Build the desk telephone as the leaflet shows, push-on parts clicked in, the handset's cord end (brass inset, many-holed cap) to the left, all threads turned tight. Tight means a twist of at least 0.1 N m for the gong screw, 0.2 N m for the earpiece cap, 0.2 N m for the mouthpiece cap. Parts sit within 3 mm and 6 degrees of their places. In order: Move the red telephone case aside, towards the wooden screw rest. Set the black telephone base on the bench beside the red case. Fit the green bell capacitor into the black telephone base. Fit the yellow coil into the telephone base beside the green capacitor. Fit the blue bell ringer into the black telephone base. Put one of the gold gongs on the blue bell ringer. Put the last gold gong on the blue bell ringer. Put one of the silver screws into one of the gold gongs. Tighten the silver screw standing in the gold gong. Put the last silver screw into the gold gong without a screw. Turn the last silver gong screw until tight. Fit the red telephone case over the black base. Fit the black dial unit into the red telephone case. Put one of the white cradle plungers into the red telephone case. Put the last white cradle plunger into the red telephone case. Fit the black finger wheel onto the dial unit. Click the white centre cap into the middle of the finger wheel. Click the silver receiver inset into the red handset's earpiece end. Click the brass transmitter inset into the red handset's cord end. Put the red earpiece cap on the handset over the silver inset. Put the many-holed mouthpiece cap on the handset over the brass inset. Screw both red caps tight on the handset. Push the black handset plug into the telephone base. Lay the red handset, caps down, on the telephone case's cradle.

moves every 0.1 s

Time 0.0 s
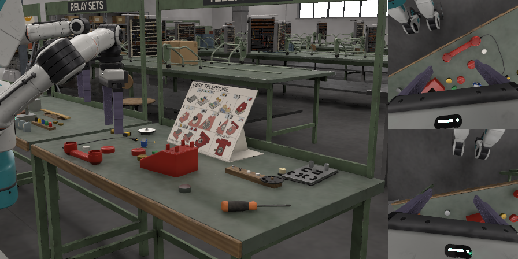C513 R439577588500600500464500593128e424522516 L395571693500600500464500593128e321516703

hold
hold
L499500501500499500500
L497499503500498500500
L495498506500496499500
L493498508500495498500
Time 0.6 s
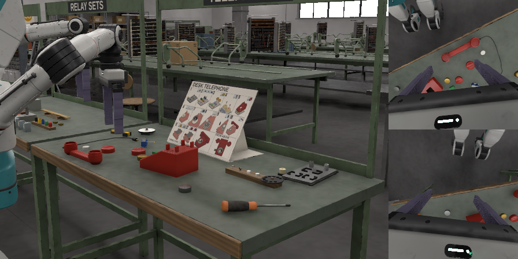C513 R439577588500600500464500593128e424522516 L393571694501600500459500591128e320516703

L491498509499493498500e487500500
L490497510499492498500e485499499
L488497512499491498500e484502501
L486498513499489498500e482505502
L485498513498488498500e480506502
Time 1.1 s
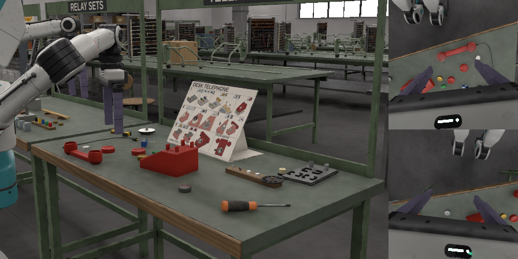C513 R439577588500600500464500593128e424522516 L387569701506600499444504583128e311518704

L484499513497488497500e478508502
L483500513497487497500e477510502
L482502513496486497500e477512502
L482504511495486497500e476514503
L482506509494486497500e477516504
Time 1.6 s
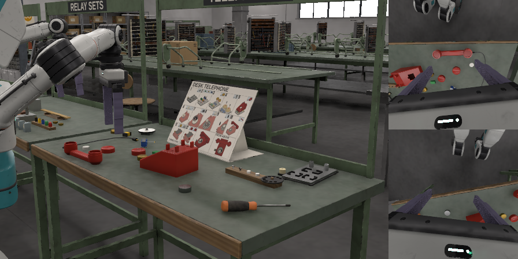C513 R439577588500600500464500593128e424523516 L377570707513599493426515565128e298524706

L483508507493487497500e478518504
L485510505492487497500e480521504
L488511502491487497500e482524505
L491512499491488498500e485525506
L493514495490489498500e488526506
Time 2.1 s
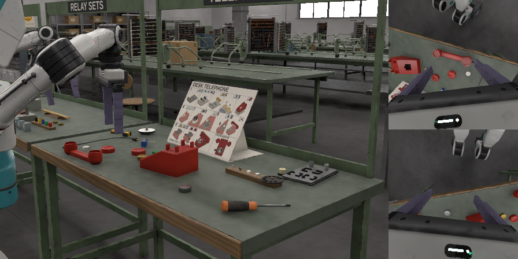C513 R439577588500600500464500593128e424522516 L371576708523595481414529542128e287537709

L496515492489491498500e491528507
L500515489489492499500e495529508
L503514486489493500500e499528508
L506513482490495500500e504528509
L508512479490496500500e509529510
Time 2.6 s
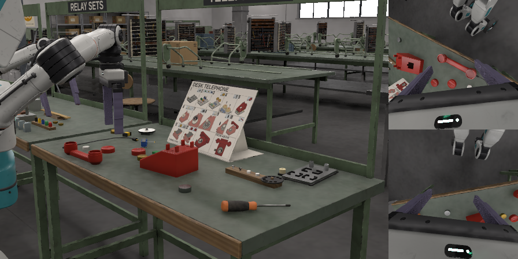C513 R439577588500600500464500593128e424522516 L372584701528589465410538523128e285553713

L510510476491498501500e512525510
L512508474492499502500e515521510
L513506473493500503500e520518511
L513505472494501503500e523516510
L512503471496502503500e524513509
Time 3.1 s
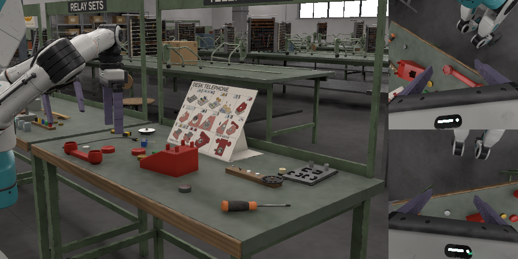C513 R439577588500600500464500593128e424522516 L379588686524585453408536517128e294564718

Re500500500 L511502471497503504500e525507508
L509501471499503504500e525502506
Re500500501 L509499469501503505500e528496506
L507499472503502505500e527493504
L504499477504502505500e524491503
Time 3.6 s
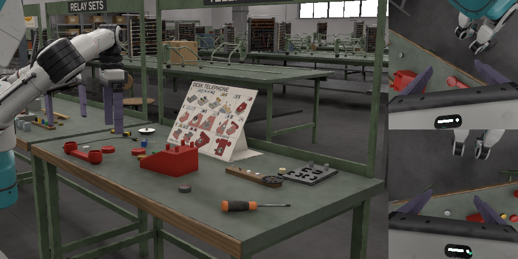C513 R439577588500600500464500593128e424522516 L383588671515588454406527522128e308564722

L502500479505502505500e523486501
L501500481506501505500e522484500
L500500484508500504500e519483499
L499501488509500504500e517481498
L498501491509499504500e514479497
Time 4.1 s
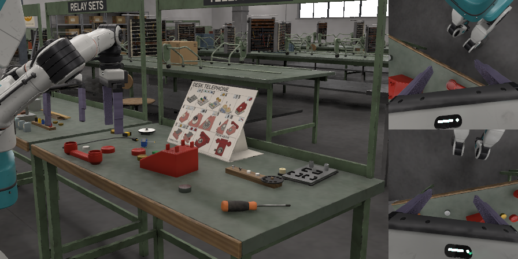C513 R439577588500600500464500593128e424522516 L383589662506594467405515526128e320556722

L497501493509498504500e512479496
L497500495509498503500e510479495
L497500497509497502500e508480494
L497501499509497502500e507481494
L497501501508497502500e504482494
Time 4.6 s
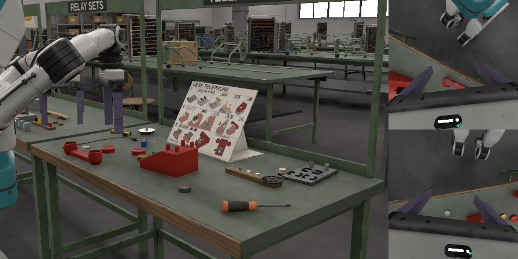C513 R439577588500600500464500593128e424522516 L381589660502599484403505523128e326544719

L497500502507497502500
L497500502507497501500e502484494
L497500503507497501500
L497499503506497501500e500487495
L498500503504497501500
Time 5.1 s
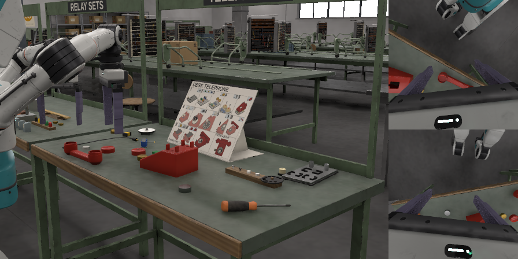C513 R439577588500600500464500593128e424522516 L380589662500600497401501517128e327536716

L498500502503498500500e499492496
L499500502503499500500e499493497
hold
hold
hold
hold
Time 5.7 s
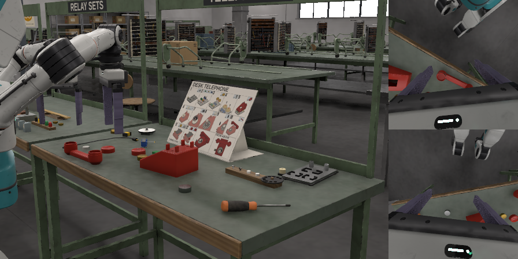C513 R439577588500600500464500593128e424522516 L379589662500600500401500516128e327534714

B502500501
B510500507
L500500500 B522500516
B534501525
L501501501 B545501533
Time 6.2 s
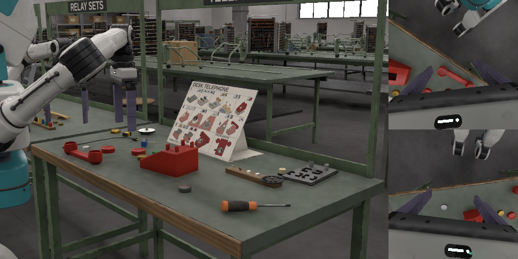C513 R449577599500600500459500591128e435522523 L385589669500600500400500510128e329534717

B554502539
B559502543
B562503545
R500500501 B562503545
B560503543
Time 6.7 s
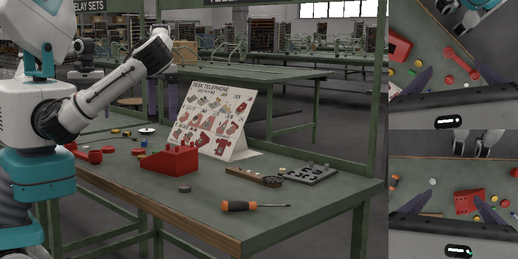C513 R475577633500600500444500583128e472522555 L400589692500600500400500493128e336534730

B555502540
B547501535
B537501527
B525501518
R499499498 B512500509
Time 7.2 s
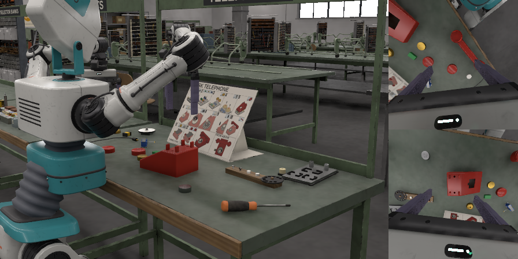C513 R488578657500600500436500577128e496522583 L407589708500600500401500483128e340534739

hold
R499499498
hold
hold
hold
hold
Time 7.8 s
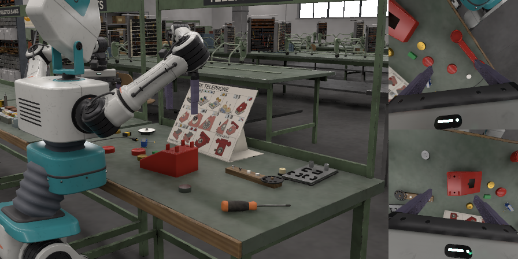C513 R488577657500600500436500576128e497522583 L407589707500600500401500483128e340534739

R496508503500512500500
R492516506500524500500
R490518507500527500500
R491517506500527500500e496495505
R492515505500528500500e495494504
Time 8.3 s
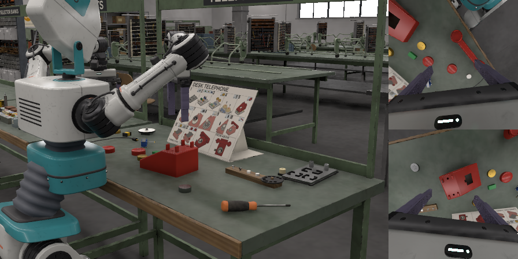C513 R484585659500600500469500595128e496521585 L407589707500600500402500483128e340534740

R493514505500528500500e496495505
R493514506500528500500e496496505
R493515505500528500500e496496505
R493515505501528500500e496495505
R493514505501528500500e495495506
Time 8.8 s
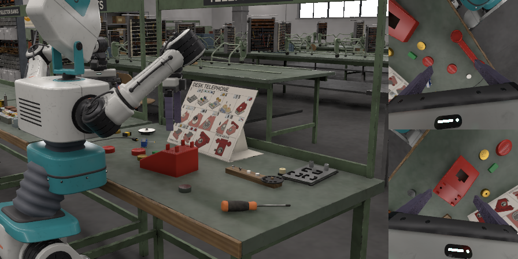C513 R480593662500600500522500598128e493519589 L407589707500600500401500483128e340533739

R493516505500527500500e495496507
R494517505500527501500e495497508
R495518504500524501500
R496518503501518500500
R498512502501510500500
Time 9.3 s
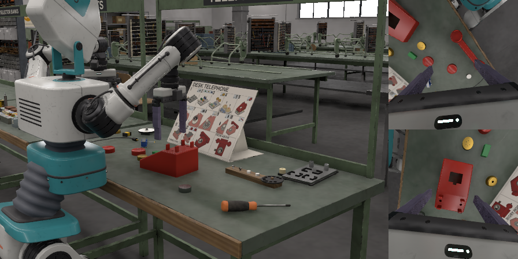C513 R477602665500600500563500578128e491517593 L407589707500600500402500483128e340534739

R499504500
hold
R500500500
R500502501
R500510501
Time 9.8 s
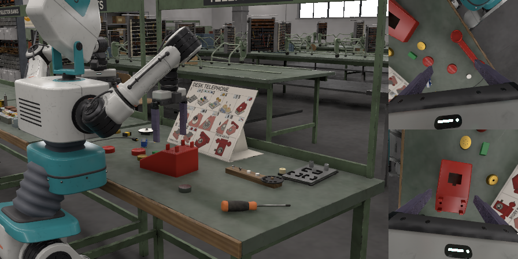C513 R477603665500600501565500576128e491517593 L407589707500600500402500483128e340534739

R500520500
R500526500499500499500
R500528500
R500528500e503507509
R500527500e503507508
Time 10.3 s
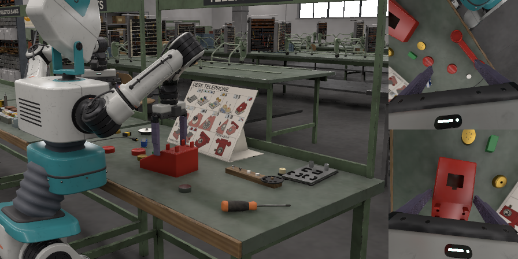C513 R477617665501600499565500576128e493521598 L407589707500600500402500483128e340534739

R500522500e503506506
R500517500e503505505
R500509500
hold
hold
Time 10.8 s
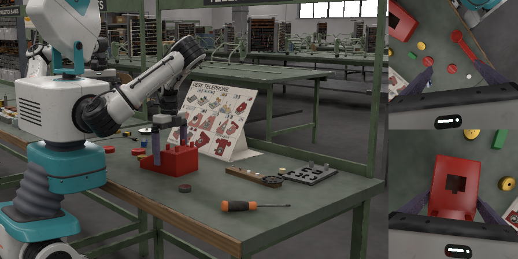C513 R477625665501600500565500576128e494524600 L407589707500600500402500483128e340533740

R500499500500500500460
R501500500500500500460
R501500501500500500460
R500500500500500500460
R500500500500500500490
R500500500500500500490
R500500500500500500490
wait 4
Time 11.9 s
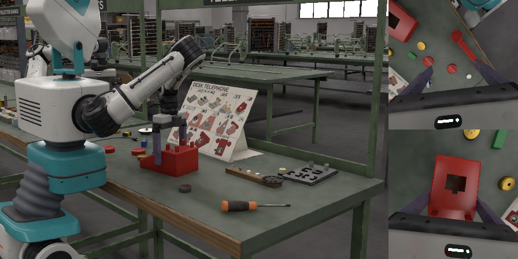C513 R477624665501600499565500576120e494524600 L407589707500600500402500483128e340534740

R503489498
R508480494
R518479482500499500500
R527483470
R533489464500499500500e513510454
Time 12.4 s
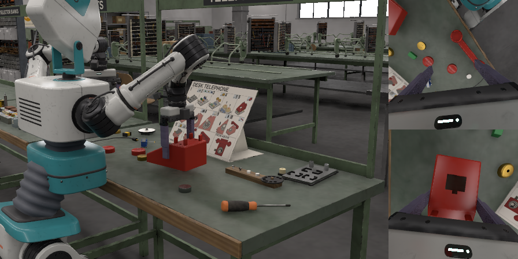C513 R486616655501600500564500577120e497523588 L407589707500600500402500483128e340534740

R534493462499498500500e513517453
R534497461e512523453
R534499462499499499500e509524456
R531504466e507526462
R525508472499499499500e505524470
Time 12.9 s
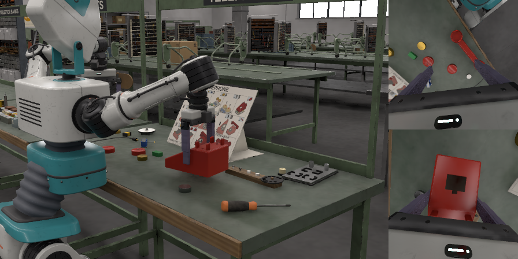C513 R504616636501600500562500578120e502535563 L407589707500600500401500483128e340534740

R516513483e503516484
R507516493e502508495
R502511498e501503500
R500503500
hold
hold
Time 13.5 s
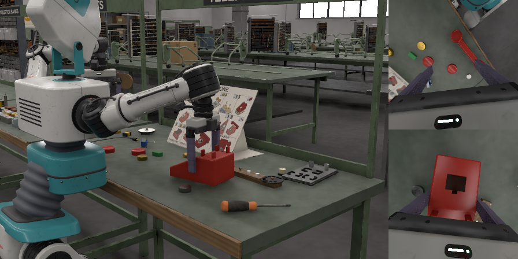C513 R507621632501600499562500578120e503540559 L407589707500600500402500483128e340534739

R500503500
R499506500501499500500e502507498
R499507500e503510497
R500505500e503509499
hold
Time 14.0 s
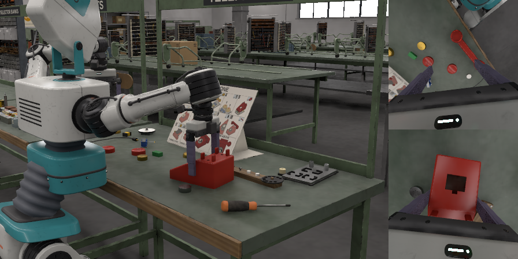C513 R507624632501600500561499579120e504543558 L407589707500600500401500483128e340534739

R500501499
hold
hold
R500500500
hold
R500501500500500500510
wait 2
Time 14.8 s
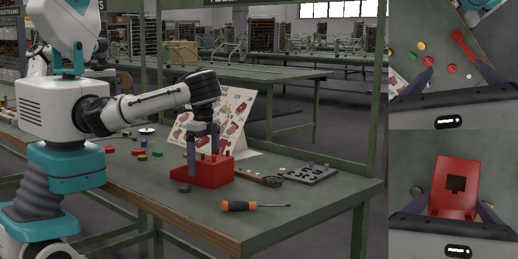C513 R507624632501600500561500579120e505544558 L407589707500600500402500483128e340534740

hold
R500498500
R500486500
R500473500
R500460501500501500500
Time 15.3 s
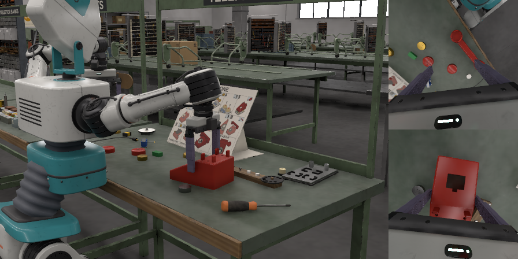C513 R507619632501600500561499579128e504542557 L407589707500600500402500483128e340534740

R503453500500503500500
R516454500502510498500e492484496
R531460501505518496500
R544471501507522496500
R552481501507524497500
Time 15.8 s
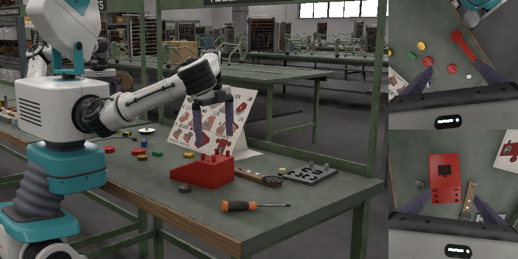C513 R519596632506600506578492562128e501537555 L407589707500600500402500483128e340534740

R555488501508526497500
R556492502509528496500
R557496501510529497500e501502501
R558499501511529498500e502502504
R557503502512528498500e504505505
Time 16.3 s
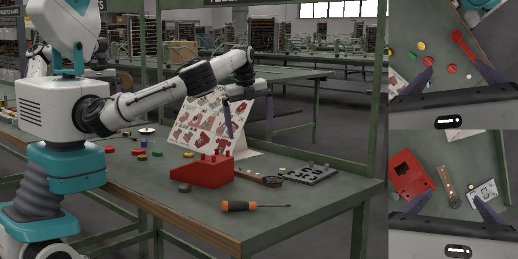C513 R549592633515597518598482512128e502538556 L407589707500600500401500483128e340534739

R556508502513528499500e505508506
R555515502514528500500
R553521502514527500500
R550527503513526501500
R546531504513524501500
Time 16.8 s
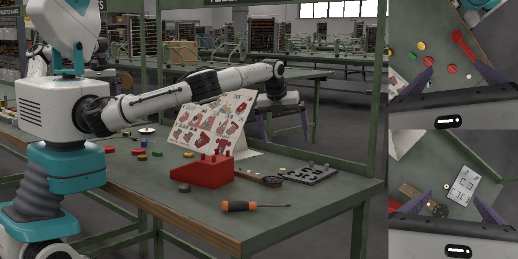C513 R578601634526592530590488458128e506544562 L407589707500600500402500483128e340534740

R541534505512520501500
R534533506511517501500
R524529509508513501500
R515524509505508501500
R507514506503503500500
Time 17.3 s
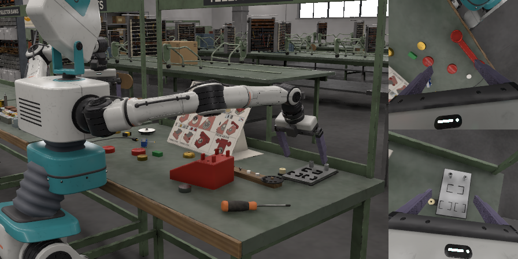C513 R594617637533587537575500433128e510554571 L407589707500600500402500483128e340534739

hold
hold
R500500501
hold
R500502500
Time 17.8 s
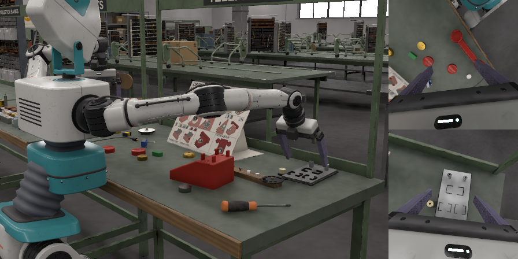C513 R595618637533586538574501433128e510555571 L407589707500600500402500483128e340534740

R503509500500501500500
R507517500
R509523504500501500500
R509523508
R508520509499501499500
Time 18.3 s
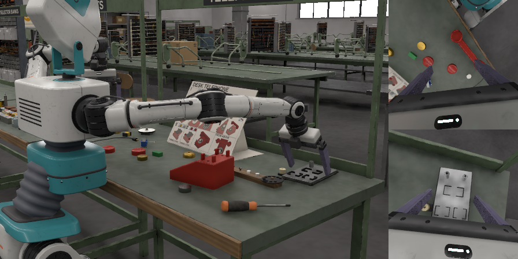C513 R598627639534587537573501432128e511560577 L407589707500600500402500483128e340534740

R506515506
R503507503
hold
R500500500
R500500500500500500460
R500500500500500500460
R500500500500500500460
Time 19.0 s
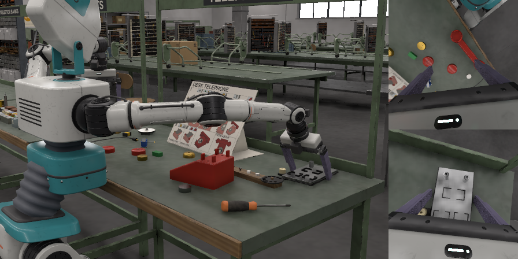C513 R600631641534587536573500431128e511563581 L407589707500600500402500483128e340534740

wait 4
R500500500500500500490
R500500500500500500490
R500500500500500500490
hold
hold
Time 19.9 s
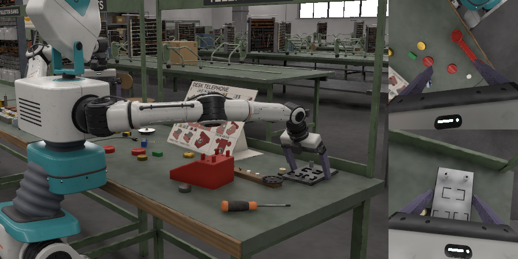C513 R600631641535587536573500431120e511563581 L407589707500600500402500483128e340534740

R498487502
R493473503500501500500
R482459507
R469454507e494465471
R460458509501500500500e491465470
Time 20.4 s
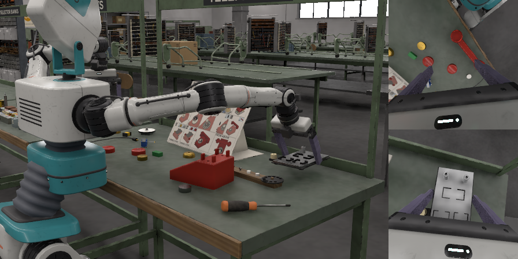C513 R590616643535587535572499430120e510553573 L407589707500600500402500483128e340534739

R456463509501501500500e490473471
R453467511501501500500e492484475
R452468511
R451472512501501500500
R450476512
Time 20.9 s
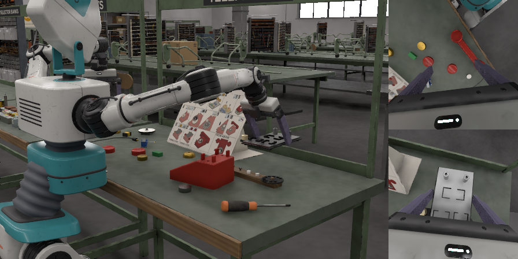C513 R565601649537587534570499428120e505542560 L407589707500600500402500483128e340534739

R448480513
R447483513501501501500
R446487513
R446490513500501500500
R445494513e495484507
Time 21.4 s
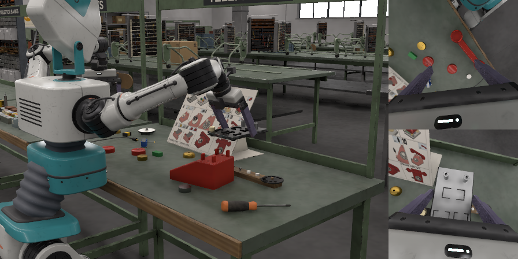C513 R536596656537587533568499427120e501536558 L407589707500600500402500483128e340534739

R445496513501501500500e495484510
R445500512e495484514
R446502512
R447505513500500500500
R447509513500501500500
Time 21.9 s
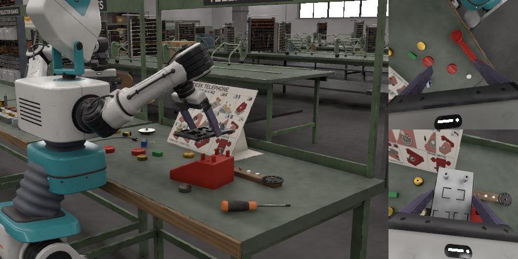C513 R507598662538586533567499425120e499527567 L407589707500600500402500483128e340534740

R448513512500501501500e493484534
R449516511500501501500e491485538
R450520511e490488543
R452523511501501500500e489492547
R454525510e487496549
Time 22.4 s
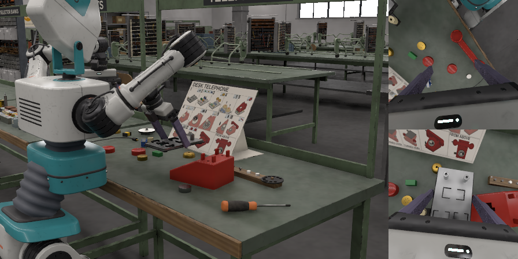C513 R480610669539586532564499424120e494520590 L407589707500600500402500483128e340534739

R456528509e486501550
R464529507500500501500e486506546
R474528505e488511539
R486524502e494512526
R494518500e498510515
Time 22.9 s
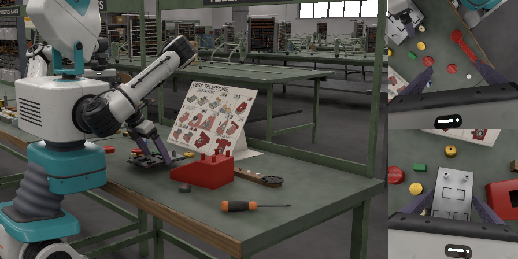C513 R465626672539587532564500423120e488524613 L407589707500600500402500483128e340534739

R498509499e500506506
R500501499500501500500e499501502
Re499499500
hold
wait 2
R499500498
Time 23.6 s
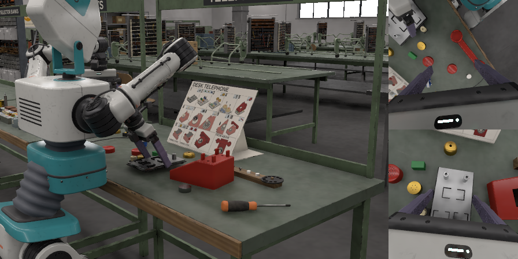C513 R465628672539587532564500423120e488526615 L407589707500600500402500483128e340534740

R498503497501499500500
R498504497
R499502499
R500500500
R500500500
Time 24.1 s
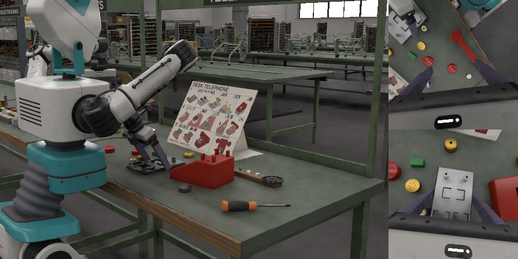C513 R465630671538587532564500424120e489527616 L407589707500600500402500483128e340534740

hold
hold
R500497500
R500499501501500500510
hold
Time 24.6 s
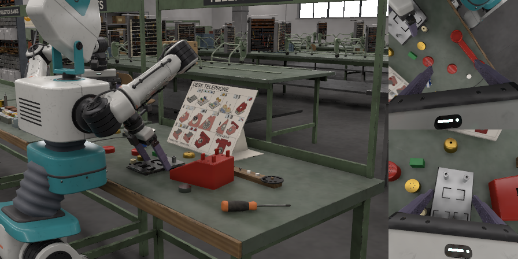C513 R465631671539586532564500424120e489527616 L407589707500600500402500483128e340534740

R500499501
hold
hold
hold
R500499499 L502501500500501500487
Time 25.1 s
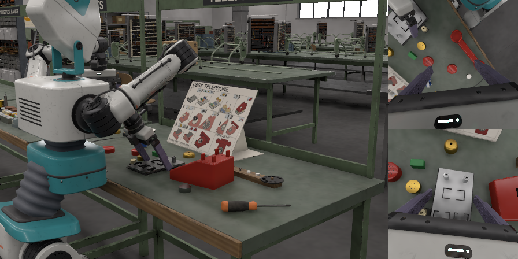C513 R465630672539586533564500423128e489527616 L407589707500600500401500483128e340534740

R500487499 L514506501500505500500
R500474499e497483483 L528511501500510500467
R505463494500504503500e501479469 L537514502500514500500
R511458487500509507500e508483455 L539515502500516500471
R520463476500513510500e516492443 L539515501500517499500
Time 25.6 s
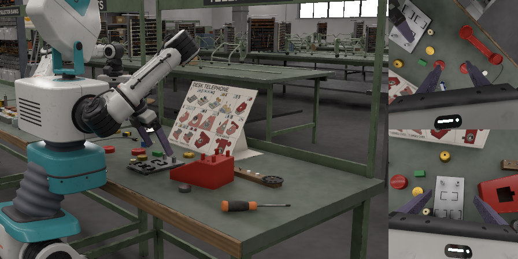C513 R468613668535589530557505418128e490520603 L424596708499600500400499506076e354532741

R528471467500517513500e518502435 L537515501500518499485
R532476462499520514500 L536514502501517499500
R532480460498522514500 L535514502501517499500
R533482460497524514500 L534514502500517499500
R533482459497524514500 L535514502500517499500
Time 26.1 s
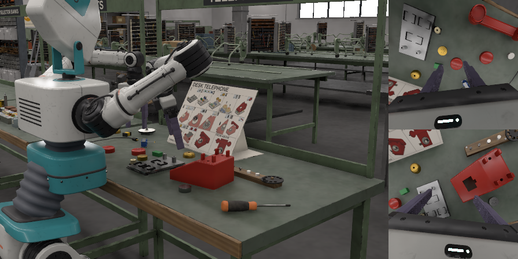C513 R485601647519597517518514403128e498525568 L443604709500600500408500538061e373535740

R534482459496524513500 L536515502500517499500
R534483459494524511500e497513466 L535518501500517500500
R534482460494523510500e495510474 L533522502500516500500
R533482461494521509500e496509479 L528525502501514499500
R529485465494518507500 L518525501501511499500
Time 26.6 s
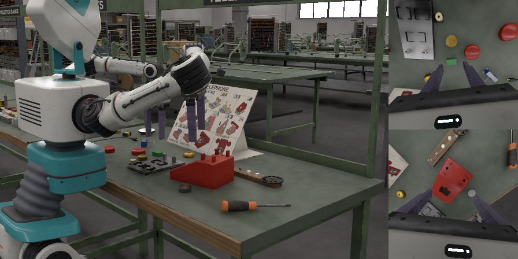C513 R503591625502600505475505403128e497534549 L460615710499600500423499563061e390542736

R524488471494513504500 L509522500500507499500
R515493483496507501500 L503513501500503499500
R506498494498503500500
R501500499
hold
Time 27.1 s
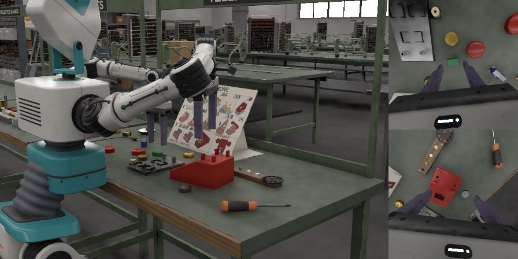C513 R508589619500600501466500406128e496536546 L462620710500600500426500567061e392545736

L500502500e500497499
L500512499
L500522498500501500500
L499524499
L500519500
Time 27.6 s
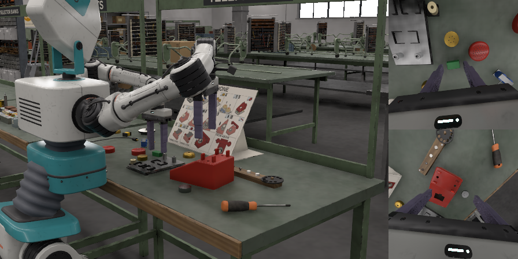C513 R508589619500600500466500406128e496536546 L462628710500600500426500567061e393548737

L499511500
hold
L500500500
L500500500500500500460
L500500500500500500460
L500500500500500500460
hold
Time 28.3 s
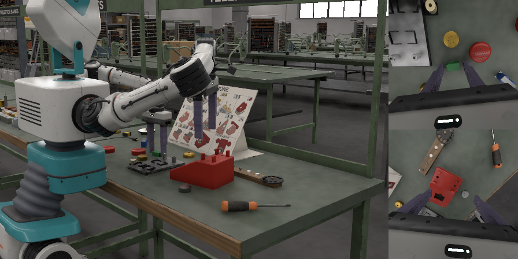C513 R508589619500600500466500406128e496536546 L461630710500600500426500567048e393549737

L500500500500500500460
L500500500500500500460
hold
hold
L500489497499500500500
L498478491498501501500
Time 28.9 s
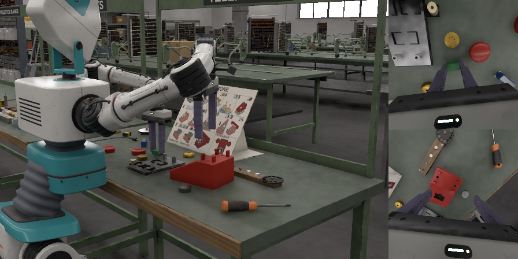C513 R508589619500600500466500406128e496536546 L461627709500600499426500567039e393549737

L494476476496503501500e500487496
L489481461494504502500
L486486452493504503500
L485489449492504503500
L485492448491504502500
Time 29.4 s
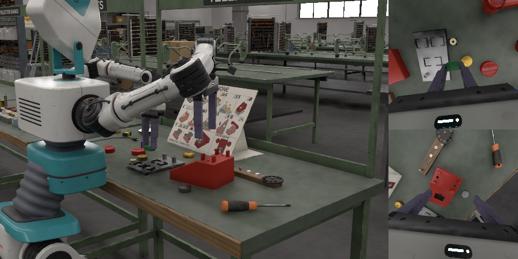C513 R508589619500600500466500406128e496536546 L455618686496599488431506572039e394545735

L485495449491504502500e509500494
L487500455492504502500e509500494
L489505463494503502500
L493512478496502501500
L497515491
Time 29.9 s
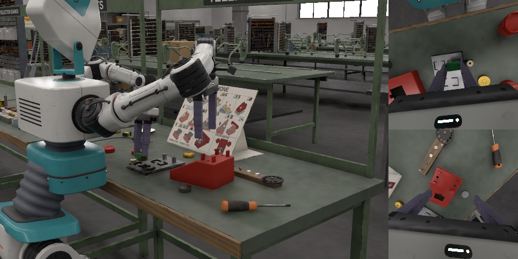C513 R508589619500600500466500406128e496536546 L449621667492597478435512575039e399546732

L500511498
hold
hold
hold
L499503500
L499507500500499500500
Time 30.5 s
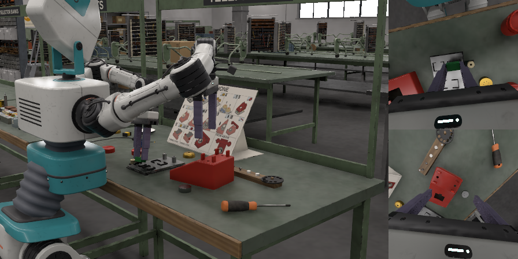C513 R508589619500600500466500406128e496536546 L449624666492597478435512575039e400548732

L499506502
L499503503
L500501504
L500501503501500499500
L500501502508500497500
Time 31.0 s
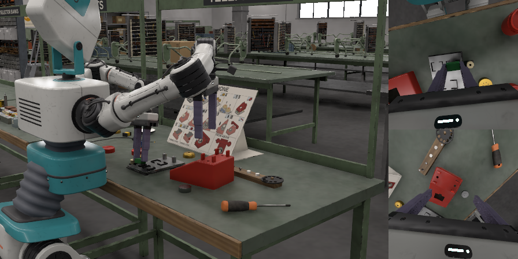C513 R508589619500600500466500406128e496536546 L449625667494597479434512575039e399549733

L500501501515500495500
L500501499516500495500
L500502499513500496500
L500503499507500498500
L500503499
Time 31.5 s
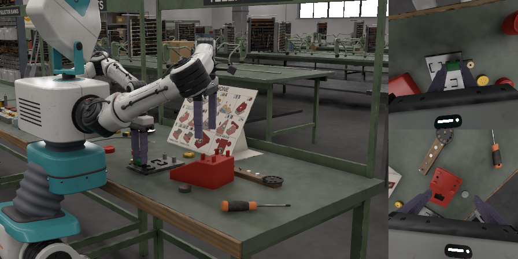C513 R508589619500600500466500406128e496536546 L449626667500600500435500576039e405540725

hold
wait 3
L501500501
L501499502500500500510
hold
hold
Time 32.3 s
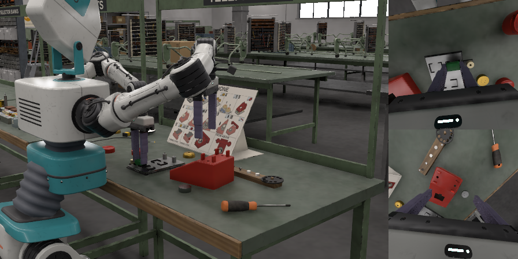C513 R508589619500600500466500406128e496536546 L449626667500600500435500576044e405541725

hold
L500498500
L500488501
L499478506500499500500e490487502
L495476521500497500500
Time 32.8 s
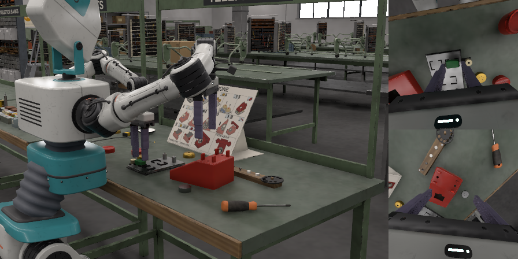C513 R508589619500600500466500406128e496536546 L449621668500600500435500576049e403538726

L491480536500496500503
L489487545500495500500
L489492549500495500505
L488496551500494501500e463504520
L487498551500494501500
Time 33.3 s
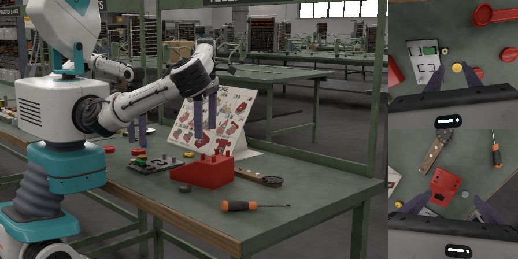C513 R508589619500600500466500406128e496536546 L443615692500600499428501569054e383538738

L488498550501494500500
L488498551501494500503
L489498551501493500500
L488499551501493501500e472506507
L488499550500493501500e475505505
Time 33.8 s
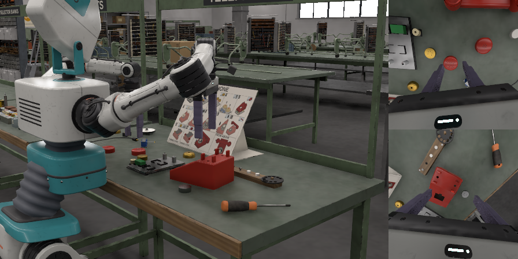C513 R508589619500600500466500406128e496536546 L436614720500600500420501560057e365543744

L488498550500493500500e477506504
L488498551501493500500e480506503
L488498551501493500500e484506502
L489499550501493500500e488507502
L489499550501494500500e491505501
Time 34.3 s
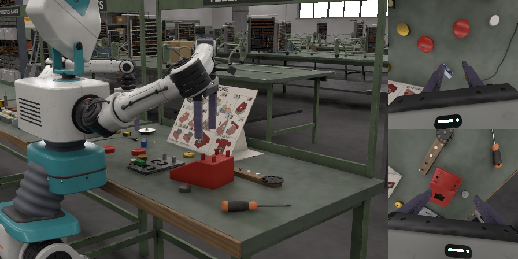C513 R508589619500600500466500406128e496536546 L430613748501600499413501549057e355546746

L488498551501494500500e495503501
L488498551501494500500e498503501
L488499551501493501500e503504501
L488499550501494500500e506503501
L489500550501494500500e510503501
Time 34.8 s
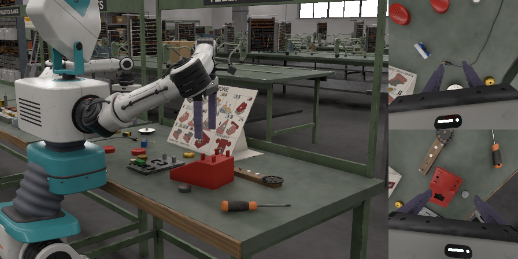C513 R508589619500600500466500406128e496536546 L423612776500600499408500538057e354548746

L489503549501494500500e516504502
L490507545501495500500e517505501
L492511538501497500500
L495516526501498500500
L499518514501498500500
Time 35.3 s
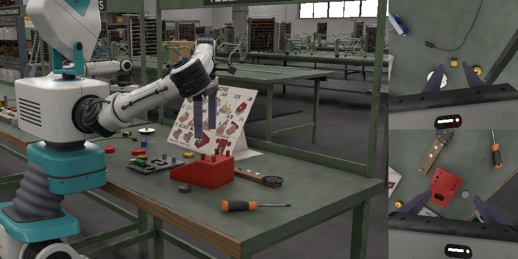C513 R508589619500600500466500406128e496536546 L418617798500600499405500530057e363552747

L501512506
L501504501
hold
hold
L501499500500507500488
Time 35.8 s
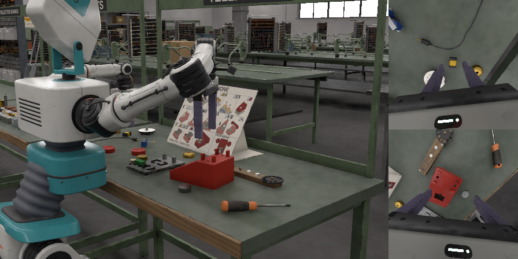C513 R508589619500600500466500406128e496536546 L418620799500600500404500529057e364554747

L501497500501513500500
L501499500501514500500
L501501501500511500500
L501502501500506500500
L500501500500502500500
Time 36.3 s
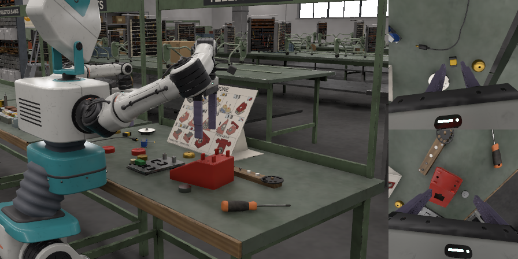C513 R508589619500600500466500406128e496536546 L419620799500600500412500548045e364554747

hold
L500500500
hold
hold
hold
L500513500500503500500
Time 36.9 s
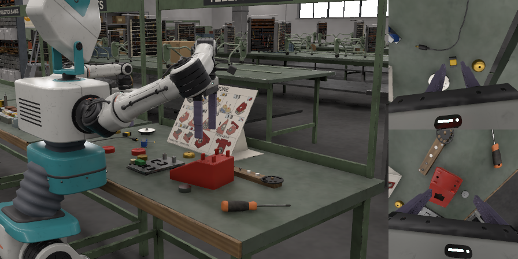C513 R508589619500600500466500406128e496536546 L418620799500600501413500549045e364554747

L500524499500505500500
L500526500500504500500
L500520500e500504501
L500511500e500500500
R500500500 Le500500500
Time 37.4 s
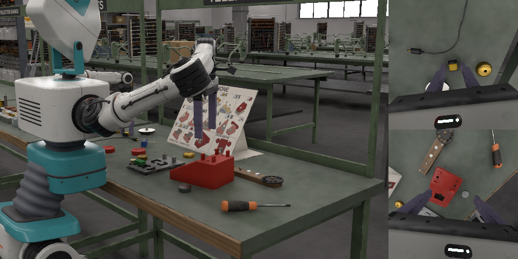C513 R508589619500600500466500406128e496536546 L418630799500600500415500553045e363558748

hold
L500500500500500500460
L500499500500500500460
L500500500500500500460
L500500500
hold
L499500500500500500470
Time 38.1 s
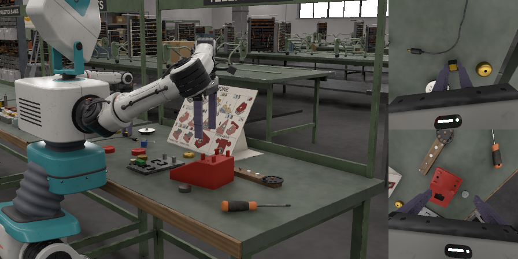C513 R508588619500600500466500406128e496536546 L418630799500600500415500553025e363558748

hold
L500500500
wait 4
L502488497500502500500
L504477492500505500500
L507475477499509500500
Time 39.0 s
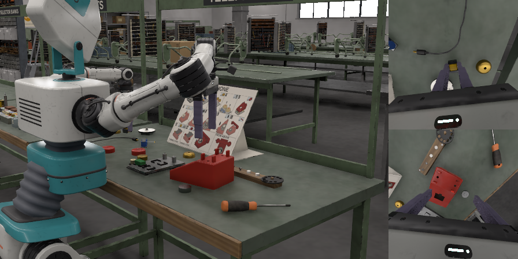C513 R508588619500600500466500406128e496536546 L420624796500600501418500557025e363556748

L510481461498513501500
L512487452498515501500
L513492449497517500500e491491499
L514495449496518500500
L514497449496518500500
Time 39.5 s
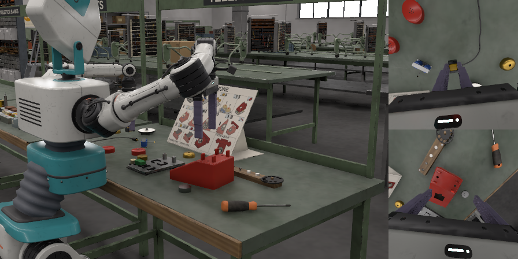C513 R508588619500600500466500406128e496536546 L427619770499600497439502579025e357551747

L514498450496518500500
L513498452497518500500
L513498453497518499500
L512498454496518499500e508496499
L512498455496518499500e511494498
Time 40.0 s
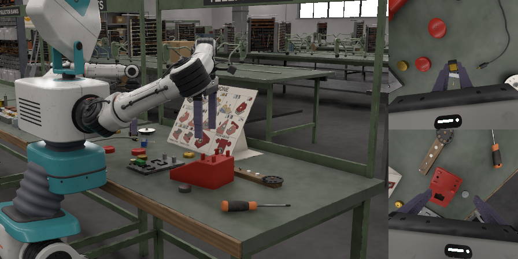C513 R508588619500600500466500406128e496535546 L433618744498600492470507595025e359550747

L512497456497518499500
L512498456497518499500
L512498456496518499500
L512498456496518498500
L512497456497518498500e519496496
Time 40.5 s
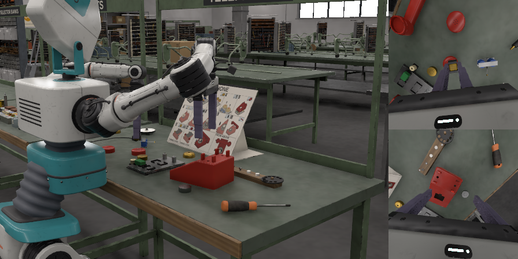C513 R508588619500600500466500406128e496536546 L440617720497599488504513599025e368549746

L512497455497518498500e520495495
L512497455496517498500e523498494
L512498455496517498500e524499493
L513498454497518497500e526498491
L513498453497518497500e528499489
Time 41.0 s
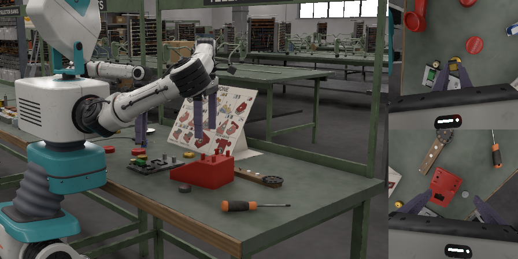C513 R508589619500600500466500406128e496536546 L447615695496599484538517591025e382547742

L513498452496518497500e530500487
L514497451496517497500e531500485
L514498449497517497500e533501482
L514501449497516497500e533503480
L513504451496515497500e531504479
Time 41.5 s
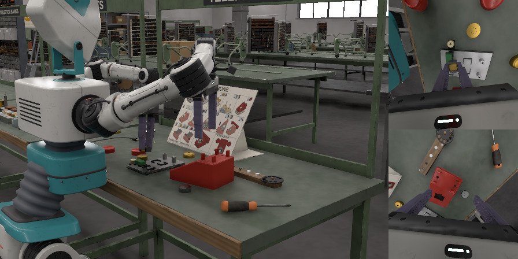C513 R508588619500600500466500406128e496536546 L454615667495598479565519573025e400547732

L511510459497513497500e526507481
L509515468498510497500e521511485
L505518482498506498500e512510492
L502516493499503499500
L500510499
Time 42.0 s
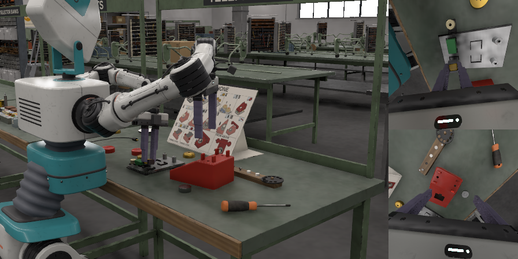C513 R508588619500600500466500406128e496536546 L457623655495597477576519563025e409552725

L500503500
hold
hold
L500499503499500500500
L500500505
L500503503
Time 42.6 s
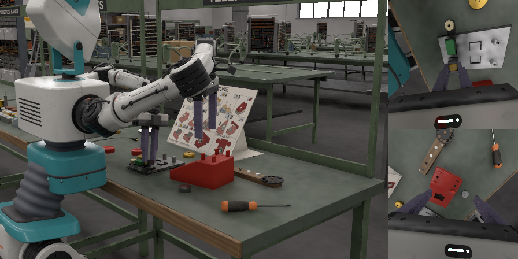C513 R508589619500600500466500406128e496536546 L457623657495597476576519563025e409553726

L500506501
L501506502
L501503503
L501501504
L501501506502500500500
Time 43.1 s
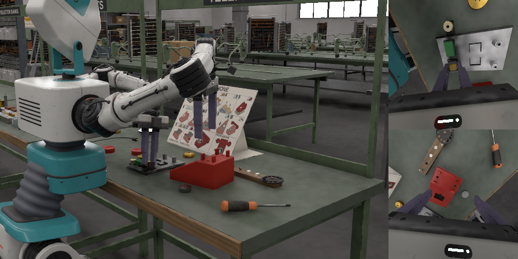C513 R508588619500600500466500406128e496536546 L457625657495597476576520562025e409554727

L501501505509500498500
L500501503516500496500
L500501500517500496500
L500502499513500497500
L500503499507500498500
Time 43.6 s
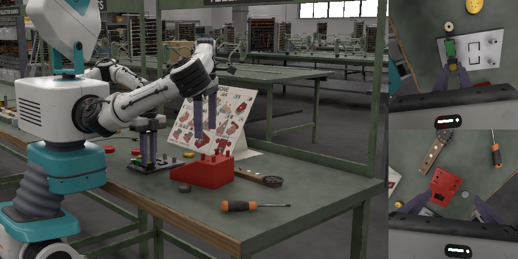C513 R508588619500600500466500406128e496536546 L457626657500600498576502565025e414546718

L500502499
L500501500
hold
hold
L500500500500500500510
hold
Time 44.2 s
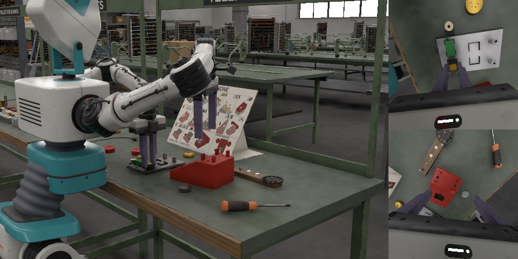C513 R508588619500600500466500406128e496536546 L457627657500600499576500565025e414546718

hold
hold
L500498500
L500488502500499500500
L499477506500497500511
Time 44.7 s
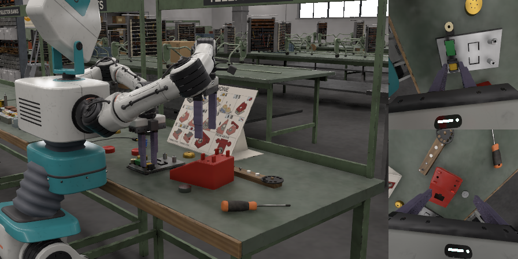C513 R508589619500600500466500406128e496536546 L457625657500600499576500565035e414545718

L497475521500494500500e483486513
L494479538500491500511e474488522
L492486549500488501500e468494528
L492491552500486501512e467498527
L492495553500486500500e467501525
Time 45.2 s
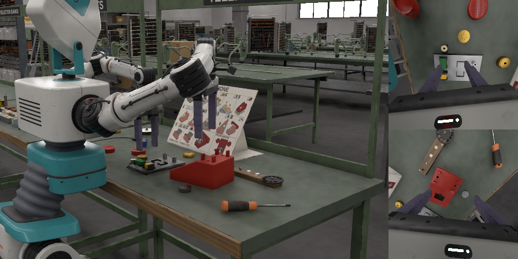C513 R508589619500600500466500406128e496536546 L454615678500600499562501578069e400541729

L492497553501485500513e468502522
L492497554501484501500e469503519
L493497554500484501500e470503516
L492497553500485500500
L492497553501484500500
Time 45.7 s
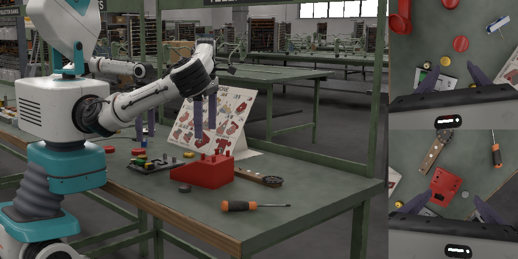C513 R508589619500600500466500406128e496536546 L450613707500600499537501593082e382542740

L492497553501484501500
L492498553501485501500
L492499553501486500500e482501505
L493501552501486500500
L493504548501488500500
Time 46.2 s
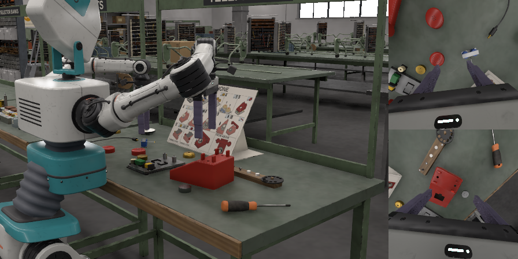C513 R508588619500600500466500406128e496536546 L446612736500600499509501600082e371545744

L493510542501490500500
L496516529501493500500
L498519516501495500500
L500513506
L500504501
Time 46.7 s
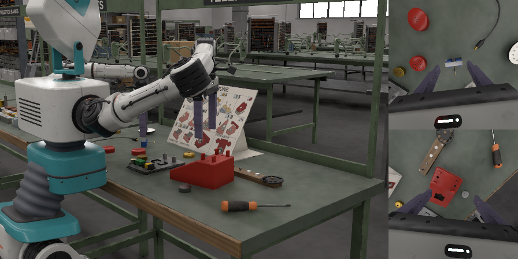C513 R508588619500600500466500406128e496536546 L444619750500600500497500600082e369550746

hold
hold
L501511501
L501522501
L501525501e503507501
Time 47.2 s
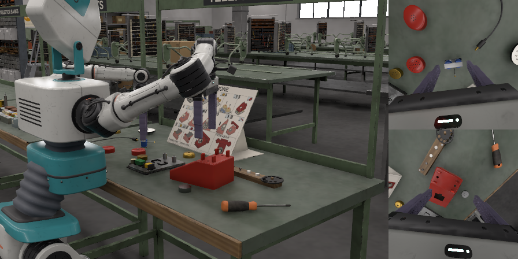C513 R508588619500600500466500406128e496536546 L444624750500600500497500600082e369552746

L500520500
L501510500
L500503500
hold
L500500500500500500460
L500500500500500500460
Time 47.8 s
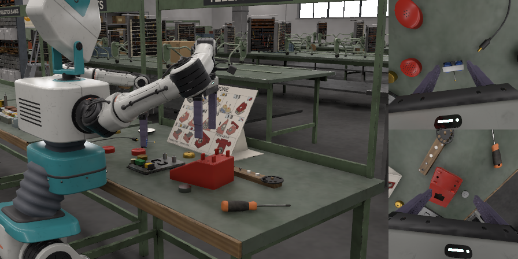C513 R508588619500600500466500406128e496536546 L444630750500600500497500600082e370553746

L500500500500500500460
hold
L500500500500500500460
L500500500500500500460
L500500500500500500490
L500500500500500500490
L500500500500500500490
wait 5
L502488497499499500500
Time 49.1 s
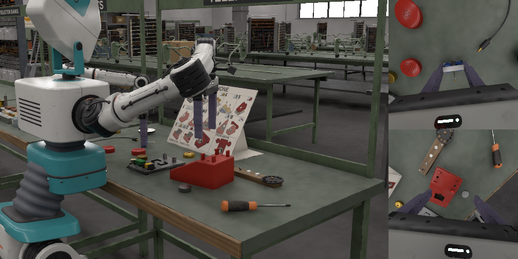C513 R508588619500600500466500406128e496536546 L444630750500600500497500600059e370553746

L504476491499497501500
L509474476499494501500
L512479461498491502500
L514484452497489502500e519487492
L515489448496488502500e522489491
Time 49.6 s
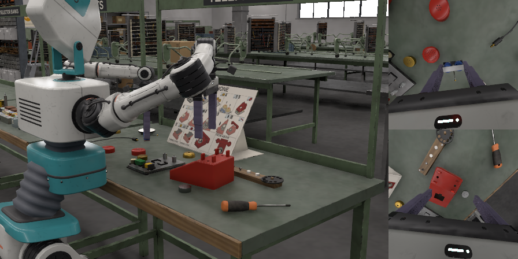C513 R508588619500600500466500406128e496536546 L449618735498600497484503599059e376547744

L514493448496487503500e524492490
L514495448496486503500e525491488
L515494447496486502500
L515495447496486503500
L515495447497486504500
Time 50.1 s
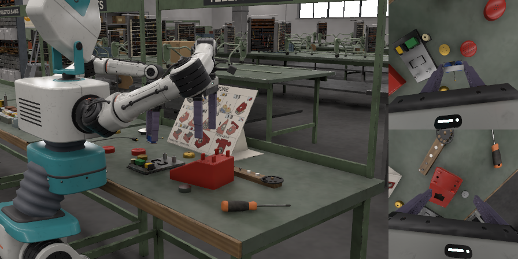C513 R508588619500600500466500406128e496536546 L457615706494599489459507591059e390543737

L515496447497487504500
L515498448497487503500e527495480
L514502450497488503500e526497479
L513507457497490502500e523501481
L510513465498493502500
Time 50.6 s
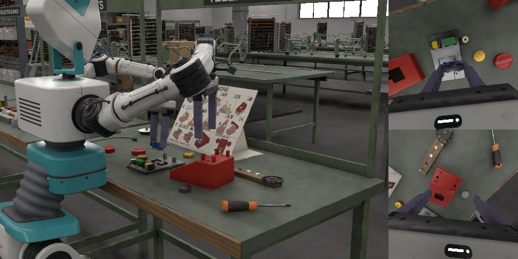C513 R508589619500600500466500406128e496536546 L465616678491598483439508579059e405542725

L506517480499495501500
L502517492
L500511499
hold
hold
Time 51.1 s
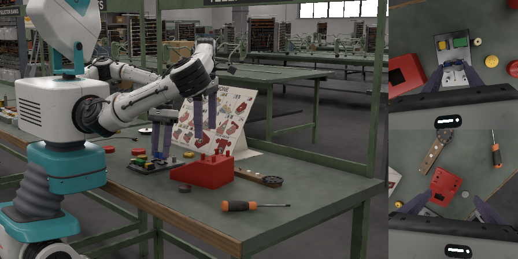C513 R508588619500600500466500406128e496536546 L466622673490598482435508576059e409545723

hold
L500503501
L499506501
L499506502
L500503504
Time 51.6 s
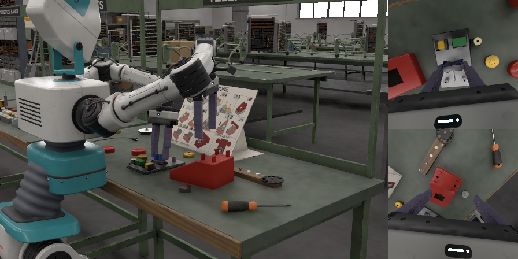C513 R508588619500600500466500406128e496536546 L466625673490598482435508576059e409546724

L500501504
L500500504501500499500
L500499503507500497500
L500500501512500494500
L500500499513500494500e503479487
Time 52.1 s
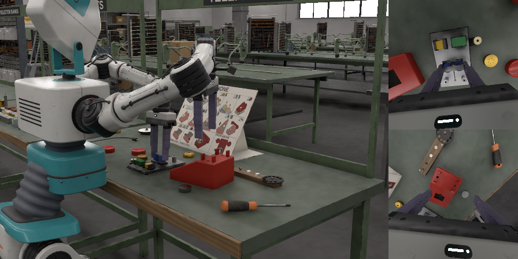C513 R508588619500600500466500406128e496536546 L466625674496600492436504576059e409543723

L500501498511500495500
L500502498506500497500
L500502499
L500501500
hold
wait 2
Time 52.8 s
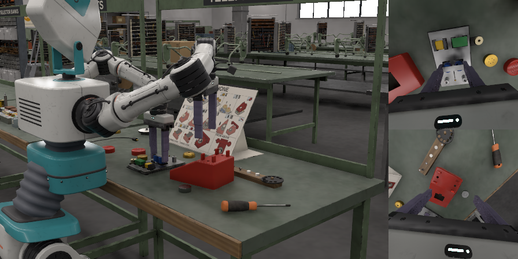C513 R508589619500600500466500406128e496536546 L466626673500600500436500576059e410539719

hold
L499500500
L499500499
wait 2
L500499500
L501499501500500500510
hold
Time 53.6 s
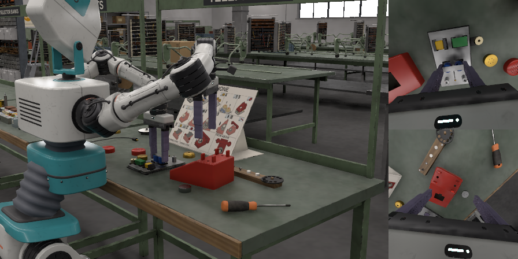C513 R508588619500600500466500406128e496536546 L466626673500600500435500576059e410539719

hold
hold
hold
hold
R500501503500499500492 L500498501
R497505517500495500500 L500487501
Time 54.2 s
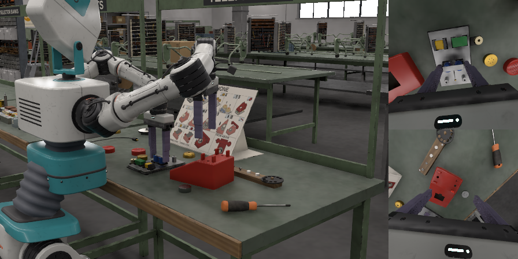C513 R508589620500600500467500406128e496535546 L466626674500600500435500576069e410539719

R495509533500489500478 L498474503500499500500
R493512544500484500500 L489468513500496500500
R492514550500481499476e507487545 L478468524500494500500e470481517
R491515552500479499500e506489548 L471472532500493500500e461483522
R491515552500478500483e505495550 L466477536500492501500e457489524
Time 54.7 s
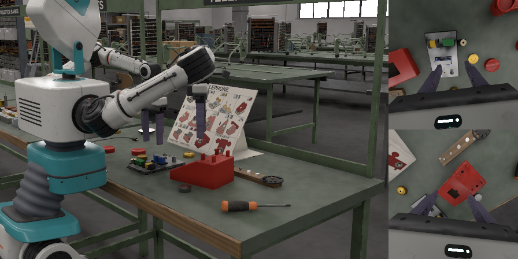C513 R504595643501600499496499400092e500529568 L458610683501600500430501571069e397531726

R492515552501477500500e503501550 L464482539500491501500e454494524
R492515553501476500497e501504550 L464484540500490501500e452496522
R491514552501475500500 L464485540500490501500e452499519
R492515552501475500500 L464485540500490501500e452501515
R493515552501476499500 L464486539500490501500
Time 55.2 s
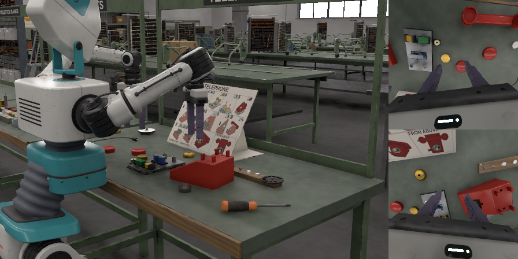C513 R499604671500600499541499409071e500532597 L438601705501600499418501557069e370529737

R492515552501476499500 L464485539500490501500
R492515552501477500500 L464485540501490501500
R493517551500479500500 L464485540501490501500
R494520545500481499500 L465485540501491501500e460510501
R495523538501484499500 L466486539500492501500e464510499
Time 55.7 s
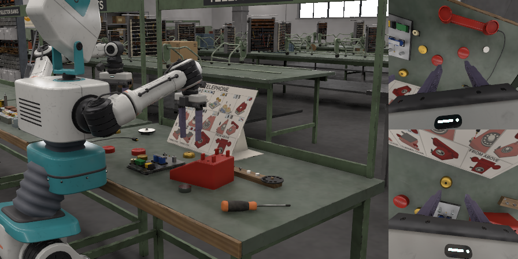C513 R495613699500600498574499433071e491543625 L418593726501600500409501541069e345535741

R498524524501489500500 L470487534500493501500e471510499
R500523512501493499500 L475490527501495501500
R501515504501496499500 L486494515
L496498505
hold
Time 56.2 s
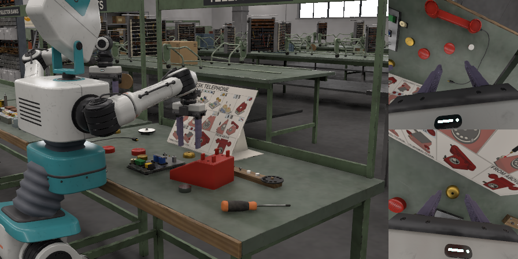C513 R494622705501600499582499443071e488549631 L408588738500600500406500534069e335539741

R501499500
hold
hold
L501500501
hold
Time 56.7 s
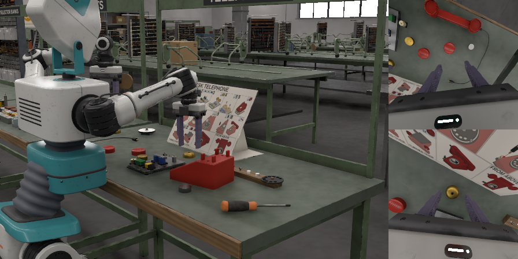C513 R494622705501600499582499443071e488549631 L408588738500600500406500534069e335539741

hold
hold
R498511500501500501500
R497522500
R498524500
R499519500
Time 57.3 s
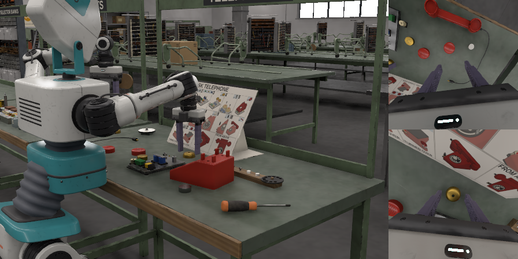C513 R493629705500600500582500443071e489552631 L408588738500600500406500534069e336539741

R500511500
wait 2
R500500500500500500460
R500500500500500500460
R500500500500500500460
hold
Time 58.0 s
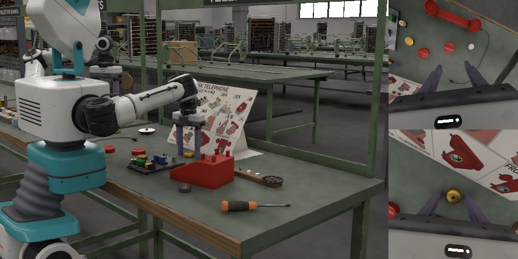C513 R493632705500600500582500443061e489554631 L408588738500600500406500534069e336539741

R500500500500500500460
R500500500500500500490
R500500500500500500490
R500500500500500500490
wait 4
R497490499500498501500
R493481496500495502500
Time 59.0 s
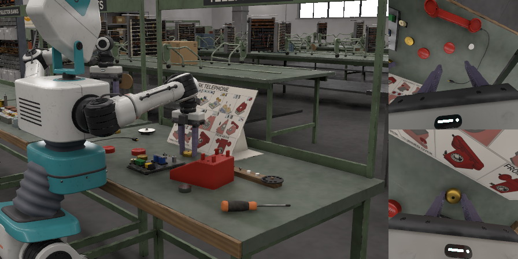C513 R492629705499600500583501445048e490553631 L408588738500600500406500534069e336539741

R486480488501491504500
R479484482501487506500
R477488480501485506500
R476491481502484506500
R475493481502484507500
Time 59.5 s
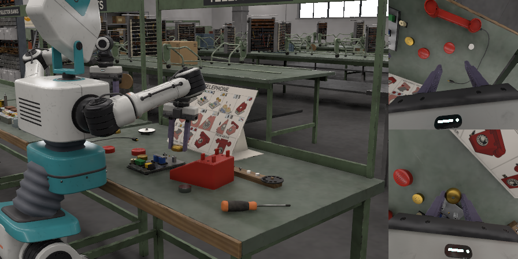C513 R481622696489599502594511469048e496548621 L408588738500600500406500534069e335539741

R475494480502484507500
R476497479502485506500e509498483
R477501480502487506500
R484507487501491504500
R493513495500496502500
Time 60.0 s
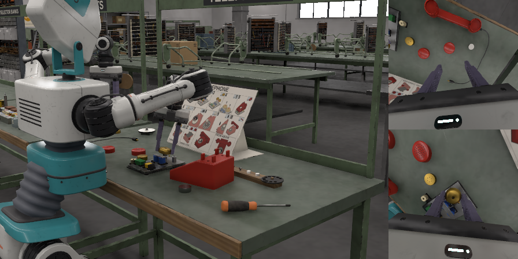C513 R470623687480598502597520491048e501548613 L408588738500600500406500534069e336539741

R499510499500499501500
hold
R500500500
hold
hold
R500502500
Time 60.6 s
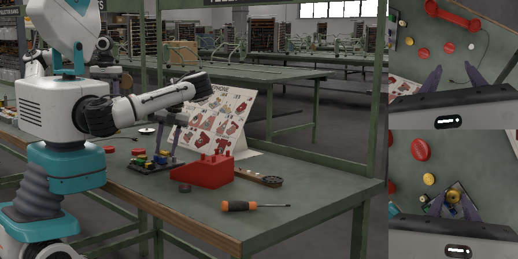C513 R470625687479598502597521491048e501550613 L408588738500600500406500534069e336539741

R500504500
R500504500
R499502500
R498501500
R498501500500500498500
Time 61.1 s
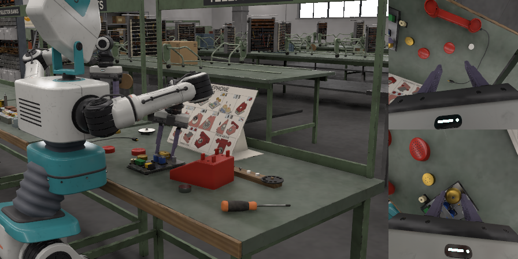C513 R470626687479598502597521491048e501551613 L408588738500600500406500534069e336539741

R499501500499500493500
R500501500499500488500
R501502500499500487500
R501502500499500489500
R501501500499500494500
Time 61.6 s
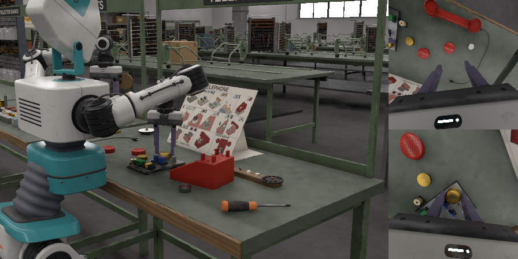C513 R470627686498600500600502491048e497545617 L408588738500600500406500534069e336539741

hold
R500501501500500500500
hold
R500501500500500500510
hold
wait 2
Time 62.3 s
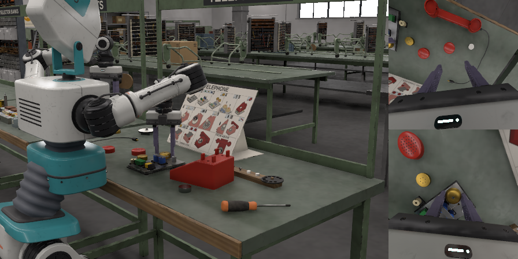C513 R470627687500600500600500491054e497544618 L408588738500600500406500534069e336539741

hold
hold
R500498500 L500501503500499500500
R500488500 L498505517501498500500
R501477498500501500500 L497511532502498500500
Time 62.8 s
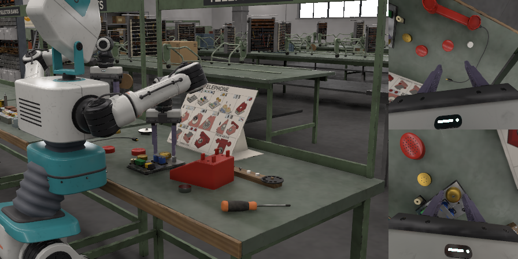C513 R470624686500600500600500491058e497544618 L408590743500600501405499532069e335540741

R507470489500503500500 L495515543504497499500
R513468477500505500500 L495517550505495499500e495509502
R518471467500508500500 L495517552505495499500e497506501
R521476461500509500500 L496517552506495499503
R523480459499509500500e510490455 L495517553507494499500
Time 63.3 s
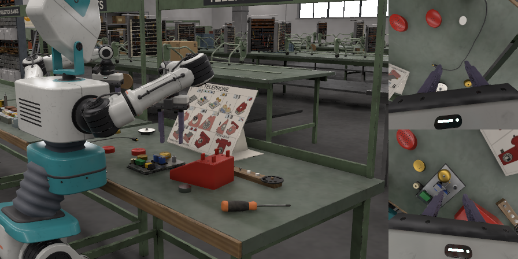C513 R479609671500600501598500479058e501536601 L405599770501600509403499524069e334545742

R523482458499509500500e508492455 L495517553507494499500
R523484457499510500500e506496454 L495517553506495499500
R524485457499511500500e504499454 L496517553506495499500
R524484458499511500500e501501455 L496518552507494498500
R524484458499510500500e499503456 L496519551507495498500
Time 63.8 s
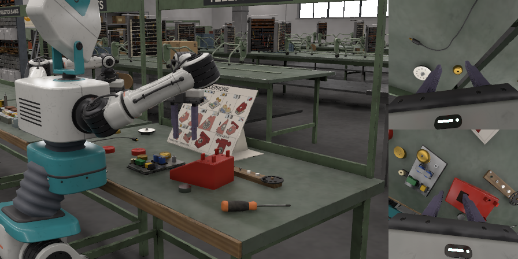C513 R492599647500600501592500460058e504534575 L402609799502598520401499513072e338548744

R524484457499509500500e497506457 L497522546505496498500
R524484458499509500500e495507459 L498524539505496499500
R523485459499509500500e494509462 L499524527504497499500
R522485460499508500500e493510466 L501521516
R520486464499507500500e493509472 L501513508502499499500
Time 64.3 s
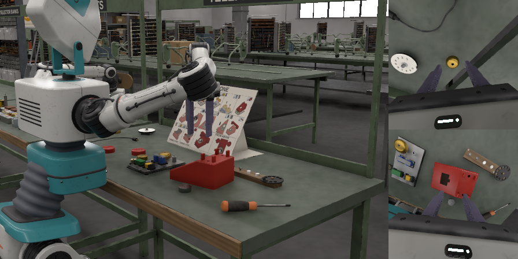C513 R504591625500600501584501446058e501539553 L401621814502597525400500508072e345552746

R517489471499505500500
R510494484
hold
hold
hold
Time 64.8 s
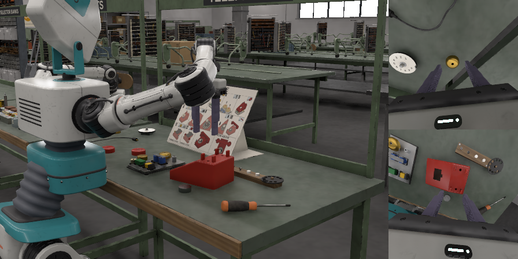C513 R508589619500600500582500443058e499541547 L401621815502597526400500508072e344552747

R500500500500501500500 L502510503500501500500
L504521507
L503524507
L501519506
L500510503
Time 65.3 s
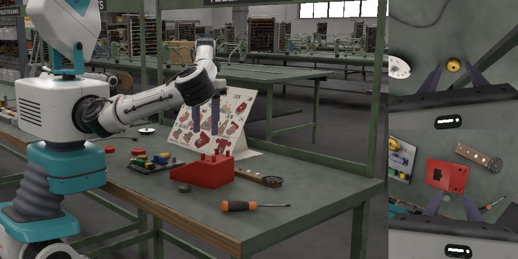C513 R508589619500600500582500442058e499541547 L402631818502597526400500508072e348556748

hold
hold
L500500500500500500460
L500500500500500500460
L500500500500500500460
hold
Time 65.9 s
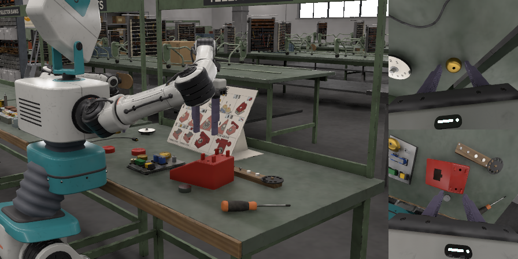C513 R508589619500600500582500442058e499541547 L402631818502597526400500508060e348556748

L500500500500500500460
L500500500500500500490
L500500500500500500490
L500500500500500500490
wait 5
L502487497500502500500
L506476492499504500500
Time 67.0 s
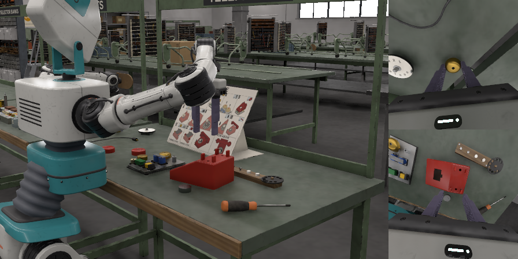C513 R508589619500600500582500442058e499541547 L403627817503597526401500510047e348555747

L513475478498507501500
L520481465497510501500e496489498
L524488457496511501500e496489497
L525493453496512501500e498492498
L526496452496513501500e500496499
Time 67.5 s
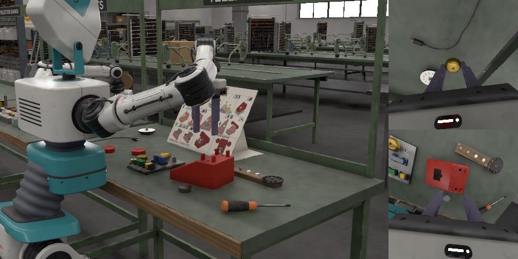C513 R508589619500600500582500442058e499541547 L415620796506598520405499530047e345550746

L526497452495514500500e502495499
L526498452495515500500
L526498452496515500500
L527498452496516500500
L527498452496516499500
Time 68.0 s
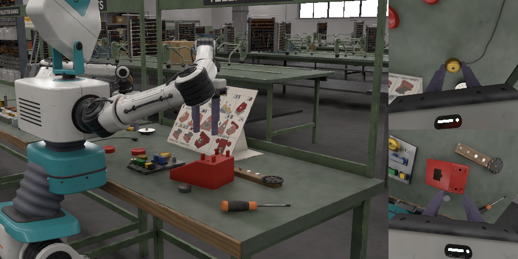C513 R508589619500600500582500442058e499541547 L429618770510599511417502556047e349548746

L526498452496516499500e513493499
L526498452496516499500
L526497452496517498500
L526498452496517498500
L526497453497517498500e521495498
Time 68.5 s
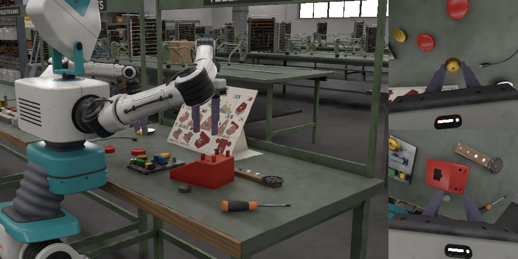C513 R508589619500600500582500442058e499541547 L443617743514599500439508579047e358546746

L526497453497516497500e522494497
L526497452497516497500e523495496
L526498452497516497500e525498496
L526497452497516496500e526499495
L526497452497516496500e527498493
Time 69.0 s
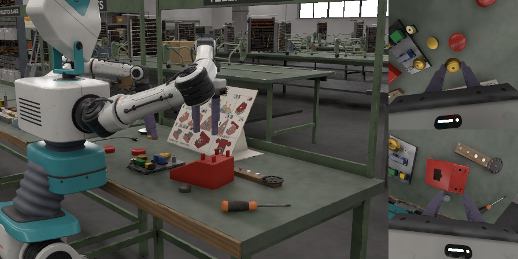C513 R508589619500600500582500442058e499541547 L458616717518598491466515593047e372543743

L526497453498515496500
L527497453498514496500
L526498453498514496500
L526499453498513495500e530500487
L526501453498513495500e530500485
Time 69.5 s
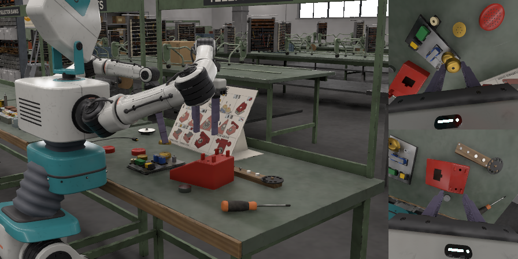C513 R508589619500600500582500442058e499541547 L472615691522596483493519598047e389543737

L524504455498512496500e530504484
L520510462499509496500e526508486
L516514471499507496500e520509489
L509517484499505498500
L503517495
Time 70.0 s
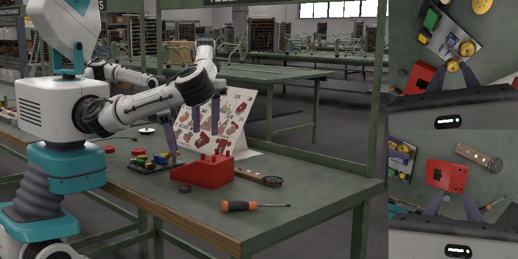C513 R508589619500600500582500442058e499541547 L480622675523595477508521597047e402547730

L500510500
L499503500500500499500
hold
hold
L500500502
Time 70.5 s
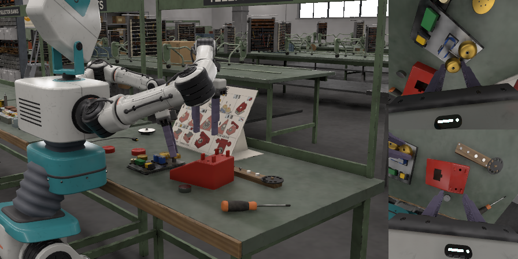C513 R508589619500600500582500442058e499541547 L480623675524594477509521597047e402549731

L499501504
L499503503
L500504501
L500503499
L500502498
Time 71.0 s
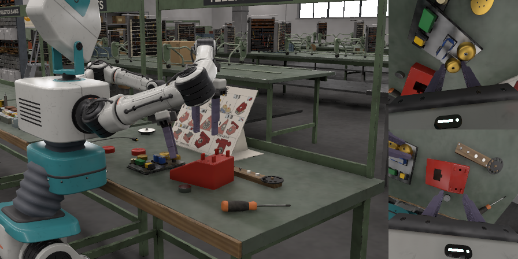C513 R508589619500600500582500442058e499541547 L480625676524594477508521597047e402549731

L500501498
L500500498502500500500
L500500499507500500500
L500501501513500499500
L500501501514500499500
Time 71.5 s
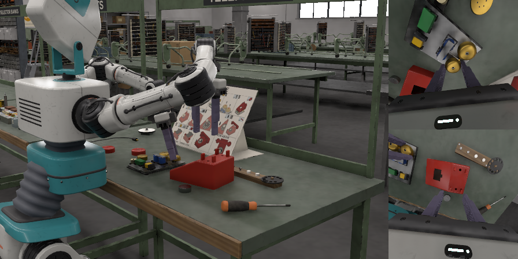C513 R508589619500600500582500442058e499541547 L480625675525596490509508599047e404546728

L500501502512500499500
hold
L500500501
L500500501500500500500
hold
hold
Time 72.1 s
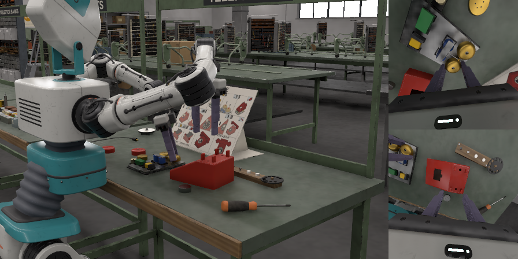C513 R508589619500600500582500442058e499541547 L480626676526597497509500600047e407542724

L501499501
L502499501500500500510
hold
hold
R500500500 L501499501500500500500
hold
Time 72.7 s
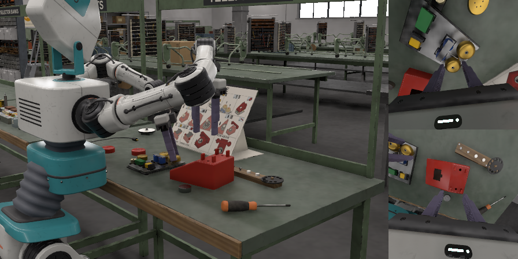C513 R508589619500600500582500442058e499541547 L481625676525597497509501600057e407543724

hold
R502500502500499500492 L500498500
R510500513500496500500 L500488500e498491498
R519500525500493500479 L498476502500499500500
R527500534500489500500 L487470511499494502500
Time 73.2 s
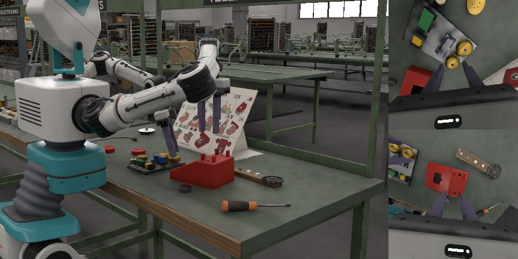C513 R512589625500600500585500447037e501539552 L480620676525597498508500600057e406539724

R531501539500486499490 L476470520497490503500
R531508539500485499500 L468474528497487504500
R529517537500484499500e507500538 L463479531497486504500e463488518
R525528531501484499500e506506531 L462483533497484505500e460489517
R520537526501485499500 L460485534497483505500
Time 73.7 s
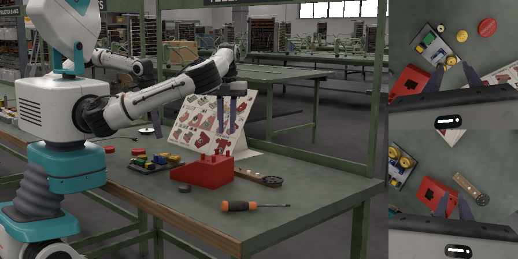C513 R527596644499600499596500473027e506539574 L463606691520598498483506598057e387533733

R516541520501487499500 L460487534498483505500
R512539514501488499500 L461487534498483506500
R508533508500492499500 L461487533498483506500e462498509
R504526504500495500500 L461487534499482506500e461498507
R501514502 L460487534499482506500e462500505
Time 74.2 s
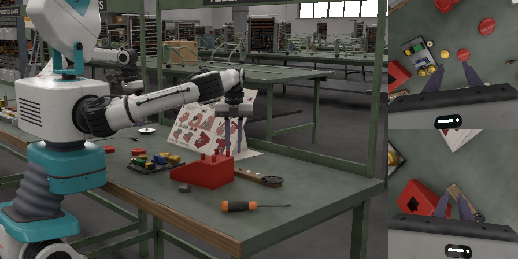C513 R533615651500600499600500491027e508547581 L442599709512599499452507587057e365532740

R500504500 L460487534499483505500e463503504
L460487534500483505500e464505503
L460487534500483505500e466507501
L461487534500484505500e468507499
L463487533500486505500
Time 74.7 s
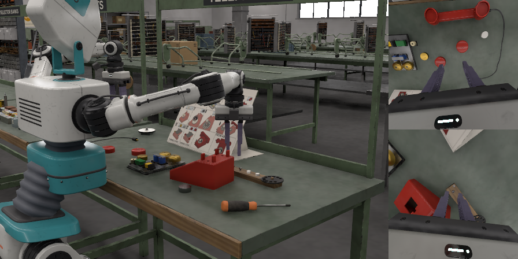C513 R533616651500600500600500492027e509547580 L420592728504600499426503568057e344535741

L467489530500489504500
L473491524501491503500
L485495514
hold
L500500501
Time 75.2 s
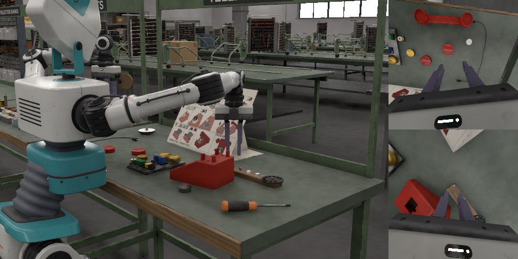C513 R533616651500600500600500492027e508547580 L408588738500600500418500557057e336539741

hold
R500502500
R500512500
R500523500
R501525500
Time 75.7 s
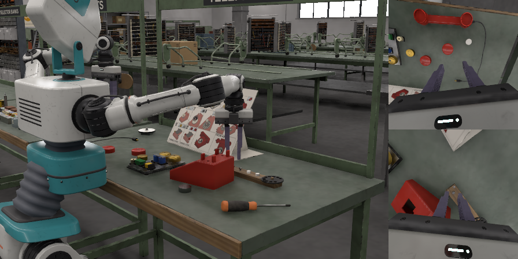C513 R533621651500600500600500492027e509549580 L408588738500600500418500558057e336539741

R500520500
R500511500
R500504500
hold
R500500500501500500473
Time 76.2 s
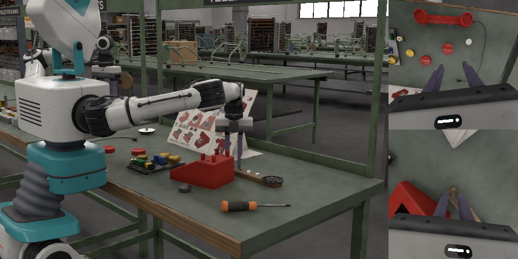C513 R533626651500600500600500492027e510552580 L408588738500600500418500558057e336539741

hold
hold
hold
hold
hold
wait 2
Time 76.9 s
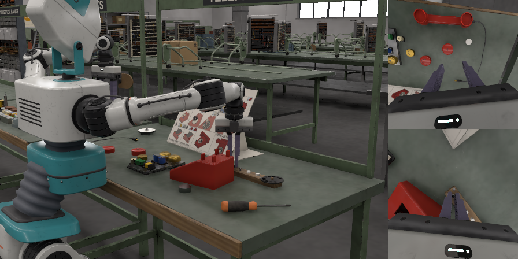C513 R533626651500600501600500492010e510552580 L408588738500600500418500558057e336539741

R500488501500498499500
R498475502500495499500
R489472506499485499500
R480477511499475498500e496485506
R475485514498470497500
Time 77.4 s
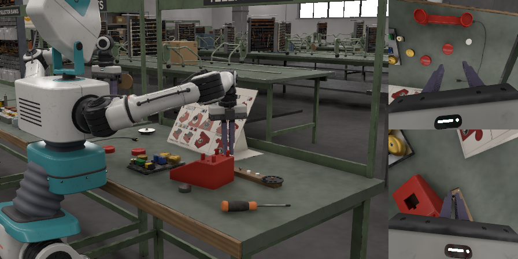C513 R527615655503600500598497519010e508547581 L408588738500600500418500558057e336539741

R474490514497469498500
R474494514497469498500
R475496514497470498500
R476497514497470498500
R477498513497470499500
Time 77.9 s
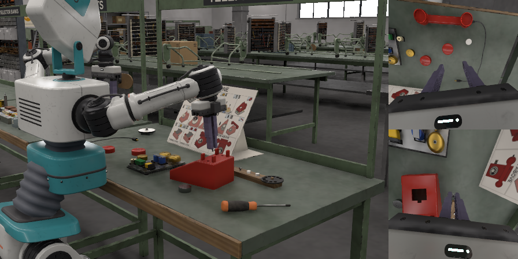C513 R514612662508600498571496571010e507544588 L408588738500600500418500558057e336539741

R477498512497469499500
R477498512496469498500
R477499512495470498500
R478499512495470499500e494494518
R478499512495470499500
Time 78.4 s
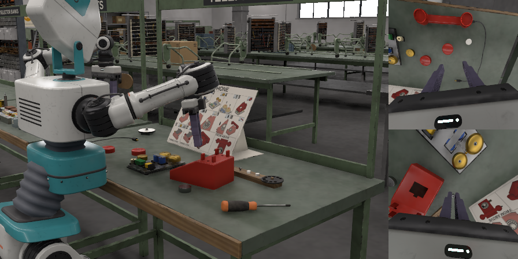C513 R501611669513599495520502598010e505542597 L408588738500600500418499558057e336539741

R478498513495470499500
R478498513494470499500 L500500500
R478498512494470499500
R477499512494470499500
R477499513494470499500
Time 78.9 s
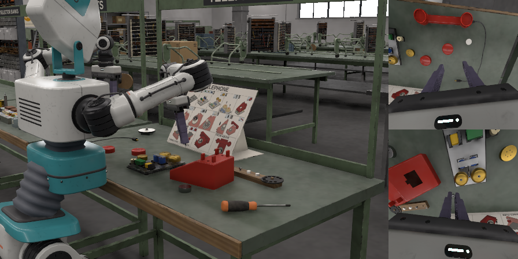C513 R489611676519598493463513592010e501541608 L408588738500600500418499558057e336539741

R476499514493470500500
R475500514493470500500
R474502514492470500500
R474504514492470500500e483499525
R474509514492471500500
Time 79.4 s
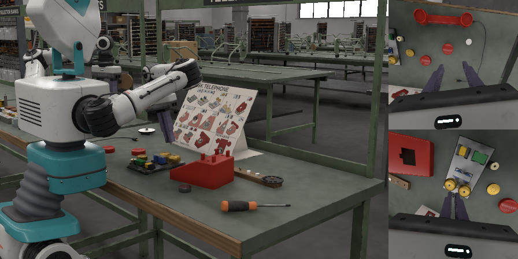C513 R475612684524597491420525555010e493541621 L408588738500600500418499558057e336539741

R476514513493474500500
R485517509495482500500
R494517504498490500500
R499511501499496500500
R500504499
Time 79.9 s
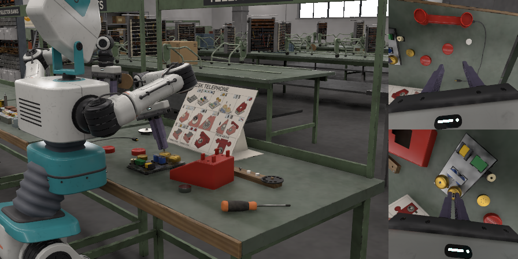C513 R469619687526596490410528532010e489545629 L408588738500600500418500558057e336539741

R500500500500500500500
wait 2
R501500499
R502500499
R502501499
R501503500
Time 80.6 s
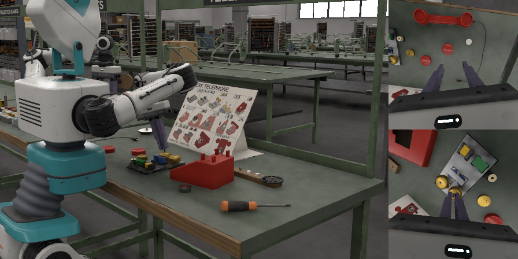C513 R470619686526596490410528532010e489545628 L408588738500600500418500558057e336539741

R499503500
R498502501
R498501501
R499501501501501502500
R500501500504501509500
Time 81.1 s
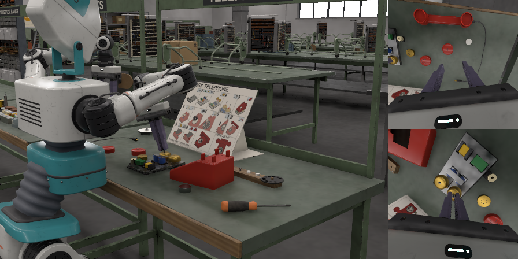C513 R469620687525596490410527533010e489546628 L408588738500600500418500558057e336539741

R501501499506500517500
R502501499506499518500
R502502499505500514500
R501501499503500507500
hold
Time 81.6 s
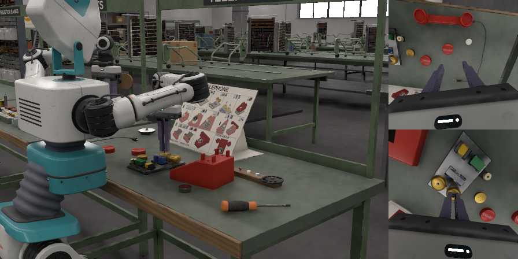C513 R470621686500600500406500534010e499552617 L408588738500600500418500558057e336539741

R500500500
hold
hold
R500501500
R500502500
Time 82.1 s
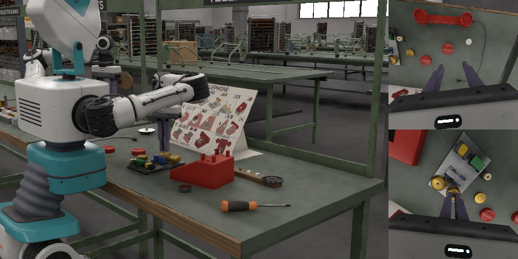C513 R470621686500600500406500534010e499552617 L408588738500600500418500558057e336539741

R500503500
R500503500500504501500
R500502500500522500500
R500501499500542500500
R500501499500551500500e499493499
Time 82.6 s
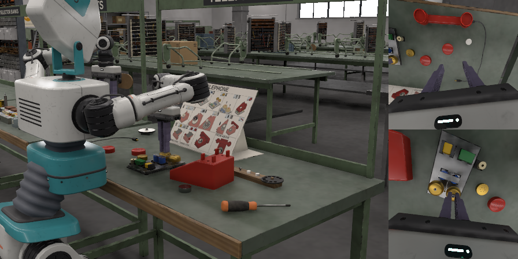C513 R470622686500600500428500570010e499551617 L408588738500600500418500558057e336539741

R500501499500552500500
R500501499500552500500
R500501499499553501500
R500501499499553501500e497491500
R500501499500553500500
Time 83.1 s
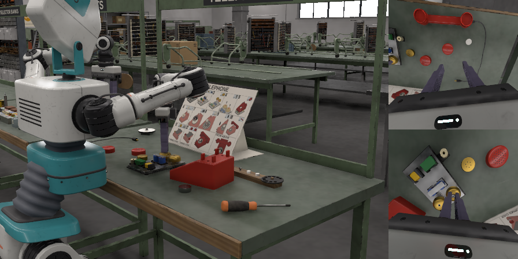C513 R470622687499600500520500598010e498547617 L408588738500600500418500558057e336539741

R500501499500553499500
R500501499499552500500
R500501499499552500500
R500501499499553500500
R500501499500553500500e496489500
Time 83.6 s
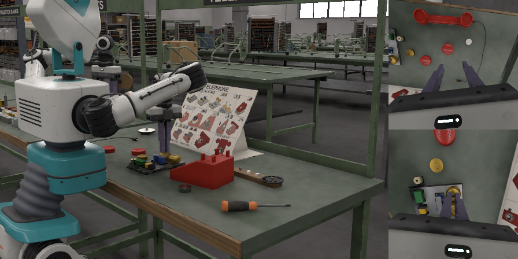C513 R470622687500600500593500537010e497543617 L408588738500600500418500558057e336539741

R500500499500552500500
R500500499499552500500
R500500499499553500500
R500500499499553500500
R500500499499553500500
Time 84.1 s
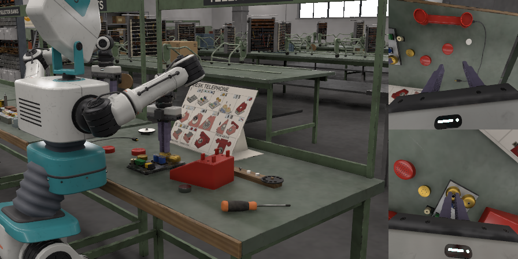C513 R470622687499600500582501442010e494538617 L408588738500600500418500558057e336539741

R500500499499553500500e492486502
R500500499499552499500
R500500499499552499500
R500500499500553500500
R500500499500553500500
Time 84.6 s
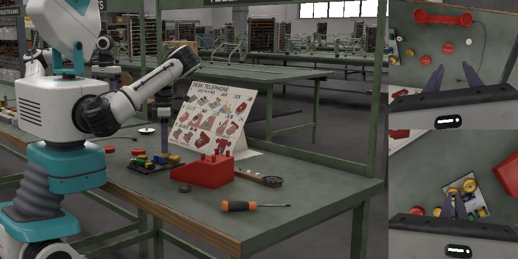C513 R470622687499600501496501400010e491531618 L408588738500600500418500558057e336539741

R500500499499552500500
R500500499499552500500
R500500499499549500511
R500500499499531500500
hold
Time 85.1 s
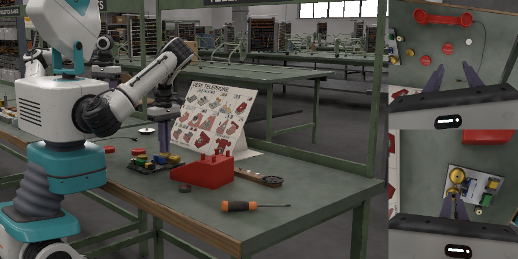C513 R470622687500600501427500431010e486526618 L408588738500600500418500558057e336539741

R500499499
hold
R500499501500500500500
hold
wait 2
R500500500500478500500
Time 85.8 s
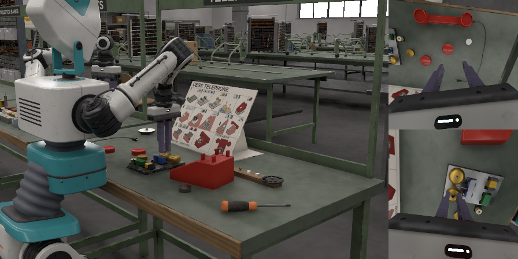C513 R470622686500600500427500431021e486525619 L408588738500600500418500558057e336539741

R500500500500456500500
R500501500500448500500
R500501500500447500500e508511499
R500500500500447500500
R500499500501448500500
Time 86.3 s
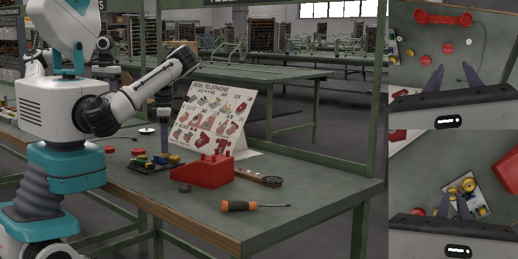C513 R470622686500600499511499401021e491532618 L408588738500600500418500558057e336539741

R500500500501448500500
R500500500500447500500
R500500500500447500500
R500500500500448500500
R500500500500448500500e504508500
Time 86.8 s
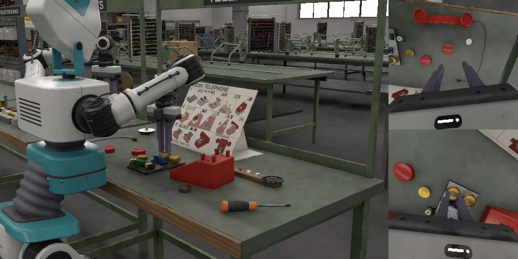C513 R470622686500600500589500455021e495538617 L408588738500600500418500558057e336539741

R500500501500447500500
R500500500500447500500
R500501500500448501500
R500500500500448500500
R500500500500447500500
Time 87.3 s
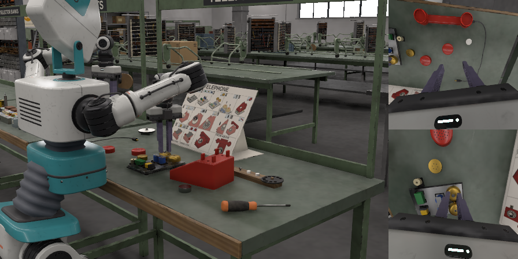C513 R470622686500600500587500550021e497544617 L408588738500600500418500558057e336539741

R500500500500447500500e502506500
R500501500500447500500
R500500500500447500500
R500500500500448500500
R500500500500448500500
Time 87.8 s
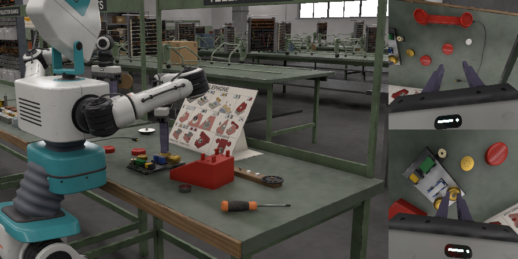C513 R470622686500600500505500600021e498548617 L408588738500600500418500558057e336539741

R500500499500447500500e501505501
R500500500500447500500
R500500500500448500500
R500500500500448500500
R500500500500451500500
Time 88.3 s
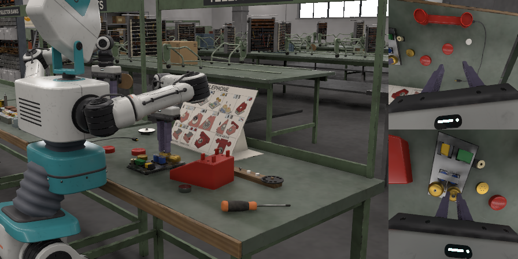C513 R470622686500600500419500559021e499552617 L408588738500600500418500558057e336539741

R500500500500469500500
hold
hold
R500500500500500500479
R500501500
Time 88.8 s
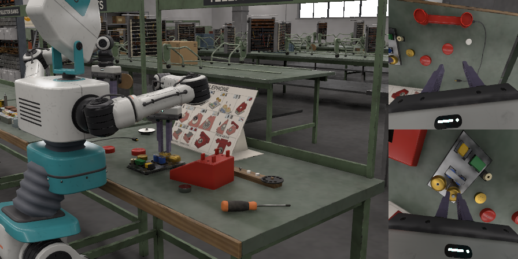C513 R470622686500600500406500534021e500553617 L408588738500600500418500558057e336539741

hold
hold
hold
hold
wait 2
R500500500499504500500
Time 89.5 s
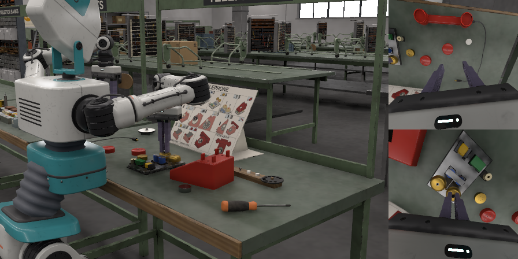C513 R470622686500600500406500534010e500553617 L408588738500600500418500558057e336539741

R500500500499523500500e498494501
R500500500500543500500
R500500500500552499500
R501500500500554500500
R501500500500555500500
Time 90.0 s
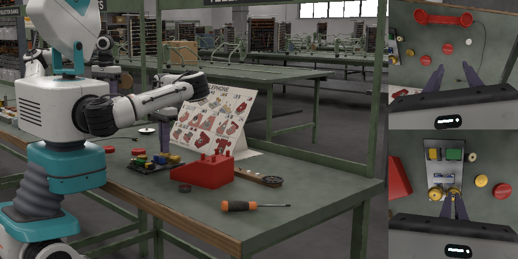C513 R470622686500600500454500589010e499550617 L408588738500600500418500558057e336539741

R501500500500555500500e498491499
R501500500500555499500
R501500499499555499500
R501500499499554500500
R501500499500554500500
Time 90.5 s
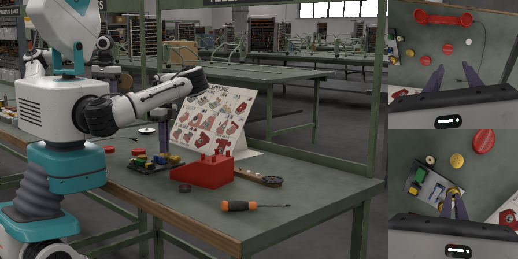C513 R470622687500600500553500585010e498546617 L408588738500600500418500558057e336539741

R501500499500555500500e496488500
R501500499499555500500
R500500499499554500500
R500500499499554499500
R500500498499555500500
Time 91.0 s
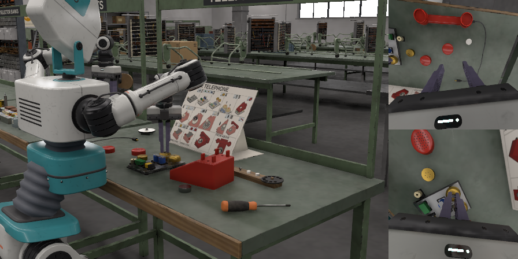C513 R470622687500600500600500498010e496541617 L408588738500600500418500558057e336539741

R500500498499555500500
R500500498499554500500
R500500499499554500500e492486501
R499500499499555500500
R499500499499555499500
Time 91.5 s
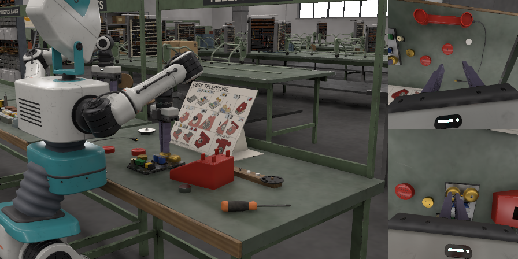C513 R470622687499600500550501413010e493535617 L408588738500600500418500558057e336539741

R499500499499554500500
R499500499499554500500
R499500499499554500500
R499500499500554500500
R499500499500555500500
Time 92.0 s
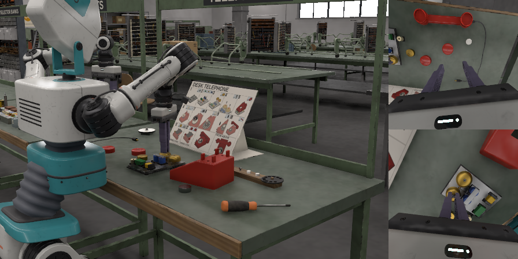C513 R470622686500600500451500413010e488528618 L408588738500600500418500558057e336539741

R499500500499551500512
R499500500499532500500
hold
hold
hold
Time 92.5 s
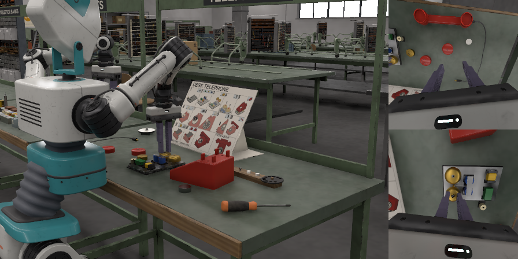C513 R470622686500600500416500446022e485525619 L408588738500600500418500558057e336539741

hold
hold
hold
R501500500500477500500
R501500500500454500500e509509498
R500500500500447500500
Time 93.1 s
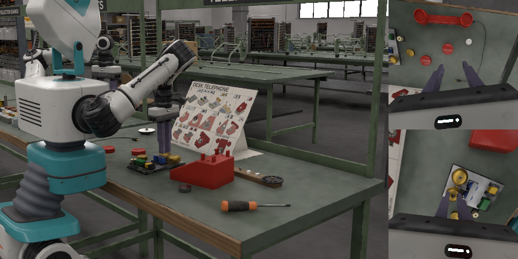C513 R470622686500600500447500415022e487527619 L408588738500600500418500558057e336539741

R500500500500446500500
R500500500500445501500
R500500500500446501500
R500500500501446500500
R500500500501445500500
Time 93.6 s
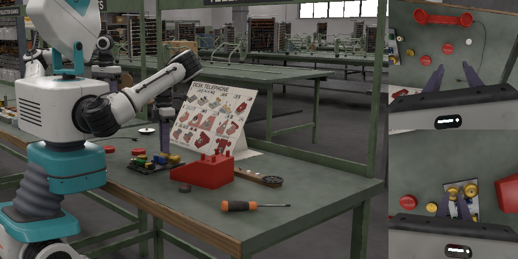C513 R470622686500600500545500411022e492535617 L408588738500600500418500558057e336539741

R500500500500445500500
R500500500500446500500e504508500
R500500500500446500500
R500500500500446500500
R500500500500446500500
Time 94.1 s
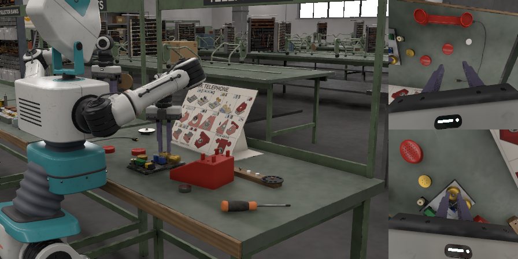C513 R470622686500600500600500492022e495540617 L408588738500600500418500558057e336539741

R500501500500445500500
R500500500500445500500
R500500500500446501500e503507499
R500500500500446501500
R500500500500446500500
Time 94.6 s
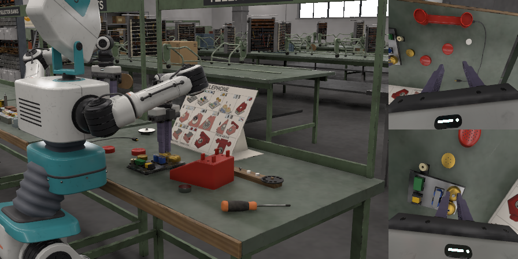C513 R470622686500600500558501582022e498545617 L408588738500600500418500558057e336539741

R500500500500445500500
R500500500500445500500
R500500500500446500500
R500500500500446500500e501504500
R500500500500446500500
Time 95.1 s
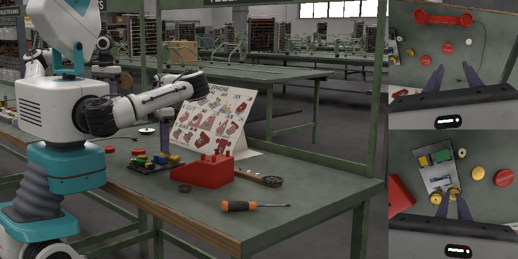C513 R470622686500600500460500592022e499550617 L408588738500600500418500558057e336539741

R500500500500446500500
R500501500500445500500
R500500500500449500500
R500500500500468500500
hold
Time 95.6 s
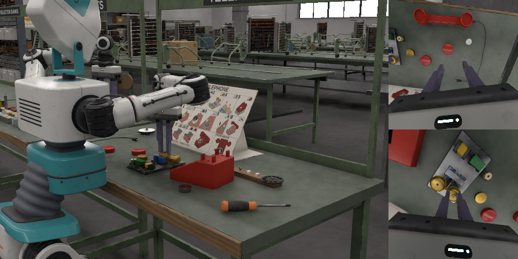C513 R470622686500600500406500535022e500553617 L408588738500600500418500558057e336539741

hold
R500500500500500500479
hold
hold
hold
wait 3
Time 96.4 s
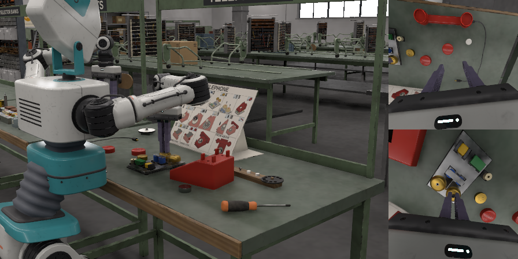C513 R470622686500600500406500535010e500553617 L408588738500600500418500558057e336539741

hold
R500501500500504500500
R500501500500523500500
R500501500500543500500e498492501
R500501500500553500500
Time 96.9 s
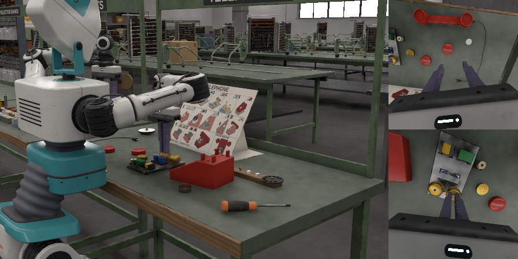C513 R470622686500600500430500571010e499552617 L408588738500600500418500558057e336539741

R500501500500555500500
R500501500500554500500
R500501500500554500500
R501500500500555500500e498491499
R501500499500555500500
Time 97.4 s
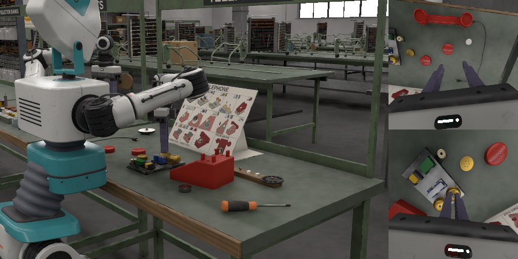C513 R470622687500600500526500597010e498548617 L408588738500600500418500558057e336539741

R501500499499555500500
R500500499499554500500
R500500499500554500500
R500500499500554500500e496489500
R500500499499555500500
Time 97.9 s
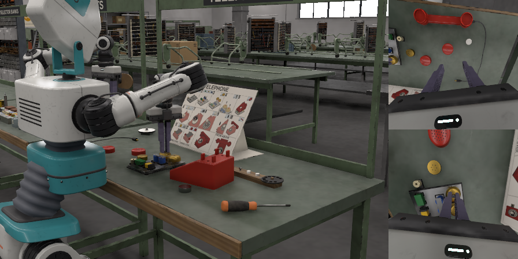C513 R470622687500600501596500528010e497544617 L408588738500600500418500558057e336539741

R500500499499555500500
R500500499499554500500
R500500499499554500500
R500500499499555500500e494487501
R500500499500555500500
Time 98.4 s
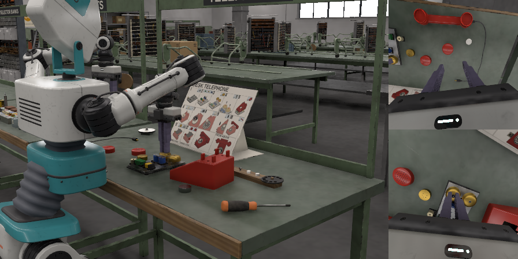C513 R470622687499600500573501432010e495538617 L408588738500600500418500558057e336539741

R499500499500554499500
R499500499499554500500
R499500499499555500500
R499500499499555500500
R499500499499554500500e489486502
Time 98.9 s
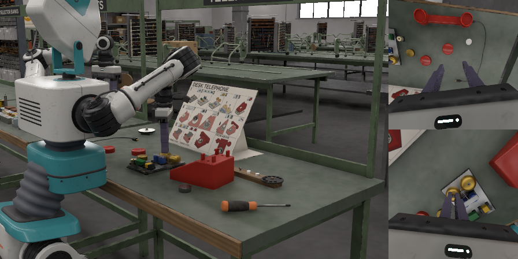C513 R470622686500600500479500402010e491532618 L408588738500600500418500558057e336539741

R499500499499554500500
R499500499500554500500
R499500500500551500512
R499500500499532500500
hold
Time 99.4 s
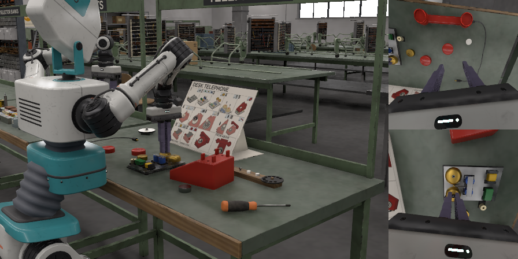C513 R470622686500600500416500446019e485525619 L408588738500600500418500558057e336539741

R500500500500501500500
hold
hold
R500500500
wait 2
R500500500500477500500
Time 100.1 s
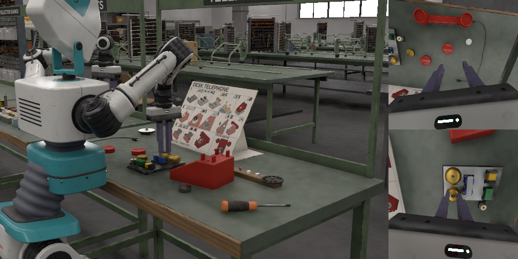C513 R470622686500600500418500443022e485525619 L408588738500600500418500558057e336539741

R500500500500454500500
R500500500500446500500
R500500500500446500500
R500500500500446500500
R500500501500446500500
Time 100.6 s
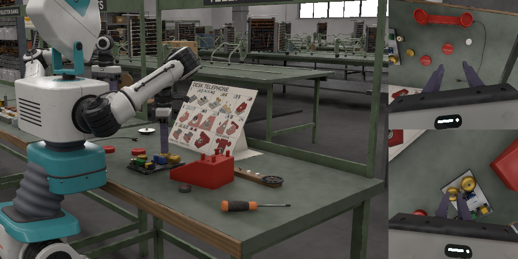C513 R470622686500600500505500400022e491532618 L408588738500600500418500558057e336539741

R500500500500445500500
R500500500500445500500e506510499
R500500500500445500500
R500500500500446501500
R500500500500446501500
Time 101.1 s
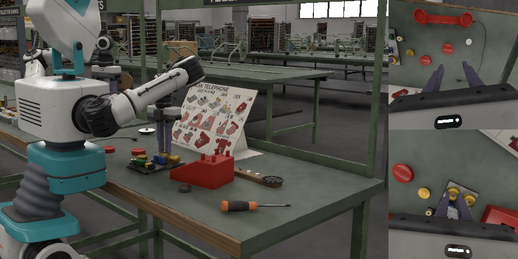C513 R470622686499600500588500453022e495539617 L408588738500600500418500558057e336539741

R500501500500445500500
R500501500500445500500e503507500
R500500500500446500500
R500500500500446500500
R500500500500445500500
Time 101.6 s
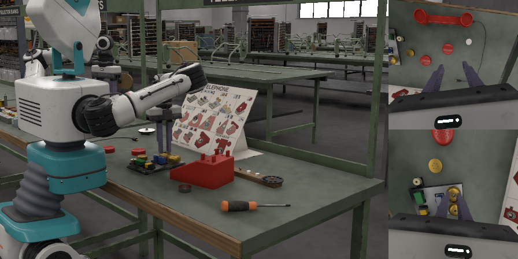C513 R470622686500600500586500552022e497544617 L408588738500600500418500558057e336539741

R500500500500445500500
R500500500500445501500
R500500500500446501500
R500500500500446500500e501505501
R499500500500445500500
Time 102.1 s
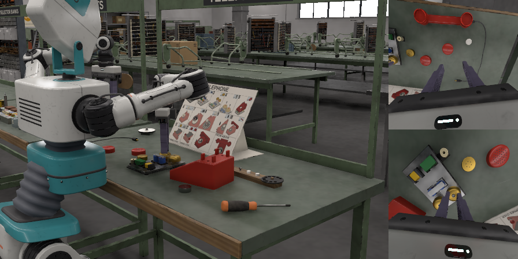C513 R470622686500600500499500600022e499549617 L408588738500600500418500558057e336539741

R499500500500445500500
R501500500500446500500
R501500500500446500500
R500500500500445500500e501504500
R500500500500449500500
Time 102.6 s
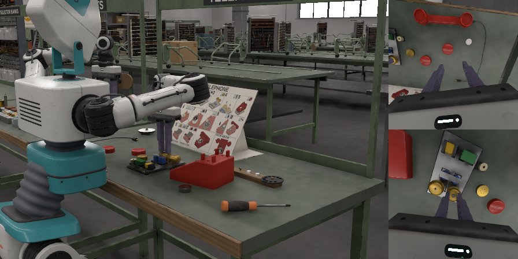C513 R470622686500600500414500551022e499552617 L408588738500600500418500558057e336539741

R500500500500468500500
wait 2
R500500500500500500479
hold
R500501500
hold
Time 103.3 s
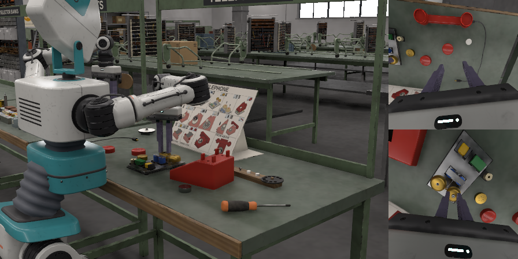C513 R470622686500600500406500534013e500553617 L408588738500600500418500558057e336539741

hold
hold
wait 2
R500500500500504500500
R500500500500523500500
R500500500500543500500
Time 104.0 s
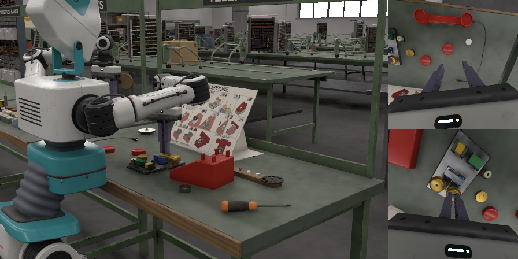C513 R470622686500600500412500548010e500553617 L408588738500600500418500558057e336539741

R500500500500553500500e498492500
R500500500500555500500
R500500500500554500500
R500500499500554500500
R500500499500555500500
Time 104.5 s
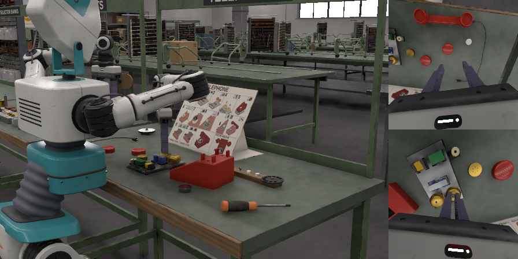C513 R470622686500600500494500600010e499550617 L408588738500600500418500558057e336539741

R500500499499555500500e497490500
R500500499499554500500
R500500499500554500500
R500500499500555500500
R500500499499555500500
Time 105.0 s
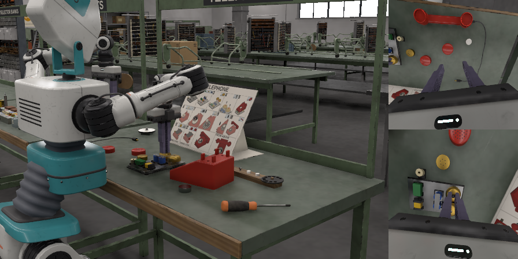C513 R470623687500600501583500556010e498545617 L408588738500600500418500558057e336539741

R500500499499554500500
R500500499499554500500e495488501
R500499499499555500500
R500499499499555500500
R500499499500554500500
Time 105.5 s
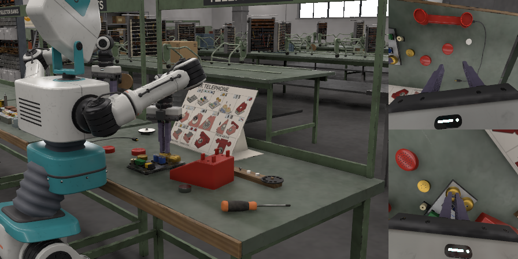C513 R470623687499600500591500458010e495540617 L408588738500600500418500558057e336539741

R500499499500554499500
R500499499499555500500
R500499499499555500500e492486502
R499499499499554500500
R499499499499554499500
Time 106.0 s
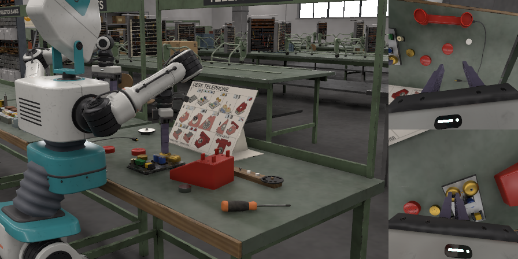C513 R470623687499600500511500401010e492534618 L408588738500600500418500558057e336539741

R499499499499554500500
R499499499500555500500
R499499499500555500500
R500499499499551500511
R500499500499531500500
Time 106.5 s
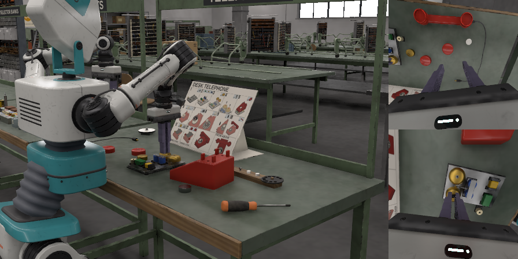C513 R470623686500600500421500438010e487527619 L408588738500600500418500558057e336539741

R500499500499511500500
hold
hold
hold
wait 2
R500500500501477500500
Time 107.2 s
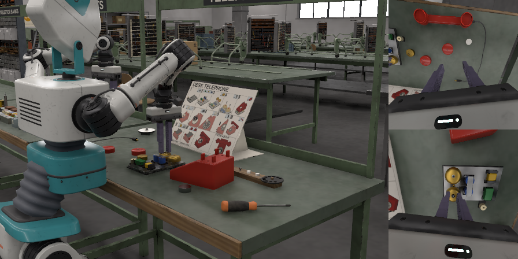C513 R470622686500600499416499446021e486527619 L408588738500600500418500558057e336539741

R500500500501454500500
R500501499500446500500
R500500500500445500500
R500500500500445500500e507511499
R500500500500446500500
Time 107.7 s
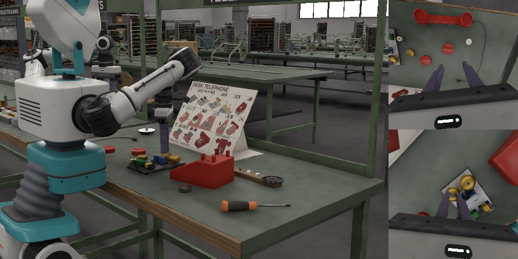C513 R470622686500600500496500400021e492533618 L408588738500600500418500558057e336539741

R500500500500446500500
R500500500500445500500
R500500500500445500500
R500500500500446500500
R500501500500446500500e504508499
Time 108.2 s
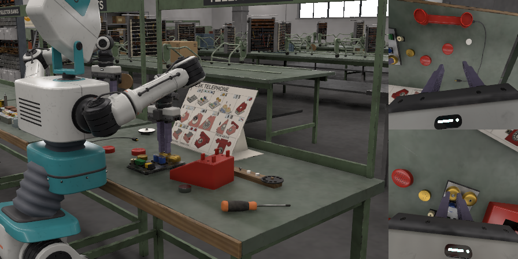C513 R470622686500600500584500445021e495540617 L408588738500600500418500558057e336539741

R500500500500445500500
R500500500500445501500
R500500500500445501500
R500500500500446500500
R500500500500446500500
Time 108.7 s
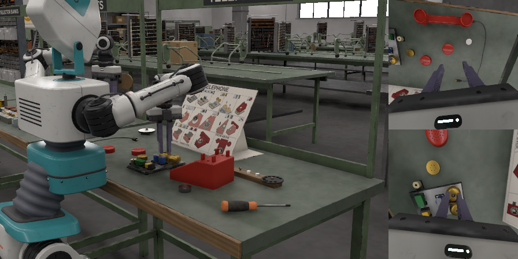C513 R470622686500600500590500544021e497545617 L408588738500600500418500558057e336539741

R500500500500445500500e502506500
R500500500500445500500
R499500500500445500500
R500500500500445500500
R500500500500446500500
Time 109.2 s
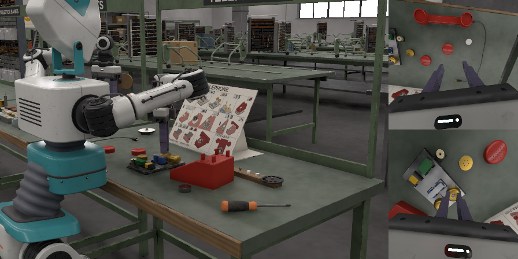C513 R470622686500600500508500600021e499549617 L408588738500600500418500558057e336539741

R500501500500446501500e501504500
R500500500500445500500
R500500500500445500500
R500500500500445500500
R501500500500449500500
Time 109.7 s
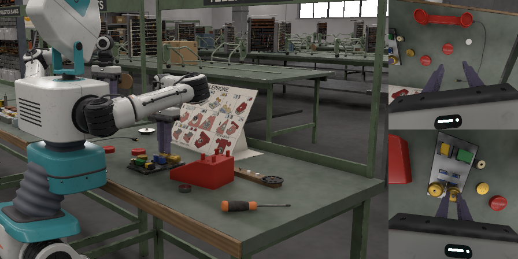C513 R470622686500600500419500558021e499553617 L408588738500600500418500558057e336539741

R500500500500469500500
R500500500500489500500
R500500500
R500500500500500500479
hold
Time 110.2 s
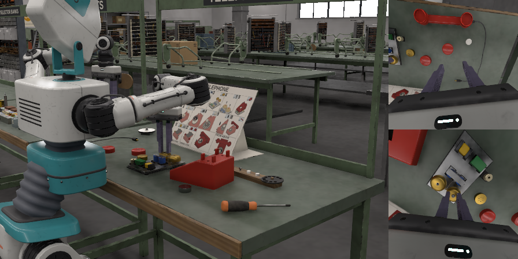C513 R470622686500600500406500533021e500554617 L408588738500600500418500558057e336539741

hold
hold
hold
hold
R500501500500504500500
R500501500500523500500
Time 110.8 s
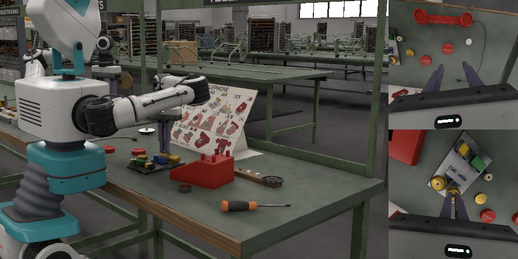C513 R470622686500600500406500535009e500554617 L408588738500600500418500558057e336539741

R500501500500543500500
R500501500500553500500e498491500
R500501500500555500500
R500501500499554500500
R500501500499554500500
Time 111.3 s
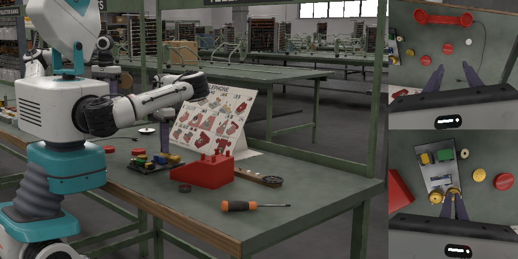C513 R470622686500600500472500596009e499550617 L408588738500600500418500558057e336539741

R500501499500555500500
R500501499500555500500
R500500499500554500500
R500500499499554500500e497490500
R500500499499555500500
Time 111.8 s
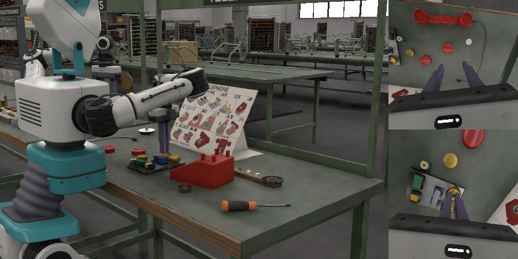C513 R470622687500600500568500573009e498546617 L408588738500600500418500558057e336539741

R500500499500555500500
R500500499500554500500
R500500499499554500500
R500500499499555500500e494488502
R500500499499555500500
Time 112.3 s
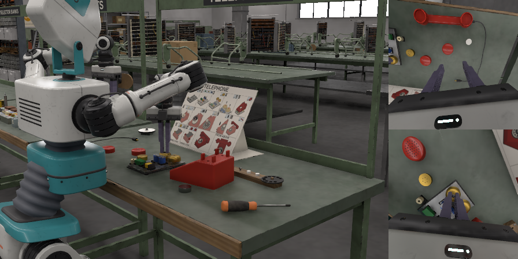C513 R470622687499600500598501479009e496542617 L408588738500600500418500558057e336539741

R500500499499554500500
R500500499499554500500
R500500499499555499500
R499500499499555499500
R499500499500554500500
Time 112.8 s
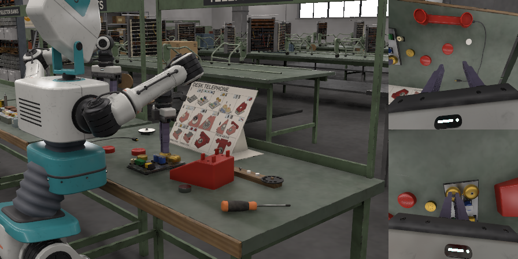C513 R470622686500600500532500405010e493536618 L408588738500600500418500558057e336539741

R500500499500555500500e492486501
R501500499500555500500
R500500499499555500500
R500500499499555500500
R500500499499551500500
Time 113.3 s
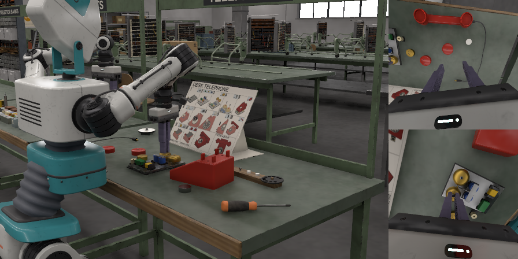C513 R470622686500600500436500423009e489529618 L408588738500600500418500558057e336539741

R500500499500532500500
R500500500500512500500
hold
hold
R500500500500500500510
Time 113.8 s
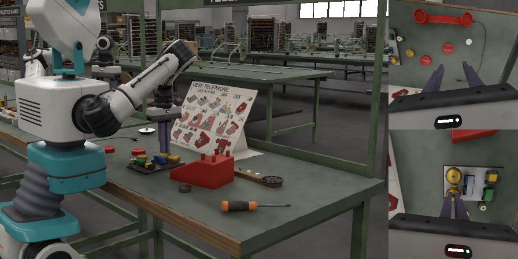C513 R470622686500600500417500445009e487527618 L408588738500600500418500558057e336539741

hold
hold
hold
R500498500500499500500
R503489498500496500500
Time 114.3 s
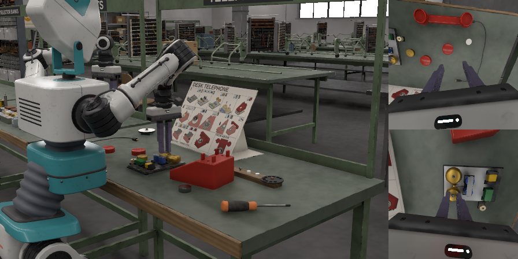C513 R470622686500600500417500444019e487527618 L408588738500600500418500558057e336539741

R508480495500490500500
R519478488500482500503
R530482482500475500504
R535487479499471500500
R535492478499469500506
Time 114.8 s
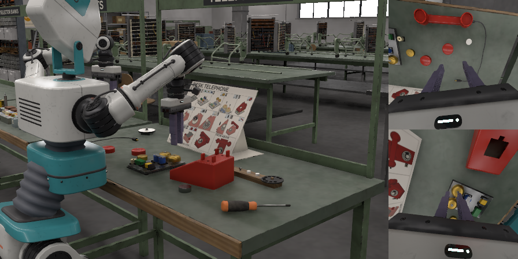C513 R484612678500600500447500415025e494527607 L408588738500600500418500558057e336539741

R534495479500469500500
R532497480500470500500
R531498481500470500500
R531498481500469499500e509507480
R531497481500469499500
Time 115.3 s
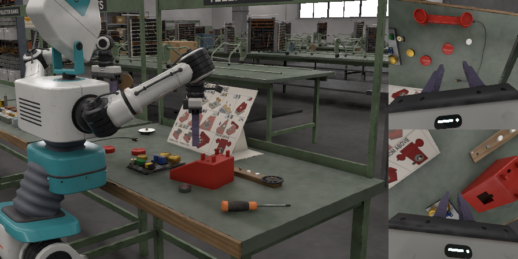C513 R502610667500600500503500400025e501532594 L408588738500600500418500558057e336539741

R531497481500469500503
R531498481499470500500
R531498482500470500500
R531497481500469500500
R532498480500469499500
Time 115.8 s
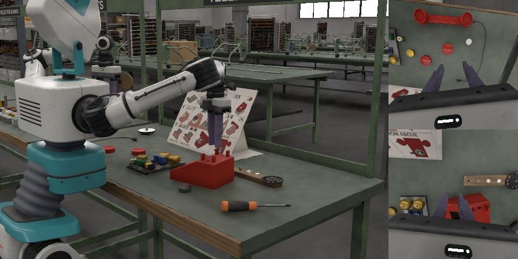C513 R519609656499600500557500418028e505538584 L408588738500600500418500558057e336539741

R533499480500469499500
R535501479500470500500
R535505479500471500500e503508490
R533509480500473500500
R523514486500480499500
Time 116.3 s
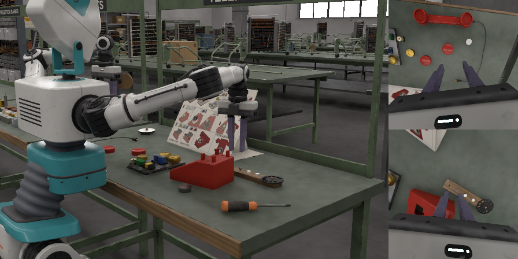C513 R537611645499600500591501458028e507543577 L408588738500600500418500558057e336539741

R512518492500487499500
R505513497499493499500
hold
R500500500500500500500
hold
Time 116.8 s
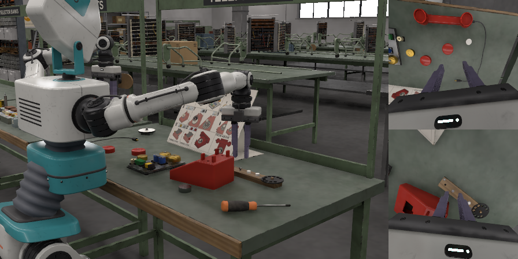C513 R539616644500600499594500466028e508546576 L408588738500600500418500558057e336539741

R500502501
R499512502
R499522502501500500500
R500524501
R500520500
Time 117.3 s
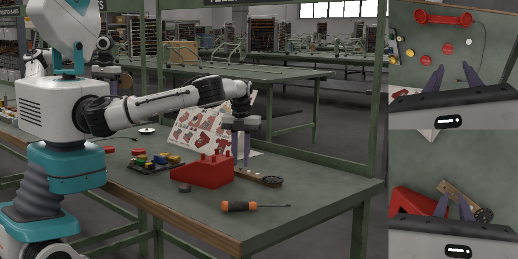C513 R539624645500600500594500466028e509549576 L408588738500600500418500558057e336539741

R500511500
R500504500
hold
R500499500500500500472
hold
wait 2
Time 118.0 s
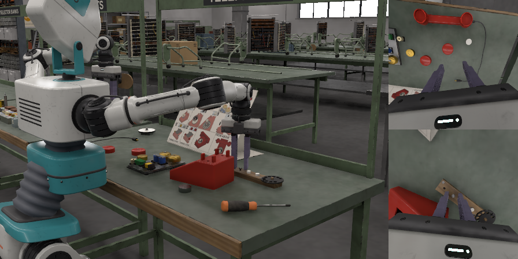C513 R539626645500600500594500466025e509550576 L408588738500600500418500558057e336539741

hold
hold
hold
hold
R500488501500498500500
R498475502500495500500
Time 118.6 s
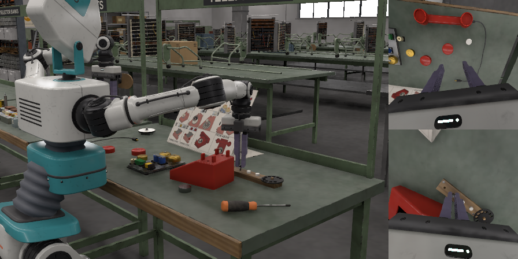C513 R539623645500600501595500468009e509549576 L408588738500600500418500558057e336539741

R490472506500486499500
R482478509498475498500e496486504
R477485512497470498500
R475490512497469498500
R476494512497469498500
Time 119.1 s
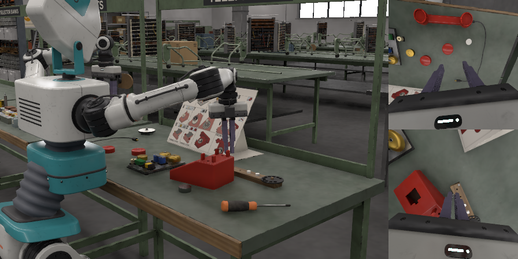C513 R528613650504600498599496517009e507543578 L408588738500600500418500558057e336539741

R477495512497470499500
R478496512497470500500
R478497511496470500500
R478498511496470499500
R479498511496470499500e497494513
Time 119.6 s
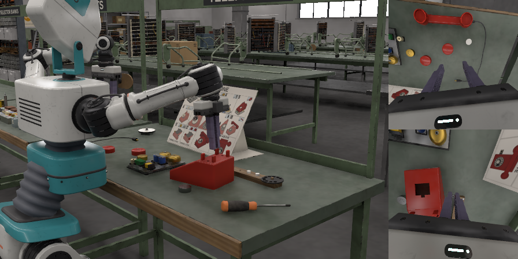C513 R516611657509599494573498568009e507542585 L408588738500600500418500558057e336539741

R479499511496470500500e496494514
R479499511495470500500
R479498510495470500500
R479498511495470500500
R479498511495470501500
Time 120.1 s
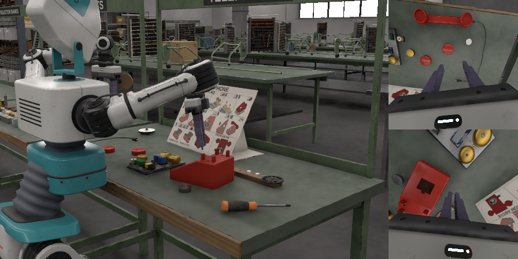C513 R504610663513599491524505597009e505540593 L408588738500600500418500558057e336539741

R479499511494470501500
R479499511494470501500
R478499511493470501500
R477499511493470501500e492496521
R477500512493470501500e491496521
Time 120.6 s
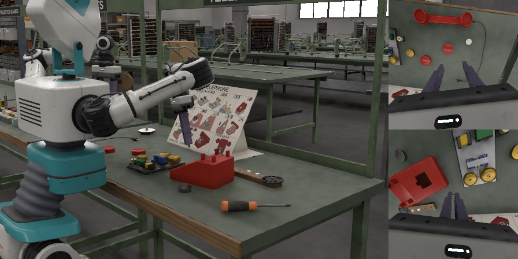C513 R492610669518598488468518593009e501539604 L408588738500600500418499558057e336539741

R477502512493470501500e490499522
R476505513493471502500
R475508513492471502500
R477513512493473502500
R486517508495481502500
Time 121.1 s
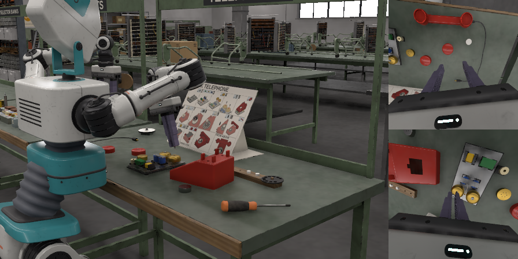C513 R479614675522596485425527560009e496541617 L408588738500600500418500558057e336539741

R495517503497489501500
R498511500
R499504500
hold
hold
R501502500
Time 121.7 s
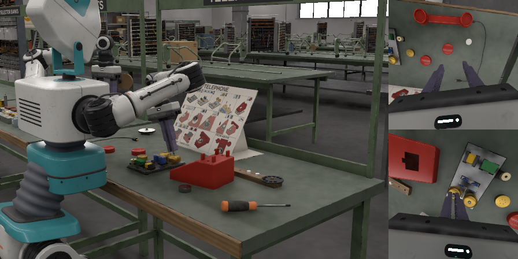C513 R479618676522596484421527555009e495543619 L408588738500600500418500558057e336539741

R501505500
hold
R499502500
R499501501
R499501501500500501500
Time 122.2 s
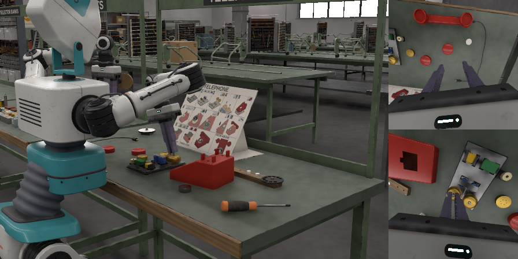C513 R479620676522596484421528555009e496544619 L408588738500600500418500558057e336539741

R500501500505500507500
R501501500510500514500
R502501499511500516500
R502501499509500513500
R501501499505500507500
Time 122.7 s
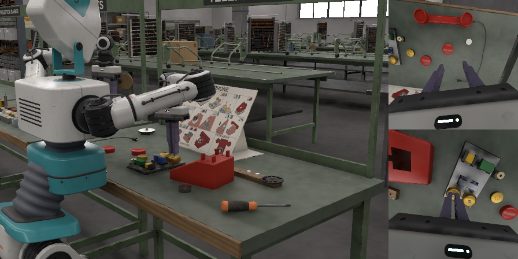C513 R480620675502600498418503558009e504549606 L408588738500600500418500558057e336539741

R500501500
hold
hold
hold
R500501500
R500502500
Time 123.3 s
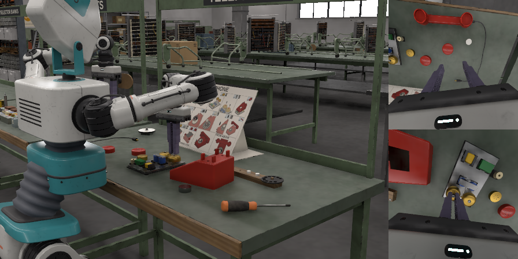C513 R480621675500600500418500558009e505550605 L408588738500600500418500558057e336539741

R500503500
R500503500500504500500
R500502500500523500500e499495500
R500501500500543500500
R500501500500553500500
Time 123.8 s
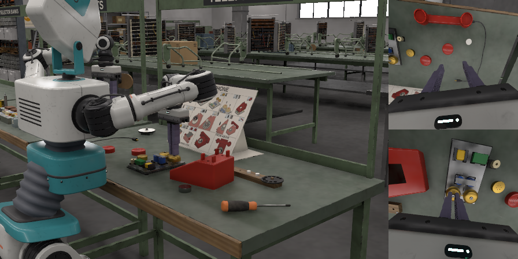C513 R480621675500600500442500581009e504548605 L408588738500600500418500558057e336539741

R500501500500555500500
R500501500500555500500e497491501
R500501500500554500500
R500501500500554500500
R500501500500555500500
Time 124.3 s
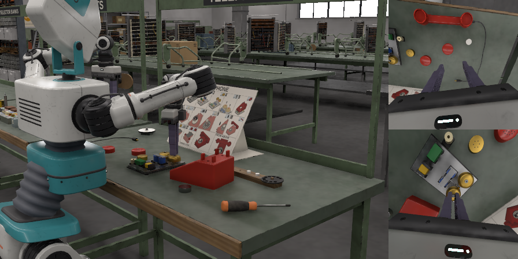C513 R480622675500600500540500592009e503545605 L408588738500600500418500558057e336539741

R500501500500555500500e497490499
R500501500500555500500
R500501500500555500500
R500501500500555500500
R500501500500555500500e495489502
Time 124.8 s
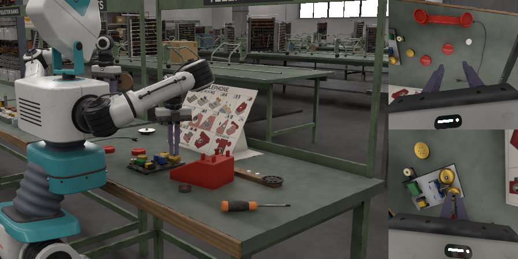C513 R480622676500600500599500512009e501540605 L408588738500600500418500558057e336539741

R500501500499554500500
R500501500499554500500
R500501500500555499500
R500501500500555499500
R500501500500555500500e492486502
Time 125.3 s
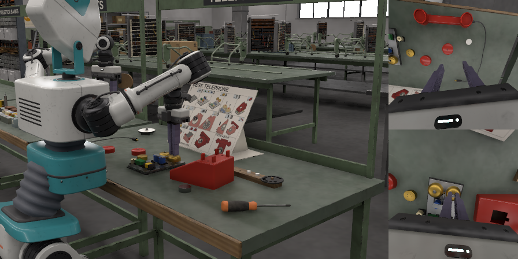C513 R480622675500600500561500421009e499534606 L408588738500600500418500558057e336539741

R500501500500555500500
R500501500500555500500
R500501500500554500500
R500501500500554500500
R500501500499555500500
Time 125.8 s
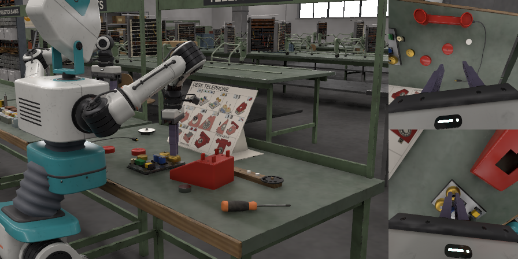C513 R480622675500600500463500407009e494527607 L408588738500600500418500558057e336539741

R500501500499551500512e486485505
R500500500500532500500
hold
hold
hold
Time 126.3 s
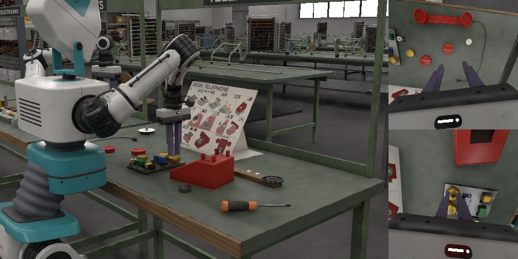C513 R480622675500600500424500435021e490523608 L408588738500600500418500558057e336539741

hold
R500500500500478500500
R500500500500456500500
R500500500500448500500
R500500500500447500500
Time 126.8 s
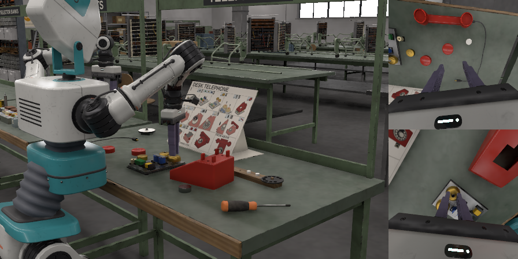C513 R480622675500600500476500403021e494527607 L408588738500600500418500558057e336539741

R500500500500447500500
R501500500500447500500
R500500500500447500500
R500500500500447500500
R500500500500447500500e506509497
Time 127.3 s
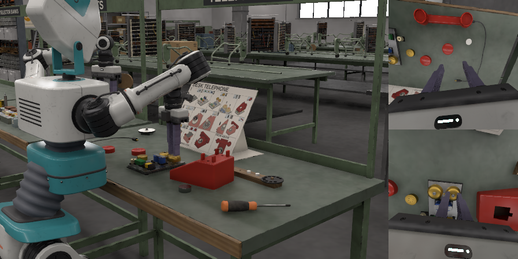C513 R480622675500600499569499427021e499535606 L408588738500600500418500558057e336539741

R500500500500447500500
R500500500500447500500
R500500500500447501500
R500501500500447501500e504508499
R500501500500447500500
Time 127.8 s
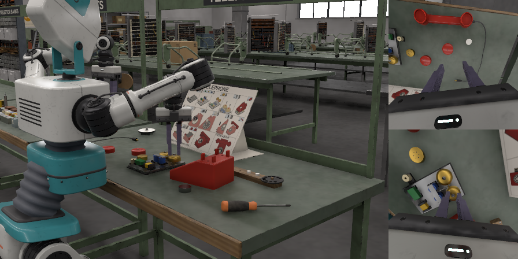C513 R480622675500600500598500519021e501540605 L408588738500600500418500558057e336539741

R499500501500447500500
R500500500500447500500
R501500500500447500500
R500500500500447500500e503507498
R500500500500447500500
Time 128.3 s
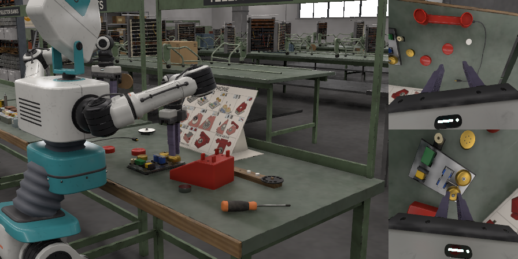C513 R480622675500600500537500593021e503545605 L408588738500600500418500558057e336539741

R500500500500447501500
R500500500499447500500
R500500500500447500500e501505501
R499500500500447500500
R500500500500447500500
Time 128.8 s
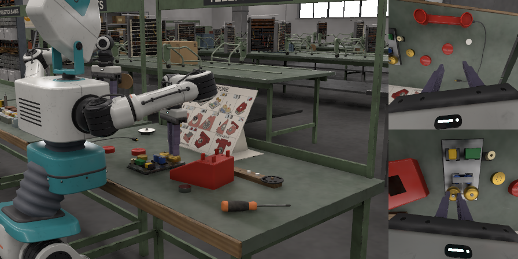C513 R480621675500600500441500581021e504549605 L408588738500600500418500558057e336539741

R500500500500447500500
R500500500500451500500e501504500
R500500500500469500500
hold
hold
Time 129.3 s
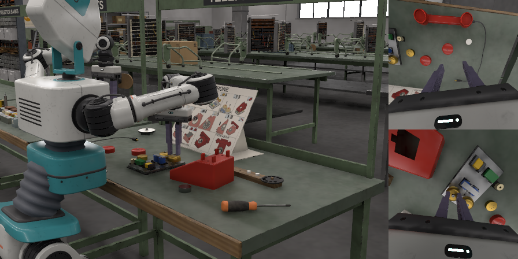C513 R480622675500600500407500536021e505551605 L408588738500600500418500558057e336539741

R500500500500500500479
R500501500
hold
hold
hold
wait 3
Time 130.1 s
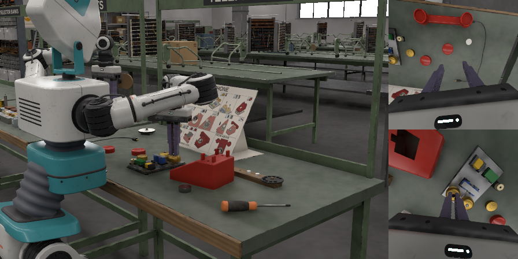C513 R480622675500600500407500536009e505551605 L408588738500600500418500558057e336539741

R500501500500504500500
R500501500500523500500
R500501500500544500500
R500501500500553500500e498492500
R500501500500555500500
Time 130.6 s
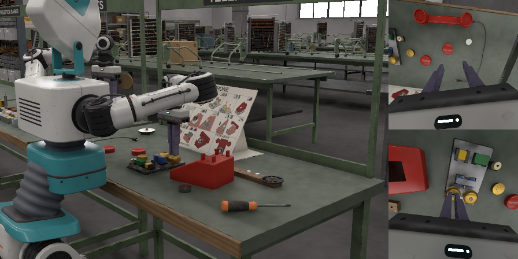C513 R480622675500600500439500579009e504549605 L408588738500600500418500558057e336539741

R500501500500555500500
R500501500500555500500
R500501500500555500500e497491500
R500500500500555500500
R500500500500555500500
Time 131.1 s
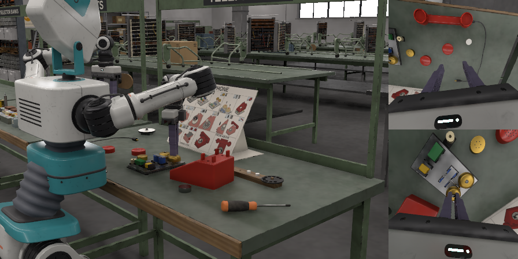C513 R480622675500600500537500593009e503545605 L408588738500600500418500558057e336539741

R500500500500555500500
R500500500500555500500
R500500500500555500500e496489501
R500500500500555500500
R500500500500555500500
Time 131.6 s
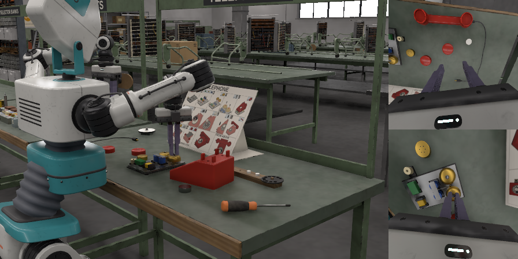C513 R480622675500600500599500515009e502540605 L408588738500600500418500558057e336539741

R500500500500555500500
R500500500500555500500e494488502
R500500500500555500500
R500500500500555499500
R500500500499555500500
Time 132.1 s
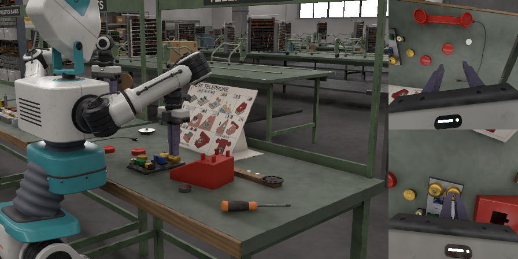C513 R480622675500600500563500422009e499534605 L408588738500600500418500558057e336539741

R500500500499555500500
R500500500500555500500e491486503
R500500500500555499500
R500500500500555499500
R500500500500555500500
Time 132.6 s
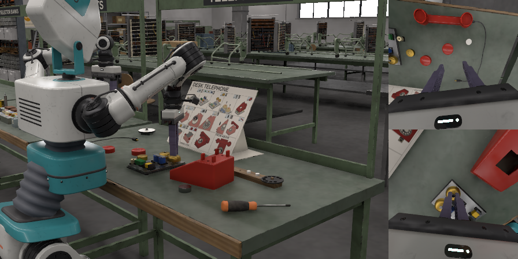C513 R480622675500600500465500406009e494528607 L408588738500600500418500558057e336539741

R500500500500555500500
R500500500500551500512
R500500500500532500500
R500500500499512500500
hold
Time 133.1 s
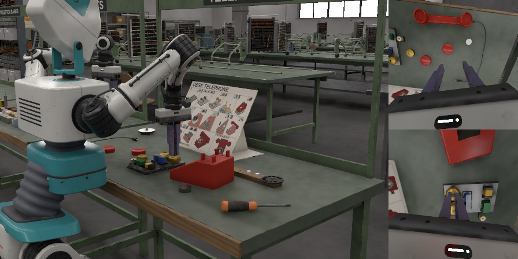C513 R480622676500600500412500452021e490523608 L408588738500600500418500558057e336539741

hold
hold
hold
hold
R500500500500476500500
R500500500500453500500e509509496
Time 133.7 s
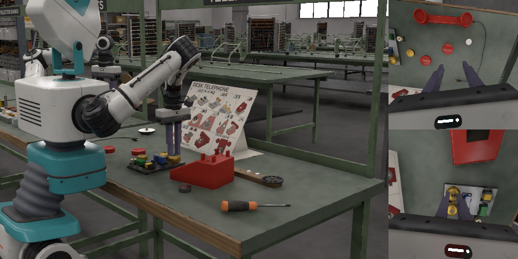C513 R480622676500600499427500432021e491524608 L408588738500600500418500558057e336539741

R500500500500446500500
R500500500500445500500
R500500500500445500500
R500500500500445501500
R500500500500445501500
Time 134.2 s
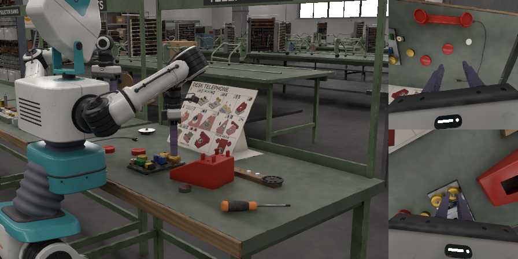C513 R480622675500600499521499402021e497531606 L408588738500600500418500558057e336539741

R501501500500445500500e506511498
R500501500500445500500
R500500500500445500500
R500500500500445500500
R500500500500445500500e505509498
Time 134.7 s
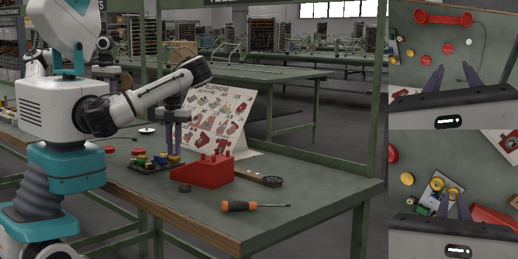C513 R480622675500600499595499469021e500538606 L408588738500600500418500558057e336539741

R500500500500445501500
R500500500500445501500
R500500500500445500500
R500500500500444500500e503506499
R500500500500444500500
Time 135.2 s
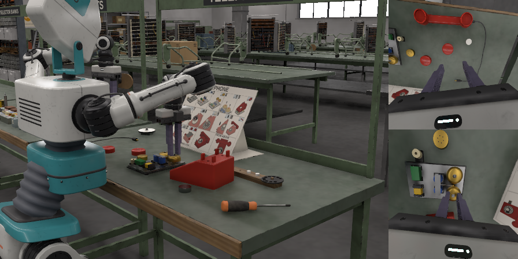C513 R480622676500600500575500567021e503543605 L408588738500600500418500558057e336539741

R500500500500445500500
R500501500500445500500
R500500500500445501500
R500500500500445500500e501505500
R500500500500445500500
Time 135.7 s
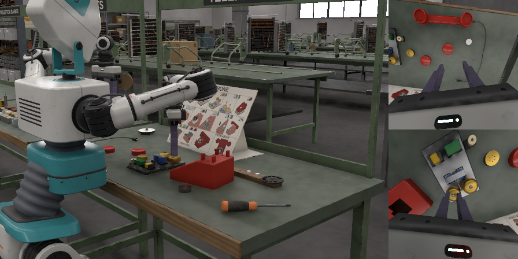C513 R480622675500600500480500598021e504547605 L408588738500600500418500558057e336539741

R499500500500445500500
R500500500500445500500
R500500500500445500500
R500500500500449500500e500503502
R501500500500468500500
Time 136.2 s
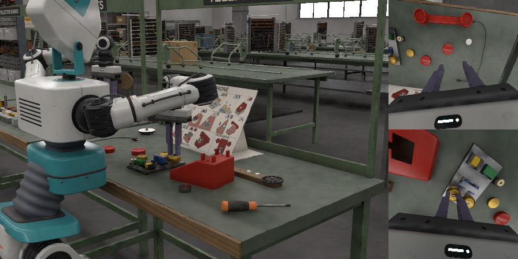C513 R480622675500600500408500539021e505551605 L408588738500600500418500558057e336539741

R500500500500488500500
hold
R500500500500500499479
hold
R500501500
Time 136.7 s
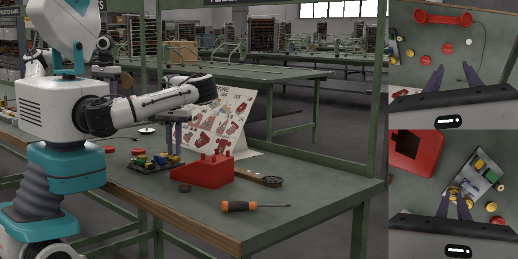C513 R480622675500600500406500535018e505551605 L408588738500600500418500558057e336539741

hold
hold
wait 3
R500501500500504500500
R500501500500523500500
R500501500500544500500
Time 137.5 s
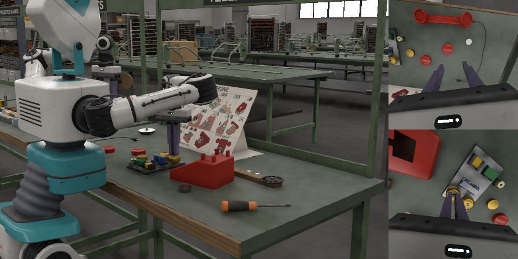C513 R480622675500600500412500548009e505551605 L408588738500600500418500558057e336539741

R500501500500554500500
R500501500500556500500e498492500
R500501500500556500500
R500501500500555500500
R500501500500555500500
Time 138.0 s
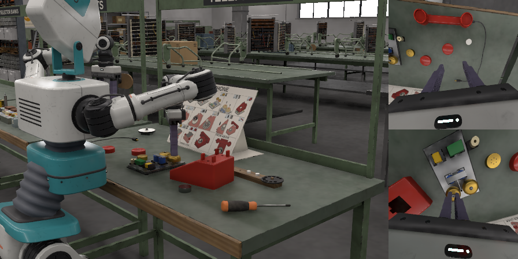C513 R480622675500600500496500600009e504547605 L408588738500600500418500558057e336539741

R500501500500555500500e497491501
R500500500500555500500
R500500500500555500500
R500500500500555500500
R500500500500555500500e496489501
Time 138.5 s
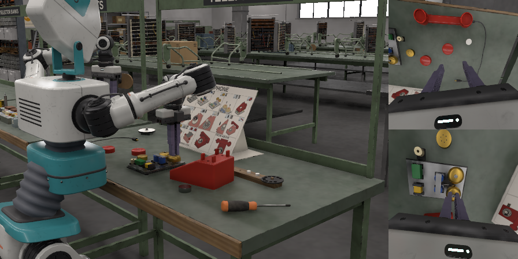C513 R480622675500600500584500554009e503543605 L408588738500600500418500558057e336539741

R500500500500555500500
R500500500500555500500
R500500500500555500500
R500500500500555499500
R500500500500555500500e493487502
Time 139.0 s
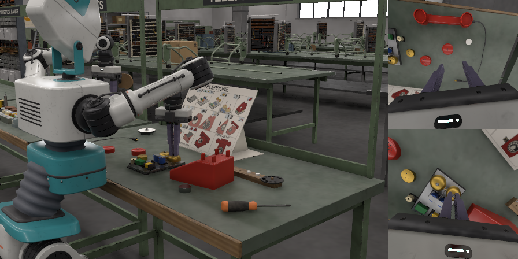C513 R480622675500600500589500455009e501538605 L408588738500600500418500558057e336539741

R500500500500555500500
R500500500500555500500
R500500500500555500500
R500500500499555500500
R500500500499555500500
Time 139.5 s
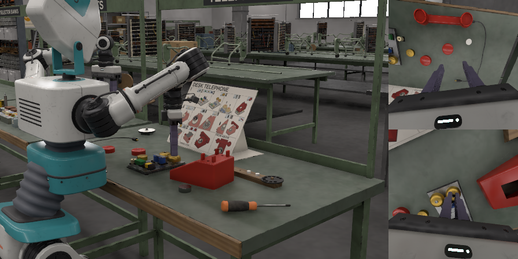C513 R480622675500600500506500400009e497532606 L408588738500600500418500558057e336539741

R500500500500555499500e489484504
R500500500500555499500
R500500500500555500500
R500500500500551500512
R500500500500532500500
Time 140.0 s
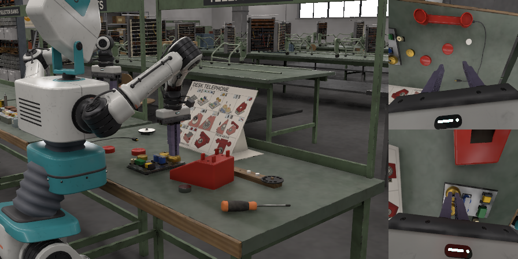C513 R480622675500600500418500442009e491524608 L408588738500600500418500558057e336539741

hold
R500500500500502500500
hold
hold
R500500500500476500500
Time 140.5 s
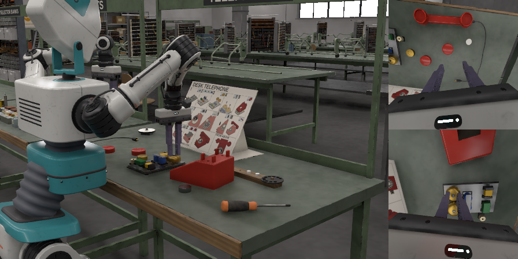C513 R480622675500600500413500451021e491523608 L408588738500600500418500558057e336539741

R500500500500453500500
R501500500500445500500
R501500500500445500500
R500500500500445500500
R500501500500445500500e506510499
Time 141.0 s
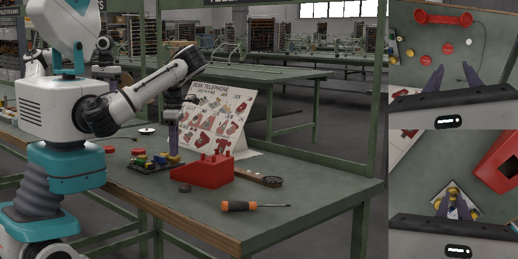C513 R480622675500600500491500400021e497531606 L408588738500600500418500558057e336539741

R500501500500445500500
R500500500500445500500
R500500500500445500500
R500500500500445500500
R500500500500445500500
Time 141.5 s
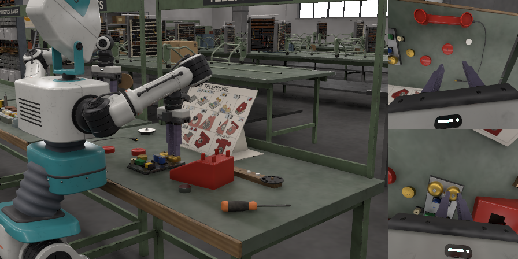C513 R480622675500600500581500442021e500537605 L408588738500600500418500558057e336539741

R500500500500445500500e504508499
R500500500500445500500
R500500500500445500500
R500500500500445501500
R500500500500445500500
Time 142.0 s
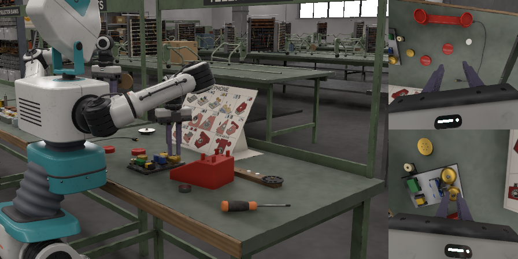C513 R480622675500600500591500541021e503543605 L408588738500600500418500558057e336539741

R500500500500445500500e502506500
R500500500500444500500
R500500500500445500500
R500501500500445500500
R500500500499445500500
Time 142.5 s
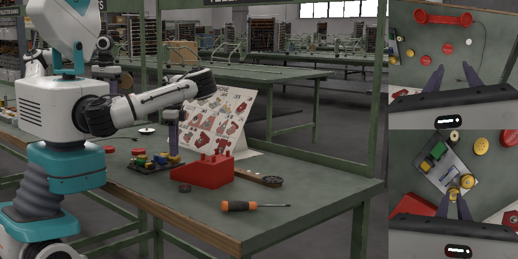C513 R480622675500600500510500599021e504547605 L408588738500600500418500558057e336539741

R499500500499445500500e501505501
R500500500500445500500
R500500500500444500500
R500500500500444500500
R500500500500449500500e501503499
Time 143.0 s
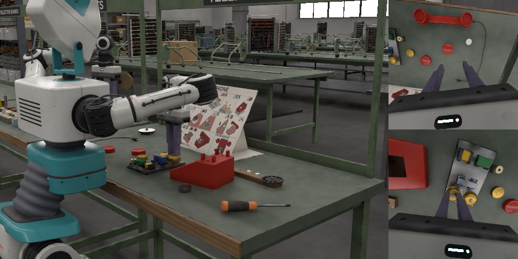C513 R480622675500600500419500559021e505551605 L408588738500600500418500558057e336539741

R500500500500468500500
hold
hold
R500501500500500500479
hold
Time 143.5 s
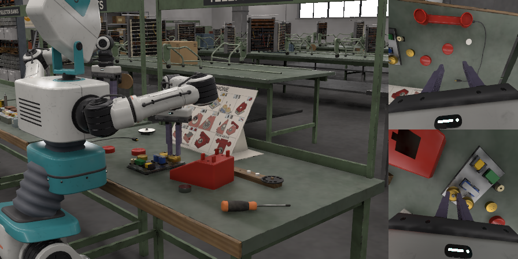C513 R480622675500600500406500534021e505551605 L408588738500600500418500558057e336539741

hold
hold
hold
hold
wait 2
R500500500500504500500
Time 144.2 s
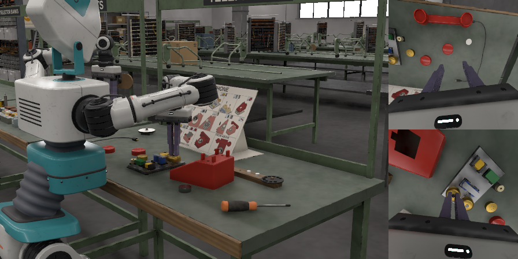C513 R480622675500600500406500534010e505552605 L408588738500600500418500558057e336539741

R500500500500523500500
R500500500500544500500
R500500500500553500500
R500500500500555500500e498492501
R500500500500555500500
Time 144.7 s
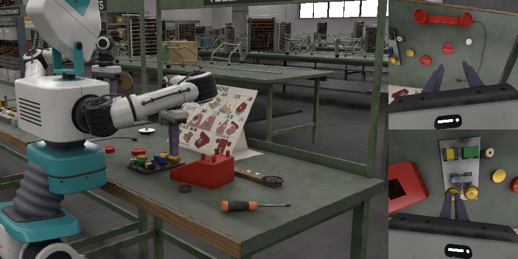C513 R480622675500600500464500593010e505549605 L408588738500600500418500558057e336539741

R500500500500555500500
R500500500500555500500e497492501
R500500500500555500500
R500500500500555500500
R500500500500555500500
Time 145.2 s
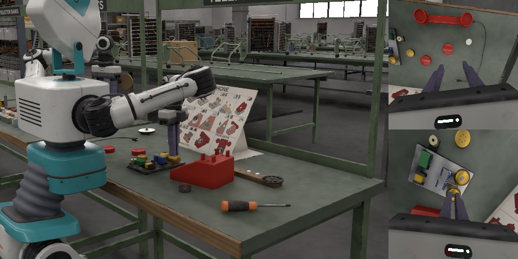C513 R480622675500600500562500578010e503546605 L408588738500600500418500558057e336539741

R500500500500555500500e497490500
R500500500500555500500
R500500500500555500500
R500500500500555500500
R500500500500555500500e495488501
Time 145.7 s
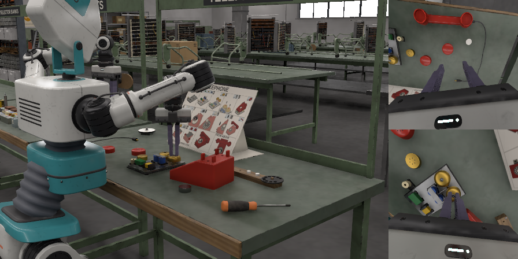C513 R480622675500600500599500486010e502541605 L408588738500600500418500558057e336539741

R500500500500555500500
R500500500500555500500
R500500500500555500500
R500500500500555500500
R500500500500555500500e492486503
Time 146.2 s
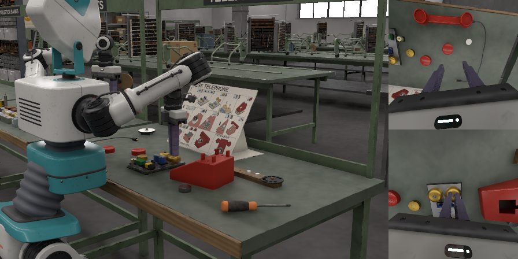C513 R480622675500600500538500408010e499535605 L408588738500600500418500558057e336539741

R500500500500555500500
R500500500499555500500
R500500500499555500500
R500500500500555500500
R500499500500555499500
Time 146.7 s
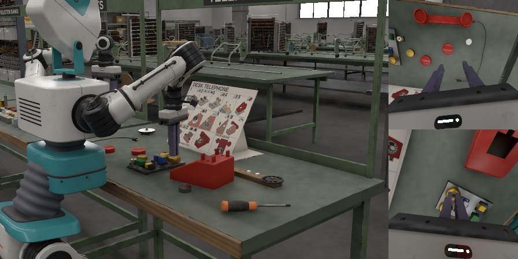C513 R480622675500600500439500420010e495528607 L408588738500600500418500558057e336539741

R500499500500552499511
R500499500500532500500
R500499500500511500500
hold
hold
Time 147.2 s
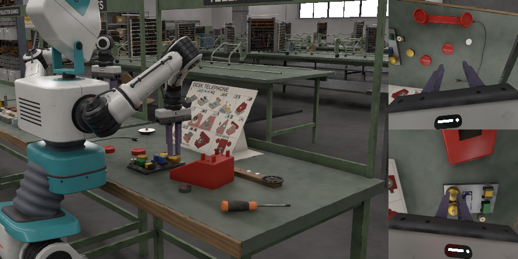C513 R480622675500600500414500450021e492525608 L408588738500600500418500558057e336539741

hold
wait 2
R500501500500477500500
R500501500500454500500e507510498
R500500500500446500500
R500500500500445500500
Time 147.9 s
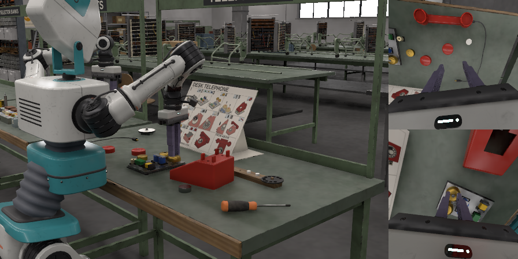C513 R480622675500600500452500412021e495528607 L408588738500600500418500558057e336539741

R500500500500444500500
R501500500500445500500
R500500500500445500500
R500500500500445500500
R500500500500445500500e505509499
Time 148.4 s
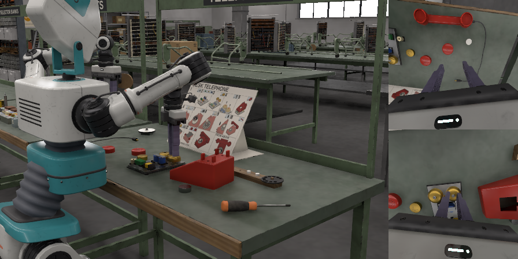C513 R480622675500600500552500415021e499536606 L408588738500600500418500558057e336539741

R500500500500445500500
R500500500500445500500
R500501500500445500500
R500500500500445500500
R500500500500445500500e503507499
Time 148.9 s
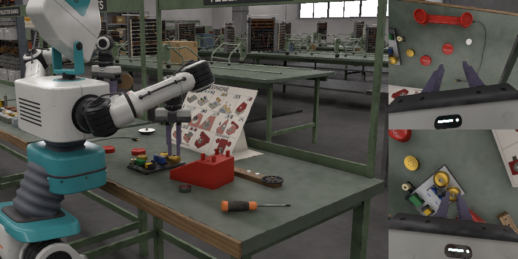C513 R480622675500600500600500502021e502542605 L408588738500600500418500558057e336539741

R500500500500445500500
R500500500500445500500
R500500500499445500500
R500500500499444500500
R500500500500444501500e502506500
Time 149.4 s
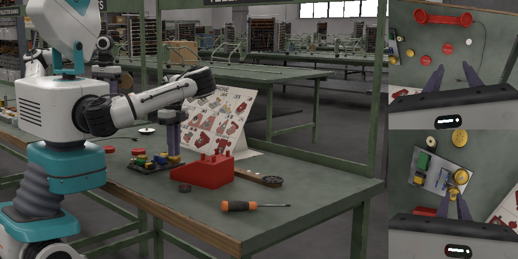C513 R480622676500600500549500587021e504546605 L408588738500600500418500558057e336539741

R500500500500445500500
R500500500500445500500
R499501500500445500500
R500500500500445500500
R500500500500445500500e500504502
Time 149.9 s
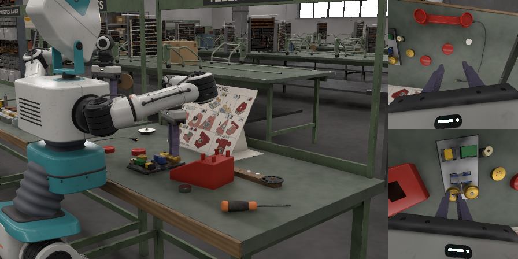C513 R480622675500600500449500586021e505550605 L408588738500600500418500558057e336539741

R500500500500445500500
R500500500500449500500
R500500500500468500500
R500500500500488500500
hold
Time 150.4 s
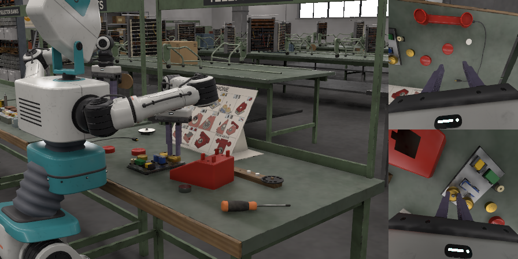C513 R480622675500600500405500532021e505552605 L408588738500600500418500558057e336539741

R500500500500501500479
hold
hold
hold
hold
hold
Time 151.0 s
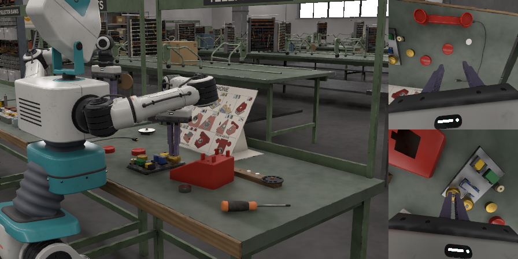C513 R480622675500600500406500533009e505552605 L408588738500600500418500558057e336539741

R500500500500503500500
R500500500500523500500
R500500500500544500500e498493501
R500500500500553500500
R500500500500554500500
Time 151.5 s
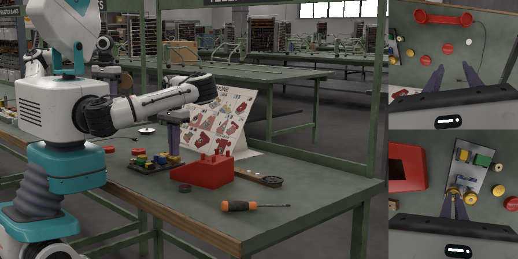C513 R480622675500600500436500577009e505550605 L408588738500600500418500558057e336539741

R500500500500555500500
R500500500500555500500e498492500
R500500500500555500500
R500500500500555500500
R500500500500555500500
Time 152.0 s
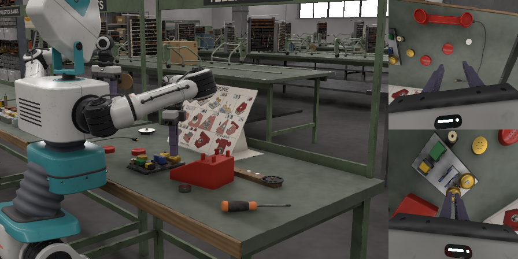C513 R480622675500600500534500594009e504547605 L408588738500600500418500558057e336539741

R500500500500555500500e497490500
R500500500500555500500
R500500500500555500500
R500500500500555500500
R500500500500555500500e496489500
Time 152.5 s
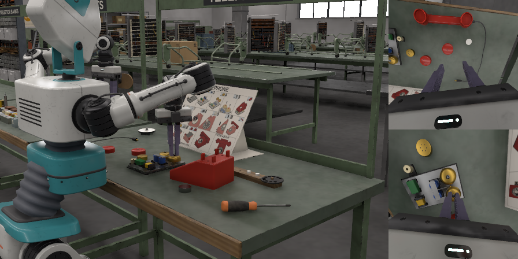C513 R480622675500600500598500518009e502543605 L408588738500600500418500558057e336539741

R500500500500556500500
R500500500500555500500
R500500500500555500500
R500500500500555500500e494488502
R500500500500555500500
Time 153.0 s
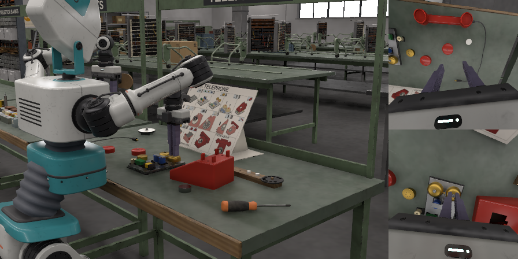C513 R480622675500600500565500424009e500537605 L408588738500600500418500558057e336539741

R500500500500555500500
R500500500500555500500
R500500500500556500500
R500500500500556500500e490485504
R500500500499555500500
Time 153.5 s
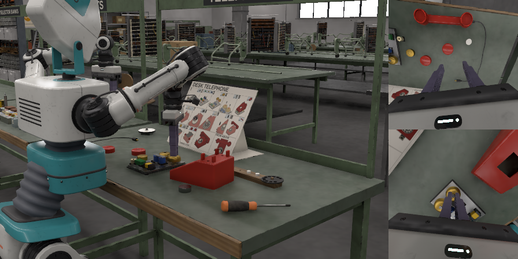C513 R480622675500600500468500405009e496530606 L408588738500600500418500558057e336539741

R500500500499555500500
R500500500500552500500
R500500500500532500500
R500500500500512500500
hold
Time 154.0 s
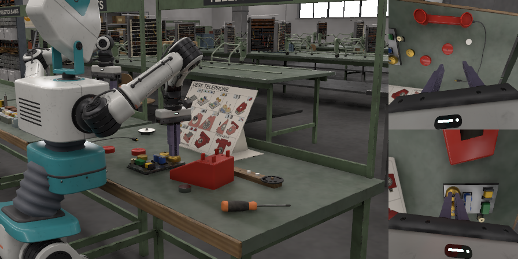C513 R480622676500600500414500449009e492525608 L408588738500600500418500558057e336539741

hold
R500500500500500500510
hold
hold
hold
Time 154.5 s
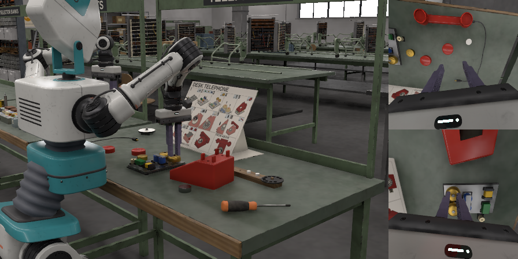C513 R480622676500600500414500449019e492525608 L408588738500600500418500558057e336539741

R501498499500500500510
R502489497500499500500
R504480494500498500534
R510475484500495500500
R516474473500493500540
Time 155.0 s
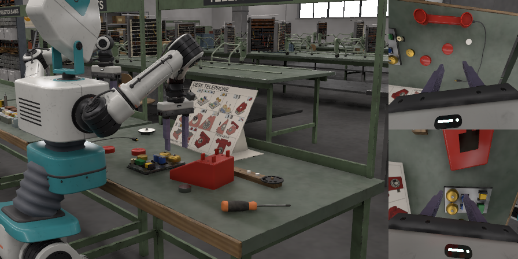C513 R483614670500600500417500444073e493522602 L408588738500600500418500558057e336539741

R521476466500492500540
R523479463500491500540
R524482462499491500525
R524483461499490500500
R524484460499490500500
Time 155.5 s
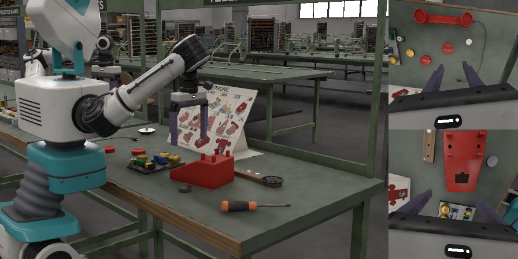C513 R496603650500600501428500430128e497522578 L408588738500600500418500558057e336539741

R524486460500491499500
R523491463500492499500e505518462
R521496467499494500500
R515506477499496500500
R508512487499497500500
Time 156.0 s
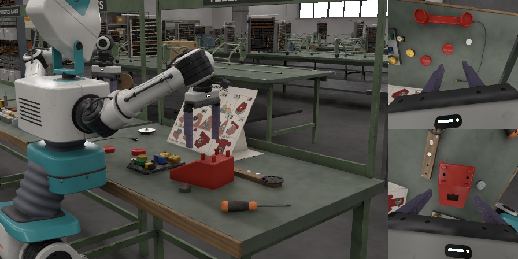C513 R506601633500600501437501422128e499530558 L408588738500600500418500558057e336539741

R503510494
R501504499
hold
hold
R500510500e503507500
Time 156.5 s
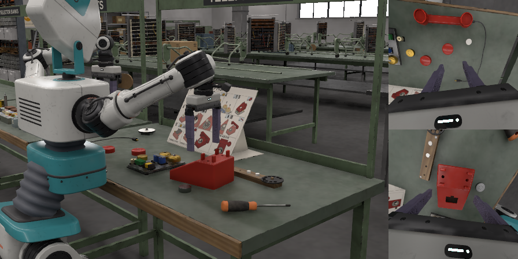C513 R506603632500600500438500422128e499532557 L408588738500600500418500558057e336539741

R501521500e507515500
R501527501e507515500
R501528501500499499500
R500529500
R500528499500500500500e506514500
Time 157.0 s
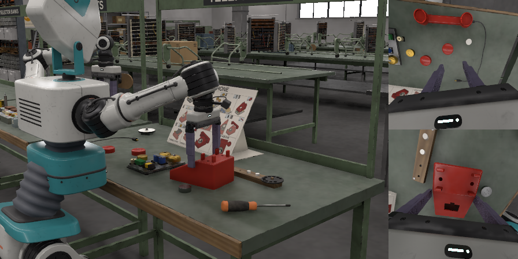C513 R507618632501600500438500421128e502538558 L408588738500600500418500558057e336539741

R500523500e506515499
R500517500e505513500
R500509500e502506499
hold
hold
R500499500500500500460
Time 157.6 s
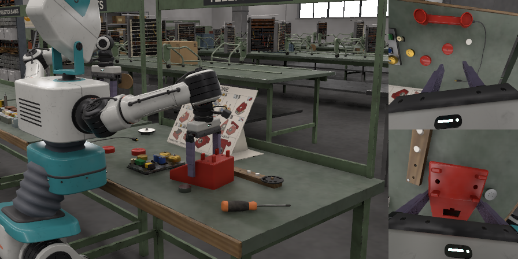C513 R507625632500600500438500421128e504543558 L408588738500600500418500558057e336539741

R500500500500500500460
R500500500500500500460
R500500500500500500460
R500500500500500500490
R500500500500500500490
R500500500500500500490
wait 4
R499487502500496500500
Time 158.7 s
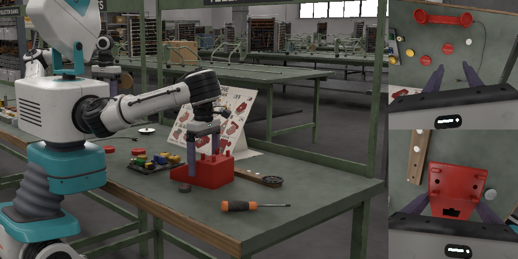C513 R507624632500600500438500421120e504543558 L408588738500600500418500558057e336539741

R496474506500491500500
R486467516500483500500
R476468525500476500500
R470473531501471501500
R467480534501469501500
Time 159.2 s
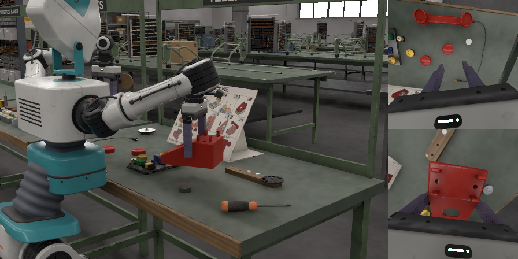C513 R497609642500600500470500405120e504537567 L408588738500600500418500558057e336539741

R466487534501468501500e498487536
R466492534502468501500e497490537
R465496535502469502500e497495538
R465499535502469501500
R463501536502469501500
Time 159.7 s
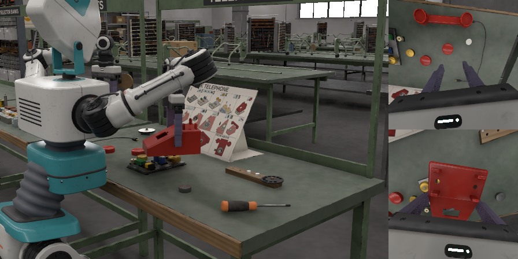C513 R478606661497600501530502405120e502532589 L408588738500600500418499558057e336539741

R464505535502470501500
R474517526502476501500
R486528515502484501500
R495529506501492500500
R499523501
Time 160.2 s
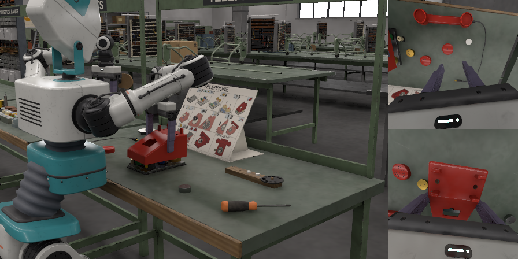C513 R466616673496600502564504423120e501538604 L408588738500600500418499558057e336539741

R500512499
hold
hold
R500499500500500500500
R500500500
R501503500500500501500
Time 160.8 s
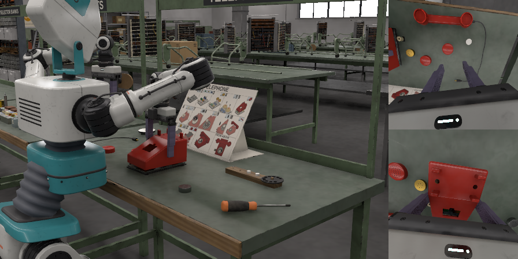C513 R466619673496600502564504423120e501539605 L408588738500600500418500558057e336539741

R501506500
R499505500
R497502501
R496500501
R496500500
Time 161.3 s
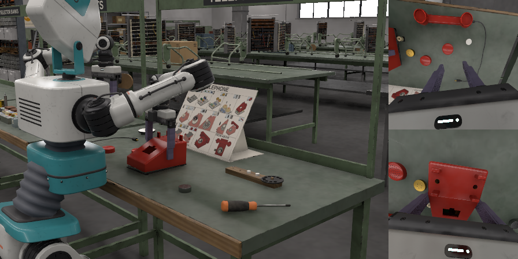C513 R466621673495600502564504423120e501540605 L408588738500600500418500558057e336539741

R497500500500500499500
R498500500499500498500
R499500500499500498500
R500500500499500498500
R500501500
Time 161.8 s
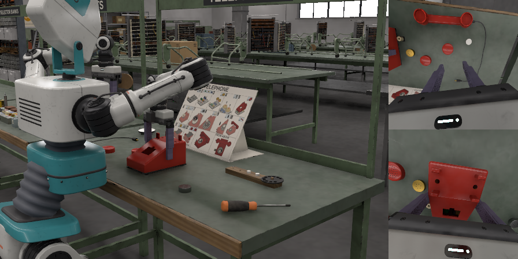C513 R465622673499600500564501423120e500539607 L408588738500600500418500558057e336539741

R500502500
hold
R500501500
R500501500500500500500
hold
R500502500
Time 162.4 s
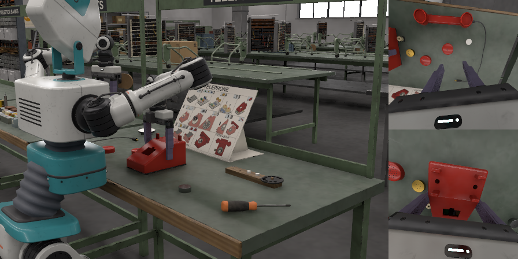C513 R465622673500600500564500423120e500539608 L408588738500600500418500558057e336539741

R500504500
R500507500
R500510500
R500512500
R500514500
hold
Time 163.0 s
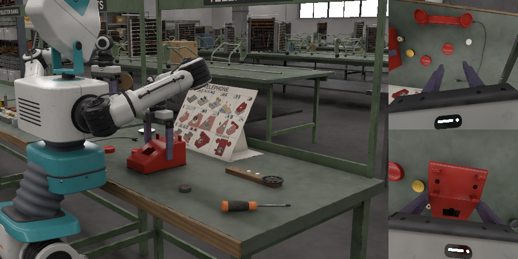C513 R465622673500600500564500423120e500540608 L408588738500600500418500558057e336539741

hold
hold
R500509500
R500505500e499499500
R500501500
R500498500
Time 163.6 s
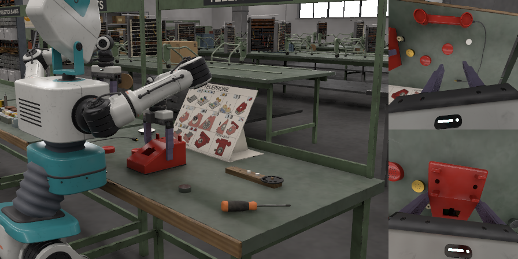C513 R465622673500600500564500423120e500539608 L408588738500600500418500558057e336539741

R500497500
hold
hold
R500498501
R501499501500500500510
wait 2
R500500501
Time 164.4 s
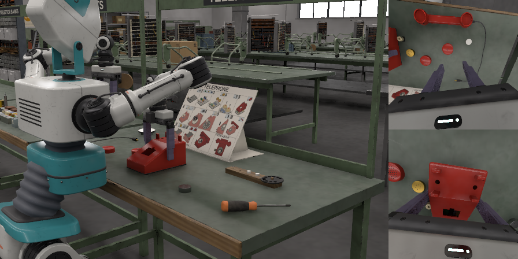C513 R466622673500600501564500423128e500539608 L408588738500600500418500558057e336539741

R500499500 L501501502500499500495
R500489500 L507505514501497500500
R500477500 L514509528502495500488
R500466499 L519512538504493499500e516497503
R501458498 L521513544505491499489e518495502
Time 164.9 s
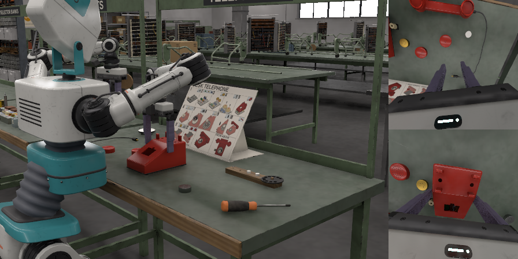C513 R466613673500600500564500423128e499535606 L414591748500600503414498552045e340539742

R508459489500503500500 L522513546506490499500
R517465479500507501500 L523514546506490498494
R524475470500509501500 L524514546506489498500
R528484464499510500500 L523514547507488498500
R530489461499511500500 L523514547507489497500e528503502
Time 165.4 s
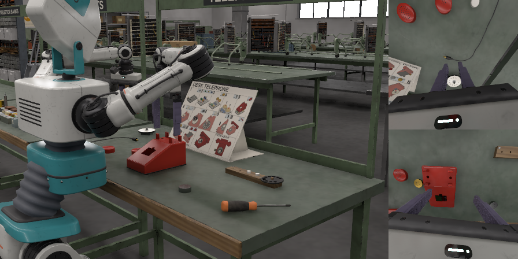C513 R475596661500600501554501416128e501530590 L426599773500599513406496533030e354539744

R531492460499511500500 L523514547507489497500e530503500
R531493460499512500500 L523514546506489497500e532506499
R531494461499512500500 L522516545506490497500
R531494461499512500500 L519520541506492497500
R531494461499511500500e496509460 L516522534505493497500
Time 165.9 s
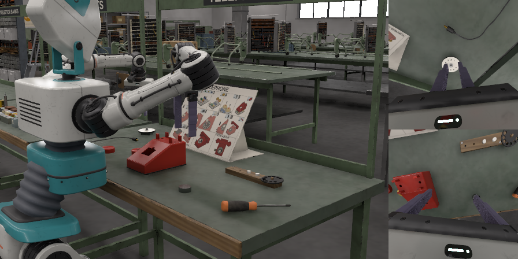C513 R492592639499600501534501406128e503535565 L437608798501597523401498514030e373544743

R530493461499510500500 L511522524504495498500
R529493463499510499500 L506520515503497499500
R526495467499508499500 L502512507501498499500
R521496474499506500500
R512498485
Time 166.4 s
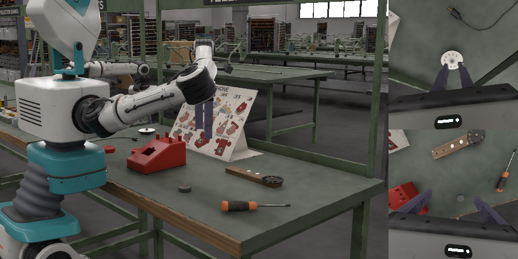C513 R507589621499600500518501402128e500541548 L440616805502597525400499508030e379550743

hold
R500499500500500499500
hold
L501502501
L502512503501501499500
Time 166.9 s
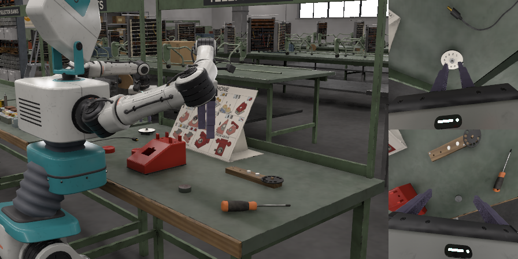C513 R508589619500600501517501402128e500542547 L440616805502597526400500508030e379550743

L504522505501502499500
L502523506
L502519505
L501511503
hold
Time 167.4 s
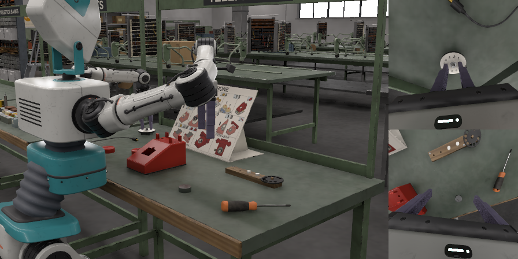C513 R508589619500600500517500402128e500542547 L442626808503596526401500510030e380555744

hold
L500499500500500500470
hold
hold
hold
hold
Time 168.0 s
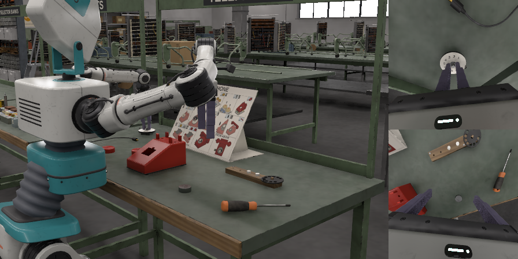C513 R508589619500600500517500402128e500542547 L442626808503596527401500510010e380555744

hold
hold
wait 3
L500487498500504501500e498490498
L500475494500509501500
L497469480500516503500
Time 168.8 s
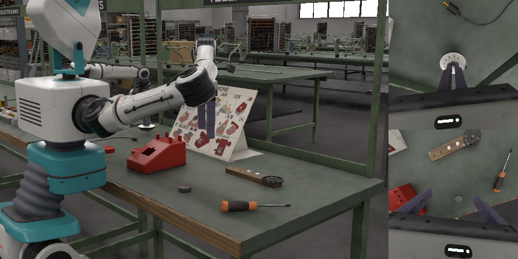C513 R508589619500600500517500402128e500542547 L442619805504596526402499520010e379551744

L494472465500523504500
L493476457500528505500
L493480453500529505500
L493484453500530505500e472487499
L493486455500530505500e476489498
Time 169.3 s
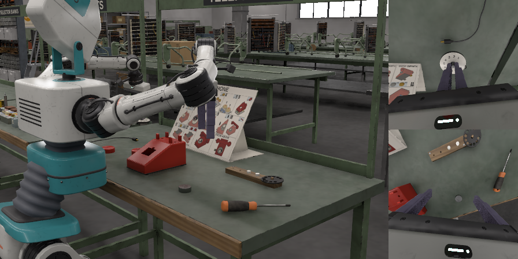C513 R508589619500600500517500402128e500542547 L438607782509596525426490567010e361542745

R500500500 L493488456500530505500e478492498
L493489457501531505500
L494490457501531505500
L494491458501530505500
L494492459502530504500
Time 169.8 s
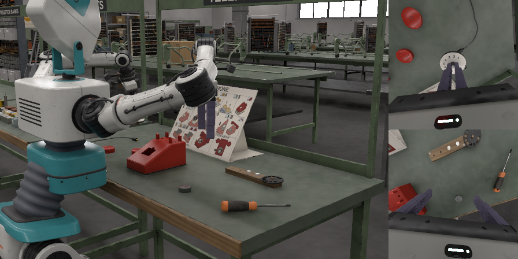C513 R508589619500600500517500402128e500542547 L434602758514597521475483595010e351540744

L494494460502530504500
L494495460503530504500e491497498
L495496460503530504500e493494497
L495498460503530503500
L495499460503530503500
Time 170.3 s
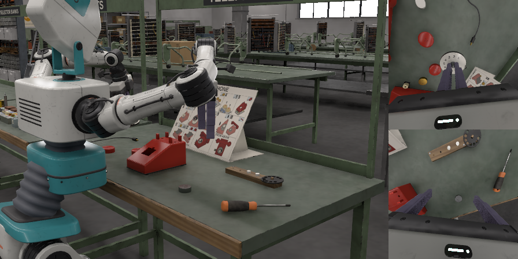C513 R508589619500600500517500402128e500542547 L431600736519596518532476592010e346538743

L495500460503530503500
L497499459504530503500
L500500459504530502500
L503500460504529502500e512490497
L507500460505529502500e518487496
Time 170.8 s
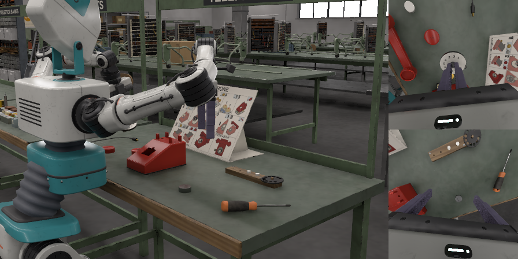C513 R508589619500600500517500402128e500542547 L431600714524596514577472558010e349536742

L510500459506530502500e524486495
L512500458505530502500
L514499459505529501500
L515500458506529500500
L515500457507530500500
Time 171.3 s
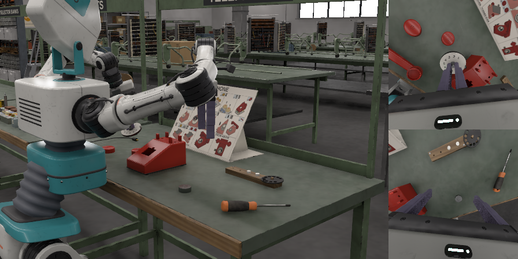C513 R508589619500600500517500402128e500542547 L438600691529595512596471503010e365529738

L515500456507530501500e537487484
L516500454506529501500e538487481
L518501453507528500500e541490478
L518505454507527499500e541494476
L518511463506524499500e535499479
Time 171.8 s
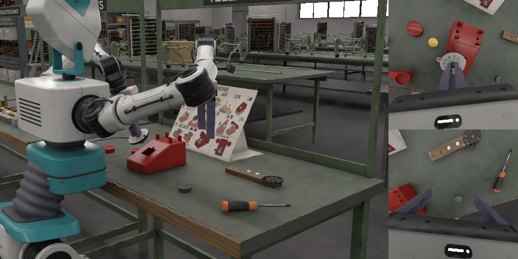C513 R508589619500600500517500402128e500542547 L448602666533594508583475450010e388523727

L517516475504519499500
L513518489502511500500
L508516499501505500500
L503509503501502499500
hold
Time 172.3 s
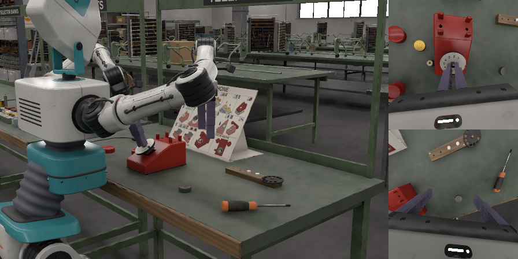C513 R508589619500600500518500402128e500542547 L452609662534594507574477437010e397527723

L500499500
hold
hold
hold
L501498501
L501497502499499500500
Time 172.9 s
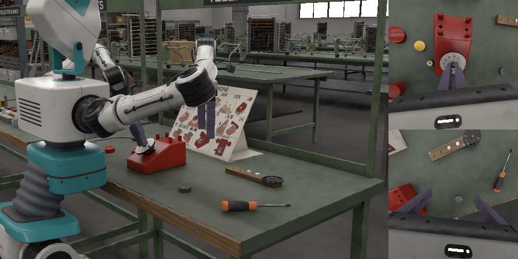C513 R508589619500600500517500402128e500542547 L453609663534594507574477437010e397527723

L502501502
L503505502
L501505502
L498503501
L497502501
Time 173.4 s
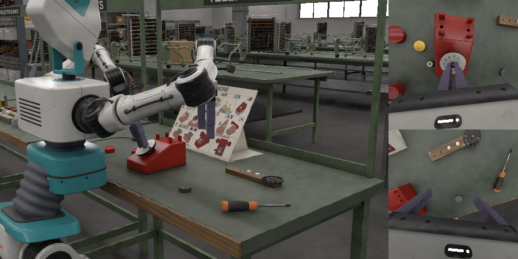C513 R508589619500600500517500402128e500542547 L453610663535594506575477438010e397528724

L497501501500500501500
L499501501500498506500
L501500501500497512500
L502500500499497513500
L503500500499497509500
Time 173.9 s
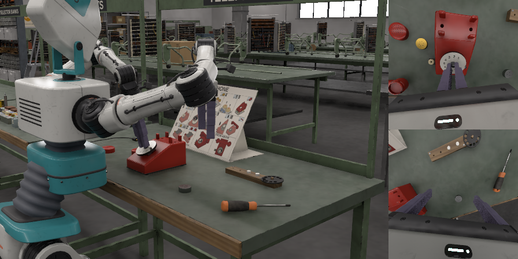C513 R508589619500600500517500402128e500542547 L454611664520598506580487441010e401529722

L502500500500499505500
hold
L501500500
hold
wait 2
L501501501
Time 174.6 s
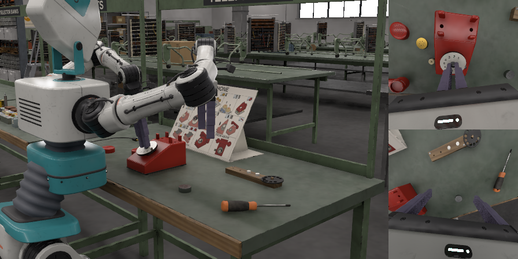C513 R508589619500600500517500402128e500542547 L454611664517598506580490441010e402530721

L501503501
L501504501
L501504501
L502504502
L502503502
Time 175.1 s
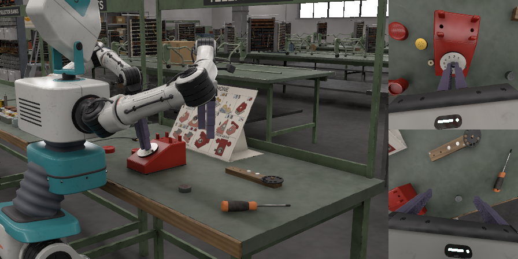C513 R508589619500600500517500402128e500542547 L455613664517598506580490441010e403531722

hold
hold
L499500500e499496498
L498500499500500500510
hold
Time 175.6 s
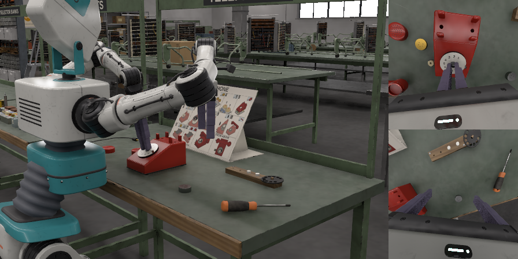C513 R508589619500600500517500402128e500542547 L455613664517598506580490441010e403531721

hold
hold
R502501501500500500476 L499498500
R512507505500502500500 L495488498500499500500
R523513511500504500460 L489478499499497501500
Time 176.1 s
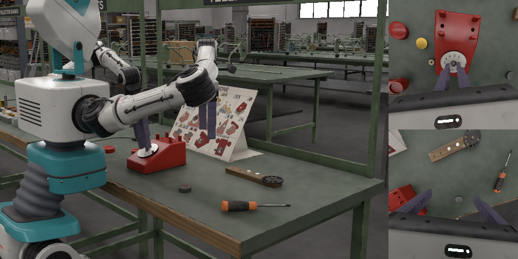C513 R510590620500600500516500401127e500542548 L454611664517598506580490442020e402530721

R531518515500505500460 L481474513498492501500
R536520517500506500460 L475476529497487501500e463492522
R538521518500508499460 L472481540496484502500e455497526
R539522518500508499464e507500523 L471486545497482503500e453502526
R538523518500508499500 L472490545497481503500e454506523
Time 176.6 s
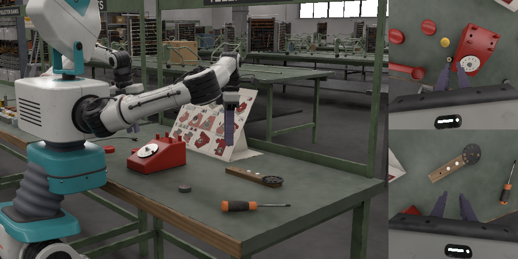C513 R529601629499600500504500400030e504543559 L441599680514599504592489464020e382527733

R537523517500508499500 L474491545497481503500e455508519
R532524514500506499500 L475492544497481503500e457510516
R526524512501505498500 L475492543498482503500e459511512
R516523508501504498500 L475492543498482504500e461511509
R508520504 L475492544498481504500e463511506
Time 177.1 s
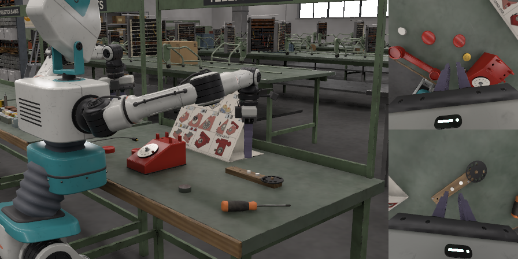C513 R544614636500600500493500400030e508546571 L427595703507600502600493498020e358533741

R504512502500501499500 L475492545499481503500e465511504
L473492545499481503500e467513503
L473492546499482503500e470513501
L474492546500484503500e475513500
L477492541500486503500e481510499
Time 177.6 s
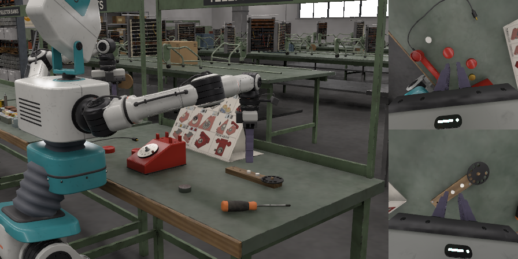C513 R545617637501600500492500400030e508547571 L412590728502600500595498532020e339541742

L482494533500490503500e486506499
L490496520501495502500
L497499507501498501500
hold
hold
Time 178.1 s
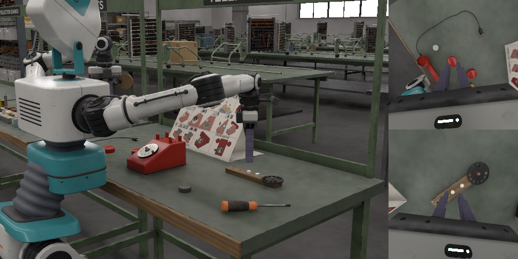C513 R545617637501600500492500400030e508547571 L407589737500600500591500542020e335542742

R499512500501500501500
R499524501
R500526501500500501500
R500520501
R499511500
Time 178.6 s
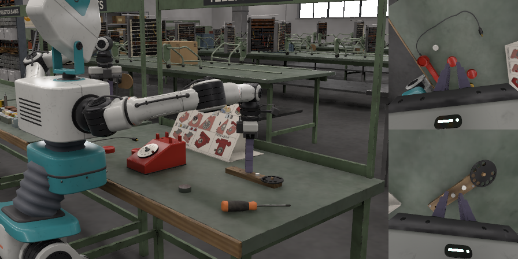C513 R545627637499600500492500400030e509551571 L407589737500600500591500542020e336542742

R500504500
hold
R500500500500500500470
hold
hold
hold
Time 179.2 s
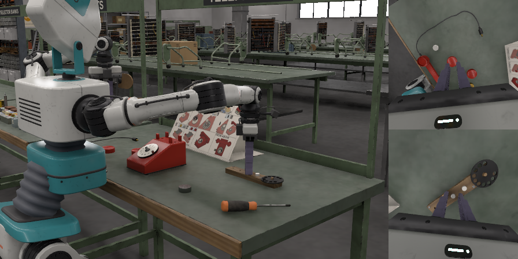C513 R545628637500600500492500400024e509552571 L407589737500600500591500542020e336542742

hold
hold
hold
hold
R500487501
R498473502501499501500
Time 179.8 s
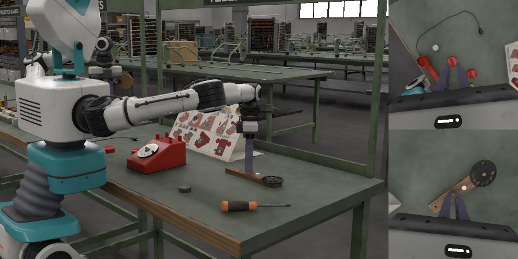C513 R545624637499600501492501400012e509551571 L407589737500600500591500542020e336542742

R491463507501494502500
R482459512501490502500
R474459518502487502500
R468463522502485502500
R463469525502485503500e495484511
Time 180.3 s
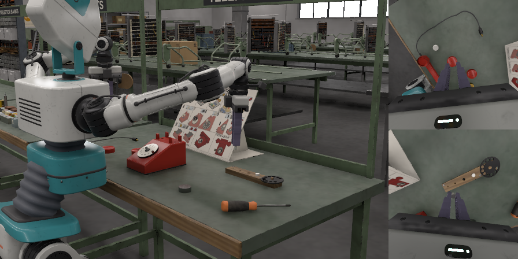C513 R532603646496600504514504401012e507544574 L407589737500600500591500542020e336542742

R460473527503484503500
R459478528504483503500
R457484529504483503500
R456490530504483503500
R455495531504483503500
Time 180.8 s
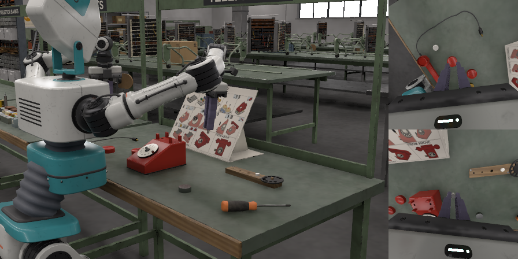C513 R509594662489599508544512411012e505538582 L407589737500600500591500542020e336542742

R454498531505483503500
R454500531505483502500e496496522
R454500531505483502500
R455499531505484502500
R456501530505485502500 L500500500
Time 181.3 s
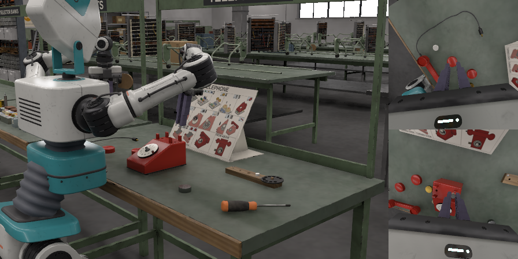C513 R484593679483598511569520431012e503537595 L407589737500600500591500542020e336542742

R457503529505487501500
R464511525504489501500
R474518518503491501500
R486521510503494501500
R495519504
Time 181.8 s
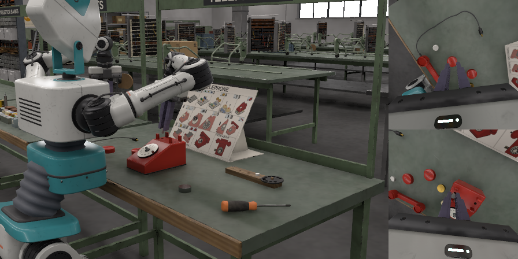C513 R469601689479597514579525445012e501540607 L407589737500600500591500542020e336542742

R500511500
R501504499500500500500
hold
R500500500
hold
R500500499
R500502498499501500500
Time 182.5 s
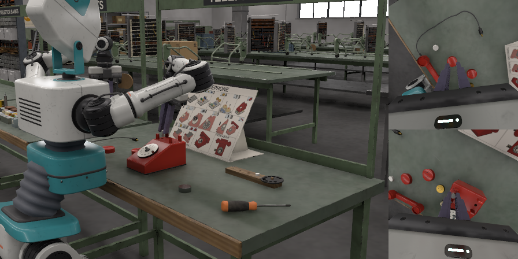C513 R469603689479597514579525445012e502542606 L407589737500600500591500542020e336542742

R500503498
R499504499
R500503499
R501502499
R502501499
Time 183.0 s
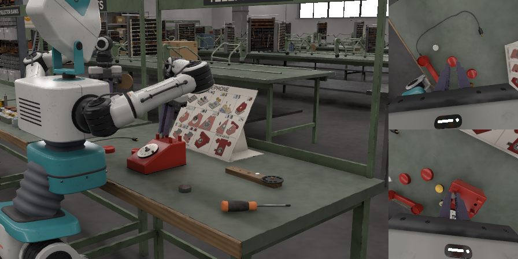C513 R469605688479597513579525444012e502542606 L407589737500600500591500542020e336542742

R502501499500500499500
R500501500496500493500
R499501501491500487500
R498502502490500486500e477481529
R498502502492500489500
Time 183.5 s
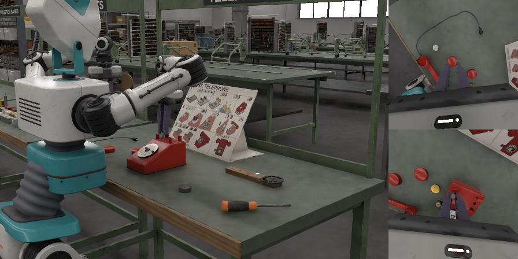C513 R468605688494600503581507442012e496537614 L407589737500600500591500542020e336542742

R499502501496500494500
hold
hold
hold
hold
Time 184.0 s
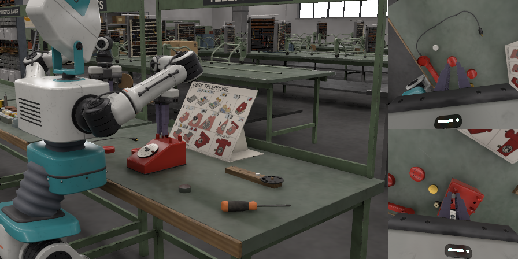C513 R468605688499600500582501442012e493535617 L407589737500600500591500542020e336542742

R500502501
R500504501
R500505500
R501505500
R501505500
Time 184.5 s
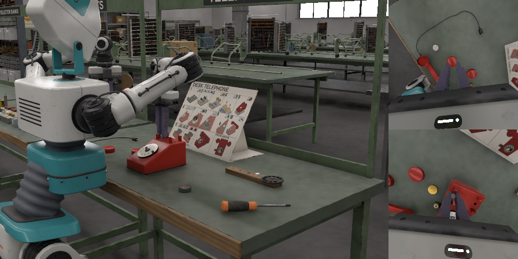C513 R468608688499600500582501442012e493536617 L407589737500600500591500542020e336542742

R500505500
hold
hold
hold
R500500501500500500510
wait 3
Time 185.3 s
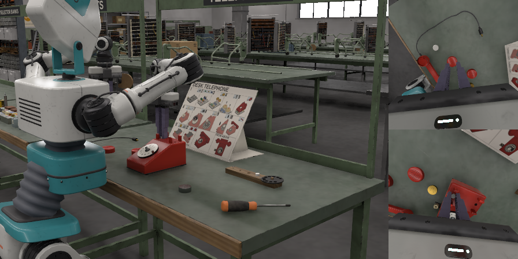C513 R468609688499600500582501442012e493537618 L407589737500600500591500542020e336542742

hold
hold
R501494499500501500500
R503481497500503500500
R513475491500506500500
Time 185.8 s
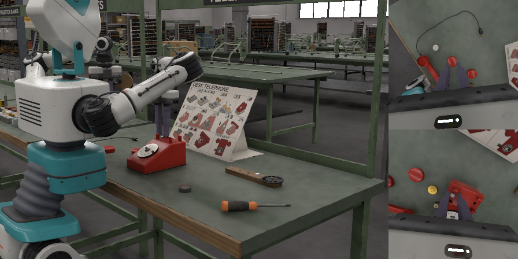C513 R469605688499600500580501441022e493535617 L407589737500600500591500542020e336542742

R528478480500511499500
R539486472500515500503
R543494469499517500500
R544499468499518500505
R544500469499519500500
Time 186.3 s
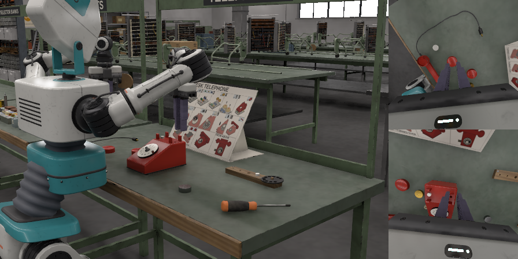C513 R489598674499600500561501421028e500533599 L407589737500600500591500542020e336542742

R544500469500519500500e508500467
R543500470500519499500e506501469
R541500471499519499500e506505473
R541501471499519500500e505505476
R540502471500519500503
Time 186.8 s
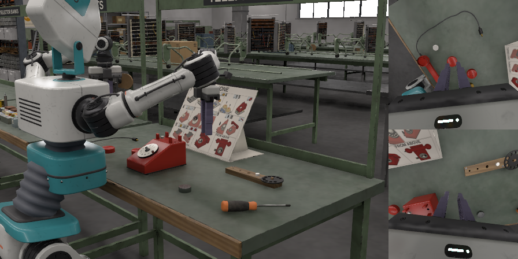C513 R512598657499600500529500404027e504535583 L407588737500600500591500542020e336542742

R541503471500519499500
R542506471499519499500
R542508471499519500500
R543511470500519499500
R543515469500519499500
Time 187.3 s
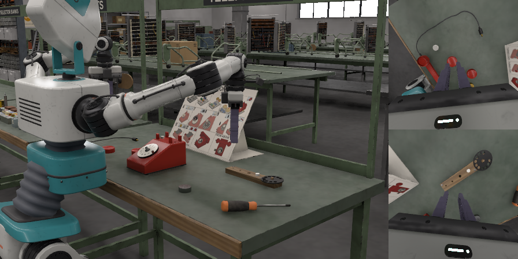C513 R535602641499600500492500400030e506540572 L407589737500600500591500542020e336542742

R540519472500517499500
R535524476499515500500
R526526482499511499500e502509497
R514526490500508499500e502508497
R505519496e502506498
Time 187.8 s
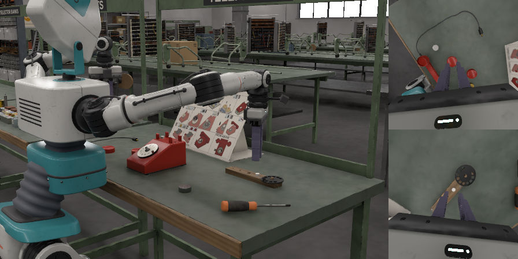C513 R551615630500600500467500405030e507546569 L407589737500600500591500542020e336542742

R502509499500502500500
hold
hold
hold
hold
R500512500500499499500
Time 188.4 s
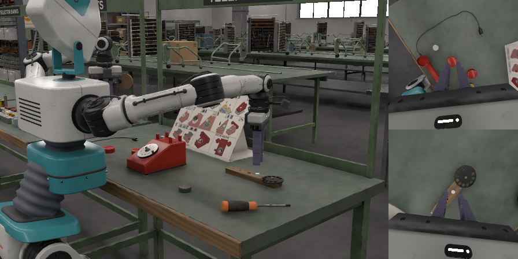C513 R552617629499600500466500406030e508547569 L407589737500600500591500542020e336542742

R500523500
R500525499
R500520500
R499512500
hold
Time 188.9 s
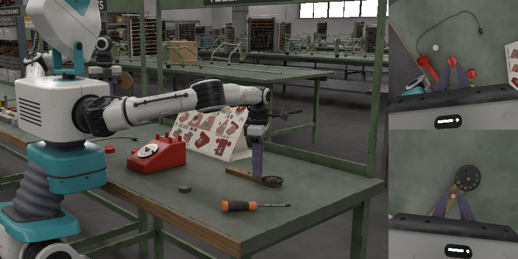C513 R551628629500600500467500406030e509551568 L407589737500600500591500542020e336542742

hold
R500499500500500500470
hold
hold
hold
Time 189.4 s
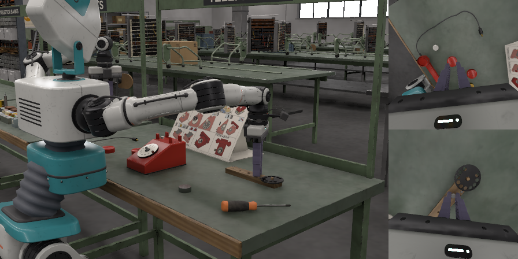C513 R551627629500600500467500406013e509551568 L407589737500600500591500542020e336542742

hold
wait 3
R500487501
R497474503501498500500
R485467509501493501500
R472469516502488502500
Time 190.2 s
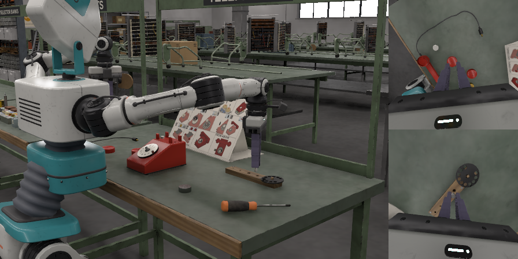C513 R549618631500600501471501404012e508548567 L407589737500600500591500542020e336542742

R463474523503484502500
R459479525503483502500e497488503
R457484525504482502500e497488504
R458486525504482503500e498493505
R459488525504482503500e499495507
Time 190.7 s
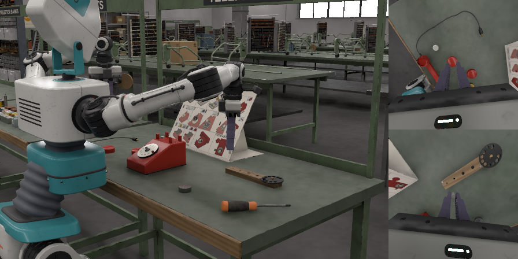C513 R527607644496600507503507400012e506542568 L407589737500600500591500542020e336542742

R460489525505482502500
R460488525505482501500
R460488524505482501500
R459488525505482501500
R458488525505482501500
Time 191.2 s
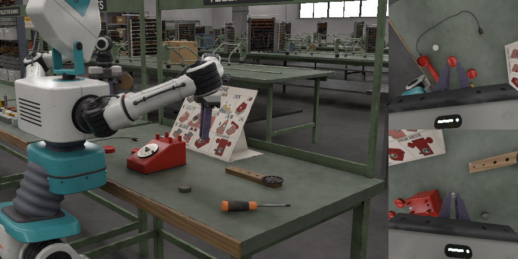C513 R505601658491599513536515408012e506539574 L407589737500600500591500542020e336542742

R456490526505483501500
R456493527506484501500
R461500524505486501500e498496518
R468507519504489501500
R481513512503493500500
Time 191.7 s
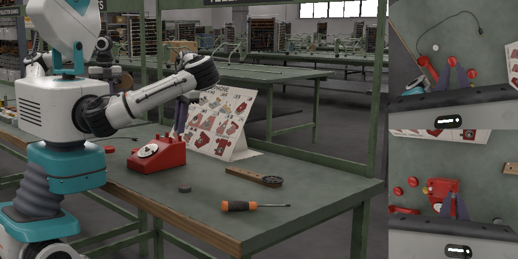C513 R483599671486597518560523423012e505537585 L407589737500600500591500542020e336542742

R493516505502497500500
R499511501
R500504500500500500500
hold
hold
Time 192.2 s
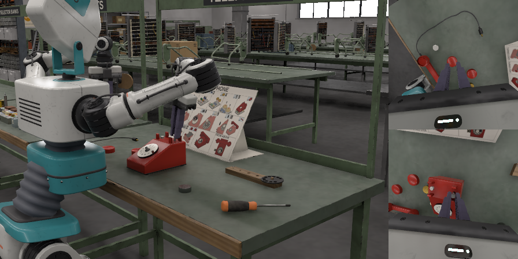C513 R481603672485597519562524426012e505539586 L407589737500600500591500542020e336542742

R502502500
R502503500
R502503499500500501500
hold
R501501499
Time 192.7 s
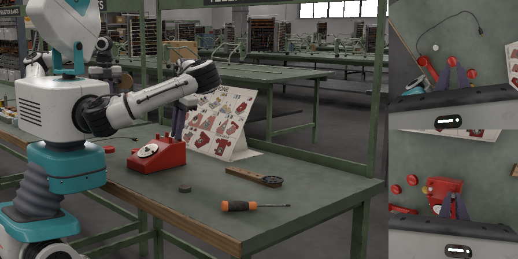C513 R482605672484597519562524426012e506540585 L407589737500600500591500542020e336542742

R501501499499499499500
R500501500494499494500
R499501501488500490500
R499502502487501489500
R499502502490500491500
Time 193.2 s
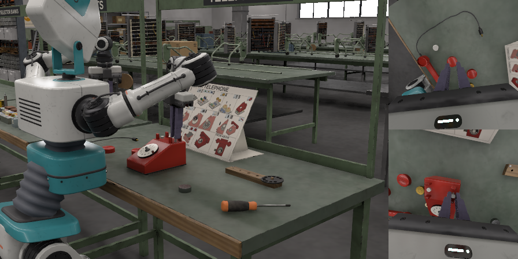C513 R481605673496600505564507424012e502535596 L407589737500600500591500542020e336542742

R500502501495500495500
R500501500
hold
hold
hold
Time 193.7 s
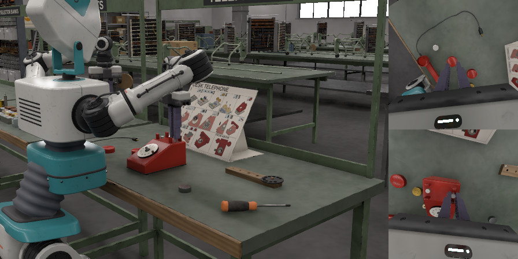C513 R481605673500600501564501423012e500533600 L407589737500600500591500542020e336542742

R500502500
R500505500
R500506500
R500505500
R500504500
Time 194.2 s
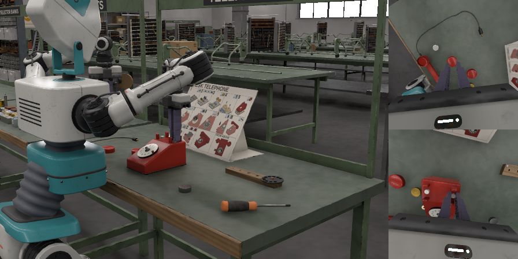C513 R481608673500600501564501423012e501534600 L407589737500600500591500542020e336542742

R500504500
R500503500
hold
hold
R500501500499500500510
hold
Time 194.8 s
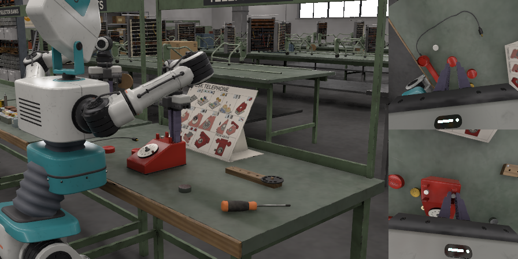C513 R481608673500600500564500423012e501535600 L407589737500600500591500542020e336542742

R500501500500500500500
hold
hold
R500500500
R501493499500500500503
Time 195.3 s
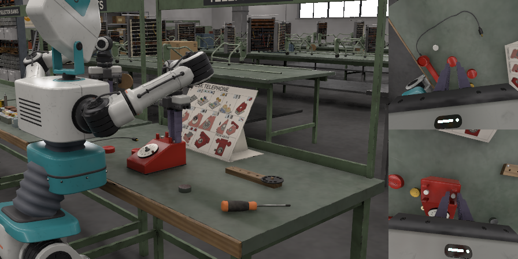C513 R481609673500600500564500423025e501535600 L407589737500600500591500542020e336542742

R503483498500501500500
R512479492500504500512
R526483482500507500500e503494477
R536490475500508500515e506498470
R540496472500509500500
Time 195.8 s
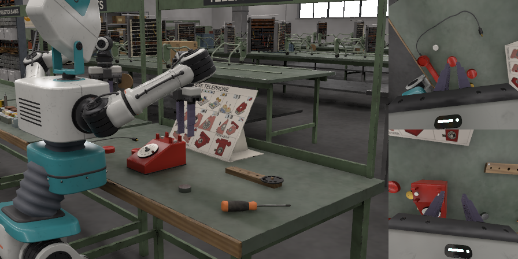C513 R493600664500600501556501417052e502532591 L407588737500600500591500542020e336542742

R542502472500511500517
R542505471500512500500
R542505471499512500517
R542505471499512500500
R541506472500512500509
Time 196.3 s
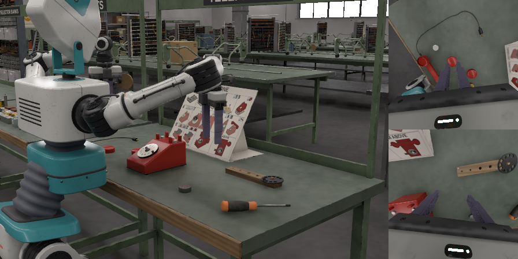C513 R516603649499600501536501407095e505538575 L407589737500600500591500542020e336542742

R542506471500512499500e501507480
R542505471499512499500e500505483
R542505472499513499500e500506486
R541506472500512500500e500507487
R541506472500512500500
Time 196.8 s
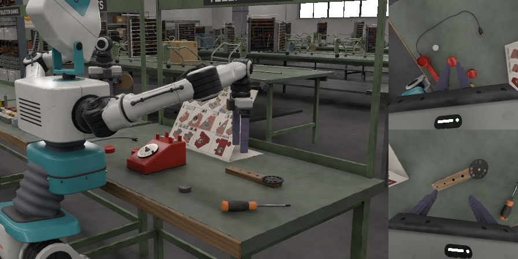C513 R539606633499600501513501401096e506542566 L407589737500600500591500542020e336542742

R542506472500512499500
R541509472499511499500
R538512473499509500500
R534515477500508500500
R526517483500506499500
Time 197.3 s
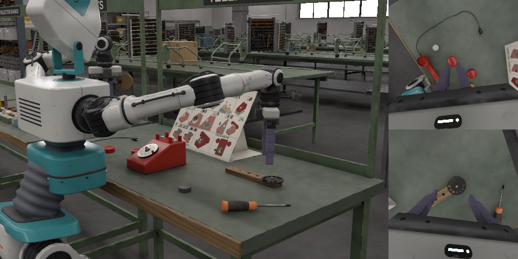C513 R560612619499600501495501400096e507547565 L407589737500600500591500542020e336542742

R515519490500504499500
R507516496500503499500
R502508499
hold
hold
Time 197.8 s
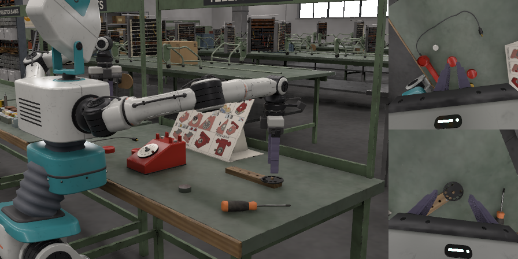C513 R562617617500600500491500400096e508550565 L407589737500600500591500542020e336542742

hold
R500512500
R499523500
R499525500499500500500
R500520500
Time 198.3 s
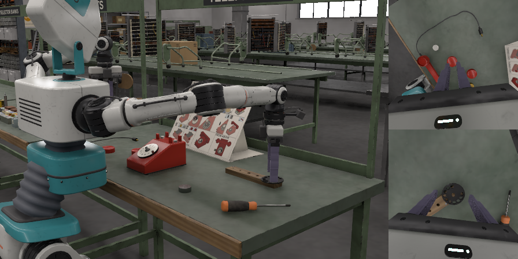C513 R562626617500600500491500400096e508552565 L407589737500600500591500542020e336542742

R500511500
hold
R500500500
R500500500500500500460
R500500500500500500460
R500500500500500500460
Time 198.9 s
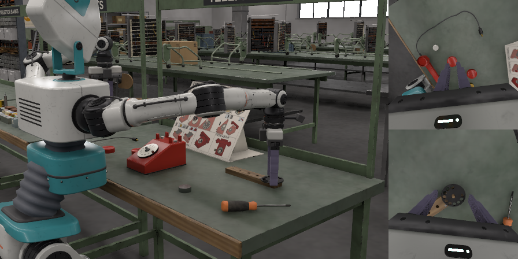C513 R562628617500600500491500400083e509553565 L407589737500600500591500542020e336542742

R500500500500500500460
R500500500500500500490
R500500500500500500490
R500500500500500500490
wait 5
R500489501
R498478503500500499500e498489500
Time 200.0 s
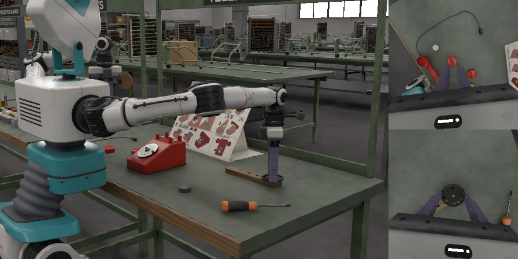C513 R562625617500600500491500400071e508553565 L407589737500600500591500542020e336542742

R485475509500502498500e496486494
R471480516500503496500e494486488
R464485519500504495500
R461489520501504496500
R464493519501504497500
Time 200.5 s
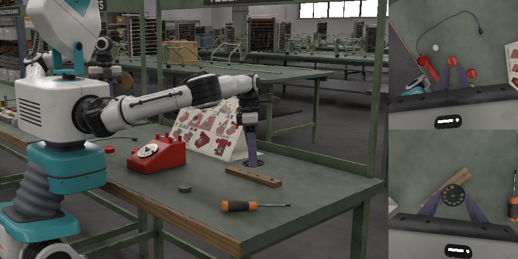C513 R545616626509600500485502401071e506546560 L407589737500600500591500542020e336542742

R471495516500503498500
R484497509500502499500
R494499503
hold
hold
B499500501
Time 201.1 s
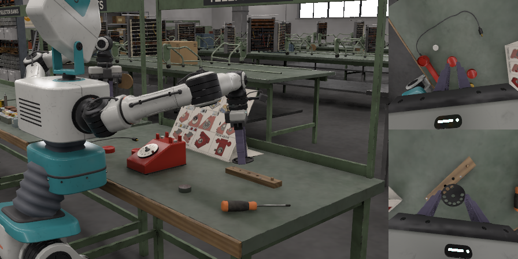C513 R539615630510599500483502402071e505545560 L407589737500600500591500542020e336542742

B492500510
B481500527
R499499500 B470499545
R499498501500499499500 L497499500 B462498556
B459498560
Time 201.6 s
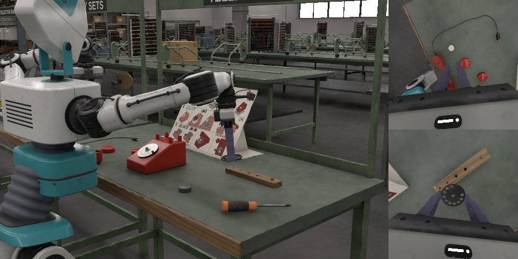C513 R528615640510599501495502400071e503545567 L384589731499600500585501552020e312542727

B462498557
R500500500 B469498547
B480499530
B492500512
R501501499 L502501501
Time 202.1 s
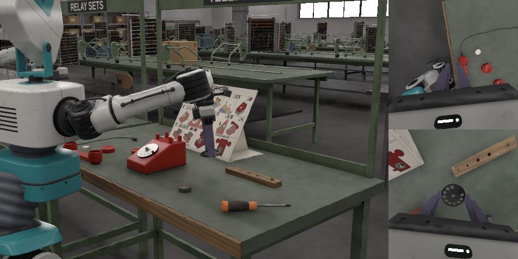C513 R513614651510599503510502401071e499545574 L356588719500600500577500564020e286543705

hold
hold
R500500500
hold
hold
hold
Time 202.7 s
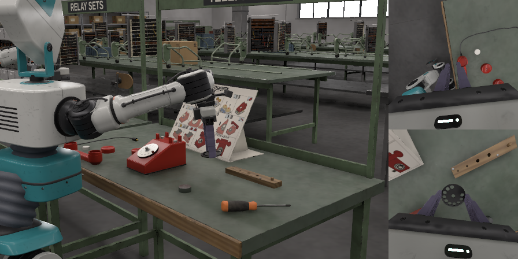C513 R513615651510599503510502401071e499545574 L357589720500600500577500564020e287542706

R489487502501501499500
R477475504501502498500
R469466505501503497500
R464466506501504496500
R459469507502504496500
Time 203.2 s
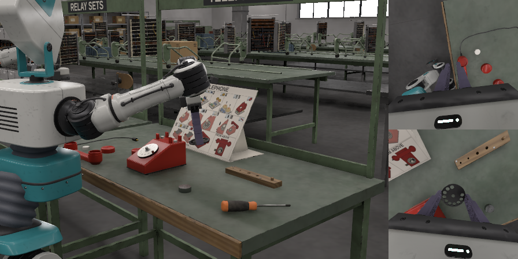C513 R501602653515599505506504400071e497539575 L357589720500600500577500564020e287542706

R455475507502504496500e490478511
R453483508502505496500e489478515
R450492509502505496500e488480520
R449501509503505497500e487482524
R449506509503504497500
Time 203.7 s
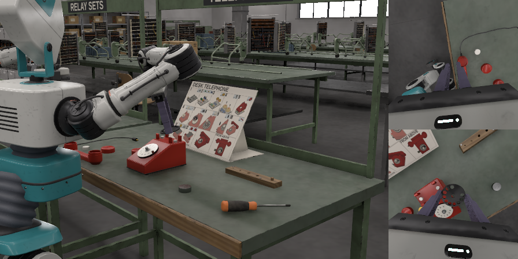C513 R474594657524597507497508400071e490527584 L357589720500600500577500564020e287542706

R451511509503504497500
R455517509502504497500
R467524509502503498500
R480528510502502498500
R493525508501502499500
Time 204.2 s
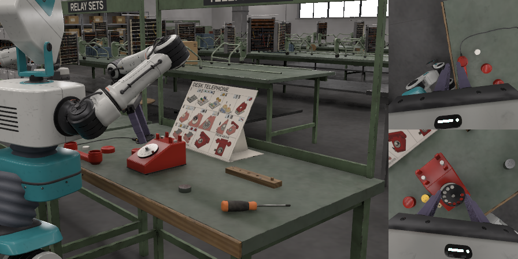C513 R454605662531595510492513401071e482523602 L357589720500600500577500564020e287542706

R501519506501501500500
R503510503
hold
R500500500
hold
R500500501
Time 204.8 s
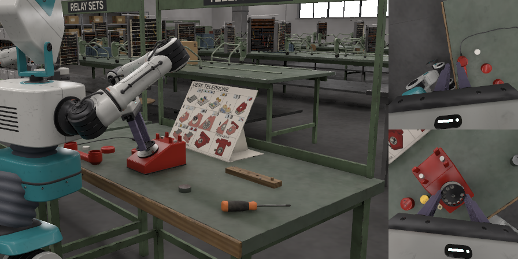C513 R454610664531595510491514401071e483525604 L357589720500600500577500564020e287542706

R501500501
R501500502
R501502502
R501503502
R501503500
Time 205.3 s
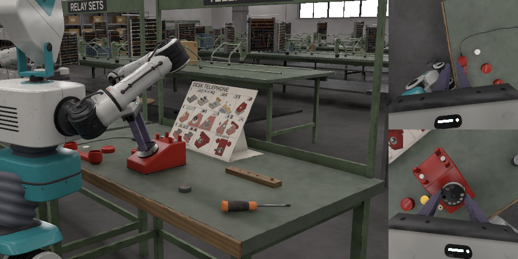C513 R455611665531595510491514401071e483526605 L357589720500600500577500564020e287542706

R501502499
R500502498e498497499
R500501498501500500500
R501500499505498499500
R501501500510497498500
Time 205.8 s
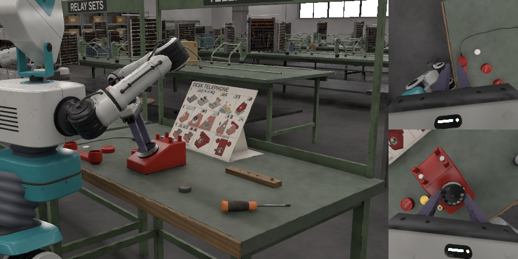C513 R455612664531594514492517402071e483525603 L357589720500600500577500564020e287542706

R501501501511497498500
R500501502508497499500
R500501501504498500500
hold
hold
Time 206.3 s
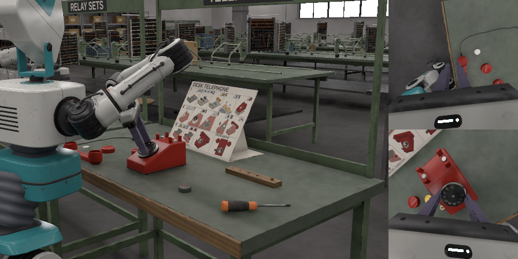C513 R455612665532591527496529404071e485525598 L357589720500600500577500564020e287542706

hold
R501502501
R501504501
R501504501
R501504501
R501503501
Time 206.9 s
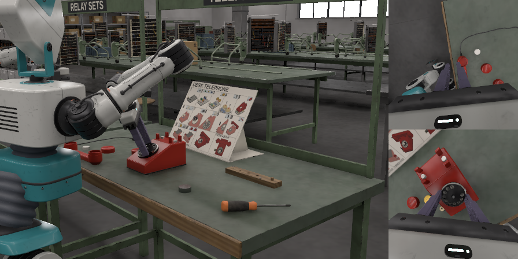C513 R456614665532591526496529404071e485526599 L357589720500600500577500564020e287542706

hold
hold
R501501501501500500510
hold
hold
hold
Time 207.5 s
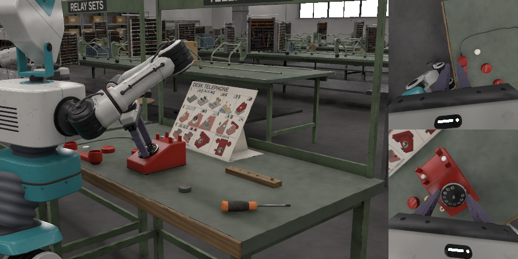C513 R456614665532591527496530405081e486527599 L357589720500600500577500564020e287542706

hold
hold
R499494496500502501500 L505506505499499499510
R499484491500506503500 L513516513498496497500
R505477484500512507500 L520525520497494495528
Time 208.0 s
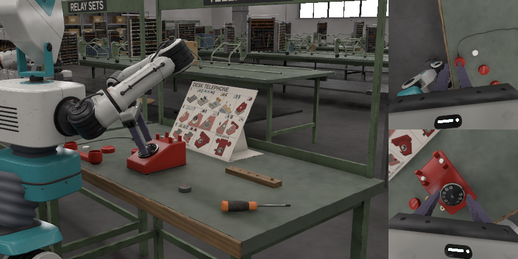C513 R456610663531592525489530405081e486526596 L361593724503600498574500567034e288543707

R516474477500519511500 L524530525495492494500
R524476472500525514500 L527533527494491493507
R526480472500528515500e511509455 L528534527494490492500
R527483473498528514500 L526534524495490492500
R527484473497528512500 L524533521495491493500e514509508
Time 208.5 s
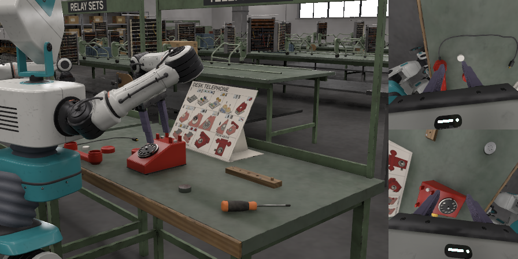C513 R469598648515598513440520423081e492530573 L375611737516598488562500579052e296550712

R529484472496529511500 L519530515496493495500
R530483472495529511500 L513526507498496497500
R529483473494527509500 L508518502499498498500
R527485475495522507500
R520489481496515504500 L501501500
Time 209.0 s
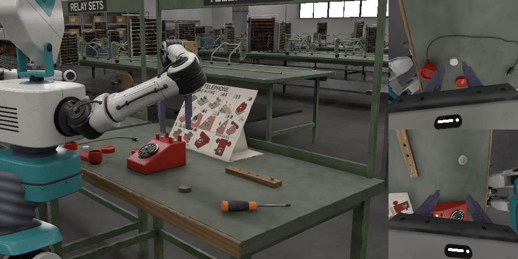C513 R484589634500600502409501459081e494536560 L380621740521597485557501582052e300553715

R509495491
R502499499
hold
R500500500500500500500
R500500500 L502506499
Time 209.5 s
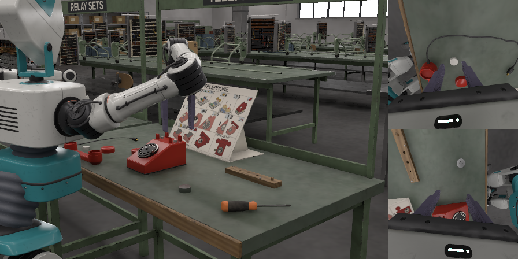C513 R485588632500600500407500462081e494536559 L380621740521597485557500582052e300553715

L505517498
L507523498
L506521498
L503515498
hold
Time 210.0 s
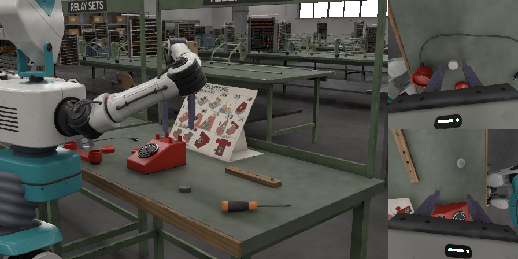C513 R485588632500600500408500462081e494536559 L383631739521597485557500582052e302557716

hold
hold
L500500500500499500460
L500500500500499500460
L500500500500500500460
hold
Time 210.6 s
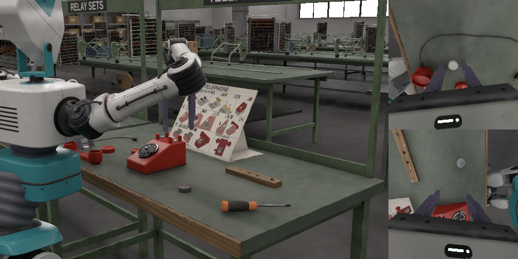C513 R485588632500600500408500462081e494536559 L383631739521597485557500582040e302557716

L500500500500500500460
hold
hold
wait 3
L502488498501501499500e500492499
L506476493502503498500
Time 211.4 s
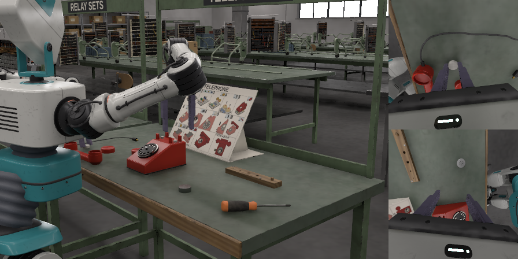C513 R485588632500600500408500462081e494536559 L384627739522597486558499582028e302555716

L514473482503507497500
L523476473503510496500
L529481467504512496500
L532485463505513495500e512489501
L533487461505514494500
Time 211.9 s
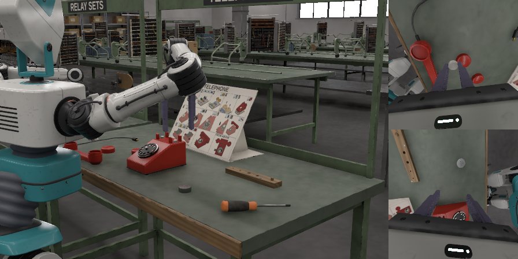C513 R485589632500600500408500462081e494536559 L398616722527596489573487568028e305550716

L532489461505515494500
L532490462506516494500
L531491463507515494500e520490501
L531491463507515493500e522489500
L531490464507515494500e524490500
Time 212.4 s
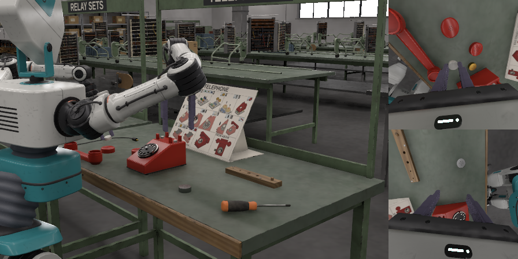C513 R485588632500600500408500462081e494536559 L415611701535594492586471541028e316545716

L531490464507515494500e528490499
L531491464507515494500e530491498
L531491463508515494500e532489496
L532490462508514495500e535487493
L532490462508514495500e537488490
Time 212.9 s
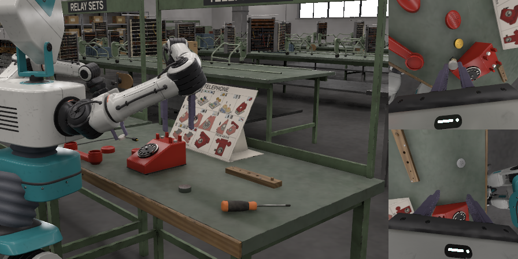C513 R485589632500600500408500462081e494536559 L432606681542591496591459511028e334539714

L533491462508514495500e538489488
L533493463508513495500e538489486
L533496465507511495500e539493484
L531502472506509496500e535497485
L526509480505507497500e529501487
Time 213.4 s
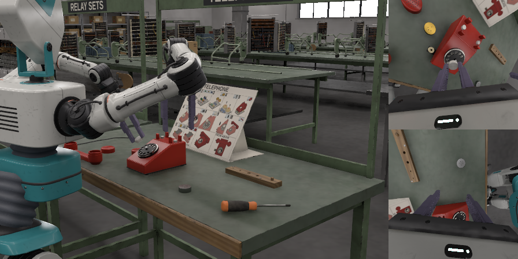C513 R485588632500600500408500462081e494536559 L450604663547588499587453486028e355534706

L517514491503505498500e518505493
L510514500
L504509503
L501503501500500500500
hold
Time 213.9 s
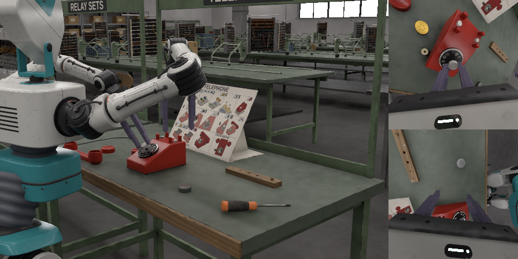C513 R485588632500600500408500462081e494536559 L454609662549587499586452482028e360536705

hold
L499500502
L499500504
L500502504
L501503502
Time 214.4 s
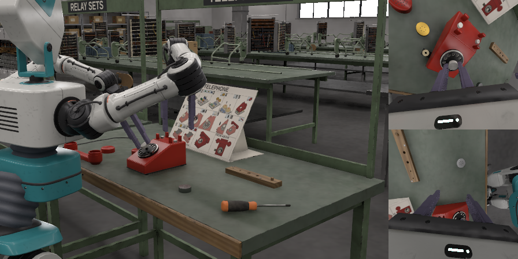C513 R485588632500600500408500462081e494536559 L453610663548587499586452482028e359537705

L502503501501501500500
L502502500
L502500500500500500500
L502500500500499501500
L502500500500498506500
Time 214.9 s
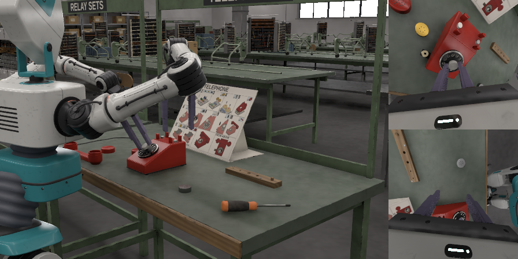C513 R485588632500600500408500462081e494536559 L454610663547588499587454482028e361537705

L502500500501496512500
L501501500501496513500
L500502500501496510500
L500502501500498506500
L500501501500499502500
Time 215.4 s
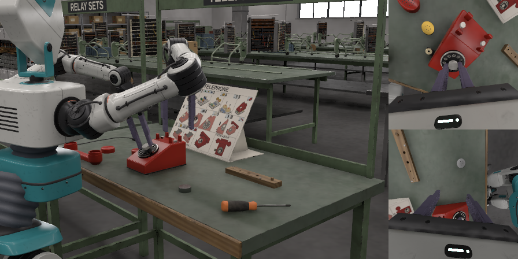C513 R485588632500600500408500462081e494536559 L455611663530595502595471487028e370537699

hold
hold
hold
L500502501
L501503501
hold
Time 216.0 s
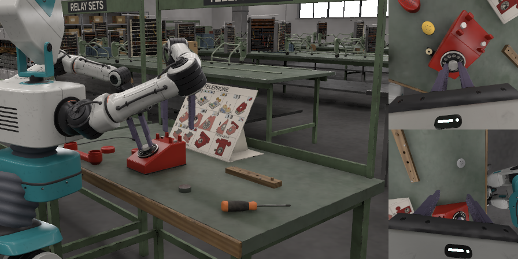C513 R485588632500600500408500462081e494536559 L455611664530595502595470487028e370537699

hold
L499500499500500500510
L498499498
L498495497
L497492496
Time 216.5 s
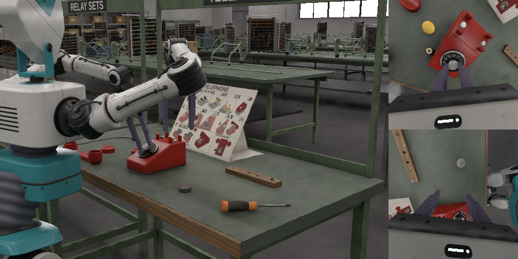C513 R485588632500600500408500462081e494536559 L454610663530595502595470487037e369537699

L497495495
L499499495
L501501496
L501500498
hold
L500500500500500500462
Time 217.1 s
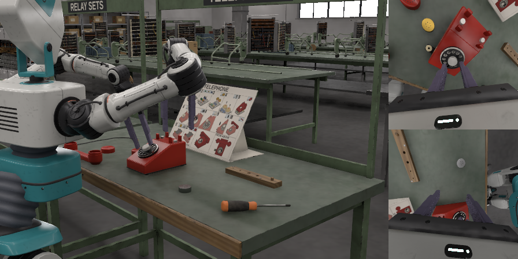C513 R485588632500600500408500462081e494536559 L454609661530595502595470487038e370536698

hold
hold
hold
hold
hold
hold
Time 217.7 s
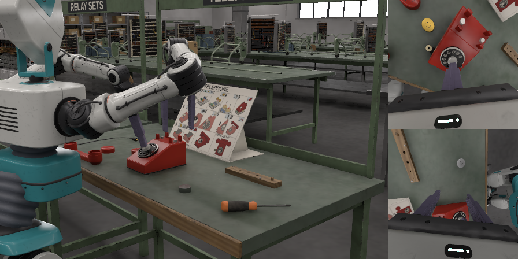C513 R485588632500600500408500462081e494536559 L454609661530595502595470487000e370536698

L501503501e500498499
L502507502
L502508501
L502510501
L503513501
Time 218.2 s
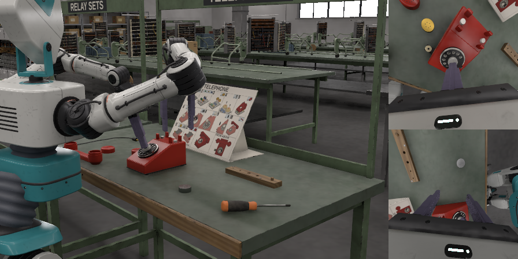C513 R485588632500600500408500462081e494536559 L454610661531595503594470487000e370536698

L503516502
L503516502
L503516501
hold
hold
R504511491500500500494 L494498499499499501500
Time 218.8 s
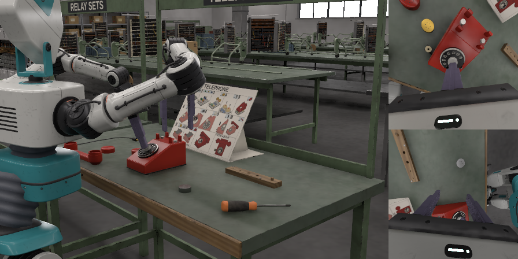C513 R485588632500600500408500462081e494536559 L454611661531595504594469487000e370536698

R506522479500499500484 L484482498499497501500
R506527470 L472472505498494501500e474482508
R506529466500498500492 L461476515497491502500e465483513
R507533465499498500500 L457484523496488504500e461490517
R506534466499498500500 L456489527495487505500e459495517
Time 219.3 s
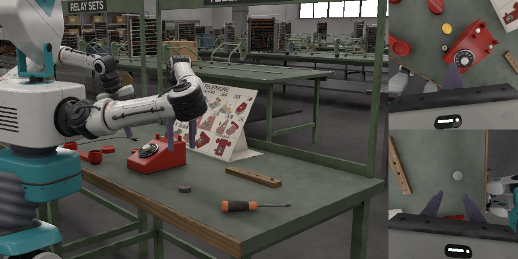C513 R489603617500600501409500460062e494553543 L438601667528596504596472502000e356529703

R505532470 L455491529496487504500e457497516
R504530476499499500500 L454493529496486504500e456499514
R503527485499499500500 L454494529496485505500e457501511
R502522492 L455494530496484506500e458502507
R501512496 L454494530496484506500e458503505
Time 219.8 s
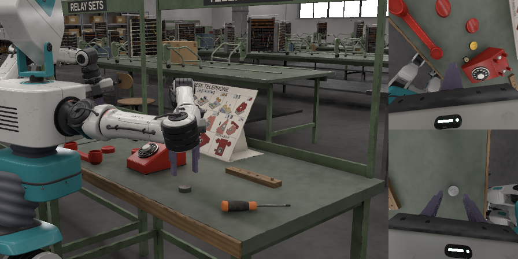C513 R491619606500600500409500458062e490568532 L414597683520598502593480530000e331529710

L454494530497484506500e458504503
L454494530498484505500e459506501
L455494530498484505500e460507499
L455493529498484505500e462508497
L455493529498485506500e465508495
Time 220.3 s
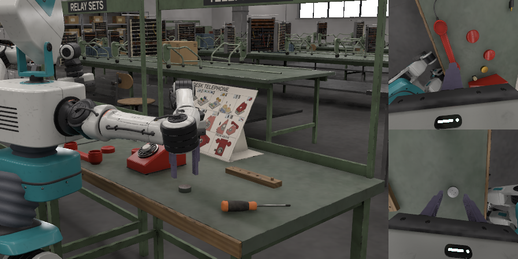C513 R491620605500600500409500458062e490569532 L389593699511599502582490557000e308533710

L455493530498486506500e467509494
R500500500 L455494530499486505500e468511493
L456494529500487504500e470512493
L458494528500488504500e473511492
L463494525500490504500
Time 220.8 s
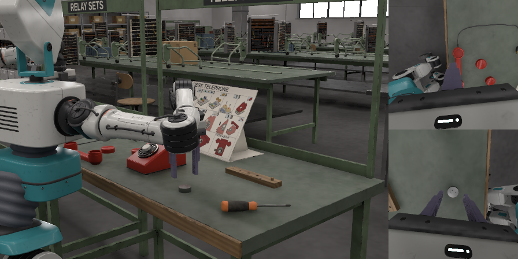C513 R491620605500600500409500458062e490568532 L365589714503600501565497576000e291539706

L470495520500492504500
L483497512
L494500504500499501500
hold
hold
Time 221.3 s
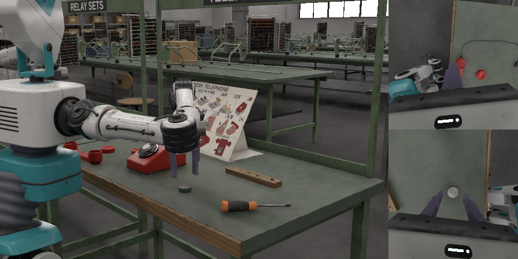C513 R491620605500600500409500458062e490569532 L357588720500600500560500580000e286542705

hold
hold
R500512501500499500500
R500524502
R500525501
R500520501501500500500
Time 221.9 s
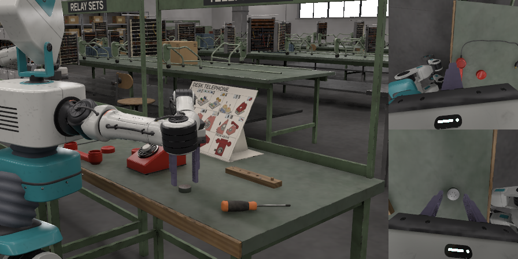C513 R491627606500600499410500457062e489570531 L357588720500600500560500580000e286542705

R500511501
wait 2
R500500500500500500460
R500500500500500500460
R500500500500500500460
hold
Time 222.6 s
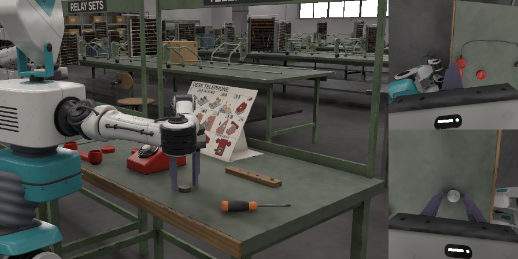C513 R491630606500600500410500457054e489570531 L357588720500600500560500580000e286542705

R500500499500500500460
R500500500500500500490
R500500500500500500490
R500500500500500500490
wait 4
R497488503500498500500
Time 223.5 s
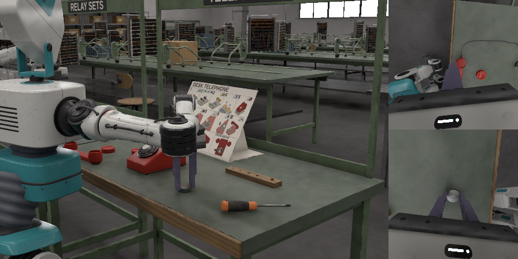C513 R491630606500600500410500457039e489570531 L357588720500600500560500580000e286542705

R493477508501496500500
R481474519501493500500
R469478528501490500500
R462484534502488500500 L500500501
R460489536503487500500
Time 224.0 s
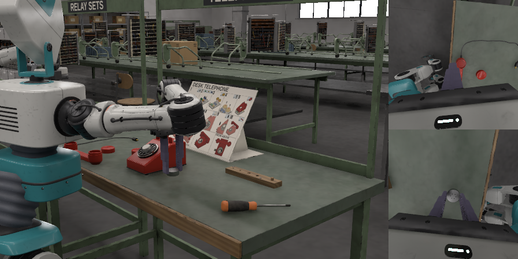C513 R479619617501600502417502444039e495557543 L357588720500600500560500580000e287542705

R459492537503486500500
R458493537503485500500
R458493538503485500500
R458494538503485500500
R459494538503484500500
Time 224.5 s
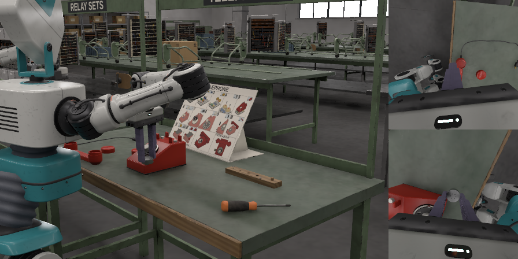C513 R456615637501600506436506424039e497539571 L357588720500600500560500580000e287542705

R458493538504484500500
R458493538504484500500e484481551
R459494538503484499500e480483551
R459493539503484499500e477487549
R458493539503484499500
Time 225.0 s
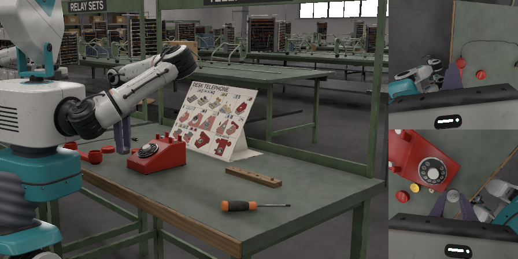C513 R433611658501599511462511408039e487529600 L357588720500600500560500580000e287542705

R459493538504485499500
R459494537504486499500
R459496538503486498500
R460500537503487498500
R465506532503490499500
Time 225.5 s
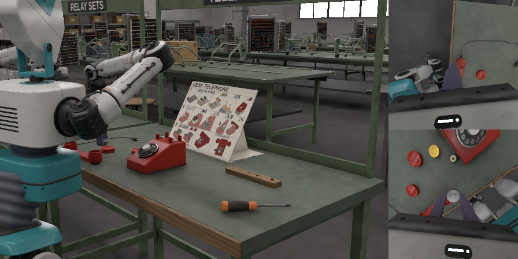C513 R411609678501599516488516402039e470528623 L357588720500600500560500580000e287542705

R473512525502492499500
R485516515501495500500
R495517507501497500500
R500511501
R500504500501500500500
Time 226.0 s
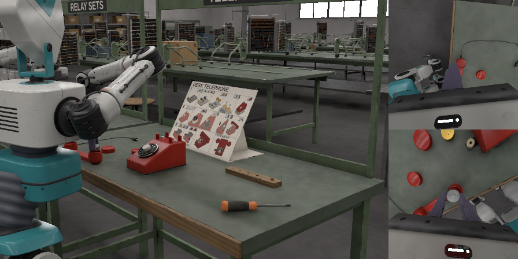C513 R403616685500598517497517402039e463532632 L357588720500600500560500580000e287542705

hold
hold
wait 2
R502499500
hold
R501503500
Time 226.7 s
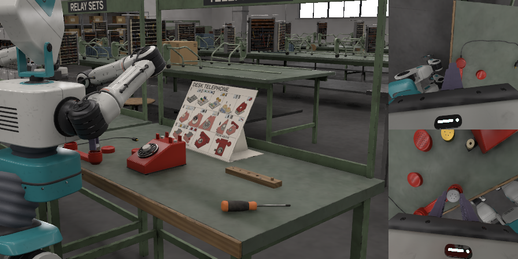C513 R404616685500598518497518402039e463532631 L357588720500600500560500580000e287542705

R500506500
R500505499
R500503498500501500500
R500501498
R500500499499500500500
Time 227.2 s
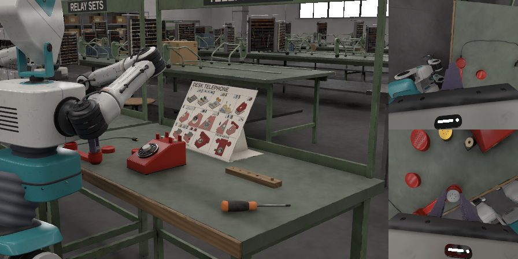C513 R404618684500598518496518402039e463533632 L357588720500600500560500580000e287542705

R501500500494500500500
R500501501489500501500
R500502502488500501500 L500500500
R500502502491500500500
R500501501495500500500
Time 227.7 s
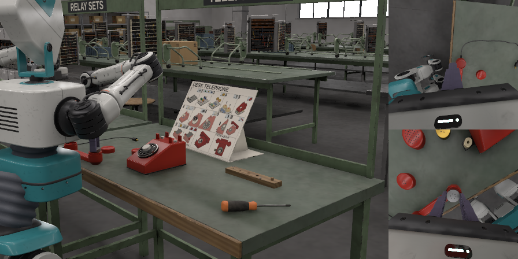C513 R404619685500600501496501400039e460537636 L357588720500600500560500580000e287542705

R500500500499500500500
R500500500
hold
hold
R500502500
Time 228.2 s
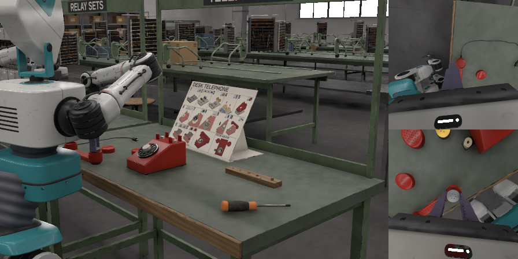C513 R404619685500600501496501400039e460537636 L357588720500600500560500580000e287542705

R500503500
R500503500
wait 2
R500500501500500500510
R501499501
R501495501
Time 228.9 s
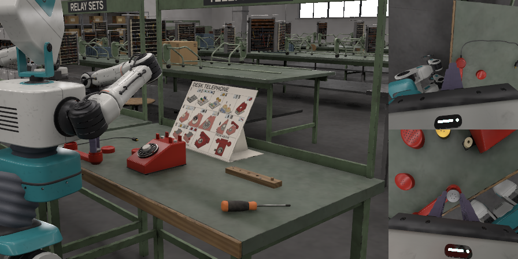C513 R404620685500600500496500400049e460538637 L357588720500600500560500580000e287542705

R501490501500500500490
R500493499500500500465
hold
R499503499
R500507500
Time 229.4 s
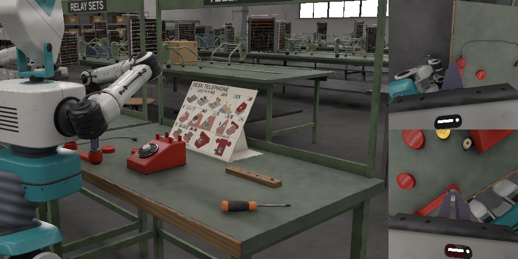C513 R404618685500600500496500400014e460537636 L357588720500600500560500580000e287542705

R500509500
R500511500
R500514500
R500516501
hold
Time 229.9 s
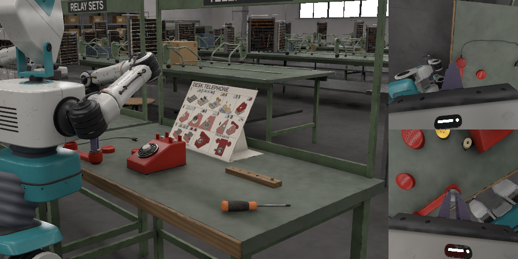C513 R404618685500600500496500400014e460537636 L357588719500600501560499580000e287542705

hold
R504497499500501500500 L516505498500499500510
R509479496500502500500 L532508494500498500521
R520468489501504501500 L542509490500497500500e533484510
R531471479501506500500 L546510487500496500535e537482509
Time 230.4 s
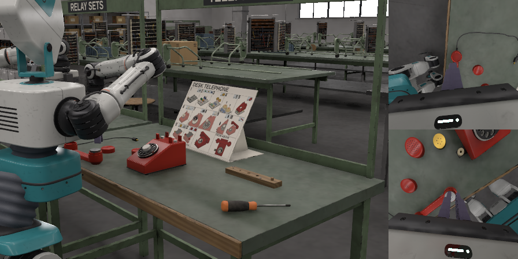C513 R410610681500600501491501400014e463533632 L371592716500600500557500582006e296538708

R539479475500507500500 L548512487500495500500
R541484473499507500500 L549513488500495500534
R542487472499508500500 L549512488500496499500
R543489472500508500500 L548512487500496499512e544493503
R543489472499508500500 L548512488500495499500e545494500
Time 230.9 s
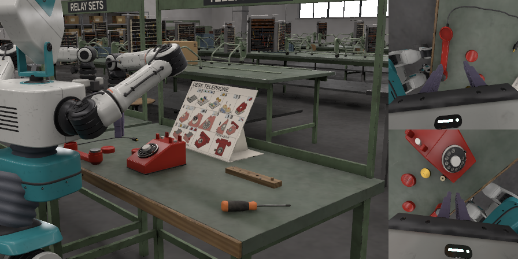C513 R433601666499600501477501403014e481529611 L398598709499600500549500587063e321532712

R543489471499509499500 L548512488500495499500e546498498
R543490471499509499500 L548512488500495499500e547500495
R543490472499508500500 L548512487501495499500
R543490472499508500500e515506456 L548512488501495499500
R543489472499509499500e511506457 L548512488500495499500
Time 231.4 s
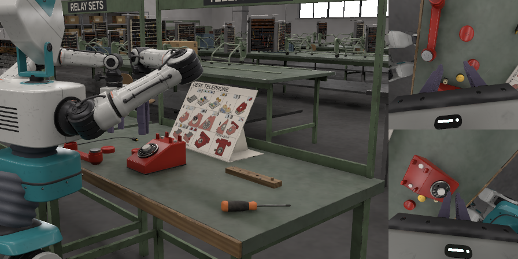C513 R457596651499600501461500408014e492532587 L424605703499600500541500591063e347532708

R543489472499508499500e509509459 L548513488500496499500
R543490472499508500500 L547515488500496499500
R543490472499508500500 L541519490500497499500
R541490474499507499500 L533522492501497499500
R536491477500505499500 L521523496e520513491
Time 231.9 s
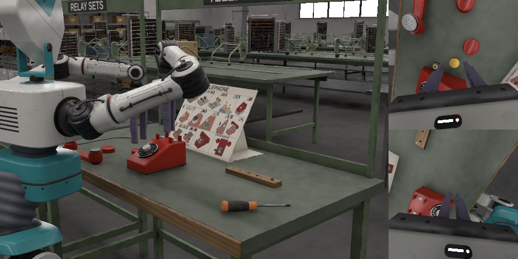C513 R480590636499600500448500414014e496539566 L446615697499600500534500594063e370541700

R529493481500504499500 L510521498500499499500e510508496
R516496490 L503513500e502505500
R505498497
hold
hold
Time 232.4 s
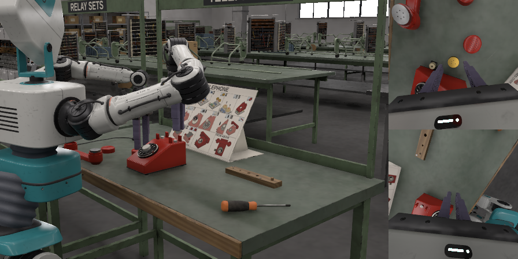C513 R485588632500600500446500416014e496542560 L447620697500600500534500594063e373543699

L500512501
L500523501
R500501501 L500525500
L500519500
L500511500
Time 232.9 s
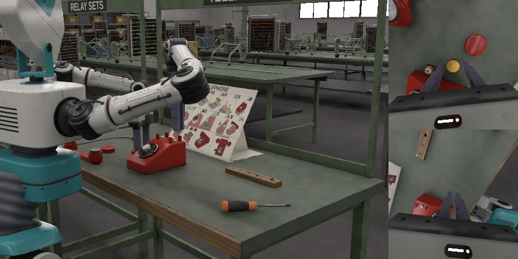C513 R485589632500600500446500416014e496542560 L447630697500600500534500594063e374548700

hold
hold
L500500500500499500460
L500500500500499500460
L500500500500500500460
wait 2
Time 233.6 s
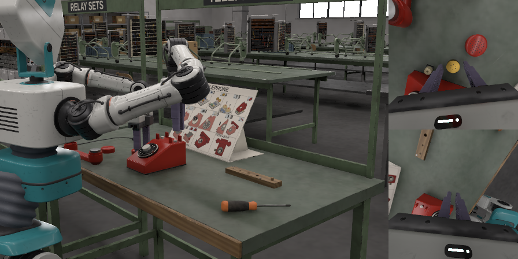C513 R485589632500600500446500416014e496542560 L447630697500600500533500594063e374549700

hold
L500500500500500500460
L500500500500500500460
hold
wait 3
L498489501501500500500
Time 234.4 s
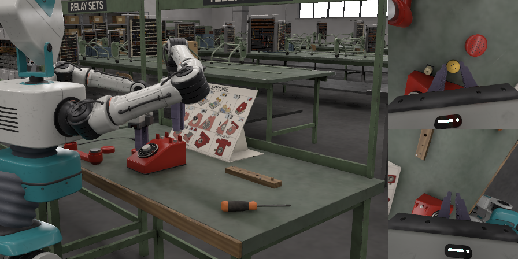C513 R485589632500600500446500416014e496542560 L447630697500600500533500594038e374549700

L494477503e493483500
L484470506502499499500
L474470510503499499500
L472472510503499499500
L476477509502499500500
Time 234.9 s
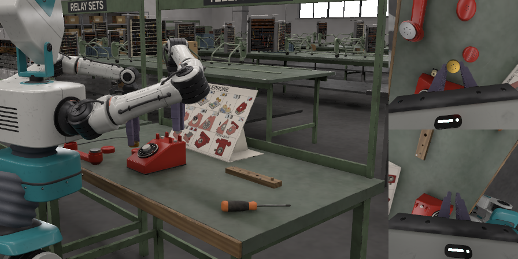C513 R485589632500600500446500416014e496542560 L438615700502600505532495595038e362537704

L486487505
hold
L500500500
hold
B500500501
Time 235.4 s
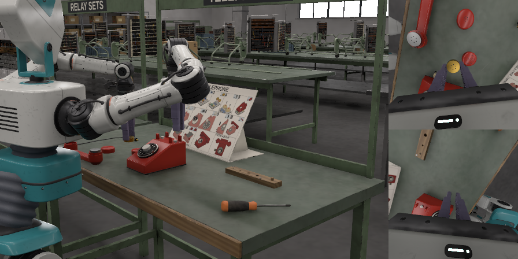C513 R485589632500600500446500416014e496542560 L434612702502600505532494595038e359536705

B500500510
B501500527
L499500501 B501500544
R499500502 B501500556
B500500560
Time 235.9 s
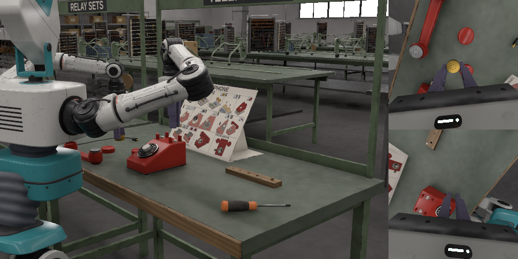C513 R481589646500600500457500410014e500542576 L421612709501600506520494598038e346536704

L499500500 B500500557
B500500546
B501500530
R501500499 L501500499
L502500499
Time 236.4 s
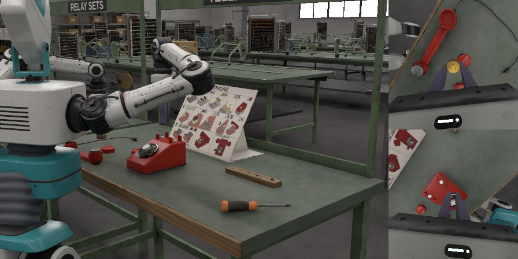C513 R472589662500600500470500405014e502542596 L404612716500600506506494600038e331536700

R501500499
hold
hold
L486499501501500500500
L471498503502499500500
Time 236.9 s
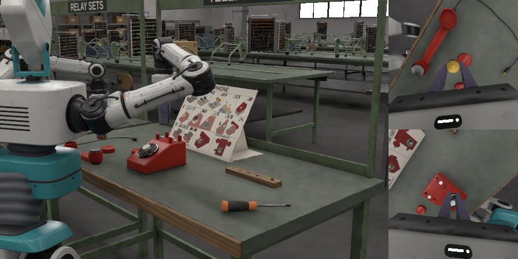C513 R473589662500600500470500405014e502542595 L403612716500600506506494600038e330535700

L460496504503499500500
L456496505504499500500e457490498
L455498505505499500500e456490495
L457499504505499500500e458495494
L463503503503499500500e465500495
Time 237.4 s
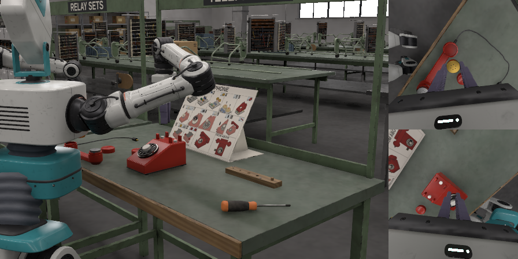C513 R473589662500600500470500405014e502542595 L380611718501599515504485599038e306531699

L470507503502499501500
L482512502
L493514501501500501500
L499510500
hold
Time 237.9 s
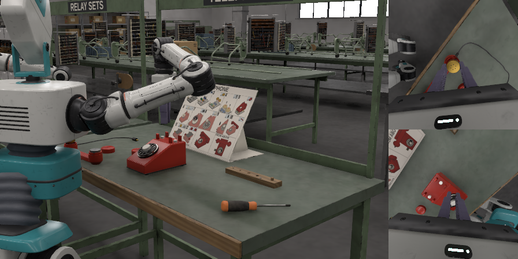C513 R473589662500600500470500405014e502542595 L371616719500598517504483598038e299533698

hold
hold
L500499501500500499500
L499499502
L499503501
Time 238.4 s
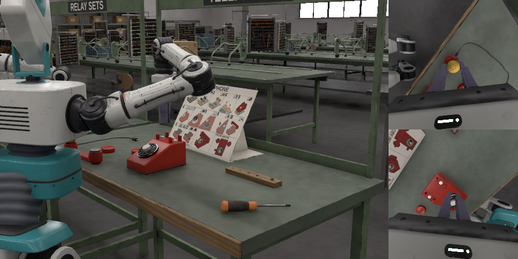C513 R473589662500600500470500405014e502542595 L371616720501598518503482598038e298534698

L500506500
L500505499
L500502499
L500501498
L500501498499500500500
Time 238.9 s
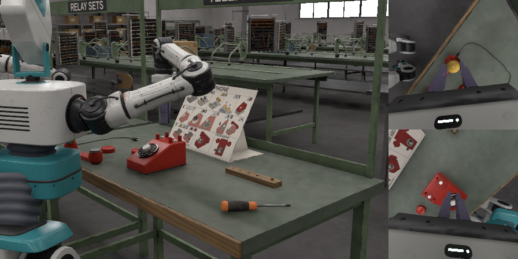C513 R473589662500600500470500405014e502542595 L371618719501598517503483598038e298534699

L500500499494500500500
L500500501489500500500
L500501502489500500500
L500502502491500500500
L500501501495500501500
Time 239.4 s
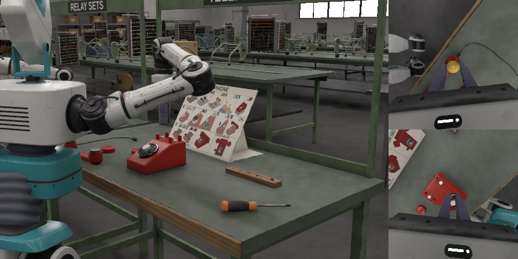C513 R473589662500600500470500405014e502542595 L371619720501600500503499600038e299538701

L500501501
hold
hold
L500500500
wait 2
L500502500
L500503500e501499500
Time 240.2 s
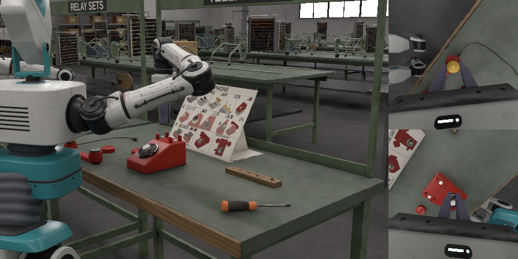C513 R473589662500600500470500405014e502542595 L371619720500600500503500600038e300539701

Le500498499
L500501500
hold
hold
L501500500500500500510
L501498500
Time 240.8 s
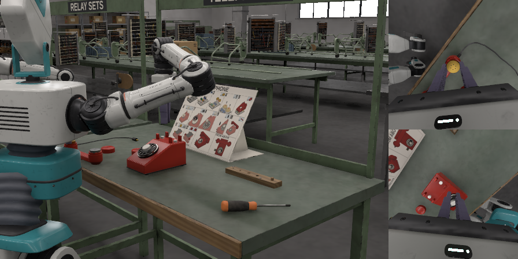C513 R473589662500600500470500405014e502542595 L371620720500600500503500600038e300538701

L501494500
L501491500500500499466
L500494500
L499499500
L499503500
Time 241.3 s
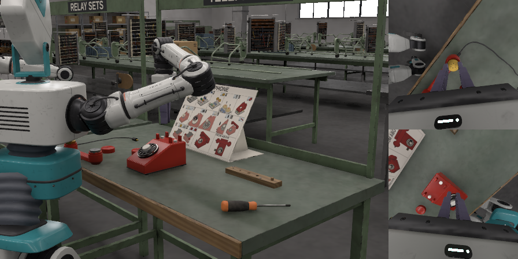C513 R473589662500600500470500405014e502542595 L372617720501600500503500600018e299538701

L500507500
L500509500
L500511500
L500514500
L500516499
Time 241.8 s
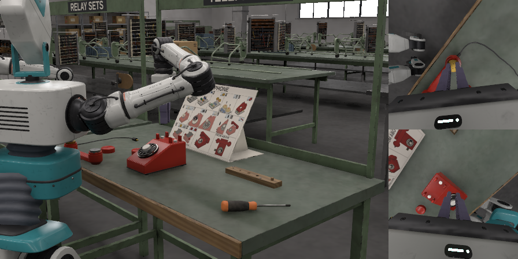C513 R473588661500600501470501405014e502542595 L371618720501600501503499600014e300538701

hold
L500517499
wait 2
R489504513500490500509 L498497499500499500500e497494497
R477509525500480500521 L494479499500496500500e492488493
R470510530500474500500 L482467498501492499500e479486488
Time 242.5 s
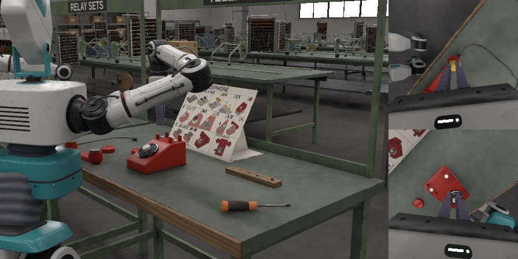C513 R467591668500600500489500401014e501540601 L369613720500600501499499600014e299536700

R469510530500471500533 L470467496500489499500e468488485
R470510530500469500500 L462471495500487499500
R472511530501469500517 L458475495499485500500
R473510528501470500500 L456477493499484501500
R474510526501470500512 L455478493499485501500
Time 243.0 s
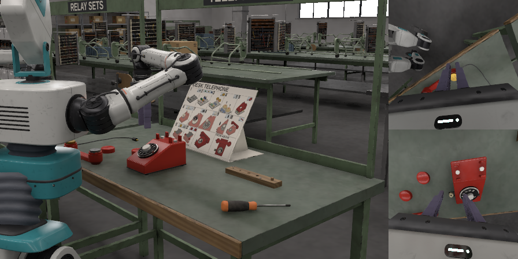C513 R451597684500600500546499411068e494537621 L347598716501600501473500596014e279533690

R474509526501469501500 L455479494499486501500e466503477
R475509525500469501509 L457480494499486501500e469504477
R476509525500469500500 L462482495500488501500
R475509525501469500500 L469486496500492501500
R475510525501470500500 L482492498499496501500
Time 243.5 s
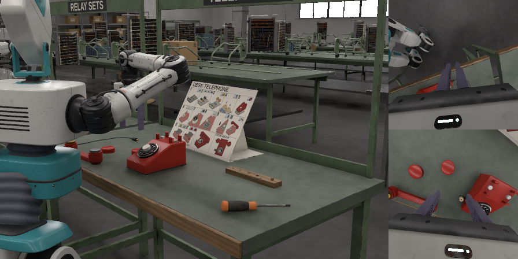C513 R437602698500600499587500452079e484540638 L327589714501600501453500588014e263537679

R476510525501470500500
R476509526501469500500
R475509526500469500500
R474509526500469500500e472506523
R473510526501469501500e472507521 L500500500
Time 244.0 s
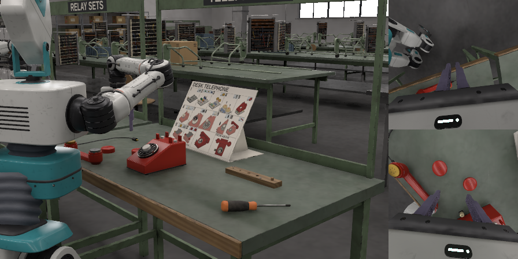C513 R423607712500600499600500508079e470544652 L327588714500600500453500588014e262537679

R473511528501469501500e469509521
R472514529501470500500
R473518527501471500500
R476522524501473500500
R484524517501480500500
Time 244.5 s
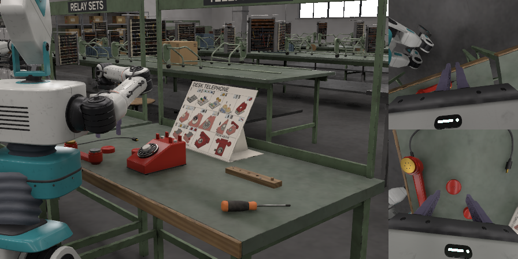C513 R409616726500600499582500558079e451551663 L327588714500600500453500588014e262537679

R492523509501487500500
R498513503501493500500
R499504501
hold
hold
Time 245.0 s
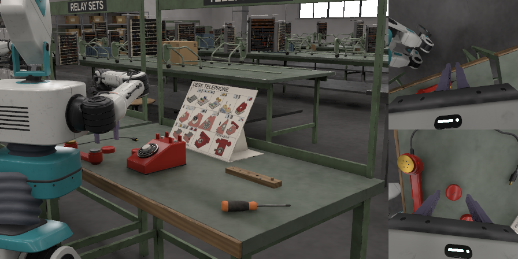C513 R407621728500600500576500565079e448554664 L327588714500600500453500588014e262537679

R502512500
R503523500
R502526500
R501520500
R500511499
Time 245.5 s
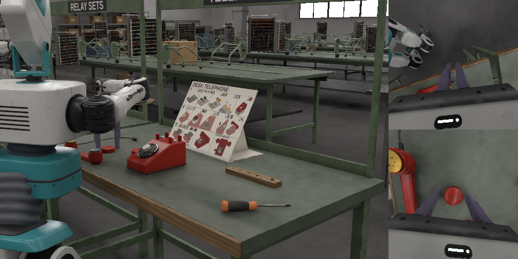C513 R408631728500600500576500565079e449559665 L327588714500600500453500588014e262537679

R500503500
hold
R500500500500501500460
R500500500500501500460
R500500500500500500460
hold
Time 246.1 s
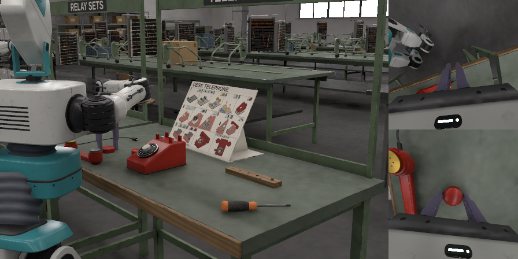C513 R408632728500600500577500564056e449560665 L327588714500600500453500588014e262537679

R500500500500500500460
R500500500500500500490
R500500500500500500490
R500500500500500500490
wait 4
R500490500500494500500
R501480499501486501500
R500477496501479501500
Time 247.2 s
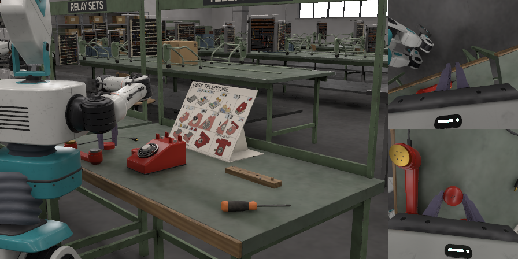C513 R409626727499600501567500574056e450558664 L327588714500600500453500588014e262537679

R499479492501473500500
R499482490501470500500
R499483489501469500500
R499486488500470500500
R499487487500470500500
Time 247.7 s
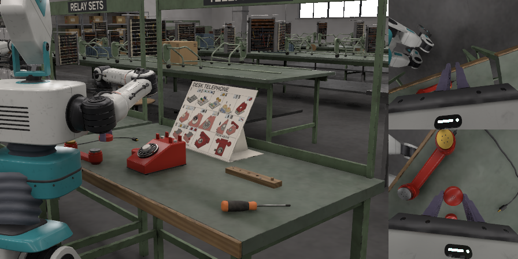C513 R408617721499600503516498599056e456553662 L327588714500600500453500588014e262537679

R499488487501470500500
R498489487501469501500
R498491486501469500500
R498492485501470500500
R499493485502470500500
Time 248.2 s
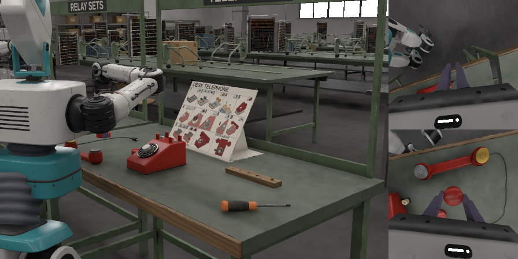C513 R407611714496600504459495591056e462551659 L327588714500600500453500588014e262537679

R499495485502470499500
R499497485501470499500
R498498485501470499500
R498499484502470499500
R499499484502470499500
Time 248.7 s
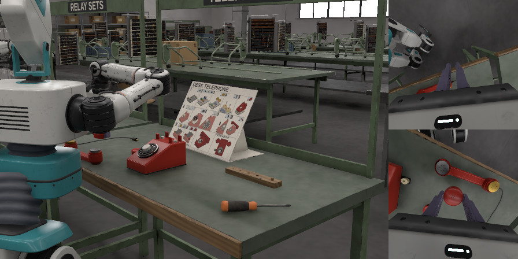C513 R406610705495600506416493554056e468552656 L327588714500600500453500588014e262537679

R499500484502469499500e510501494
R498501483502469499500e509500494
R498500483502470499500
R498499483502470499500
R498500483502470499500
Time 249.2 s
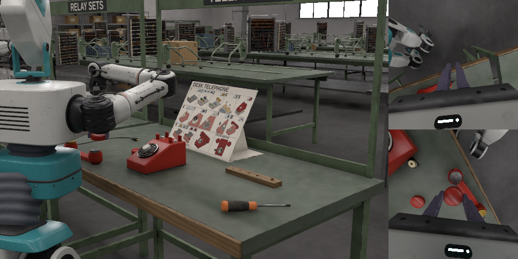C513 R405610696493599507400493498056e473552652 L327588714500600500453500588014e262537679

R499501482502470498500
R499501481502470498500
R498502481503470499500
R498507483503470499500
R498513485502471498500
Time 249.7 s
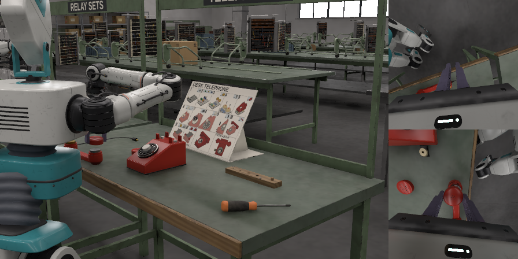C513 R404612686492599509417498444056e477555650 L327588713500600500453500588014e262537679

R499517491502479498500
R500518497501487499500
R500511499500494500500
hold
R500500500
hold
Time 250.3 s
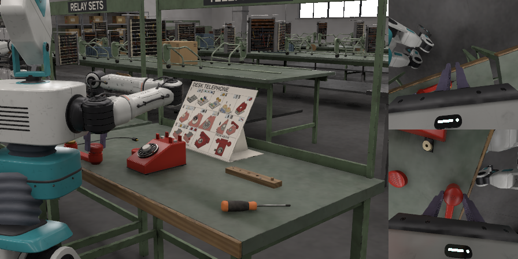C513 R404618685491599509428500430056e479560649 L327588714500600500453500588014e262537679

R500501500
R500503500501500500500
R501505500e501500499
R500504501e499497500
R498502502e499500501
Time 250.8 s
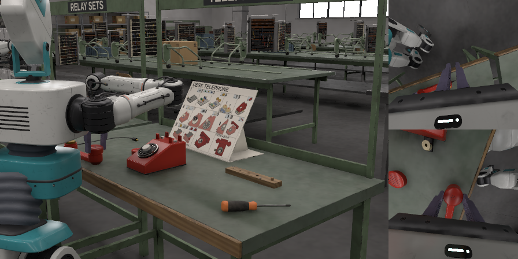C513 R404620685492599509428500431056e479559649 L327588713500600500453500588014e262537679

R497501503e498501502
R498501503
R499501502497499497500
R499501501495499495500
R499501500495500494500
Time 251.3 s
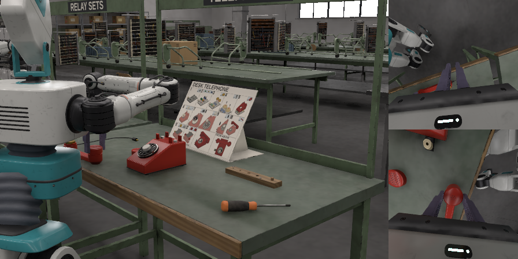C513 R403620686497600504429500430056e475559652 L327588714500600500453500588014e262537679

R500501500496500496500
R500501500497500498500
R500501501
hold
R500501500
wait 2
R500501500500500499510
hold
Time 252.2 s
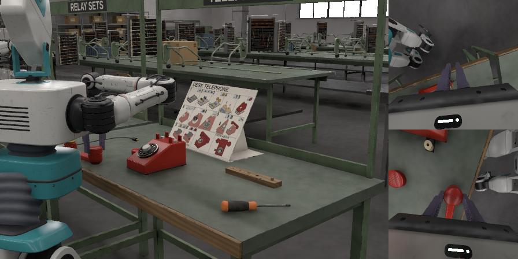C513 R403620686499600501429500430056e472558654 L327588713500600500453500588014e262537679

hold
hold
hold
hold
R500493500 L509502500500500499507
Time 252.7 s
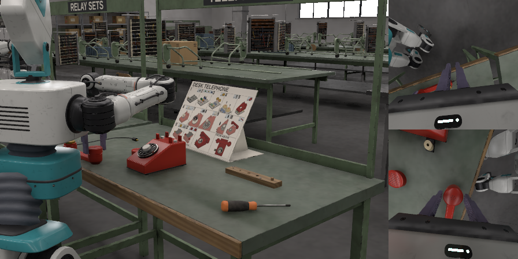C513 R403621686500600501429500430066e472558654 L327588714500600500453500588014e262537679

R500481500500501500500 L525506501501501499500
R509472497500505500500 L539509501501503499519
R522469492500511500500 L548510501500504497500e530485517
R534472488500515500500 L552511502501503496532e533486517
R540477486499517500500 L553511502501503496500e535489518
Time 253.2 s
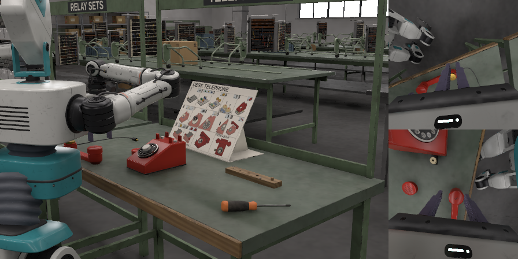C513 R412607683500600501419501441066e478552648 L348593714504600501457501590027e276531687

R542483486499518500500 L553512501501504496534e537493518
R542486487500518500500 L553512502501505496500e537495516
R540488486500518500500 L553512502502505496515e538498515
R540489486499518500500 L553511502502504495500e539500513
R539490487499518500500 L553511502501504495504e539502512
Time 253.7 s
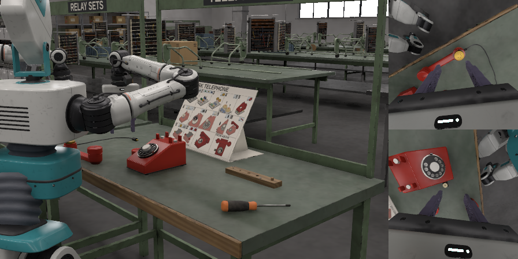C513 R434599675499600501404500472066e493550630 L377600715510599502465502594076e297529695

R539490487499518499500 L554511502501505495500e540504510
R540489487500519499500 L554511502502505495500e541505508
R541489486500519500500 L553511502502504496500e541507506
R542488486500518500500e512497464 L553511502502504496500e542509504
R544488485499517500500e509495464 L553512502502504496500e541511502
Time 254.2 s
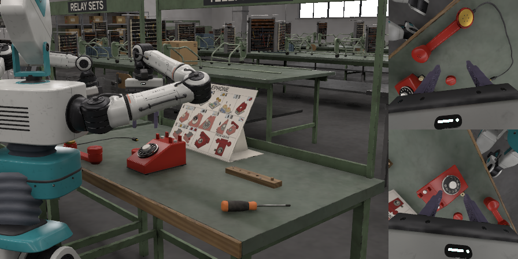C513 R457593668499600501400499507066e502550612 L406606716517598503473502596080e321532700

R542488486499516500500e507499468 L552512502502504496500e542513500
R537490487500513499500 L552512502502504496500e542515497
R526494491500508499500 L549515503502504496500e540517495
R512497496 L543519503502503496500
L532521503502502497500
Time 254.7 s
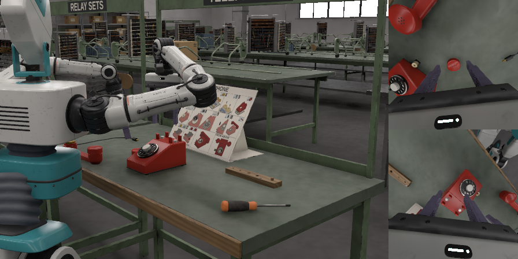C513 R473589662499600501404499527066e504551600 L433614716524597504480501598080e344541698

L520522503502502498500
L510517502
R500500500500501500500 L504508501
hold
R500500500500500500500
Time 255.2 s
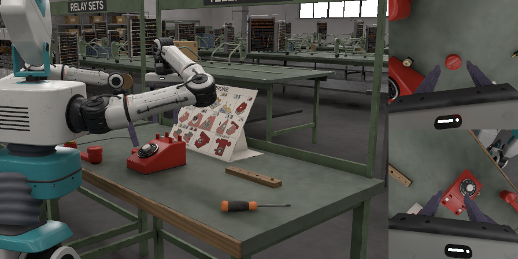C513 R473589662500600501404500527066e504551600 L439621717525597505482500598080e349546697

hold
L501506501
L505516501
L507522501
L506521501
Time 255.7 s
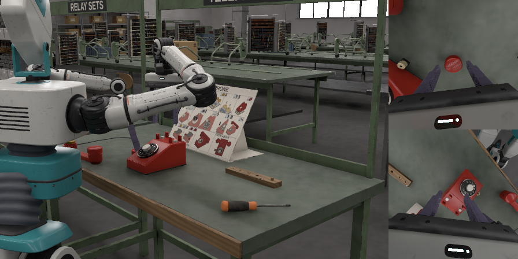C513 R473589662500600501404500527066e504551600 L441628718525597505482500598080e352550697

L503515501500500499500e504506500
L501507501
hold
hold
L500500500500500500460
L500500500500500500460
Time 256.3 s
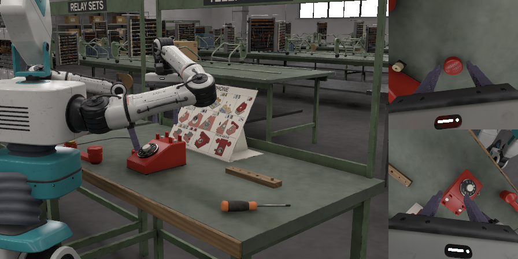C513 R473589662500600501404500527066e504551600 L442631718526596505482500598080e352552697

L500500500500500500460
L500500500500500500460
L500500500500500500460
L500500500500500500490
L500500500500500500490
L500500500500500500490
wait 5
L497487500
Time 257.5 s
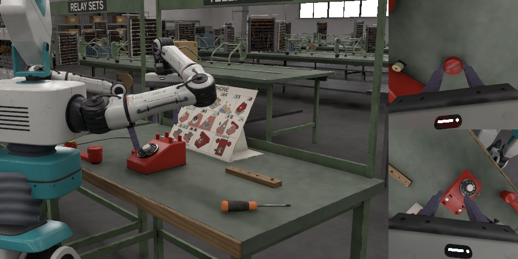C513 R473589662500600501404500527066e504551600 L441630718526596505482500598056e352552697

L491475501501500500500
L476471501501499501500
L460475501501499502500e463472507
L451480501501499502500
L447485501501499502500
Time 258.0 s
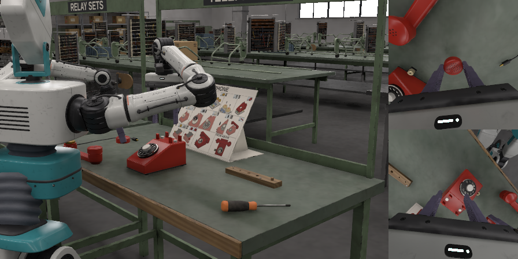C513 R473589662500600501404499527066e504551600 L423617718525597508480497598056e337540700

L445488501502499503500
L444489501502499503500e452483499
L444490501502499503500e452485496
L444490501501499503500e451489494
L444492501501499503500e451494492
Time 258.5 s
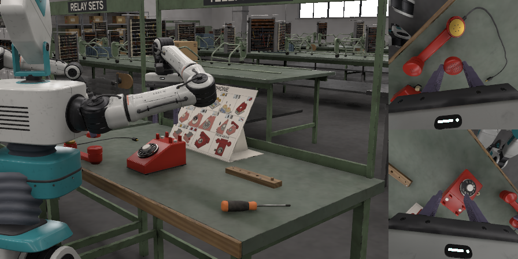C513 R473589662500600501404499527066e504551600 L393611719521597513479492597056e309532699

L446496501501499503500e452498490
L452502501501500502500e458502490
L460509501501500502500
L476516501
L490518501
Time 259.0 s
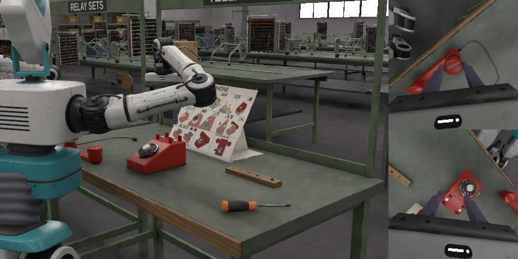C513 R473589662500600501404500527066e504551600 L373615719518597514479490597056e289533695

L498512500
hold
hold
hold
L498499501501499501500
L496500502501498501500
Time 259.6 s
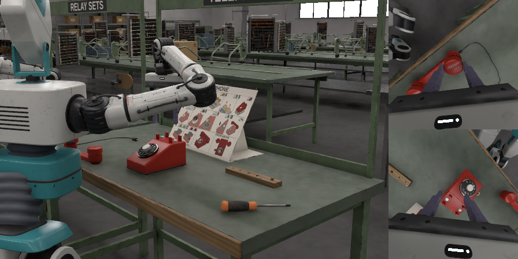C513 R473589662500600501404500527066e504551600 L373617719518597515478489597056e289534696

L497503501
L499505500
L499504501
L498502502
L498501503
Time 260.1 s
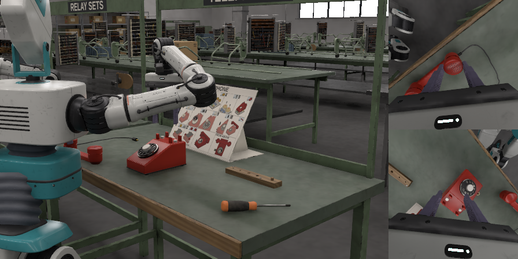C513 R473589662500600501404500527066e504551600 L371618720517597516477489597056e288535696

L498501503499500499500
L498501502497500497500
L499501501495500495500
L500501500495500495500
L500501500496500496500
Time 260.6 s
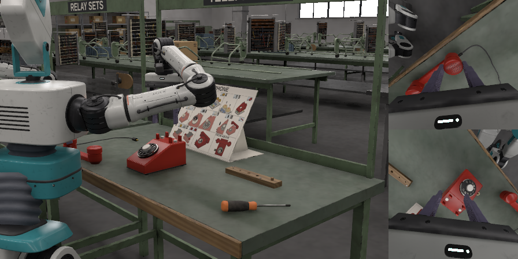C513 R473589662500600501404500527066e504551600 L371619721523597509477496597056e284539696

L500501501497500497500
L500501500
hold
hold
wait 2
L501499500
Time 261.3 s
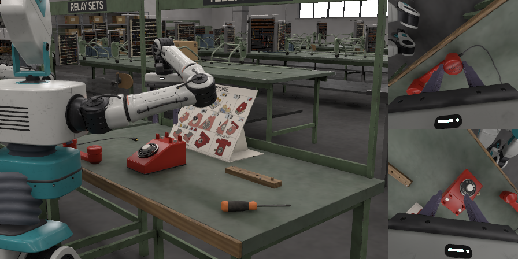C513 R473589662500600501404500527066e504551600 L371619721526596507477500597056e283540696

L502499501501500500510
hold
L500499500
hold
hold
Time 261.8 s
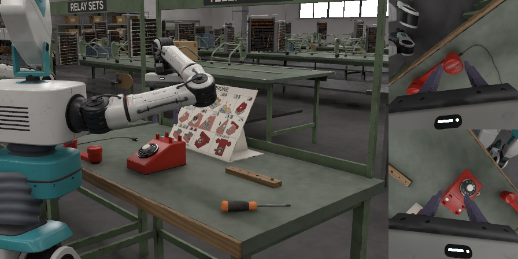C513 R473589662500600501404500527066e504551600 L371619721526596507477499597066e283540696

hold
R497501501500499500500 L500499500
R484503506500495500500 L500490500499499500500e501493497
R470506511500489500504 L500481500499496500500
R460508513500485500500 L500485500496487501503
R457508514500483500507 L500493499493477502504
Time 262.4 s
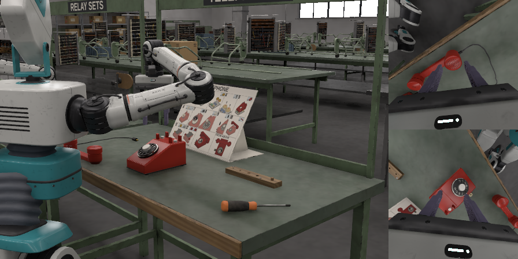C513 R462591666500600501401500513066e502549608 L371613721525597507468502595066e284537695

R458508514500482500500e488492532 L500497500493473502500
R460508513500481500500e487493531 L499498500493472502506
R461508513500481500500e486495531 L499498500493471502500
R462508513500481501503e483495531 L500498500494471502500
R463507513500482501500 L500498499494472502500
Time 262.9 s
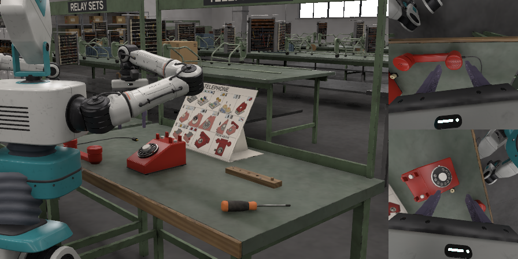C513 R440596673501600500403501477076e494546626 L371612721518598505424510564072e289532695

R463507513500482501500 L500498499494472502503e510490498
R462507513500482500500 L500498500495471502500
R462508513500482500500 L500498500495471502500
R461509513501481501500 L500498500495471502500
R460511513500482501500 L500498500496471502500
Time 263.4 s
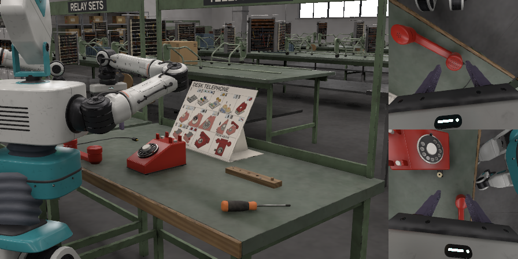C513 R419600680500600500417500445076e482546643 L371611721511599503402511513075e294528694

R462515513500483500500 L500498499497471503500e507498501
R466519512500485500500 L500498500497471503500
R477522508501488501500e484508514 L500498500497471503500
R488522504501492501500 L500498499497471503500e508496500
R496514501 L501498499498471503500e507500502
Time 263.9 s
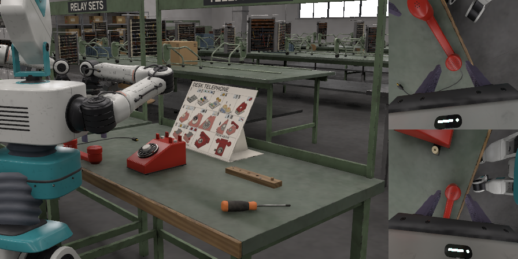C513 R404610685501600500433500426076e470550653 L371610720504600502409505459075e299526694

L501499500498472503500
L500501500499475502500
L500504500500479502500
L500504499500488501500e503502502
hold
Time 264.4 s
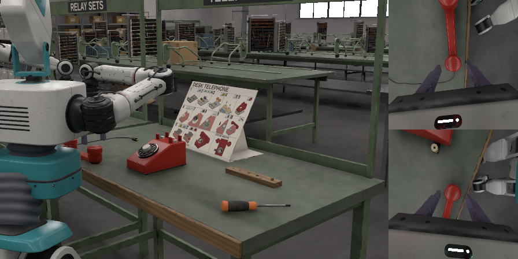C513 R403611686500600500433500426076e471551653 L371611720500600501433500426075e303525695

L500500500
L500500500500500500500
hold
R500501500 L500501501
R500507502 L500508502499501500500
R500514503 L499515503
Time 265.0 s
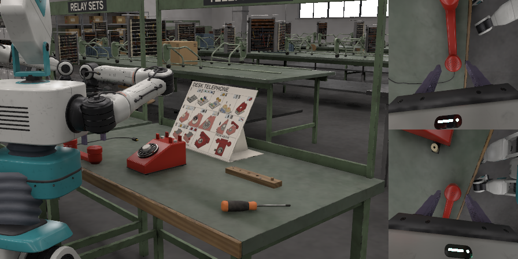C513 R403612686500600500433500426076e471551654 L371612721500600500433500426075e303526695

R500517502 L499519502
R500517500 L500517501
R500513500 L500513500
R500509500 L500509500
Le498505502
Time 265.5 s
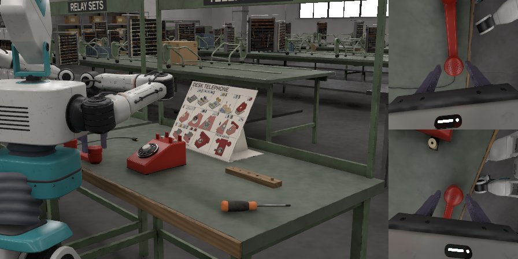C513 R403620686500600500433500426076e471555654 L371620721500600500433500426075e304530698

hold
hold
R500500500500500500475 L500500500500500500476
hold
L500500500
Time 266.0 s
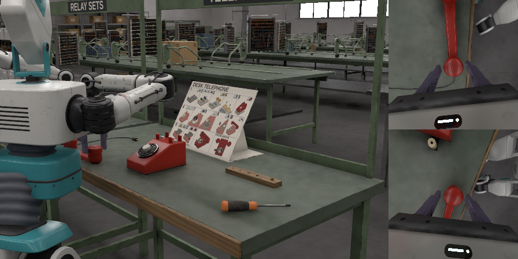C513 R403620686500600500433500426072e471556654 L371620721500600500433500426074e303531698

hold
hold
hold
hold
L500499500500500500494
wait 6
R501501501 L500500501
R501502501500504500500 L499501502500504500500
R501502501500523500500 L499501502500523500500
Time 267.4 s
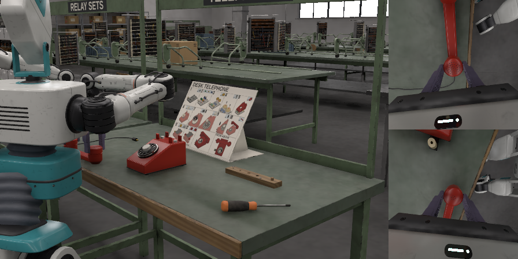C513 R403620687500600500432500427057e471556654 L371620721500600500431500427056e303531698

R500502501500543500500 L499500501500543500500
R500502500500553500500e500493499 L499500501500552500500e496509504
R501502500500555500500 L499500500500554500500
R501502500500554500500 L499500500500554500500
R501502500500554500500 L499500500500554500500e497509503
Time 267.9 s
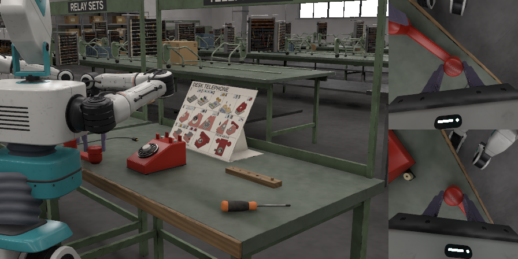C513 R403621687500600500401500510057e471553654 L371621722500600500401500511056e301537701

R501501500500555500500 L500500501500554500500
R501501499500555500500e500491498 L500500500500554500500e498508503
R500501499500555500500 L500500500499554500500
R500501499500555500500 L499500500499554500500e498507502
R500501500500554500500 L500500501500554500500
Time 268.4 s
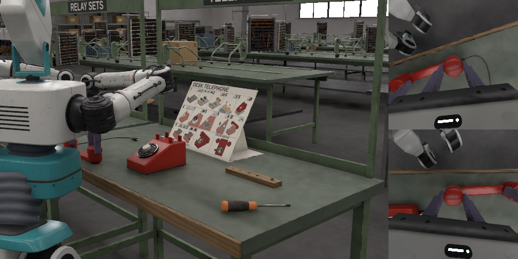C513 R403621687500600500458500591057e470549653 L371621722500600500457500590056e300541702

R501501500500554500500 L500499500500554500500
R501501500500554500500e499490497 L499500500499554500500e498507502
R501501500500554500500 L500500500499554500500
R501501500500554500500 L500499500499554500500e498507502
R501501500500554500500 L500499500499554499500
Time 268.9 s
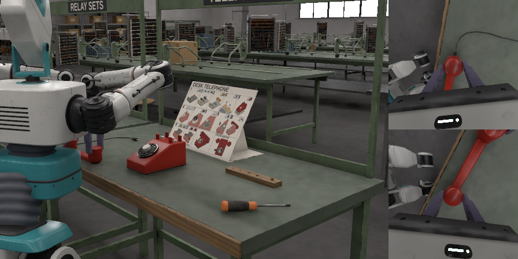C513 R403621687499600500555501584057e469544652 L371621722499600500555500584056e299545703

R500501500500554499500 L500500500500554499500e498505501
R500501500500554499500 L499500500500555500500
R501500500500554499500e496487497 L500499500500555500500
R501500499500554500500 L500499500500554500500
R500500500500554500500 L500499501500554500500e500503501
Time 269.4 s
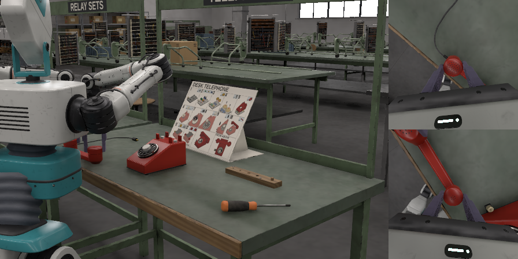C513 R403621687499600500600501497057e468538651 L371621722500600500600500497056e298549704

R500500499500554499500 L500500500500554500500
R501500500500554499500 L500500500500554500500
R500500500499551500513 L499500500499550500513e498503500
R500500500500532500500 L499499501499531500500
R500500499500511499500 L500499500500511500500
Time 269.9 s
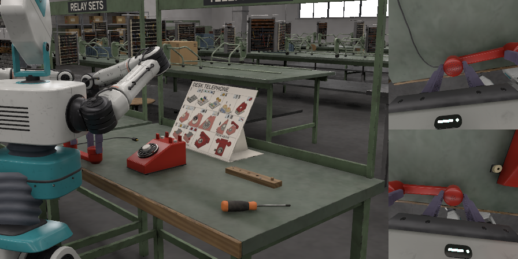C513 R403621687499600500561501421057e465533649 L371621722500600500561500421056e298551704

L500499500500502500500
hold
hold
R500499500
hold
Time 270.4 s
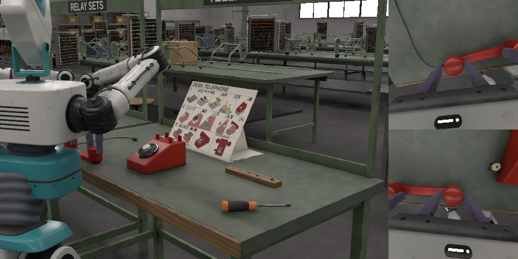C513 R403621687500600500560500420070e465533650 L371621722500600500560500420069e298551704

hold
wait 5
R500500500500478500500 L500500500500478500500
R500500500500455500500e504509502 L500500500500455500500
R500501500500447500500 L500500500500447500500
R500500500500447500500 L500500500501447500500e501494499
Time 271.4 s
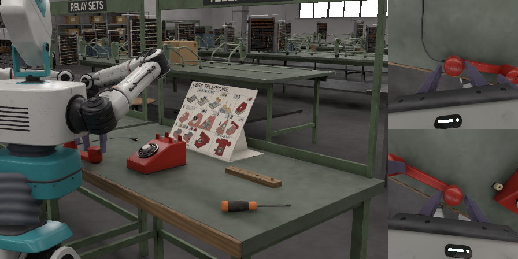C513 R403621687500600500592500462070e467536650 L371621722500600500592500461069e298550704

R500500500500447500500 L500500500500447501500
R500500500500447500500 L500500500500447500500e501491498
R500501500499447500500 L500501500500447500500
R500500500500447500500 L500500500500447500500
R500500500500447500500 L500500500500447501500e502494499
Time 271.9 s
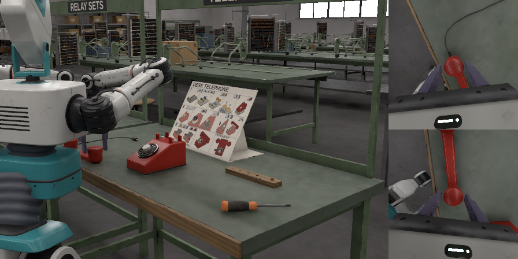C513 R403621687500600500582500557070e469543652 L371621722500600500582500557069e298547704

R500500500500447500500 L500499500500447501500
R500500500500447500500e502507501 L500499500501447500500e501492498
R500500500500447500500 L500501500500447500500
R500500500500447500500 L500500499500447500500e502493498
R500500500500447500500 L500500500500447500500
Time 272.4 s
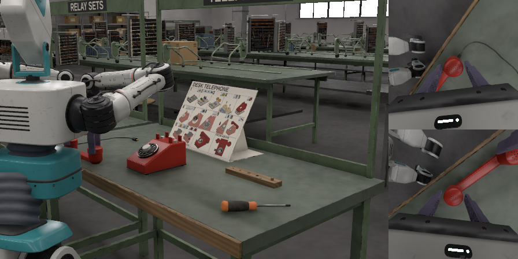C513 R403621687500600500496500600070e470547653 L371621722500600500496500600069e299543703

R500500500500447500500 L500500500500447500500e501491497
R500500500500447500500 L500500500500446500500
R500500500500447500500 L500500500500446501500
R500500500500447500500e500504501 L500500500500447500500e503492497
R500500500500447500500 L500500500500447500500
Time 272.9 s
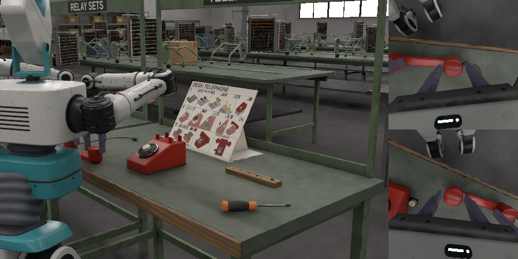C513 R403621687500600500413500550070e471552653 L371621722500600500413500550069e300539701

R500500500500447500500 L500500500500447500500e503490497
R500500500500447499500 L500500500500447500500
R500500500500447500500 L500500500500447500500
R500500500500447500500 L499500500500447500500e504490496
R501501500500450500482 L500500500500451500482
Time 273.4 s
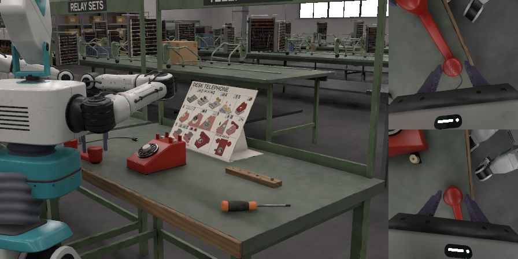C513 R403621687500600500411500454070e471555654 L370621722500600500412500453069e302534699

R500501500500469500500 L501500500500469500500
R500501500500489500500 L500501500
hold
hold
hold
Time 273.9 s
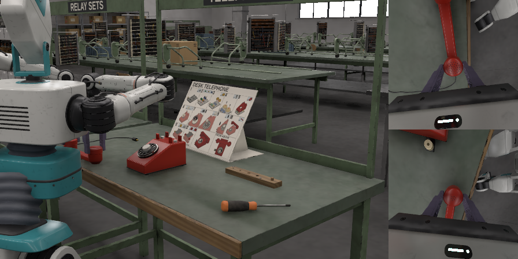C513 R403621687500600500428500431057e471556654 L371621722500600500427500431057e302533699

R500500500500504500500 L500501500500504500493
R500500500500523500493 L500501500500523500504
R500500500500543500504 L500501500500543500500e497507502
R500500500500552500500e498490499 L500501500500552500500
R500500500500554500500 L500500500500554500500
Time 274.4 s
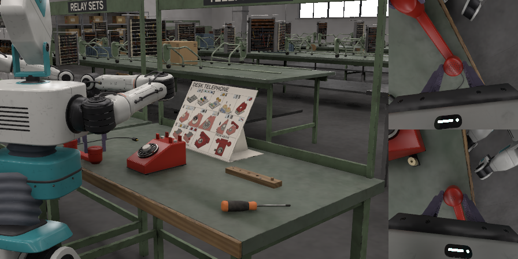C513 R403621687500600500403500478057e471554654 L371621722500600500402500478057e302535700

R500500501500554500500 L499500500500554500500
R500500500500554500500 L499500500500554500500e496509503
R500500500500554500500 L500500500499554500500
R500500499500554500500 L500500500499554500500e498507502
R501500500500555500500 L500500500499554500500
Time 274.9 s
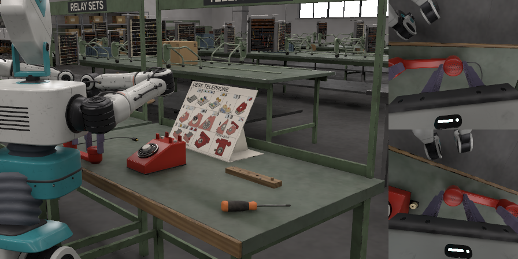C513 R403621687500600500430500571057e471551653 L371621722499600500430500572057e300540702

R501500500500555500500 L499500500500554500500
R501500500500554500500e498489498 L499500500499554499500e497507502
R501499499500554500500 L499500501499554500500
R501500499500554500500 L499500501499554500500
R501500499500554500500 L499500501500554500500e498507502
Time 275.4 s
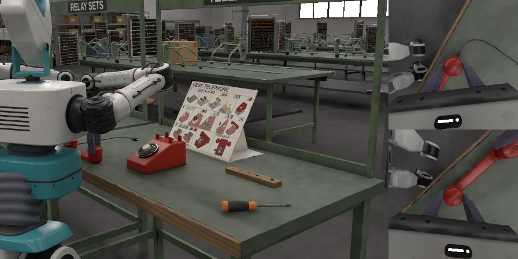C513 R403621687499600500525500597057e470546653 L371621721500600500525500597057e299545703

R501500499500554499500 L499500501500554500500
R501499499500554499500 L499500501500554500500e499504501
R501500500500554500500 L499500501500554500500
R501499499500554500500 L499499501500554500500
R501499499500554500500e496486497 L499499501500554500500e500505501
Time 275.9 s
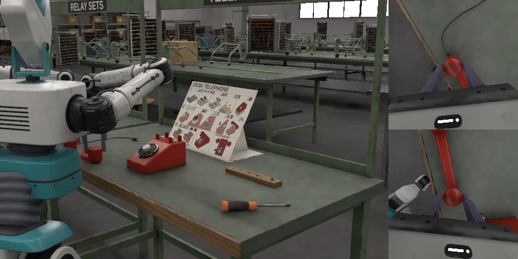C513 R403621687500600500596500530057e469542652 L371621721500600500596500529057e298548704

R500500499500554500500 L499500501500554500500
R501500499500554500500 L499500501500554500500e500505501
R501499499500554500500 L499500501500554500500
R501499500500555500500 L499499501500554500500e498502500
R501499500500552500500 L498500500500551500500
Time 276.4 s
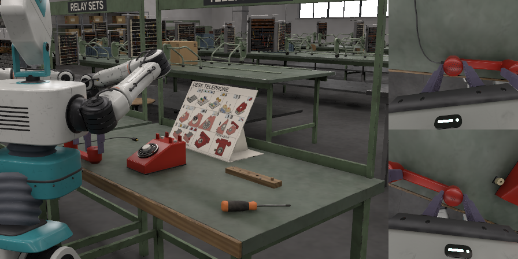C513 R403621687499600500576500435057e466535650 L371621722500600500576500434057e298551705

R502499500500533499500 L498500499500533500500
hold
R503500502500504499500
hold
hold
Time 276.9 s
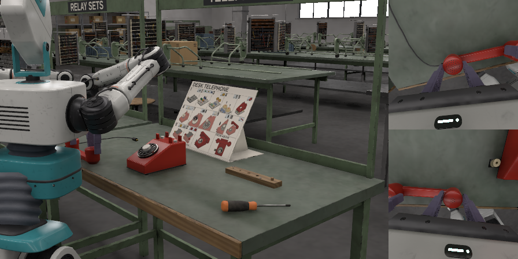C513 R403621686500600500555500417057e465533650 L371621722501600500555500417056e298552705

L499500500
R502499502500502499517 L500500502500500500517
L500500502
hold
hold
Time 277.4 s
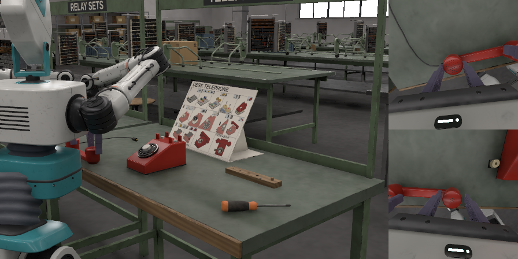C513 R403621687500600500554500416074e465533650 L371621723501600500555500417060e298552705

L501499499
hold
R500498500 L500498500
R500487500 L500489500500499500500
R503475499500501500500 L500480500500496500500
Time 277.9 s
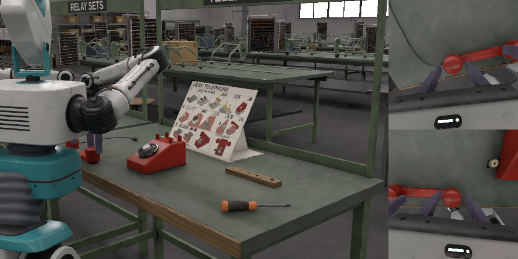C513 R403619687500600500554500416074e465532649 L371619723501600500555500417073e298551705

R516469494500504500500 L501483501499485499500
R530468489500506500500 L501491503498475498500e498493498
R540473486500508501500 L500496504498470498500
R546478484500510500500 L500497504498469498500
R549483483500511500500e531497460 L500499505498469498500
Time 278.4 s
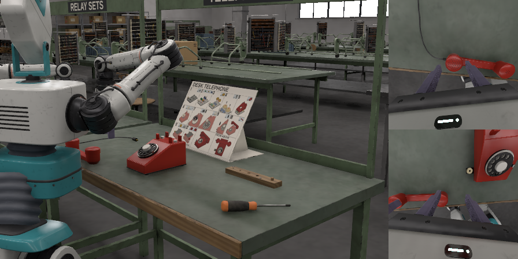C513 R420604681500600501543501409074e479527634 L371614724504600498586496449073e297548704

R550485483499511500500 L500499505498469499500
R550486482499511499500 L501498504497469499500e500496499
R550486482499511499500 L501498504497469499500e498495498
R551486482499511499500 L500499505497469499500e497497498
R551486482499511499500 L500500505497469499500e497499499
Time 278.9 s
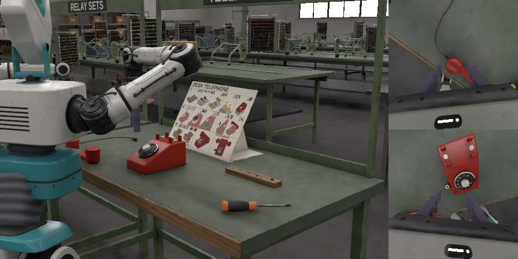C513 R447596671499600500523500403074e494530611 L371613727508600497600492506073e296547703

R550487483500510499500 L500499504496470499500e497499499
R548487484500509499500 L500499504496470499500e498498499
R543488486499508499500 L500499504496469499500e498498499
R535490488499506499500 L501499504495469499500e496498498
R520495494 L500499504495470499500
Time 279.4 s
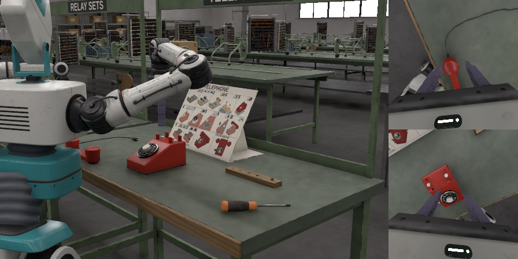C513 R471589663499600500507500400074e500537595 L372613729513599495579493560073e294546702

R507499498 L500499504495470500500
L500499504495469500500
L501500503494469500500
L501500503494470500500e498496498
L500500504494470500500
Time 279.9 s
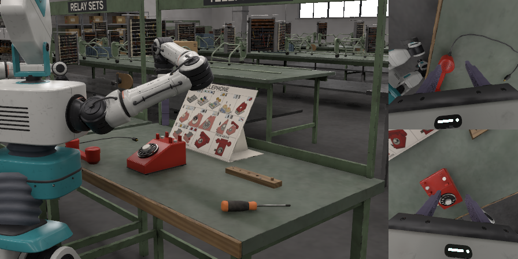C513 R473589662500600500506500400074e501538594 L372612731517598493533501594073e294546702

L500498504494470500500
L500499504493470500500
L500500504493470500500e499497499
L500500504492470500500e499495498
L501499504492470500500
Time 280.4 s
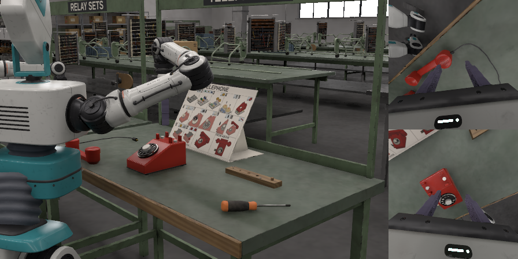C513 R473589662500600500507500400074e501538594 L372612733522597491477514596073e293544701

L500499504492470501500
L500499503492470501500
L500499504492470501500
L500499504491470501500e500496499
L501499504491470501500e501495499
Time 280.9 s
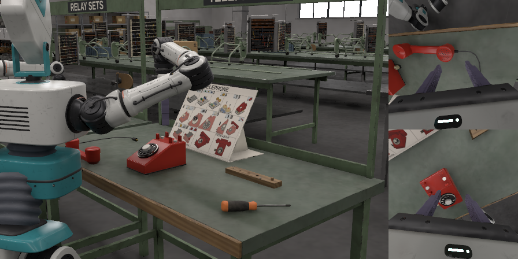C513 R473589662500600500507500400074e501537594 L372611735526596489429527565073e292543701

R500500500 L501500503491471501500e501496499
L500500503491471501500
L500499504490470502500
L500499504490471502500
L500500503490471502500
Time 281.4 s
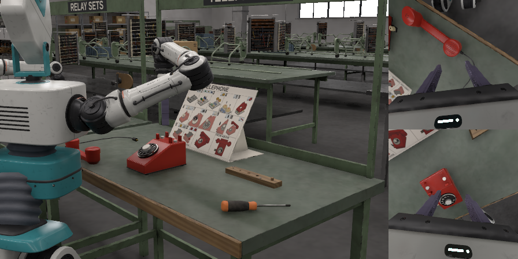C513 R473589662500600500507500400074e501538594 L372611737530595487406531511073e293542700

L500500504489471502500e502496499
L501499504489471501500
L501499504489471502500
L500499505489471502500
L500500504489472502500e499504501
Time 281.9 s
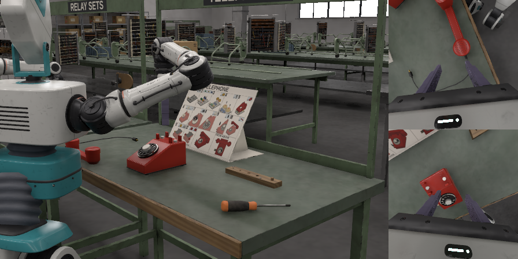C513 R473589662500600500507500400074e501538594 L372611740534593485415524454073e293541700

L500500504488472502500
L500499505488471502500
L500499505488472503500
L500499504487472503500e500505502
L501500504487472503500
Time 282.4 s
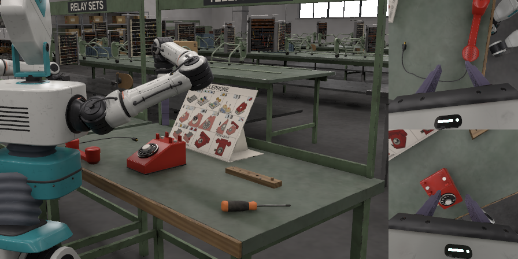C513 R473588662500600500507500400074e500538594 L373610742538591483451505413073e293543701

L500500506487472503500
L500499506487472503500e500506502
L500500505488474503500
L500500503492484502500
hold
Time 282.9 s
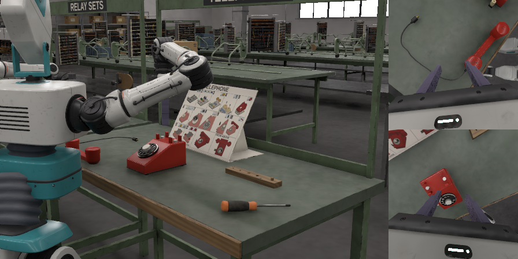C513 R473589662500600500507500400074e501538594 L373610745542589482495483402073e294545702

L500500500
hold
B501500499
B508500489
B520499473
R502501501 L502501501500500500500 B532499456
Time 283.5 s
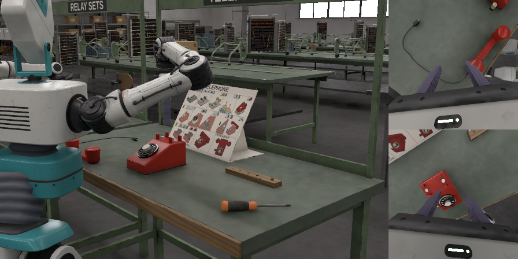C513 R476588662500600500503500400074e502538593 L379610748541589481492483402073e299545708

L503501501 B541498444
R501500500500501500500 B544498440
B541498444
R500500499 B532498455
R499500499 B520499472
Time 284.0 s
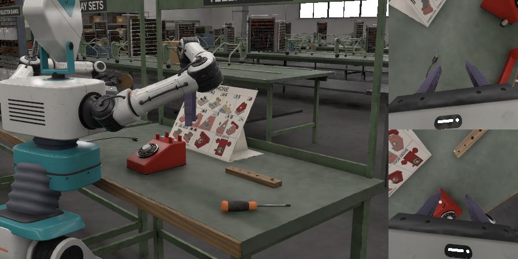C513 R497589658500600500482500402074e507538585 L419610762536589472472482406073e332545739

B507500490
R498499501 L497499500
hold
R500500500
hold
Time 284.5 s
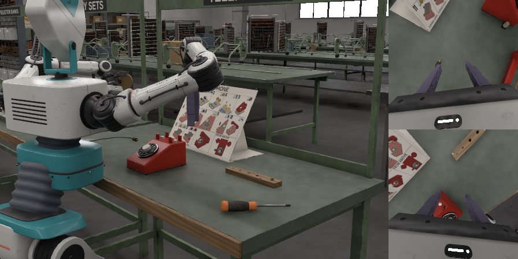C513 R498589657500600500480500402074e507538585 L422610763536589472470483406073e335545741

hold
L502504508499505494480
L505508517499510489462
L505510519499512487500
L506508517499512486500
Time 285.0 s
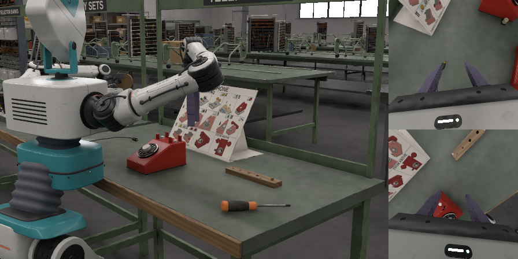C513 R498589657500600500480500402074e507538584 L424613768543584466457486411059e337552743

L506509516500511486500
L506510516501511486500
L506512513501509487500e514530502
L506514509500507490500e515528499
L504511505500504494500
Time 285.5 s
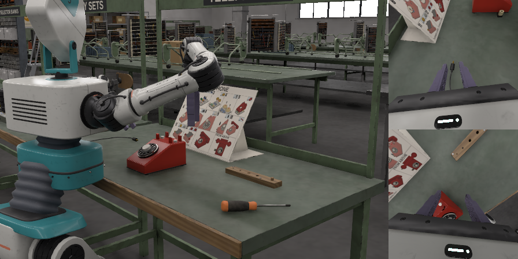C513 R498589657500600500480500402074e507538584 L427619776555572457439499420035e345566744

hold
hold
hold
hold
hold
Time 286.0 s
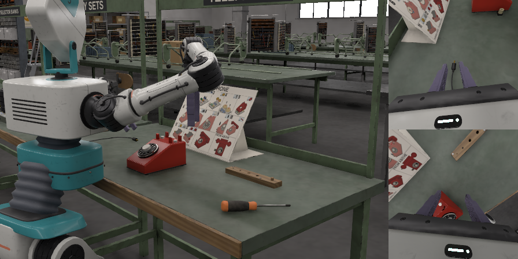C513 R498589657500600500480500402074e507538585 L427620776556571456438500421035e346567744

L487493502500499500500
L475486505
L471483506500499500500
L475485504500499500500
L484491502
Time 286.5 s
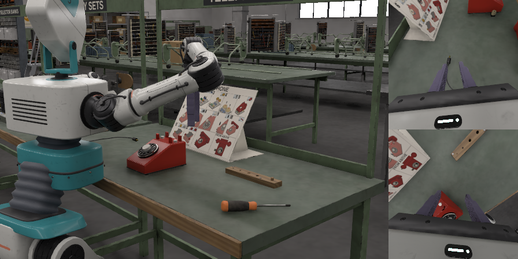C513 R498589657500600500480500402074e507538585 L415613778557571458440500420035e336564745

hold
hold
hold
L500500500 B500500499
B499500490
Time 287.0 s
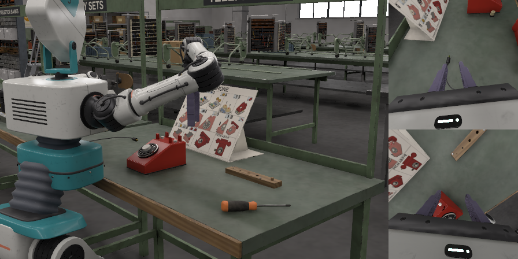C513 R498589657500600500480500402074e507538584 L415613778557571457440500420035e335564745

B499500474
L502499499 B500500456
R501500499 B500500444
B500500440
R500500499 L500500500 B500500442
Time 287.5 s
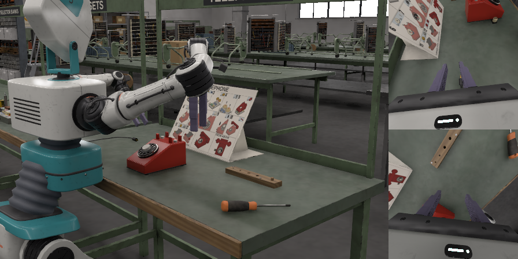C513 R503589634500600500462500408074e499538564 L444612769548571448426500433035e356564750

B500500452
B500500467
L499500501 B500500485
R499500502 L498500501
hold
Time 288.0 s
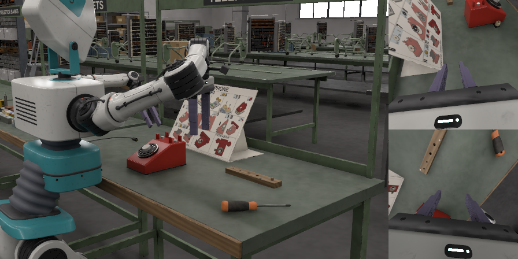C513 R503589624500600500454500411074e492538551 L455612763543571444421500439035e369564752

hold
hold
L487501507
L472503515500499500500
L462504520500498500500
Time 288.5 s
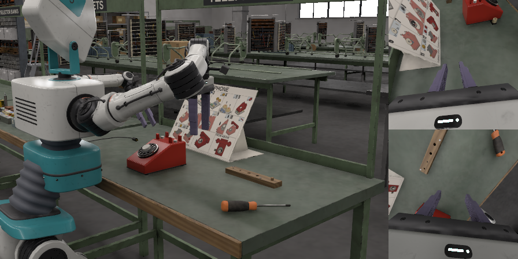C513 R503589624500600500454500411074e492538552 L447613767544571445421500438035e365565753

L459504521500497500500
L460506520
L464508518500498500500
L476512512
L486514505e493502501
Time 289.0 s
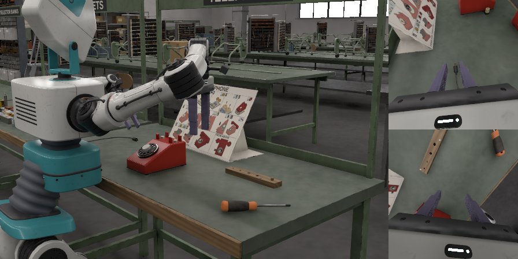C513 R503589624500600500454500411074e492538552 L430618776546571446424501435035e351567754

L495510501
L499504500500500501500
hold
hold
L501507498
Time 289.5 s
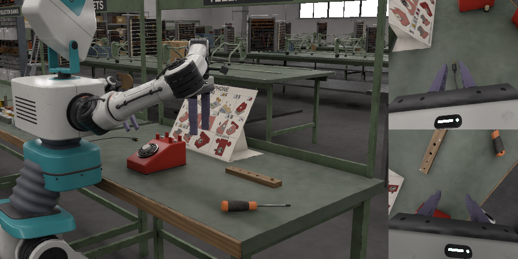C513 R503589624500600500454500411074e492537552 L429620776546571446424500435035e351567754

L502515496
L503520495
L504520495
L504516495
L504511496
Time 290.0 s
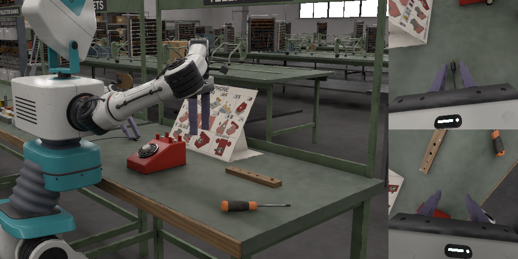C513 R503589624500600500454500411074e492537552 L431629773546571446424500435035e351571754

L502506498
hold
hold
L500501500500499500465
hold
L500501500500500500500
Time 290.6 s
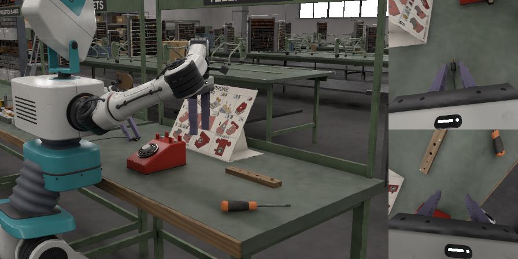C513 R503589624500600500454500411074e492537552 L431630773546571447424500435035e350572754

hold
hold
hold
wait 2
L501490498
L502479494
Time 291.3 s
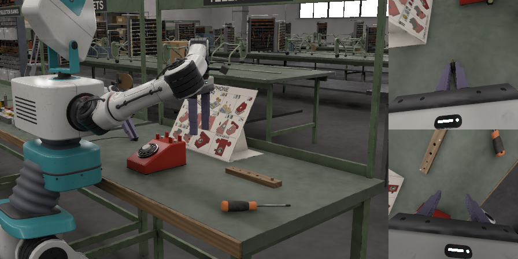C513 R503589624500600500454500411074e492537552 L431629773546571446424500435014e350571754

L506475481502500501500
Re499500500 L511478468502500502500e482485499
L515483459502500502500e486485499
L517487455502500502500
L517489453502500502500
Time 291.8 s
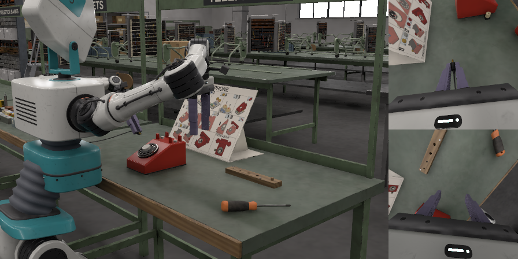C513 R503589624500600500454500411074e492537552 L438618755544575450424500435014e342564754

L517491453502500502500
L517492454502501502500
L516492456502501502500
L514493461501500502500
L512494468501500501500e510491500
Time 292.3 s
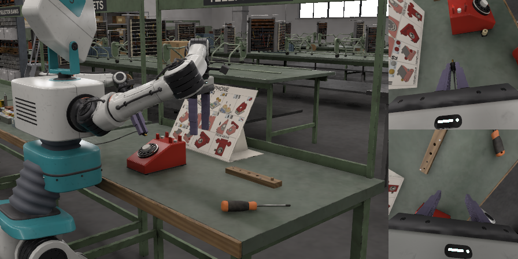C513 R503589624500600500454500411074e492537552 L446614731540579453424500435014e345561754

L507496482
L502499494
hold
hold
hold
hold
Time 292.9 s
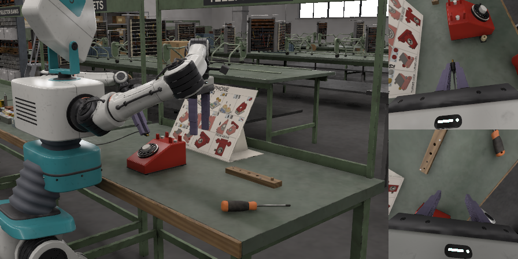C513 R503589624500600500454500411074e492537552 L448613726540579453424500435014e346559754

B496500500
B483500500
B468500500
B456500500
B453500499
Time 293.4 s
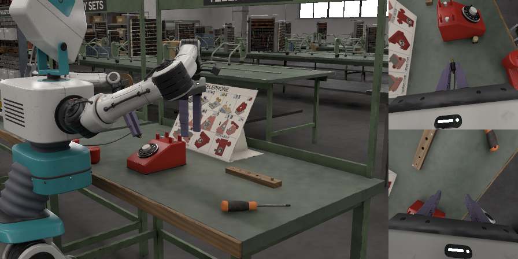C513 R494589617500600500454500411074e483537544 L439613719540579453424500435014e337559746

B458500499
B471500500
B488500500
L501501502500500501500
hold
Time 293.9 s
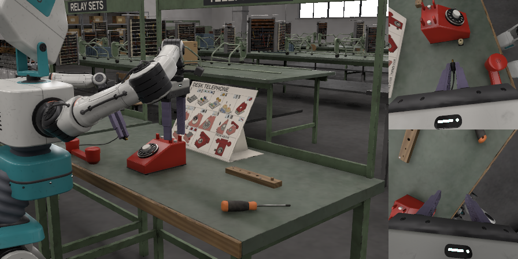C513 R484589608500600500454500411074e473537535 L429613710540579453424500435014e327559738

hold
hold
hold
hold
L502500494505510494500
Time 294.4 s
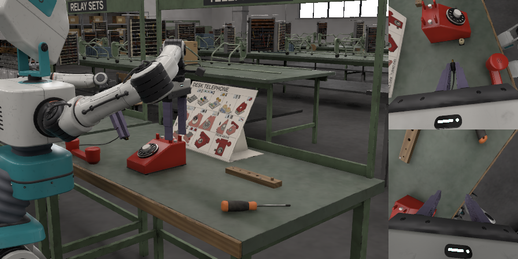C513 R484589608500600500454500411074e473537536 L429613710540579453423501436014e328559738

L505500488511521488500
L505500485513525486500
L505499487513525486500
L504500488512524487500
L504500489512524487500
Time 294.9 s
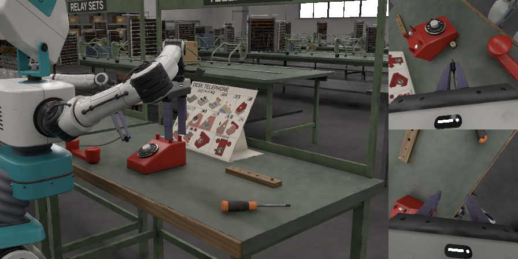C513 R484589608500600500454500411074e473537535 L432613703539580454408534481014e331561738

L504500489512525486500e506500500
L504500489512525486500
L504499489512525487500
L504500490512525487500
L504500490512525486500
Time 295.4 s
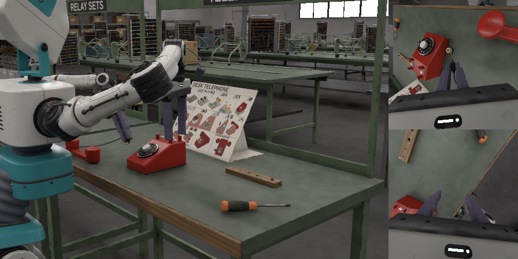C513 R484589608500600500454500411074e473537535 L434613697538581455423554534014e334562738

L503500490512525486500
L504499490512525487500
L504500490512525487500e506500500
L504500490512525487500e505500500
L503500490512525487500e508500499
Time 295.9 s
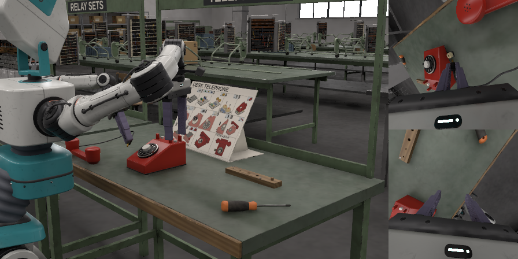C513 R484589608500600500454500411074e473537535 L436613692537582456464556574014e338563738

L503500490512525487500
L504500490512525487500
L504500490512525487500
L504501490512525487500
L504501490512526487500
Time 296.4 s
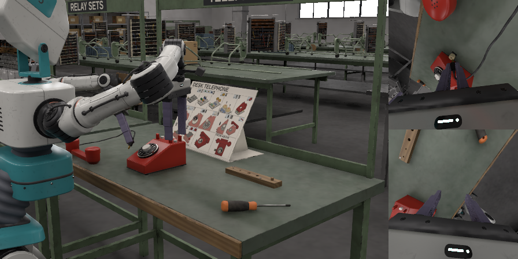C513 R484589608500600500454500411074e473538536 L438613686536583457517539590014e342565738

L504501489512526487500
L504502489511525487500e510500498
L504503488511525488500
L504504488512526488500
L504507489511525488500
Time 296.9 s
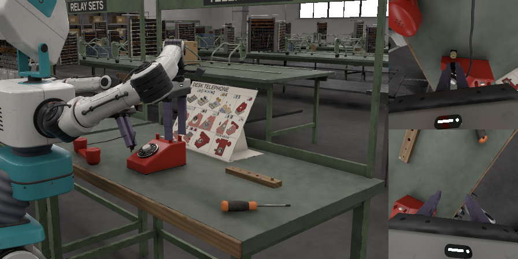C513 R484589608500600500454500411074e473538536 L440615680535584458565510575014e347566737

L503511493508519490500
L501514496505512494500
L500510499
L500504499501501499500
L500500500
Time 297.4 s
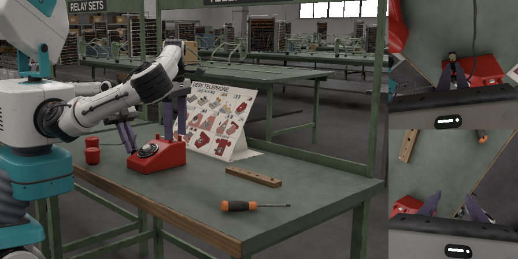C513 R484589608500600500454500411074e473538536 L441619678535584459577500564014e349569737

L500499500500500500500
hold
hold
hold
L501499501500501500500
L501500501
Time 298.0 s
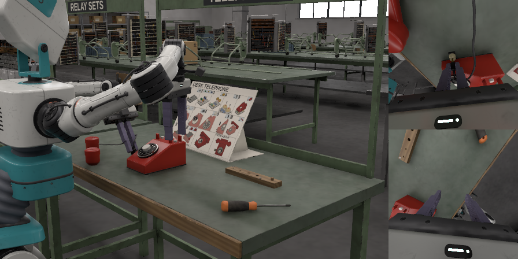C513 R484589608500600500454500411074e473538536 L441619679535584458577500564014e349569737

L501502500
L500503500
L500503500
hold
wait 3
L500501500
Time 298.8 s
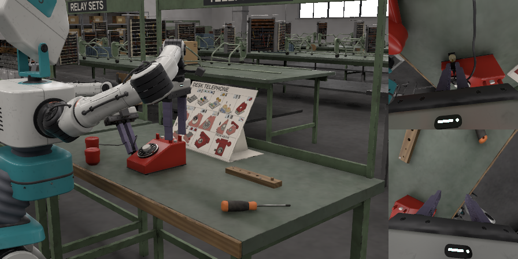C513 R484589608500600500454500411074e473538536 L441620679535584458577500564014e349570736

L501501499
L501501498
L502500498
L502500498499500500500
L500501500494500496500
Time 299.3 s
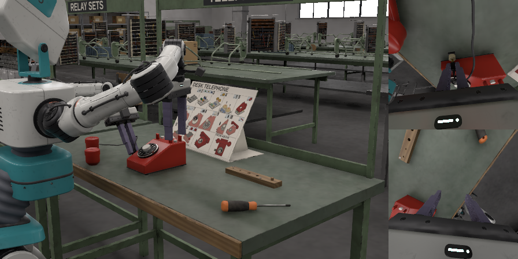C513 R484589608500600500454500411074e473538536 L442621678535584458577500564014e350570736

L498501502490500492500
L496501505489500491500e473514503
L496502504492500493500
L498502502495500496500
L499503501
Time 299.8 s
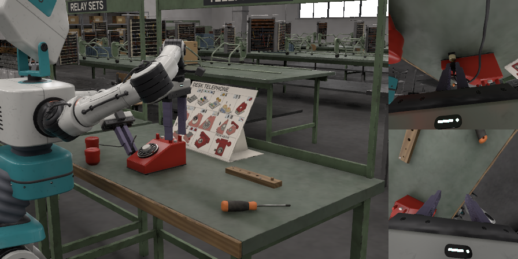C513 R484589608500600500454500411074e473537535 L441621679545570445577500564014e338577737

hold
hold
hold
hold
L500504501498500498500
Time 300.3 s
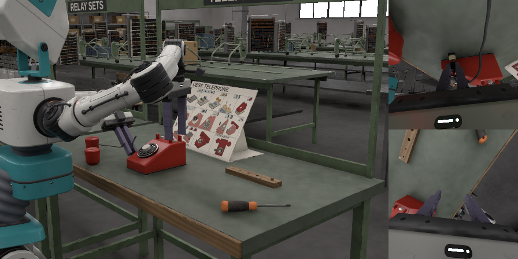C513 R484589608500600500454500411074e473537535 L441621679545570445577500563014e338577737

L500506501496500496500
L500506501496500496500
L500507501496500497500
L500508501497499498500
L500510501498499499500
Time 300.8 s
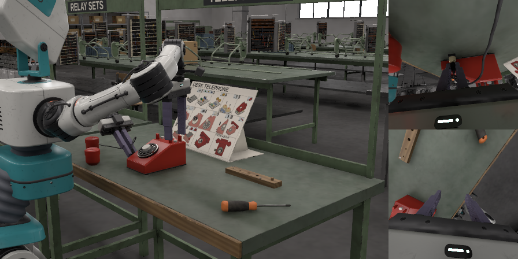C513 R484589608500600500454500411074e473537535 L440623679550561439577500564014e334582737

L500511501499500499500
L499512501499500499500
L499513502499500500500
L499514502
L499514501503500504500
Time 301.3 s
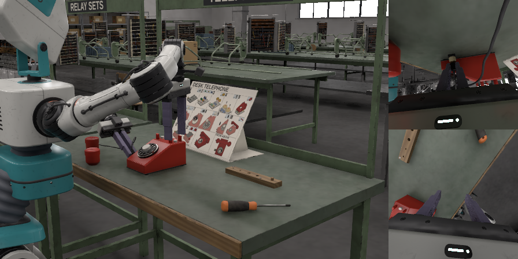C513 R484589608500600500454500411074e473537535 L441623679552556436577499563014e332585736

L500514501505499506500
L500514501507500507500
L500513501507500506500
L499507501506500505500
L499503502504500504500
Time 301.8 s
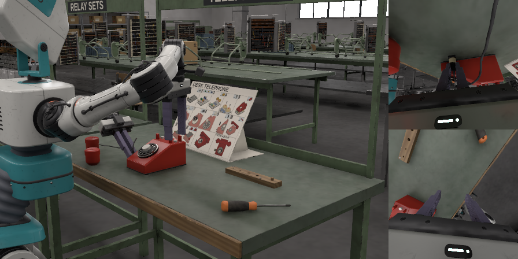C513 R484589608500600500454500411074e473537535 L441624679548565441577500563014e335582737

L499500502
L499498502
L499497502
hold
hold
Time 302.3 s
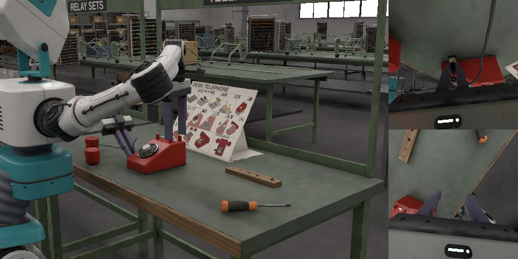C513 R484589608500600500454500411074e473537535 L441624679547567442577500563014e336581737

L499497502501500500522
hold
hold
hold
hold
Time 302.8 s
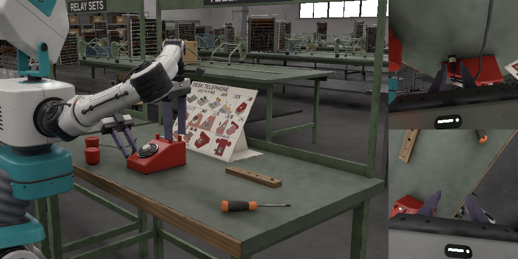C513 R484589608500600500454500411074e473537536 L440623680547567443577500563036e336580737

hold
L497496503
L492487509
L486477517
L481469523e477485502
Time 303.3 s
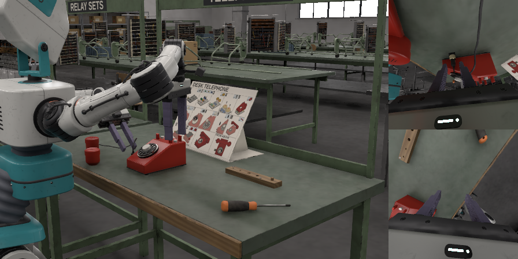C513 R484589608500600500454500411074e473537535 L436616685547567443577500563036e332578738

L477468526503501501504e479482501
L474471526510502503500e483478501
L472480523517504506512
L469489519524507509500
L468495516527509511520
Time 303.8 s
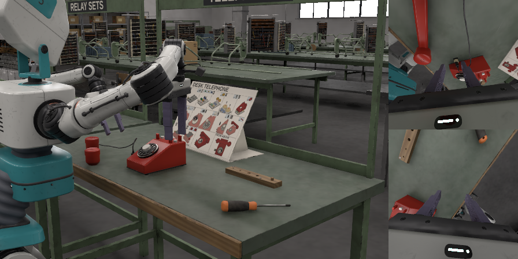C513 R484588608500600500454500411074e473538536 L421604697536585462582490556056e325566738

L468500514528509512500
L469501514527510513500
L468501513526510515500
L467503514526510516500
L467505515525511517500e519480498
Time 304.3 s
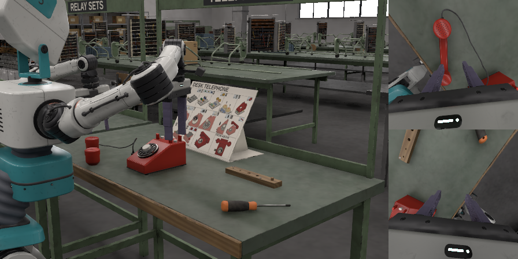C513 R484589608500600500454500411074e473538536 L403605705508600505594490534056e333556737

L471509514521510515500e516479496
L479515513516507512500e512483496
L488515509510504508500e509491497
L495507504504502504500
hold
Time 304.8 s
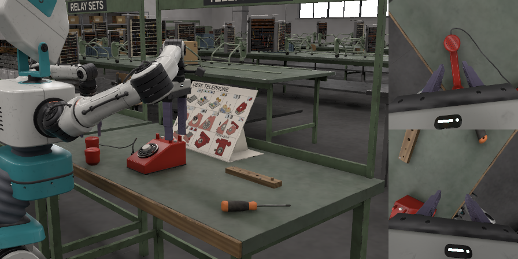C513 R484589608500600500454500411074e473537536 L395611710494596526597500523056e338549736

hold
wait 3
L501501500
hold
hold
hold
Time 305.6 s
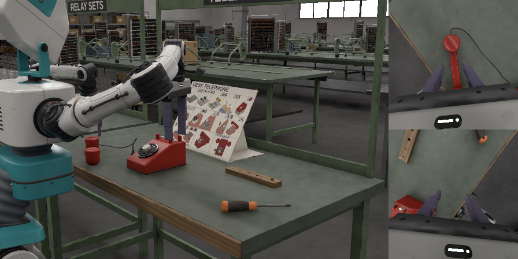C513 R484589608500600500454500411074e473537536 L395611710494596526597500523056e338549736

L501510502
L501520505
L500526507499501500500
L499527507499502500500
L498527507
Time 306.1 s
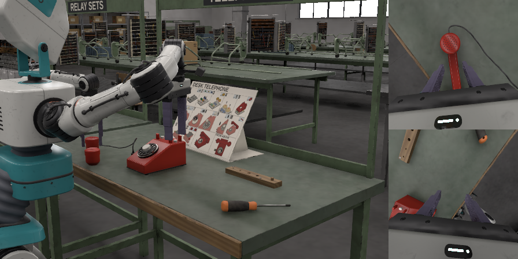C513 R484589608500600500454500411074e473537536 L395623713494597525598500522056e337555737

L498525507
L499521505
L499516504
L500508502
hold
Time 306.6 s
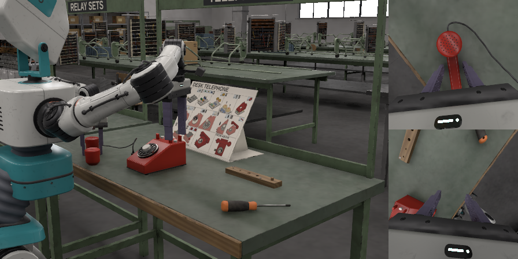C513 R484589608500600500454500411074e473537535 L395631715494597525598500522056e335560738

L500500500
L500500500500500500460
L500500500500500500460
L500500500500500500460
hold
L500500500500500500463
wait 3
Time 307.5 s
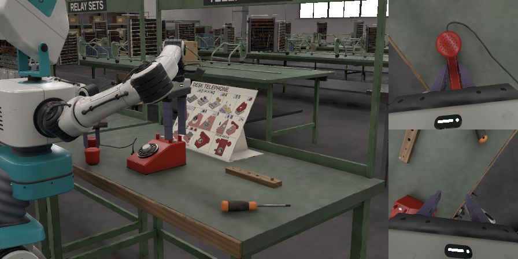C513 R484589608500600500454500411074e473537536 L394631715494597525598500522031e335560738

R496496516503494507497 L502487499500500497500e496492499
R491492532507487515500 L506474497499501493500e490486498
R488491540509483518500 L517463495497503487500
R488490540512482519500 L527456493496504481500
R488489538514482520493 L533453491496505476500
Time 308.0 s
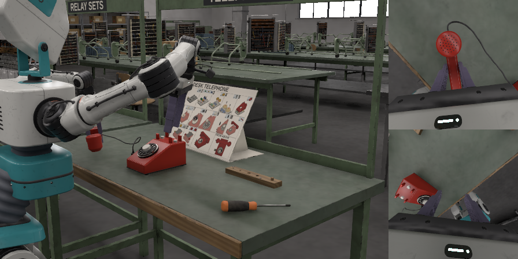C513 R479585624474596509476503403071e477536547 L401616713513597522597482518031e328555737

R489489536515483519490 L538454490496505473500
R489489536516484518500 L540455490495506472500
R490489535518485518496 L541455489494506471500
R490489533519485518500 L541454489494506470500
R490488532520486517500 L541452489495506470500e483505497
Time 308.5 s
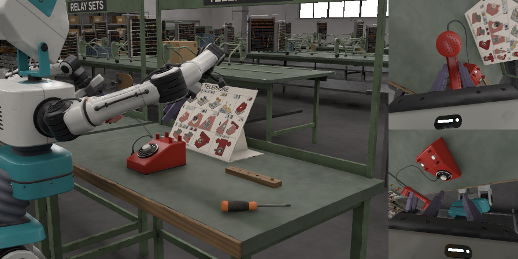C513 R474578643438575522501530405057e483543562 L423591707563577510576437513031e317556736

R491488532522488516500 L540452489495507470500e487505497
R492487532522489516500 L539452488494507471500
R492487532523490516500 L537454489494506474500
R492487533524492516500 L534457490495505477500
R492486533524493516500 L528463491496504482500
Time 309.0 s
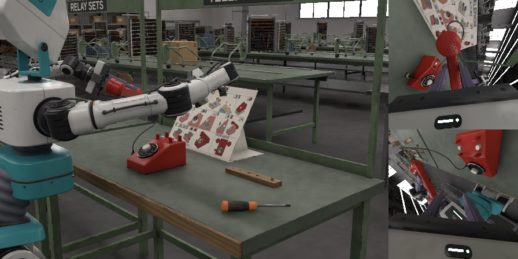C513 R469571661414540532505568427057e485555578 L443566701592538495538409513031e316560736

R492485533525494516500 L521471494497503487500
R492485534525496515500 L512484497498502493500
R491485534525498515500
R486484535525500515500
R482484534524501515500
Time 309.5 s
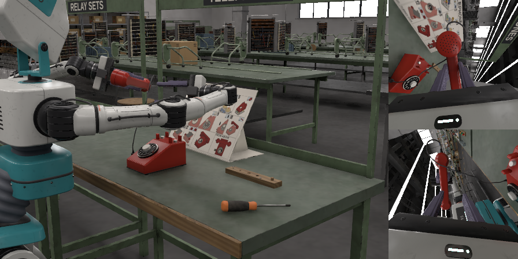C513 R464563680406497534485593466057e481569597 L449558699596526491527405515031e319560737

R479486525518502511500e495517513
R479490516511502507500e500510501
R487495507505501503500 L500499499
hold
hold
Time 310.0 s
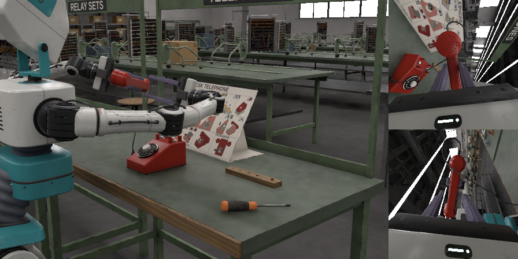C513 R456559688408480533473595485057e479574601 L449558699596526491527405515031e319561737

R500500499
R500500500500500500500
R500500500
R498499500
R490497503
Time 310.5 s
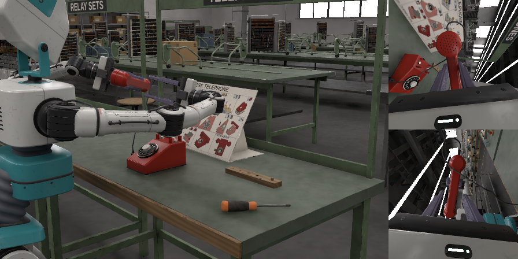C513 R455558688408480533473595485057e480574600 L449559699596526491527405515031e319561737

R481495506501499501500
R476495508
R475495508
R479495507
R485496506
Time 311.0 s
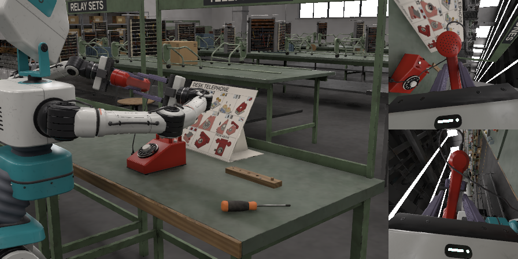C513 R444556692408478532473595485057e480575599 L449558699596526491527405515031e319561737

R491498503
hold
hold
R500500500500500500460
R500500500500500500460
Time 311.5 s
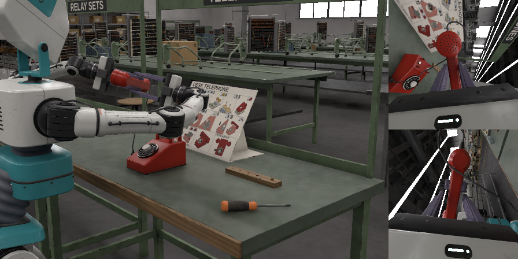C513 R442555692408479532473595485057e480575599 L449559699596526491527405515031e319561737

R500500500500500500460
hold
R500500500500500500464
hold
hold
hold
L500500499500500500516
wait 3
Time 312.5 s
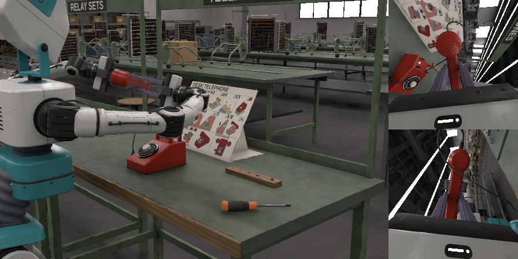C513 R442555692408479532473595485031e480575599 L449558699596526491527405515031e319561737

hold
hold
R506501497501500498500 L494499501
R517505494502501494500 L483496502
R522507488504501487500 L471492503
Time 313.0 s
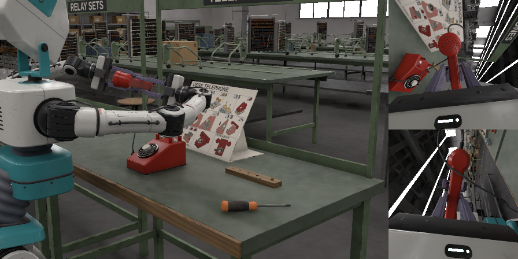C513 R445557691407483533477596486031e480574599 L446558700596526491527405515047e316561736

R520508480507501478500 L462489503
R516509474509500472500 L458494506497498505500
R512508472509499470500 L459503510490496515500
R510507473508497470500e505468478 L463513512486494522500
R511507475508495470500 L467518512485492524500
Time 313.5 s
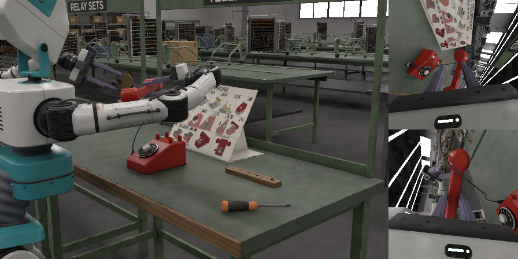C513 R454561678409526532528596501031e483560590 L425557704590542493543414528047e299560731

R514508485507493471500 L471521513485490524500
R518511500507492471500 L473522514486489524500e509489502
R518517509506490471500 L474522515487488524500
R516522510505489472500 L475521515488486524500
R514526509504488472500 L476521514490485524500
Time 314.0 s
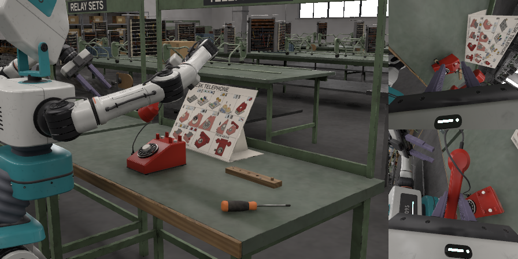C513 R462570677431568524572566521031e479546596 L410569712565576494564450559047e303556732

R514527507503487472500 L476520514492484523500
R513527506501486473500 L474520514493483523500
R513527505500485473500 L473521515494483523500
R513529505498483474500 L473521515495482523500
R513529504497483474500 L472521516497482522500
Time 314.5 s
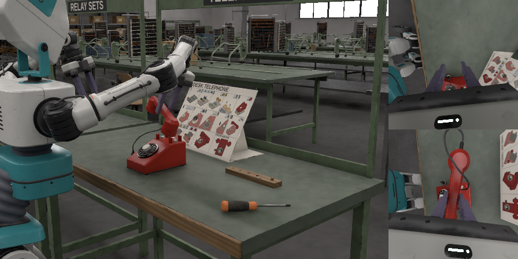C513 R470585680470595510586523546031e474541602 L396580719529596497554486583047e312552734

R512530503496484476500 L472521517499482521500e510494501
R510532502496485480500 L472520516500483520500
R506531501496490486500e497501506 L479514512501488514500
R502526500498496494500e501504502 L491507505501495507500
R500515500e502504499 L498501501
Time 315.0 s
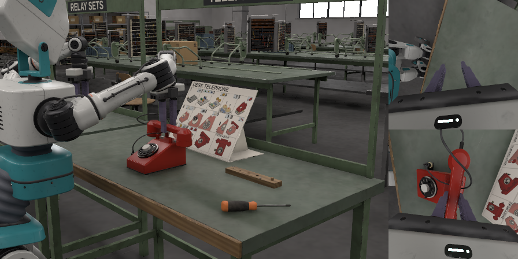C513 R474602681500600500577500564031e472541606 L384589726500600500534500594047e315551735

R501506499
R500500500500500500500 L500500500
hold
hold
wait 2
R500498500
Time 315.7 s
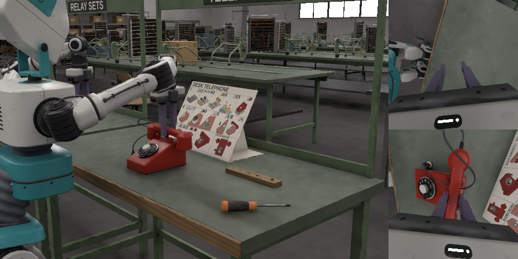C513 R474604681500600500577500563031e472541606 L384589726500600501534500594047e316551735

hold
hold
hold
R500502499499500499500
R499505498498499499500
R499506499
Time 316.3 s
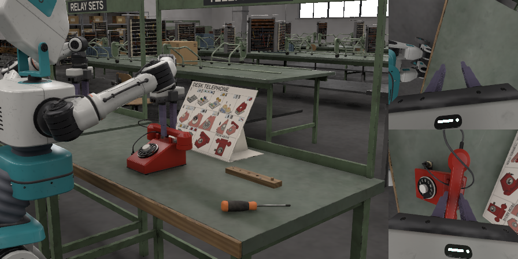C513 R474604681501600499577500564031e472541606 L384589726500600501534500594047e316551735

R499506499
R499506499499500499500
hold
hold
hold
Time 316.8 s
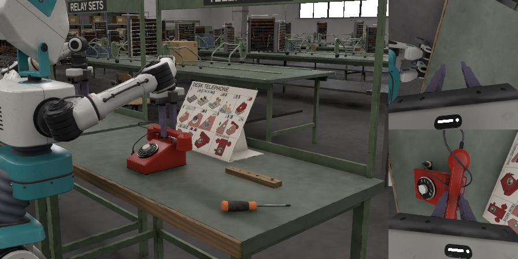C513 R475605681501600500577499563031e472542606 L384589726500600501534500594047e316551735

R499500498
R499494499
R498493499
R498495499
R499497499
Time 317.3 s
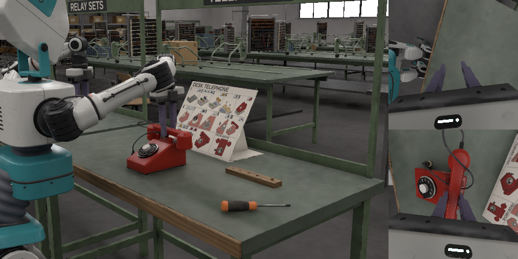C513 R474604681502600499577500564031e471541607 L384589726500600500534500594047e316551735

hold
hold
hold
R500502501
R501505501
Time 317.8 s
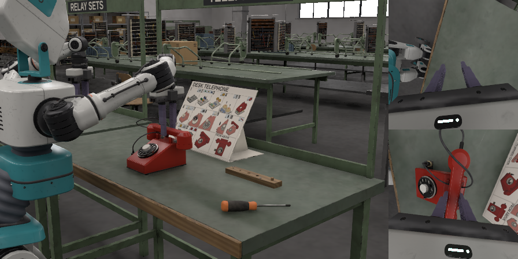C513 R474604681501600499577500564031e471541607 L384589726500600501534500594047e316551735

R501506501
R500507500
R500507500
hold
hold
hold
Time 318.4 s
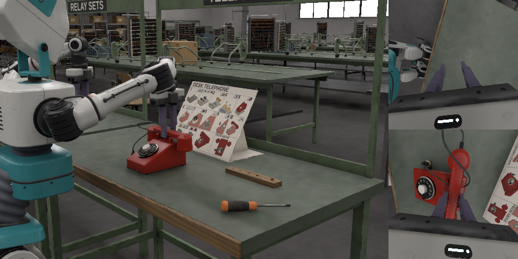C513 R475606681501600499577500564031e472542607 L384589726500600500534500594047e316551735

R499503499
R499506499
R499507499
R499506499
hold
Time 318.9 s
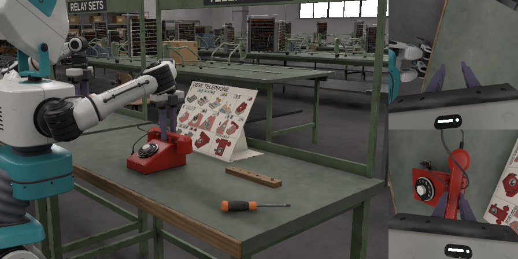C513 R475608681501600499577500564031e472543607 L384589726500600501534500594047e316551735

hold
R499502499
R499501499500500500510
hold
hold
R500500500
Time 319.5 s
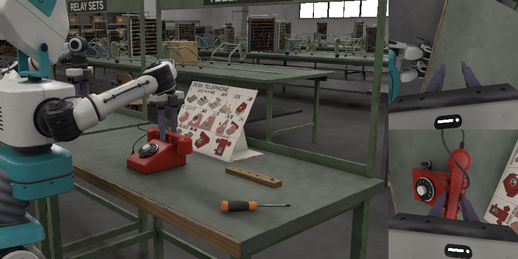C513 R474608681501600499577500564041e472543606 L384589726500600501534500594047e316551735

R501497501
R500489500
R500479499500500500513
R498469495
R496464489500500500526
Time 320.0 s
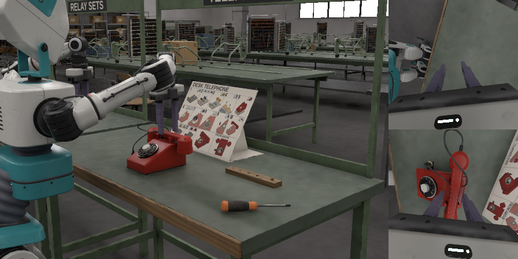C513 R474600680501600499577500564054e471540606 L384589726500600500534500594047e316551735

R493463479
R490466472
R490470471
R490474474
R492480479
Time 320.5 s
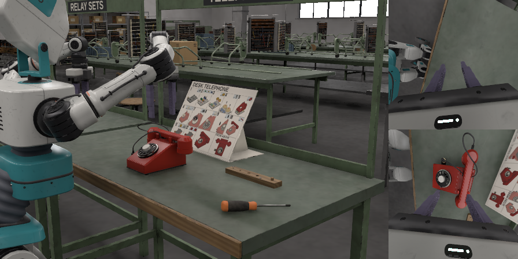C513 R469582667502600500577499564080e473531594 L384589726500600500534500594047e316551735

R494486483
R497493491
R499498497
hold
hold
hold
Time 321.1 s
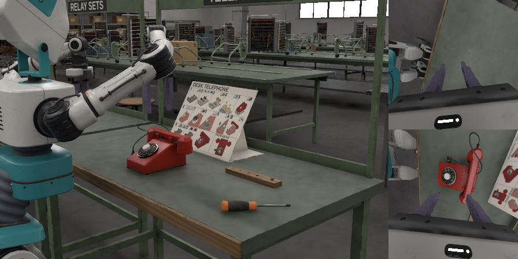C513 R468578662501600499577500564080e473529590 L384589726500600501534500594047e316551735

hold
R500501501
hold
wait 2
R504508511500500500487
R509517522500500500476e496506519
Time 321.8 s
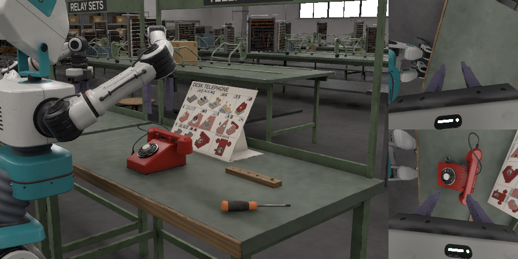C513 R468580664501600499577499563080e473530592 L384588726500600501534499594047e316551735

R511524530e494509526
R512526532
R511526528
R509524523500499500500
R505521514
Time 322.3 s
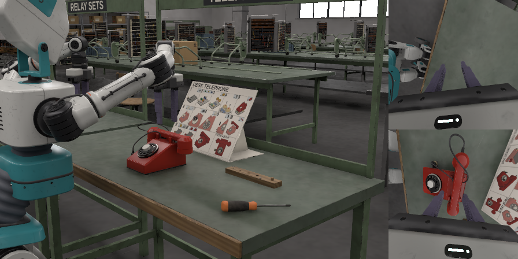C513 R474593679500600498577501564056e470537606 L384589726500600501534499594047e316551735

R502518506
R501510501
R501503500
hold
hold
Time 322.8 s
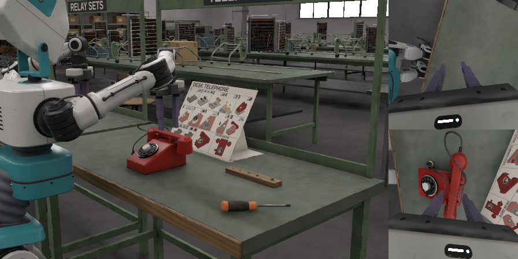C513 R475598681501600499577500564056e470539607 L384589726500600501534500594047e316551735

R500510500500501499500
R500519501
R500521501
R500517500
R500512499
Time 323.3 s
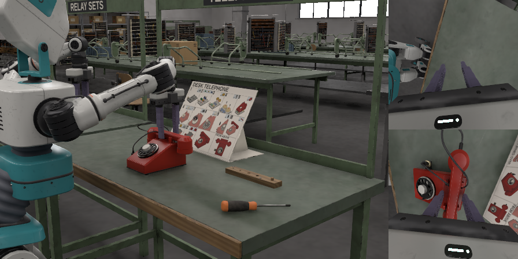C513 R475607681502600498577500563056e472542607 L384589726500600500534500594047e316551735

R500507500
R500503500
R500501500
hold
R501500500500500500460
R500500500500500500460
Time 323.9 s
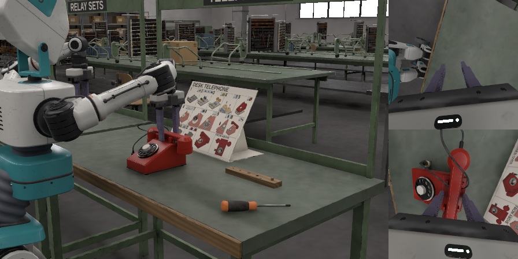C513 R475608681502600498577500564056e472543607 L384589726500600501534500594047e316551735

R500500500500500500460
R500500500500500500460
R500500500500500500468
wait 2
R499499499
R498499499
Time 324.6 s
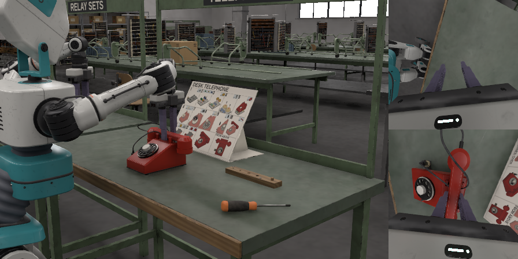C513 R475608681502600499577499563031e472543607 L384589726500600500534500594047e316551735

hold
hold
R499499499
R500499498
R501498497
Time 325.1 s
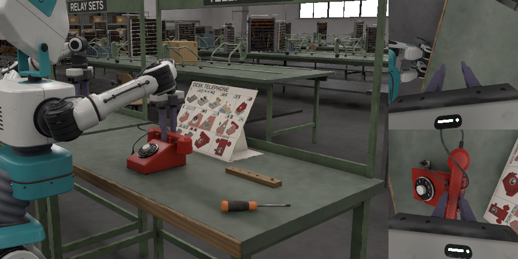C513 R475608681502600499577499563031e472543607 L384589726500600500534500594047e316551735

R502498496
R501499496
hold
hold
R500499499 L514502489502496496491
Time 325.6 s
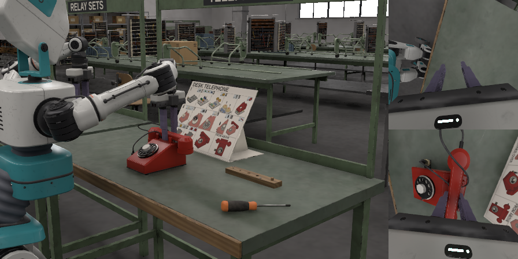C513 R475608680502600499578499563031e473543606 L385589726501600501533499594047e316551735

R500499501 L528504478504491492476
L537504471505487489500
L542504469506484486461
L545505468506482484500e525488500
L545505467505481482491e528486498
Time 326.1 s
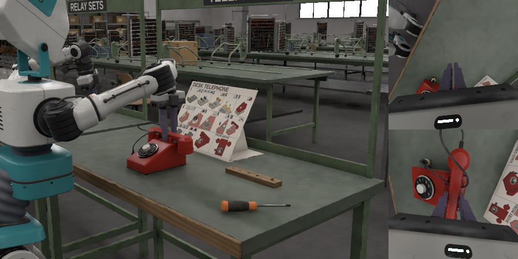C513 R475608680502600498577500564031e472543606 L407591710522596515504484599000e327546735

L545504467503481480500
L545503468502482479500
L545503468502482479500
L545504468501483479500
R500496500 L546506470500485480500e551491484
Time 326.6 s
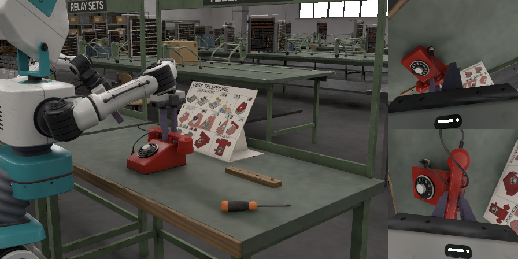C513 R475608680502600498577500564031e472543606 L431594692549582531465486592000e349540731

R500491500 L545509475499487481500e549497482
R500488500 L541515487499490484500e539507487
R500488500 L534521499499493489500
R499491500 L525521507499497494500
L517517509
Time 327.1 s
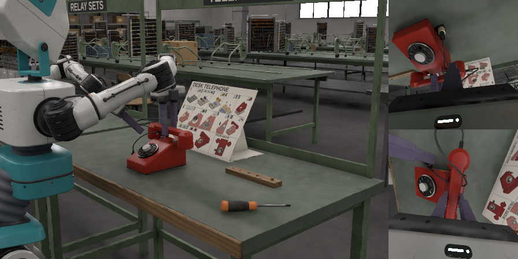C513 R475603680502600499577499563031e472541606 L449603688560571537451496587000e368544725

L508510507
hold
hold
R500499500
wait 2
L500499500
hold
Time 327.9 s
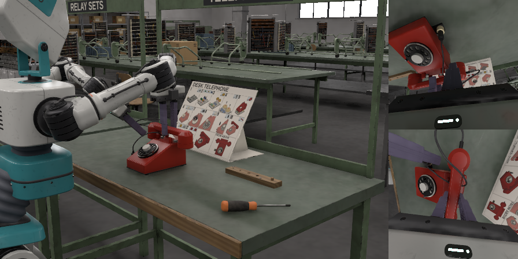C513 R475603680502600499577500564031e472541606 L451604689560571537451496587000e368546726

hold
hold
L505503495500499500500
R500499500500499501500 L511506489501499500500
R500499499 L515505485
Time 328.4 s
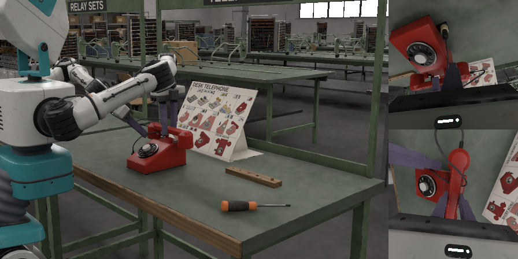C513 R475603680501600498577500564031e472541606 L454606686560571538450495587000e372546724

R499499499500499500500 L516502484e519498486
L516500483
R499499500 L514499484
R500501500 L508499490
R500502500
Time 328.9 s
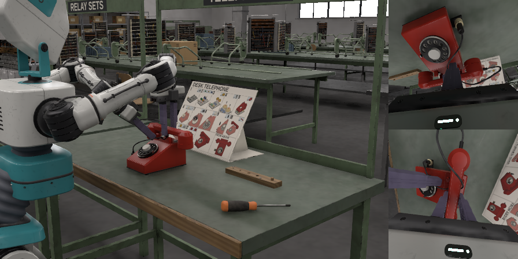C513 R475603680501600498576500565031e472541606 L460606679559571538450495586000e382546716

R499504500 L500500500
R499507500
R499508501
R499507502
R498505502
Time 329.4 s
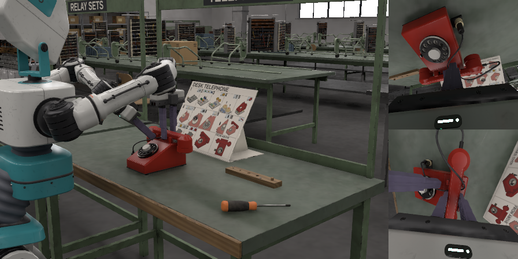C513 R475607681501600498576500565031e472543607 L460606679560570538450495587000e381546717

R499504501
R500503501
hold
hold
L491492499
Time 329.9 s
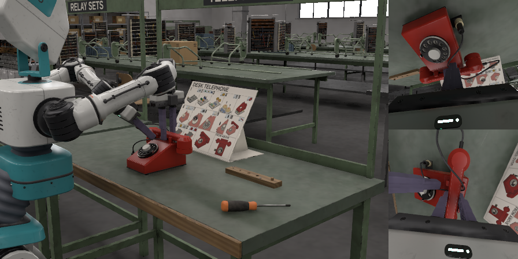C513 R474608681501600498576500565031e472544607 L460606679560571538450495587000e381546717

L480483498499500500500
L470476499497498500500
L463475503494495501500
L458480513488490503500e466491519
L455487523483485504540e457498524
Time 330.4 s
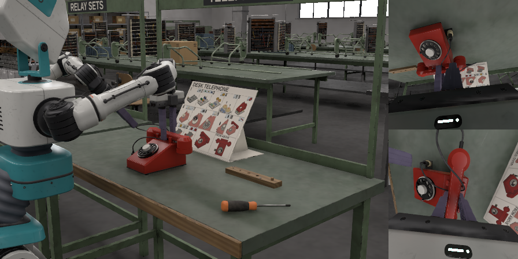C513 R474608681501600499576500565031e472544607 L441594682554577534441506581000e370541723

L455492530481482505540e452505525
L456495533481480507540e450509523
L457497534480478508540e451511518
L458498534481477508540e452511514
L458498534482476509540
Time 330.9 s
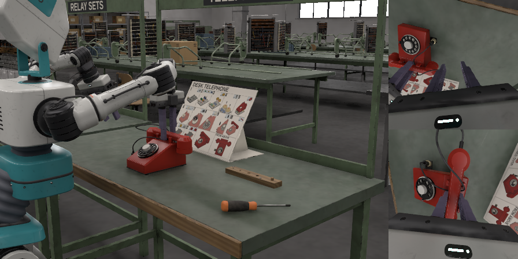C513 R474608681501600498576500565031e472544607 L417592700533592521414521547056e343545734

L458497534483475510534
L458497534485475510500
L458497535487476511500
L458496534489477511500
L460496533491479510500
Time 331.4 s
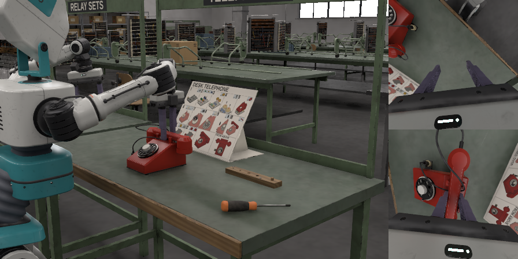C513 R474608681501600498576500565031e472544607 L394590719509599505400509499080e323551736

L465497529494483509500
L472498524496487508500e484499497
L484499514498493505500e490495497
hold
hold
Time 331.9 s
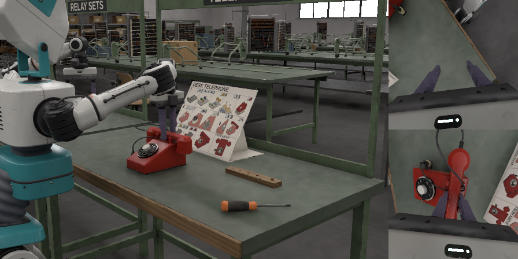C513 R474608681501600498576500565031e472544607 L384589727500600499401500483080e316551735

hold
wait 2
R500500500
R501499499
hold
hold
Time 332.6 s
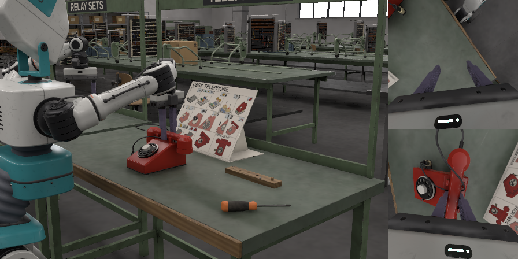C513 R474608681501600499576500565031e472543607 L384589727500600500401500483080e316551735

hold
R500501500500500500517
hold
hold
hold
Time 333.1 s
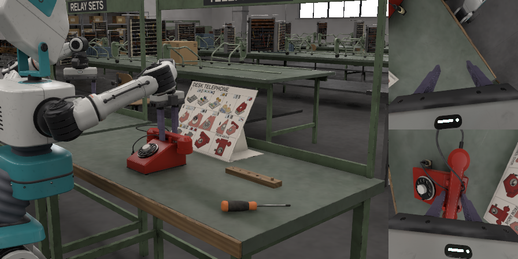C513 R475608681501600498576500565048e472544607 L384589727500600500401500484080e316551735

R500499500
R500492500
R500484500500500500504
R500476500
R499469498500500500513
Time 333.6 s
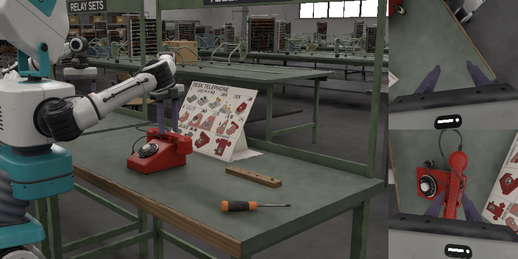C513 R475600680501600499576500565063e471541607 L384589727500600500401500484080e316551735

R497464493
R494462485500500500515
R491463476e501478478
R489468468
R488476465
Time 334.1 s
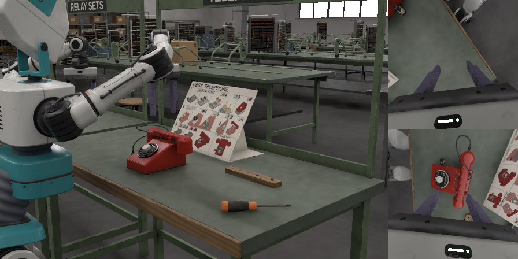C513 R470581669502600499576499565080e471531598 L384589727500600500401500484080e316551735

R488484468
R492492480
hold
hold
hold
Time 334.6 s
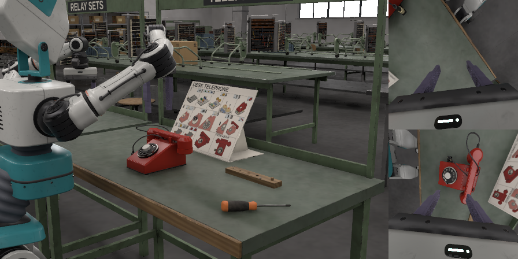C513 R467578662501600499576500565080e473528590 L384589727500600500401500483080e316551735

hold
hold
hold
hold
hold
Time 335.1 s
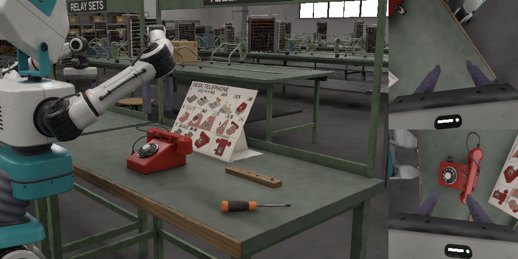C513 R467578662501600499576500565080e473528590 L384589727500600500401500483080e316551735

hold
hold
hold
hold
hold
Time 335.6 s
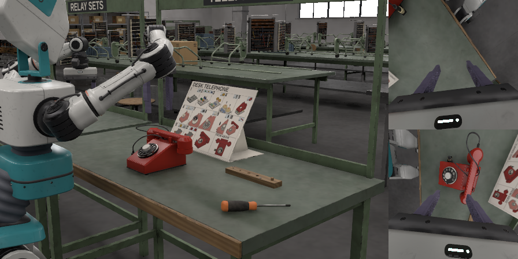C513 R468578662501600499576500565080e473528590 L384589727500600500401500484080e316551735

done
